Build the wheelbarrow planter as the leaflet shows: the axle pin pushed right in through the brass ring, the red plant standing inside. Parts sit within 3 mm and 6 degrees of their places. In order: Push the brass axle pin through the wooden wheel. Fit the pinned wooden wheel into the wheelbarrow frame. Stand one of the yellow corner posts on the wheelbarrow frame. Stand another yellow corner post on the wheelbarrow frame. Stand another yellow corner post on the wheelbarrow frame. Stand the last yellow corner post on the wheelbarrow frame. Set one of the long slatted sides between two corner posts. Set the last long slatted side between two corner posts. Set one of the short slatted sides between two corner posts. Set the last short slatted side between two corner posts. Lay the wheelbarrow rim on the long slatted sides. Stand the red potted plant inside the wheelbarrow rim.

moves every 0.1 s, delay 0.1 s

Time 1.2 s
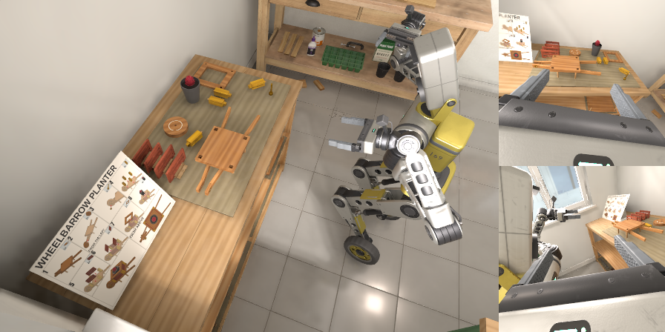C556 R638687510439507421421506561110e691749576 L572696416416529546550508586110e650725344

hold
R500498500 L500498500
R500493500e500493500 L500493500e500493500
R500486500e500486500 L500486500e500485500
R500479500e500480500 L500480500e500480500
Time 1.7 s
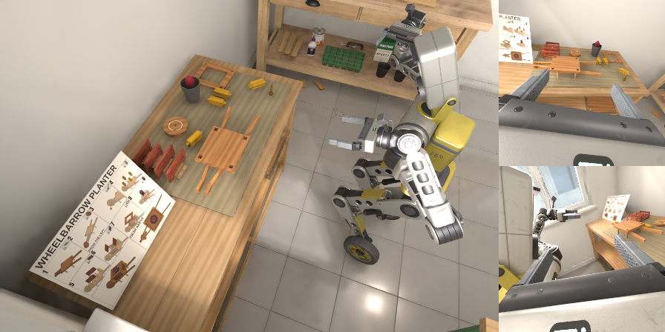C556 R638685510439507421421506561110e691748576 L572694416416529546550508586110e650723344

R500475500e499475500 L500475500e499476500
R500474500e499474501 L500474500e499475500
R500478500e499478500 L500478500e499478500
R500479500e500479500 L500479500e500479500
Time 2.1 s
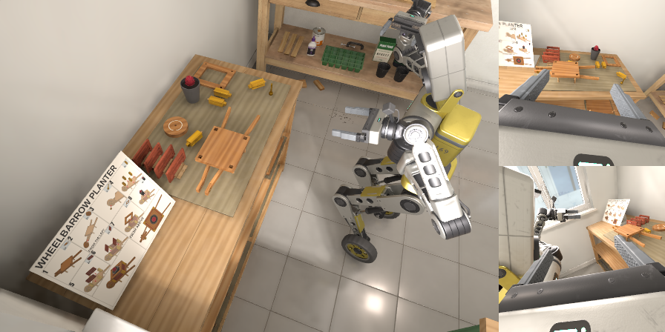C556 R638673510439507421421506561110e690735576 L572682416416529546550508586110e649711344

R500480500e500480500 L500479500e500479500
R500481500e500481500 L500480500e500481500
R500482500e500482500 L500482500e500482500
R500481500e500481500 L500482500e500482500
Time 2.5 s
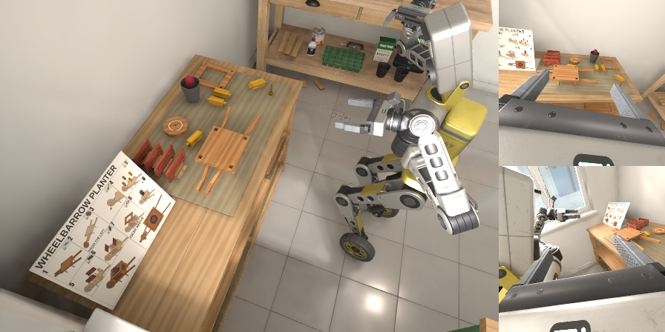C556 R638664510439507421421506561110e690726576 L572673416416529546550508586110e649702344

R500481500e500481500 L500481500e500481500
R500482500e500482500 L500481500e500481500
R500485500e502485500 L500485500e501484500
R500491500e503490499 L500491500e503489500
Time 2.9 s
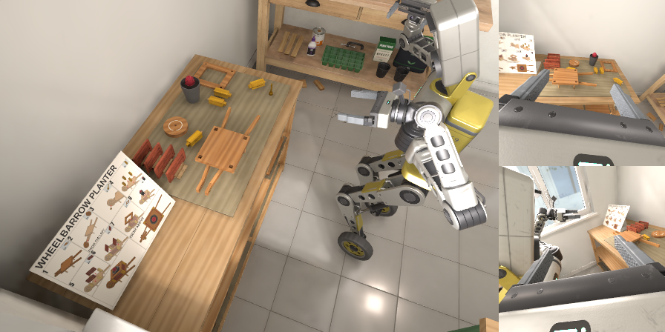C556 R638657510439507421421506561110e690719576 L572665416416529546550508586110e650694344

hold
L500500500
hold
hold
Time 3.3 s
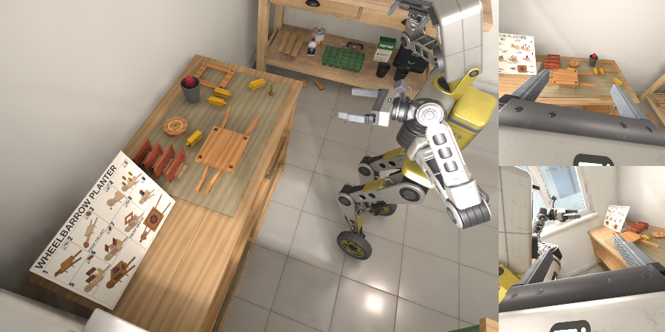C556 R638656510439507421421506561110e691718576 L572665416416529546550508586110e650693344

hold
B500500502
B500500507
B500500515
B500500523
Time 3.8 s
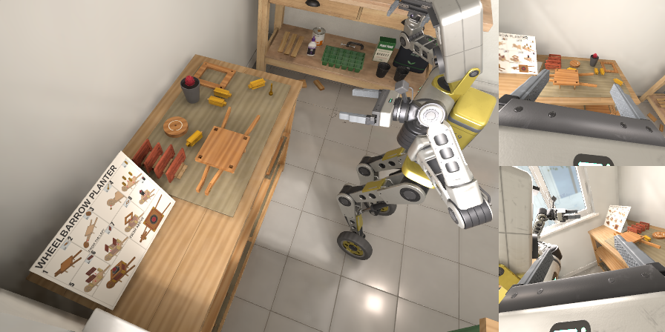C556 R637656509441507420420506559110e688718576 L573665414415529544548508588110e653693343

L500500499 B500500532
B500500540
B500500547
B500500553
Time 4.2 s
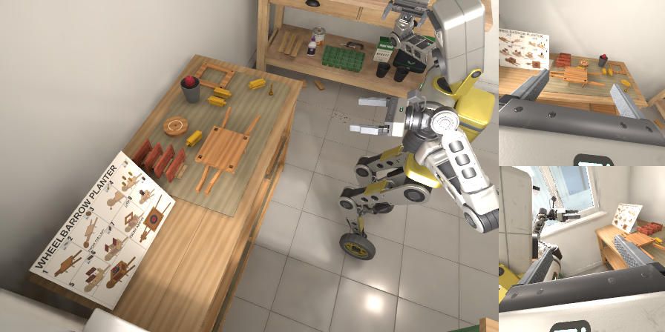C556 R631656503451507413413506549110e673718576 L579665401410529533537508593110e666693340

R499500499 B500500560
B500500565
L501500499 B500500570
B500500574
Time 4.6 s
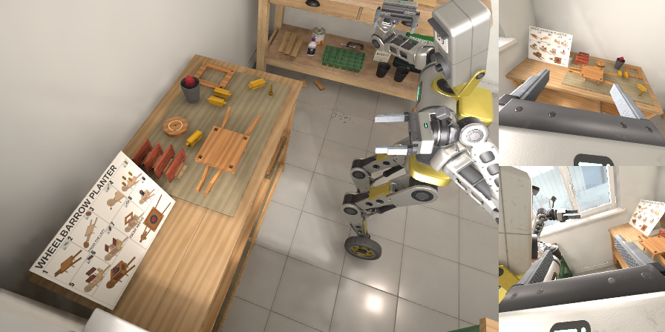C556 R622656492469507405405506531110e649718572 L591665381405529515518508598110e689694339

B500500577
B500500579
B500500581
B500500581
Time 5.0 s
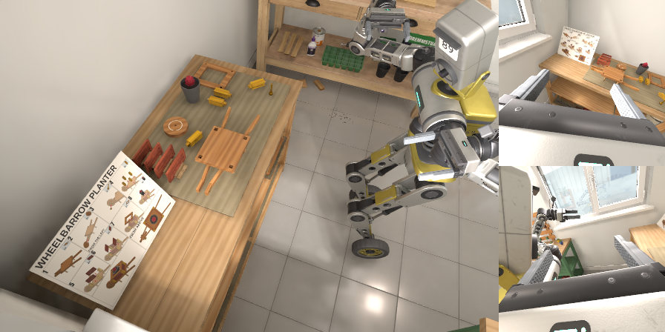C556 R614656476493507400400506507110e622718560 L611665361405529492494508599110e716694344

B500500581
B500500580
B500500577
B500500574
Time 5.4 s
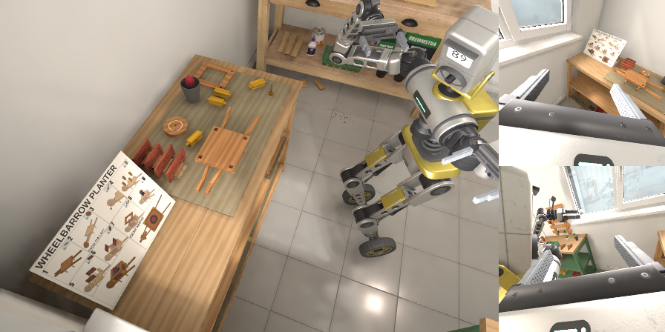C556 R611656459517507402402506483110e597718542 L636665347409529469470508595110e742694356

B500500570
B500500566
B500500561
B500500555
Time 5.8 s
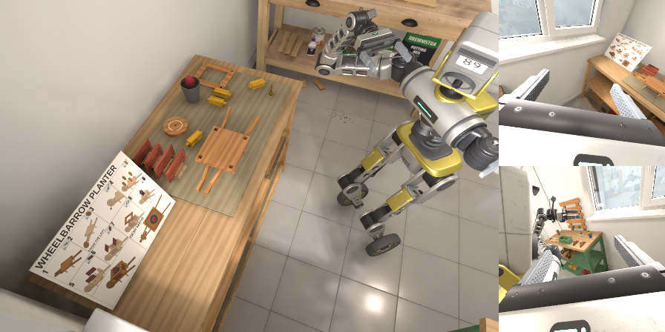C556 R611656444537507407407506463110e581718523 L659665340418529451451508587110e761694370

L499500500 B500500548
R500500501 B500500540
B500500533
B500500525
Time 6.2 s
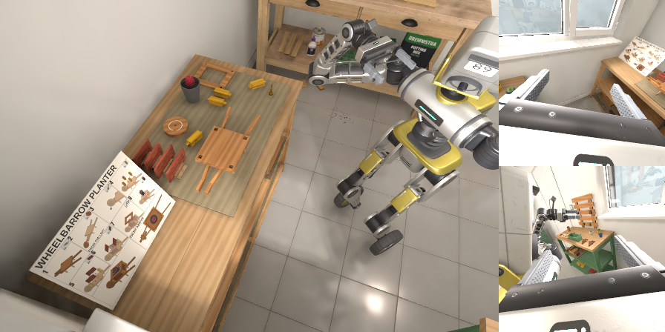C556 R613656436548507412412506453110e574718512 L672665338424529442441508580110e769693379

B500500517
L499500500 B500500508
B503500502
B509500500
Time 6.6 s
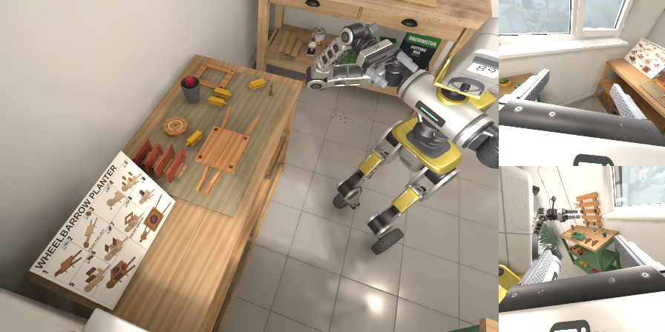C556 R614656433552507415414506449110e571718506 L677665337427529438438508578110e773693383

R499500500 B518500500
B528500500
B537500500
B544500500
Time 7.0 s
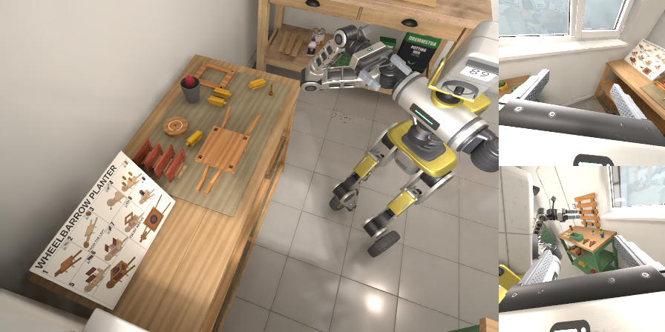C556 R604656427551507415414506449110e561718500 L667665331427529438438508578110e763693377

B551500499
B557500499
B561500500
B565500500
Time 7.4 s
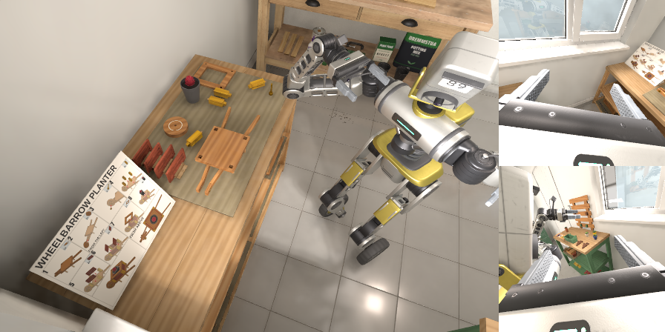C556 R583656415551507414414506449110e540718488 L646665318427529438438508578110e742693365

B567500500
B568500500
B568500500
B566500500
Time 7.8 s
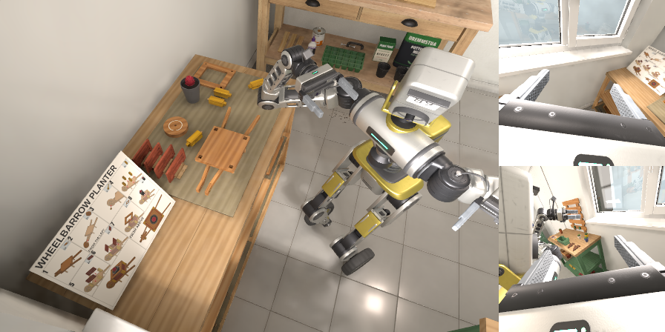C556 R557656399551507414414506449110e514718472 L620665303427529438438508578110e716693349

B563500500
B559500499
B554500499
B548500500
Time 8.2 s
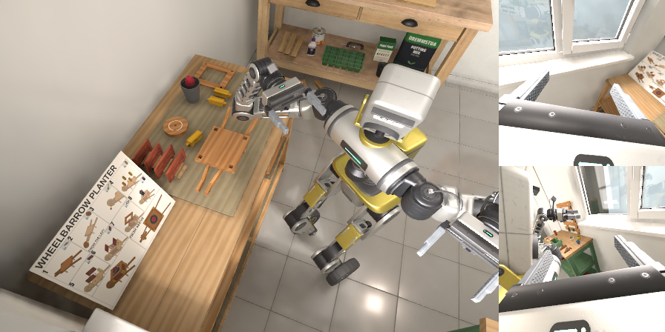C556 R536656387551507414414506449110e497718461 L600665291427529439438508578110e698693338

B541500500
B533500500
B525500500
B516500500
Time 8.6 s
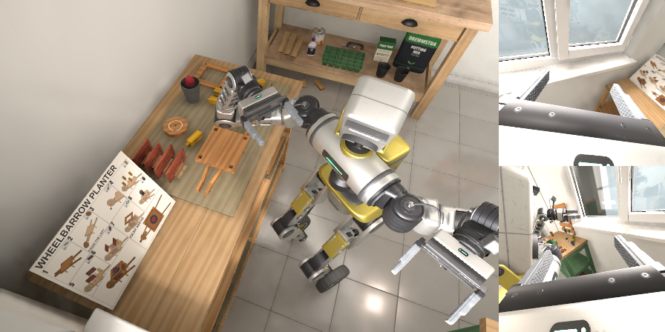C556 R521656377551507414414506449110e479718450 L584665281427529439438508578110e680693327

hold
B500500495
B499500487
B500500476
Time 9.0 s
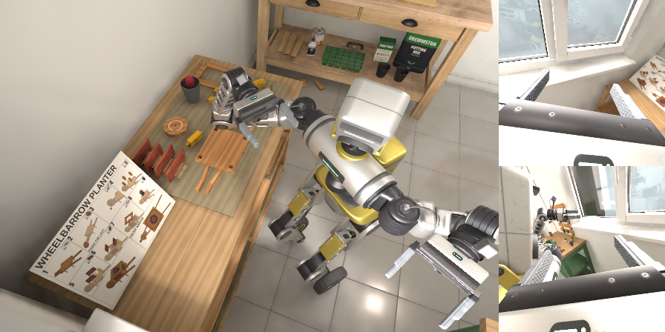C556 R520656378550507414413506451110e478718452 L581665281426529440439508579110e678693325

R498500500 L498500500 B501500465
B501500456
L499500500 B500500448
B500500441
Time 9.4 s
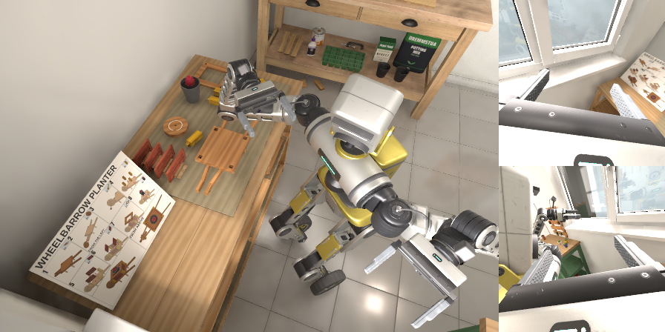C556 R517656385540507409408506460110e484718461 L568665282420529448448508585110e671693317

B500500434
B500500429
B500500425
L500500501 B500500422
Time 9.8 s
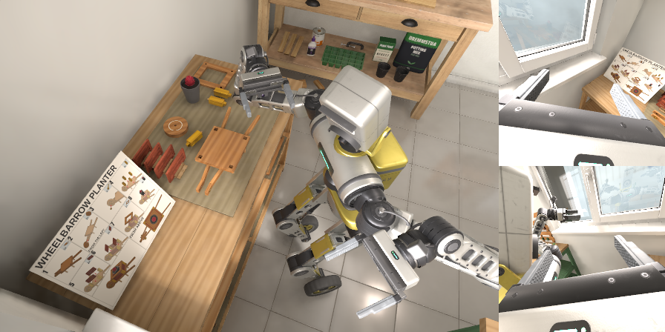C556 R517656402517507402402506483110e504718486 L542665290410529469470508595110e648693299

B500500421
B500500422
B500500425
B500500428
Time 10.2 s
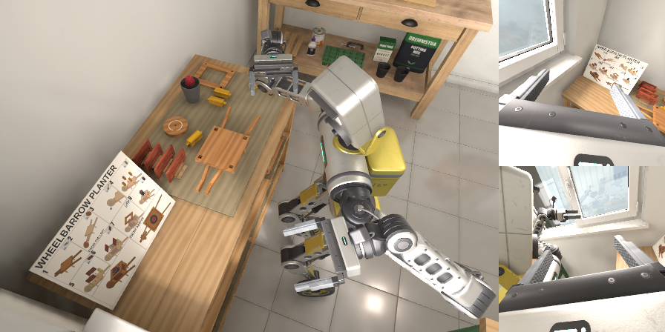C556 R520656419493507400400506507110e527718503 L517665305405529491493508599110e623693287

B500500432
B500500438
B500500445
B500500453
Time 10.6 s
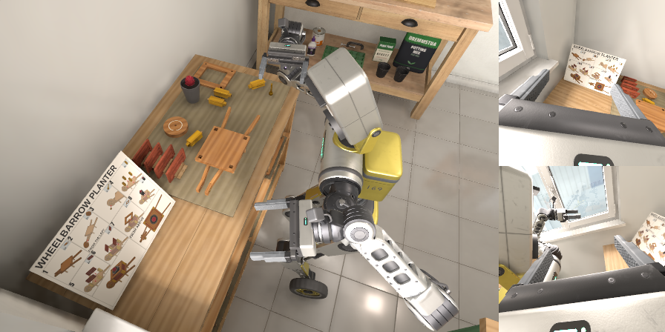C556 R526656432474507404404506526110e549718513 L501665320405529510512508599110e601693283

L500500499 B500500462
B500500472
L501500499 B500500483
R500500499 B500500493
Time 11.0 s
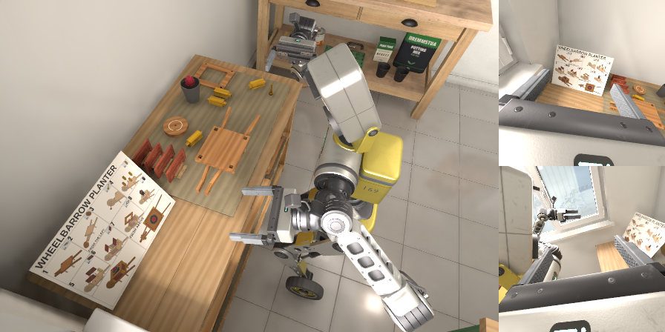C556 R529656438466507406406506535110e560718516 L494665328406529518521508597110e591693282

hold
hold
hold
hold
R501508509501502499460
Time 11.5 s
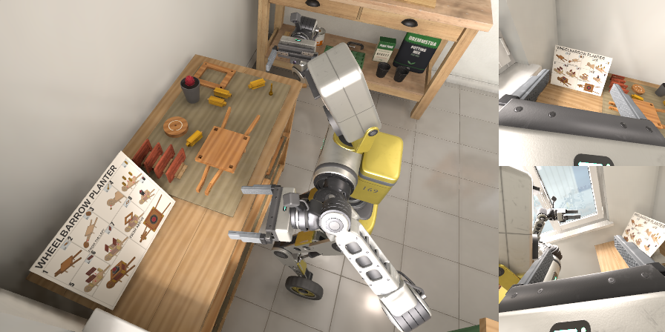C556 R530656437466507406406506535110e560718516 L494665328406529518522508597110e591693282

R501516519503504498460
R502525531504506497460
R502532538505507496469
R503535541506508495500
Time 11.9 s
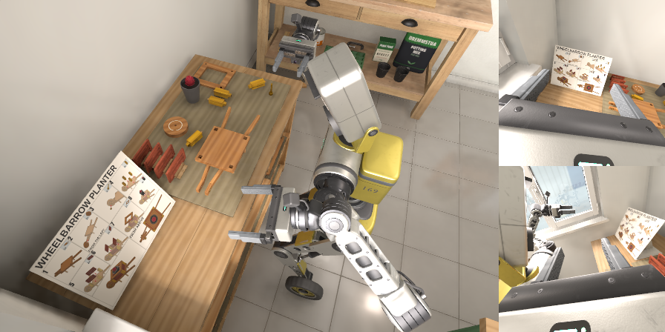C556 R530664448459512409409508542045e572725519 L494665328406529518522508597110e590693282

R503535542506509495500e535521501
R503535542506509495500
R502536542507508495500
R502536542507508495500
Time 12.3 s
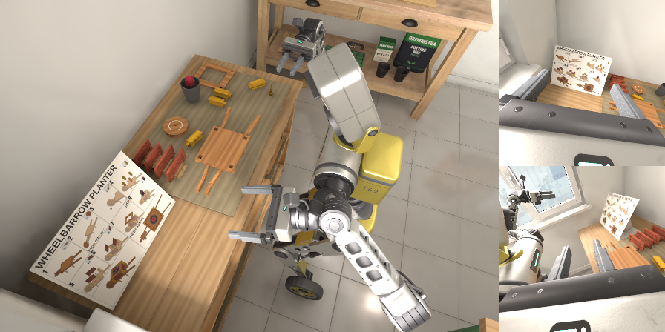C556 R532679466449523417416510554040e587735519 L494665328406529519522508597110e590693282

R503535543506508495500
R503535543506509496500
R503535543506509496500
R503536543506508495500e527506495
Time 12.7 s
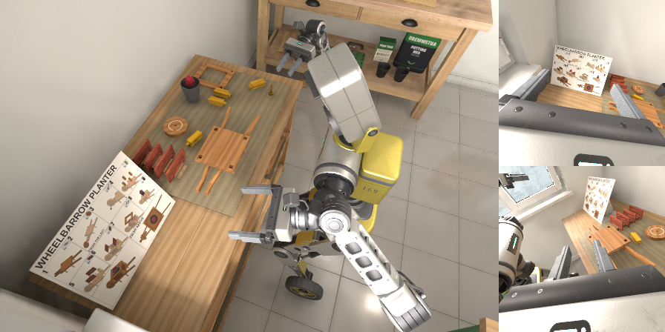C556 R533695485441534427425509565040e596742515 L494665328406529519522508597110e590693282

R503536543506508495500e537498498
R503535543507509495500e536495498
R503534543507509495500e528496497
R503534542506509495500e524496497
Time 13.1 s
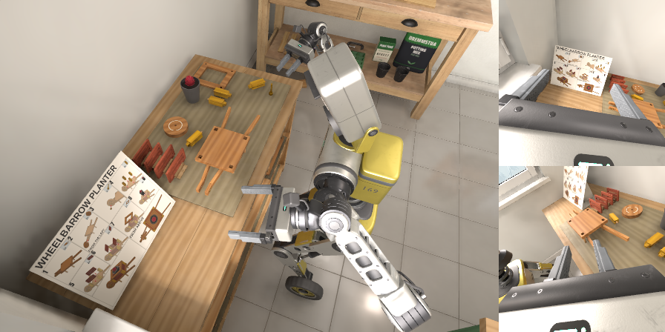C556 R535710504435544438434508575040e611742513 L494665328406529519522508597110e590693282

R503535542506509495500e521496497
R504535543506508495500e514498497
R504534543506508495500
R504535543506509495500
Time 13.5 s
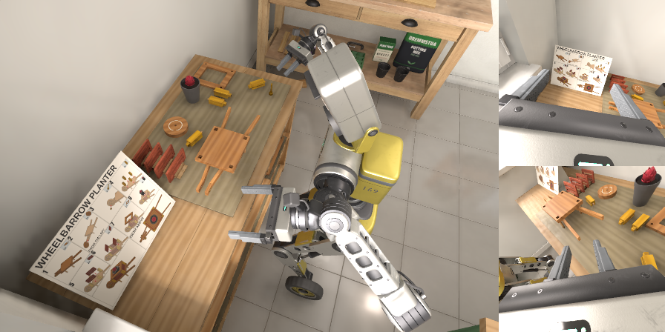C556 R536724520432553449443506582040e616741512 L494665328406529518522508597110e590693282

R504535543506509496500
R503536541506508496500
R501536537506508496500
R497532522504505497500
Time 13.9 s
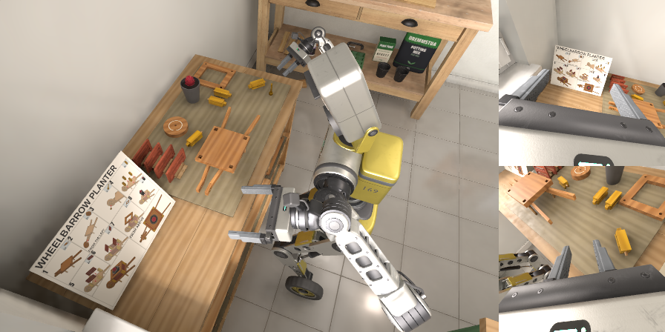C556 R538742541430562464456502590040e618741512 L494665328406529518522508597110e590693282

R493525506
R494514499501501500500
hold
hold
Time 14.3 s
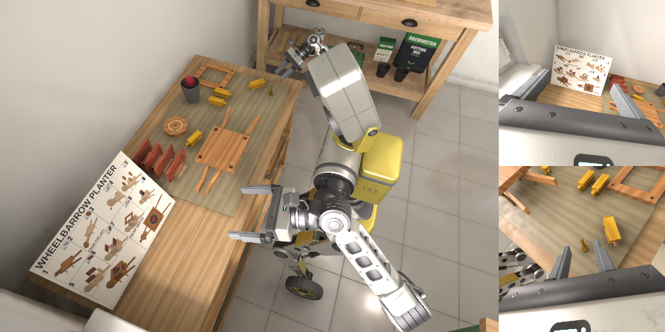C556 R536751545430564468459500591040e618742511 L494665328406529518522508597110e590693282

hold
R496505498
R492511495
R489517493500500499500
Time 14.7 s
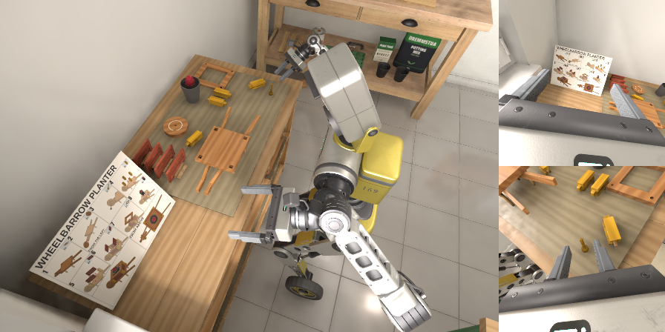C556 R535752544430564468459500591040e617743510 L494665328406529518522508597110e590693282

R487520493
R488519494
R490516495
R492513497
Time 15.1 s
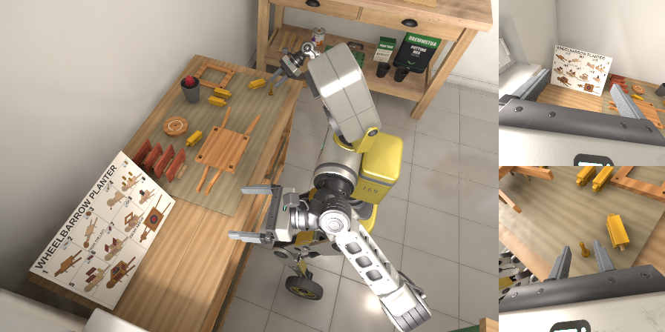C556 R530759541431565468459500591040e616745509 L494665328406529518522508597110e590693282

R494510497
hold
hold
hold
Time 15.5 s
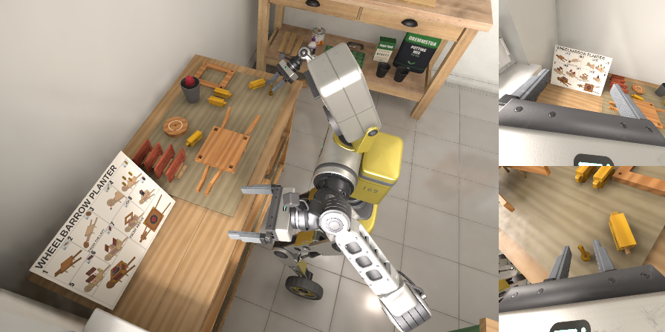C556 R528764540430565468459500591040e615747508 L494665328406529518522508597110e590693282

R500500500500500500460
hold
hold
hold
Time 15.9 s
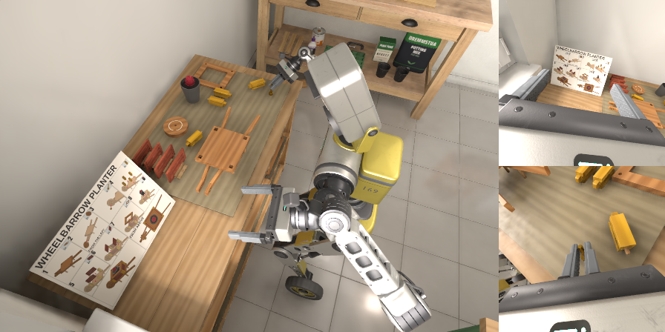C556 R528764540430565468459500591007e615747508 L494665328406529518522508597110e590693282

hold
hold
R500493500 L500500500500500500460
R499485499499501500500 L500500500500500500460
R494478490497501498500 L500500500500500500460
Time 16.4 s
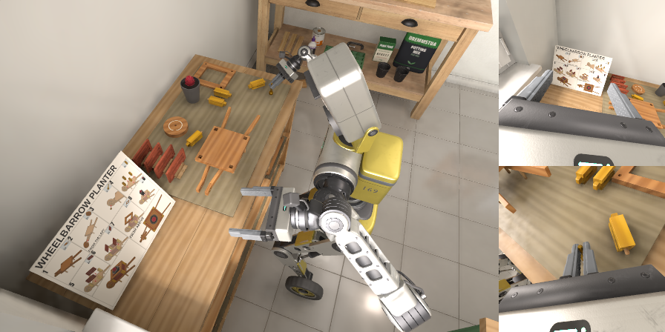C556 R528761540430565469459500591007e615747508 L494665328406529518522508597083e590693282

R488475478495501495500e494494507 L500500500500500500475
R481477467493502493500e490495507
R477481460491503492500
R476483457491503492500
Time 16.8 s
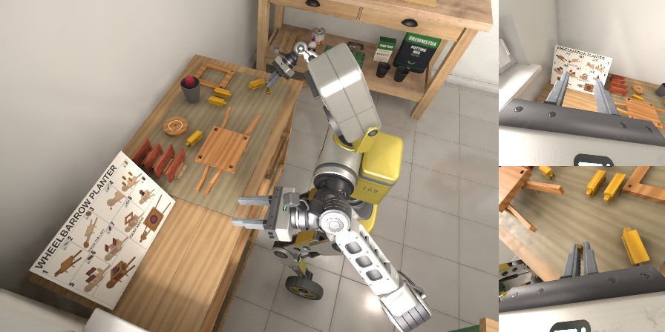C556 R520751527436568464463514592007e611743512 L494665328406529518522508597045e590693282

R476483457491503492500
R476483457490503491500
R475483457490502491500e470495507 L499501501
R475482456490502492500e465498504 L496504510502504498500e486501493
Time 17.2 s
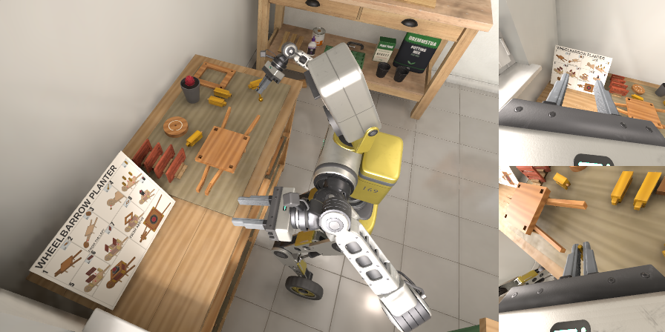C556 R511744510443570458469529591007e605740516 L494665328406529518522508597045e590693282

R475482456490503492500e463499501 L493507522503509496500e472500488
R476483457490503491500e460499499 L488512535504513493500e464493486
R476483457490503491500e457499495 L485516545506517491500
R475483457491503491500 L485519549507518491500
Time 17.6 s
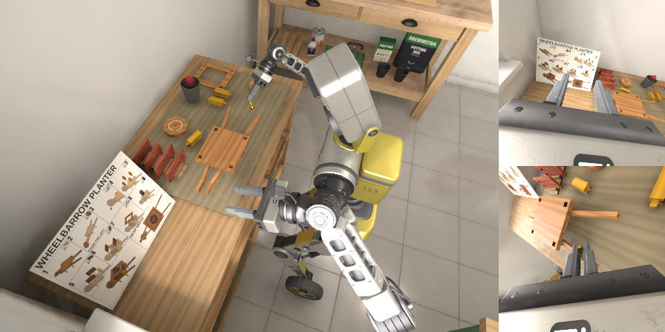C556 R498736488451571449479548585007e584739516 L490670343415536537540499592045e576691277

R475482457491503491500 L486521548507518491500
R476482457490503492500 L486523547506518492500
R476482457490503492500 L486524545506517492500
R475482457490503491500 L488526544506517491500
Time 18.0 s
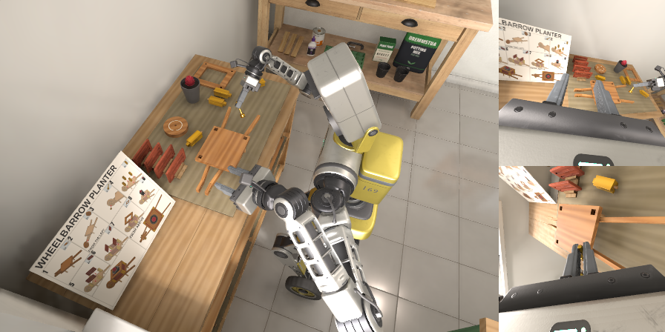C556 R487728469458569441490561578007e565737511 L483680364433542562561484577045e556688275

R475482457491503491500e459493478 L488527543506517492500
R476482457491503492500e462493475 L488528542506516492500e450514507
R476482457490503492500 L488528540506515492500e450520511
R475481458490503491500 L489530539506515493500e452528515
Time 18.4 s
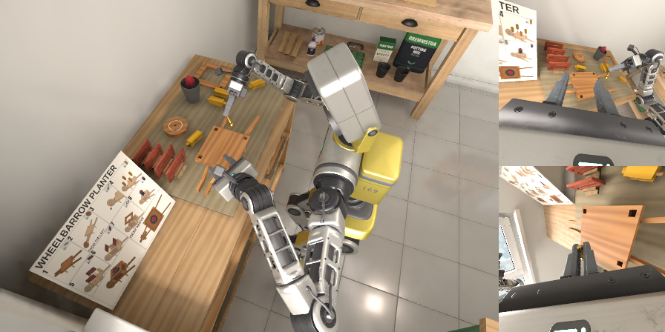C556 R476720450465565433502572569007e548733500 L478692382456542579575469558045e533695279

R475482457491503491500 L489531538505515493500
R476482457491503492500 L490531538505514493500
R477482459491503492500 L491529537504511494500
R481485467492503493500 L492521532502506497500
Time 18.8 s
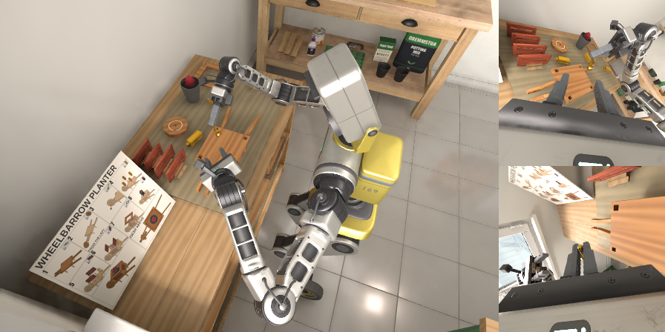C556 R465712431471560425515580558007e535726488 L474706399478540589582457539045e514710289

R486489476494502495500 L495513524501502499500
R493494488 L498505513
hold
hold
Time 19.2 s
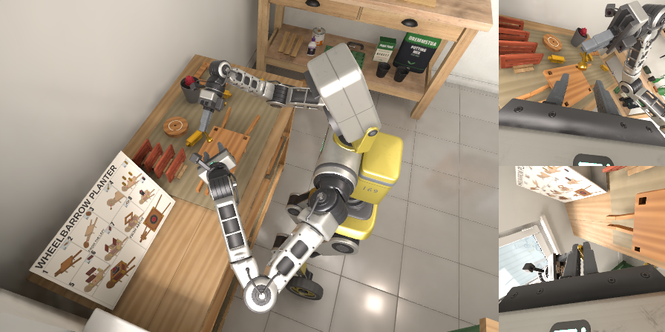C556 R462709425472557423520582554007e531723483 L472709406481539590582456537045e508714294

hold
R500500500
hold
L499501503
L498503508
L496505514500501500500
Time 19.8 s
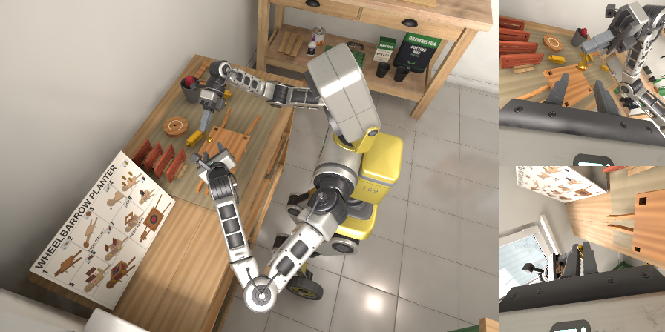C556 R462710425472557423520582554007e531723483 L472710407480539590582456537045e507715296

L495507518499501501500
L495507519
L496507518500500500500
L497506514
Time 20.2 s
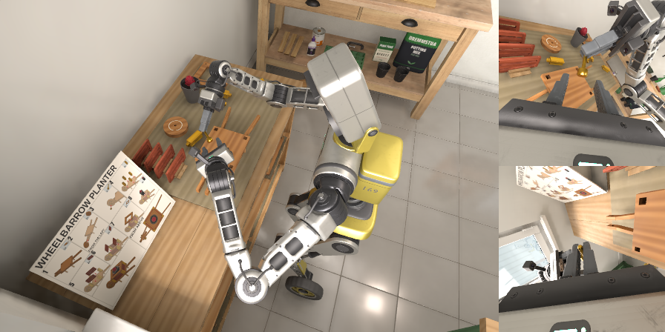C556 R462710425472557423520582554007e531723483 L470712414481540590583457536045e502719303

L497504510
L499503506
L500501503
hold
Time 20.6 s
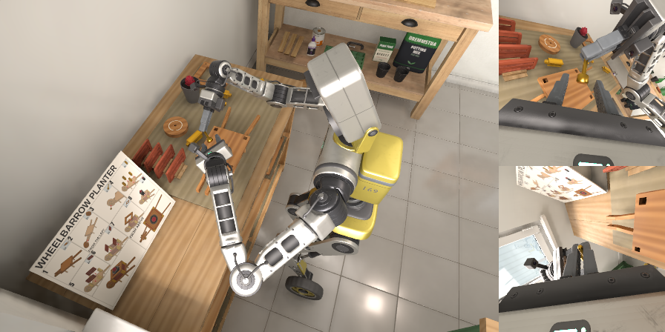C556 R462710425472557423520582554007e531723483 L469714418481539590582457536045e500720305

hold
hold
L500500500500500500460
L500500500500500500460
L500500500500500500460
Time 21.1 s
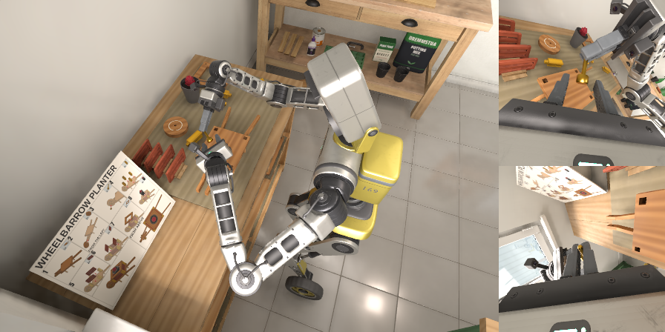C556 R462710425472557423520582554007e531723483 L469714418481540590582457536020e500720306

L500500500500500500480
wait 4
R500500500500500500540
R500500500500500500540
R500500500500500500540
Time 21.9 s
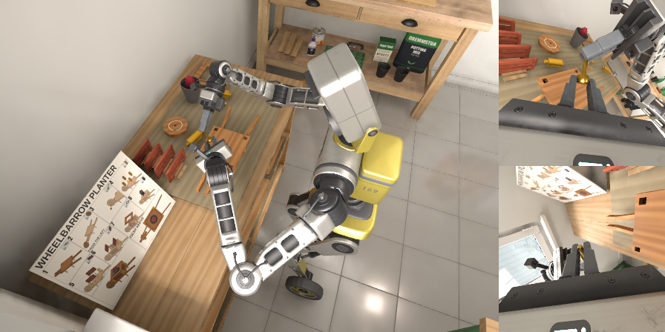C556 R462710425472557423520582554039e531723483 L469714418481540590582457536019e500720306

R500500500500500500540
R500500500500500500540
R500500500500500500533
hold
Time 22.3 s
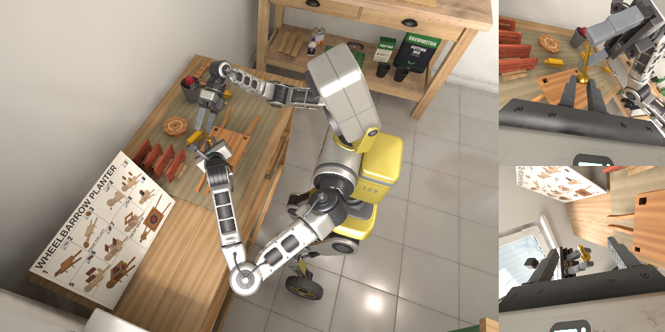C556 R462710425472557423520582554102e531723483 L469714418481540590582457537019e500720306

hold
R501497503
R503493510
R506487518
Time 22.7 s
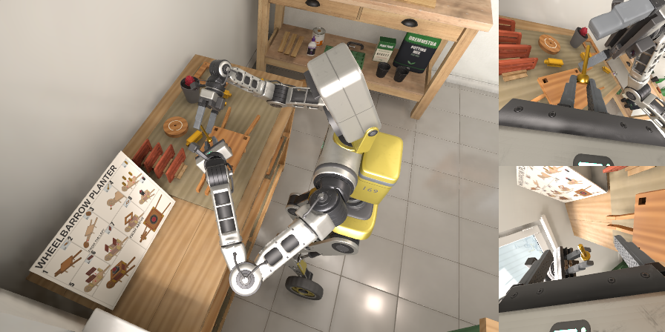C556 R462709426472557423520582554110e531723484 L469714418481540590582457536019e500720306

R509482525
R503491530504501503500
R492510534511502508500
R482525534516503511500
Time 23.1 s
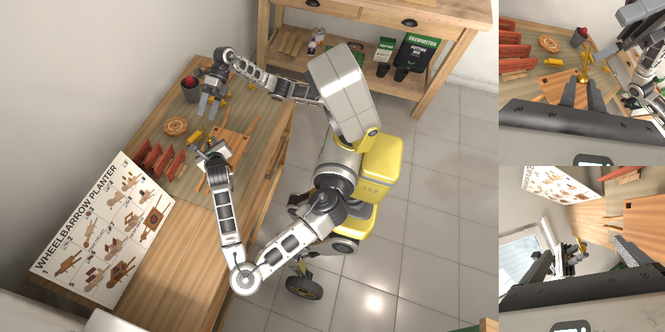C556 R463706439467561428516579559110e534719491 L469714418481540590582457536019e500720306

R476533533519503512500e506504507
R475536532520503513500
R475536531520503514500
R475535532520503514500
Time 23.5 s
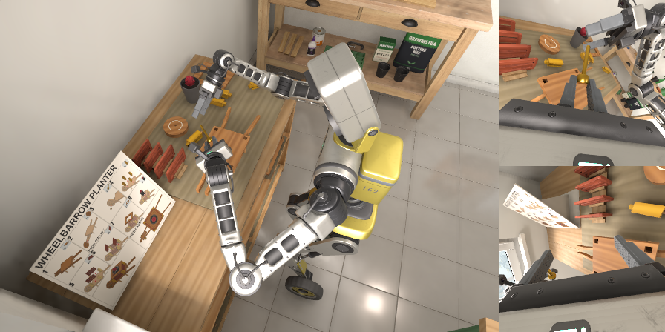C556 R452721454451571449505560580110e537722494 L469714418481540590582457537019e500720306

R474534532519504514500
R475534532519504514500
R475534532520503513500
R475533532520504513500
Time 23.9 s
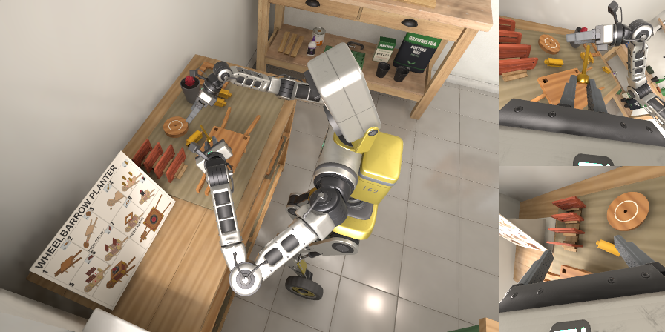C556 R441736468435571474500534594110e541727497 L469714419481540590582457537019e500720306

R475533531519504514500
R476533530518503514500
R475533529518503513500
R478531522514503510500
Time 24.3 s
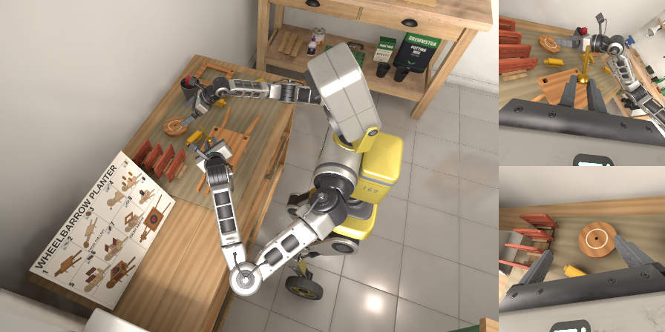C556 R430751482421561497500506600110e543732496 L469714419481540590582457537019e500720306

R484526510
R490517502501501502500
R496508500
hold
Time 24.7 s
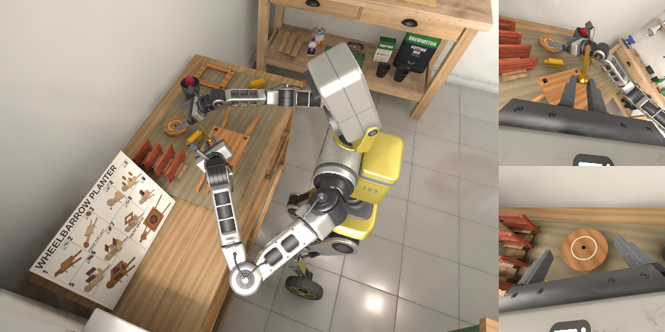C556 R425759484418557501501500600110e542734492 L469714418481540590582457537019e500720306

hold
R500506500
R500515500
R500524499
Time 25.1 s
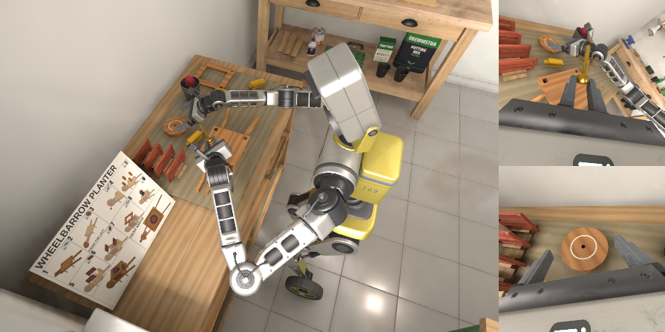C556 R425762484418557501502500600110e542735492 L469714418481540590582457537019e500720306

R499528499500499499500
R495523499
R491513500500500500500
R488505500
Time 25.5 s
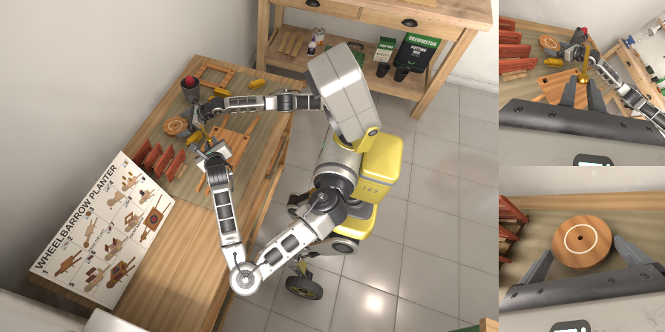C556 R423771484418558501501500600110e540736488 L469714419481540590582457537019e500720306

R488502500
R490500500
R493500500
R496500500
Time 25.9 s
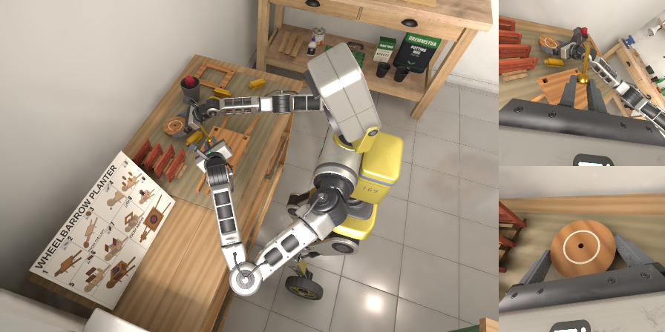C556 R419772484418558501501500600110e535733483 L469714418481540590582457537019e500720306

hold
hold
hold
R500500501500500500460
R500500501500500500460
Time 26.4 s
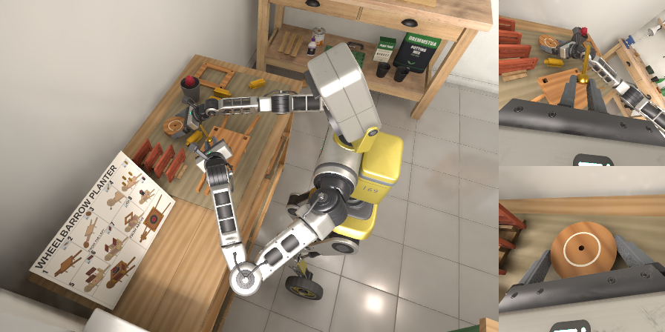C556 R418772484418558501501500600110e535733482 L469714418481540590582457536019e500720306

R500499500500500500460
R500499500500500500490
R500499500500500500490
R500500500500500500490
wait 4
R500492500
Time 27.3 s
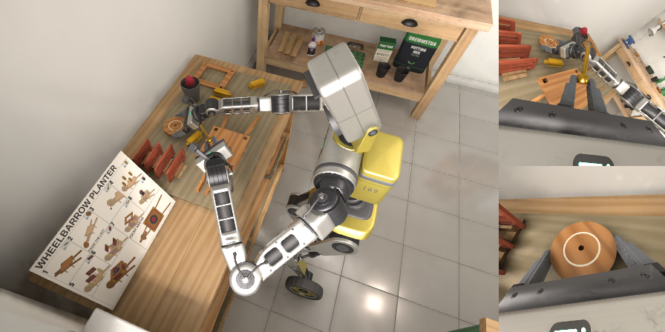C556 R418772484418558501501500600108e535733482 L469714418481540590582457536019e500720306

R502484500
R513476500500499501500
R525470498500498501500
R535469498500497501500
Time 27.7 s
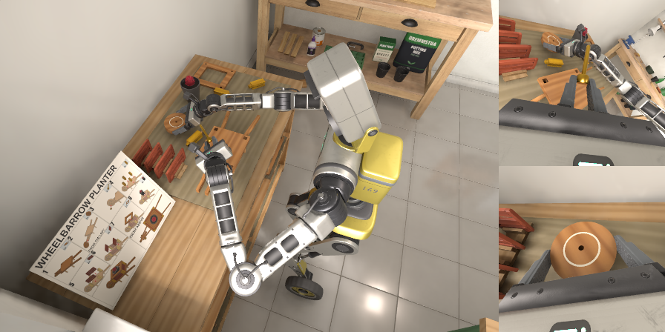C556 R424762484418557500500500600108e541734491 L469714419481540590582457536019e500720306

R540470498500496501500
R542471498500496500500
R542471497499496500500
R542471497499495501500
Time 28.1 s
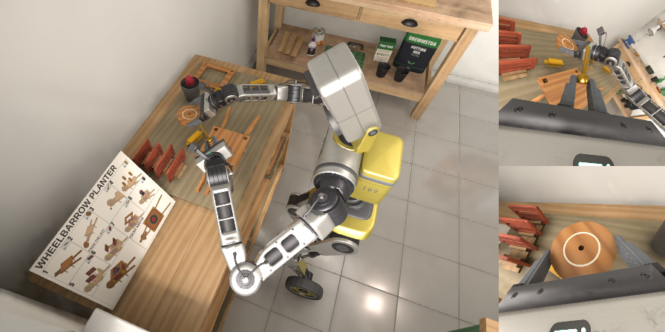C556 R442749483417556495494500600108e555736504 L469714418481540590582457536019e500720306

R543471498500495501500
R543471498500496500500
R542471497500496500500
R542471497499496500500
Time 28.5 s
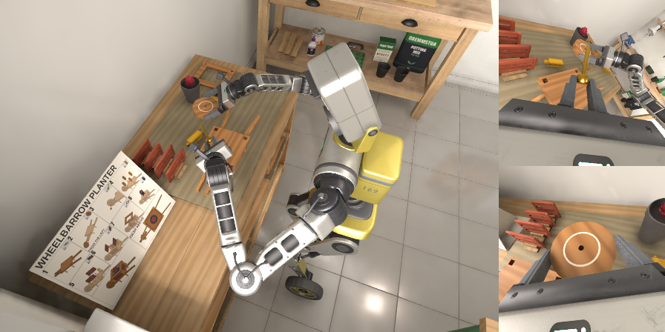C556 R458738482417555491489500599108e564734512 L469714419481540590582457536019e500720306

R542471497499496501500
R542471498500496501500
R542471498500496500500
R542471497500496500500
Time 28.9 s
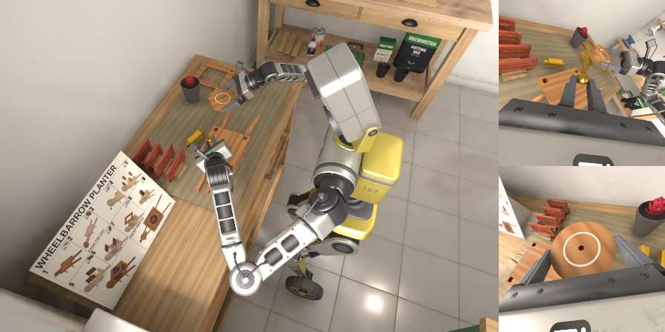C556 R479724481417554485483500598108e580726522 L469714419481540590582457536019e500720306

R542471497500495501500
R542471498499495501500
R541472498499496500500
R533476498500497500500
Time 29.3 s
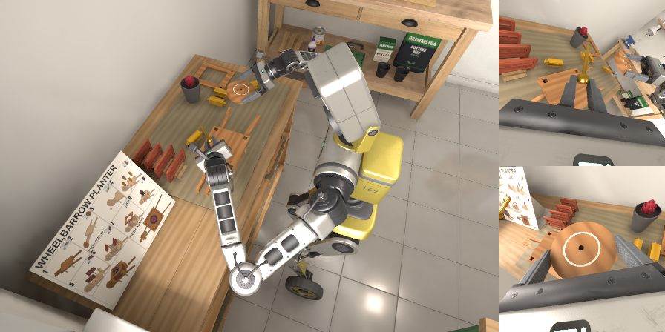C556 R495713480418553481477500597108e592719525 L469714419481540590582457536019e500720306

R523483498500498501500
R512491499
R504497500500499500500
hold
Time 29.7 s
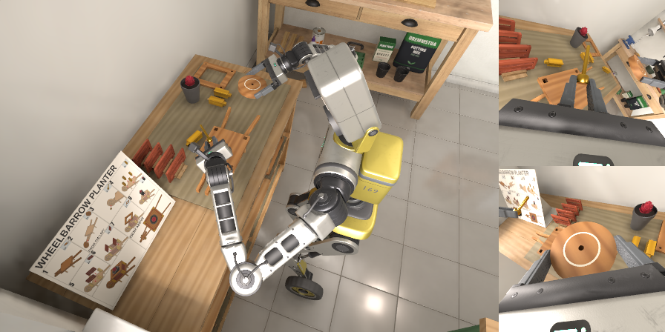C556 R504707479418553479474500597108e602711527 L469714418481540590582457537019e500720306

hold
hold
B500500505
B500500513
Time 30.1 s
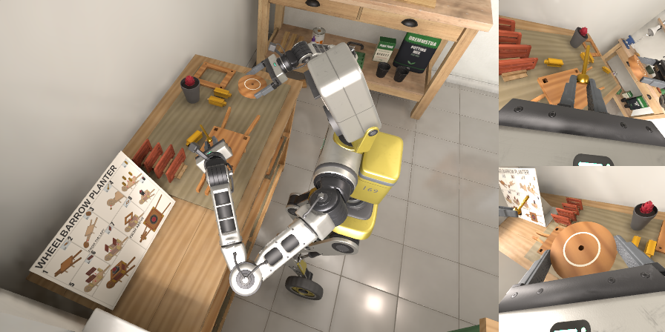C556 R503707479418553478474500596108e601711527 L469714418481540590582457537019e500720305

B500500523
R500499499 L500500499 B500500533
B500500541
R500500499 L500500499 B500500549
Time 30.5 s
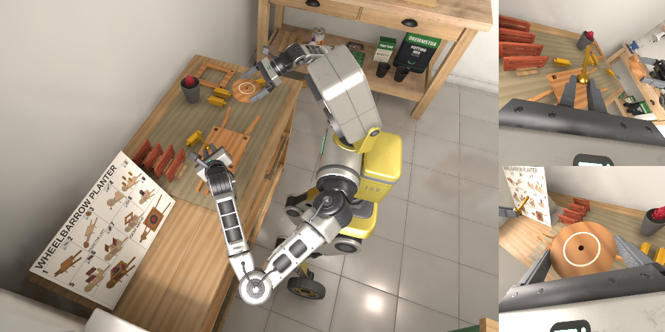C556 R496707470421553470465500594108e589711527 L467714406472540587578457545019e510720297

B500500556
R500500499 B500500563
L500499499 B500500568
B500500573
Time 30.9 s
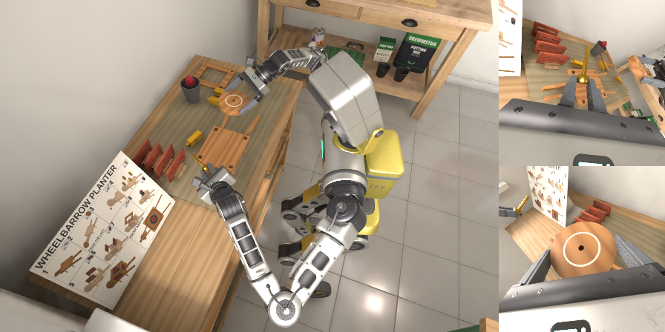C556 R484707451428553456448500585108e564711525 L468714383456540581569457558019e530720284

B500500576
B500500578
R500499499 B500500580
B500500580
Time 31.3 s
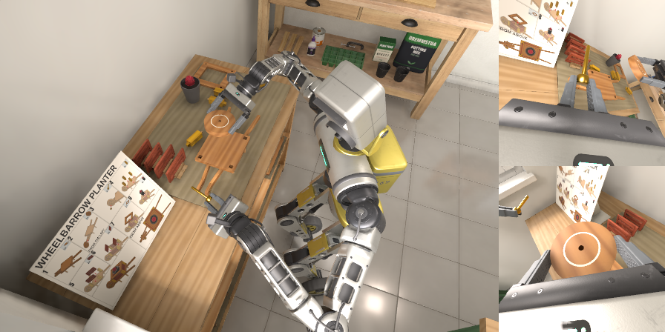C556 R474707424440553440429500570108e533711515 L474714355438540568553457573019e559720273

R500500500 B500500579
B500500576
B500500573
B500500568
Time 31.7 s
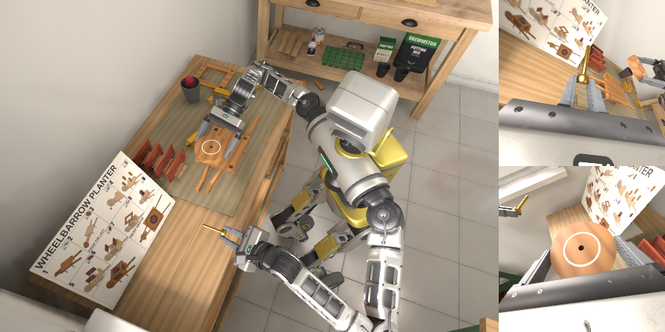C556 R470707397456553428414500552108e507711499 L488714329424540552534457583019e588720270

B500500563
B500500556
B500500549
R500499501 B500500541
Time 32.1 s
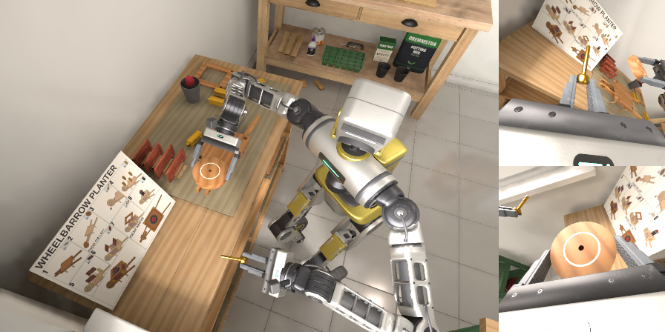C556 R472707376469553421407500536108e490711483 L501714312416540537519457588019e611720272

L500500501 B500500533
B500500524
L499500501 B500500514
R499500501
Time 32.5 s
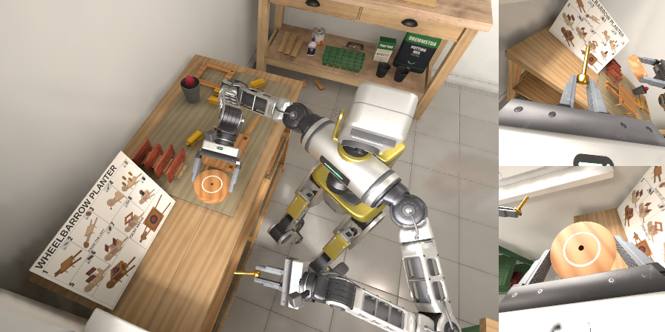C556 R474707367476553419404500528108e484711475 L508714306413540531512457589019e620720274

hold
R500500501
L500500500
hold
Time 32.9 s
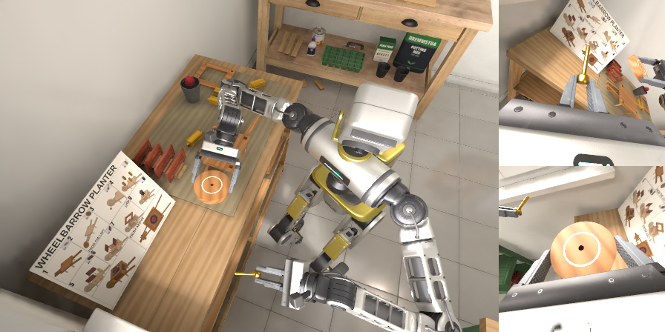C556 R474707367476553419404500528108e484711476 L508714306413540531512457589019e620720274

hold
R498503503503504496500
R496507506506508492500
R493511509509512488500
R492514512512516485500
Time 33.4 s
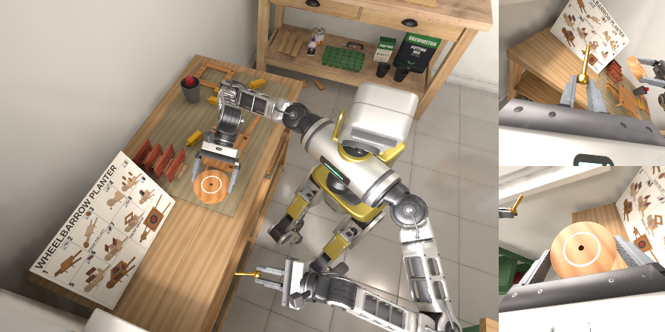C556 R473709369474560424407506536108e482712473 L508714306413540531512457589019e620720274

R492515513513518484500
R492515513513518484500
R492515514513517483500
R493515514513517483500
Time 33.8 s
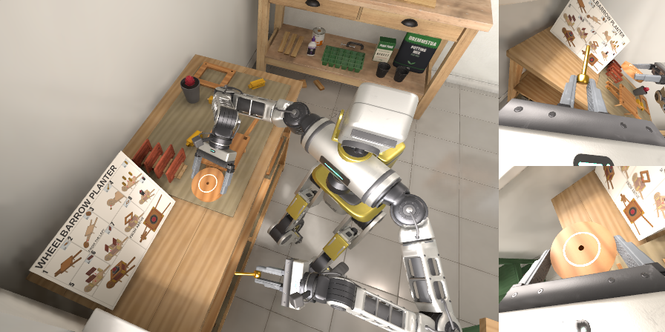C556 R469716375474579445423518562108e477712464 L508714306413540531512457589019e620720274

R494515514514517483500
R494514513514517484500e494489490
R495513513513517484500e496482496
R495513514513518483500e497482498
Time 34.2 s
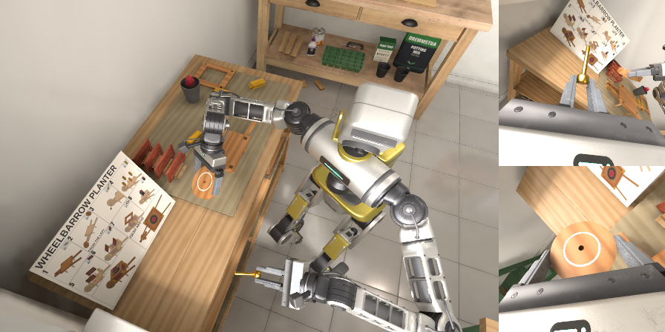C556 R466722381485594469447519583108e475708459 L508714306413540531512457589019e620720274

R495513514513518483500e497483496
R495512513513517484500e498484498
R495511514513517484500e498486497
R496511513513518484500e497489495
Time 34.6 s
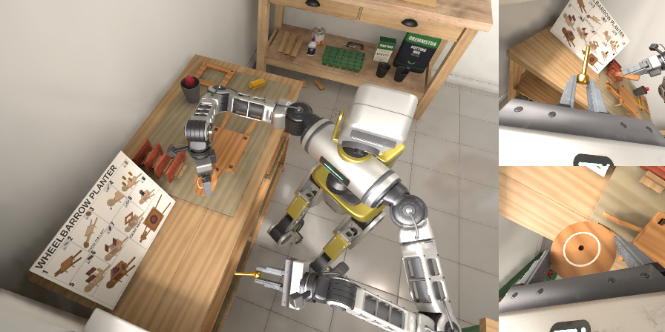C556 R464727386502599487473513595108e474703458 L507714306413540531512457589019e620720274

R496512512513518483500e498489494 Le501500499
R496511511513517483500e498488493 Le500499499
R496510512513517484500e499488494
R496510512513517484500e498489491
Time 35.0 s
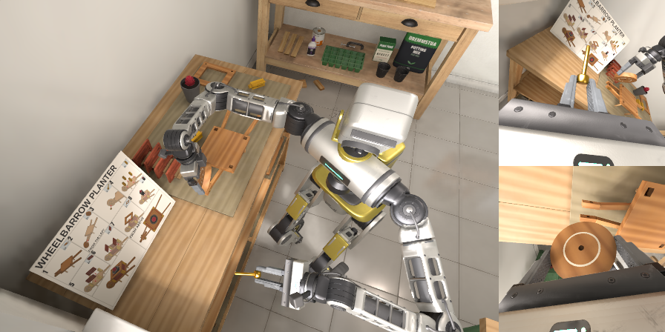C556 R462733392530595505504494600108e473696455 L508714306413540531512457589019e620719274

R496510511513517484500e498491490
R496510510513517484500e497495488
R496513510512517484500e497502489
R496517509511516485500e497506489
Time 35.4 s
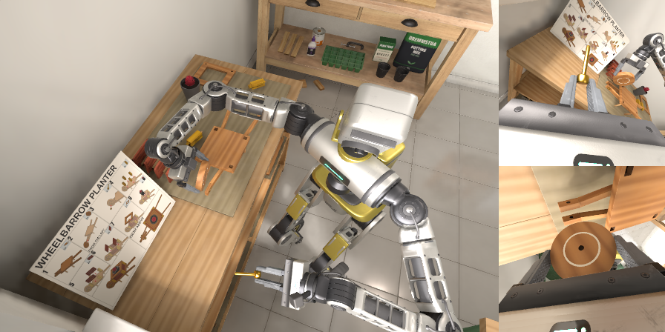C556 R461737397555583511526471592108e472694450 L508714306413540531512457589019e620719274

R498517506507510490500
R499515502503503497500
R500509500
hold
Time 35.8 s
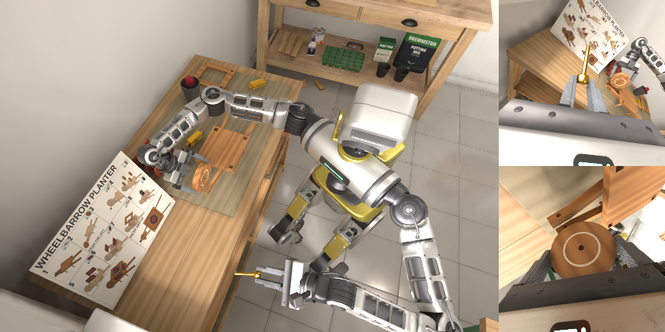C556 R460744399566575511532459585108e471697447 L508714306413540531512457589019e620719274

hold
hold
R501501500
R501503500
R501507500500500499500
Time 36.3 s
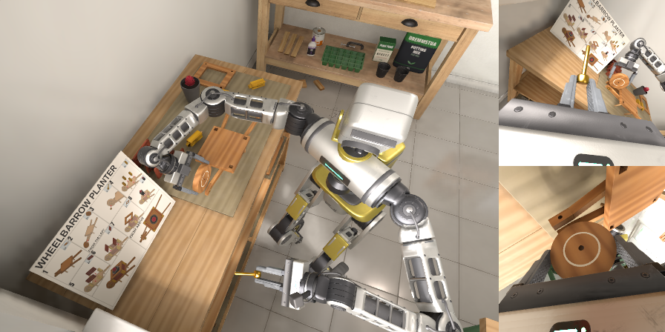C556 R460745399565575511532460586108e471697448 L508714306413540531512457589019e620719274

R500511500
R500514500
R500517500
R500521500
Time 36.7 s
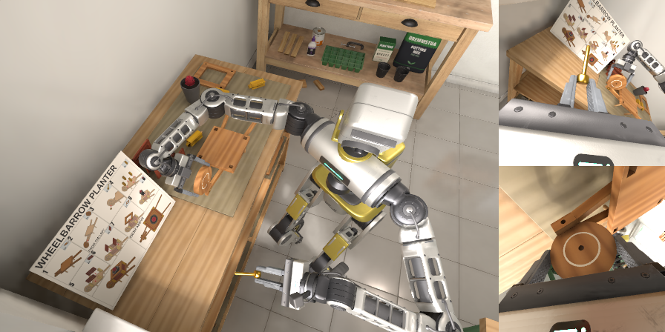C556 R460750399566574511532459586108e471699447 L508714306413540531512457589019e620719274

R500523500
R500521500
R500518500
R500512500
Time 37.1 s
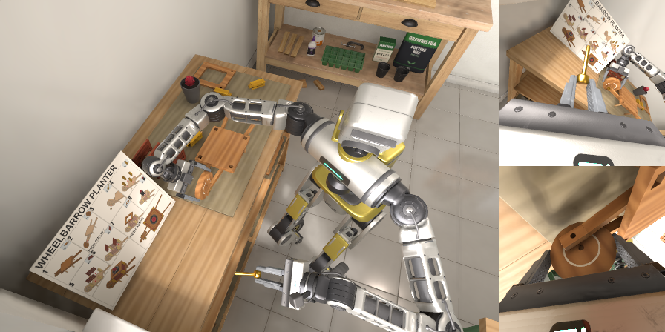C556 R460760399566574511532459586108e471703446 L508714306413540531512457589019e620719274

R500506500
R500502500
hold
hold
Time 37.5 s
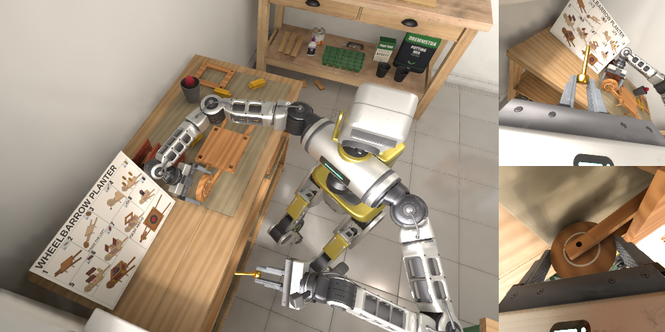C556 R460762399566574511532459586108e471704445 L508714306413540531512457589019e620719274

L498506510501502499500
L495512521502503497500
L492519533503505495500
L491524542503507494500
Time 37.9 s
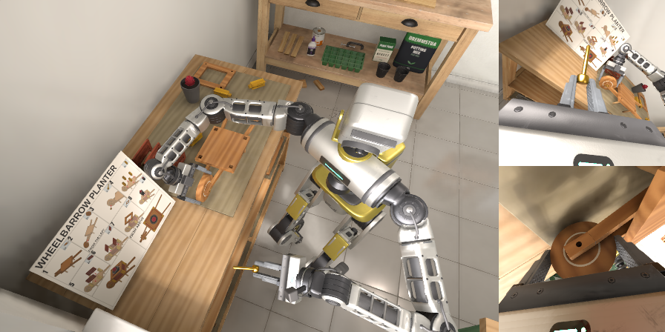C556 R460762399566574511532459586108e471704445 L506719315417542536514454587019e615722274

L490527545503507494500
L490527545504507494500
L491526545504508493500
L491526545504508493500
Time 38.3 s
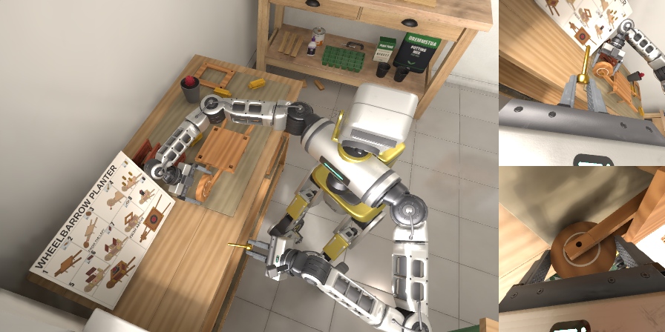C556 R460762399566575511532459586108e471704445 L501731335426548547519447583019e602729277

L490526545504507494500
L490526545504507494500
L491526545504507494500
L491526544503507494500
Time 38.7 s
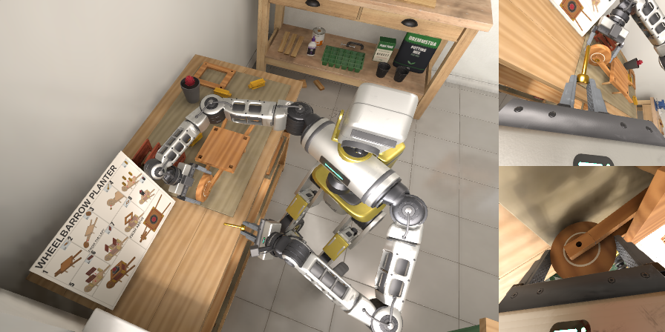C556 R460762399566575511532459586108e471704445 L497741352435551557522441578019e592734282

L491526544503508493500
L491526544504508493500
L491526545504507494500
L491525544504507494500
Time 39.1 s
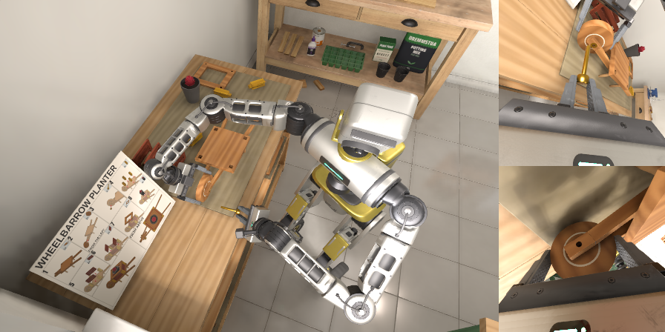C556 R460762399566575511532459586108e471704445 L493755375450554568525434571019e577742295

L489522541504506494500
L486519536503505496500
L485511524501503498500
L486503511500501499500
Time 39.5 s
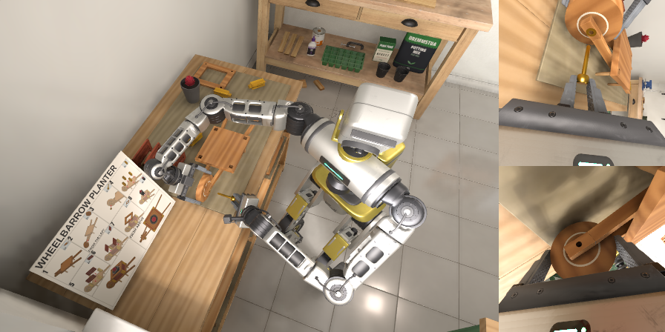C556 R460762399566574511532459586108e471704445 L487763390459554573525429566019e567745307

L492500503
hold
hold
hold
hold
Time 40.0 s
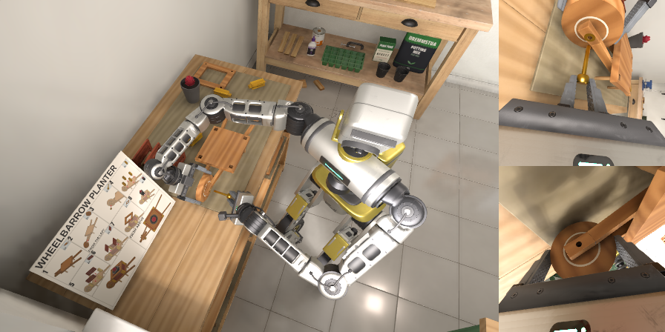C556 R460762399566574511532459586108e471704445 L485763391459554573525429566019e565744309

L498500500
L497500500
L496499501
L495499502
L494499502501500501500
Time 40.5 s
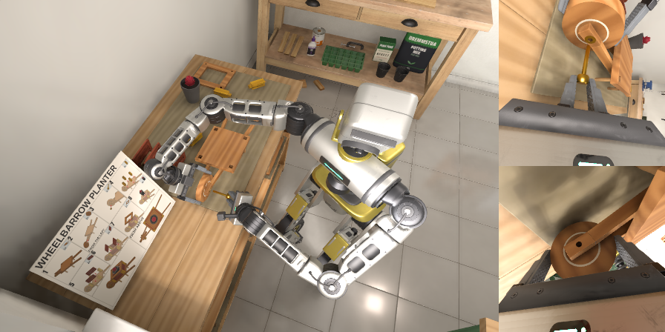C556 R460762399566574511532459586108e471704445 L484763391459554573525429566019e564744310

L494500501
L495500501
L495500502
L495500502
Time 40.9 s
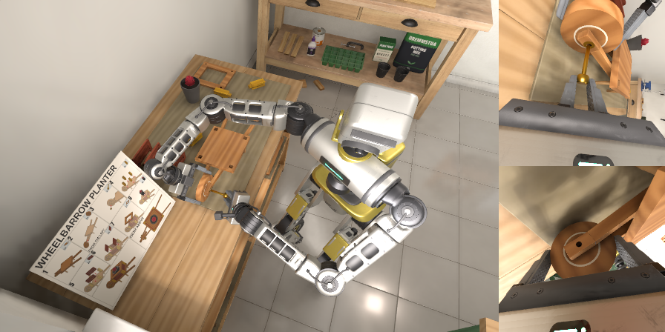C556 R460762399566574511532459586108e471704445 L481763392459553574525429566019e563743311

L495499502
L494499502
L493500502
R501500499 L493500502
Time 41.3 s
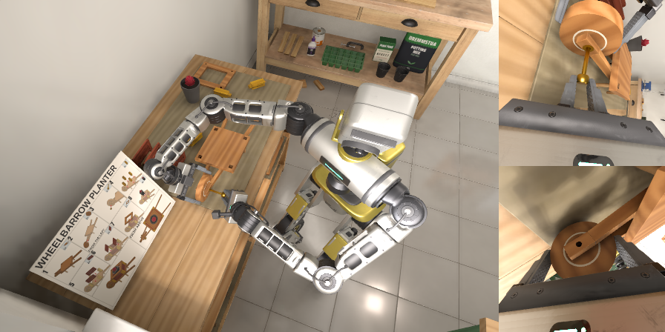C556 R460762399566575511533459585108e471704445 L479763393459554574526429566019e561743313

L493499502
L493499503500499500500
L493499503
L494500502
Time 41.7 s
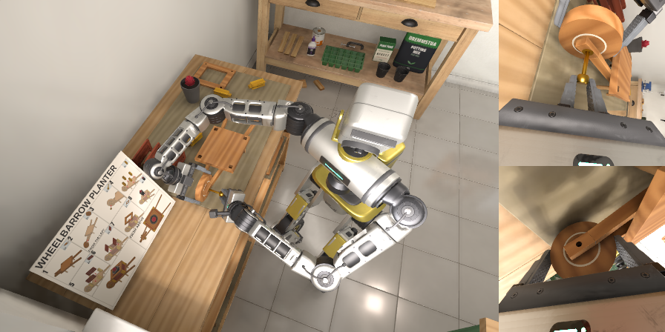C556 R459762399566575511533459585108e471704445 L477763394459554574525429566019e559742315

hold
L497499501
hold
hold
hold
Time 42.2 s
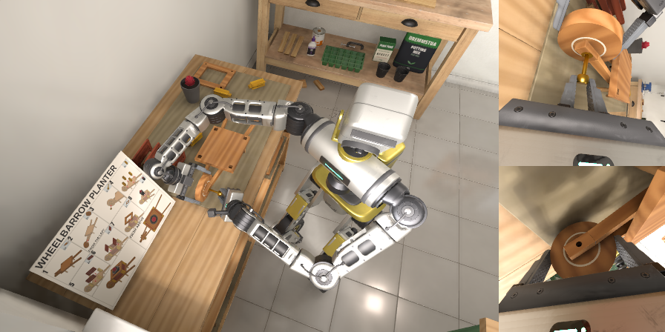C556 R459762399566575511533459585108e471704445 L476763394459554574525429566019e559742315

L496500501
L493500502
L490499503
L489499504
L488499504
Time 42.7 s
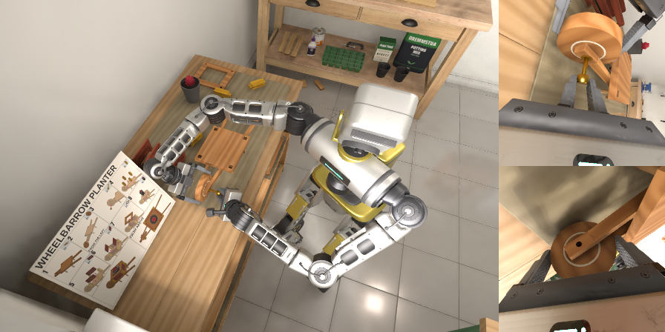C556 R459762399565575511533459585108e471704445 L474763395459554574525429566019e557741318

L487500504
L487499504500499501500
L487499504
L487499504
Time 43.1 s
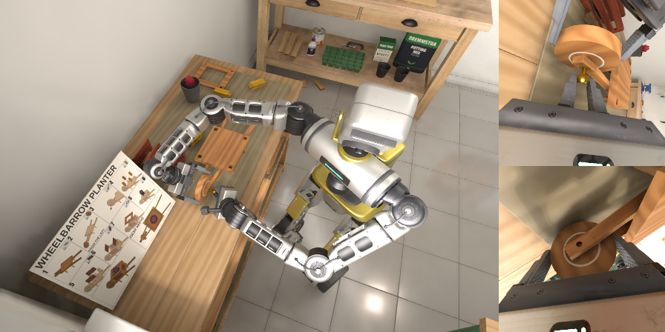C556 R459762399565575511532459585108e471704445 L469763396459554574525429566019e554739322

L488499504
L490499504
L490499503
hold
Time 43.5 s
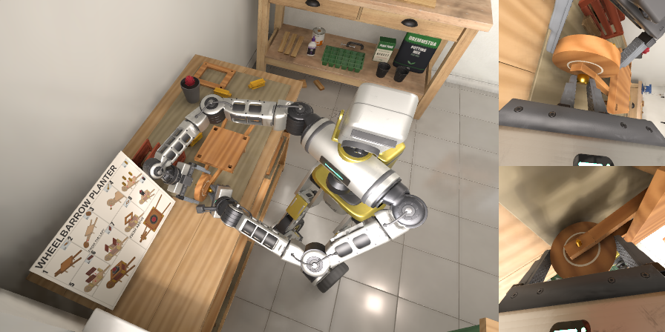C556 R458762400565576511533459585109e471703445 L466763398460554574525429566019e552738324

L493499502
hold
hold
L497499501
L499499500
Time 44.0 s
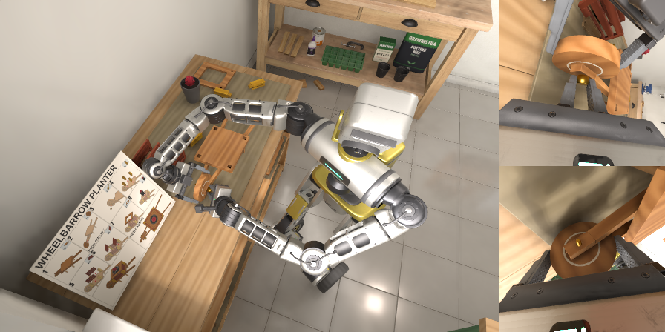C556 R458762400564576511533459585108e471703445 L466763398460554574525429566019e552738324

L501499499
R505500498499500498500 L503499499
L502499499
hold
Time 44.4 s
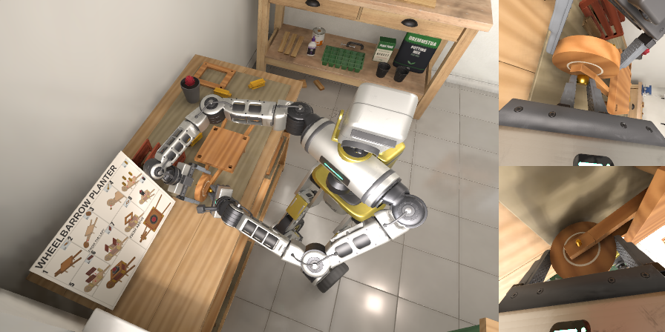C556 R459762399565575511532460586108e471703445 L467763397459554573525429566019e553739323

hold
R502500500500500499510 L500500500500500501520
hold
L500500500
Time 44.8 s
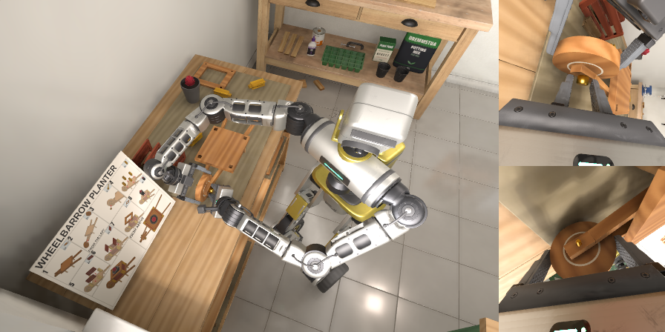C556 R460762399566575511531460586110e471704445 L467763397458554573525429566039e553739323

R500501500500501500500
R499500500 L501500500
R495495499 L506499498
R490488498 L512497495
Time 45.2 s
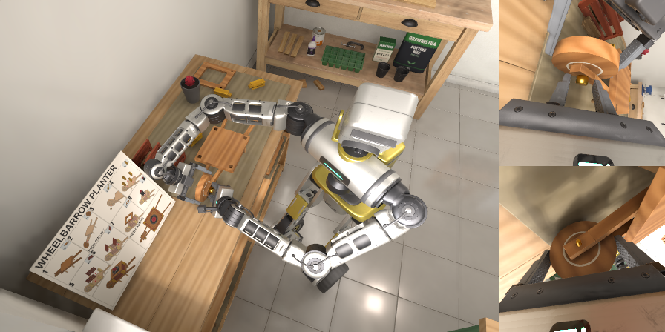C556 R459762399566575511532460586110e470703445 L468762397458554573525429566039e554739322

R485482497 L517489493
R482477497 L520479493
R486470497 L518469495
R493466498e500477492 L515463497
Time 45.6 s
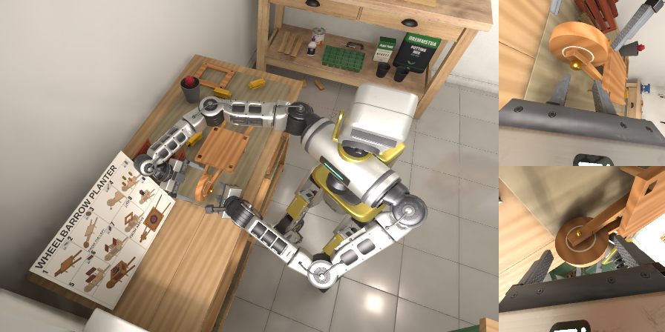C556 R453751398566575511532459586110e470700440 L476754394458554573525430566039e557738313

R500470499e501474498 L512467499
R504477500e502480503 L508475500
R503488501e501490503 L503488500
L501497500
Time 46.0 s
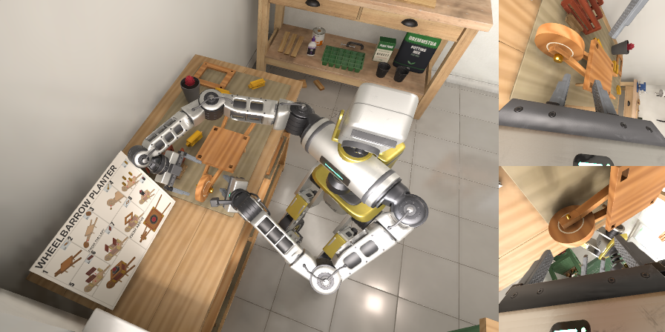C556 R453741398566575511532460586110e470692440 L480743394458554573525430566039e557733310

R500500500 L500500500
hold
B500500499
B500500494
B500500485
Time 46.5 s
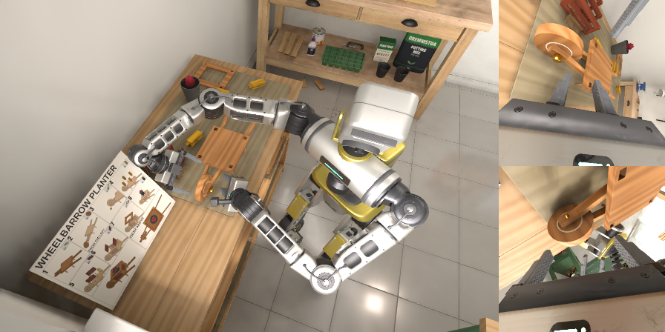C556 R453741398566575510532460586110e471692441 L480743394458554573526429566039e556733310

B500500474
L500500501 B500500463
R500500501 B500500453
L500500501 B500500445
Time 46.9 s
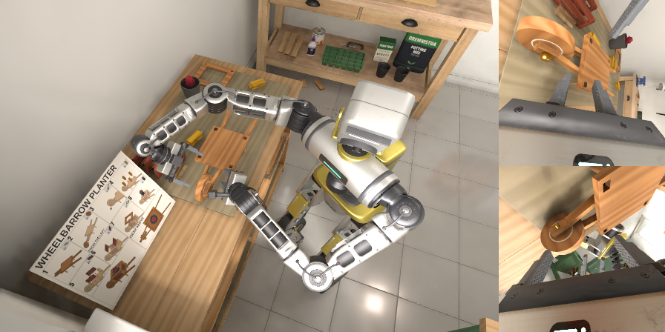C556 R454741408566575506538460583110e474692449 L480743402464554576530429564039e550733313

R500500501 L500500501 B500500437
R500500501 L500500501 B500500431
B500500427
B500500424
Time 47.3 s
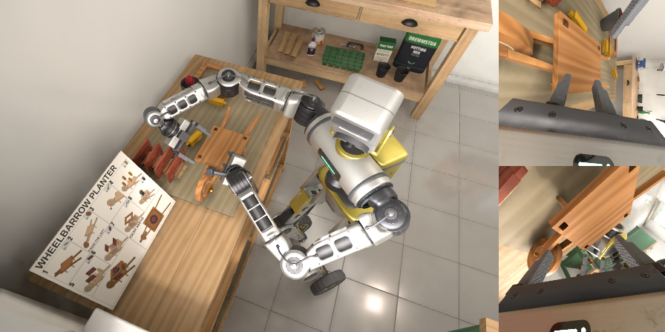C556 R458741433566575493553460574110e486692470 L483743423479554582542429557039e535733322

B500500422
B500500423
B500500425
B500500428
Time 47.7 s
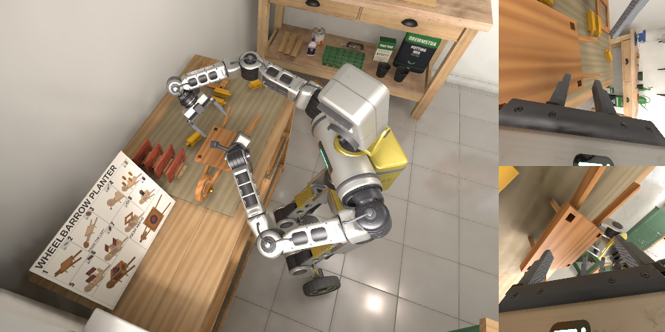C556 R472741466562575476571460558110e511692496 L493743450501554584555429544039e515733340

B500500432
B500500438
B500500446
B500500455
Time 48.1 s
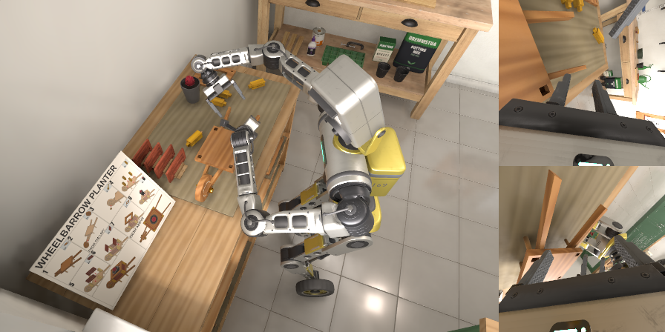C556 R487741486557575465580460544110e528692507 L504743466516554583563430533039e508733352

B500500465
R499500499 B500500475
L499500499 B500500486
R499500499
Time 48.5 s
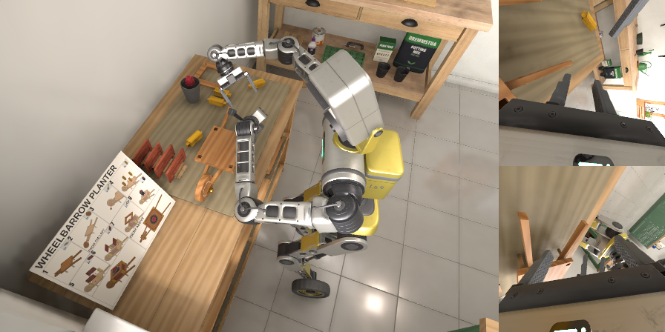C556 R498741498552575458585460534110e541692513 L513743476526554580566430526039e503733362

L499500499
hold
hold
hold
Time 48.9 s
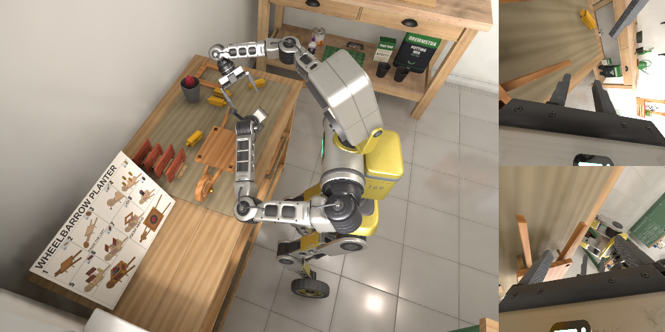C556 R498741498552575458585460534110e541692513 L513743475526554580566429526039e503733362

R496501499499495504460
R492503497499490509460
R487505495499485514460
R483506495498480518480
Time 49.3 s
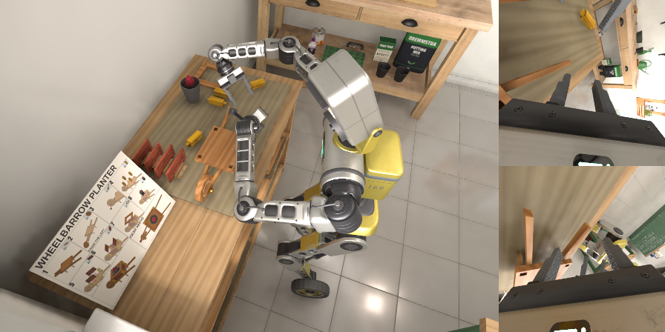C556 R495742496548580464584471546068e541691513 L513743475526554580566429526039e503733362

R481506494497478520500
R480506494497478520500
R480506494498478520500
R480506493498478520500
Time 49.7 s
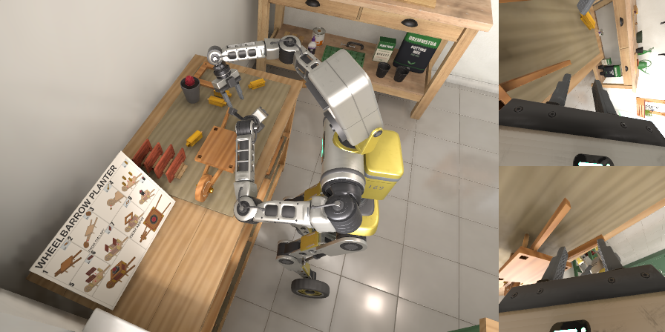C556 R486745494532591475568496573054e541690513 L513743475526554580566429526039e503733362

R481505493497479520500
R481505493497479520500
R480505492498478520500
R479505492498478520500
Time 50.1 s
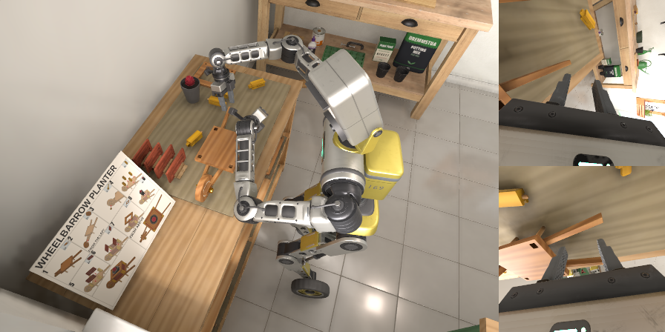C556 R478747491511597479538516591054e543691514 L513743475526554580566429526039e503733362

R480505492497479520500
R481504492497479520500
R480503491498478520500
R480504491498478520500e503505503
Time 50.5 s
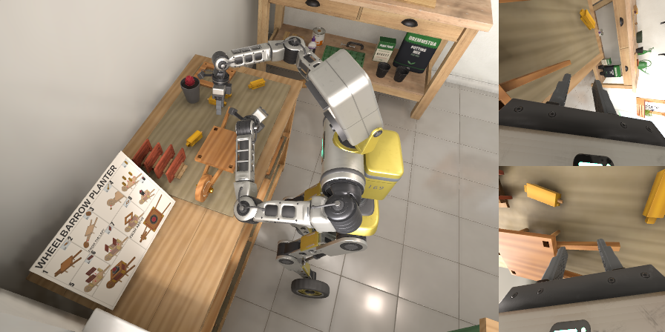C556 R469749487488596475500525597054e545694516 L513743475526554580566429526039e503733362

R480504490497478519500
R481503490497478519500
R481503490498478520500
R482503490498478520500
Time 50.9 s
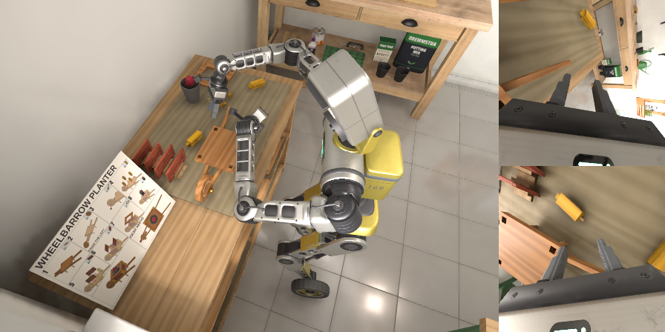C556 R460751482471589465460522589054e546698517 L513743475526554580566429526039e503733362

R482502490497478520500
R482502490497478520500
R481505488497478520500
R482509487498480519500
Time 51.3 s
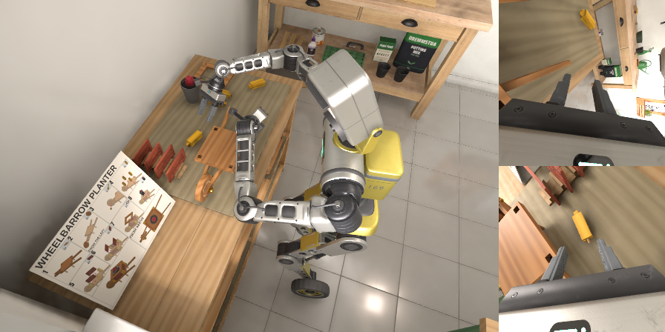C556 R452752478460576449429509569054e545705516 L513743475526554580566430526039e503733362

R486515489499486513500
R491518491499494506500
R496512494500498502500
R499504498
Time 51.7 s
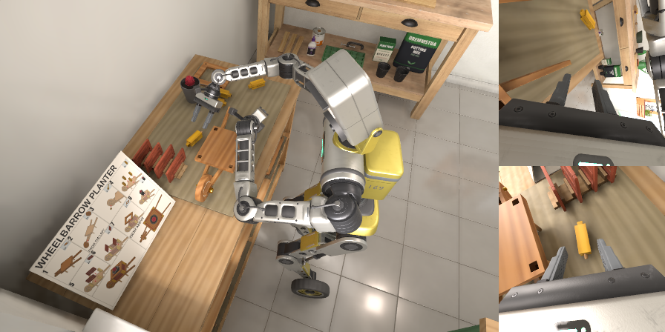C556 R448758474458571443420501560054e542711514 L513743475526554580566429526039e503733362

hold
hold
R498506497
R495512494
R493518491
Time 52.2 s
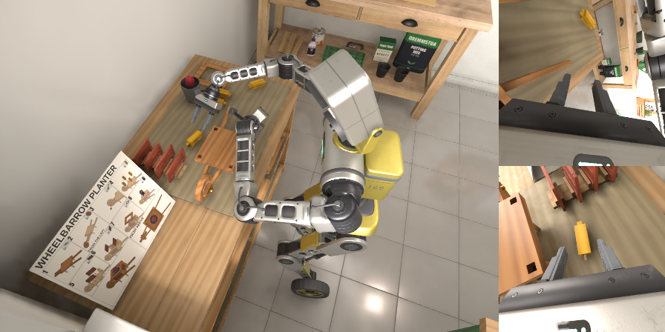C556 R447759473458571443420500559054e541711513 L513743475526554580566429526039e503733362

R493521490
R493521491
R494518492
R495513493
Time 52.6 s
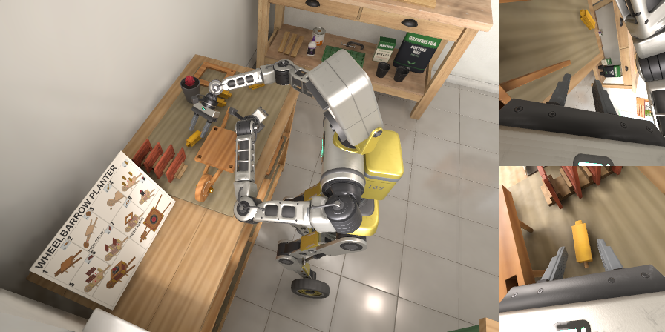C556 R444769469458571443419500559054e537717508 L513743475526554580566429526039e503733362

R497509495
R498505497
hold
hold
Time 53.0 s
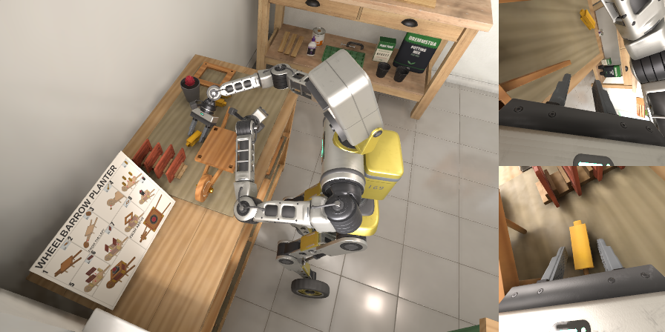C556 R442772467458571443420500559054e535718506 L513743475526554580566429526039e503733362

hold
R500499500500501500460
R500499500500500500460
R500500501500500500460
R500500500499500500490
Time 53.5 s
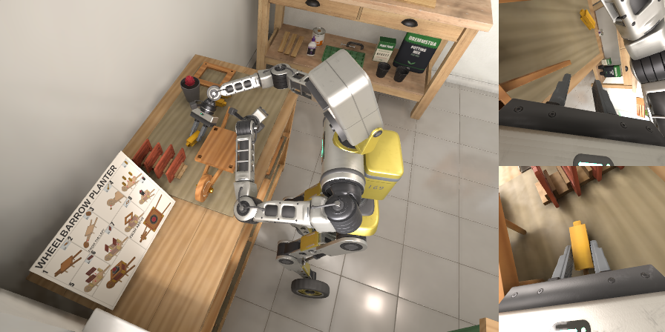C556 R442772467458571443420500560027e536718507 L513743475526554580566429526039e503733362

R500500500500500500490
R500501500500500500490
hold
hold
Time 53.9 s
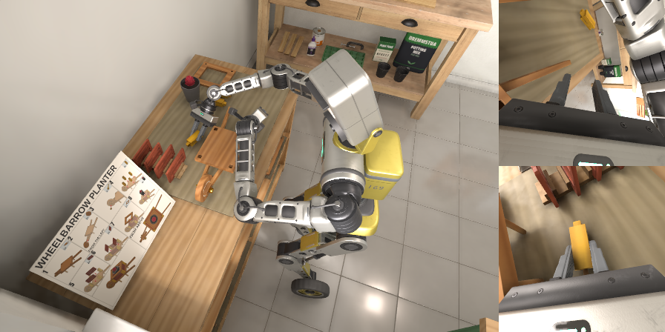C556 R442772467458571443420500560027e536718507 L513743475526554580566429526039e503733362

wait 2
R500494500 L496498490499499502500
R501485500499501499500 L492495477499497505500
R505473499497506495500 L487492464499495508500
R511467497495512490500e510475514 L484490456498494510500
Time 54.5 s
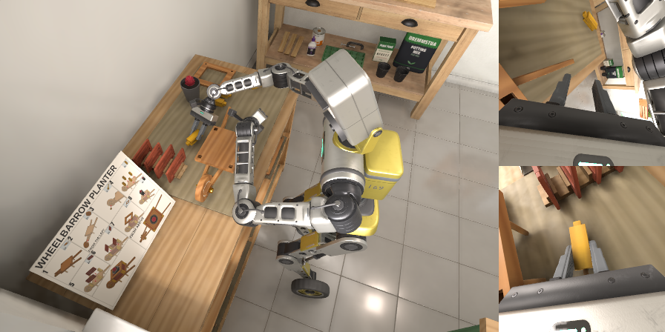C556 R443768467458571443421502561027e537715509 L511741469521556580569433528039e500732353

R516465497492516485500 L483489452497493510500
R518466496490518483500 L483489451497493510500
R518468496490520482500 L482489451497493510500
R518470496491520482500 L482489451497494511500
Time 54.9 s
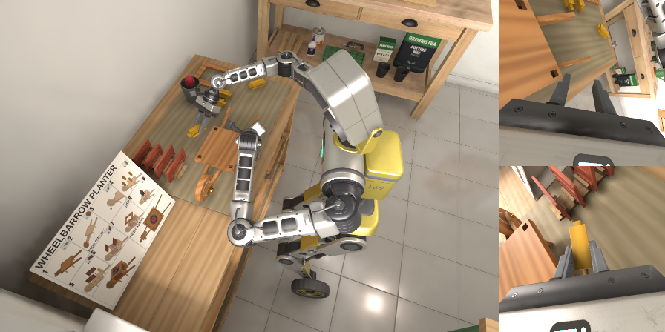C556 R450753466460573445442526577027e542704514 L503737447503561580575446538039e499728334

R518472495491520482500 L482489450497494511500
R519474495490520482500 L482489450497493510500
R519477496490520482500 L482489451497493510500
R518479496490519482500 L482489451497494511500
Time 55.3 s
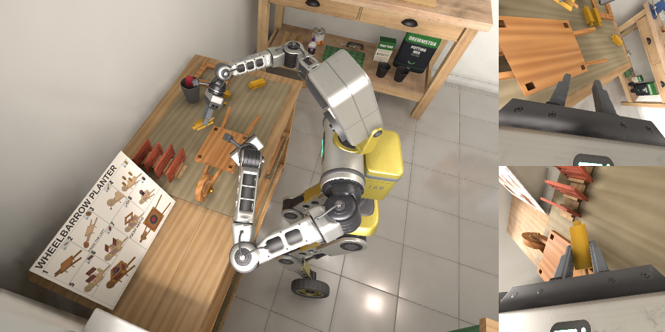C556 R457742464463575446473547584027e546698517 L496732428487563577578458547039e501724319

R518481496490519483500 L482489450497494511500
R518483495490520483500 L482488450498493510500e526484455
R519485495490520482500 L483488451498493510500e530482457
R519486495490520482500 L483488451497493510500
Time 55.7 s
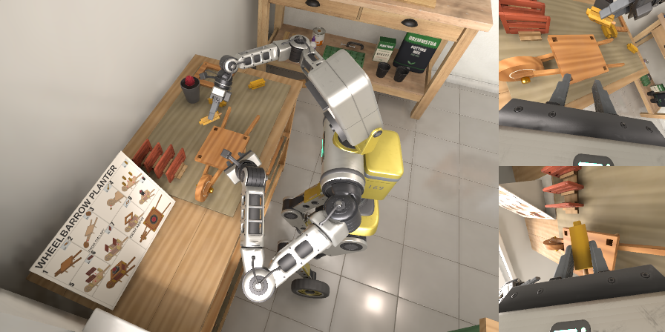C556 R465733462466576445512561578027e551693519 L488727406469562572578473556039e510718299

R518488496491520482500 L482488451497493510500
R518490496491519482500 L482488450497493511500
R518492495490519482500 L483488450497493511500
R519494495490520482500e512494504 L484488452498494510500
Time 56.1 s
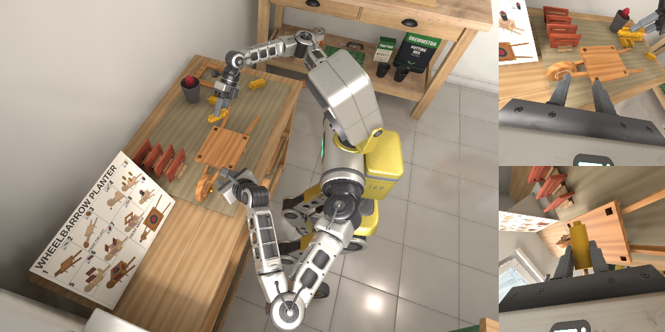C556 R474728460471577443554562557027e556690522 L479721381450557565574490566039e532708279

R519496495490520482500 L486490461498495508500
R518498495491520483500 L490493472498496506500
R517500495491520482500 L494497485
R518502495490519482500 L498499495500499501500
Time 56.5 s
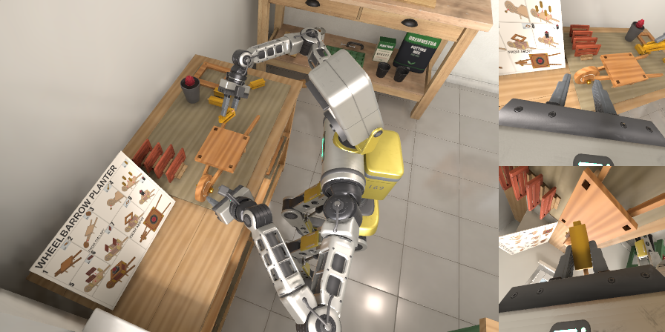C556 R482726457473576441582550527027e562689523 L474717366440553560570500571039e544702273

R518505495490519482500
R518506496490520483500
R518508496491520483500
R518511495491519482500
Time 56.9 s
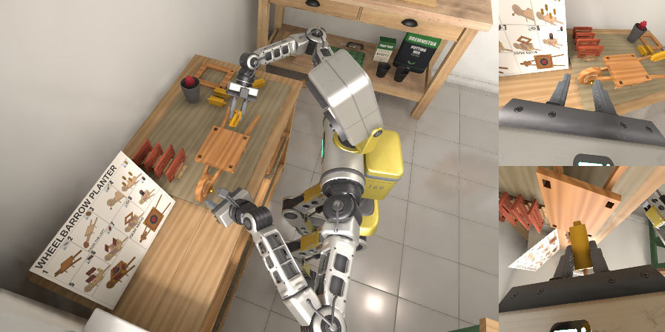C556 R490728455474573437596528493027e568691526 L474717366439553559570500572039e545702273

R517515495490519482500
R516518496491518484500
R510517497495511491500
R503516499
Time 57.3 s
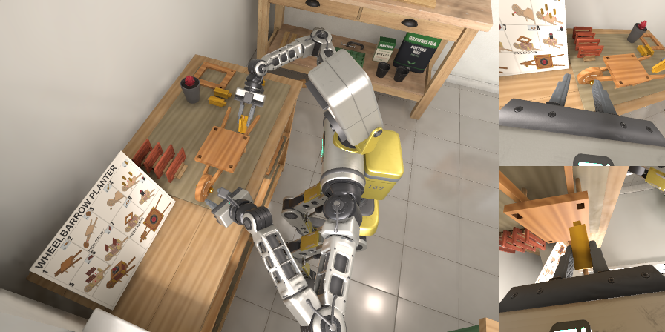C556 R498735453475571434594501465027e573694527 L474717366439553559570500572039e545702273

R500510500500500499500
hold
hold
hold
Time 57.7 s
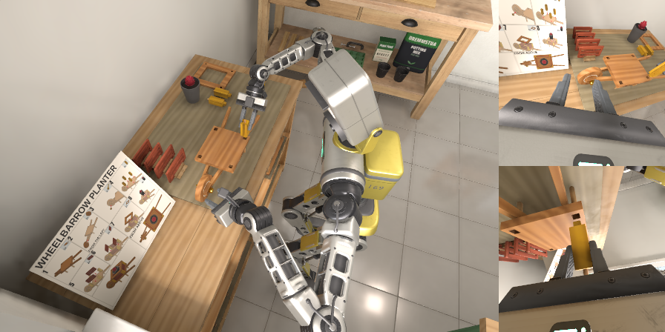C556 R498739453475571434593500464027e573694527 L474717366439553559570500572039e545702273

hold
R500501501
R500503501
R500505501
R499505500499501500500
R499505500
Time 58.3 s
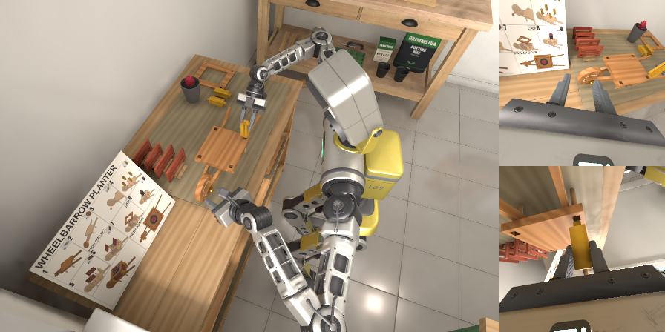C556 R498740453475571434593500464027e573695527 L474717366439553559570500572039e545702273

R500505500
R500505501
R500505500
R500505500
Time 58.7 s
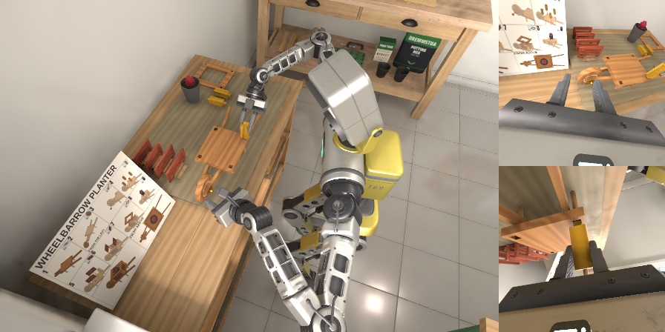C556 R498742454475570434593500464027e573695527 L474717366439553559570500572039e545702273

R500505500
R500505500
R500505500
R500504500
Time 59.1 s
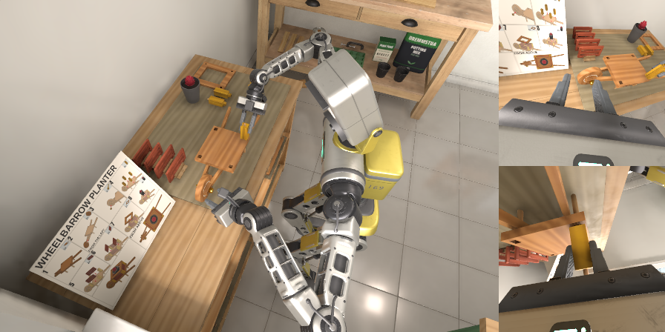C556 R498745453475570434593500464027e573696527 L474717366439553559570500572039e545702273

R500503500
hold
hold
R500502500500500500527
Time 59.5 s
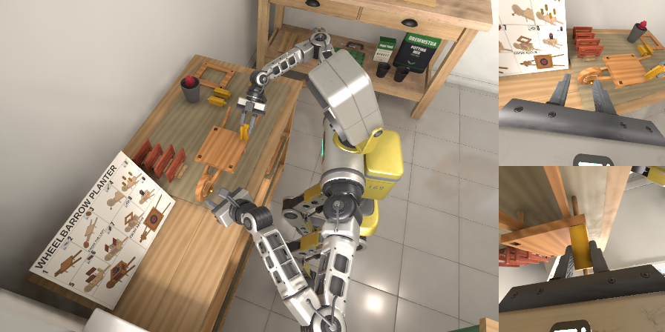C556 R498745453474570434593500464027e573696527 L474717366439553559570500572039e545702273

hold
hold
hold
R501498501
R502493506
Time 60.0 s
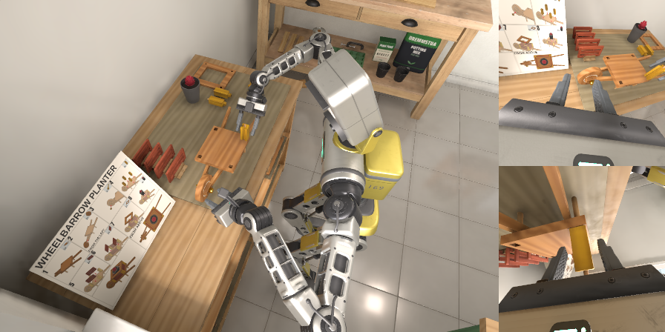C556 R498746453474570434593500464054e573696527 L474717366439553559570500572039e545702273

R505487514501499501500
R508483524503496503500
R510485532506492506500
R511494537510487510500
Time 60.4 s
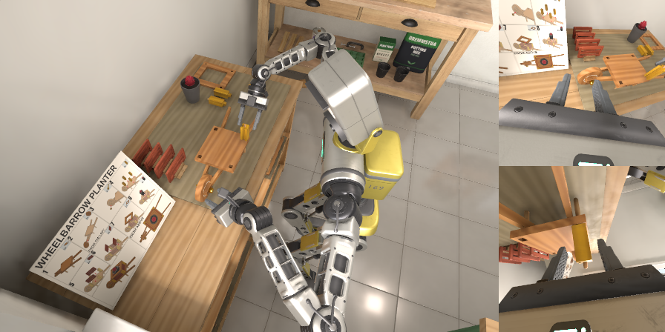C556 R500740462475572435595504468054e581697528 L474717366439553559570500572039e545702273

R510503539513482514500
R509506540514480516500
R509508540515479516500
R509507540515479516500
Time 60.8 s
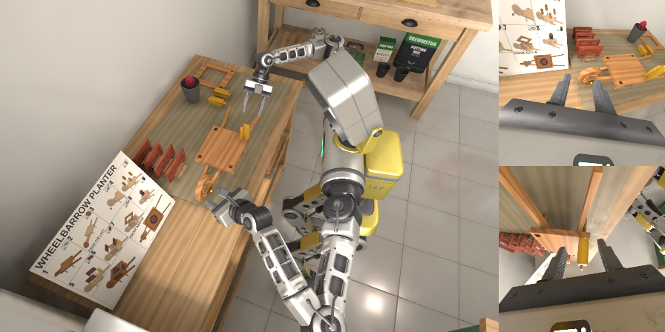C556 R505741479475578443596528497054e590699528 L474717366439553559570500572039e545702273

R509507540515480516500
R509507540515480516500
R509506540515480516500
R508506539515480516500e517510497 Le500499500
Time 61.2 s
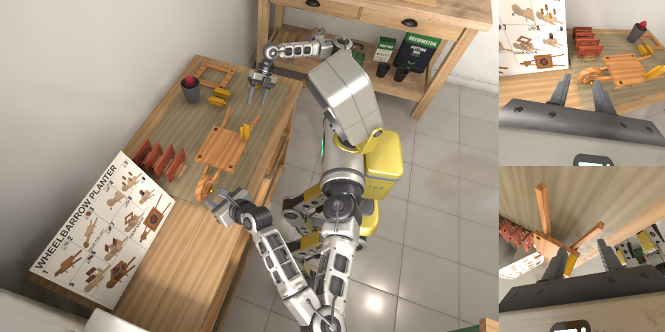C556 R509743494472583452584545529054e596701527 L474717366439553559570500572039e545702273

R508506540516480516500
R508506540516479516500
R508506539515479516500
R508506539515480516500
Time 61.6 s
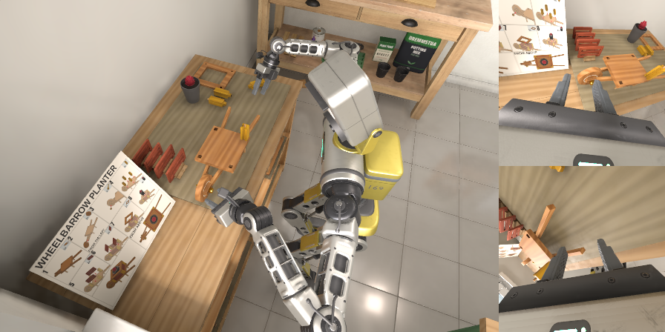C556 R513746514463585463554552567054e605705525 L474717366439553559570500572039e545702273

R508505540515480516500e513509495
R508505540515479516500e509509496
R507505539515479516500e508509496
R507505538515480516500
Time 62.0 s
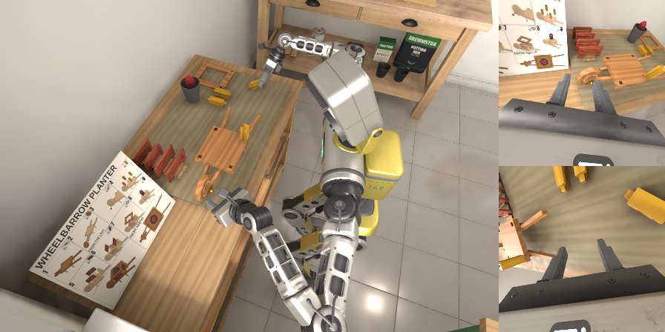C556 R516748530455583468522545587054e609708524 L474717366439553559570500572039e545701273

R508505538515480516500
R508505538516480516500
R507505538516479516500
R507506538515479516500
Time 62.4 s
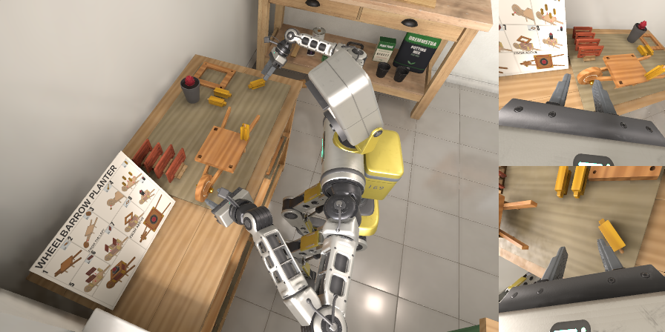C556 R520751549443577471481521596054e610710523 L474717366439553559570500572039e545701273

R505510534514481515500
R499516519509488510500
R494519505504495504500
R495513500
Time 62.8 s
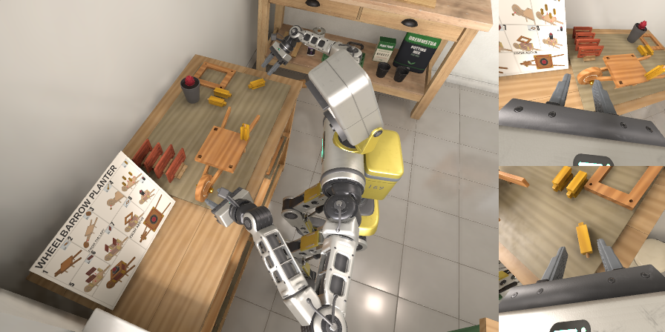C556 R521756560436571469457501590054e605709525 L474717366439553559570500572039e545701273

R499504499501500500500
hold
hold
R496506498
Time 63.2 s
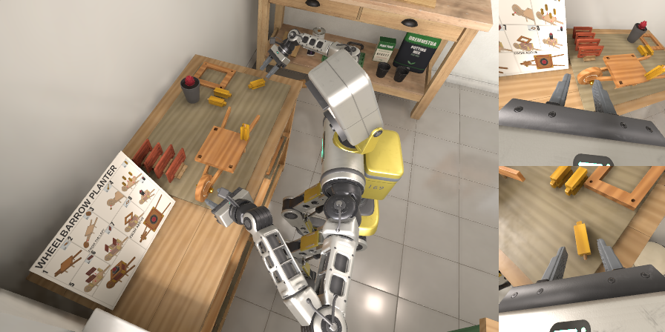C556 R520758560436571470457499590054e605709525 L474717366439553559570500572039e545701273

R493513496
R490518495e490491504
R489520494499500500500e487489504
R490520494e486491504
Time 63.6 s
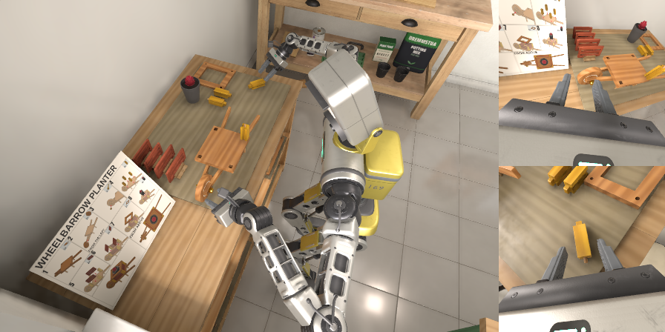C556 R517764558436571470457500590054e601706526 L474717366439553559570500572039e545701273

R491517496e487493503
R493513497e489495502
R495510498e492497501
R497505499e496498501
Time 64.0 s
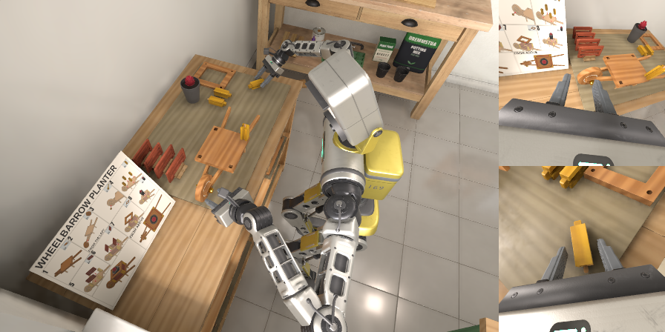C556 R513771556436571469457500590054e596704527 L474717366439553559570500572039e545701273

hold
hold
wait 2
R500500500500500500460
R500500500500500500460
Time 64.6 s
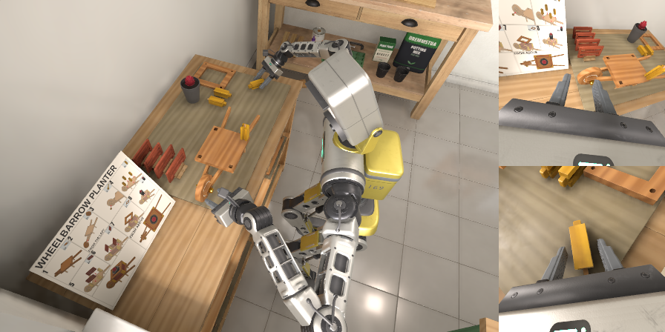C556 R513772556436571469457500590054e596704527 L474717366439553559570500572039e545701273

R500500500500500500460
hold
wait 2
R500500500500500500469
hold
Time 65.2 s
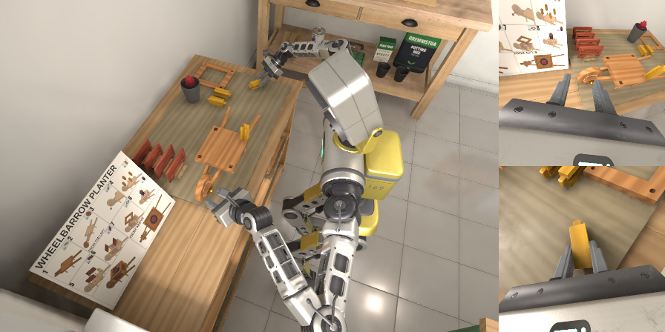C556 R513772556436571469457500590027e596704527 L474717366439553559570500572039e545701273

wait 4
R500493500
R500485498501499500500
R498475488504496500500
R496467478508493500500e523502496
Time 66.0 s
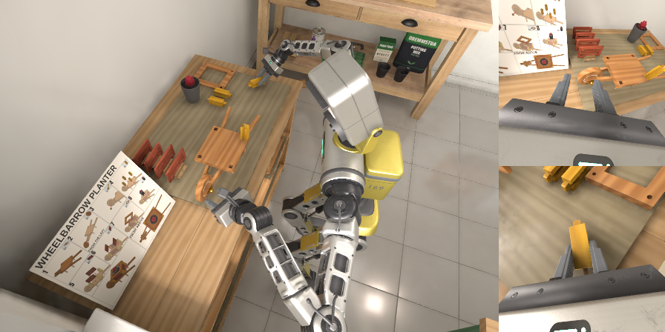C556 R512766554437571470455498589027e600705526 L474717366439553559570500572039e545701273

R495464471511490501500
R494465467513488501500
R493465465514487501500
R493467464514486500500
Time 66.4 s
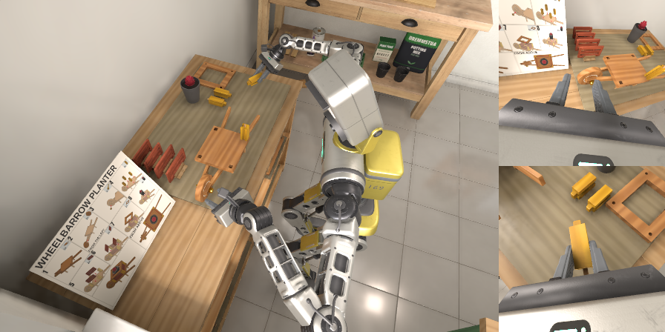C556 R510750540441576474441481578027e608705524 L474717366439553559570500572039e545701273

R493468463514486500500
R493469462515486501500
R493471461515486501500
R492472460515485501500
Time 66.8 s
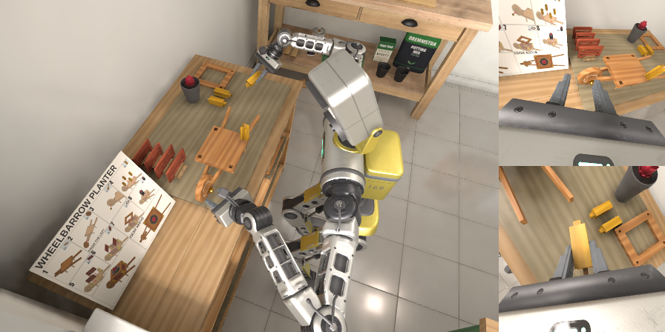C556 R507737523445581480426465558027e607704525 L474717366439553559570500572039e545701273

R491474459516485501500
R491476458516485500500
R491478457516484500500
R491480456517483501500
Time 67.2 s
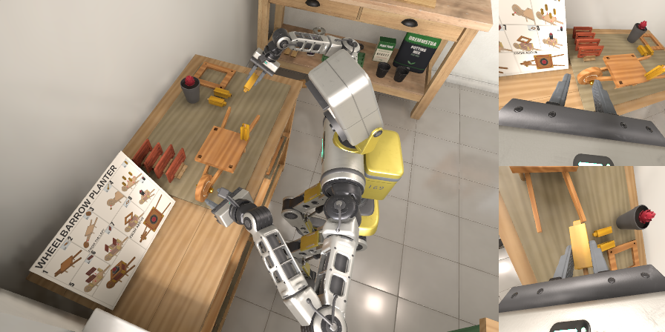C556 R503726504449585489416453528027e598700527 L474717366439553559570500572039e545701273

R491483455518483501500
R490485454518483501500
R490488453518483501500e456479498
R490491453518483501500e453474493
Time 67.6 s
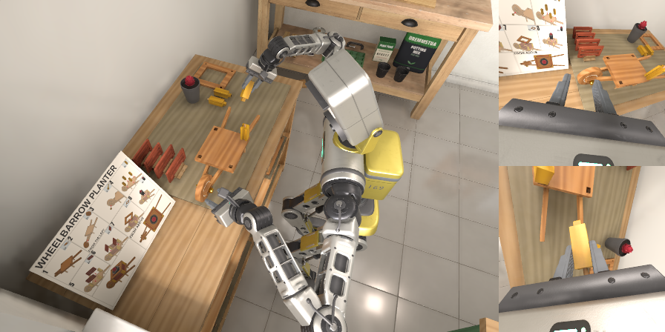C556 R499719484449586500414449492027e580693528 L474717366439553559570500572039e545702273

R490494453519483501500
R489498452519482500500
R489501452519482500500
R489504452518482501500
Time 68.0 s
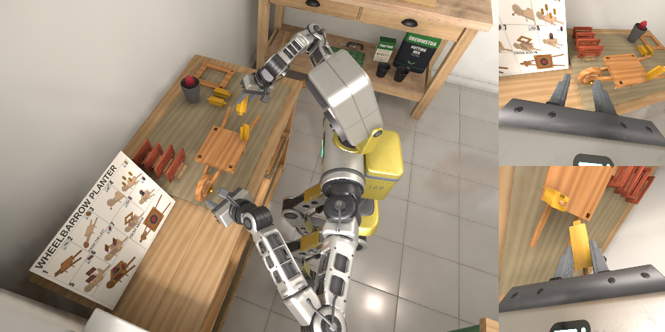C556 R494718463447584511422457455027e556682520 L474717366439553559570500572039e545702273

R490507452518482501500e451475464
R490510453518483501500e454475458
R489513453518483501500e456482453
R489517454518483501500e459489450
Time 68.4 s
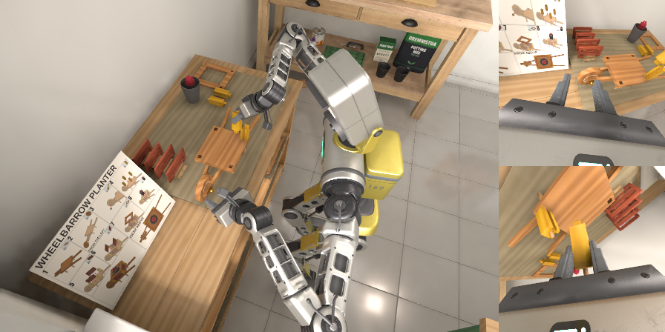C556 R489722442442579520438473426027e535673502 L474717366439553559570500572039e545701273

R490520456517483501500
R491521457516484501500
R491523460515486500500
R492524466513488500500
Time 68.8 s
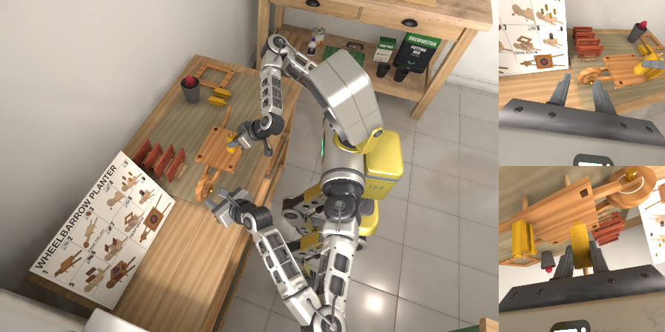C556 R484731424436573525457494410027e521672479 L474717366439553559570500572039e545701273

R496522480508492501500
R499517494
R500509500
hold
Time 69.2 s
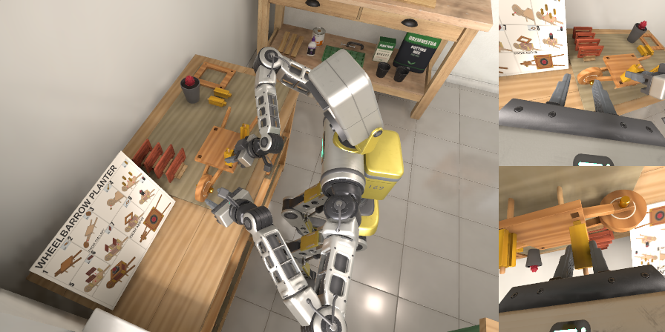C556 R483739419434570526464500407027e517675472 L474717366439553559570500572039e545701273

hold
hold
R501501501500500499500
R502503501
R502505500
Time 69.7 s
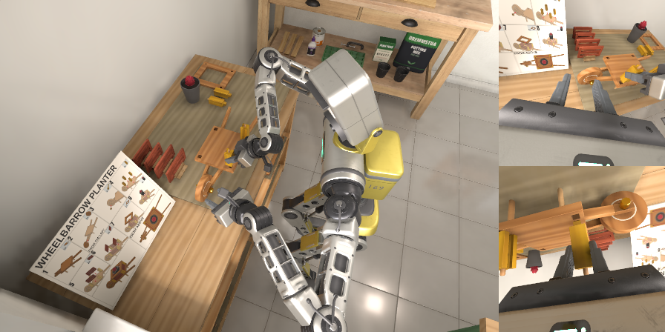C556 R484739419434571525464500407027e517675472 L474717366439553559570500572039e545701273

R501506500
R501506500
R500506500
R500505500
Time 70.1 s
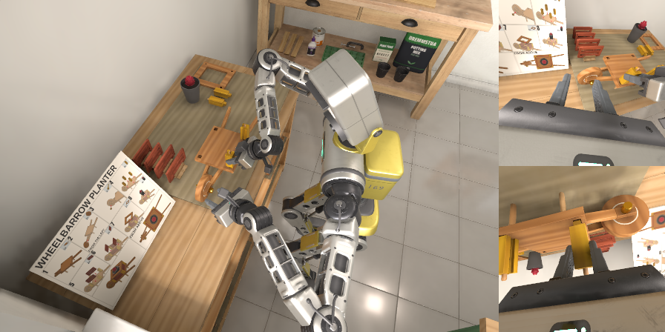C556 R484742419434571525464500407027e517677472 L474717366439553559570500572039e545701273

R500505500
R500506500
R500506500
R500504500
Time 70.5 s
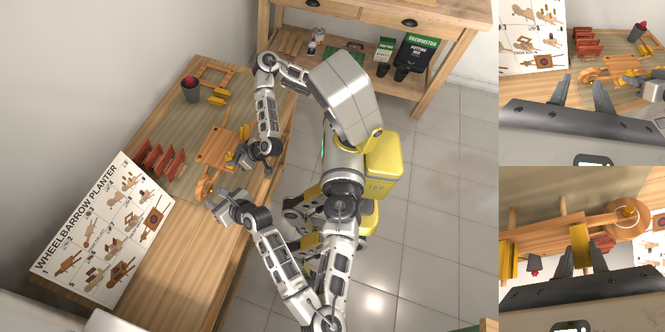C556 R484744419434571525464500407027e516678471 L474717366439553559570500572039e545701273

R500503500
R500502500
hold
hold
R500502500500500499520
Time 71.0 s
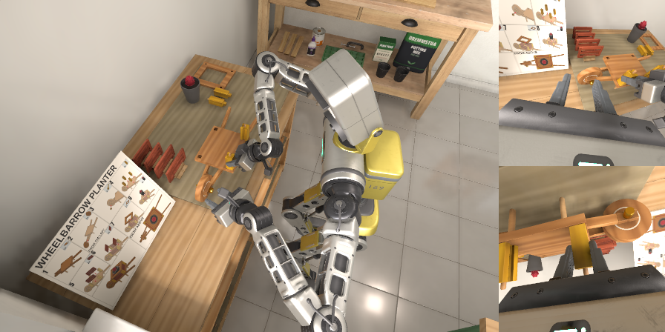C556 R484745419434571525464500407027e516678471 L474717366439553559570500572039e545701273

hold
hold
hold
R502498499
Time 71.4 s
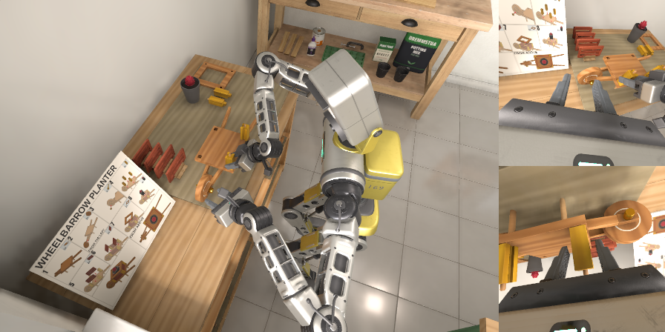C556 R484745419435571525464500407047e516679471 L474717366439553559570500572039e545701273

R507493498
R512485495
R517475493
R516466495499501501500
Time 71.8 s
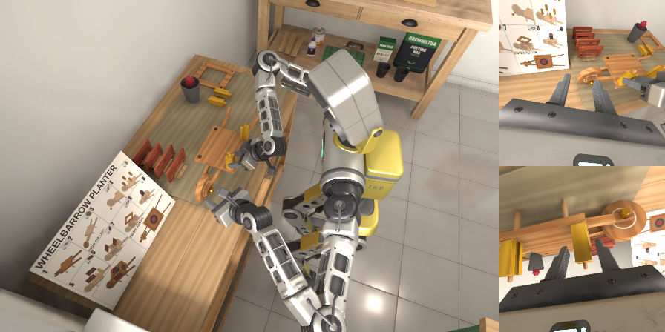C556 R489739417435571525464500407047e517675470 L474717366439553559570500572039e545701273

R509458502497503501500
R501459512494507502500
R497474524488513505500
R495489534483517507500
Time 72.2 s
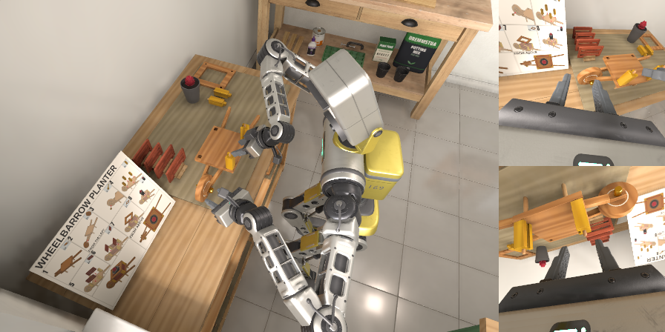C556 R491723422434571525454489412047e522668478 L474717366439553559570500572039e545701273

R494497538481519507500
R494500538480520507500
R495501538480520508500
R495502538481520508500
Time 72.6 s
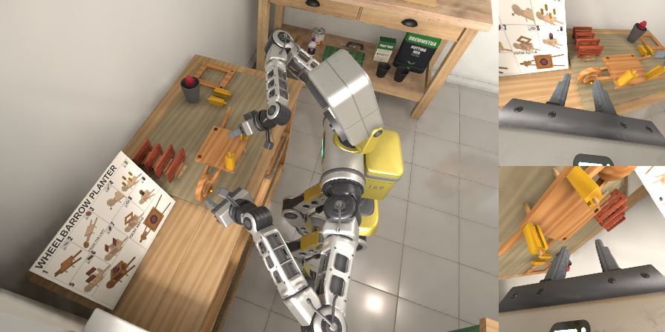C556 R488723436434571523436462433047e528672493 L474717366439553559570500572039e545701273

R495504538481519507500
R495504538481519507500
R495504538481520508500
R495505538481520508500
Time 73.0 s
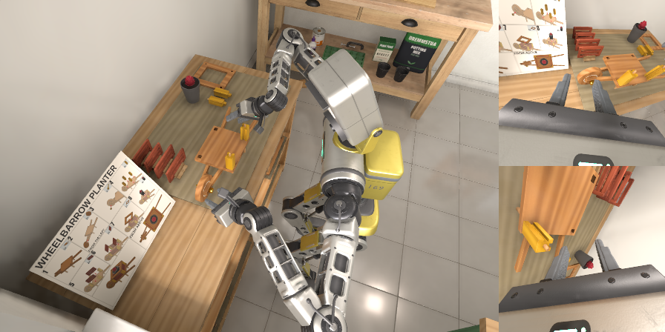C556 R486724455432570523427437474047e543683513 L474717366439553559570500572039e545701273

R494506538481519507500e535517526
R495507538480519507500e536516522
R495507538481519508500e535515518
R495508538481519508500
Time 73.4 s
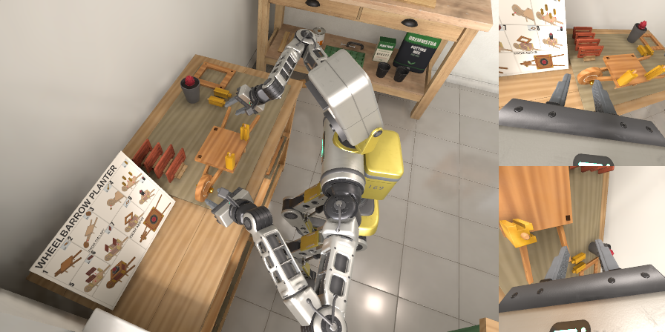C556 R484727470431569522432428511047e554689521 L474717366439553559570500572039e545701273

R495509538481520507500
R495510538480520507500
R494511538481519508500
R495511538481519508500
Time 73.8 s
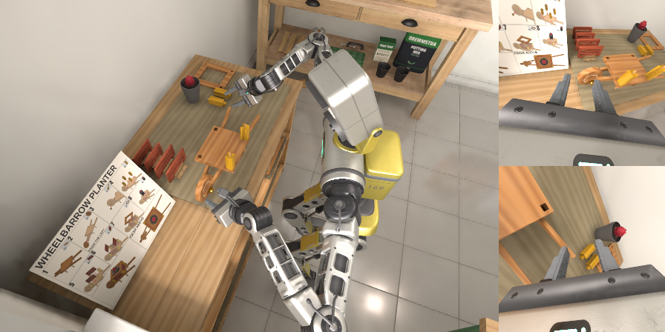C556 R482732489429567523452431555047e572697527 L474717366439553559570500572039e545701273

R495512538481519508500
R495513538481519507500
R495513538481519507500
R495514538480520508500
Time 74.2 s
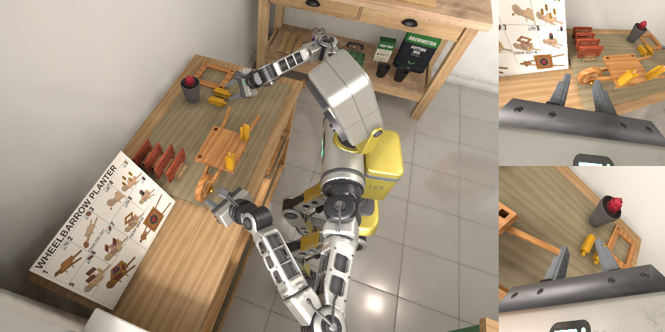C556 R479737506429566524480448583047e582700528 L474717366439553559570500572039e545701273

R495515539480520508500
R495516538481519507500
R496517538481519507500
R495518538481519508500
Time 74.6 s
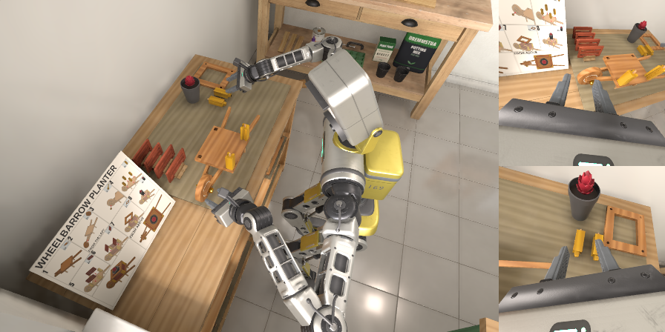C556 R477744523429565526512475596047e586701528 L474717366439553559570500572039e545702273

R494521538481519507500
R493523533484517506500
R492523521491510504500
R492519509497503502500
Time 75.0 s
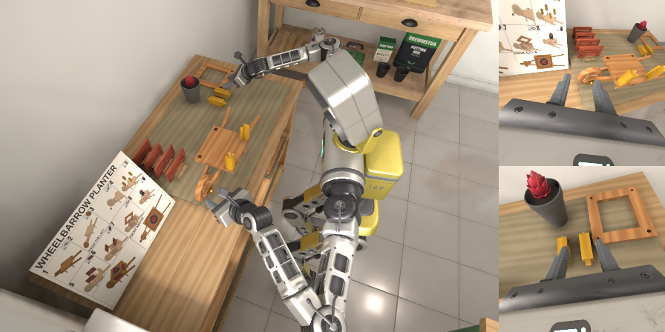C556 R474754537429565527536499593047e583702528 L474717366439553559570500572039e545702273

R496511502
R499503500
hold
hold
hold
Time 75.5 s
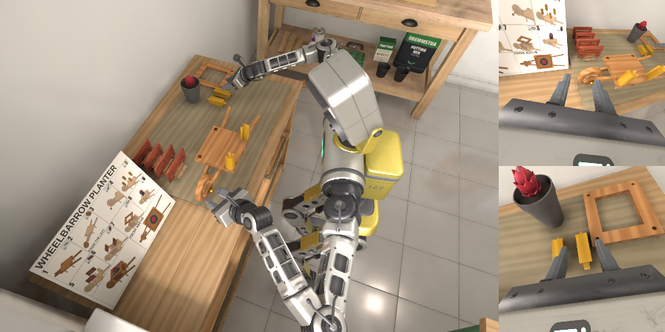C556 R473757538429564527536500593047e582703528 L474717366439553559570500572039e545702273

R499506500500500500492
R499514499
R499520499e492501500
R498522499
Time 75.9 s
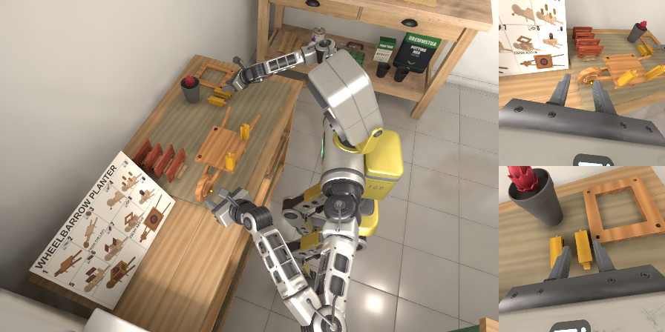C556 R473762537429565527536500593039e580704528 L474717366439553559570500572039e545701273

R499521500
R501520500
R500515500
R500510500
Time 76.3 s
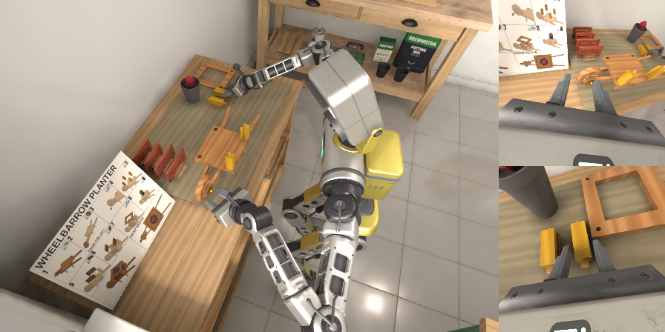C556 R472771537429564527536500593039e577706527 L474717366439553559570500572039e545701273

R500505500
hold
hold
hold
R500500500500500500461
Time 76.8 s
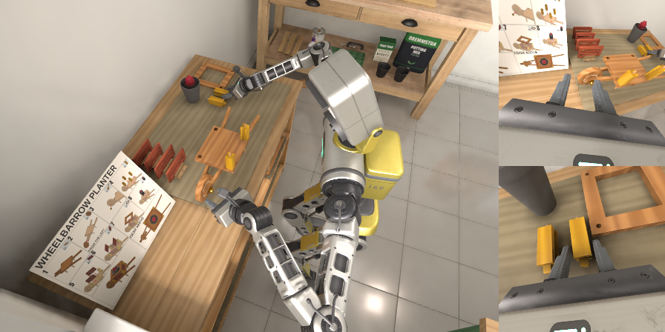C556 R472772537429564527536500593039e577706527 L474717366439553559570500572039e545701273

hold
hold
hold
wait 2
R500493500 L500500500500500500514
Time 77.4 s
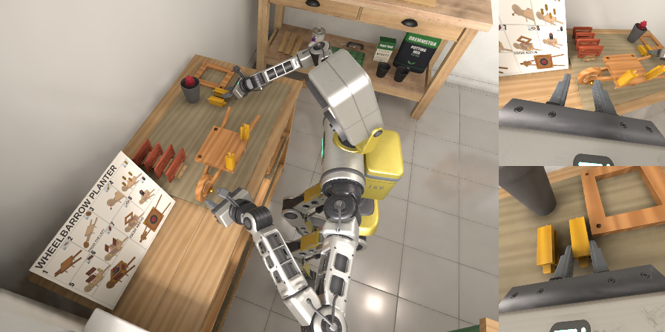C556 R472772537429564527536500593027e577706527 L474717366439553559570500572039e545701273

R500485498
R500478487503496499500
R499473474507492499500 L500500501500500499500
R499472463509490500500 L498499505502499494500e488507505
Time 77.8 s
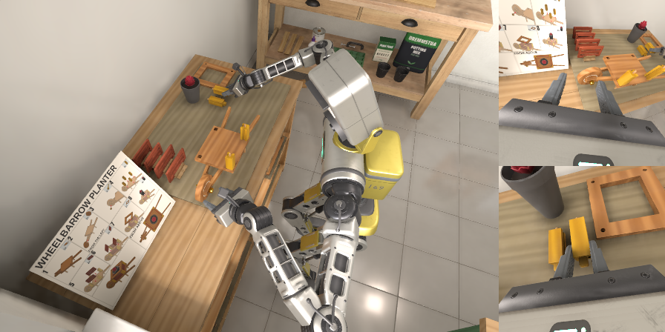C556 R472763531428564526530495595027e579704528 L474717366439553559570500572053e544701273

R499474458510488500500 L496498511504497488500e474513511
R498475457511487499500 L494497518506496482500e462515518
R498475456511487499500 L493495523508495477500e456513524
R499476455510487499500 L492495526508494474500e455508528
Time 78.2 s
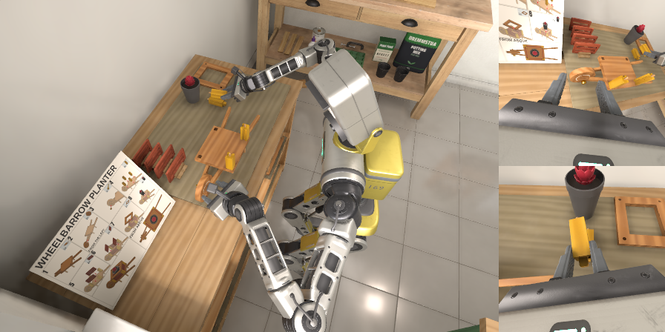C556 R472752512424560523512479597027e579703528 L472716373451562561562476574053e530707280

R499476455510487499500 L492494526508494474500
R499476455511487499500 L493494526508494474500
R499475456511488499500 L493494526509494474500
R499476456510488499500 L493493526509494474500
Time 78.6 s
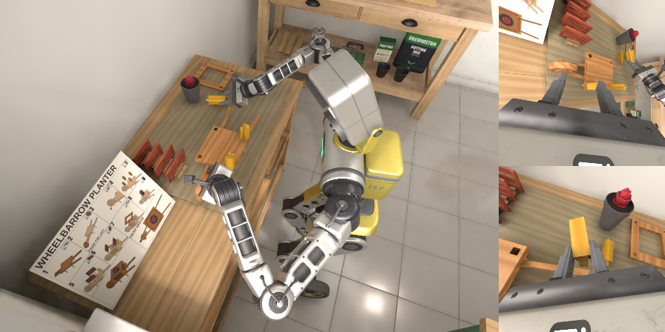C556 R471741493421559517493463593027e572701527 L468713385473570566539445574053e514709293

R499476455510487499500 L493493525508494474500
R499476455511487499500e473484492 L492493526508494474500e487500515
R499475456511487500500e471481490 L492493526508494474500e481499527
R499475456511487500500e470482487 L492491526508494474500
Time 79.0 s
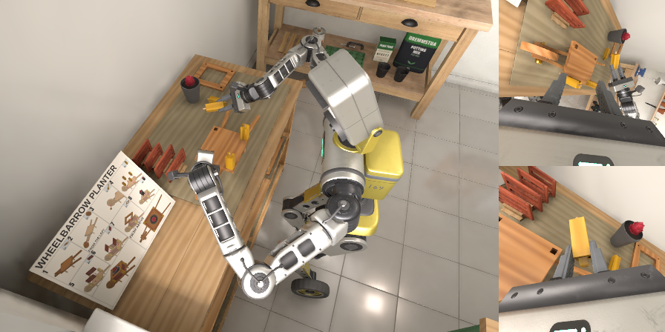C556 R471730473419557511475448582027e560696524 L465710396495568573506427568053e504708305

R499477455510487499500 L492491527509494474500
R499476455510487499500 L492491526509494475500
R500475455510487499500 L492491526508494475500
R500476456511488499500 L492492529508494475500
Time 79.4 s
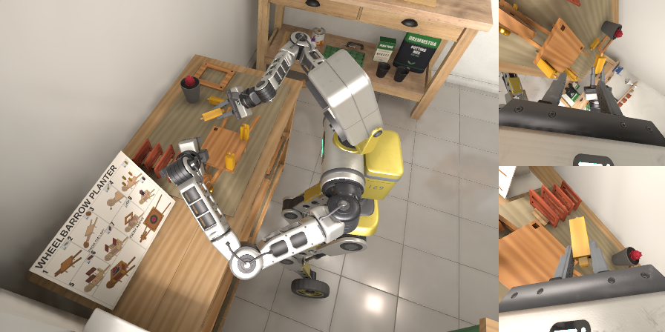C556 R471719453418557504459437566027e546688516 L462706408513556582470424557053e498709317

R499477457510488500500 L493495532508494476500
R499481465508490500500e480480478 L498502529505496485500
R500486475506493500500 L503507523502499495500
R501493487503496500500 L503505512
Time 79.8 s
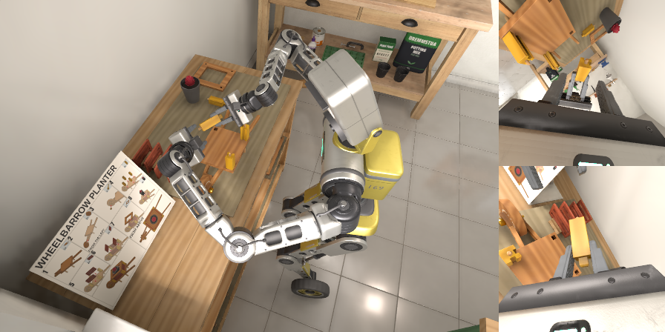C556 R470711438418557500450429551027e537680507 L461706420521546586449429550053e495711326

R500498496
L500500500
L500500500
L500501501
L501503505
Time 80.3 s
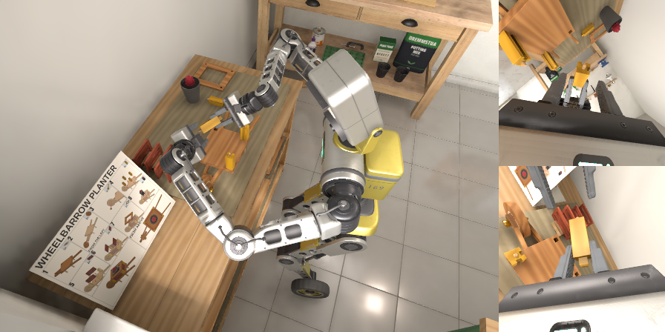C556 R470710437418557499450429550027e536680506 L461707421520546587450429549053e495711327

L502505510
L503508516
L503510518
L503510517
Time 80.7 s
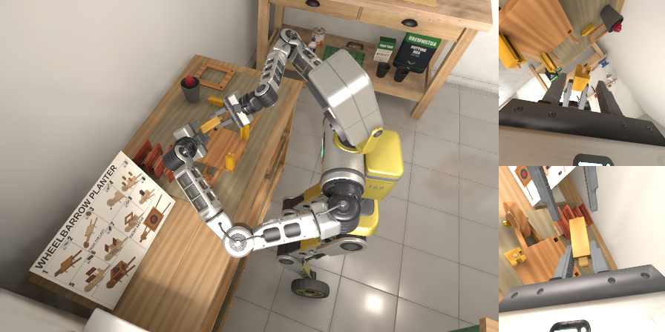C556 R470710437418557499450429550027e536680506 L462709426520546586450429550053e495712329

L503508515
L502506512
L502504508
L501502504
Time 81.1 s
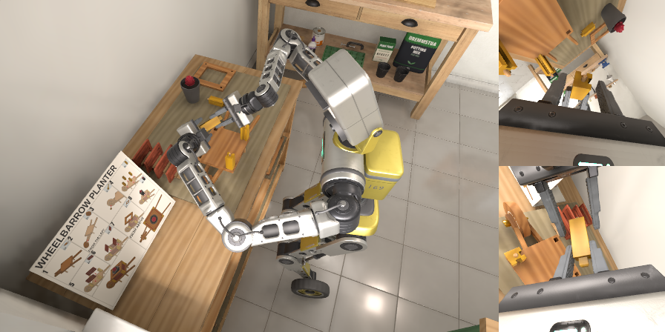C556 R470710437418557499450429550027e536680506 L463713433520546586450429550053e495714333

hold
hold
hold
L500500500500499500460
L500500500500499500460
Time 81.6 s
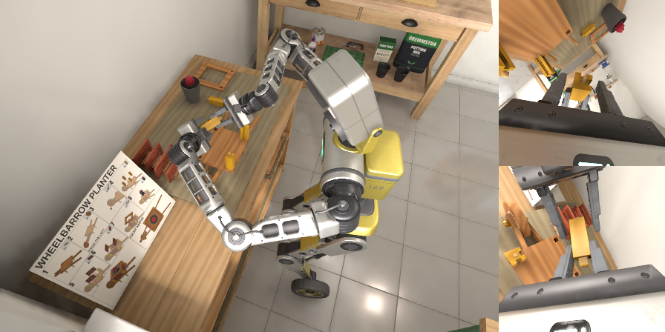C556 R470710437418557499450429550027e536680506 L463713433520546587449429549052e495714333

L500500500500500500460
L500499500500500500472
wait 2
L500500500
hold
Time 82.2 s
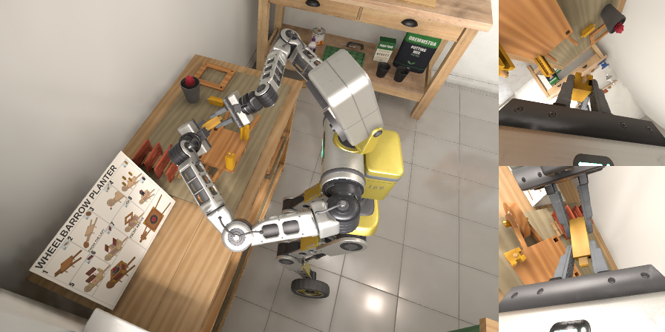C556 R470710437418557499450429550027e536680506 L463713433520546587449429549027e495714333

hold
R500500500500500499520
hold
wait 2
R503498500 L500501500501502503500
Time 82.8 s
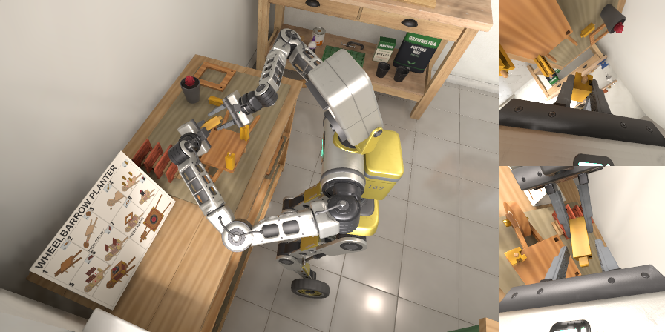C556 R470710437419558499449430550047e536679506 L463713433520546587449429549027e495714333

R509493500 L499502500502505508500
R517488501 L498503500503509513500
R524483501 L497505500505513518500
R526486506495501499500 L497507500506515522500
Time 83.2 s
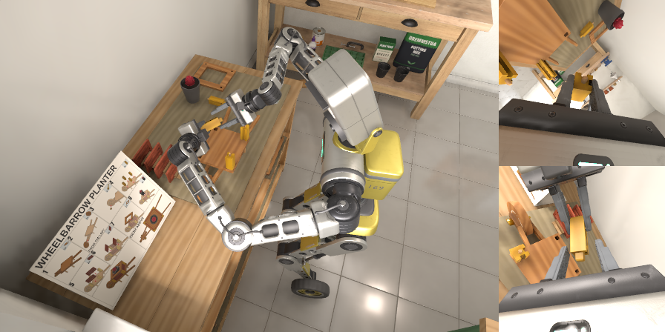C556 R476706437418558499449430550047e539677508 L463714433522546586466421551027e495715335

R522496514487502498500 L496507499506515523500
R516507522480504496500 L496506500506515523500
R511514526476505495500 L496506501506515523500
R508516526475505495500 L497507500506515523500
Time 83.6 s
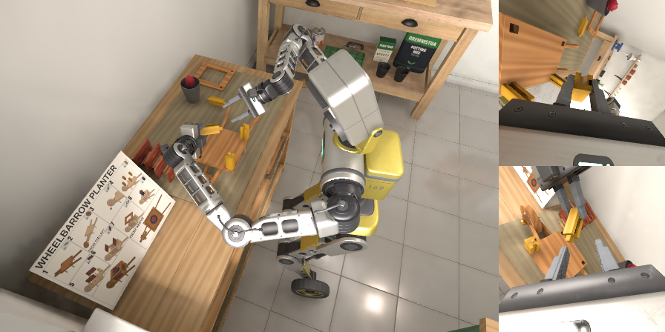C556 R485706444420560489450445566047e553685519 L461717433526546585507411546027e495716339

R507516526475505495500 L497507500506515523500
R507515526474505495500 L496507499506515523500
R507515526474505495500 L496507499506516523500
R506513524478504496500 L496506500506516524500
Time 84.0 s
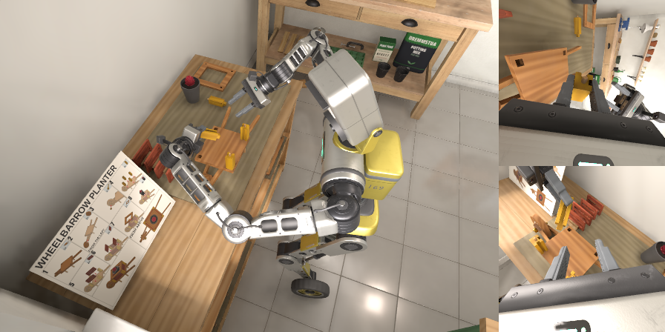C556 R488713455423558472453479585047e576696527 L459720433529548583546417531027e494717342

R505510519483504497500 L496506500506515524500
R503506511490503498500 L496507499506515523500
R501502504496501499500 L496507499506515523500
R500501501499500500500 L496507499507515523500
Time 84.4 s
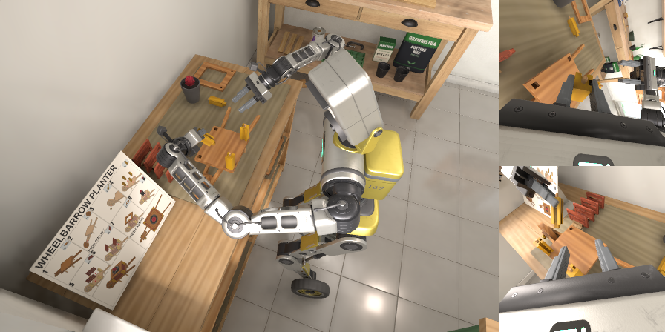C556 R490717462424554463457500590047e587698528 L458723433531551580578438510027e494716345

L496507500506516523500
L496508500506515523500
L496508500506515523500
L496510499506515523500
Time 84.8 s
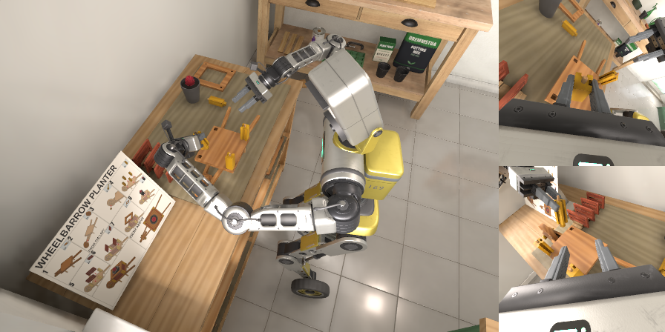C556 R490717462424553463456500590047e587699528 L456726433531554578594469485027e494716347

L495512499506515523500
L497514500505512518500
L498515500502506509500
L499513500500502503500
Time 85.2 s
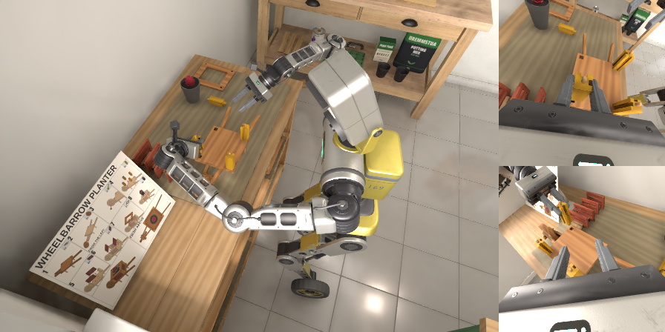C556 R490717462424553463456500590047e587699528 L454732432530557577594498465027e495717349

hold
hold
hold
hold
hold
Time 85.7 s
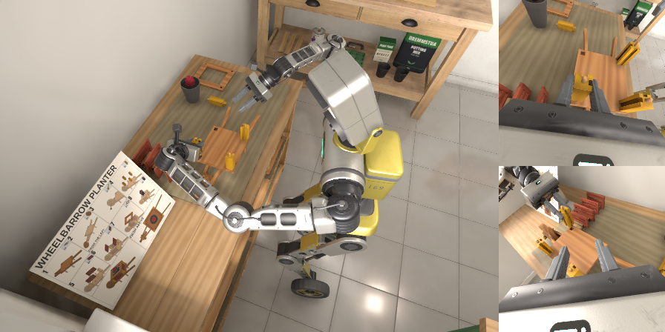C556 R490717462424553463456500590047e587699528 L454734432530557576593499464027e495718349

L500501500501500500500
L500503500
L501505499
L501505499
L500505500
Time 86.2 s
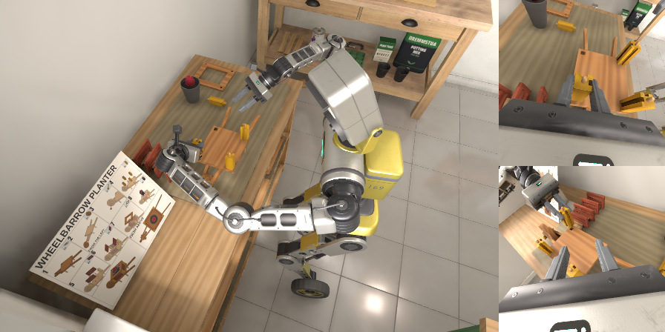C556 R490717462424553463456500590047e587699528 L454736432530557577593500464027e495719348

L500506500
L500506500500500499500
L500505500
L500504501
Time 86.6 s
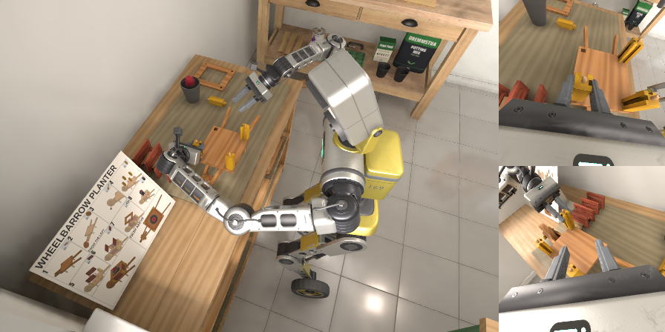C556 R490717462424553463456500590047e587699528 L454738432530556577593499464027e495720348

L500505500
L500505500
L500505500
L500504500
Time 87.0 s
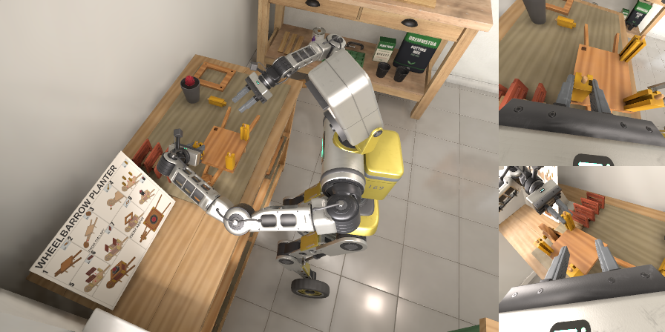C556 R490717462424553463456500590047e587699528 L454740432530556577593499464027e496721348

L500503500
L500502500
hold
hold
R499500500500500500507 L500502500500500500520
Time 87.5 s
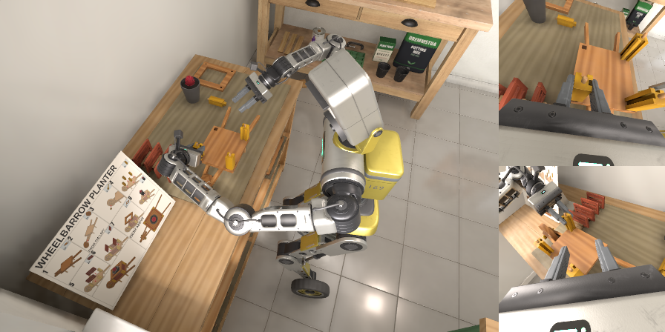C556 R490717462424553463456500590047e587698528 L454741432530556577593499464027e496721349

hold
hold
hold
R499503505500502499500 L499497496
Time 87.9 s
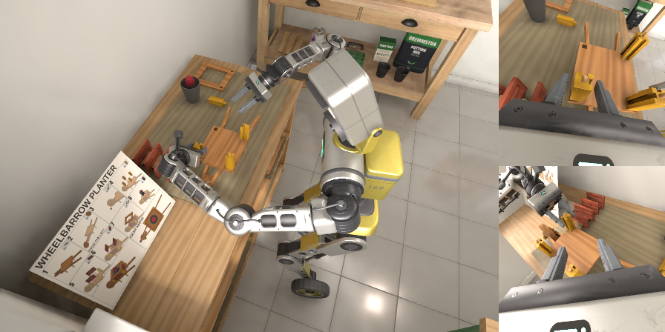C556 R490717462424553463456500590054e587698528 L454742432530556577593499464047e496721348

R497508513500505497500 L497492490
R494515523500509494500 L495486481500498500500
R491521533501513491500 L495482472500495500500
R490523538501515490500 L499482466500490500500
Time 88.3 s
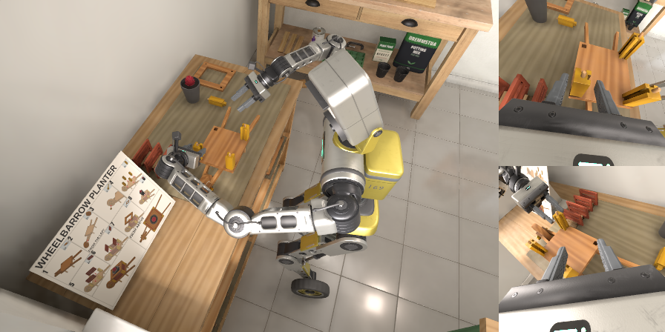C556 R488721470424558471466503594054e587699528 L453737426528556578594499466047e495721341

R491522535501514491500 L507486466501484500500
R492520533501513492500 L513489466501481500500e519519444
R491521535501514491500 L516488463501478500500
R490524539501516491500 L518486459501476501500
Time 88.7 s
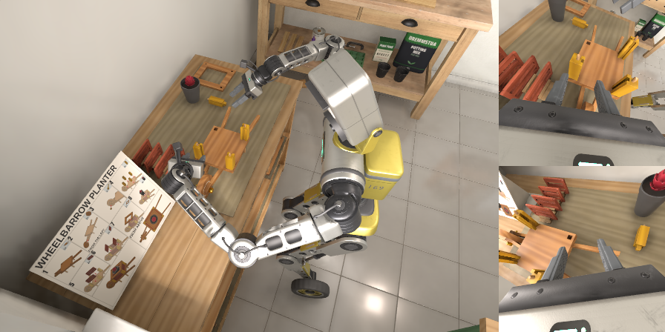C556 R484731486429569487487505599054e585700528 L456731411508556583600500491047e503727317

R491525540501517490500e488499500 L520485457501475500500
R491525540501517490500 L520486456501474500500
R491525540500516490500 L519486455501474500500
R491525540500516490500 L519486455501475500500e541483455
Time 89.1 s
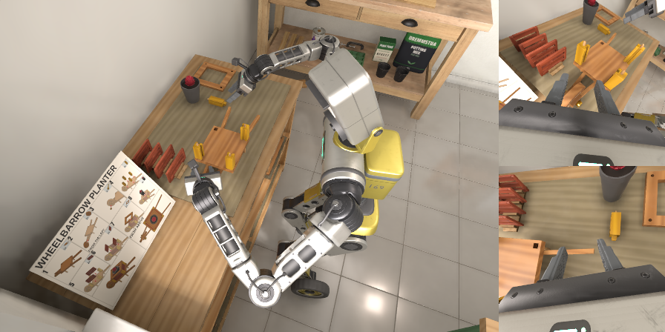C556 R480742503439579505513504599054e579700528 L464725391474555580595501531047e520723291

R491526538501516490500 L520486455501475500500
R491528534501514491500 L519487455501475500500
R492526522501508495500e484498498 L516489462501479500500
R494523509501503499500 L512492473501485500500
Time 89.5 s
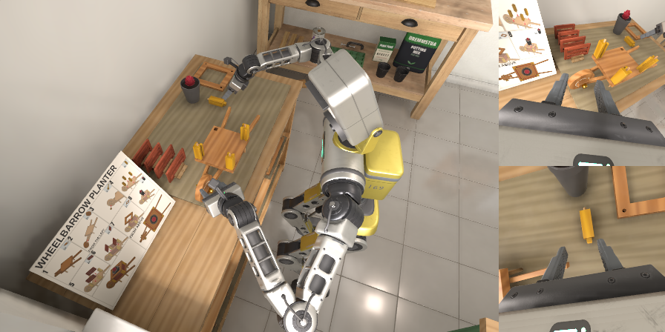C556 R476754519453587517534501594054e571701527 L472719371445553565577501564047e539710275

R496513502 L506496485501492499500
L502499495500497499500
R500500500
hold
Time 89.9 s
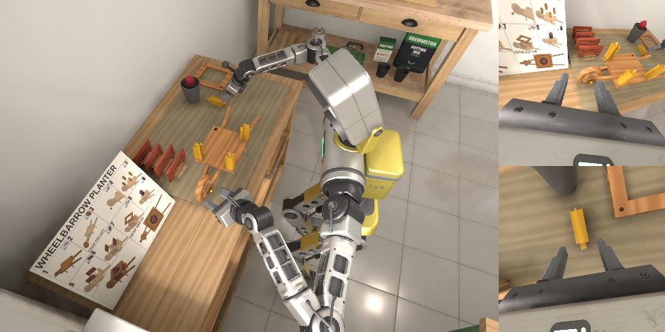C556 R474759520453587518535500594054e570702526 L475717366439553559569500572047e544705273

R500500500
R497505501
R494512502
R491518503
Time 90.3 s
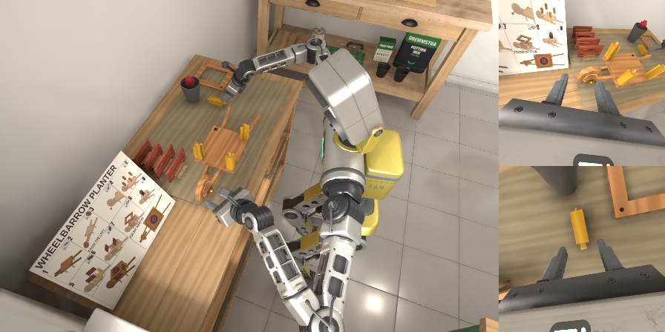C556 R474760520453586518535500594054e569702526 L475717366439553559570500572047e544705273

R488520504
R489520504500501500500
R491518503
R492513503
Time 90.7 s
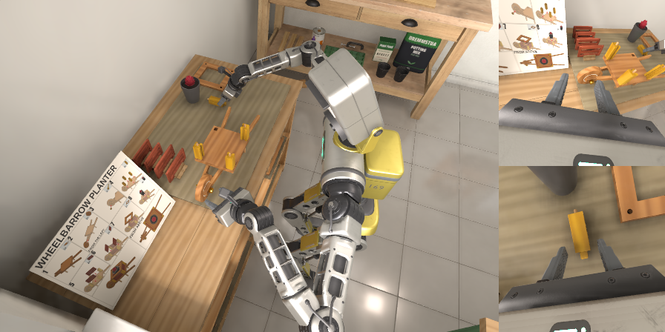C556 R469768522454587518536500593054e564705525 L475717366439553559570500572047e544705273

R495510502
R497505501
hold
R500500500
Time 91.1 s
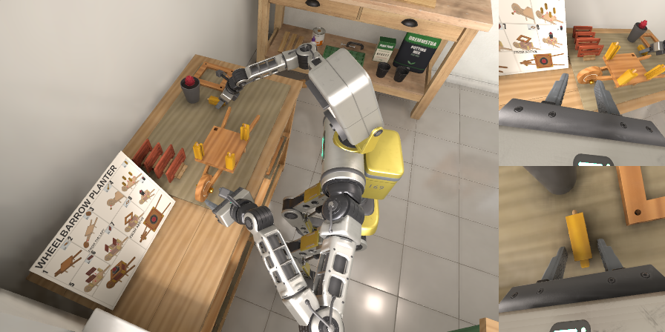C556 R467773523453587518536500593054e561706524 L475717366439553559570500572047e544705273

hold
R500500500500500500460
R500500500500500500460
R500500500500500500460
R500500500500500500490
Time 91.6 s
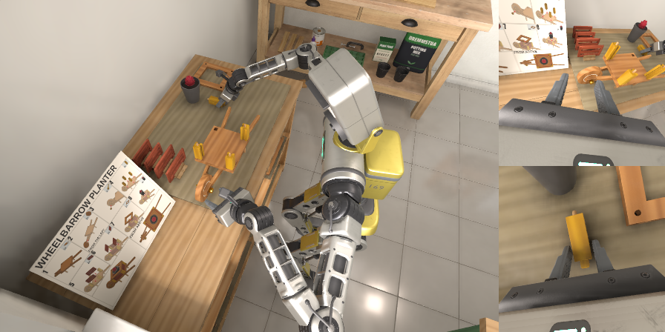C556 R467773523453587518536500593027e561706524 L475717366439553559570500572047e544705273

R500500500500500500490
R500500500500500500490
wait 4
R500493500 L500500500500500500506
R500485498500498501500 L499500501500501501500
R500477486500490503500 L499498503499505504500
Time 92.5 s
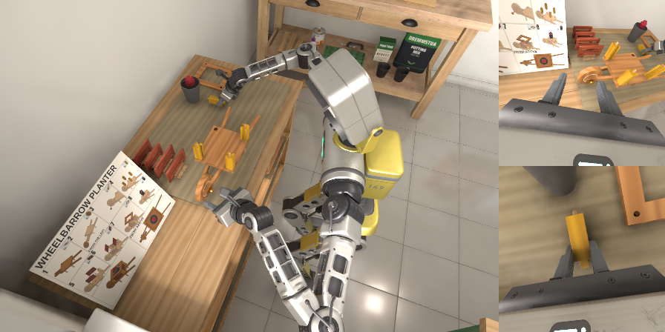C556 R467770523453586518535500594027e562705524 L475717366439553559570501571053e544705273

R499473472500482505500 L499495506498509508500
R499474462499476507500 L499493510498515512500
R500477458499473508500e512494504 L499491513497520516500
R500478456500472509500e510494503 L499490515496522518500
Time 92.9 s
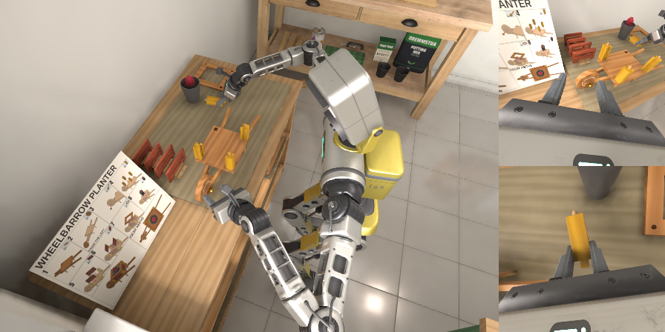C556 R467759507442581499502502600027e568703526 L474714370445545570582516554053e544706273

R500478456500471509500 L499490515496522519500
R501478456500471508500 L499490514496522519500
R502478456500472508500 L500491514496522518500
R502478456500472508500 L500491514496522518500
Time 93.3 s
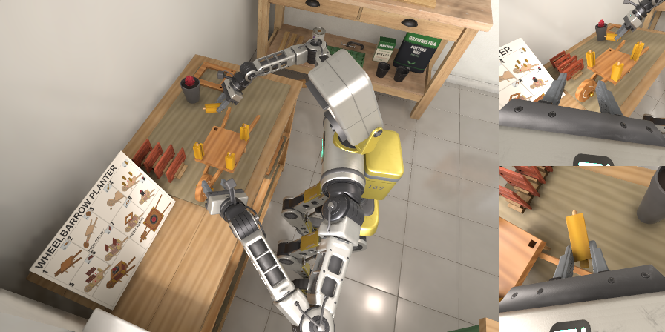C556 R467749488438573473460499591027e569702526 L474710377460536584587542524053e538713276

R503478456499471509500 L500491514496522519500
R503479456499471509500 L501492514496522519500
R503479457500472508500 L501492513496522518500
R504478457500472508500 L501492512496522518500
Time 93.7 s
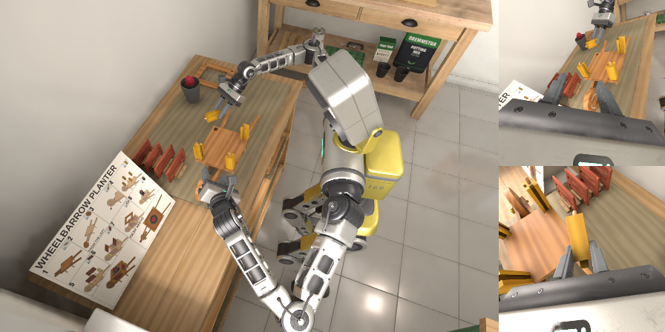C556 R468739469446565447425492566027e565703525 L474706382480533592575566493053e528722284

R505478457500471509500 L501493512496522518500
R505478457500471509500e475499491 L501493513496522518500
R506479458500472509500 L500493512496522519500
R506479458500472509500 L500493511496522519500
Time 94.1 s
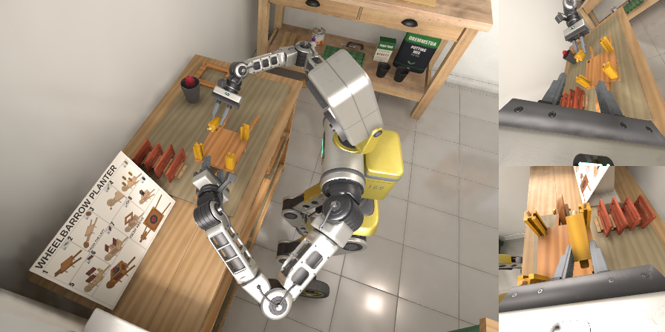C556 R471729450465560427406481529027e554703521 L475703388503536593547582467053e516725296

R506479459500472508500 L501494511496522518500
R506479459500472508500 L500494512496522518500
R506479460500472509500 L500494512496521518500
R506479460500472509500 L501497513496521518500
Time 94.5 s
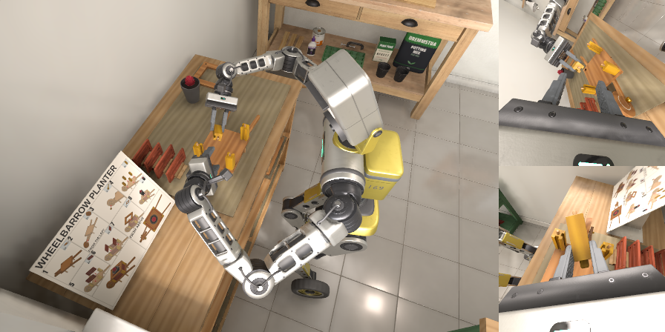C556 R473721434489557419405470492027e543703515 L475701392520543588515587454053e507723305

R506480462500473508500 L502499515497520517500
R505484469500478507500 L504505518498513511500
R504488479499484505500 L506509519499506505500
R502493489499492502500 L505507512
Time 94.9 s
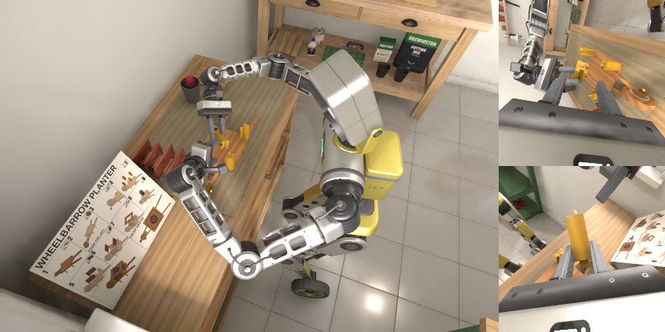C556 R475713418514557419420459457027e526701500 L477702400532552579484585450053e500719318

hold
L500500500
hold
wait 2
L503502504
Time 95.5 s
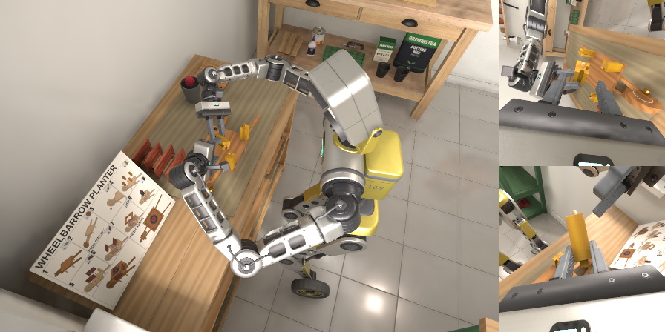C556 R476712417516557419420459456027e526701499 L477703401531552579484585450053e500719318

L505506509499500500500
L507509514499500499500
L508510517499500499500
L507510516
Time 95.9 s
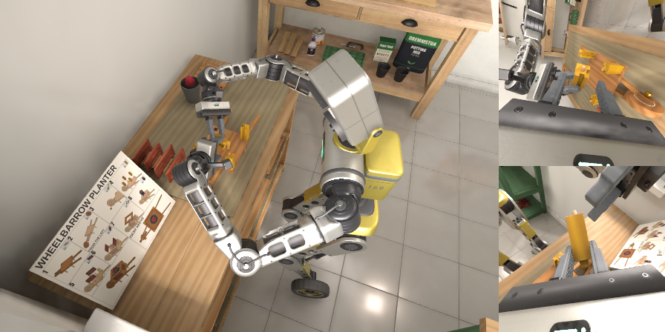C556 R476712417515557419420459456027e526701499 L479705406532553579485585449053e499721320

L506509514
L504507510
L503505507
L501503504
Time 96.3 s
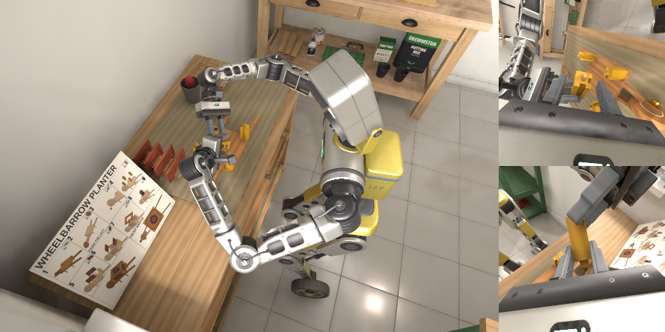C556 R476712417515557419420459456027e526701499 L482709411532553579485585449053e499723322

hold
L500500500
hold
L500500500500500500460
L500500500500500500460
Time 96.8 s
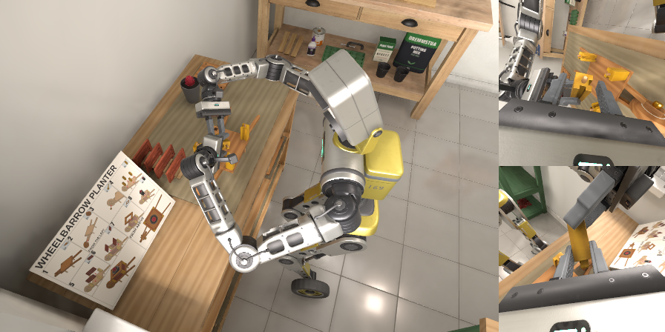C556 R476712417515557419420459456027e526701499 L482709412532553579485585449053e499723322

L500500500500500500460
L500500500500500500490
L500500500500500500490
L500500500500500500490
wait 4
R500500500500500500520
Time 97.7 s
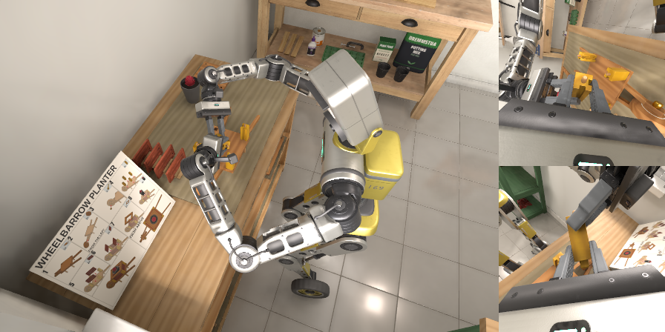C556 R476712417515557419420459456027e526701499 L482709412532553579485585449027e499723322

hold
hold
hold
R500497504
R498493510
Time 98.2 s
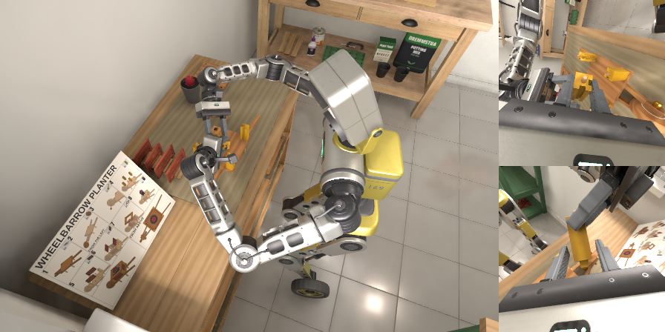C556 R476712417516557419420459456047e526701499 L482709412532553579485585449027e499723322

R496487518e503490504 Le500500500
R495482526
R498484529499507499500 L499501503499498498500
R503493527498518496500 L497503511497495494500
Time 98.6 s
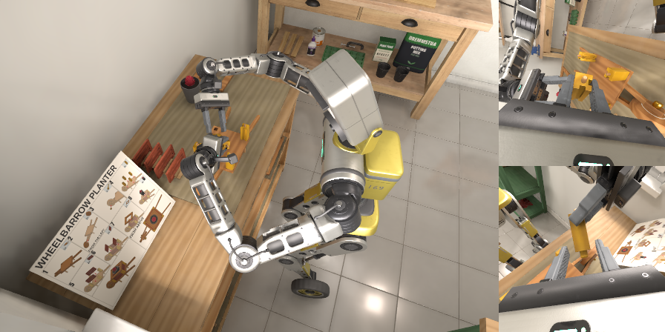C556 R474706426514557419420459457047e529697503 L482710412532553579485585449027e499723323

R507501524496524493500 L495506521495492488500
R509505520495526493500 L493509529493488483500
R509507518495527493500 L491512532492485480500
R509507518495528493500 L491512533491484479500
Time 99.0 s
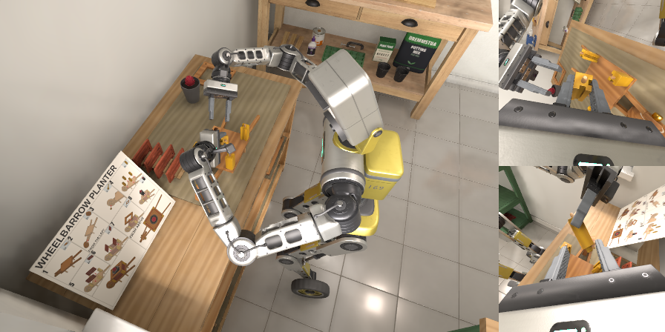C556 R477707436489552415406466492047e546700517 L479713422532554578511580441027e497722331

R509507519495527493500 L491511534491484480500
R509507520496527493500 L491511534491485480500
R509508520496527493500 L491512533492485479500
R510508520495527493500 L491512533492484480500
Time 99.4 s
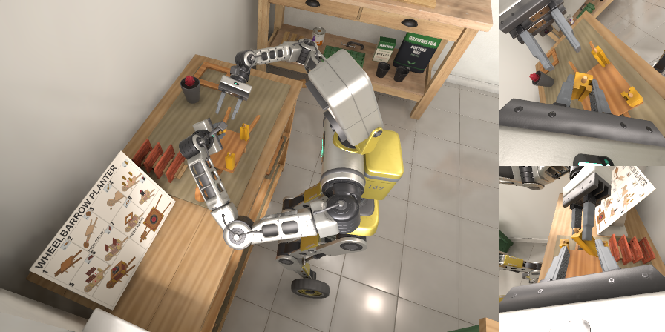C556 R481710445459549423409476534047e565700525 L475718437531555578548562438027e495719342

R510508521495527492500 L491512534491484480500
R510508522495527492500 L491511534491484480500
R510508522495527492500 L491511533491485480500
R511508522495527493500 L491512533491485479500
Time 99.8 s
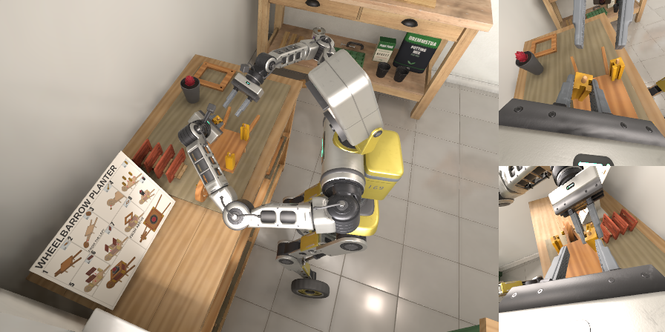C556 R486714454436549441428489569047e580699528 L472723452530556577577534446027e495716356

R510508520496525494500 L492513533492485480500
R508506516497519495500 L492516531492485482500
R504503510498512497500 L494518522494489487500
R501502504499505498500 L497517510498495494500
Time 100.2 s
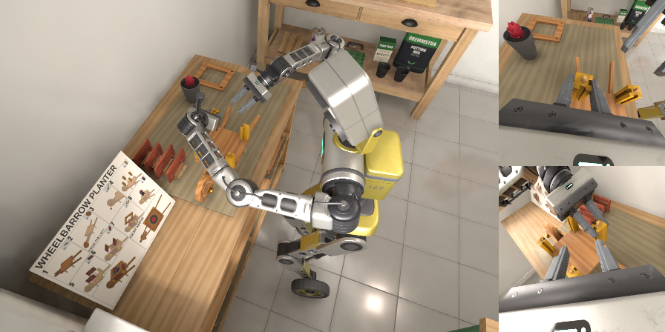C556 R490716462424552461454498589047e587699528 L468730466530557577593502462027e499712371

L498512502
R500500500500500500500 L499505499500500500500
hold
R500500500
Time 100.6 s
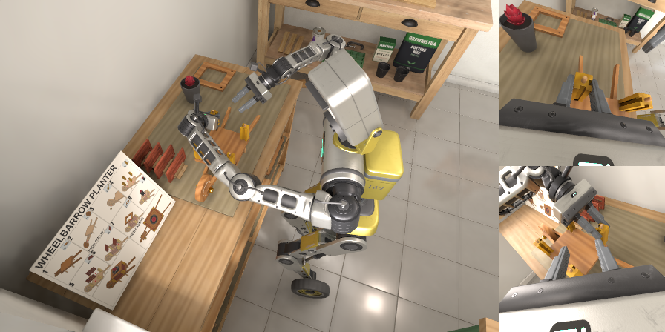C556 R490717462423553463456499590047e587699528 L468734467530557577594499465027e499713372

hold
L500500500
hold
L500502500
L500504500
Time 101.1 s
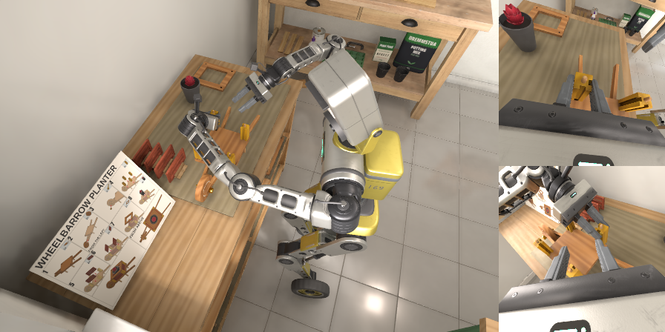C556 R490717462423553463456499590047e587699528 L468734467530557577593499465027e499713372

L500505501
L500505501
L500505500
L500505500
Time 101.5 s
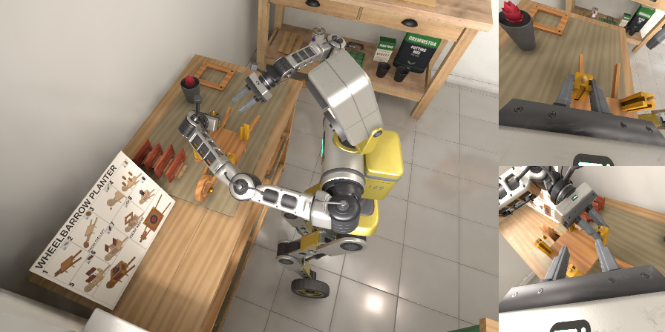C556 R490717462423553463456499590047e587699528 L468736468530557577593499464027e500714372

L500505500
L500505500
L500505500
L500505500
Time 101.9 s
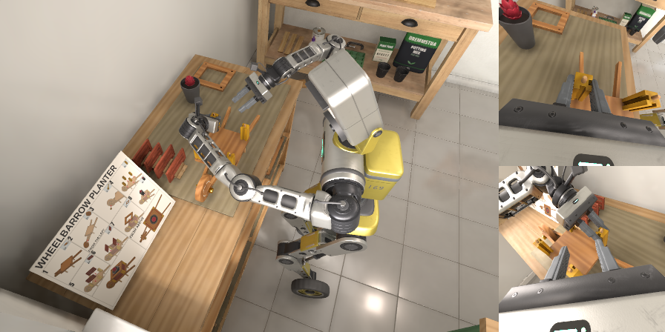C556 R490717462423553463456499590047e587699528 L468738468530557577593499464027e500715372

L501505500
L500505500
L500504500
L500503500
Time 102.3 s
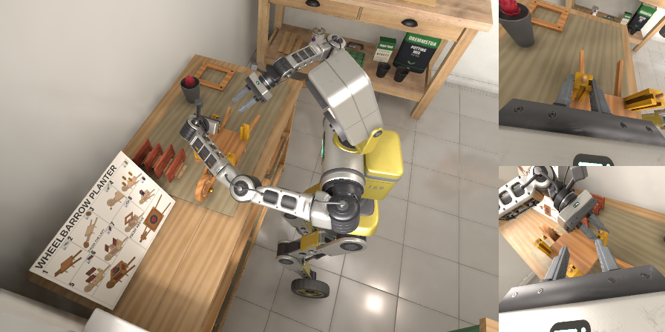C556 R490717462423553463456499590047e587699528 L468741467529557577593499465027e500716372

L500502500499500500500
hold
hold
R500500500500500500486 L500502500500500500520
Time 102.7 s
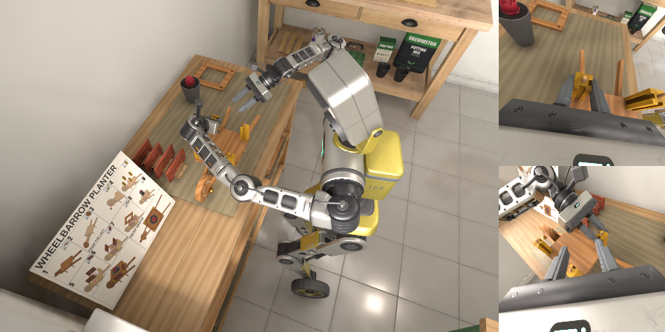C556 R490717462423553463456499590047e587699528 L468741468529557577593499464027e500716372

hold
hold
L500500500
hold
L499497496
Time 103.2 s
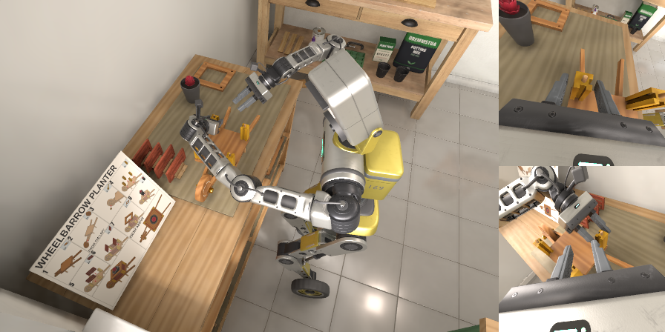C556 R490717462423553463456499590033e587699528 L468741468529557577593499464047e500716372

L496492490
L493487481500499500500
L493483472500498500500
R495502498500499499500 L495484465500494500500
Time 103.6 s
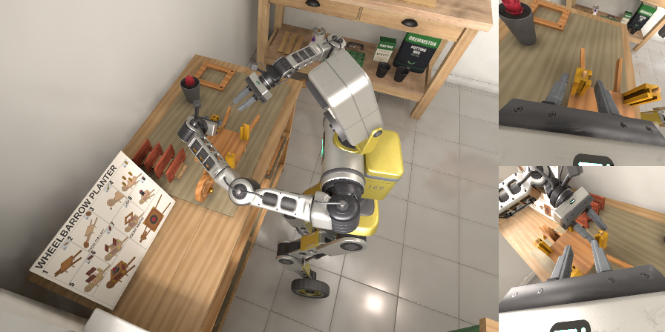C556 R490717462423552463456499590033e587699528 L466738463529557577594500465047e498716368

R489505495501496499500 L500488462501489500500
R481508492501493499500 L503492461501486500500
R471512488501489498500 L505492458501485500500
R464515484502486498500 L506491455501484500500
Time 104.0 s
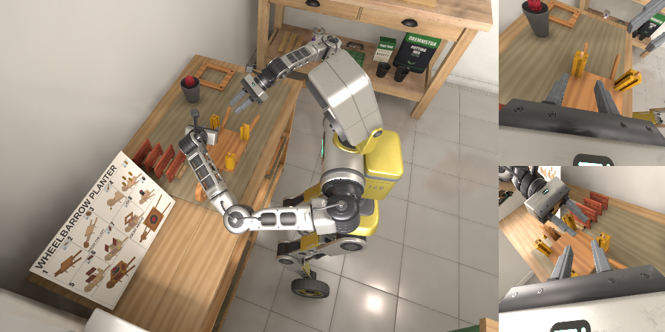C556 R483719460427554458449499586033e577699528 L466732444514557581599500483047e496722339

R461516483502485498500e454497491 L506491453501483500500e504503467
R461516483502485498500 L507491453501483500500e515500446
R461515484502485499500 L507492452502483500500
R461517484503484498500 L506491451501483500500
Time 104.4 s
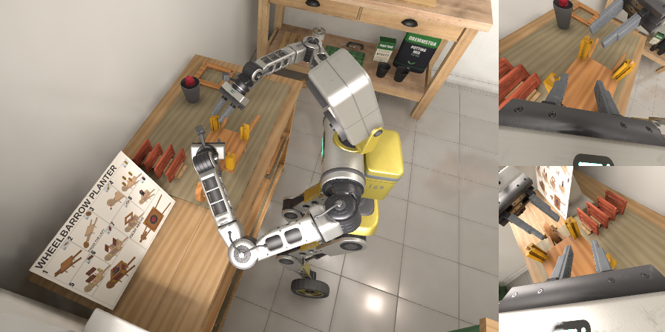C556 R468725453439557445433499574033e561699524 L468729426495556583600501506047e500723320

R460515485503485498500 L505490452501483500500
R461516485502485498500 L505491452501483499500
R461517485502485499500 L505490452501483500500
R462516486502486499500 L505491453500484500500
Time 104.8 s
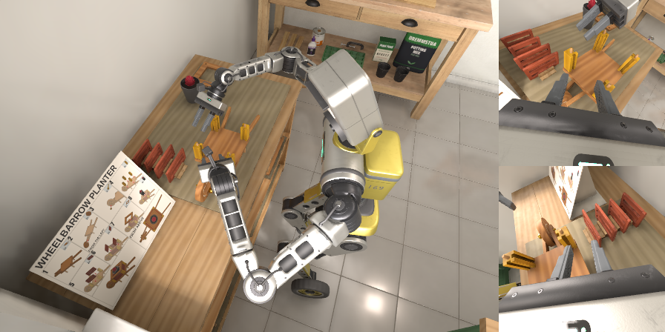C556 R449734445458562433415500553033e535706509 L470724402470554578594500535047e514718294

R466516487502488499500 L505492456500485500500
R470517488502489499500 L504493459500486500500
R479519489502493499500 L504492458501485500500
R489520491501498500500 L505492454501484500500
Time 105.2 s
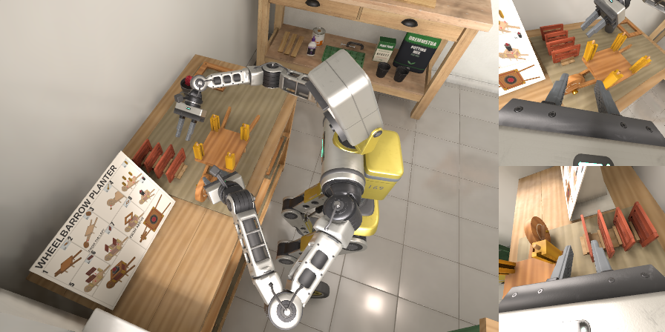C556 R435741439473564428407501536033e520709490 L472720383452554570583501556047e530712280

R495514495 L505492459500486500500
R498506499 L504494469500489500500
L502497482500494500500
L501500493500498500500
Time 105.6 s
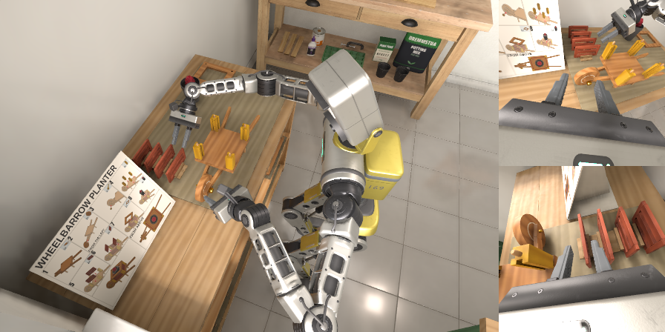C556 R433746437473564428407501536033e519710487 L474717366440553559570500571047e544703273

L499500499
hold
hold
hold
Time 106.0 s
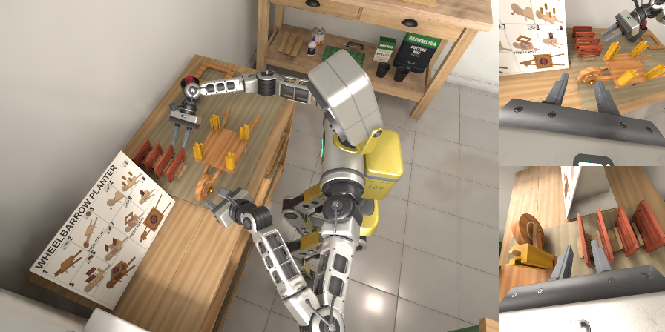C556 R433746437473564428407501536033e519710488 L474717366439553559570500572047e544703273

R498505497
R496511493500499500500
R496517489
R495519487
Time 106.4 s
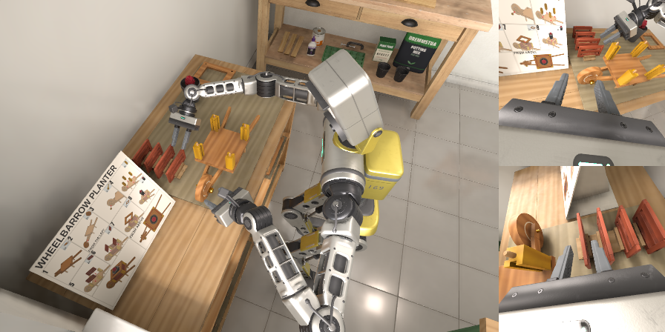C556 R432748435473564428406501535033e518711485 L474717366439553559570500572047e544703273

R495518488501500501500
R496516489
R497513492500500500500
R498509495
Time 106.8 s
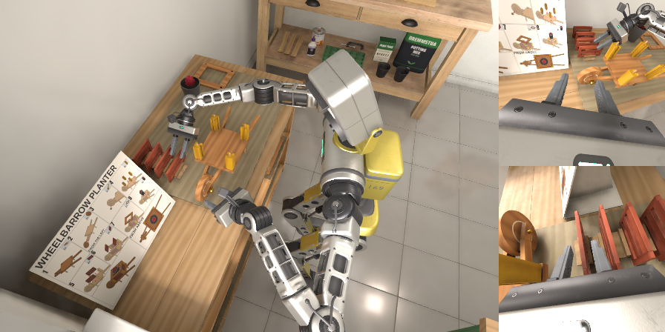C556 R430757430473565428406500535033e516715478 L474717366439553559570500572047e544703273

R499504497
hold
hold
R500500500500500500466
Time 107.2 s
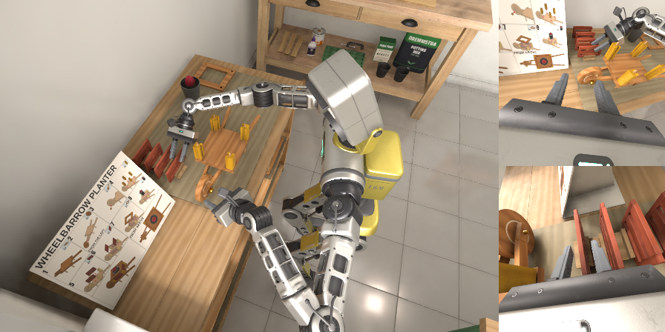C556 R430758428473564428406500535033e516716477 L474717366439553559570500571047e544703273

hold
hold
hold
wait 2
R500494500
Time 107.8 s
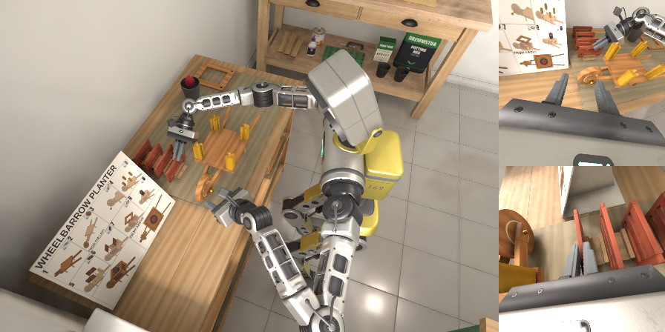C556 R430758428473564428406500535007e516716477 L474717366439553559570500572047e544703273

R500485501
R503474501
R506466501
R511460502
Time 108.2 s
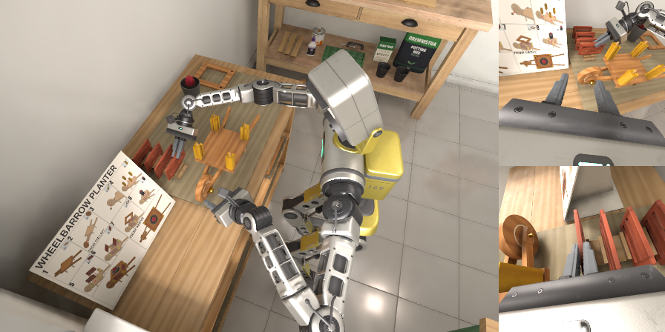C556 R431750429473565428406500535007e517711482 L474717366439553559570500571047e544703273

R517457503e511479528
R520455503e512477527
R521455503e512479523
R522457503e512481520
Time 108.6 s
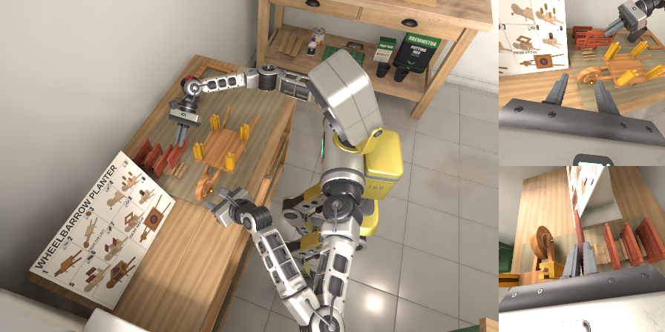C556 R438731430473564428406500535007e522702493 L474717366439553559570500571047e544703273

R523457504e512480518 L500500500
R525458504e514479518
R528460504
R531462505
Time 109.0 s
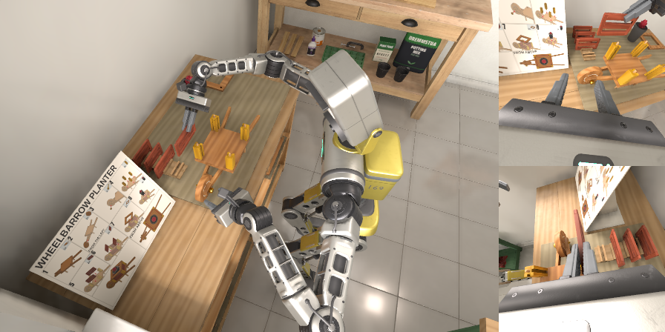C556 R449712432473564428406500535007e528693501 L474717366439553559570500571047e544703273

R534467506
R539473506
R543482507
R545495508
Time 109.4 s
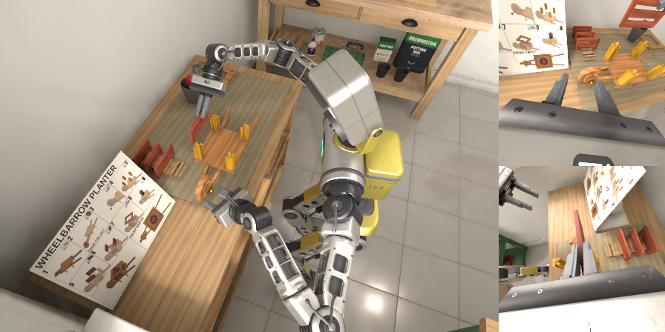C556 R462700434473564428406500535007e535689508 L474717366439553559570500571047e544703273

R544507507
R541521506500500499500
R537530506
R530534505
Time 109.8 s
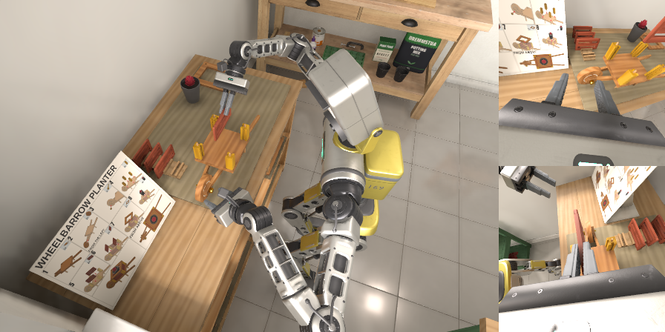C556 R484704437473565429407500536007e553693521 L474717366439553559570500571047e544703273

R523534504
R513527503
R505518501
R500509500
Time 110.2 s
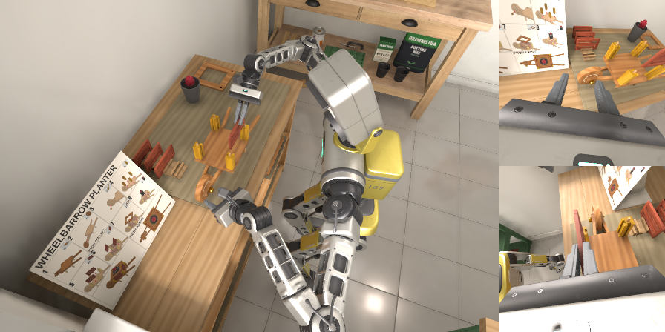C556 R492717439473565428406500535007e560698524 L474717366439553559570500572047e544703273

R499503500
hold
hold
R500501500
R500502500
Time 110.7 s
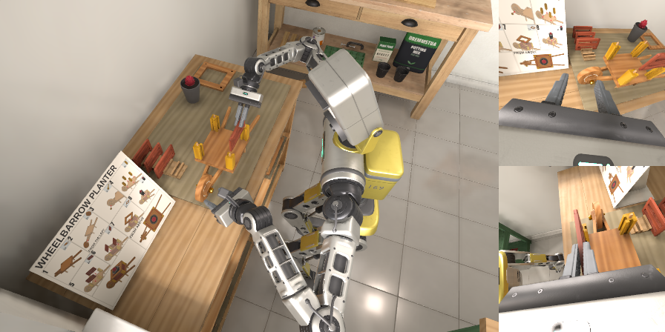C556 R492718439473565429406500535007e560698524 L474717366439553559570500572047e544703273

R500504500500501501500
R500505499
R500505499e503497501
R500506500e502498501
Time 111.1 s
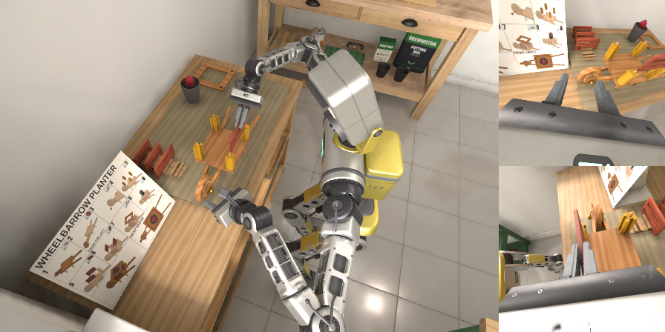C556 R492721438472565429407500536007e561698524 L474717366439553559570500572047e544703273

R500505500
R500505500
R500505500
R500504500
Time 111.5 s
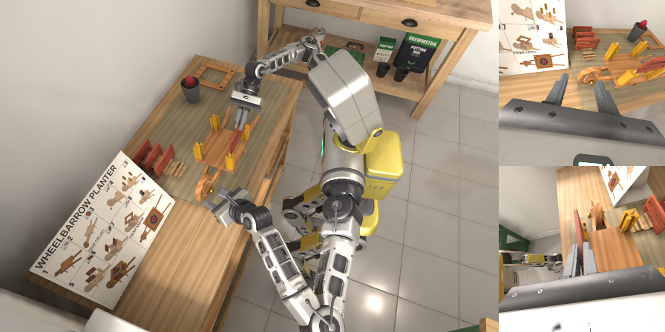C556 R492723438472564429407500536007e561699524 L474717366439553559570500571047e544703273

R500503500
hold
hold
hold
R500504500
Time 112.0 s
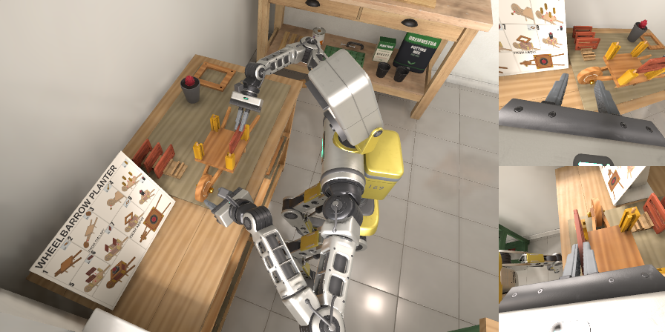C556 R492724438472565429407500536007e561699524 L474717366439553559570500572047e544703273

R500510500
R500516501
R500520501
R501522500
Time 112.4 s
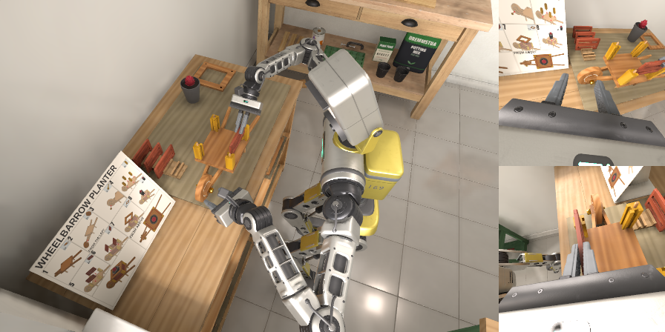C556 R492730439472564429407500536007e562701524 L474717366439553559570500572047e544703273

R501521500500499500500
R500518500
R500514500
R500509500
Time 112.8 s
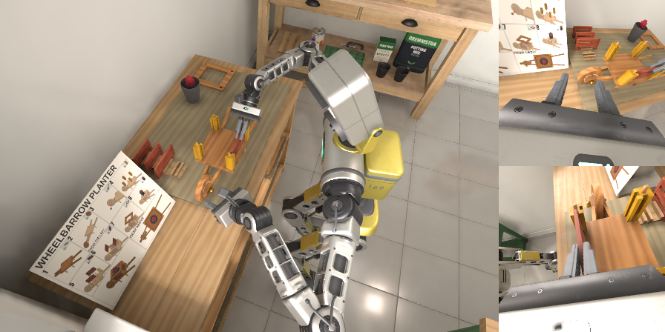C556 R492738438473564428406500535007e562703524 L474717366439553559570500572047e544703273

R500505500
R500503500
R500501500
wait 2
R500501500500500499520
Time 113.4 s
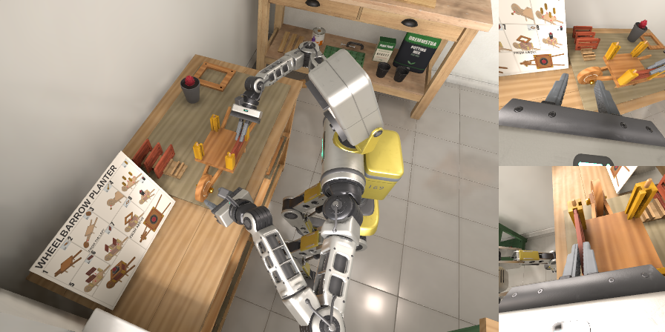C556 R492739438473564429406500535007e562704524 L474717366439553559570500572047e544703273

hold
R500501500500500500500
hold
R501497502
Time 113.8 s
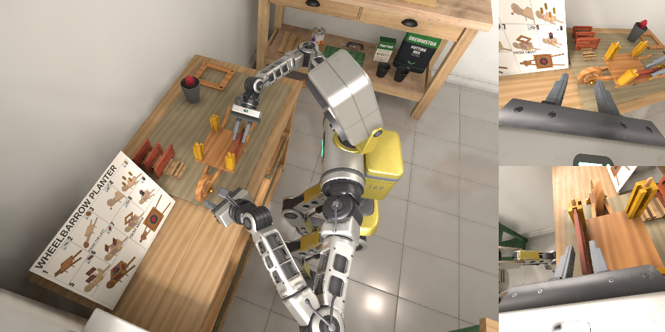C556 R492740438473564428406500535027e562704524 L474717366439553559570500572047e544703273

R502492505
R503485508
R504479511
R506474510
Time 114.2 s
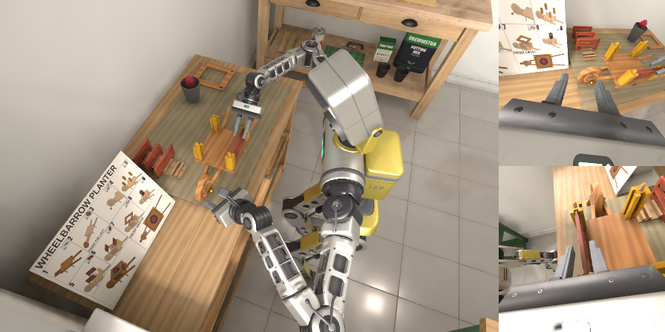C556 R493734442473564428406500535027e565703525 L474717366439553559570500571047e544703273

R507470505
R507471500
R506477498
R504485498
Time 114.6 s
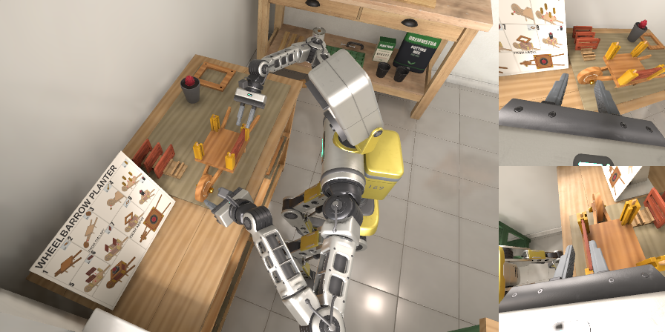C556 R496723443473564429406500535027e567700526 L474717366439553559570500572047e544703273

hold
hold
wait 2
B500500501
B500500510
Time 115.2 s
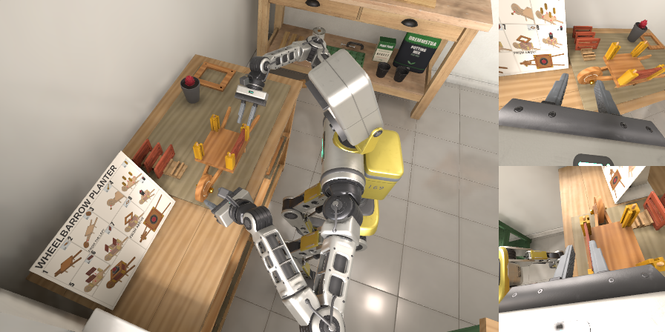C556 R497720442473564428406500535027e567699526 L474717366439553559570500572047e544703273

B500500526
L500500499 B500500542
R499499499 L500500498 B500500555
B500500562
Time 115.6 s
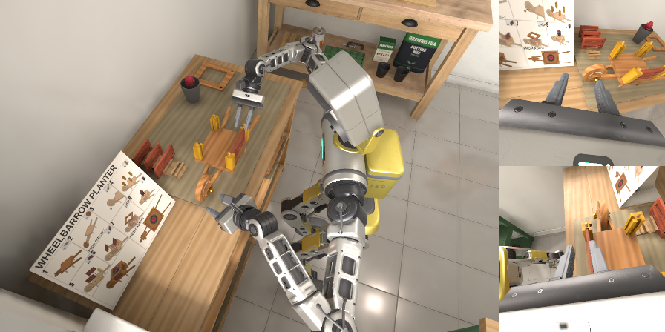C556 R494720436478564427404500528027e558699524 L477717358435553555565500576047e553703270

R500500499 B500500564
B500500559
B500500549
B500500534
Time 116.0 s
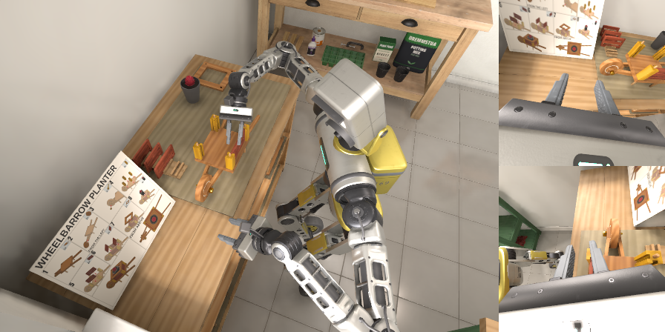C556 R488720415494565424400500508027e530699514 L487717335425553540547500588047e583703265

R500500501 L500500501 B500500517
hold
R500500502
L499500501
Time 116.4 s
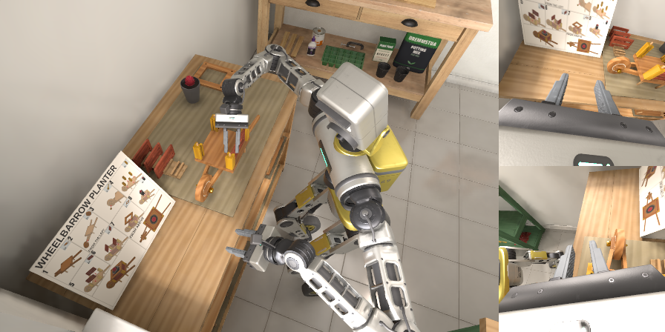C556 R487720410498565424400500503027e526699512 L490717330423553536543500590047e587703265

hold
L500500500
hold
hold
R490500505500501500507
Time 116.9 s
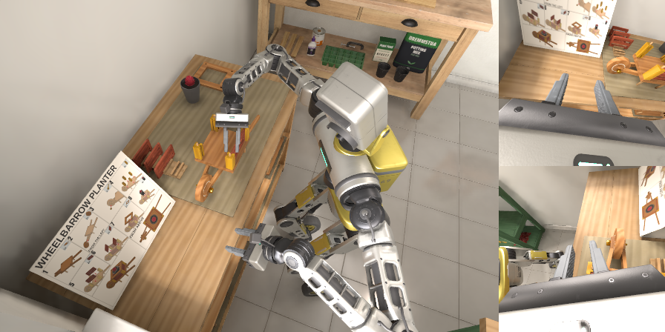C556 R487720411497564424400500503027e527699512 L490717331424553537543500590047e586703265

R478500511500503500500
R466500517500505500500
R457501522500506500500
R453505524500507500500
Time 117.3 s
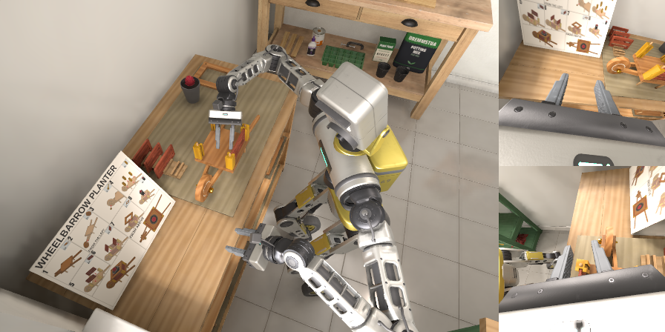C556 R476720417493564424400500509034e525700511 L490717331424553537543500590047e586703265

R452507524500507500500
R453510524500507500500
R454512524500507501500
R454515523500507501500
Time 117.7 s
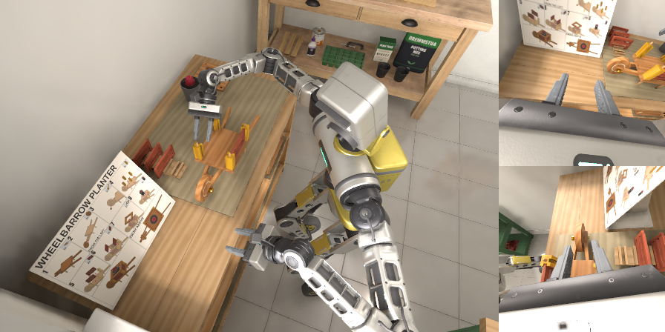C556 R455724427486564425402501519034e521702508 L490717331424553537543500590047e586703265

R455517523500507500500e486503488
R456520523501507500500e485503486
R456521522501507501500e483505483
R458525520500507500500
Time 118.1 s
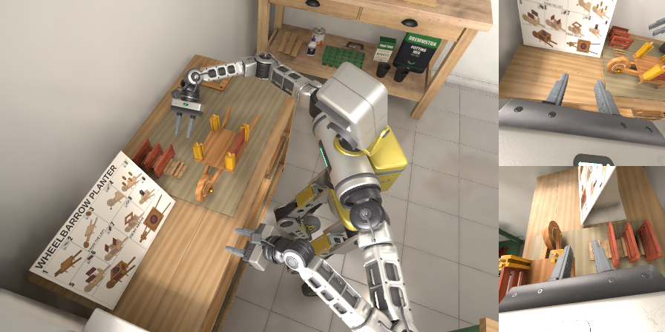C556 R435732438478564427404500529034e513704501 L490717331424553536543500590047e586703265

R462528516500506500500
R474527506
R488523497500502501500
R496513495
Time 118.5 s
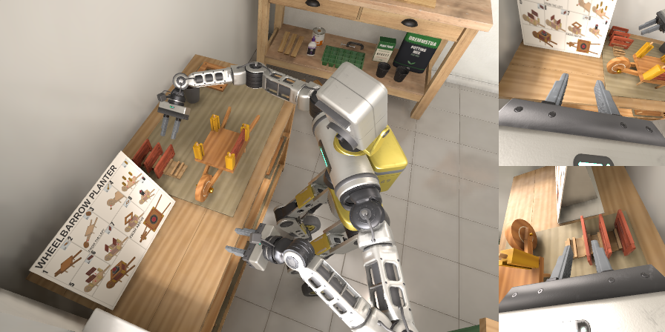C556 R421743443474564428406501535034e507709493 L490717331424553537543500590047e586703265

R499504498
hold
hold
R498505496
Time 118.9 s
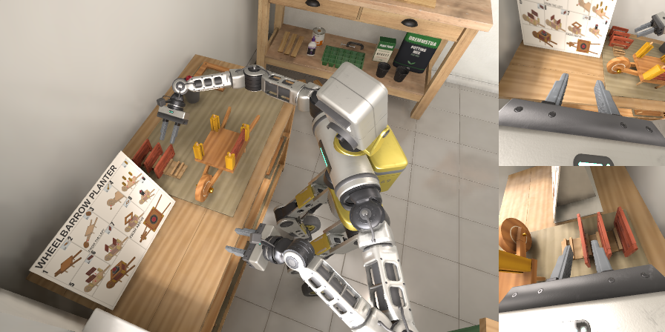C556 R421745442473564428407500535034e507709493 L490717331424553537543500590047e586703265

R497512492
R496518488
R495520487501500500500
R495520488
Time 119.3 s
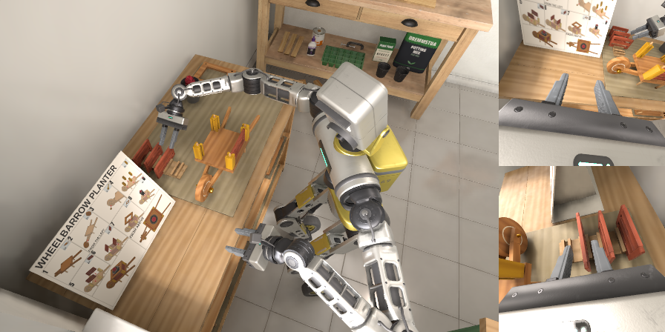C556 R419752437473564428406500535034e505712489 L490717331424553537543500590047e586703265

R496517490500500500500
R497513492
R498509494
R499505497
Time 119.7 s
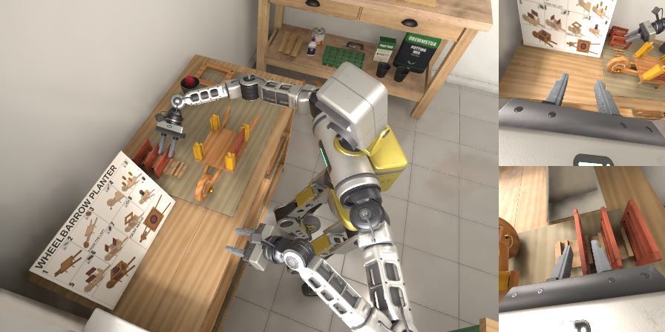C556 R418758433473564428406500535034e503715485 L490717331424553537543500590047e586703265

hold
hold
R500500500500500500466
hold
hold
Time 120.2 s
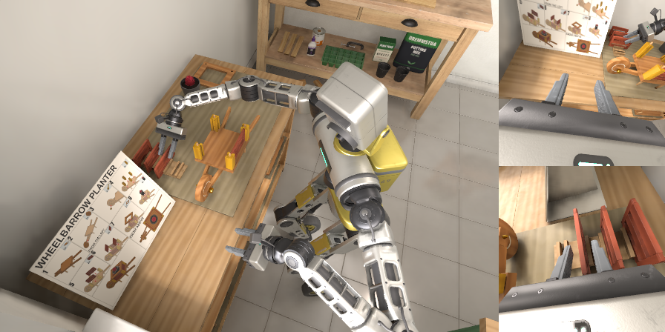C556 R418759433473564428406500535032e503715485 L490717331424553537543500590047e586703265

hold
hold
hold
R500493500
R501484500
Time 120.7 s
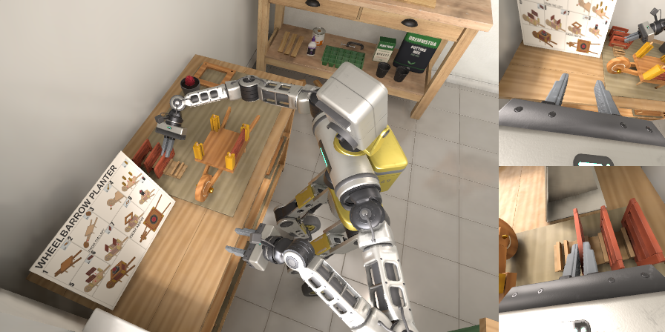C556 R418759433473564428406500535007e503715485 L490717331424553537543500590047e586703265

R506475502
R512469505
R523467510
R533467513
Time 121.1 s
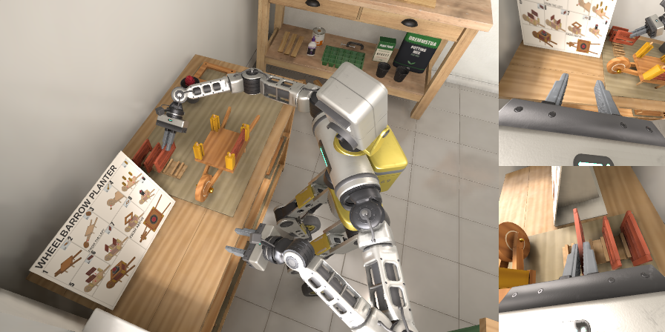C556 R423745435473565429407500536007e508709494 L490717331424553537543500590047e586703265

R537468515
R537468514
R537468514
R537468515
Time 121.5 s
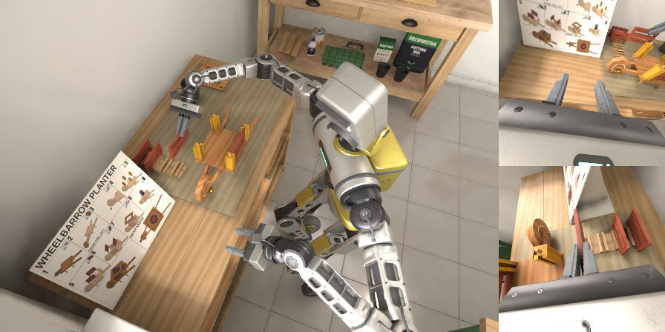C556 R440731442472564429407499536007e521704508 L490717331424553537543500590047e586703265

R538469515
R537469514500500499500
R536473514
R533479513
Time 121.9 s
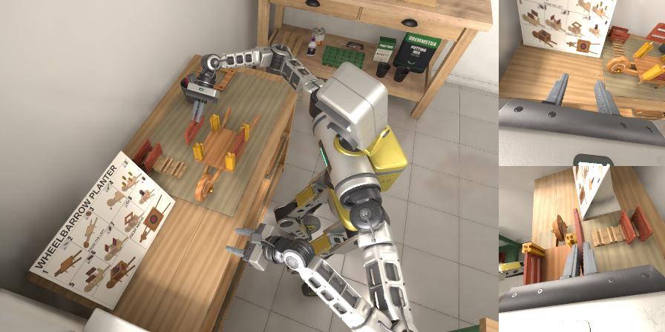C556 R456718448472565429407500536007e535700517 L490717331424553537543500590047e586703265

R521494508
R507507503
R500509500
hold
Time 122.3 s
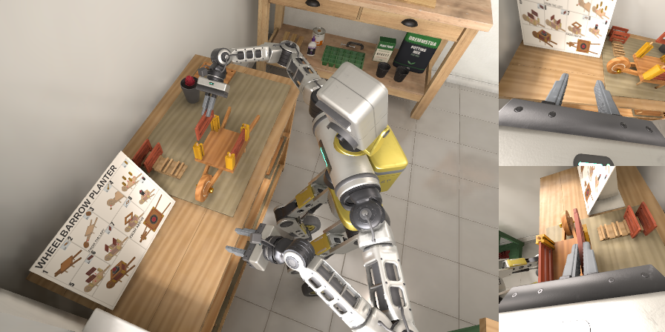C556 R461718450473565429407500536007e540700519 L490717331424553537543500590047e586703265

hold
R500500500
R500501500
R500502500
R500504501
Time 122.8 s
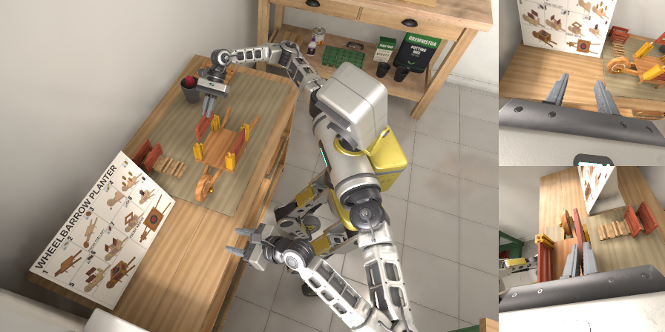C556 R461719450473565429407500536007e540700519 L490717331424553537543500590047e586703265

R500505501
R500505500500500501500
R500505500
R500505501
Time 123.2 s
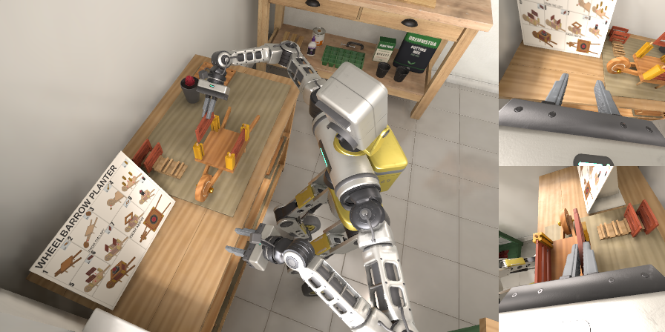C556 R461721450472565429407500536007e540700519 L490717331424553537543500590047e586703265

R500506500
R500506500
R500505500
R500504500
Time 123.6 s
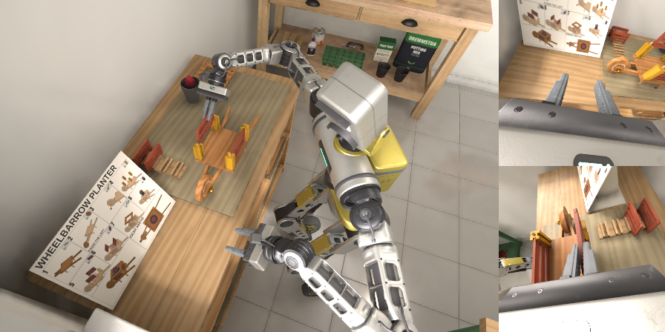C556 R461723450472565429407499536007e541700519 L490717331424553537543500590047e586703265

hold
R500501500
hold
hold
R500504500
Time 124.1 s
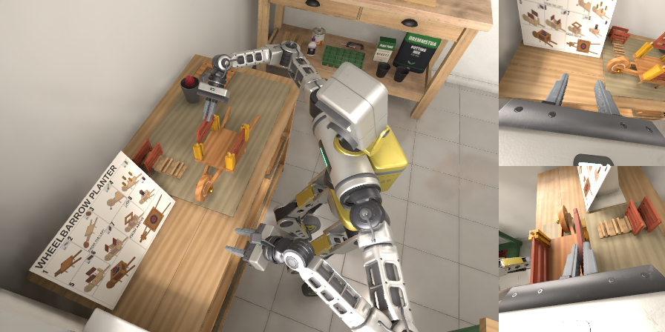C556 R461724450472565429407499536007e541701519 L490717331424553537543500590047e586703265

R501510500
R501516500
R500520500499501500500
R500521500
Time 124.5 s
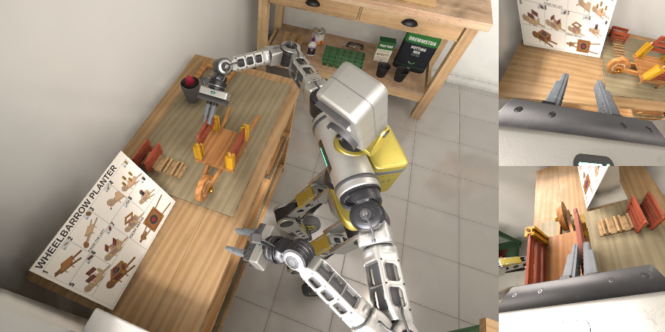C556 R461731450472564429407500536007e542701520 L490717331424553537543500590047e586703265

R501521500500500499500
R501518500
R500514500
R500510500
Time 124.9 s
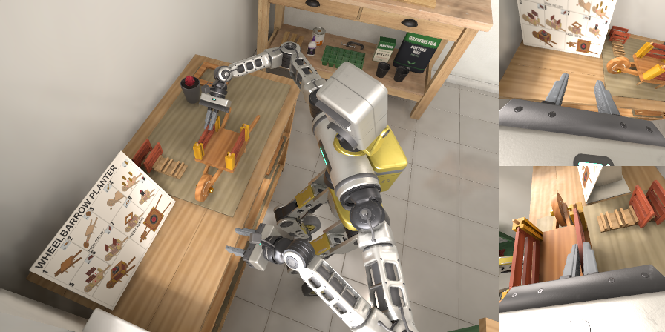C556 R462739450472564429407500536007e542702520 L490717331424553537543500590047e586703265

R500506500
hold
hold
R500501500500500500520
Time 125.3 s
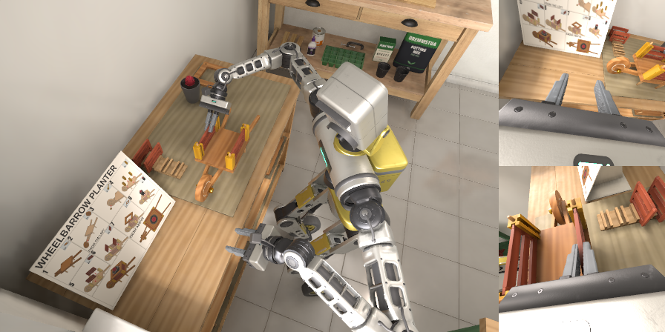C556 R462740450472564429407500536007e542702520 L490717331424553537543500590047e586703265

hold
hold
hold
R501497501
R502492504
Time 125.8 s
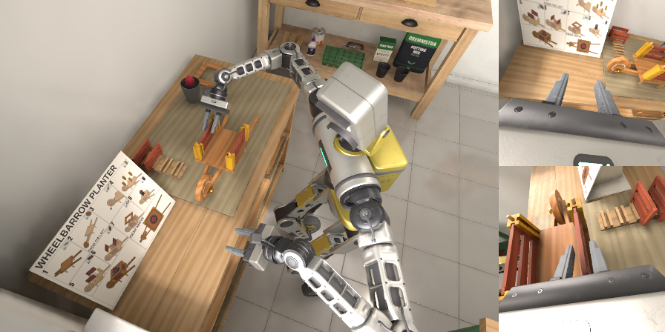C556 R462740450473564429407500536027e543702520 L490717331424553537543500590047e586703265

R503486508
R504480512
R506473511
R508469505
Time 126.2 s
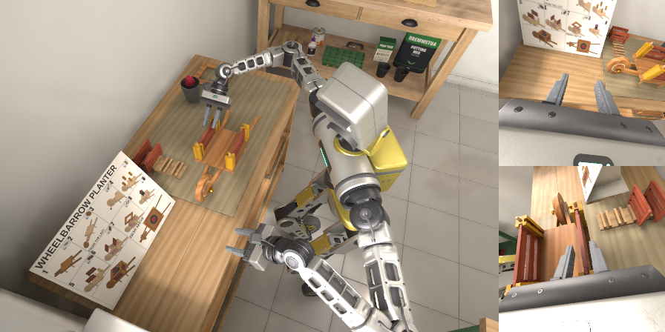C556 R463733454472564429407500536027e546701521 L490717331424553537543500590047e586703265

R508471500
R506477499
R503485498
R501494499
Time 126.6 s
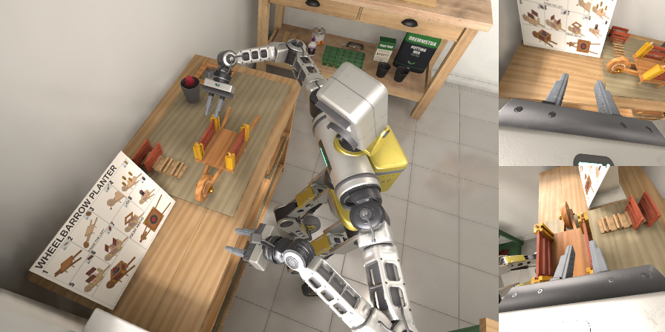C556 R466722455472564429407500536027e547700521 L490717331424553537543500590047e586703265

R500499499
R500500500
hold
B500500505
B500500518
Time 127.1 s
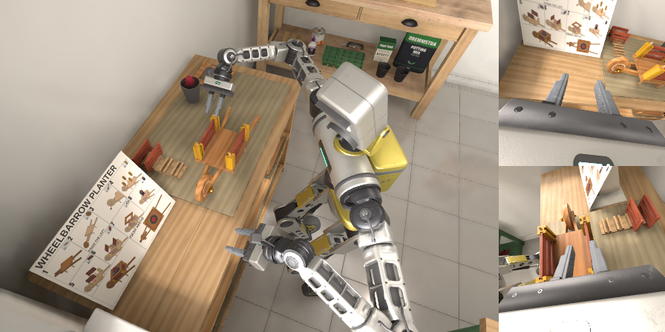C556 R466721454473564429407500536027e546700521 L490717331424553536543500590047e587703265

R500500499 B500500536
L500500499 B500500551
R500500498 L501500499 B500500558
L501500499 B500500558
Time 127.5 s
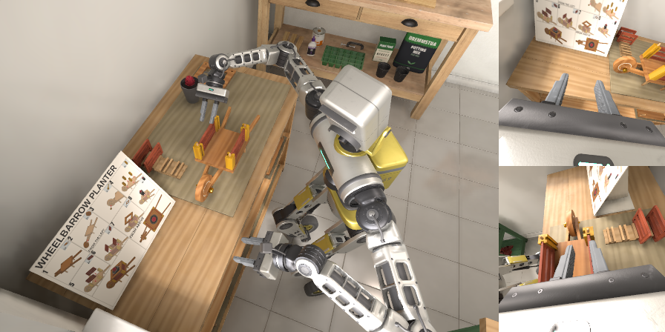C556 R460721439481564426403500525027e529700514 L499717319420553527532500595047e605703266

B500500550
B500500535
L499500501 B500500517
R500500502
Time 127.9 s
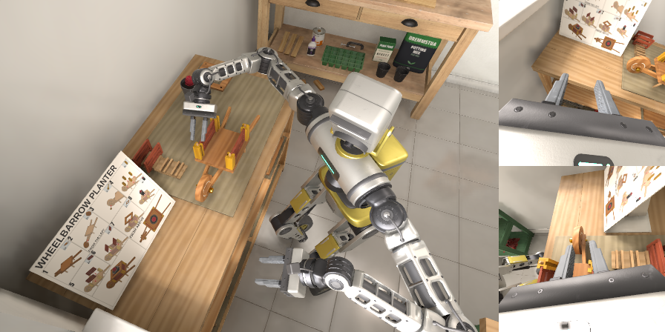C556 R456721421492564424401500511027e516700506 L510717308417553516519500598047e620703269

L499500501
R500500501
hold
hold
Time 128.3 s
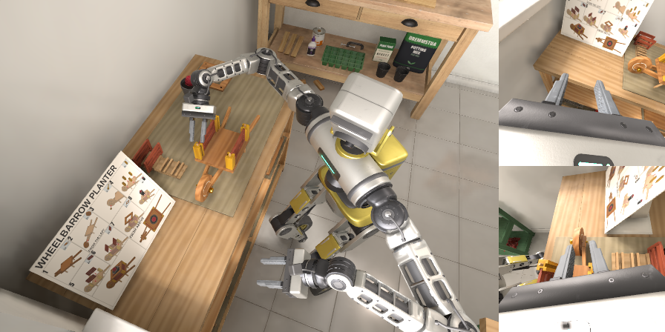C556 R456721422491564424401500511027e517700507 L510717308417553516519500598047e619703269

R492503504500501500507
R482507509500503500500
R471512514500504500500
R463515518500505500500
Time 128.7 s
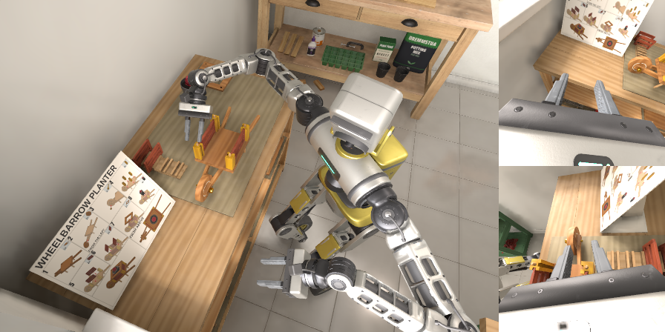C556 R448723426489564424401500515034e515700505 L510717308417553516519500598047e619703269

R461516519500506500500
R460515519500506500500
R460515519500506500500
R460516519500506501500
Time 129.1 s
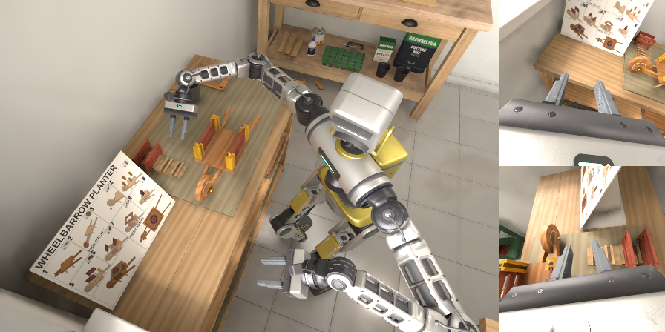C556 R431730434483564425403501523034e508703500 L510717308417553516519500598047e620703269

R460516520500506501500
R461516519500507500500
R462518517501506500500
R464520514501505501500
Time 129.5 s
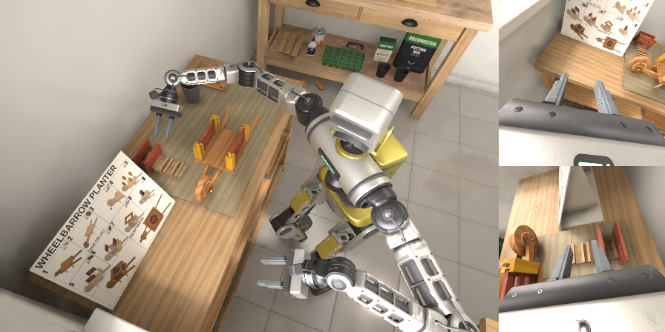C556 R414738442476564427405501532034e499706491 L510717308417553516519500598047e620703269

R476521505500504501500
R489519496500502500500
R497511496
hold
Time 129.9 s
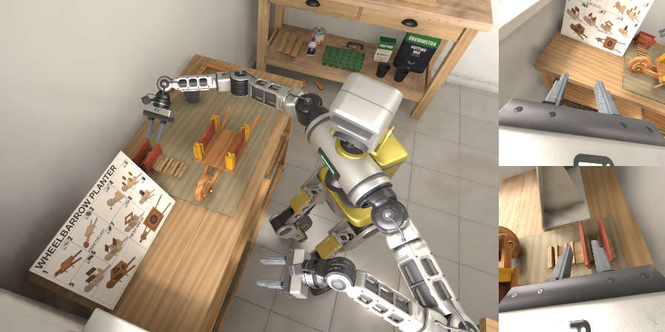C556 R407745443474564428406500535034e494709485 L510717308417553516519500598047e620703269

hold
R500500500
R500501499
R499506496
R497511492
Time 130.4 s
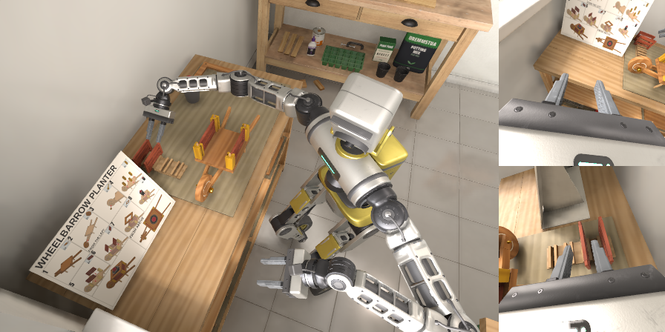C556 R407746442473564428406500535034e494710485 L510717308417553516519500598047e619703269

R496516489
R495520487
R496520487
R496517489
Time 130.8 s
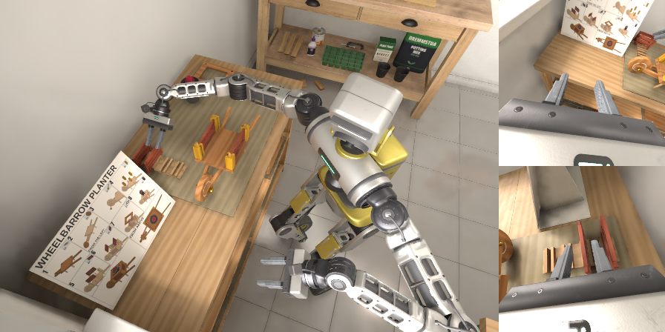C556 R405754437474564428406500535034e492713481 L510717308417553516519500598047e619703269

R497513492
R498509494
R498504497
R499501499
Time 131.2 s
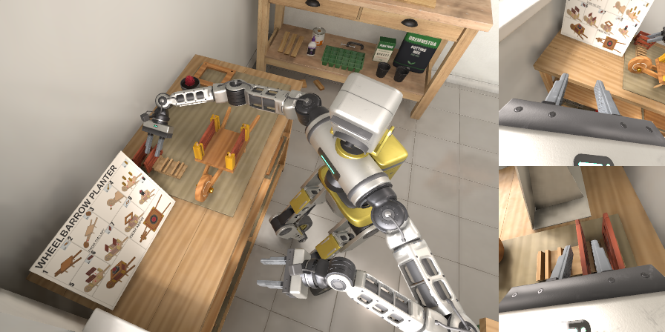C556 R404759434473564428406500535034e490715478 L510717308417553516519500598047e619703269

hold
hold
R500500500501500500466
hold
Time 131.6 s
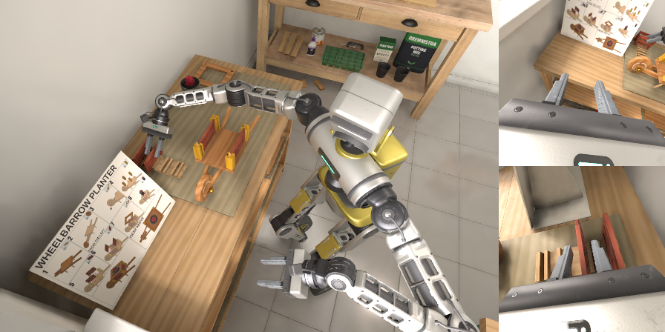C556 R404759434473565428406500535020e490715478 L510717308417553516519500598047e619703269

hold
hold
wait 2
R500495501
R500489501
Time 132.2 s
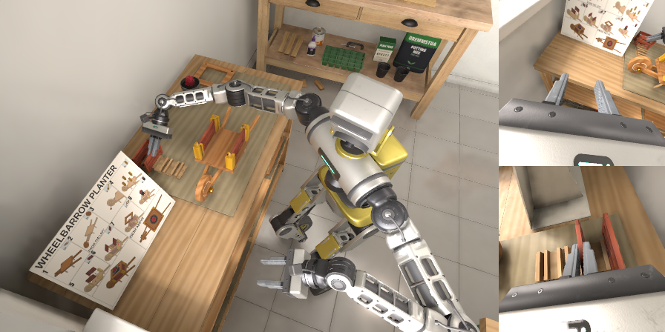C556 R404758434473565429406500535007e490714478 L510717308417553516519500598047e619703269

R501483500
R501478499
R504472499
R507470499e506485513
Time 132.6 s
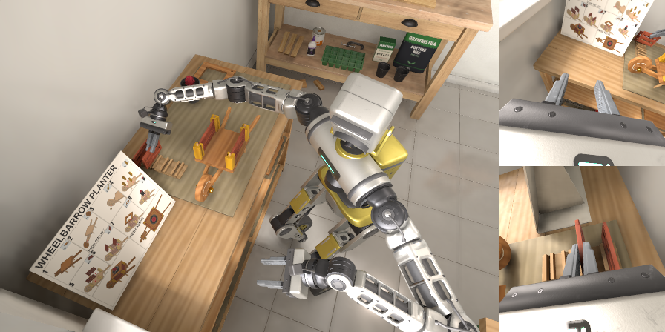C556 R405748434473565429406500535007e491711481 L510717308417553516519500598047e619703269

R507474499
R505481499499500500500
R503491499
R501497500
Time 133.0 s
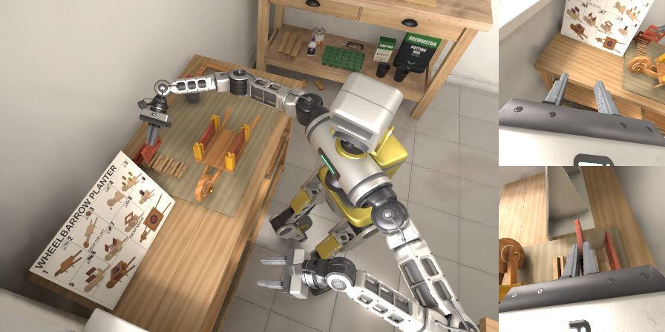C556 R407740434473564428406500535007e493707485 L510717308417553516519500598047e619703269

hold
hold
B500500499
B500500494
B500500484
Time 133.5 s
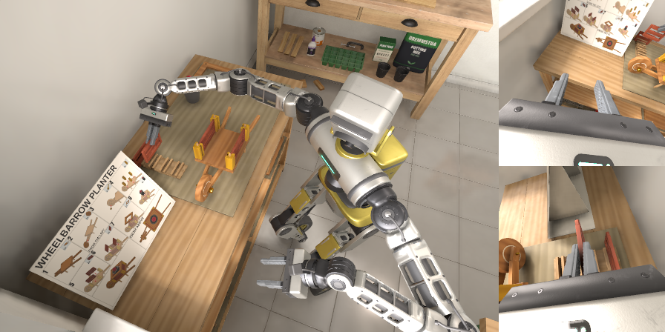C556 R407740435473564428407500536007e494707485 L509717309417553517520500598047e619703269

B500500473
L499500501 B500500462
R500500501 B500500452
R500500502 B500500443
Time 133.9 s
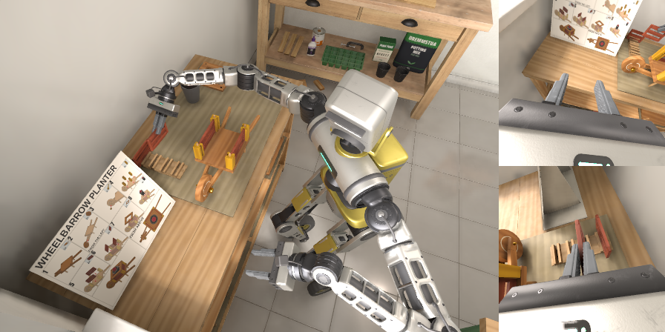C556 R413740455465564432411500546007e504707495 L500718318419553526530500595047e604703266

B500500436
L500500501 B500500431
B500500427
B500500424
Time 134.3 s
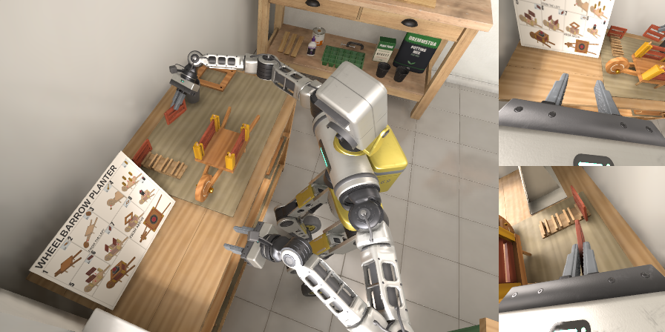C556 R429740490452564441423500563007e527707511 L485718338426553542550500587047e576703266

R501500501 B500500423
B500500424
B500500426
B500500431
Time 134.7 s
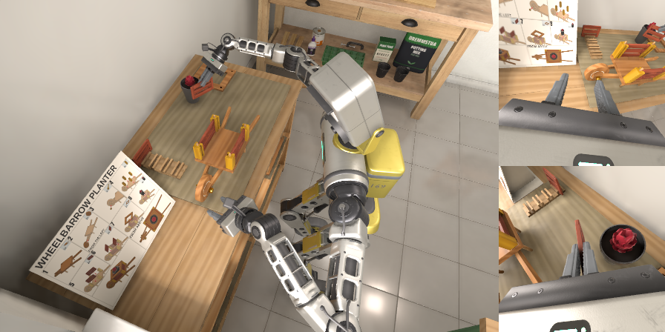C556 R452740521440564452437500578007e548707520 L476718361437553556566500575047e553703270

R499500499 B500500437
B500500444
B500500453
B500500463
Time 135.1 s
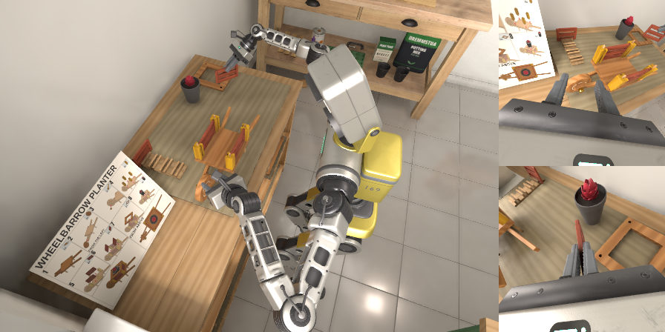C556 R480740546432564465454500589007e577707526 L471718384449553568580500560047e525703282

R499500499 L500500499 B500500473
B500500484
R498500499 L500500498
R499500499
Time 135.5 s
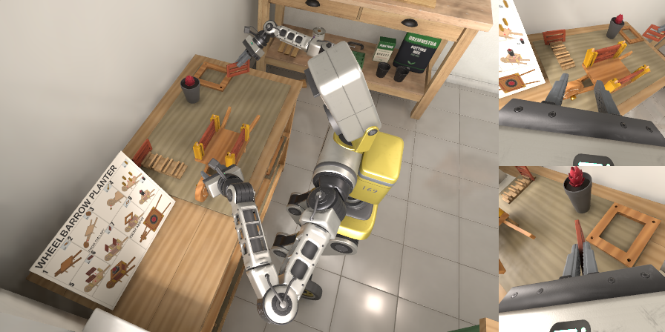C556 R488740552430564469459500591007e584707526 L470717391453553571583500555047e519703285

hold
hold
R499497491500502500500
R498494480500505500500
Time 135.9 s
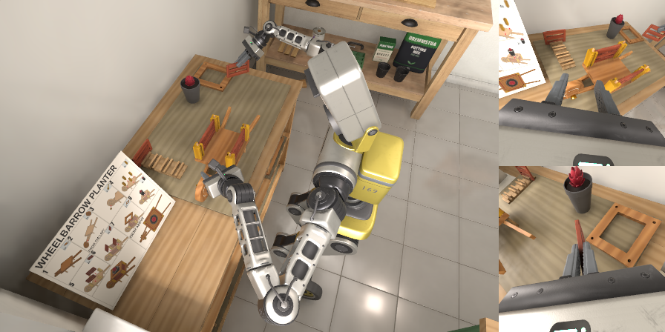C556 R487739550430564469460500592007e585707526 L470718390453553570583500555047e519703285

R498491468500508500500
R497488459500510500500
R496486455500511500500
R497486455499510500500
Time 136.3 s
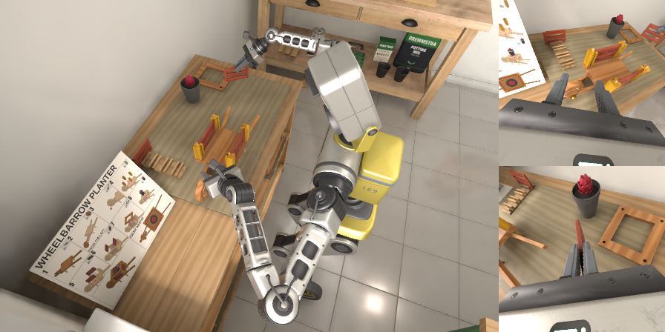C556 R486735534426565481474499597007e596704527 L470718390453553571583500555047e519703285

R497487455499510500500
R497487455499511500500
R497487455500511500500
R497487456500511500500
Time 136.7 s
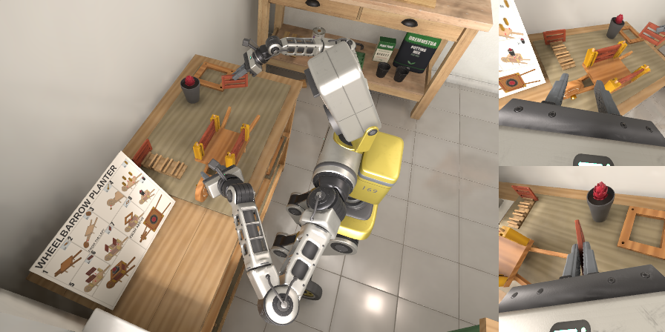C556 R484729514424564493490499599007e597701528 L470718390453553570583500555047e519703285

R497487456499511499500
R496487456499511499500
R496487456500511500500e468492496
R497487456500511500500e463491494
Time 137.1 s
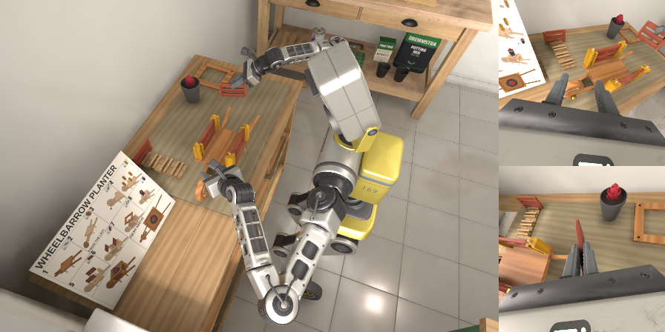C556 R483723495424565505506499600007e587699527 L470718390453553570583500555047e519703285

R498487457499512500500e459490491
R497487457499512500500
R497488456500511500500
R498488456500511500500
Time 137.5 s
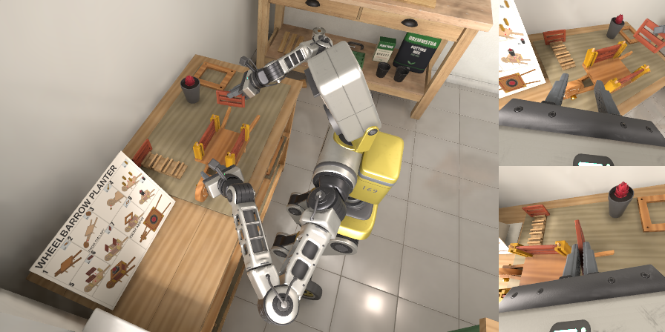C556 R482718475426565518523500597007e567695521 L470717390453553570583500555047e519703285

R498492459500510499500
R498498464500509499500e460489472
R499506478500506500500e477496483
R500511493e493503495
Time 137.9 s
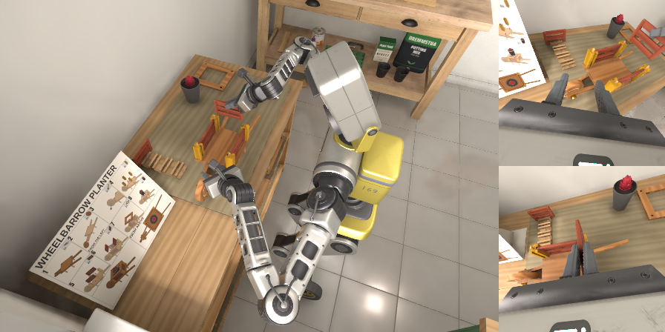C556 R481716460429565528536499593007e550691510 L470718390453553570583500555047e519703285

R500509500e500504501
hold
R500501500
hold
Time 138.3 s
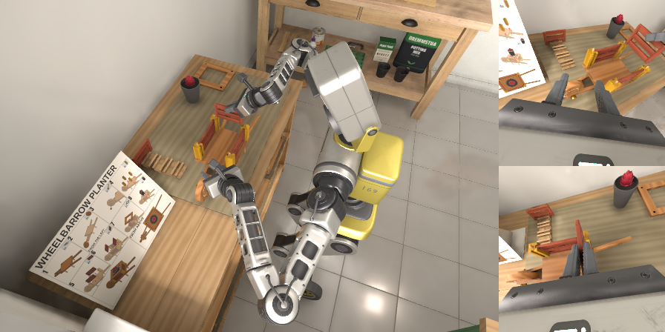C556 R481719460429565527536500593007e550692510 L470717390453553570583500555047e519703285

hold
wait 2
R500502500
R501504500
R501505501499500500500
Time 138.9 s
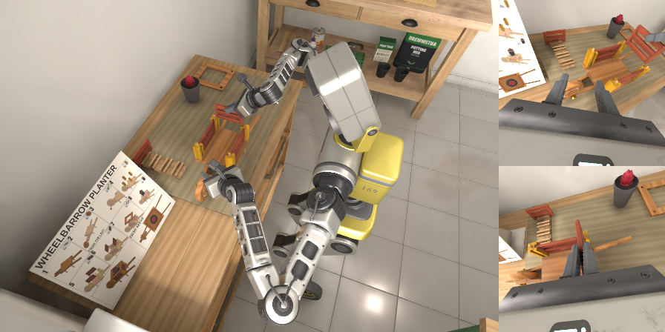C556 R481720460429565527536500593007e550692510 L470717390453553571583500555047e519703285

R500506501
R500506500
R500505500
R500505500
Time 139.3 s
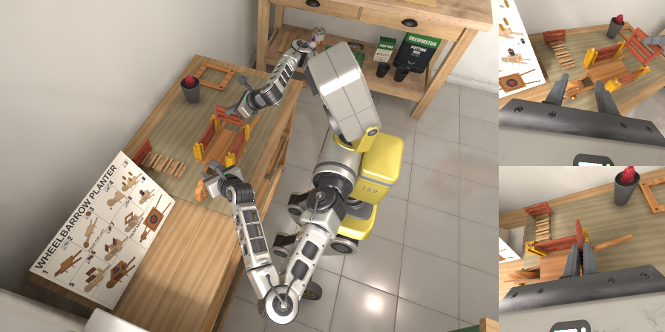C556 R481722460429565527536500593007e550693511 L470718390453553570583500555047e519703285

R500505500
R500503500
R500502500
hold
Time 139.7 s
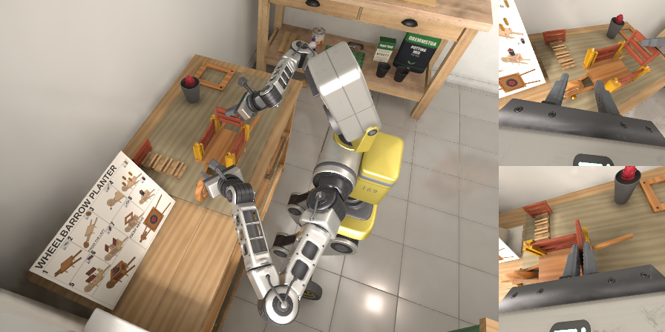C556 R481724460429565527536500593007e550694511 L470717390453553570583500555047e519703285

hold
hold
R500504500
R500510500
R500516500
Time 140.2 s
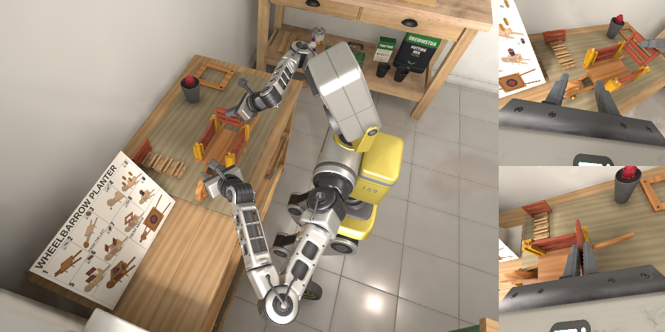C556 R481726461429565527536500593007e550696511 L470717390453553570583500555047e519703285

R501520500
R501522500
R500522500501500500500
R500518499
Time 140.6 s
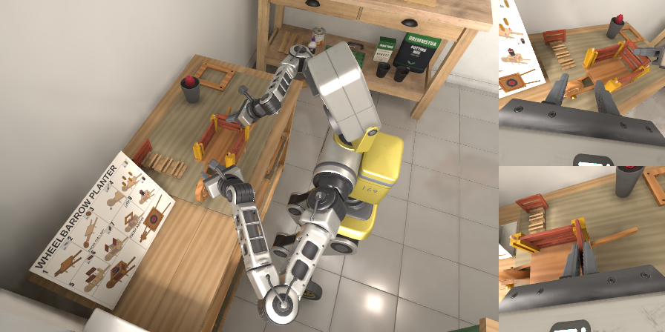C556 R481735461429565527536500593007e550701511 L470717390453553570583500555047e519703285

R500514499e499504499
R500510500
R500506500
hold
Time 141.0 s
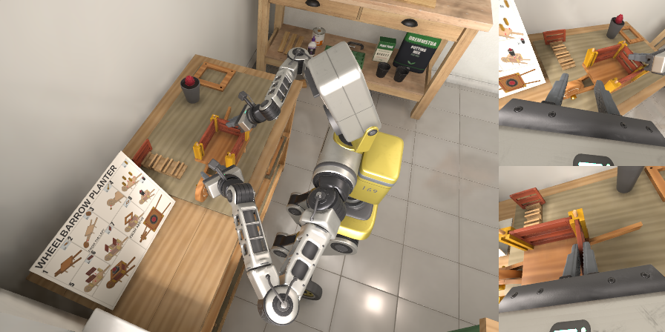C556 R481740460429565528536500593007e550703511 L470717390453553570583500555047e519703285

hold
R500501500500500500520
hold
hold
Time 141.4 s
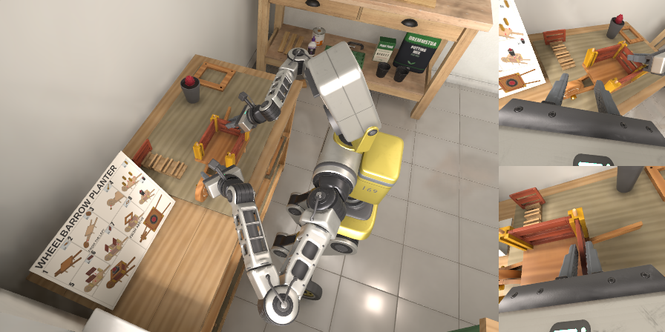C556 R481740460429565528536500593027e550703511 L470718390453553570583500555047e519703285

hold
R501498500
R503494499
R506489498
R510483496
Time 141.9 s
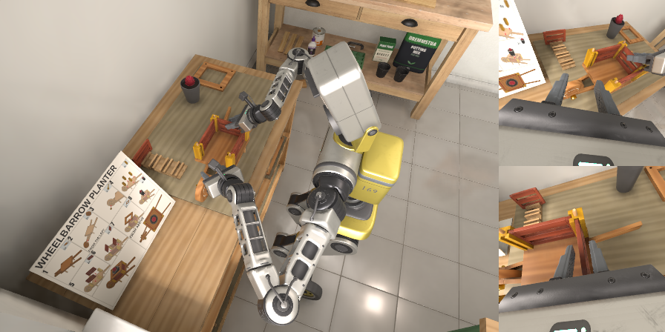C556 R482738460429565528536500593027e550702511 L470718390453553570583500555047e519703285

R512477495
R512471495
R511469495
R508473495
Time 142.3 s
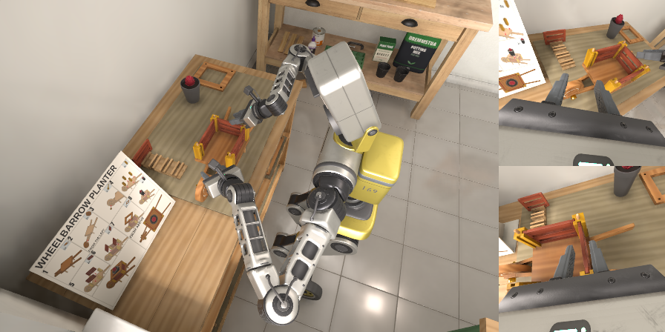C556 R487727458429565528536500593027e550696511 L470717390453553571583500555047e519703285

R505481496e499485498
R503490499e500492499
R501497500e500499500
hold
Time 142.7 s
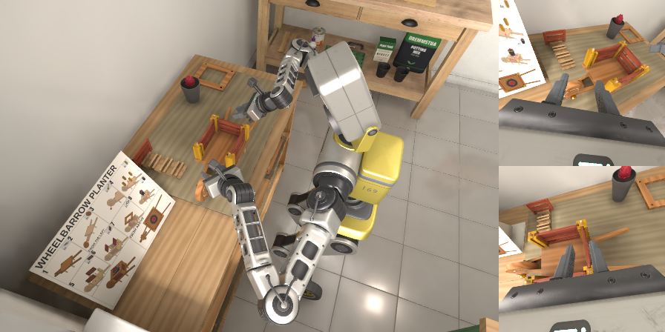C556 R489720457429565528536500593027e550692510 L470717390453553571583500555047e519703285

hold
hold
B500500496
B500500490
B500500482
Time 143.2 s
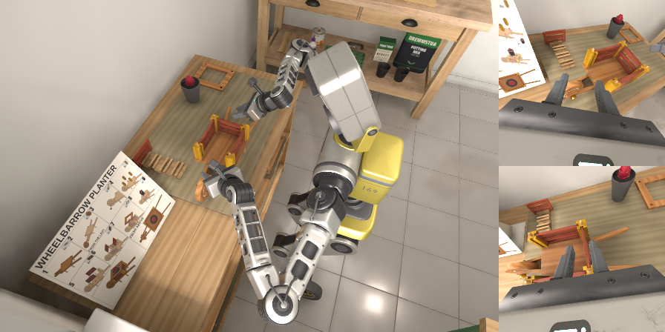C556 R490720458429565528537500593027e551692511 L470717391454553571584500555047e518703286

B500500474
L500500501 B500500467
R500500501 B500500461
B500500454
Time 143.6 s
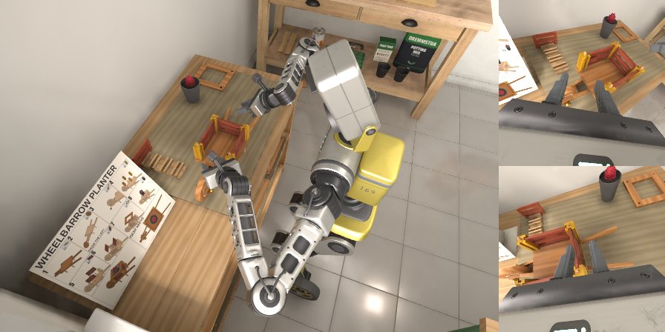C556 R495720466432565534544500590027e562692514 L470718402460553575588500547047e507703293

B500500448
R501500500 B500500442
B500500437
R501500501500501500500 B500500433
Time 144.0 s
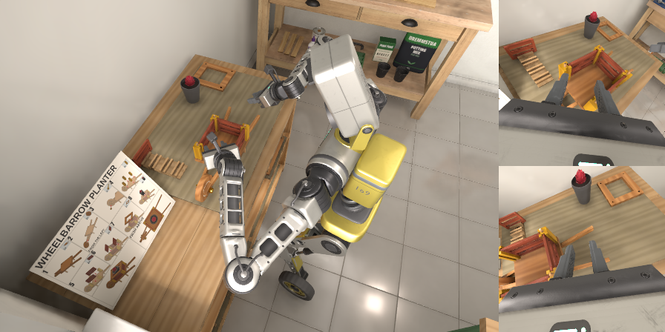C556 R508720480438565545559500581027e584692517 L473718421473553580595500532047e490703309

L500500501 B500500429
B500500425
B500500422
B500500420
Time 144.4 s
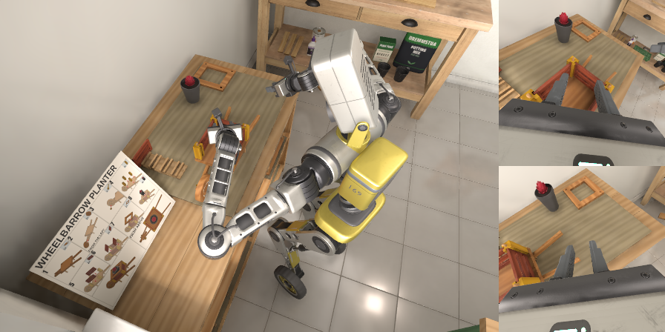C556 R529720496450565558576500565027e611692515 L481718447491553584599500510047e473703334

B500500419
B500500418
B500500418
B500500418
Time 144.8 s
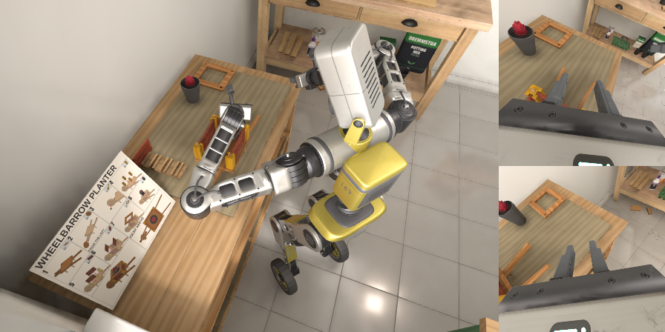C556 R556720508466565569590500544027e640692505 L497718472513553584599500485047e461703365

B500500420
B500500422
B500500424
B500500427
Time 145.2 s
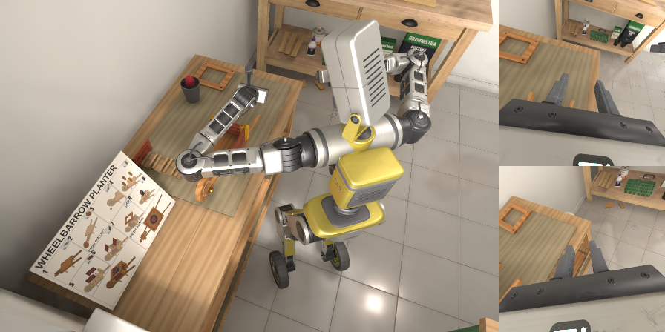C556 R584720512484565575598500521027e664692490 L518718492533553578592500461047e457703397

B500500432
B500500436
R499500500 B500500441
L500500499 B500500447
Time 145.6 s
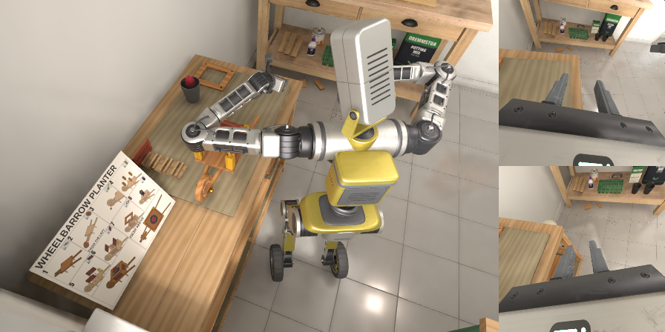C556 R608720511500565576600500500027e681692473 L539718504548553570582500443047e460703423

B500500453
B500500459
L499500500 B500500465
B500500472
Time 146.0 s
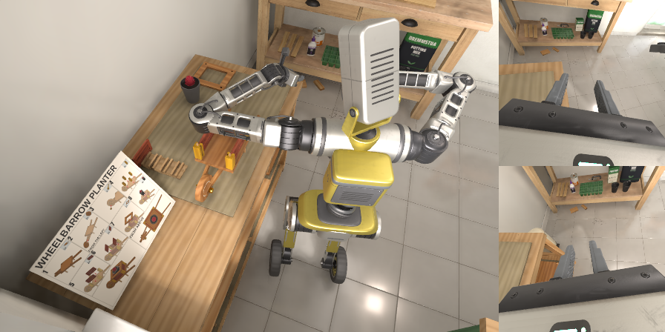C556 R622720508510565576599500488027e689692462 L553718509556553563574500433047e463703436

R499500500 B500500480
B500500488
L499500500
hold
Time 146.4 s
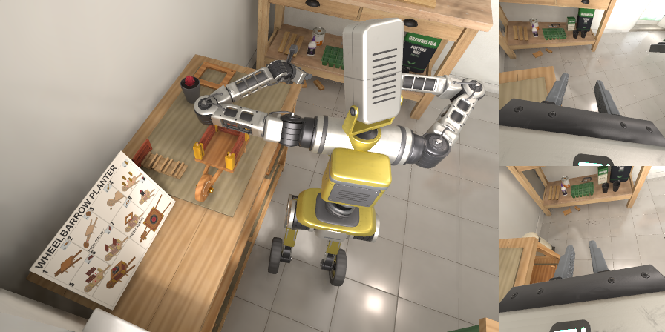C556 R629720505515565575598500481027e693692456 L561718512561553559570500428047e466703444

R499500500500499500500
hold
hold
L490500507499496500486
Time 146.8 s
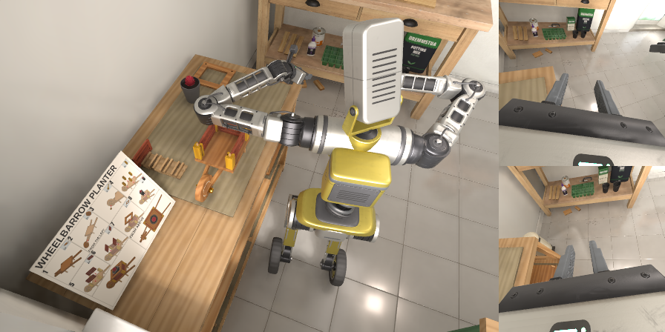C556 R629720505514565575598500482027e693692456 L560718512561553559570500428047e466703444

L479501515497490499500
L467501523496485499500
L458501529495481499500
L454502531494480499500
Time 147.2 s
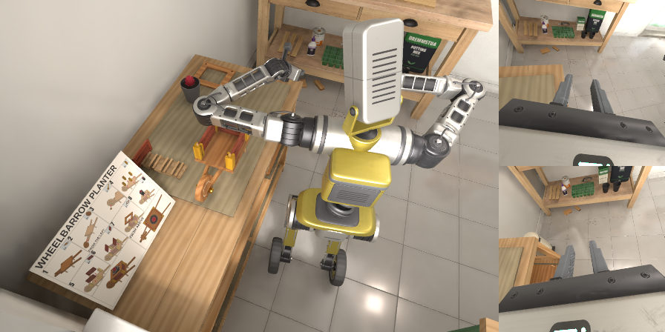C556 R629720505514565575598500482027e693692456 L549718519550555566581496442033e465701440

L453503530493479499500
L452503528494478499500
L451502526494478499500
L449503523494478499500
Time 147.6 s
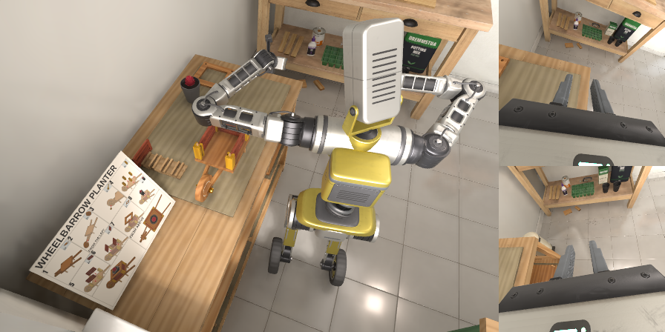C556 R629720505514565575598500482027e693692456 L528719532529562573595490471033e465701441

L448504520495478499500
L447505516495478499500
L446505512495477499500
L445506509495477498500
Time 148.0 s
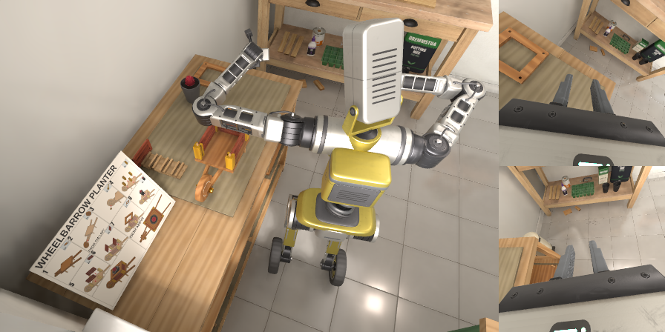C556 R629720505514565575598500482027e693692456 L505721541505568574599487505033e465701441

L445506506495477498500
L445507502495477499500
L446507498496476499500
L445507494496476499500
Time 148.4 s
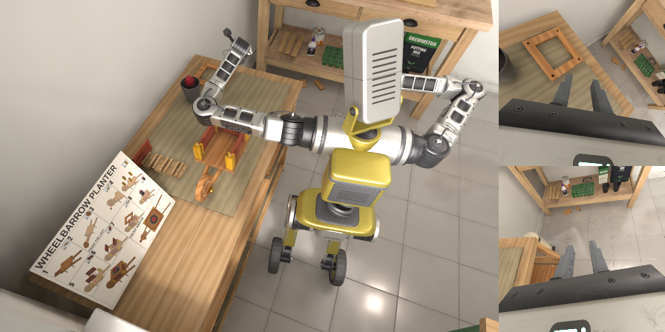C556 R629720505514565575598500482027e693692456 L481724543482573566591486540033e465702441

L445507491496476499500
L446508487496475499500
L448508484496475499500
L449508480496475499500
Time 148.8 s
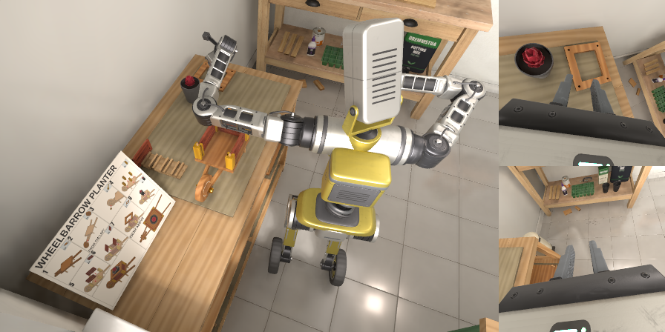C556 R629720505514565575598500482027e693692456 L456727538462577551569488571033e465702441

L450508477497475500500
L452508473497474500500
L454507470496474500500
L456507467496474501500
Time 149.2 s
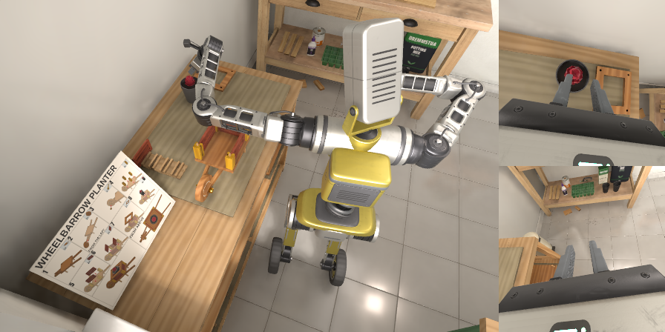C556 R629720505514565575598500482027e693692456 L435731527447580528536491593033e465702441

L458507464497474501500
L461507461497473501500
L464507458497473502500
L468507456496473502500
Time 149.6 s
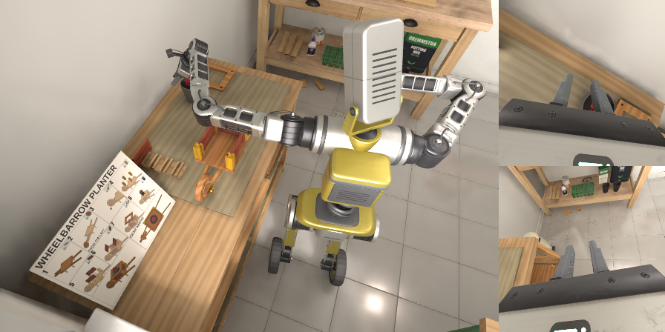C556 R629720505514565575598500482027e693692456 L417734511440580501497496600033e465701441

L470506453496473502500
L474506452496472503500
L477505450496471504500
L482505449495472504500
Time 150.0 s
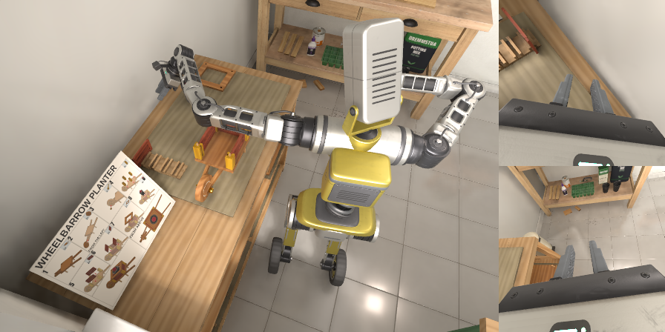C556 R629720505514565575598500482027e693692456 L404737490443577471456500590033e465702440

L486504447495472504500
L489503446495471505500
L492503446494471505500
L494505448494473505500
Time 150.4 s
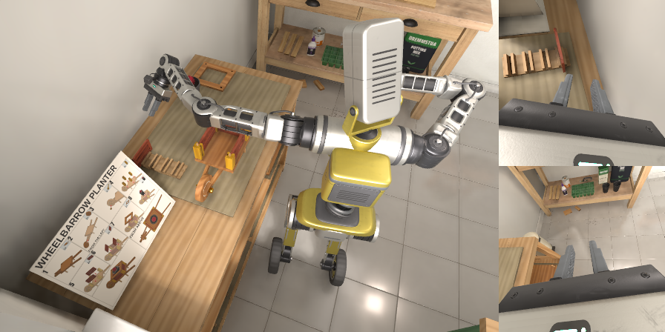C556 R629720505514565575598500482027e693692456 L398738469455571447425502566033e464702440

L495509451495476505500
L495514465497484503500
L496517481
L498513494500499500500
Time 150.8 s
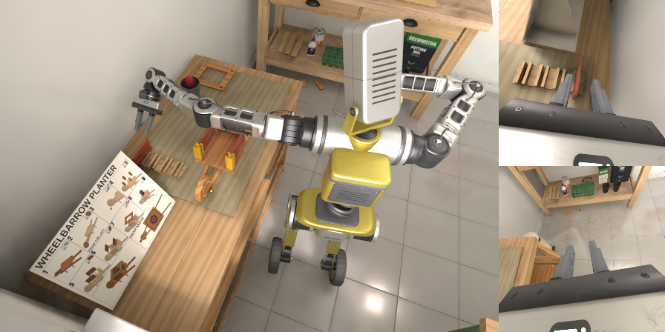C556 R629720505514565575598500482027e693692456 L395743448473564429407500536033e465703440

hold
hold
hold
hold
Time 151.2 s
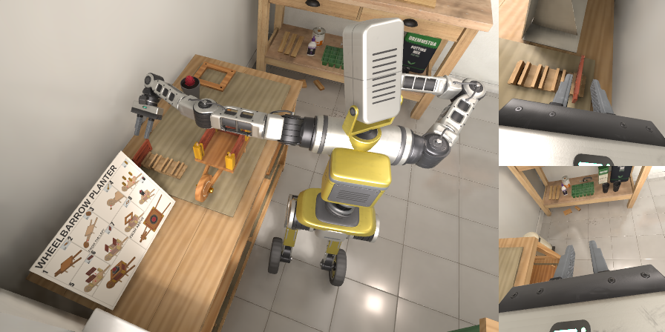C556 R629720505514565575598500482027e693692456 L395745447473564429406500535033e465704440

L500500500
L500503498
L498509494
L497514490
L496519487
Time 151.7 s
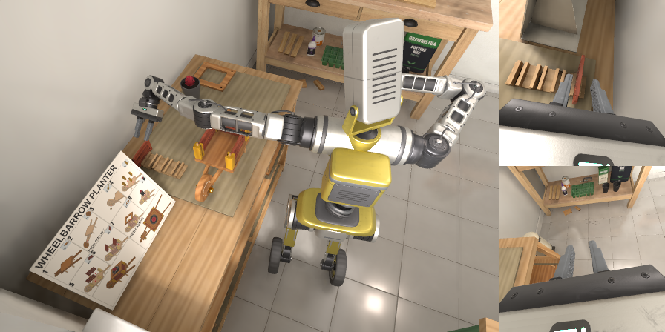C556 R629720505514565575598500482027e693692456 L394748446473564429407500536033e464704440

L496520487
L496519489
L497515491
L498511493
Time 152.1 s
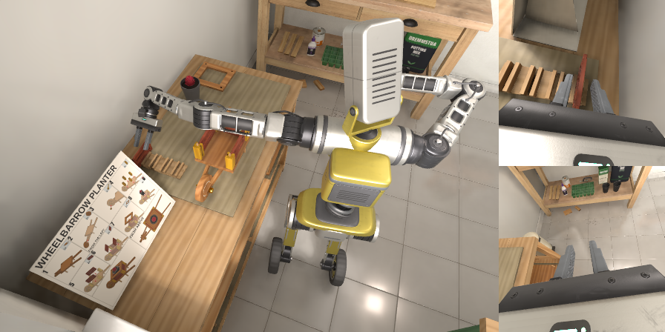C556 R629720505514565575598500482027e693692456 L392757440473564428407500535033e464704438

L498506496
L499503499
L500501500
hold
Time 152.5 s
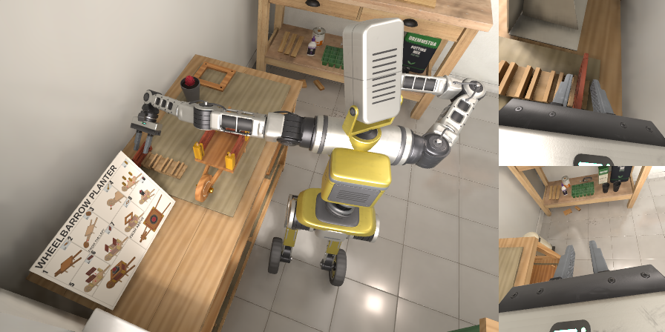C556 R629720505514565575598500482027e693692456 L392759439473565429407500536033e464705438

hold
L500500500500500500466
hold
hold
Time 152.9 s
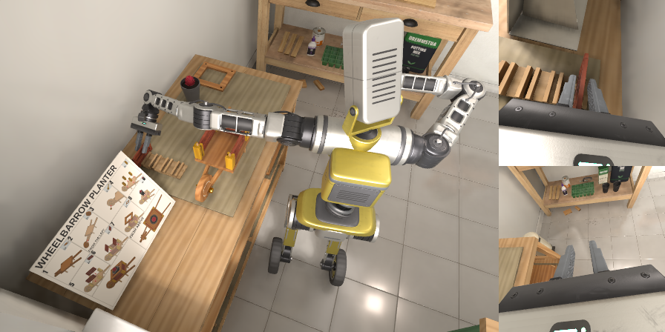C556 R629720505514565575598500482027e693692456 L392759439473565429407500536007e464705438

hold
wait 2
L500493500
L501484501500501500500
L506475504501504498500
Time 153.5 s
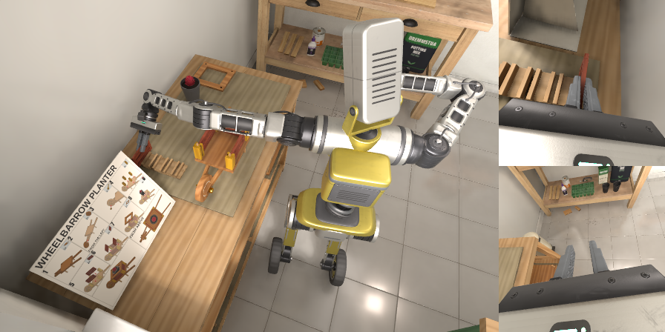C556 R629720505514565575598500482027e693692456 L392756439472564429407500536007e464702437

L513470507502508495500
L523471511503513492500
L531476514505517489500
L535478516506520487500
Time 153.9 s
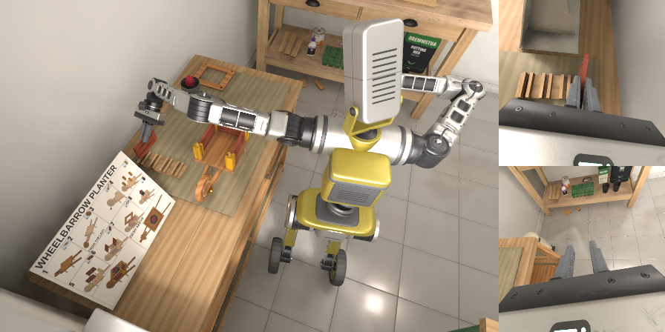C556 R629720505514565575598500482027e693692456 L401743444467571438416507553007e464681426

L538476518506522486500
L541475520506524486500e511472468
L542475521506525487500e511479469
L542476521506525488500e511484471
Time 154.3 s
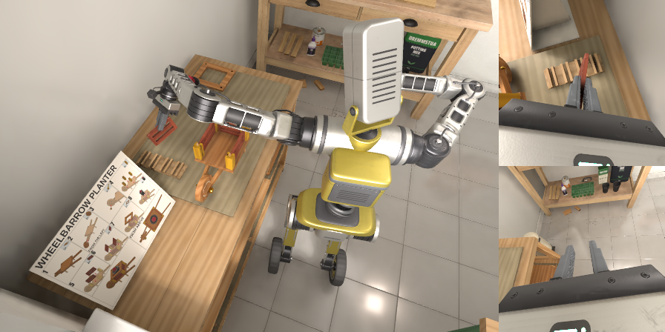C556 R629720505514565575598500482027e693692456 L417734451463581454438515577007e468670416

L543477522507526488500
L543478523507527488500
L543479523507527489500
L544481523508527490500
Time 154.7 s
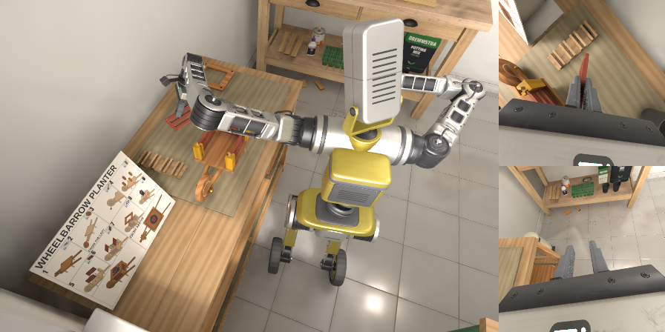C556 R629720505514565575598500482027e693692456 L436724460464591477476515596007e472664404

L545481523509528491500
L545482523509528492500
L545483524509528493500e497512490
L546484524509528494500e494515494
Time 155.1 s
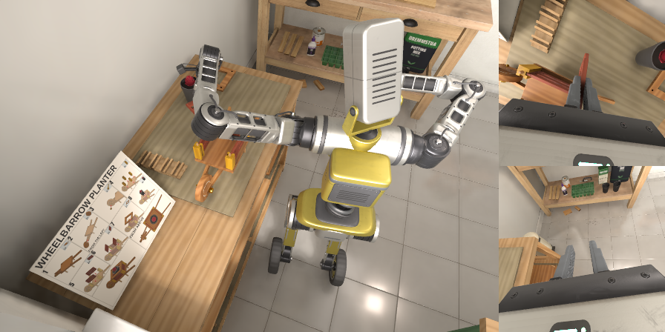C556 R629720505514565575598500482027e693692456 L458716470473596505523501597007e474667395

L546485523509528495500
L546487522510528495500
L546488522511528496500
L546489522511527497500
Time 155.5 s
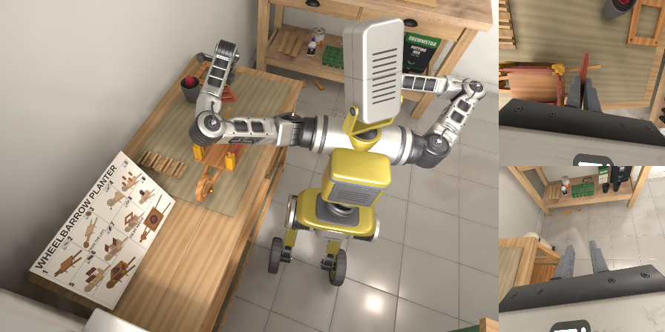C556 R629720505514565575598500482027e693692456 L478710480486595528561486578007e471673395

L547490522511527498500
L547491521512527499500
L546492520512527499500
L547494520512527500500
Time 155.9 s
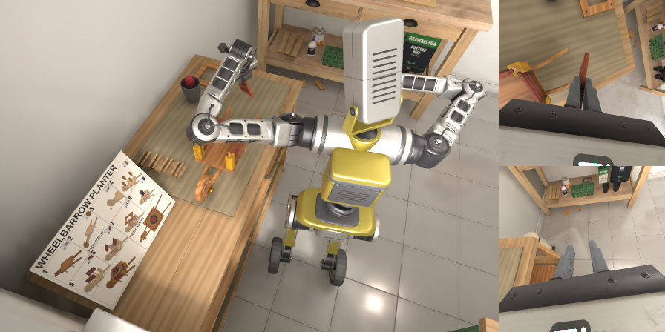C556 R629720505514565575598500482027e693692456 L497706488501589545584475548007e468677400

L547495520513526501500
L547496520514526501500e491518527
L547497519514526501500
L547499519515526502500
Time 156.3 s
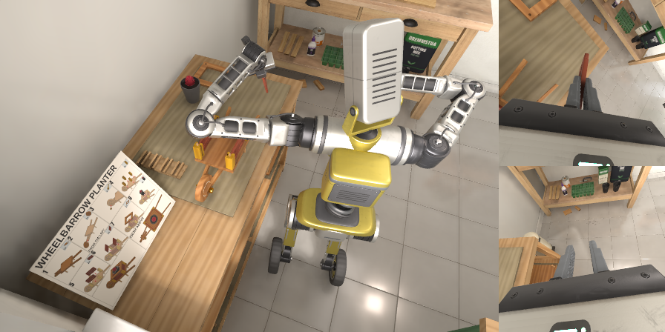C556 R629720505514565575598500482027e693692456 L517704496520579557596471505007e464684410

L547500518515525503500
L547502518515524503500
L547503518516524503500
L546504517517524504500
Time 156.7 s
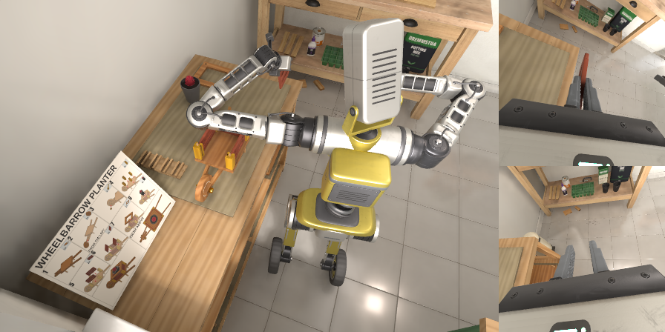C556 R629720505514565575598500482027e693692456 L538705504540567562591479463007e462692427

L546505516517524504500
L541505514514521503500
L531503511511515502500
L518502506507509501500
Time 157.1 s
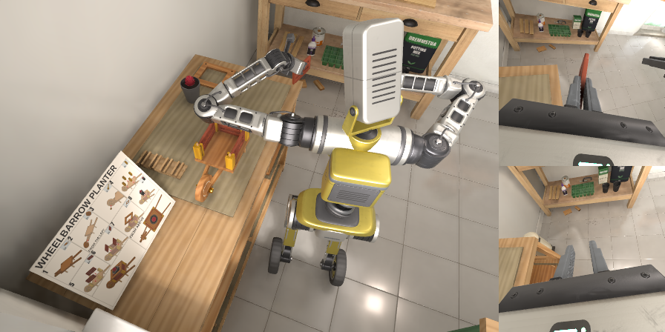C556 R629720505514565575598500482027e693692456 L558707511559554560572498431007e467705447

hold
L501500500
hold
hold
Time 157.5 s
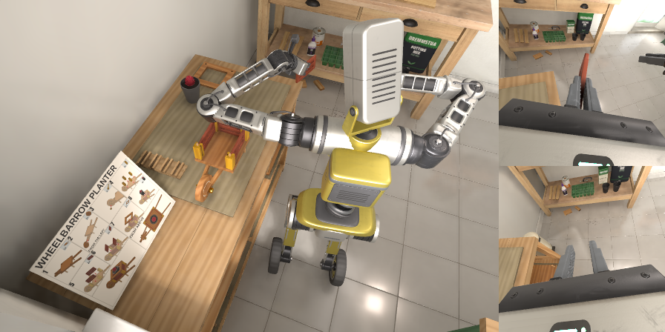C556 R629720505514565575598500482027e693692456 L560707512561553559570499429007e468706449

B500500502
B500500508
B500500515
L499500500 B500500522
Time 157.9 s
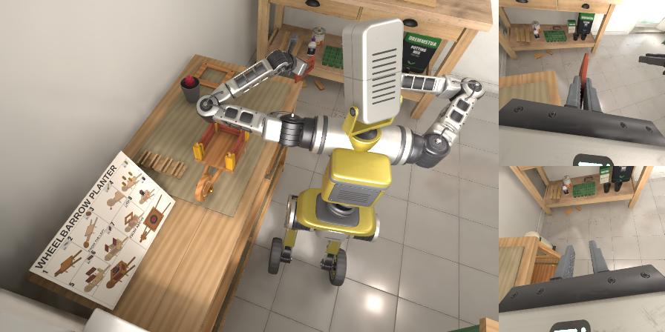C556 R627720506512565575599500484027e691692458 L558707511559553561572499430007e467706446

R499500500 B500500530
L499500500 B500500537
B500500543
B500500549
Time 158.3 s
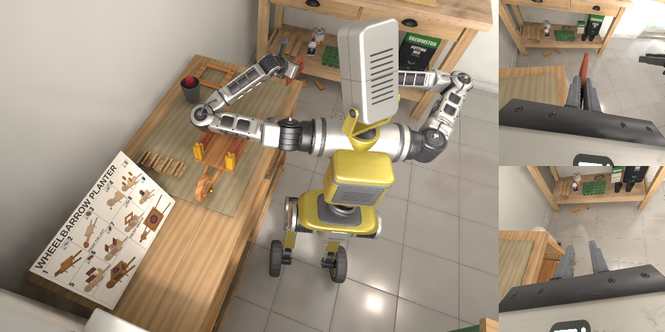C556 R614720510504565576600500495027e684692469 L545707507552553567579499439007e462706432

B500500555
R499500500 B500500561
L499500499 B500500566
B500500570
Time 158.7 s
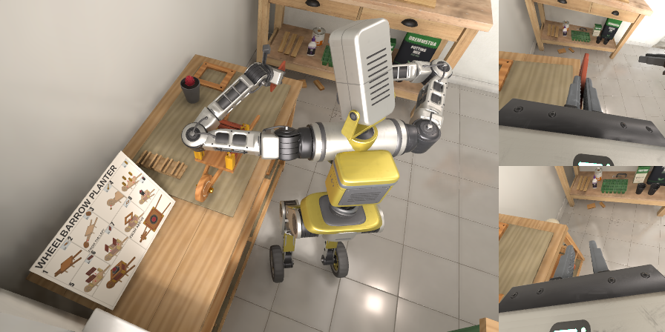C556 R596720512492565576599500511027e673692481 L528707499541553574588499452007e458706415

B500500573
B500500577
B500500579
B500500581
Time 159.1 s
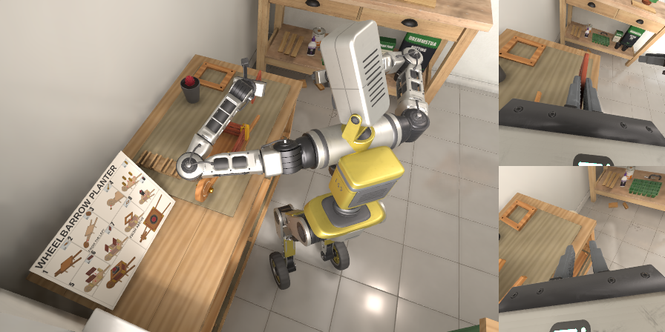C556 R566720510473565571593500536027e646692502 L504707479521553582597499476007e459705377

B500500582
B500500582
B500500582
B500500581
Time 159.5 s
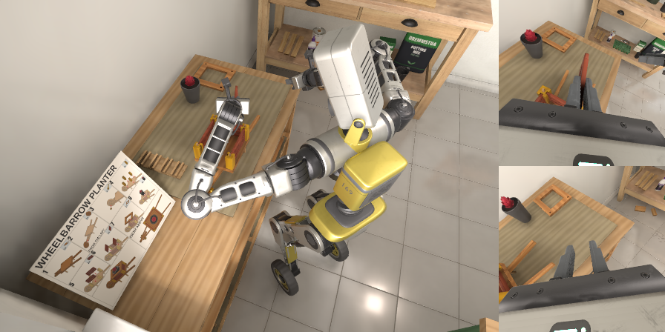C556 R538720501456565562581500559027e617692513 L485707455499553585600499501007e468705345

B500500580
B500500578
B500500574
B500500570
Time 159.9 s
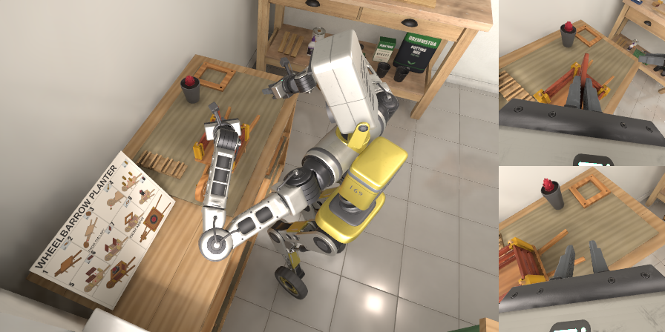C556 R514720486442565550565500576027e589692516 L474707429479553582597499525007e484705317

B500500567
B500500562
B500500557
L500500501 B500500551
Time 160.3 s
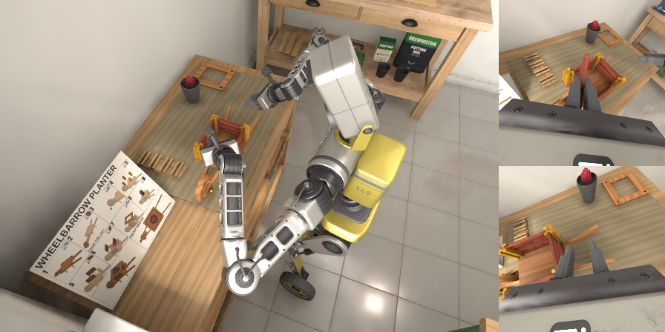C556 R499720470434565537549500587027e566692514 L470707407464553577590499543007e501705299

B500500545
B500500538
B500500531
R500500501 B500500524
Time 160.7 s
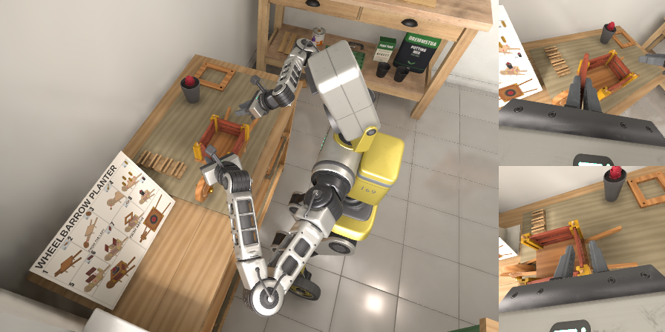C556 R490720458430565529538500593027e552692511 L470707392455553572584499554007e513705289

L500500501 B500500517
R501500501 B500500510
L500500501
hold
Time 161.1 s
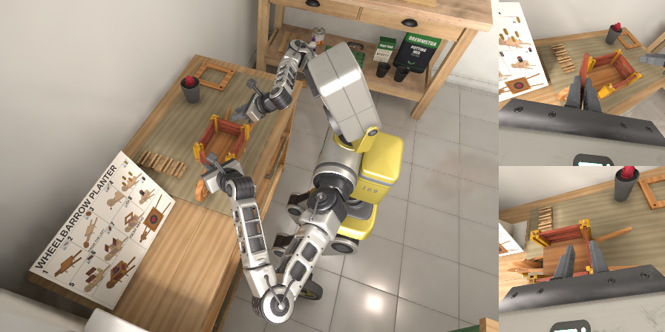C556 R489720455428565527535500594027e548692510 L470707389452553570582499557007e517706287

hold
hold
L499502508499496499500
L498504518498492498500
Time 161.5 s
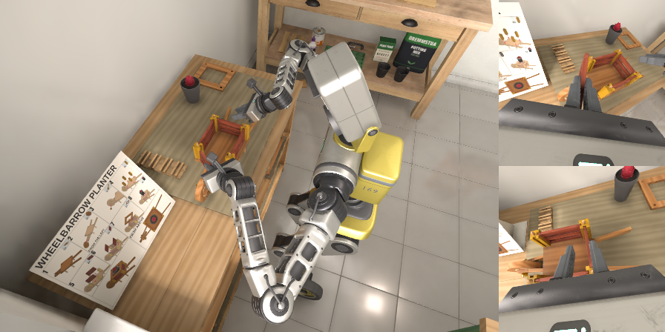C556 R489720455428565527535500594027e548692510 L470707390451554569581499559007e514707289

L497506529498487498500
L497506536498483497500
L497505539497481497500
L497506539497481497500
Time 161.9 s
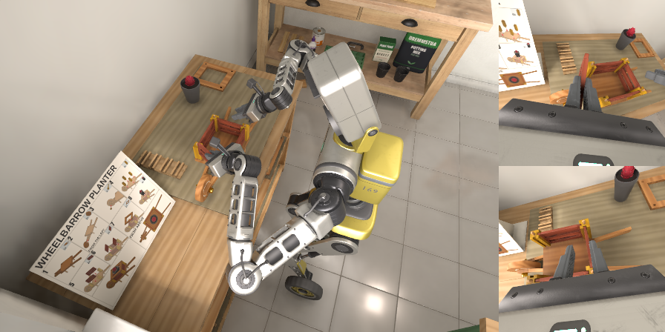C556 R489720455429565527535500594027e548692510 L469710405439559553565498576007e493714313

L499506539497481497500e470492571
L499507538497482497500e479480563
L499511534498484497500e488474550
L500514527498487498500e493477535
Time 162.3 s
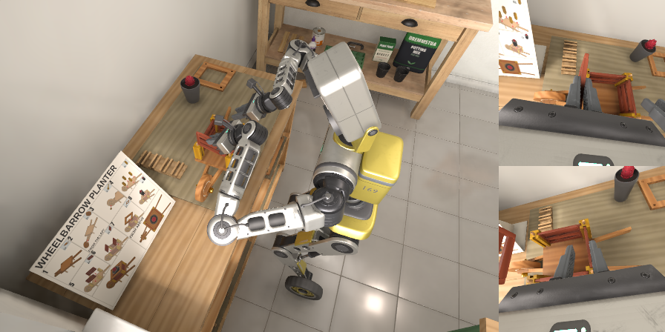C556 R489720455429565527535500594027e548692510 L468713421430563533542500591007e483706341

L500515515499493499500e497488517
L500513505e500496504
L500508500
hold
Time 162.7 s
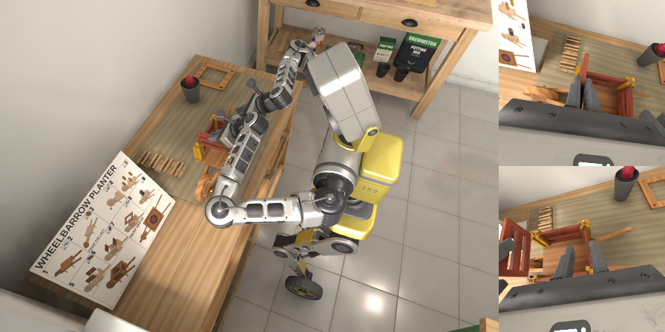C556 R489720455428565527535500594027e548692510 L468719425428564528536500593007e483703345

hold
hold
hold
L500501500500499499500e499497498
L500503500e500495500
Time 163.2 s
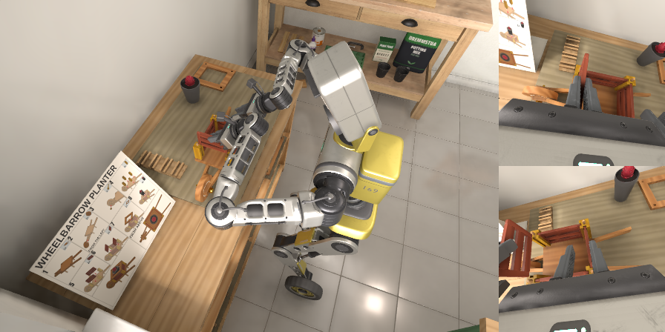C556 R489720455429565527535500594027e548693510 L468719425429564528536500593007e483703345

L500504500e500495498
L500505500e500496497
L500506500e500498497
L500506500
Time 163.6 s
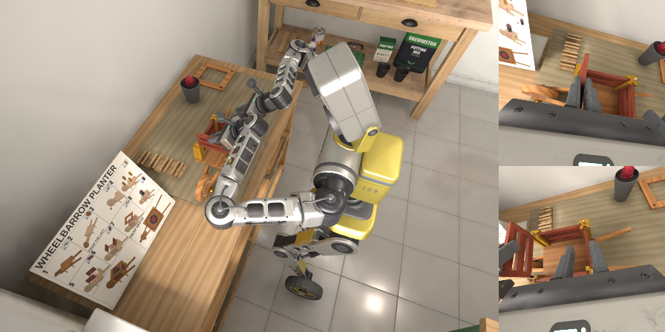C556 R489720455429565527535500594027e548693510 L468721425429565527536500593007e483701344

L500505500
L500505500
L500504500
L500503500
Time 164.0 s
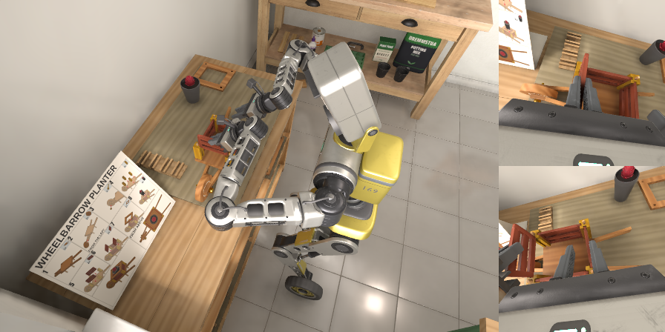C556 R489720455429565527535500594027e548692510 L468723425429565527536500593007e483702344

L500502500
hold
hold
L500505500
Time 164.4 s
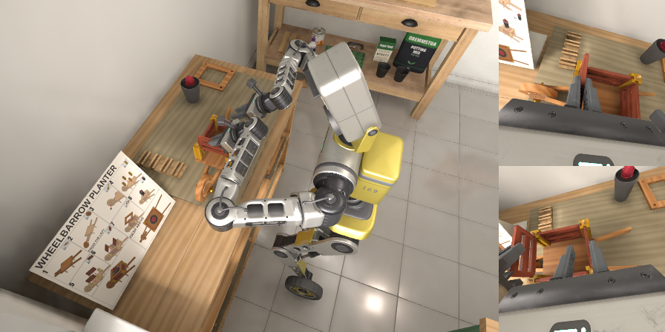C556 R489720455429565527535500594027e548692510 L468724425429565527536500593007e483702344

L500510500
L500516500
L500520500
L500522500
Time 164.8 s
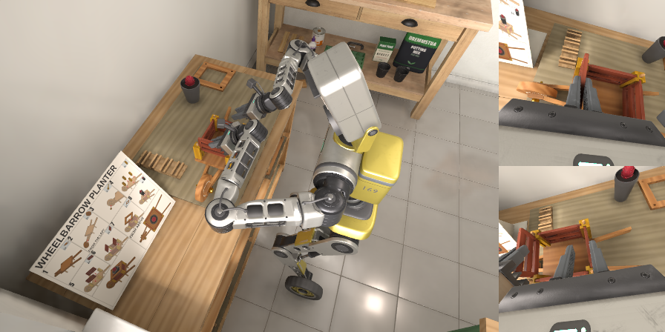C556 R489720455429565527535500594027e548692510 L468728425429565527536500593007e483705343

L500521500
L501518499
L501514500
L500510500
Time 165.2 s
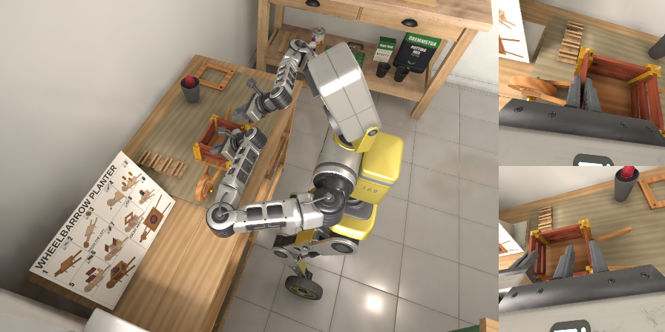C556 R489720455429565527535500594027e548692510 L468738425429565527535500593007e484710342

L500506500
hold
L500502500
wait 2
L500500500
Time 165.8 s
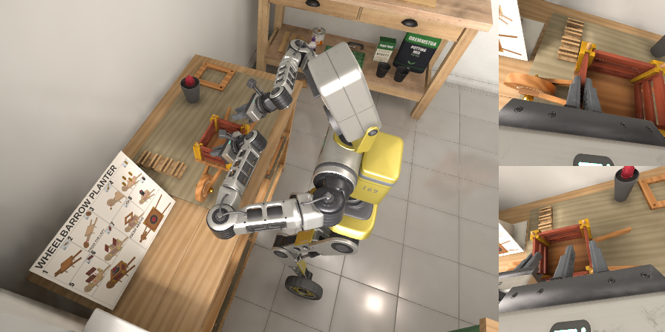C556 R489720455429565527535500594027e548692510 L468740425429565527536500593007e484711342

hold
hold
hold
R500500500500500500529 L500500500500500500520
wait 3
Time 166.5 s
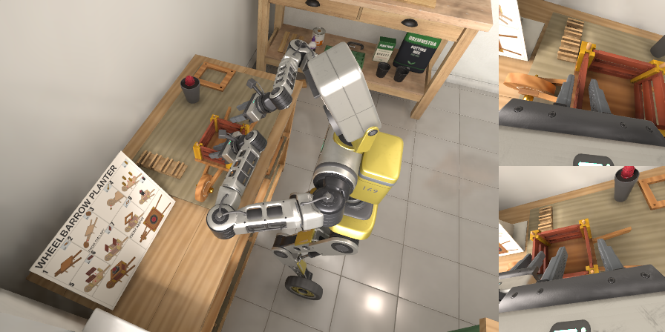C556 R489720455429565527535500594056e548692510 L468740425429565527536500593027e484711342

R499501504 L501498499
R497504513 L505492498
R495509524500500501500 L509485496
R492513535 L512477491500502500500
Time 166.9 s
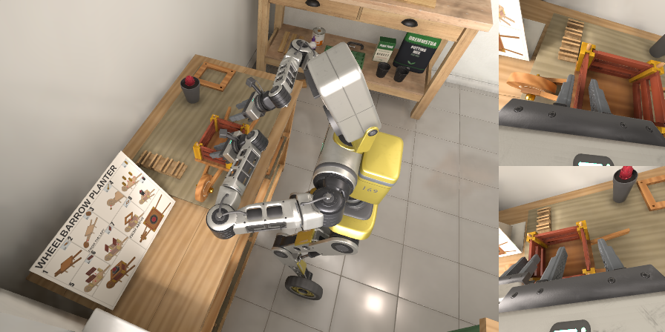C556 R487722461428564527535500594056e553695513 L470737424429565527536500593027e484710342

R490515542501501501500 L510473482500507501500
R490516545501501501500 L504477470502514502500
R490516545 L498482462503519503500
R490515545500500502500e532507513 L496484458503521504500
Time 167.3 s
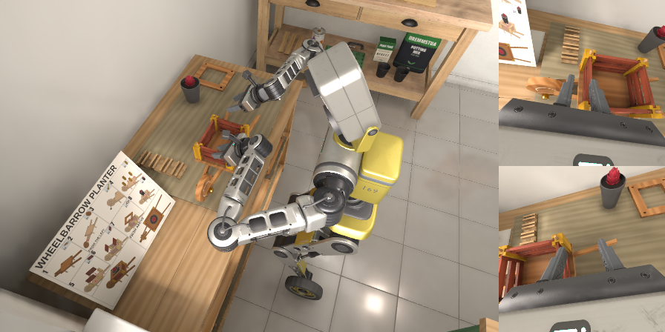C556 R483729480428563528535499594056e567700522 L472726412433562542553499585027e488706321

R490516545501501502500e527504510 L497484459503521504500
R490516545 L498484459503521504500
R490516545500501501500 L498485462503520503500
R490515545500501502500 L498487469503516503500
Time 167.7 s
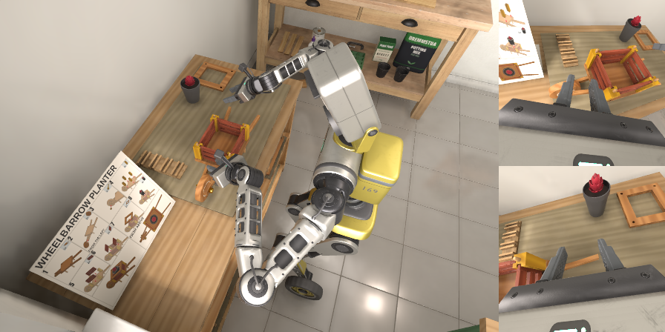C556 R478736500427562529536500593056e578703525 L471720394447556564576499564027e512702289

R490516545 L497491480502510503500
R489516545501500501500 L498496491
R489516545 L499499498500501500500
R490516545500501502500 L500500500
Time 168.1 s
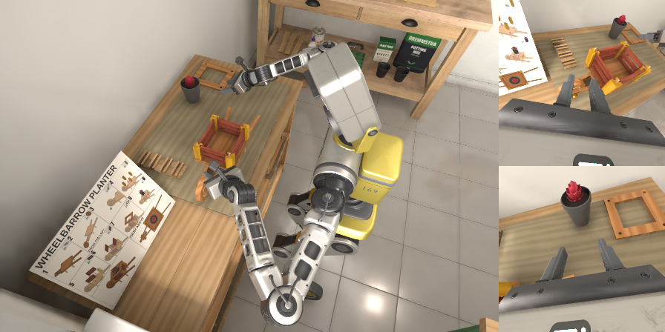C556 R474743518426560530537499593056e582705526 L471717389452553569582500557027e521700284

R490516545e501502500
R490515545501501501500e496502499
R489516544501500501500e492504498
R489519542500500501500e490506497
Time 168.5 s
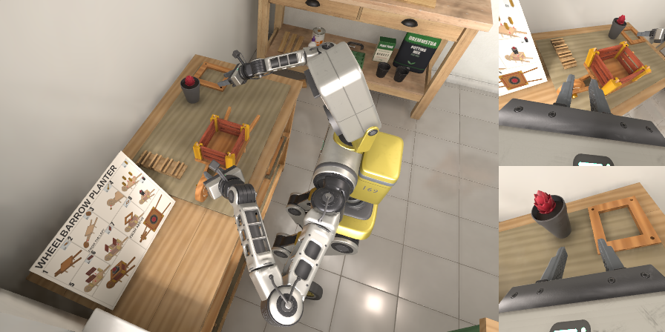C556 R469751540425559530537500593056e582707526 L471717389452553569582500557027e521700284

R489520536501501502500e487506496
R489521521
R491517508500500500500
R495510502
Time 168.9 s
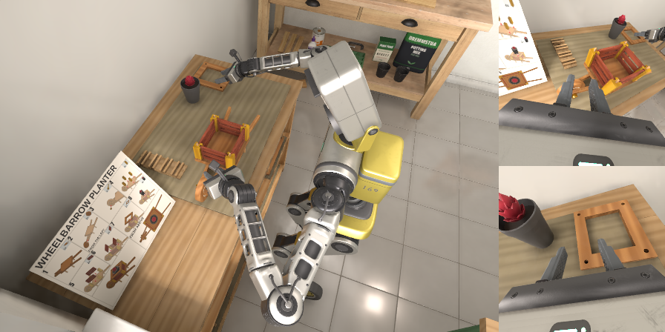C556 R465758551424557531538500592056e577709525 L471717389452553569582500557027e521699284

hold
hold
hold
hold
R496505501
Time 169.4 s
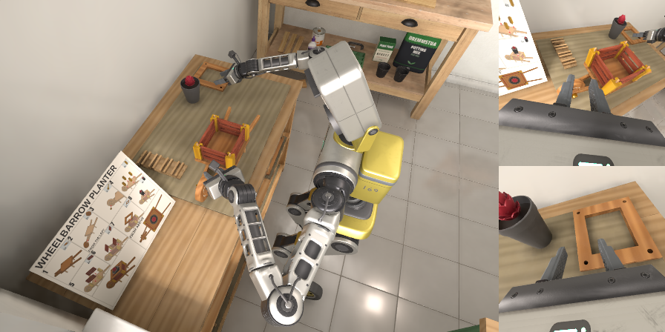C556 R464760551424557531538500593056e575710524 L471717389452553569582500557027e521699284

R492511502
R488517503
R487519505500501500500
R487519505
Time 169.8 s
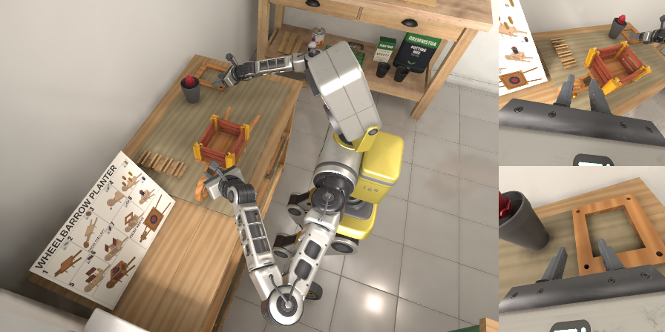C556 R460765552424557531538500592056e571712522 L471717389452553569582500557027e521699284

R488516504
R491512503
R494508503
R497504502
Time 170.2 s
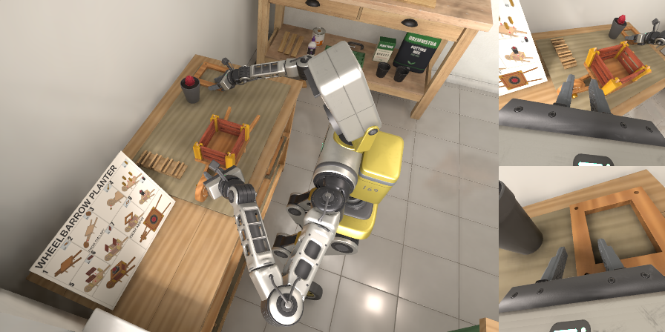C556 R455772554424557532539500592056e562716517 L471717389452553569582500557027e521699284

hold
hold
hold
R500500500500500500460
R500500500500500500460
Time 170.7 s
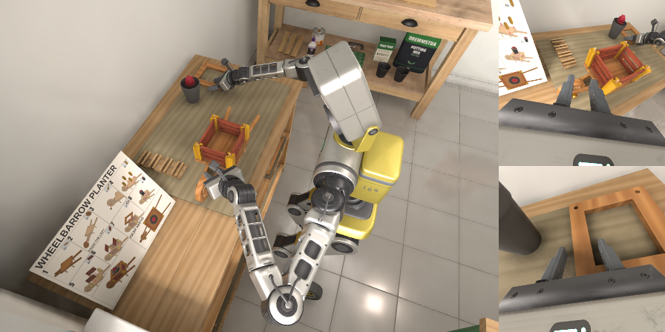C556 R455772554424557532539500592042e562716517 L471717389452553569582500557027e521699284

R500500500500500500460
R500500500500500500490
R500500500500500500490
R500500500500500500490
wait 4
R500493501
R500484501
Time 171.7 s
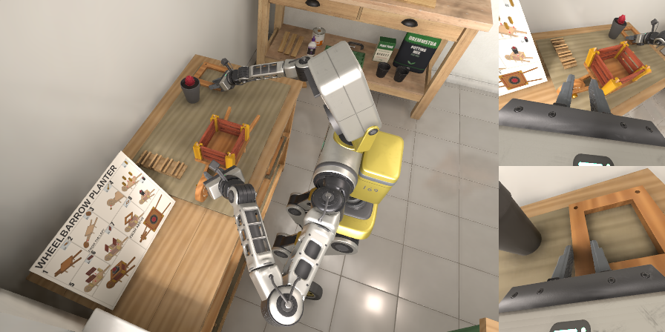C556 R455772554425558532539500592031e562716517 L470717389452554569582500557027e521700284

R500469500
R500457499e509478509
R500450500e509475508
R501449499e507477507
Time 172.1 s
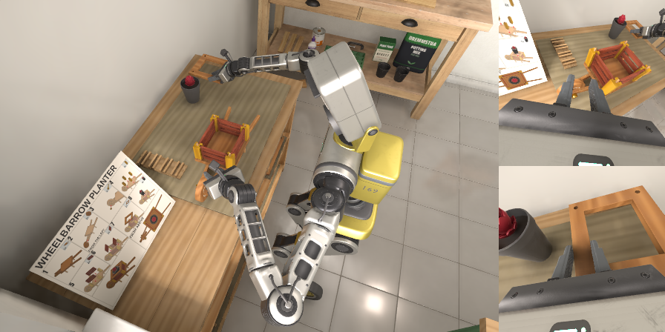C556 R455755554425558532539500592031e566708521 L471717389452554569582500557027e521700284

R501449495500498500500 Le500500500
R503452489500495500500
R507459475500489501500
R511470462500484500500
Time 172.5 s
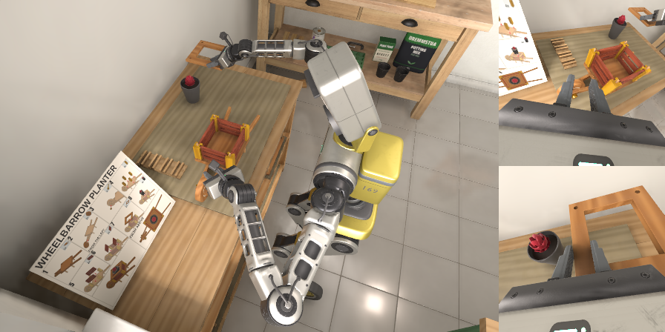C556 R457734548422557525531500595031e571699523 L471717389452553569582500557027e521700284

R513475454500482500500
R514477451500480500500
R515481450501479500500
R515482450500479500500
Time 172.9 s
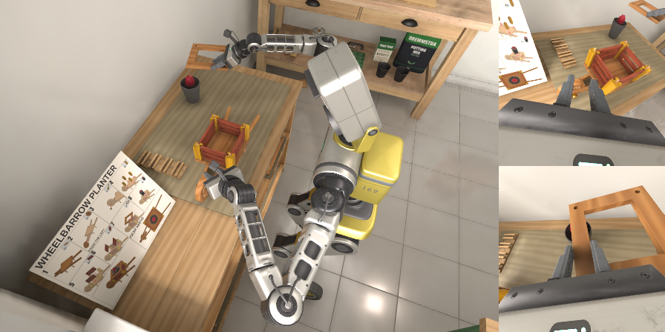C556 R463724527418558502502500600031e580697526 L471717389452553569582500557027e521700284

R515484449500479501500
R516486448500479501500
R517489447500479500500
R517491447500479500500
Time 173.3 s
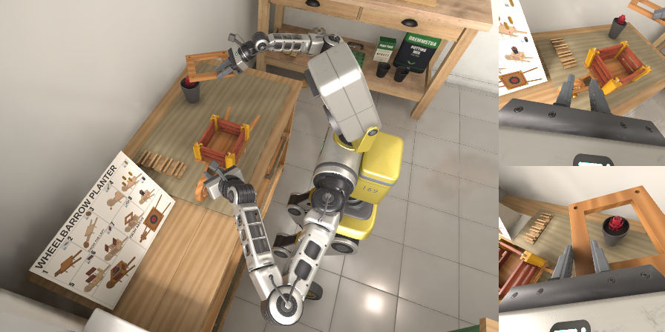C556 R470718505422557476471500596031e584697527 L471717389452553569582500557027e521700284

R518493447500478500500
R518495447500478500500
R518498447499478500500
R519500447499478500500e491500498
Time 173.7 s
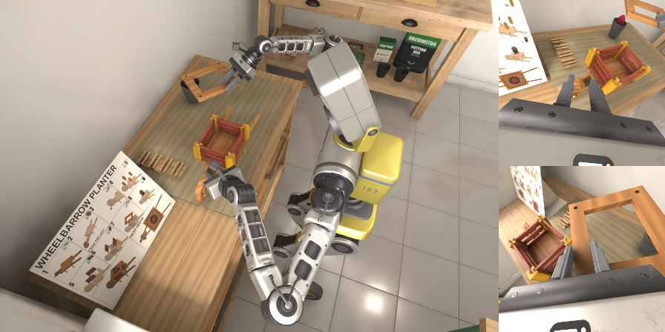C556 R478716481434557452441500581031e583698526 L471717389452553569582500557027e521700284

R519503448500479500500
R519504449500479500500
R520507449500479500500
R520510450500479500500
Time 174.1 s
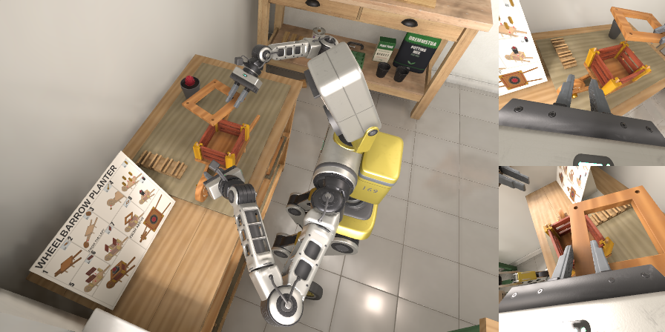C556 R486717461451558435420500561031e579698526 L471717389452554569582500557027e521700284

R518513454500480500500
R516516461500483500500
R509517477499490500500
R503515493
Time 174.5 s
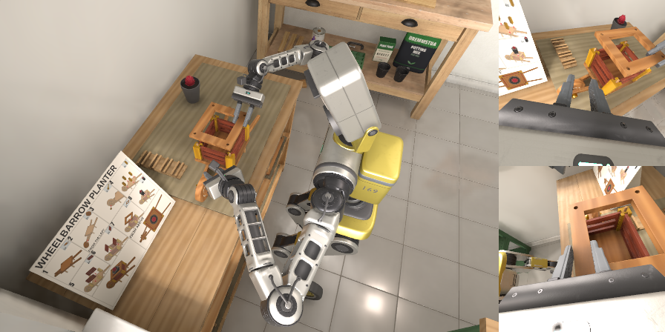C556 R493724442471558424407500536031e570703523 L470717389452553569582500557027e521700284

R500509500
hold
hold
hold
R500500500500500501500
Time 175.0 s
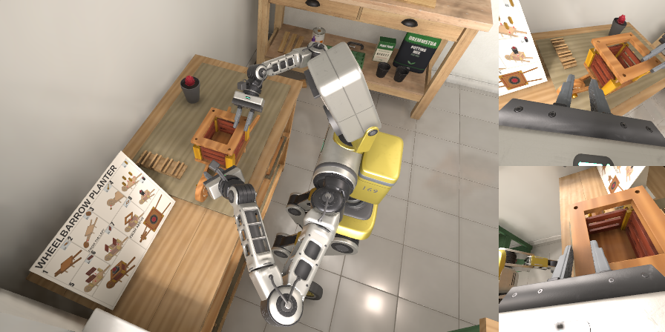C556 R493727442471557423407501536031e570704523 L471717389452553569582500557027e521700284

R501501500
R501503501
R500505501
R500505500501500501500
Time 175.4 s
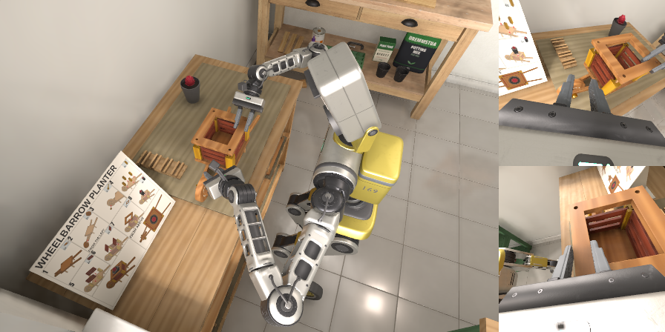C556 R494728442471557423407500536031e570705523 L471717389452553569582500557027e521700284

R500505500
R500505500
R500505501
R500504500
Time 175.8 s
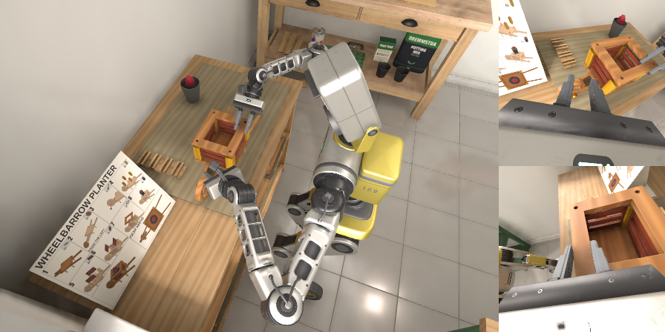C556 R494730442470558424407499536031e570705523 L471717389452553569582500557027e521700284

R500504500
R500505500e500498500
R500505500
R500504500
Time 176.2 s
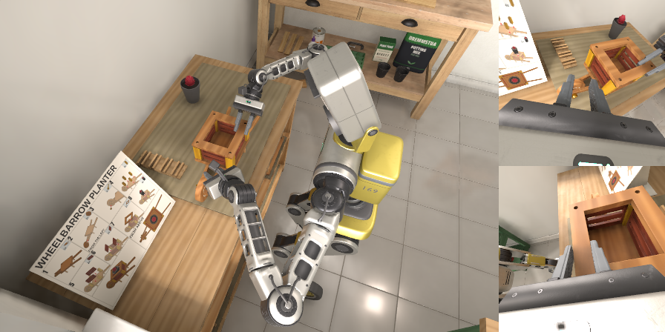C556 R494732442470558424407499536031e571705523 L471717389452553569582500557027e521700284

R500504500
hold
R500502500
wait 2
R500500500
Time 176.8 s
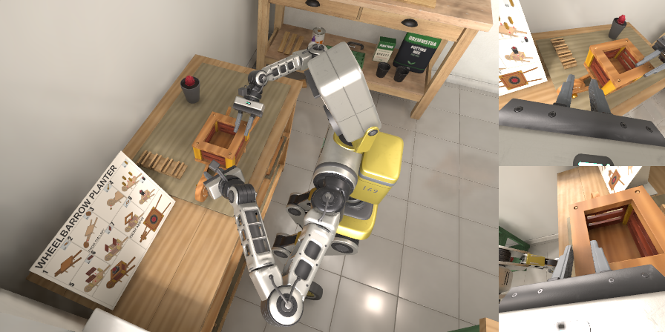C556 R494733442470557424407499536031e571706523 L471717389452554569582500557027e521700284

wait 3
R500500500500500500540
R500500500500500500540
R500500500500500500540
R500500500500500500540
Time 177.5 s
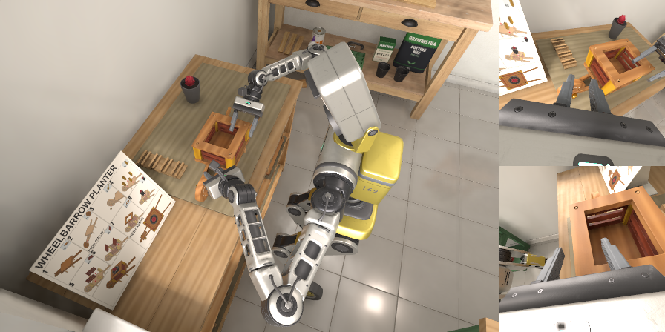C556 R494733442470557424407499536073e571706523 L471717389452553569582500557027e521700284

R500500500500500500534
hold
R500498502
R502492506
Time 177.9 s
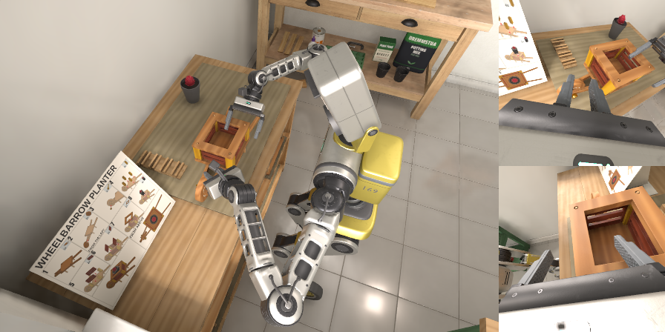C556 R494733442470557424407499536110e571706523 L471717389452553569582500557027e521700284

R502485513500502500500
R500480522500505500500
R493482531500511499500
R480491539501520499500
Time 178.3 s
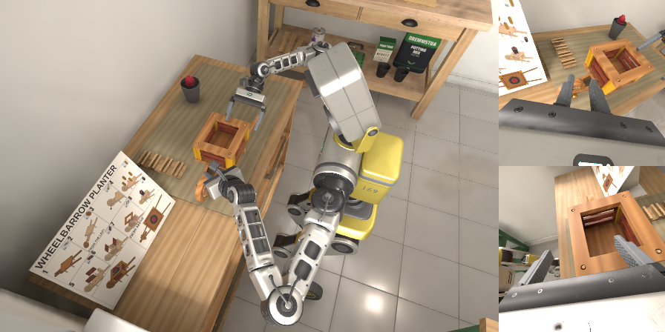C556 R493726452464557427410500544110e576703525 L471717389452553569582500557027e521700284

R471500545501526499500
R468503547500528498500
R469504548500528498500
R469504548501528499500
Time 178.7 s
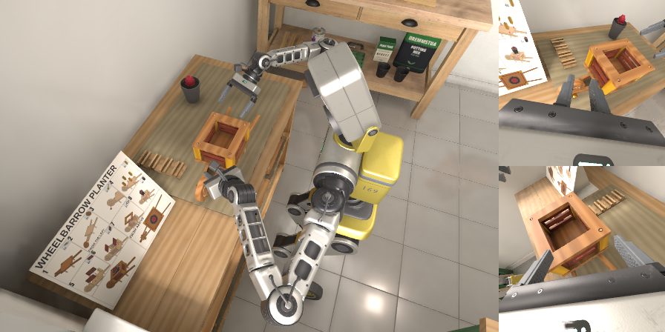C556 R480726472439559447435501576110e581701526 L471717389452553569582500557027e521700284

R470504548501528499500e498489499
R470503548501528498500e492489498
R471503549501528498500
R472504549501528498500
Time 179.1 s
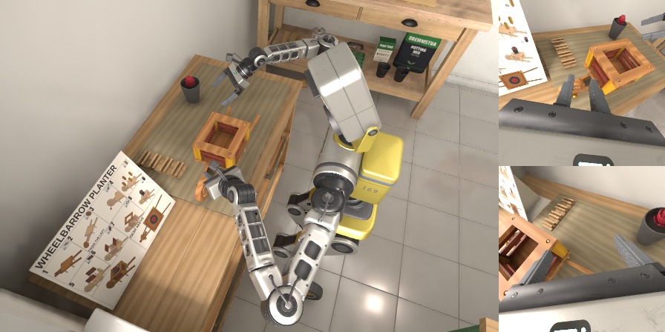C556 R468728491426561473467502594110e579697526 L471717389452553569582500557027e521700284

R472504549501529499500
R472504549501529499500
R473505548501528498500
R474507547501527498500
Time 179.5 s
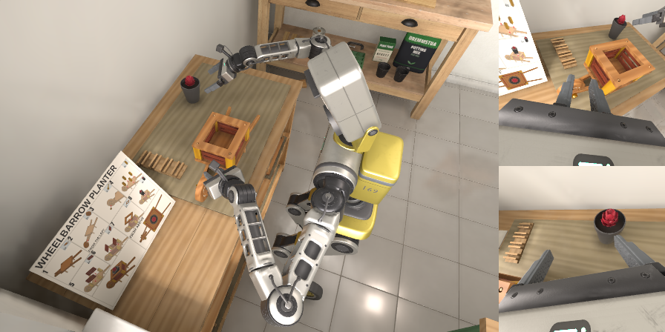C556 R455729515423563511515501599110e568696522 L471717389452553569582500557027e521700284

R477512540501523499500
R483518524500513499500e479503489
R489518509500505499500
R495511502
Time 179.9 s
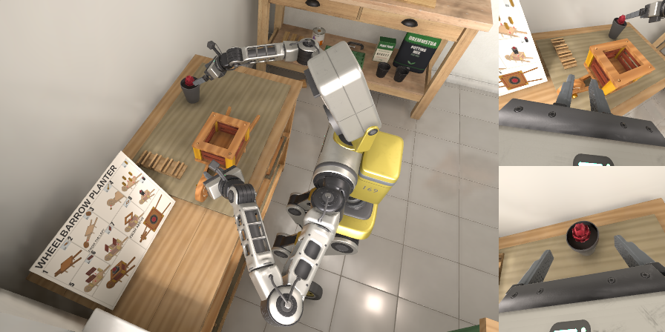C556 R448735527428564527536501593110e560697518 L470717389452553569582500557027e521700284

hold
hold
R494506502
R487513504500499500500
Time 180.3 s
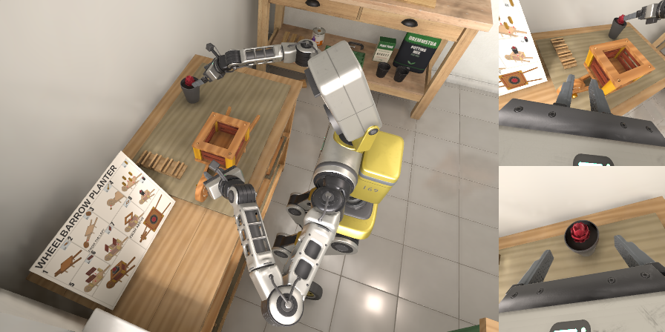C556 R446737528429564528536500593110e557698517 L471717389452553569582500557027e521699284

R480520505
R476523507
R477522507
R481518506
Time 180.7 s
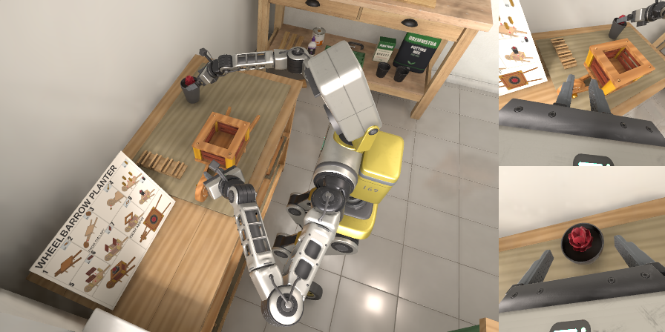C556 R436747530429565527536500593110e547703509 L470717389452554569582500557027e521699284

R487514505
R491510503
R495505502
hold
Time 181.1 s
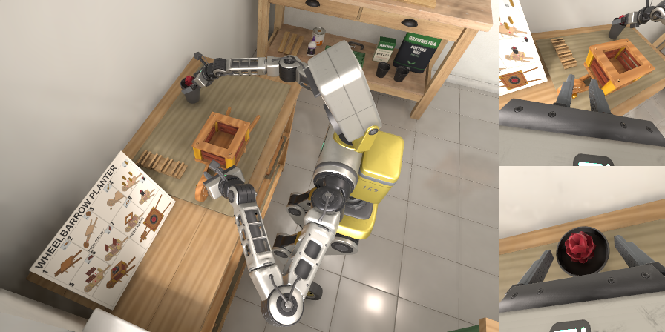C556 R432751532429565527535500593110e542706504 L471717389452553569582500557027e521699284

hold
hold
R500499500500500500496
hold
R500500500500500500496
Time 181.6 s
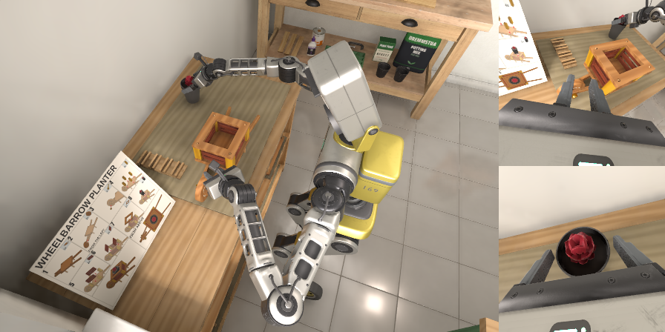C556 R432751532429564527535500593106e542707504 L471717389452553569582500557027e521699284

hold
R500500500500500500496
hold
R500500500500500500496
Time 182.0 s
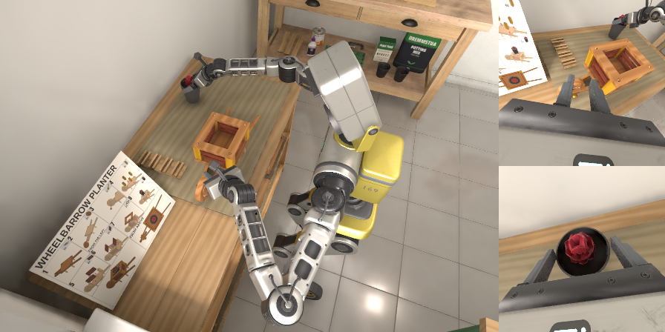C556 R432751532429564527535500593098e542707504 L471717389452553569582500557027e521699284

hold
R500500500500500500496
hold
R500500500500500500496
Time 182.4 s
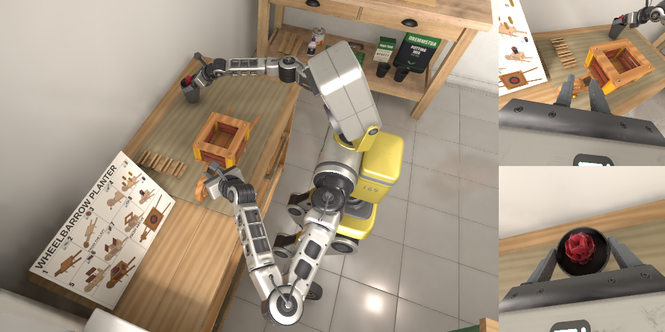C556 R432751532429564527535500593090e542707504 L471717389452553569582500557027e521699284

hold
R500500500500500500496
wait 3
R500493500
R501485498500499500500
R505472489500497501500
R510464478500495501500
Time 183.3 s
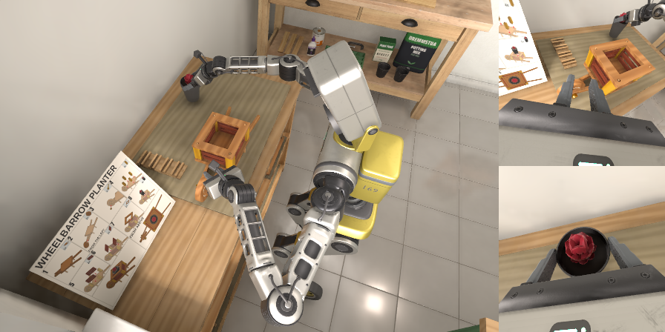C556 R433745530428564526534500594090e544703506 L470717389452554569582500557027e521699284

R514462470501493500500
R516464465500491500500
R517466463500490500500
R517466461500490500500
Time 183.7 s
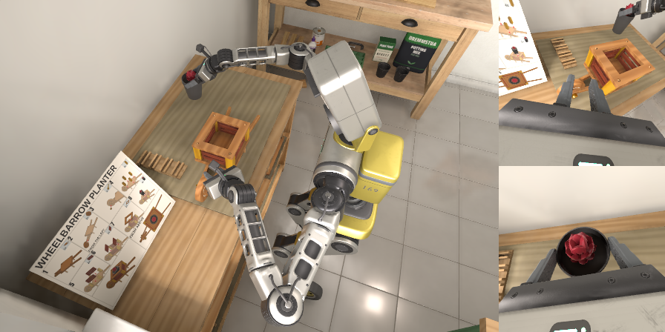C556 R440730516425565517522500598090e553696514 L470717389452553569582500557027e521699284

R518468460500490500500e515483508
R519470459500490501500e512483506
R519472458500490500500
R519472457500489500500
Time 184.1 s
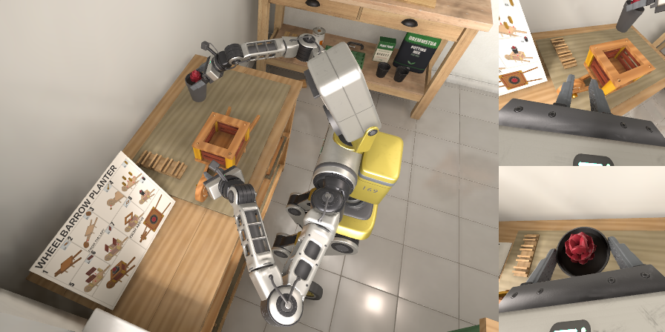C556 R448717498424564506507499600090e558689516 L471717389452554569582500557027e521700284

R520474456500489500500
R521476456500489500500
R521479455499488500500
R521481453499488501500
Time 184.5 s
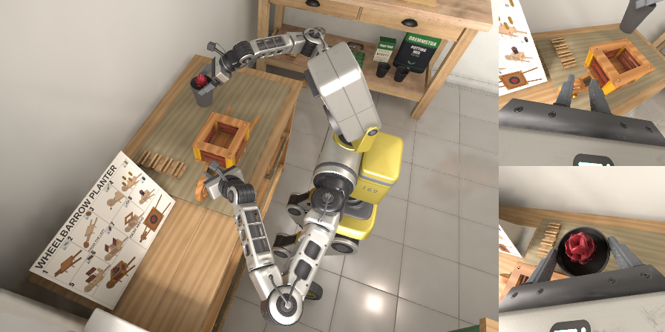C556 R457707479424565493490500600090e561685517 L470717389452553569582500557027e521700284

R522483453500488501500
R523486452500488500500e499488496
R523490452500488500500
R522493452500488500500
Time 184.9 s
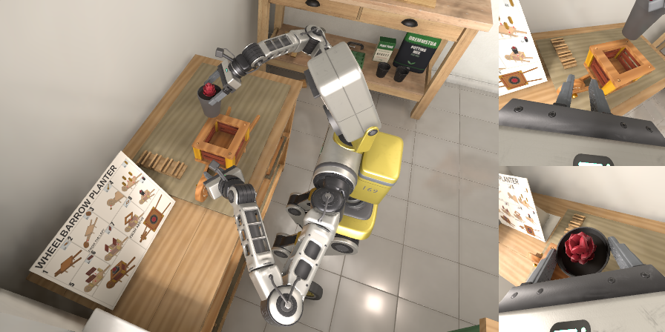C556 R467701458426564479473500596090e560681516 L471717389452554569582500557027e521700284

R522498455500489500500
R519504460500490500500
R512510476500494500500
R504513492
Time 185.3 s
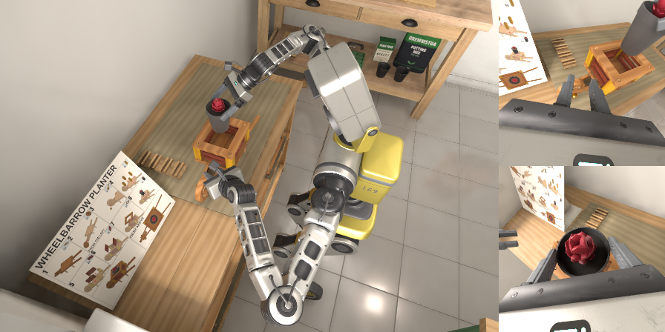C556 R474703441430565470460499591090e557680514 L471717389452553569582500557027e521700284

R500509500
hold
hold
hold
R501504500
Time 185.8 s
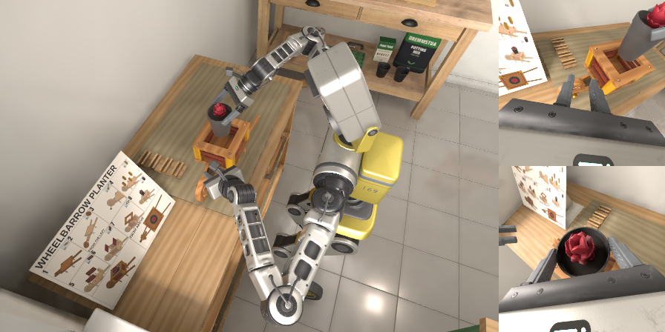C556 R474706441430565469460499591090e557682514 L471717389452553569582500557027e521700284

R501510500
R500517500
R499522500
R500526500
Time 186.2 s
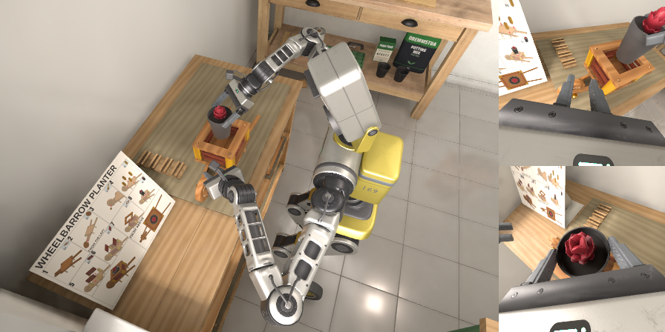C556 R474711441430565470460499591090e557685515 L471717389452553569582500557027e521700284

R501528500499499500500e501511503
R501529500
R500527500500500500500
R500521500
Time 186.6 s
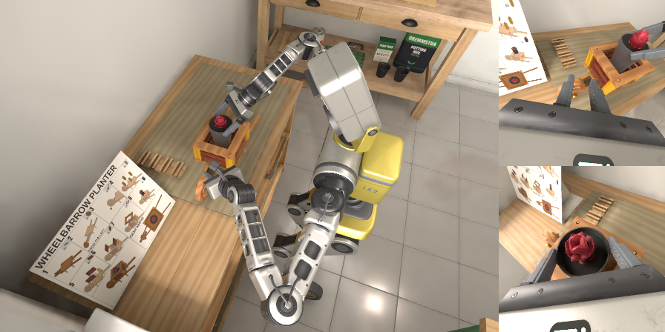C556 R474722441430564468459500591090e557689515 L471717389452553569582500557027e521700284

R501514500
R501508500
R500504500
R500501500
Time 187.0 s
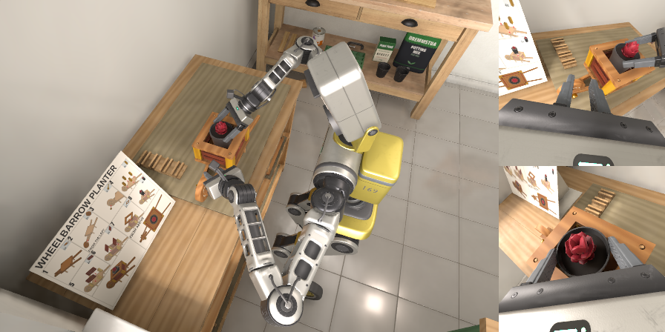C556 R474730441430565469459500591090e556693516 L471717389452554569582500557027e521700284

hold
hold
R500500500500500500520
hold
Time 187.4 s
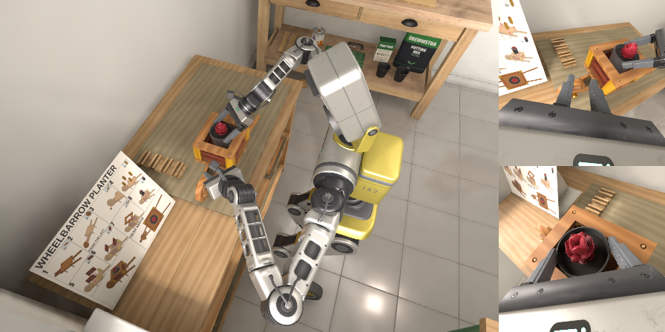C556 R474730441430565469459500591090e556694516 L471717389452553569582500557027e521700284

hold
hold
R502496501
R506489503
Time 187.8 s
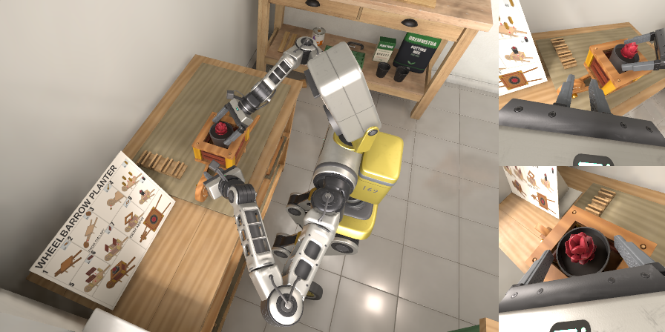C556 R475730441430565469459500591110e556693516 L470717389452553569582500557027e521700284

R512480505
R517472507
R519464509e520479507
R520458509
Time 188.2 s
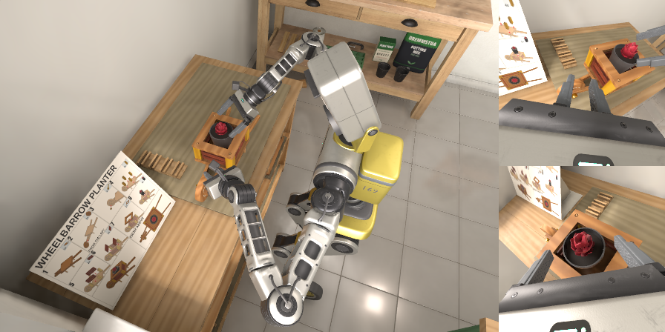C556 R481718444430564469459500591110e563687519 L471717389452553569582500557027e521700284

R521455509
R521453510
R519458509
R514468506
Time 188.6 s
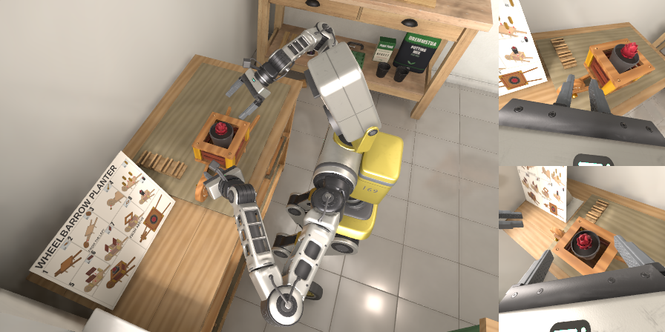C556 R490698448430564469459500591110e572680521 L471717389452553569582500557027e521700284

R508481503
R503492502
hold
hold
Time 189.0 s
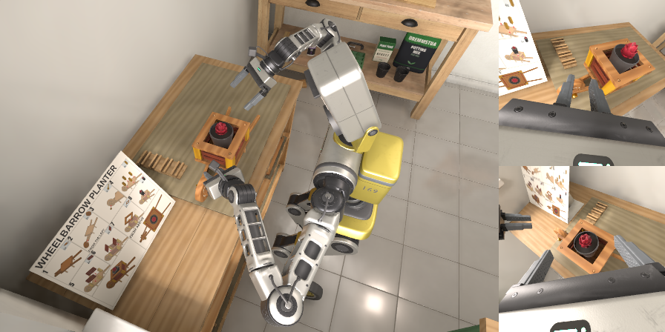C556 R493693449430565469459500591110e573679521 L471717389452553569582500557027e521700284

hold
hold
hold
hold
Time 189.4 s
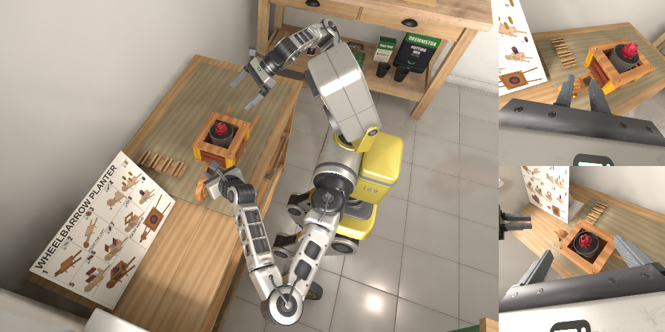C556 R493693449430565469459500591110e573679521 L471717389452553569582500557027e521700284

hold
hold
hold
hold
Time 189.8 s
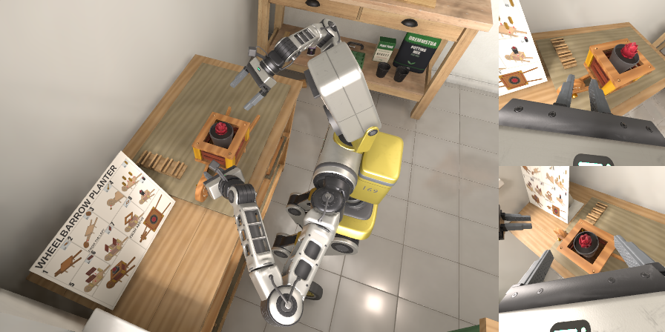C556 R493693449430565469459500591110e573679521 L471717389452553569582500557027e521700284

done
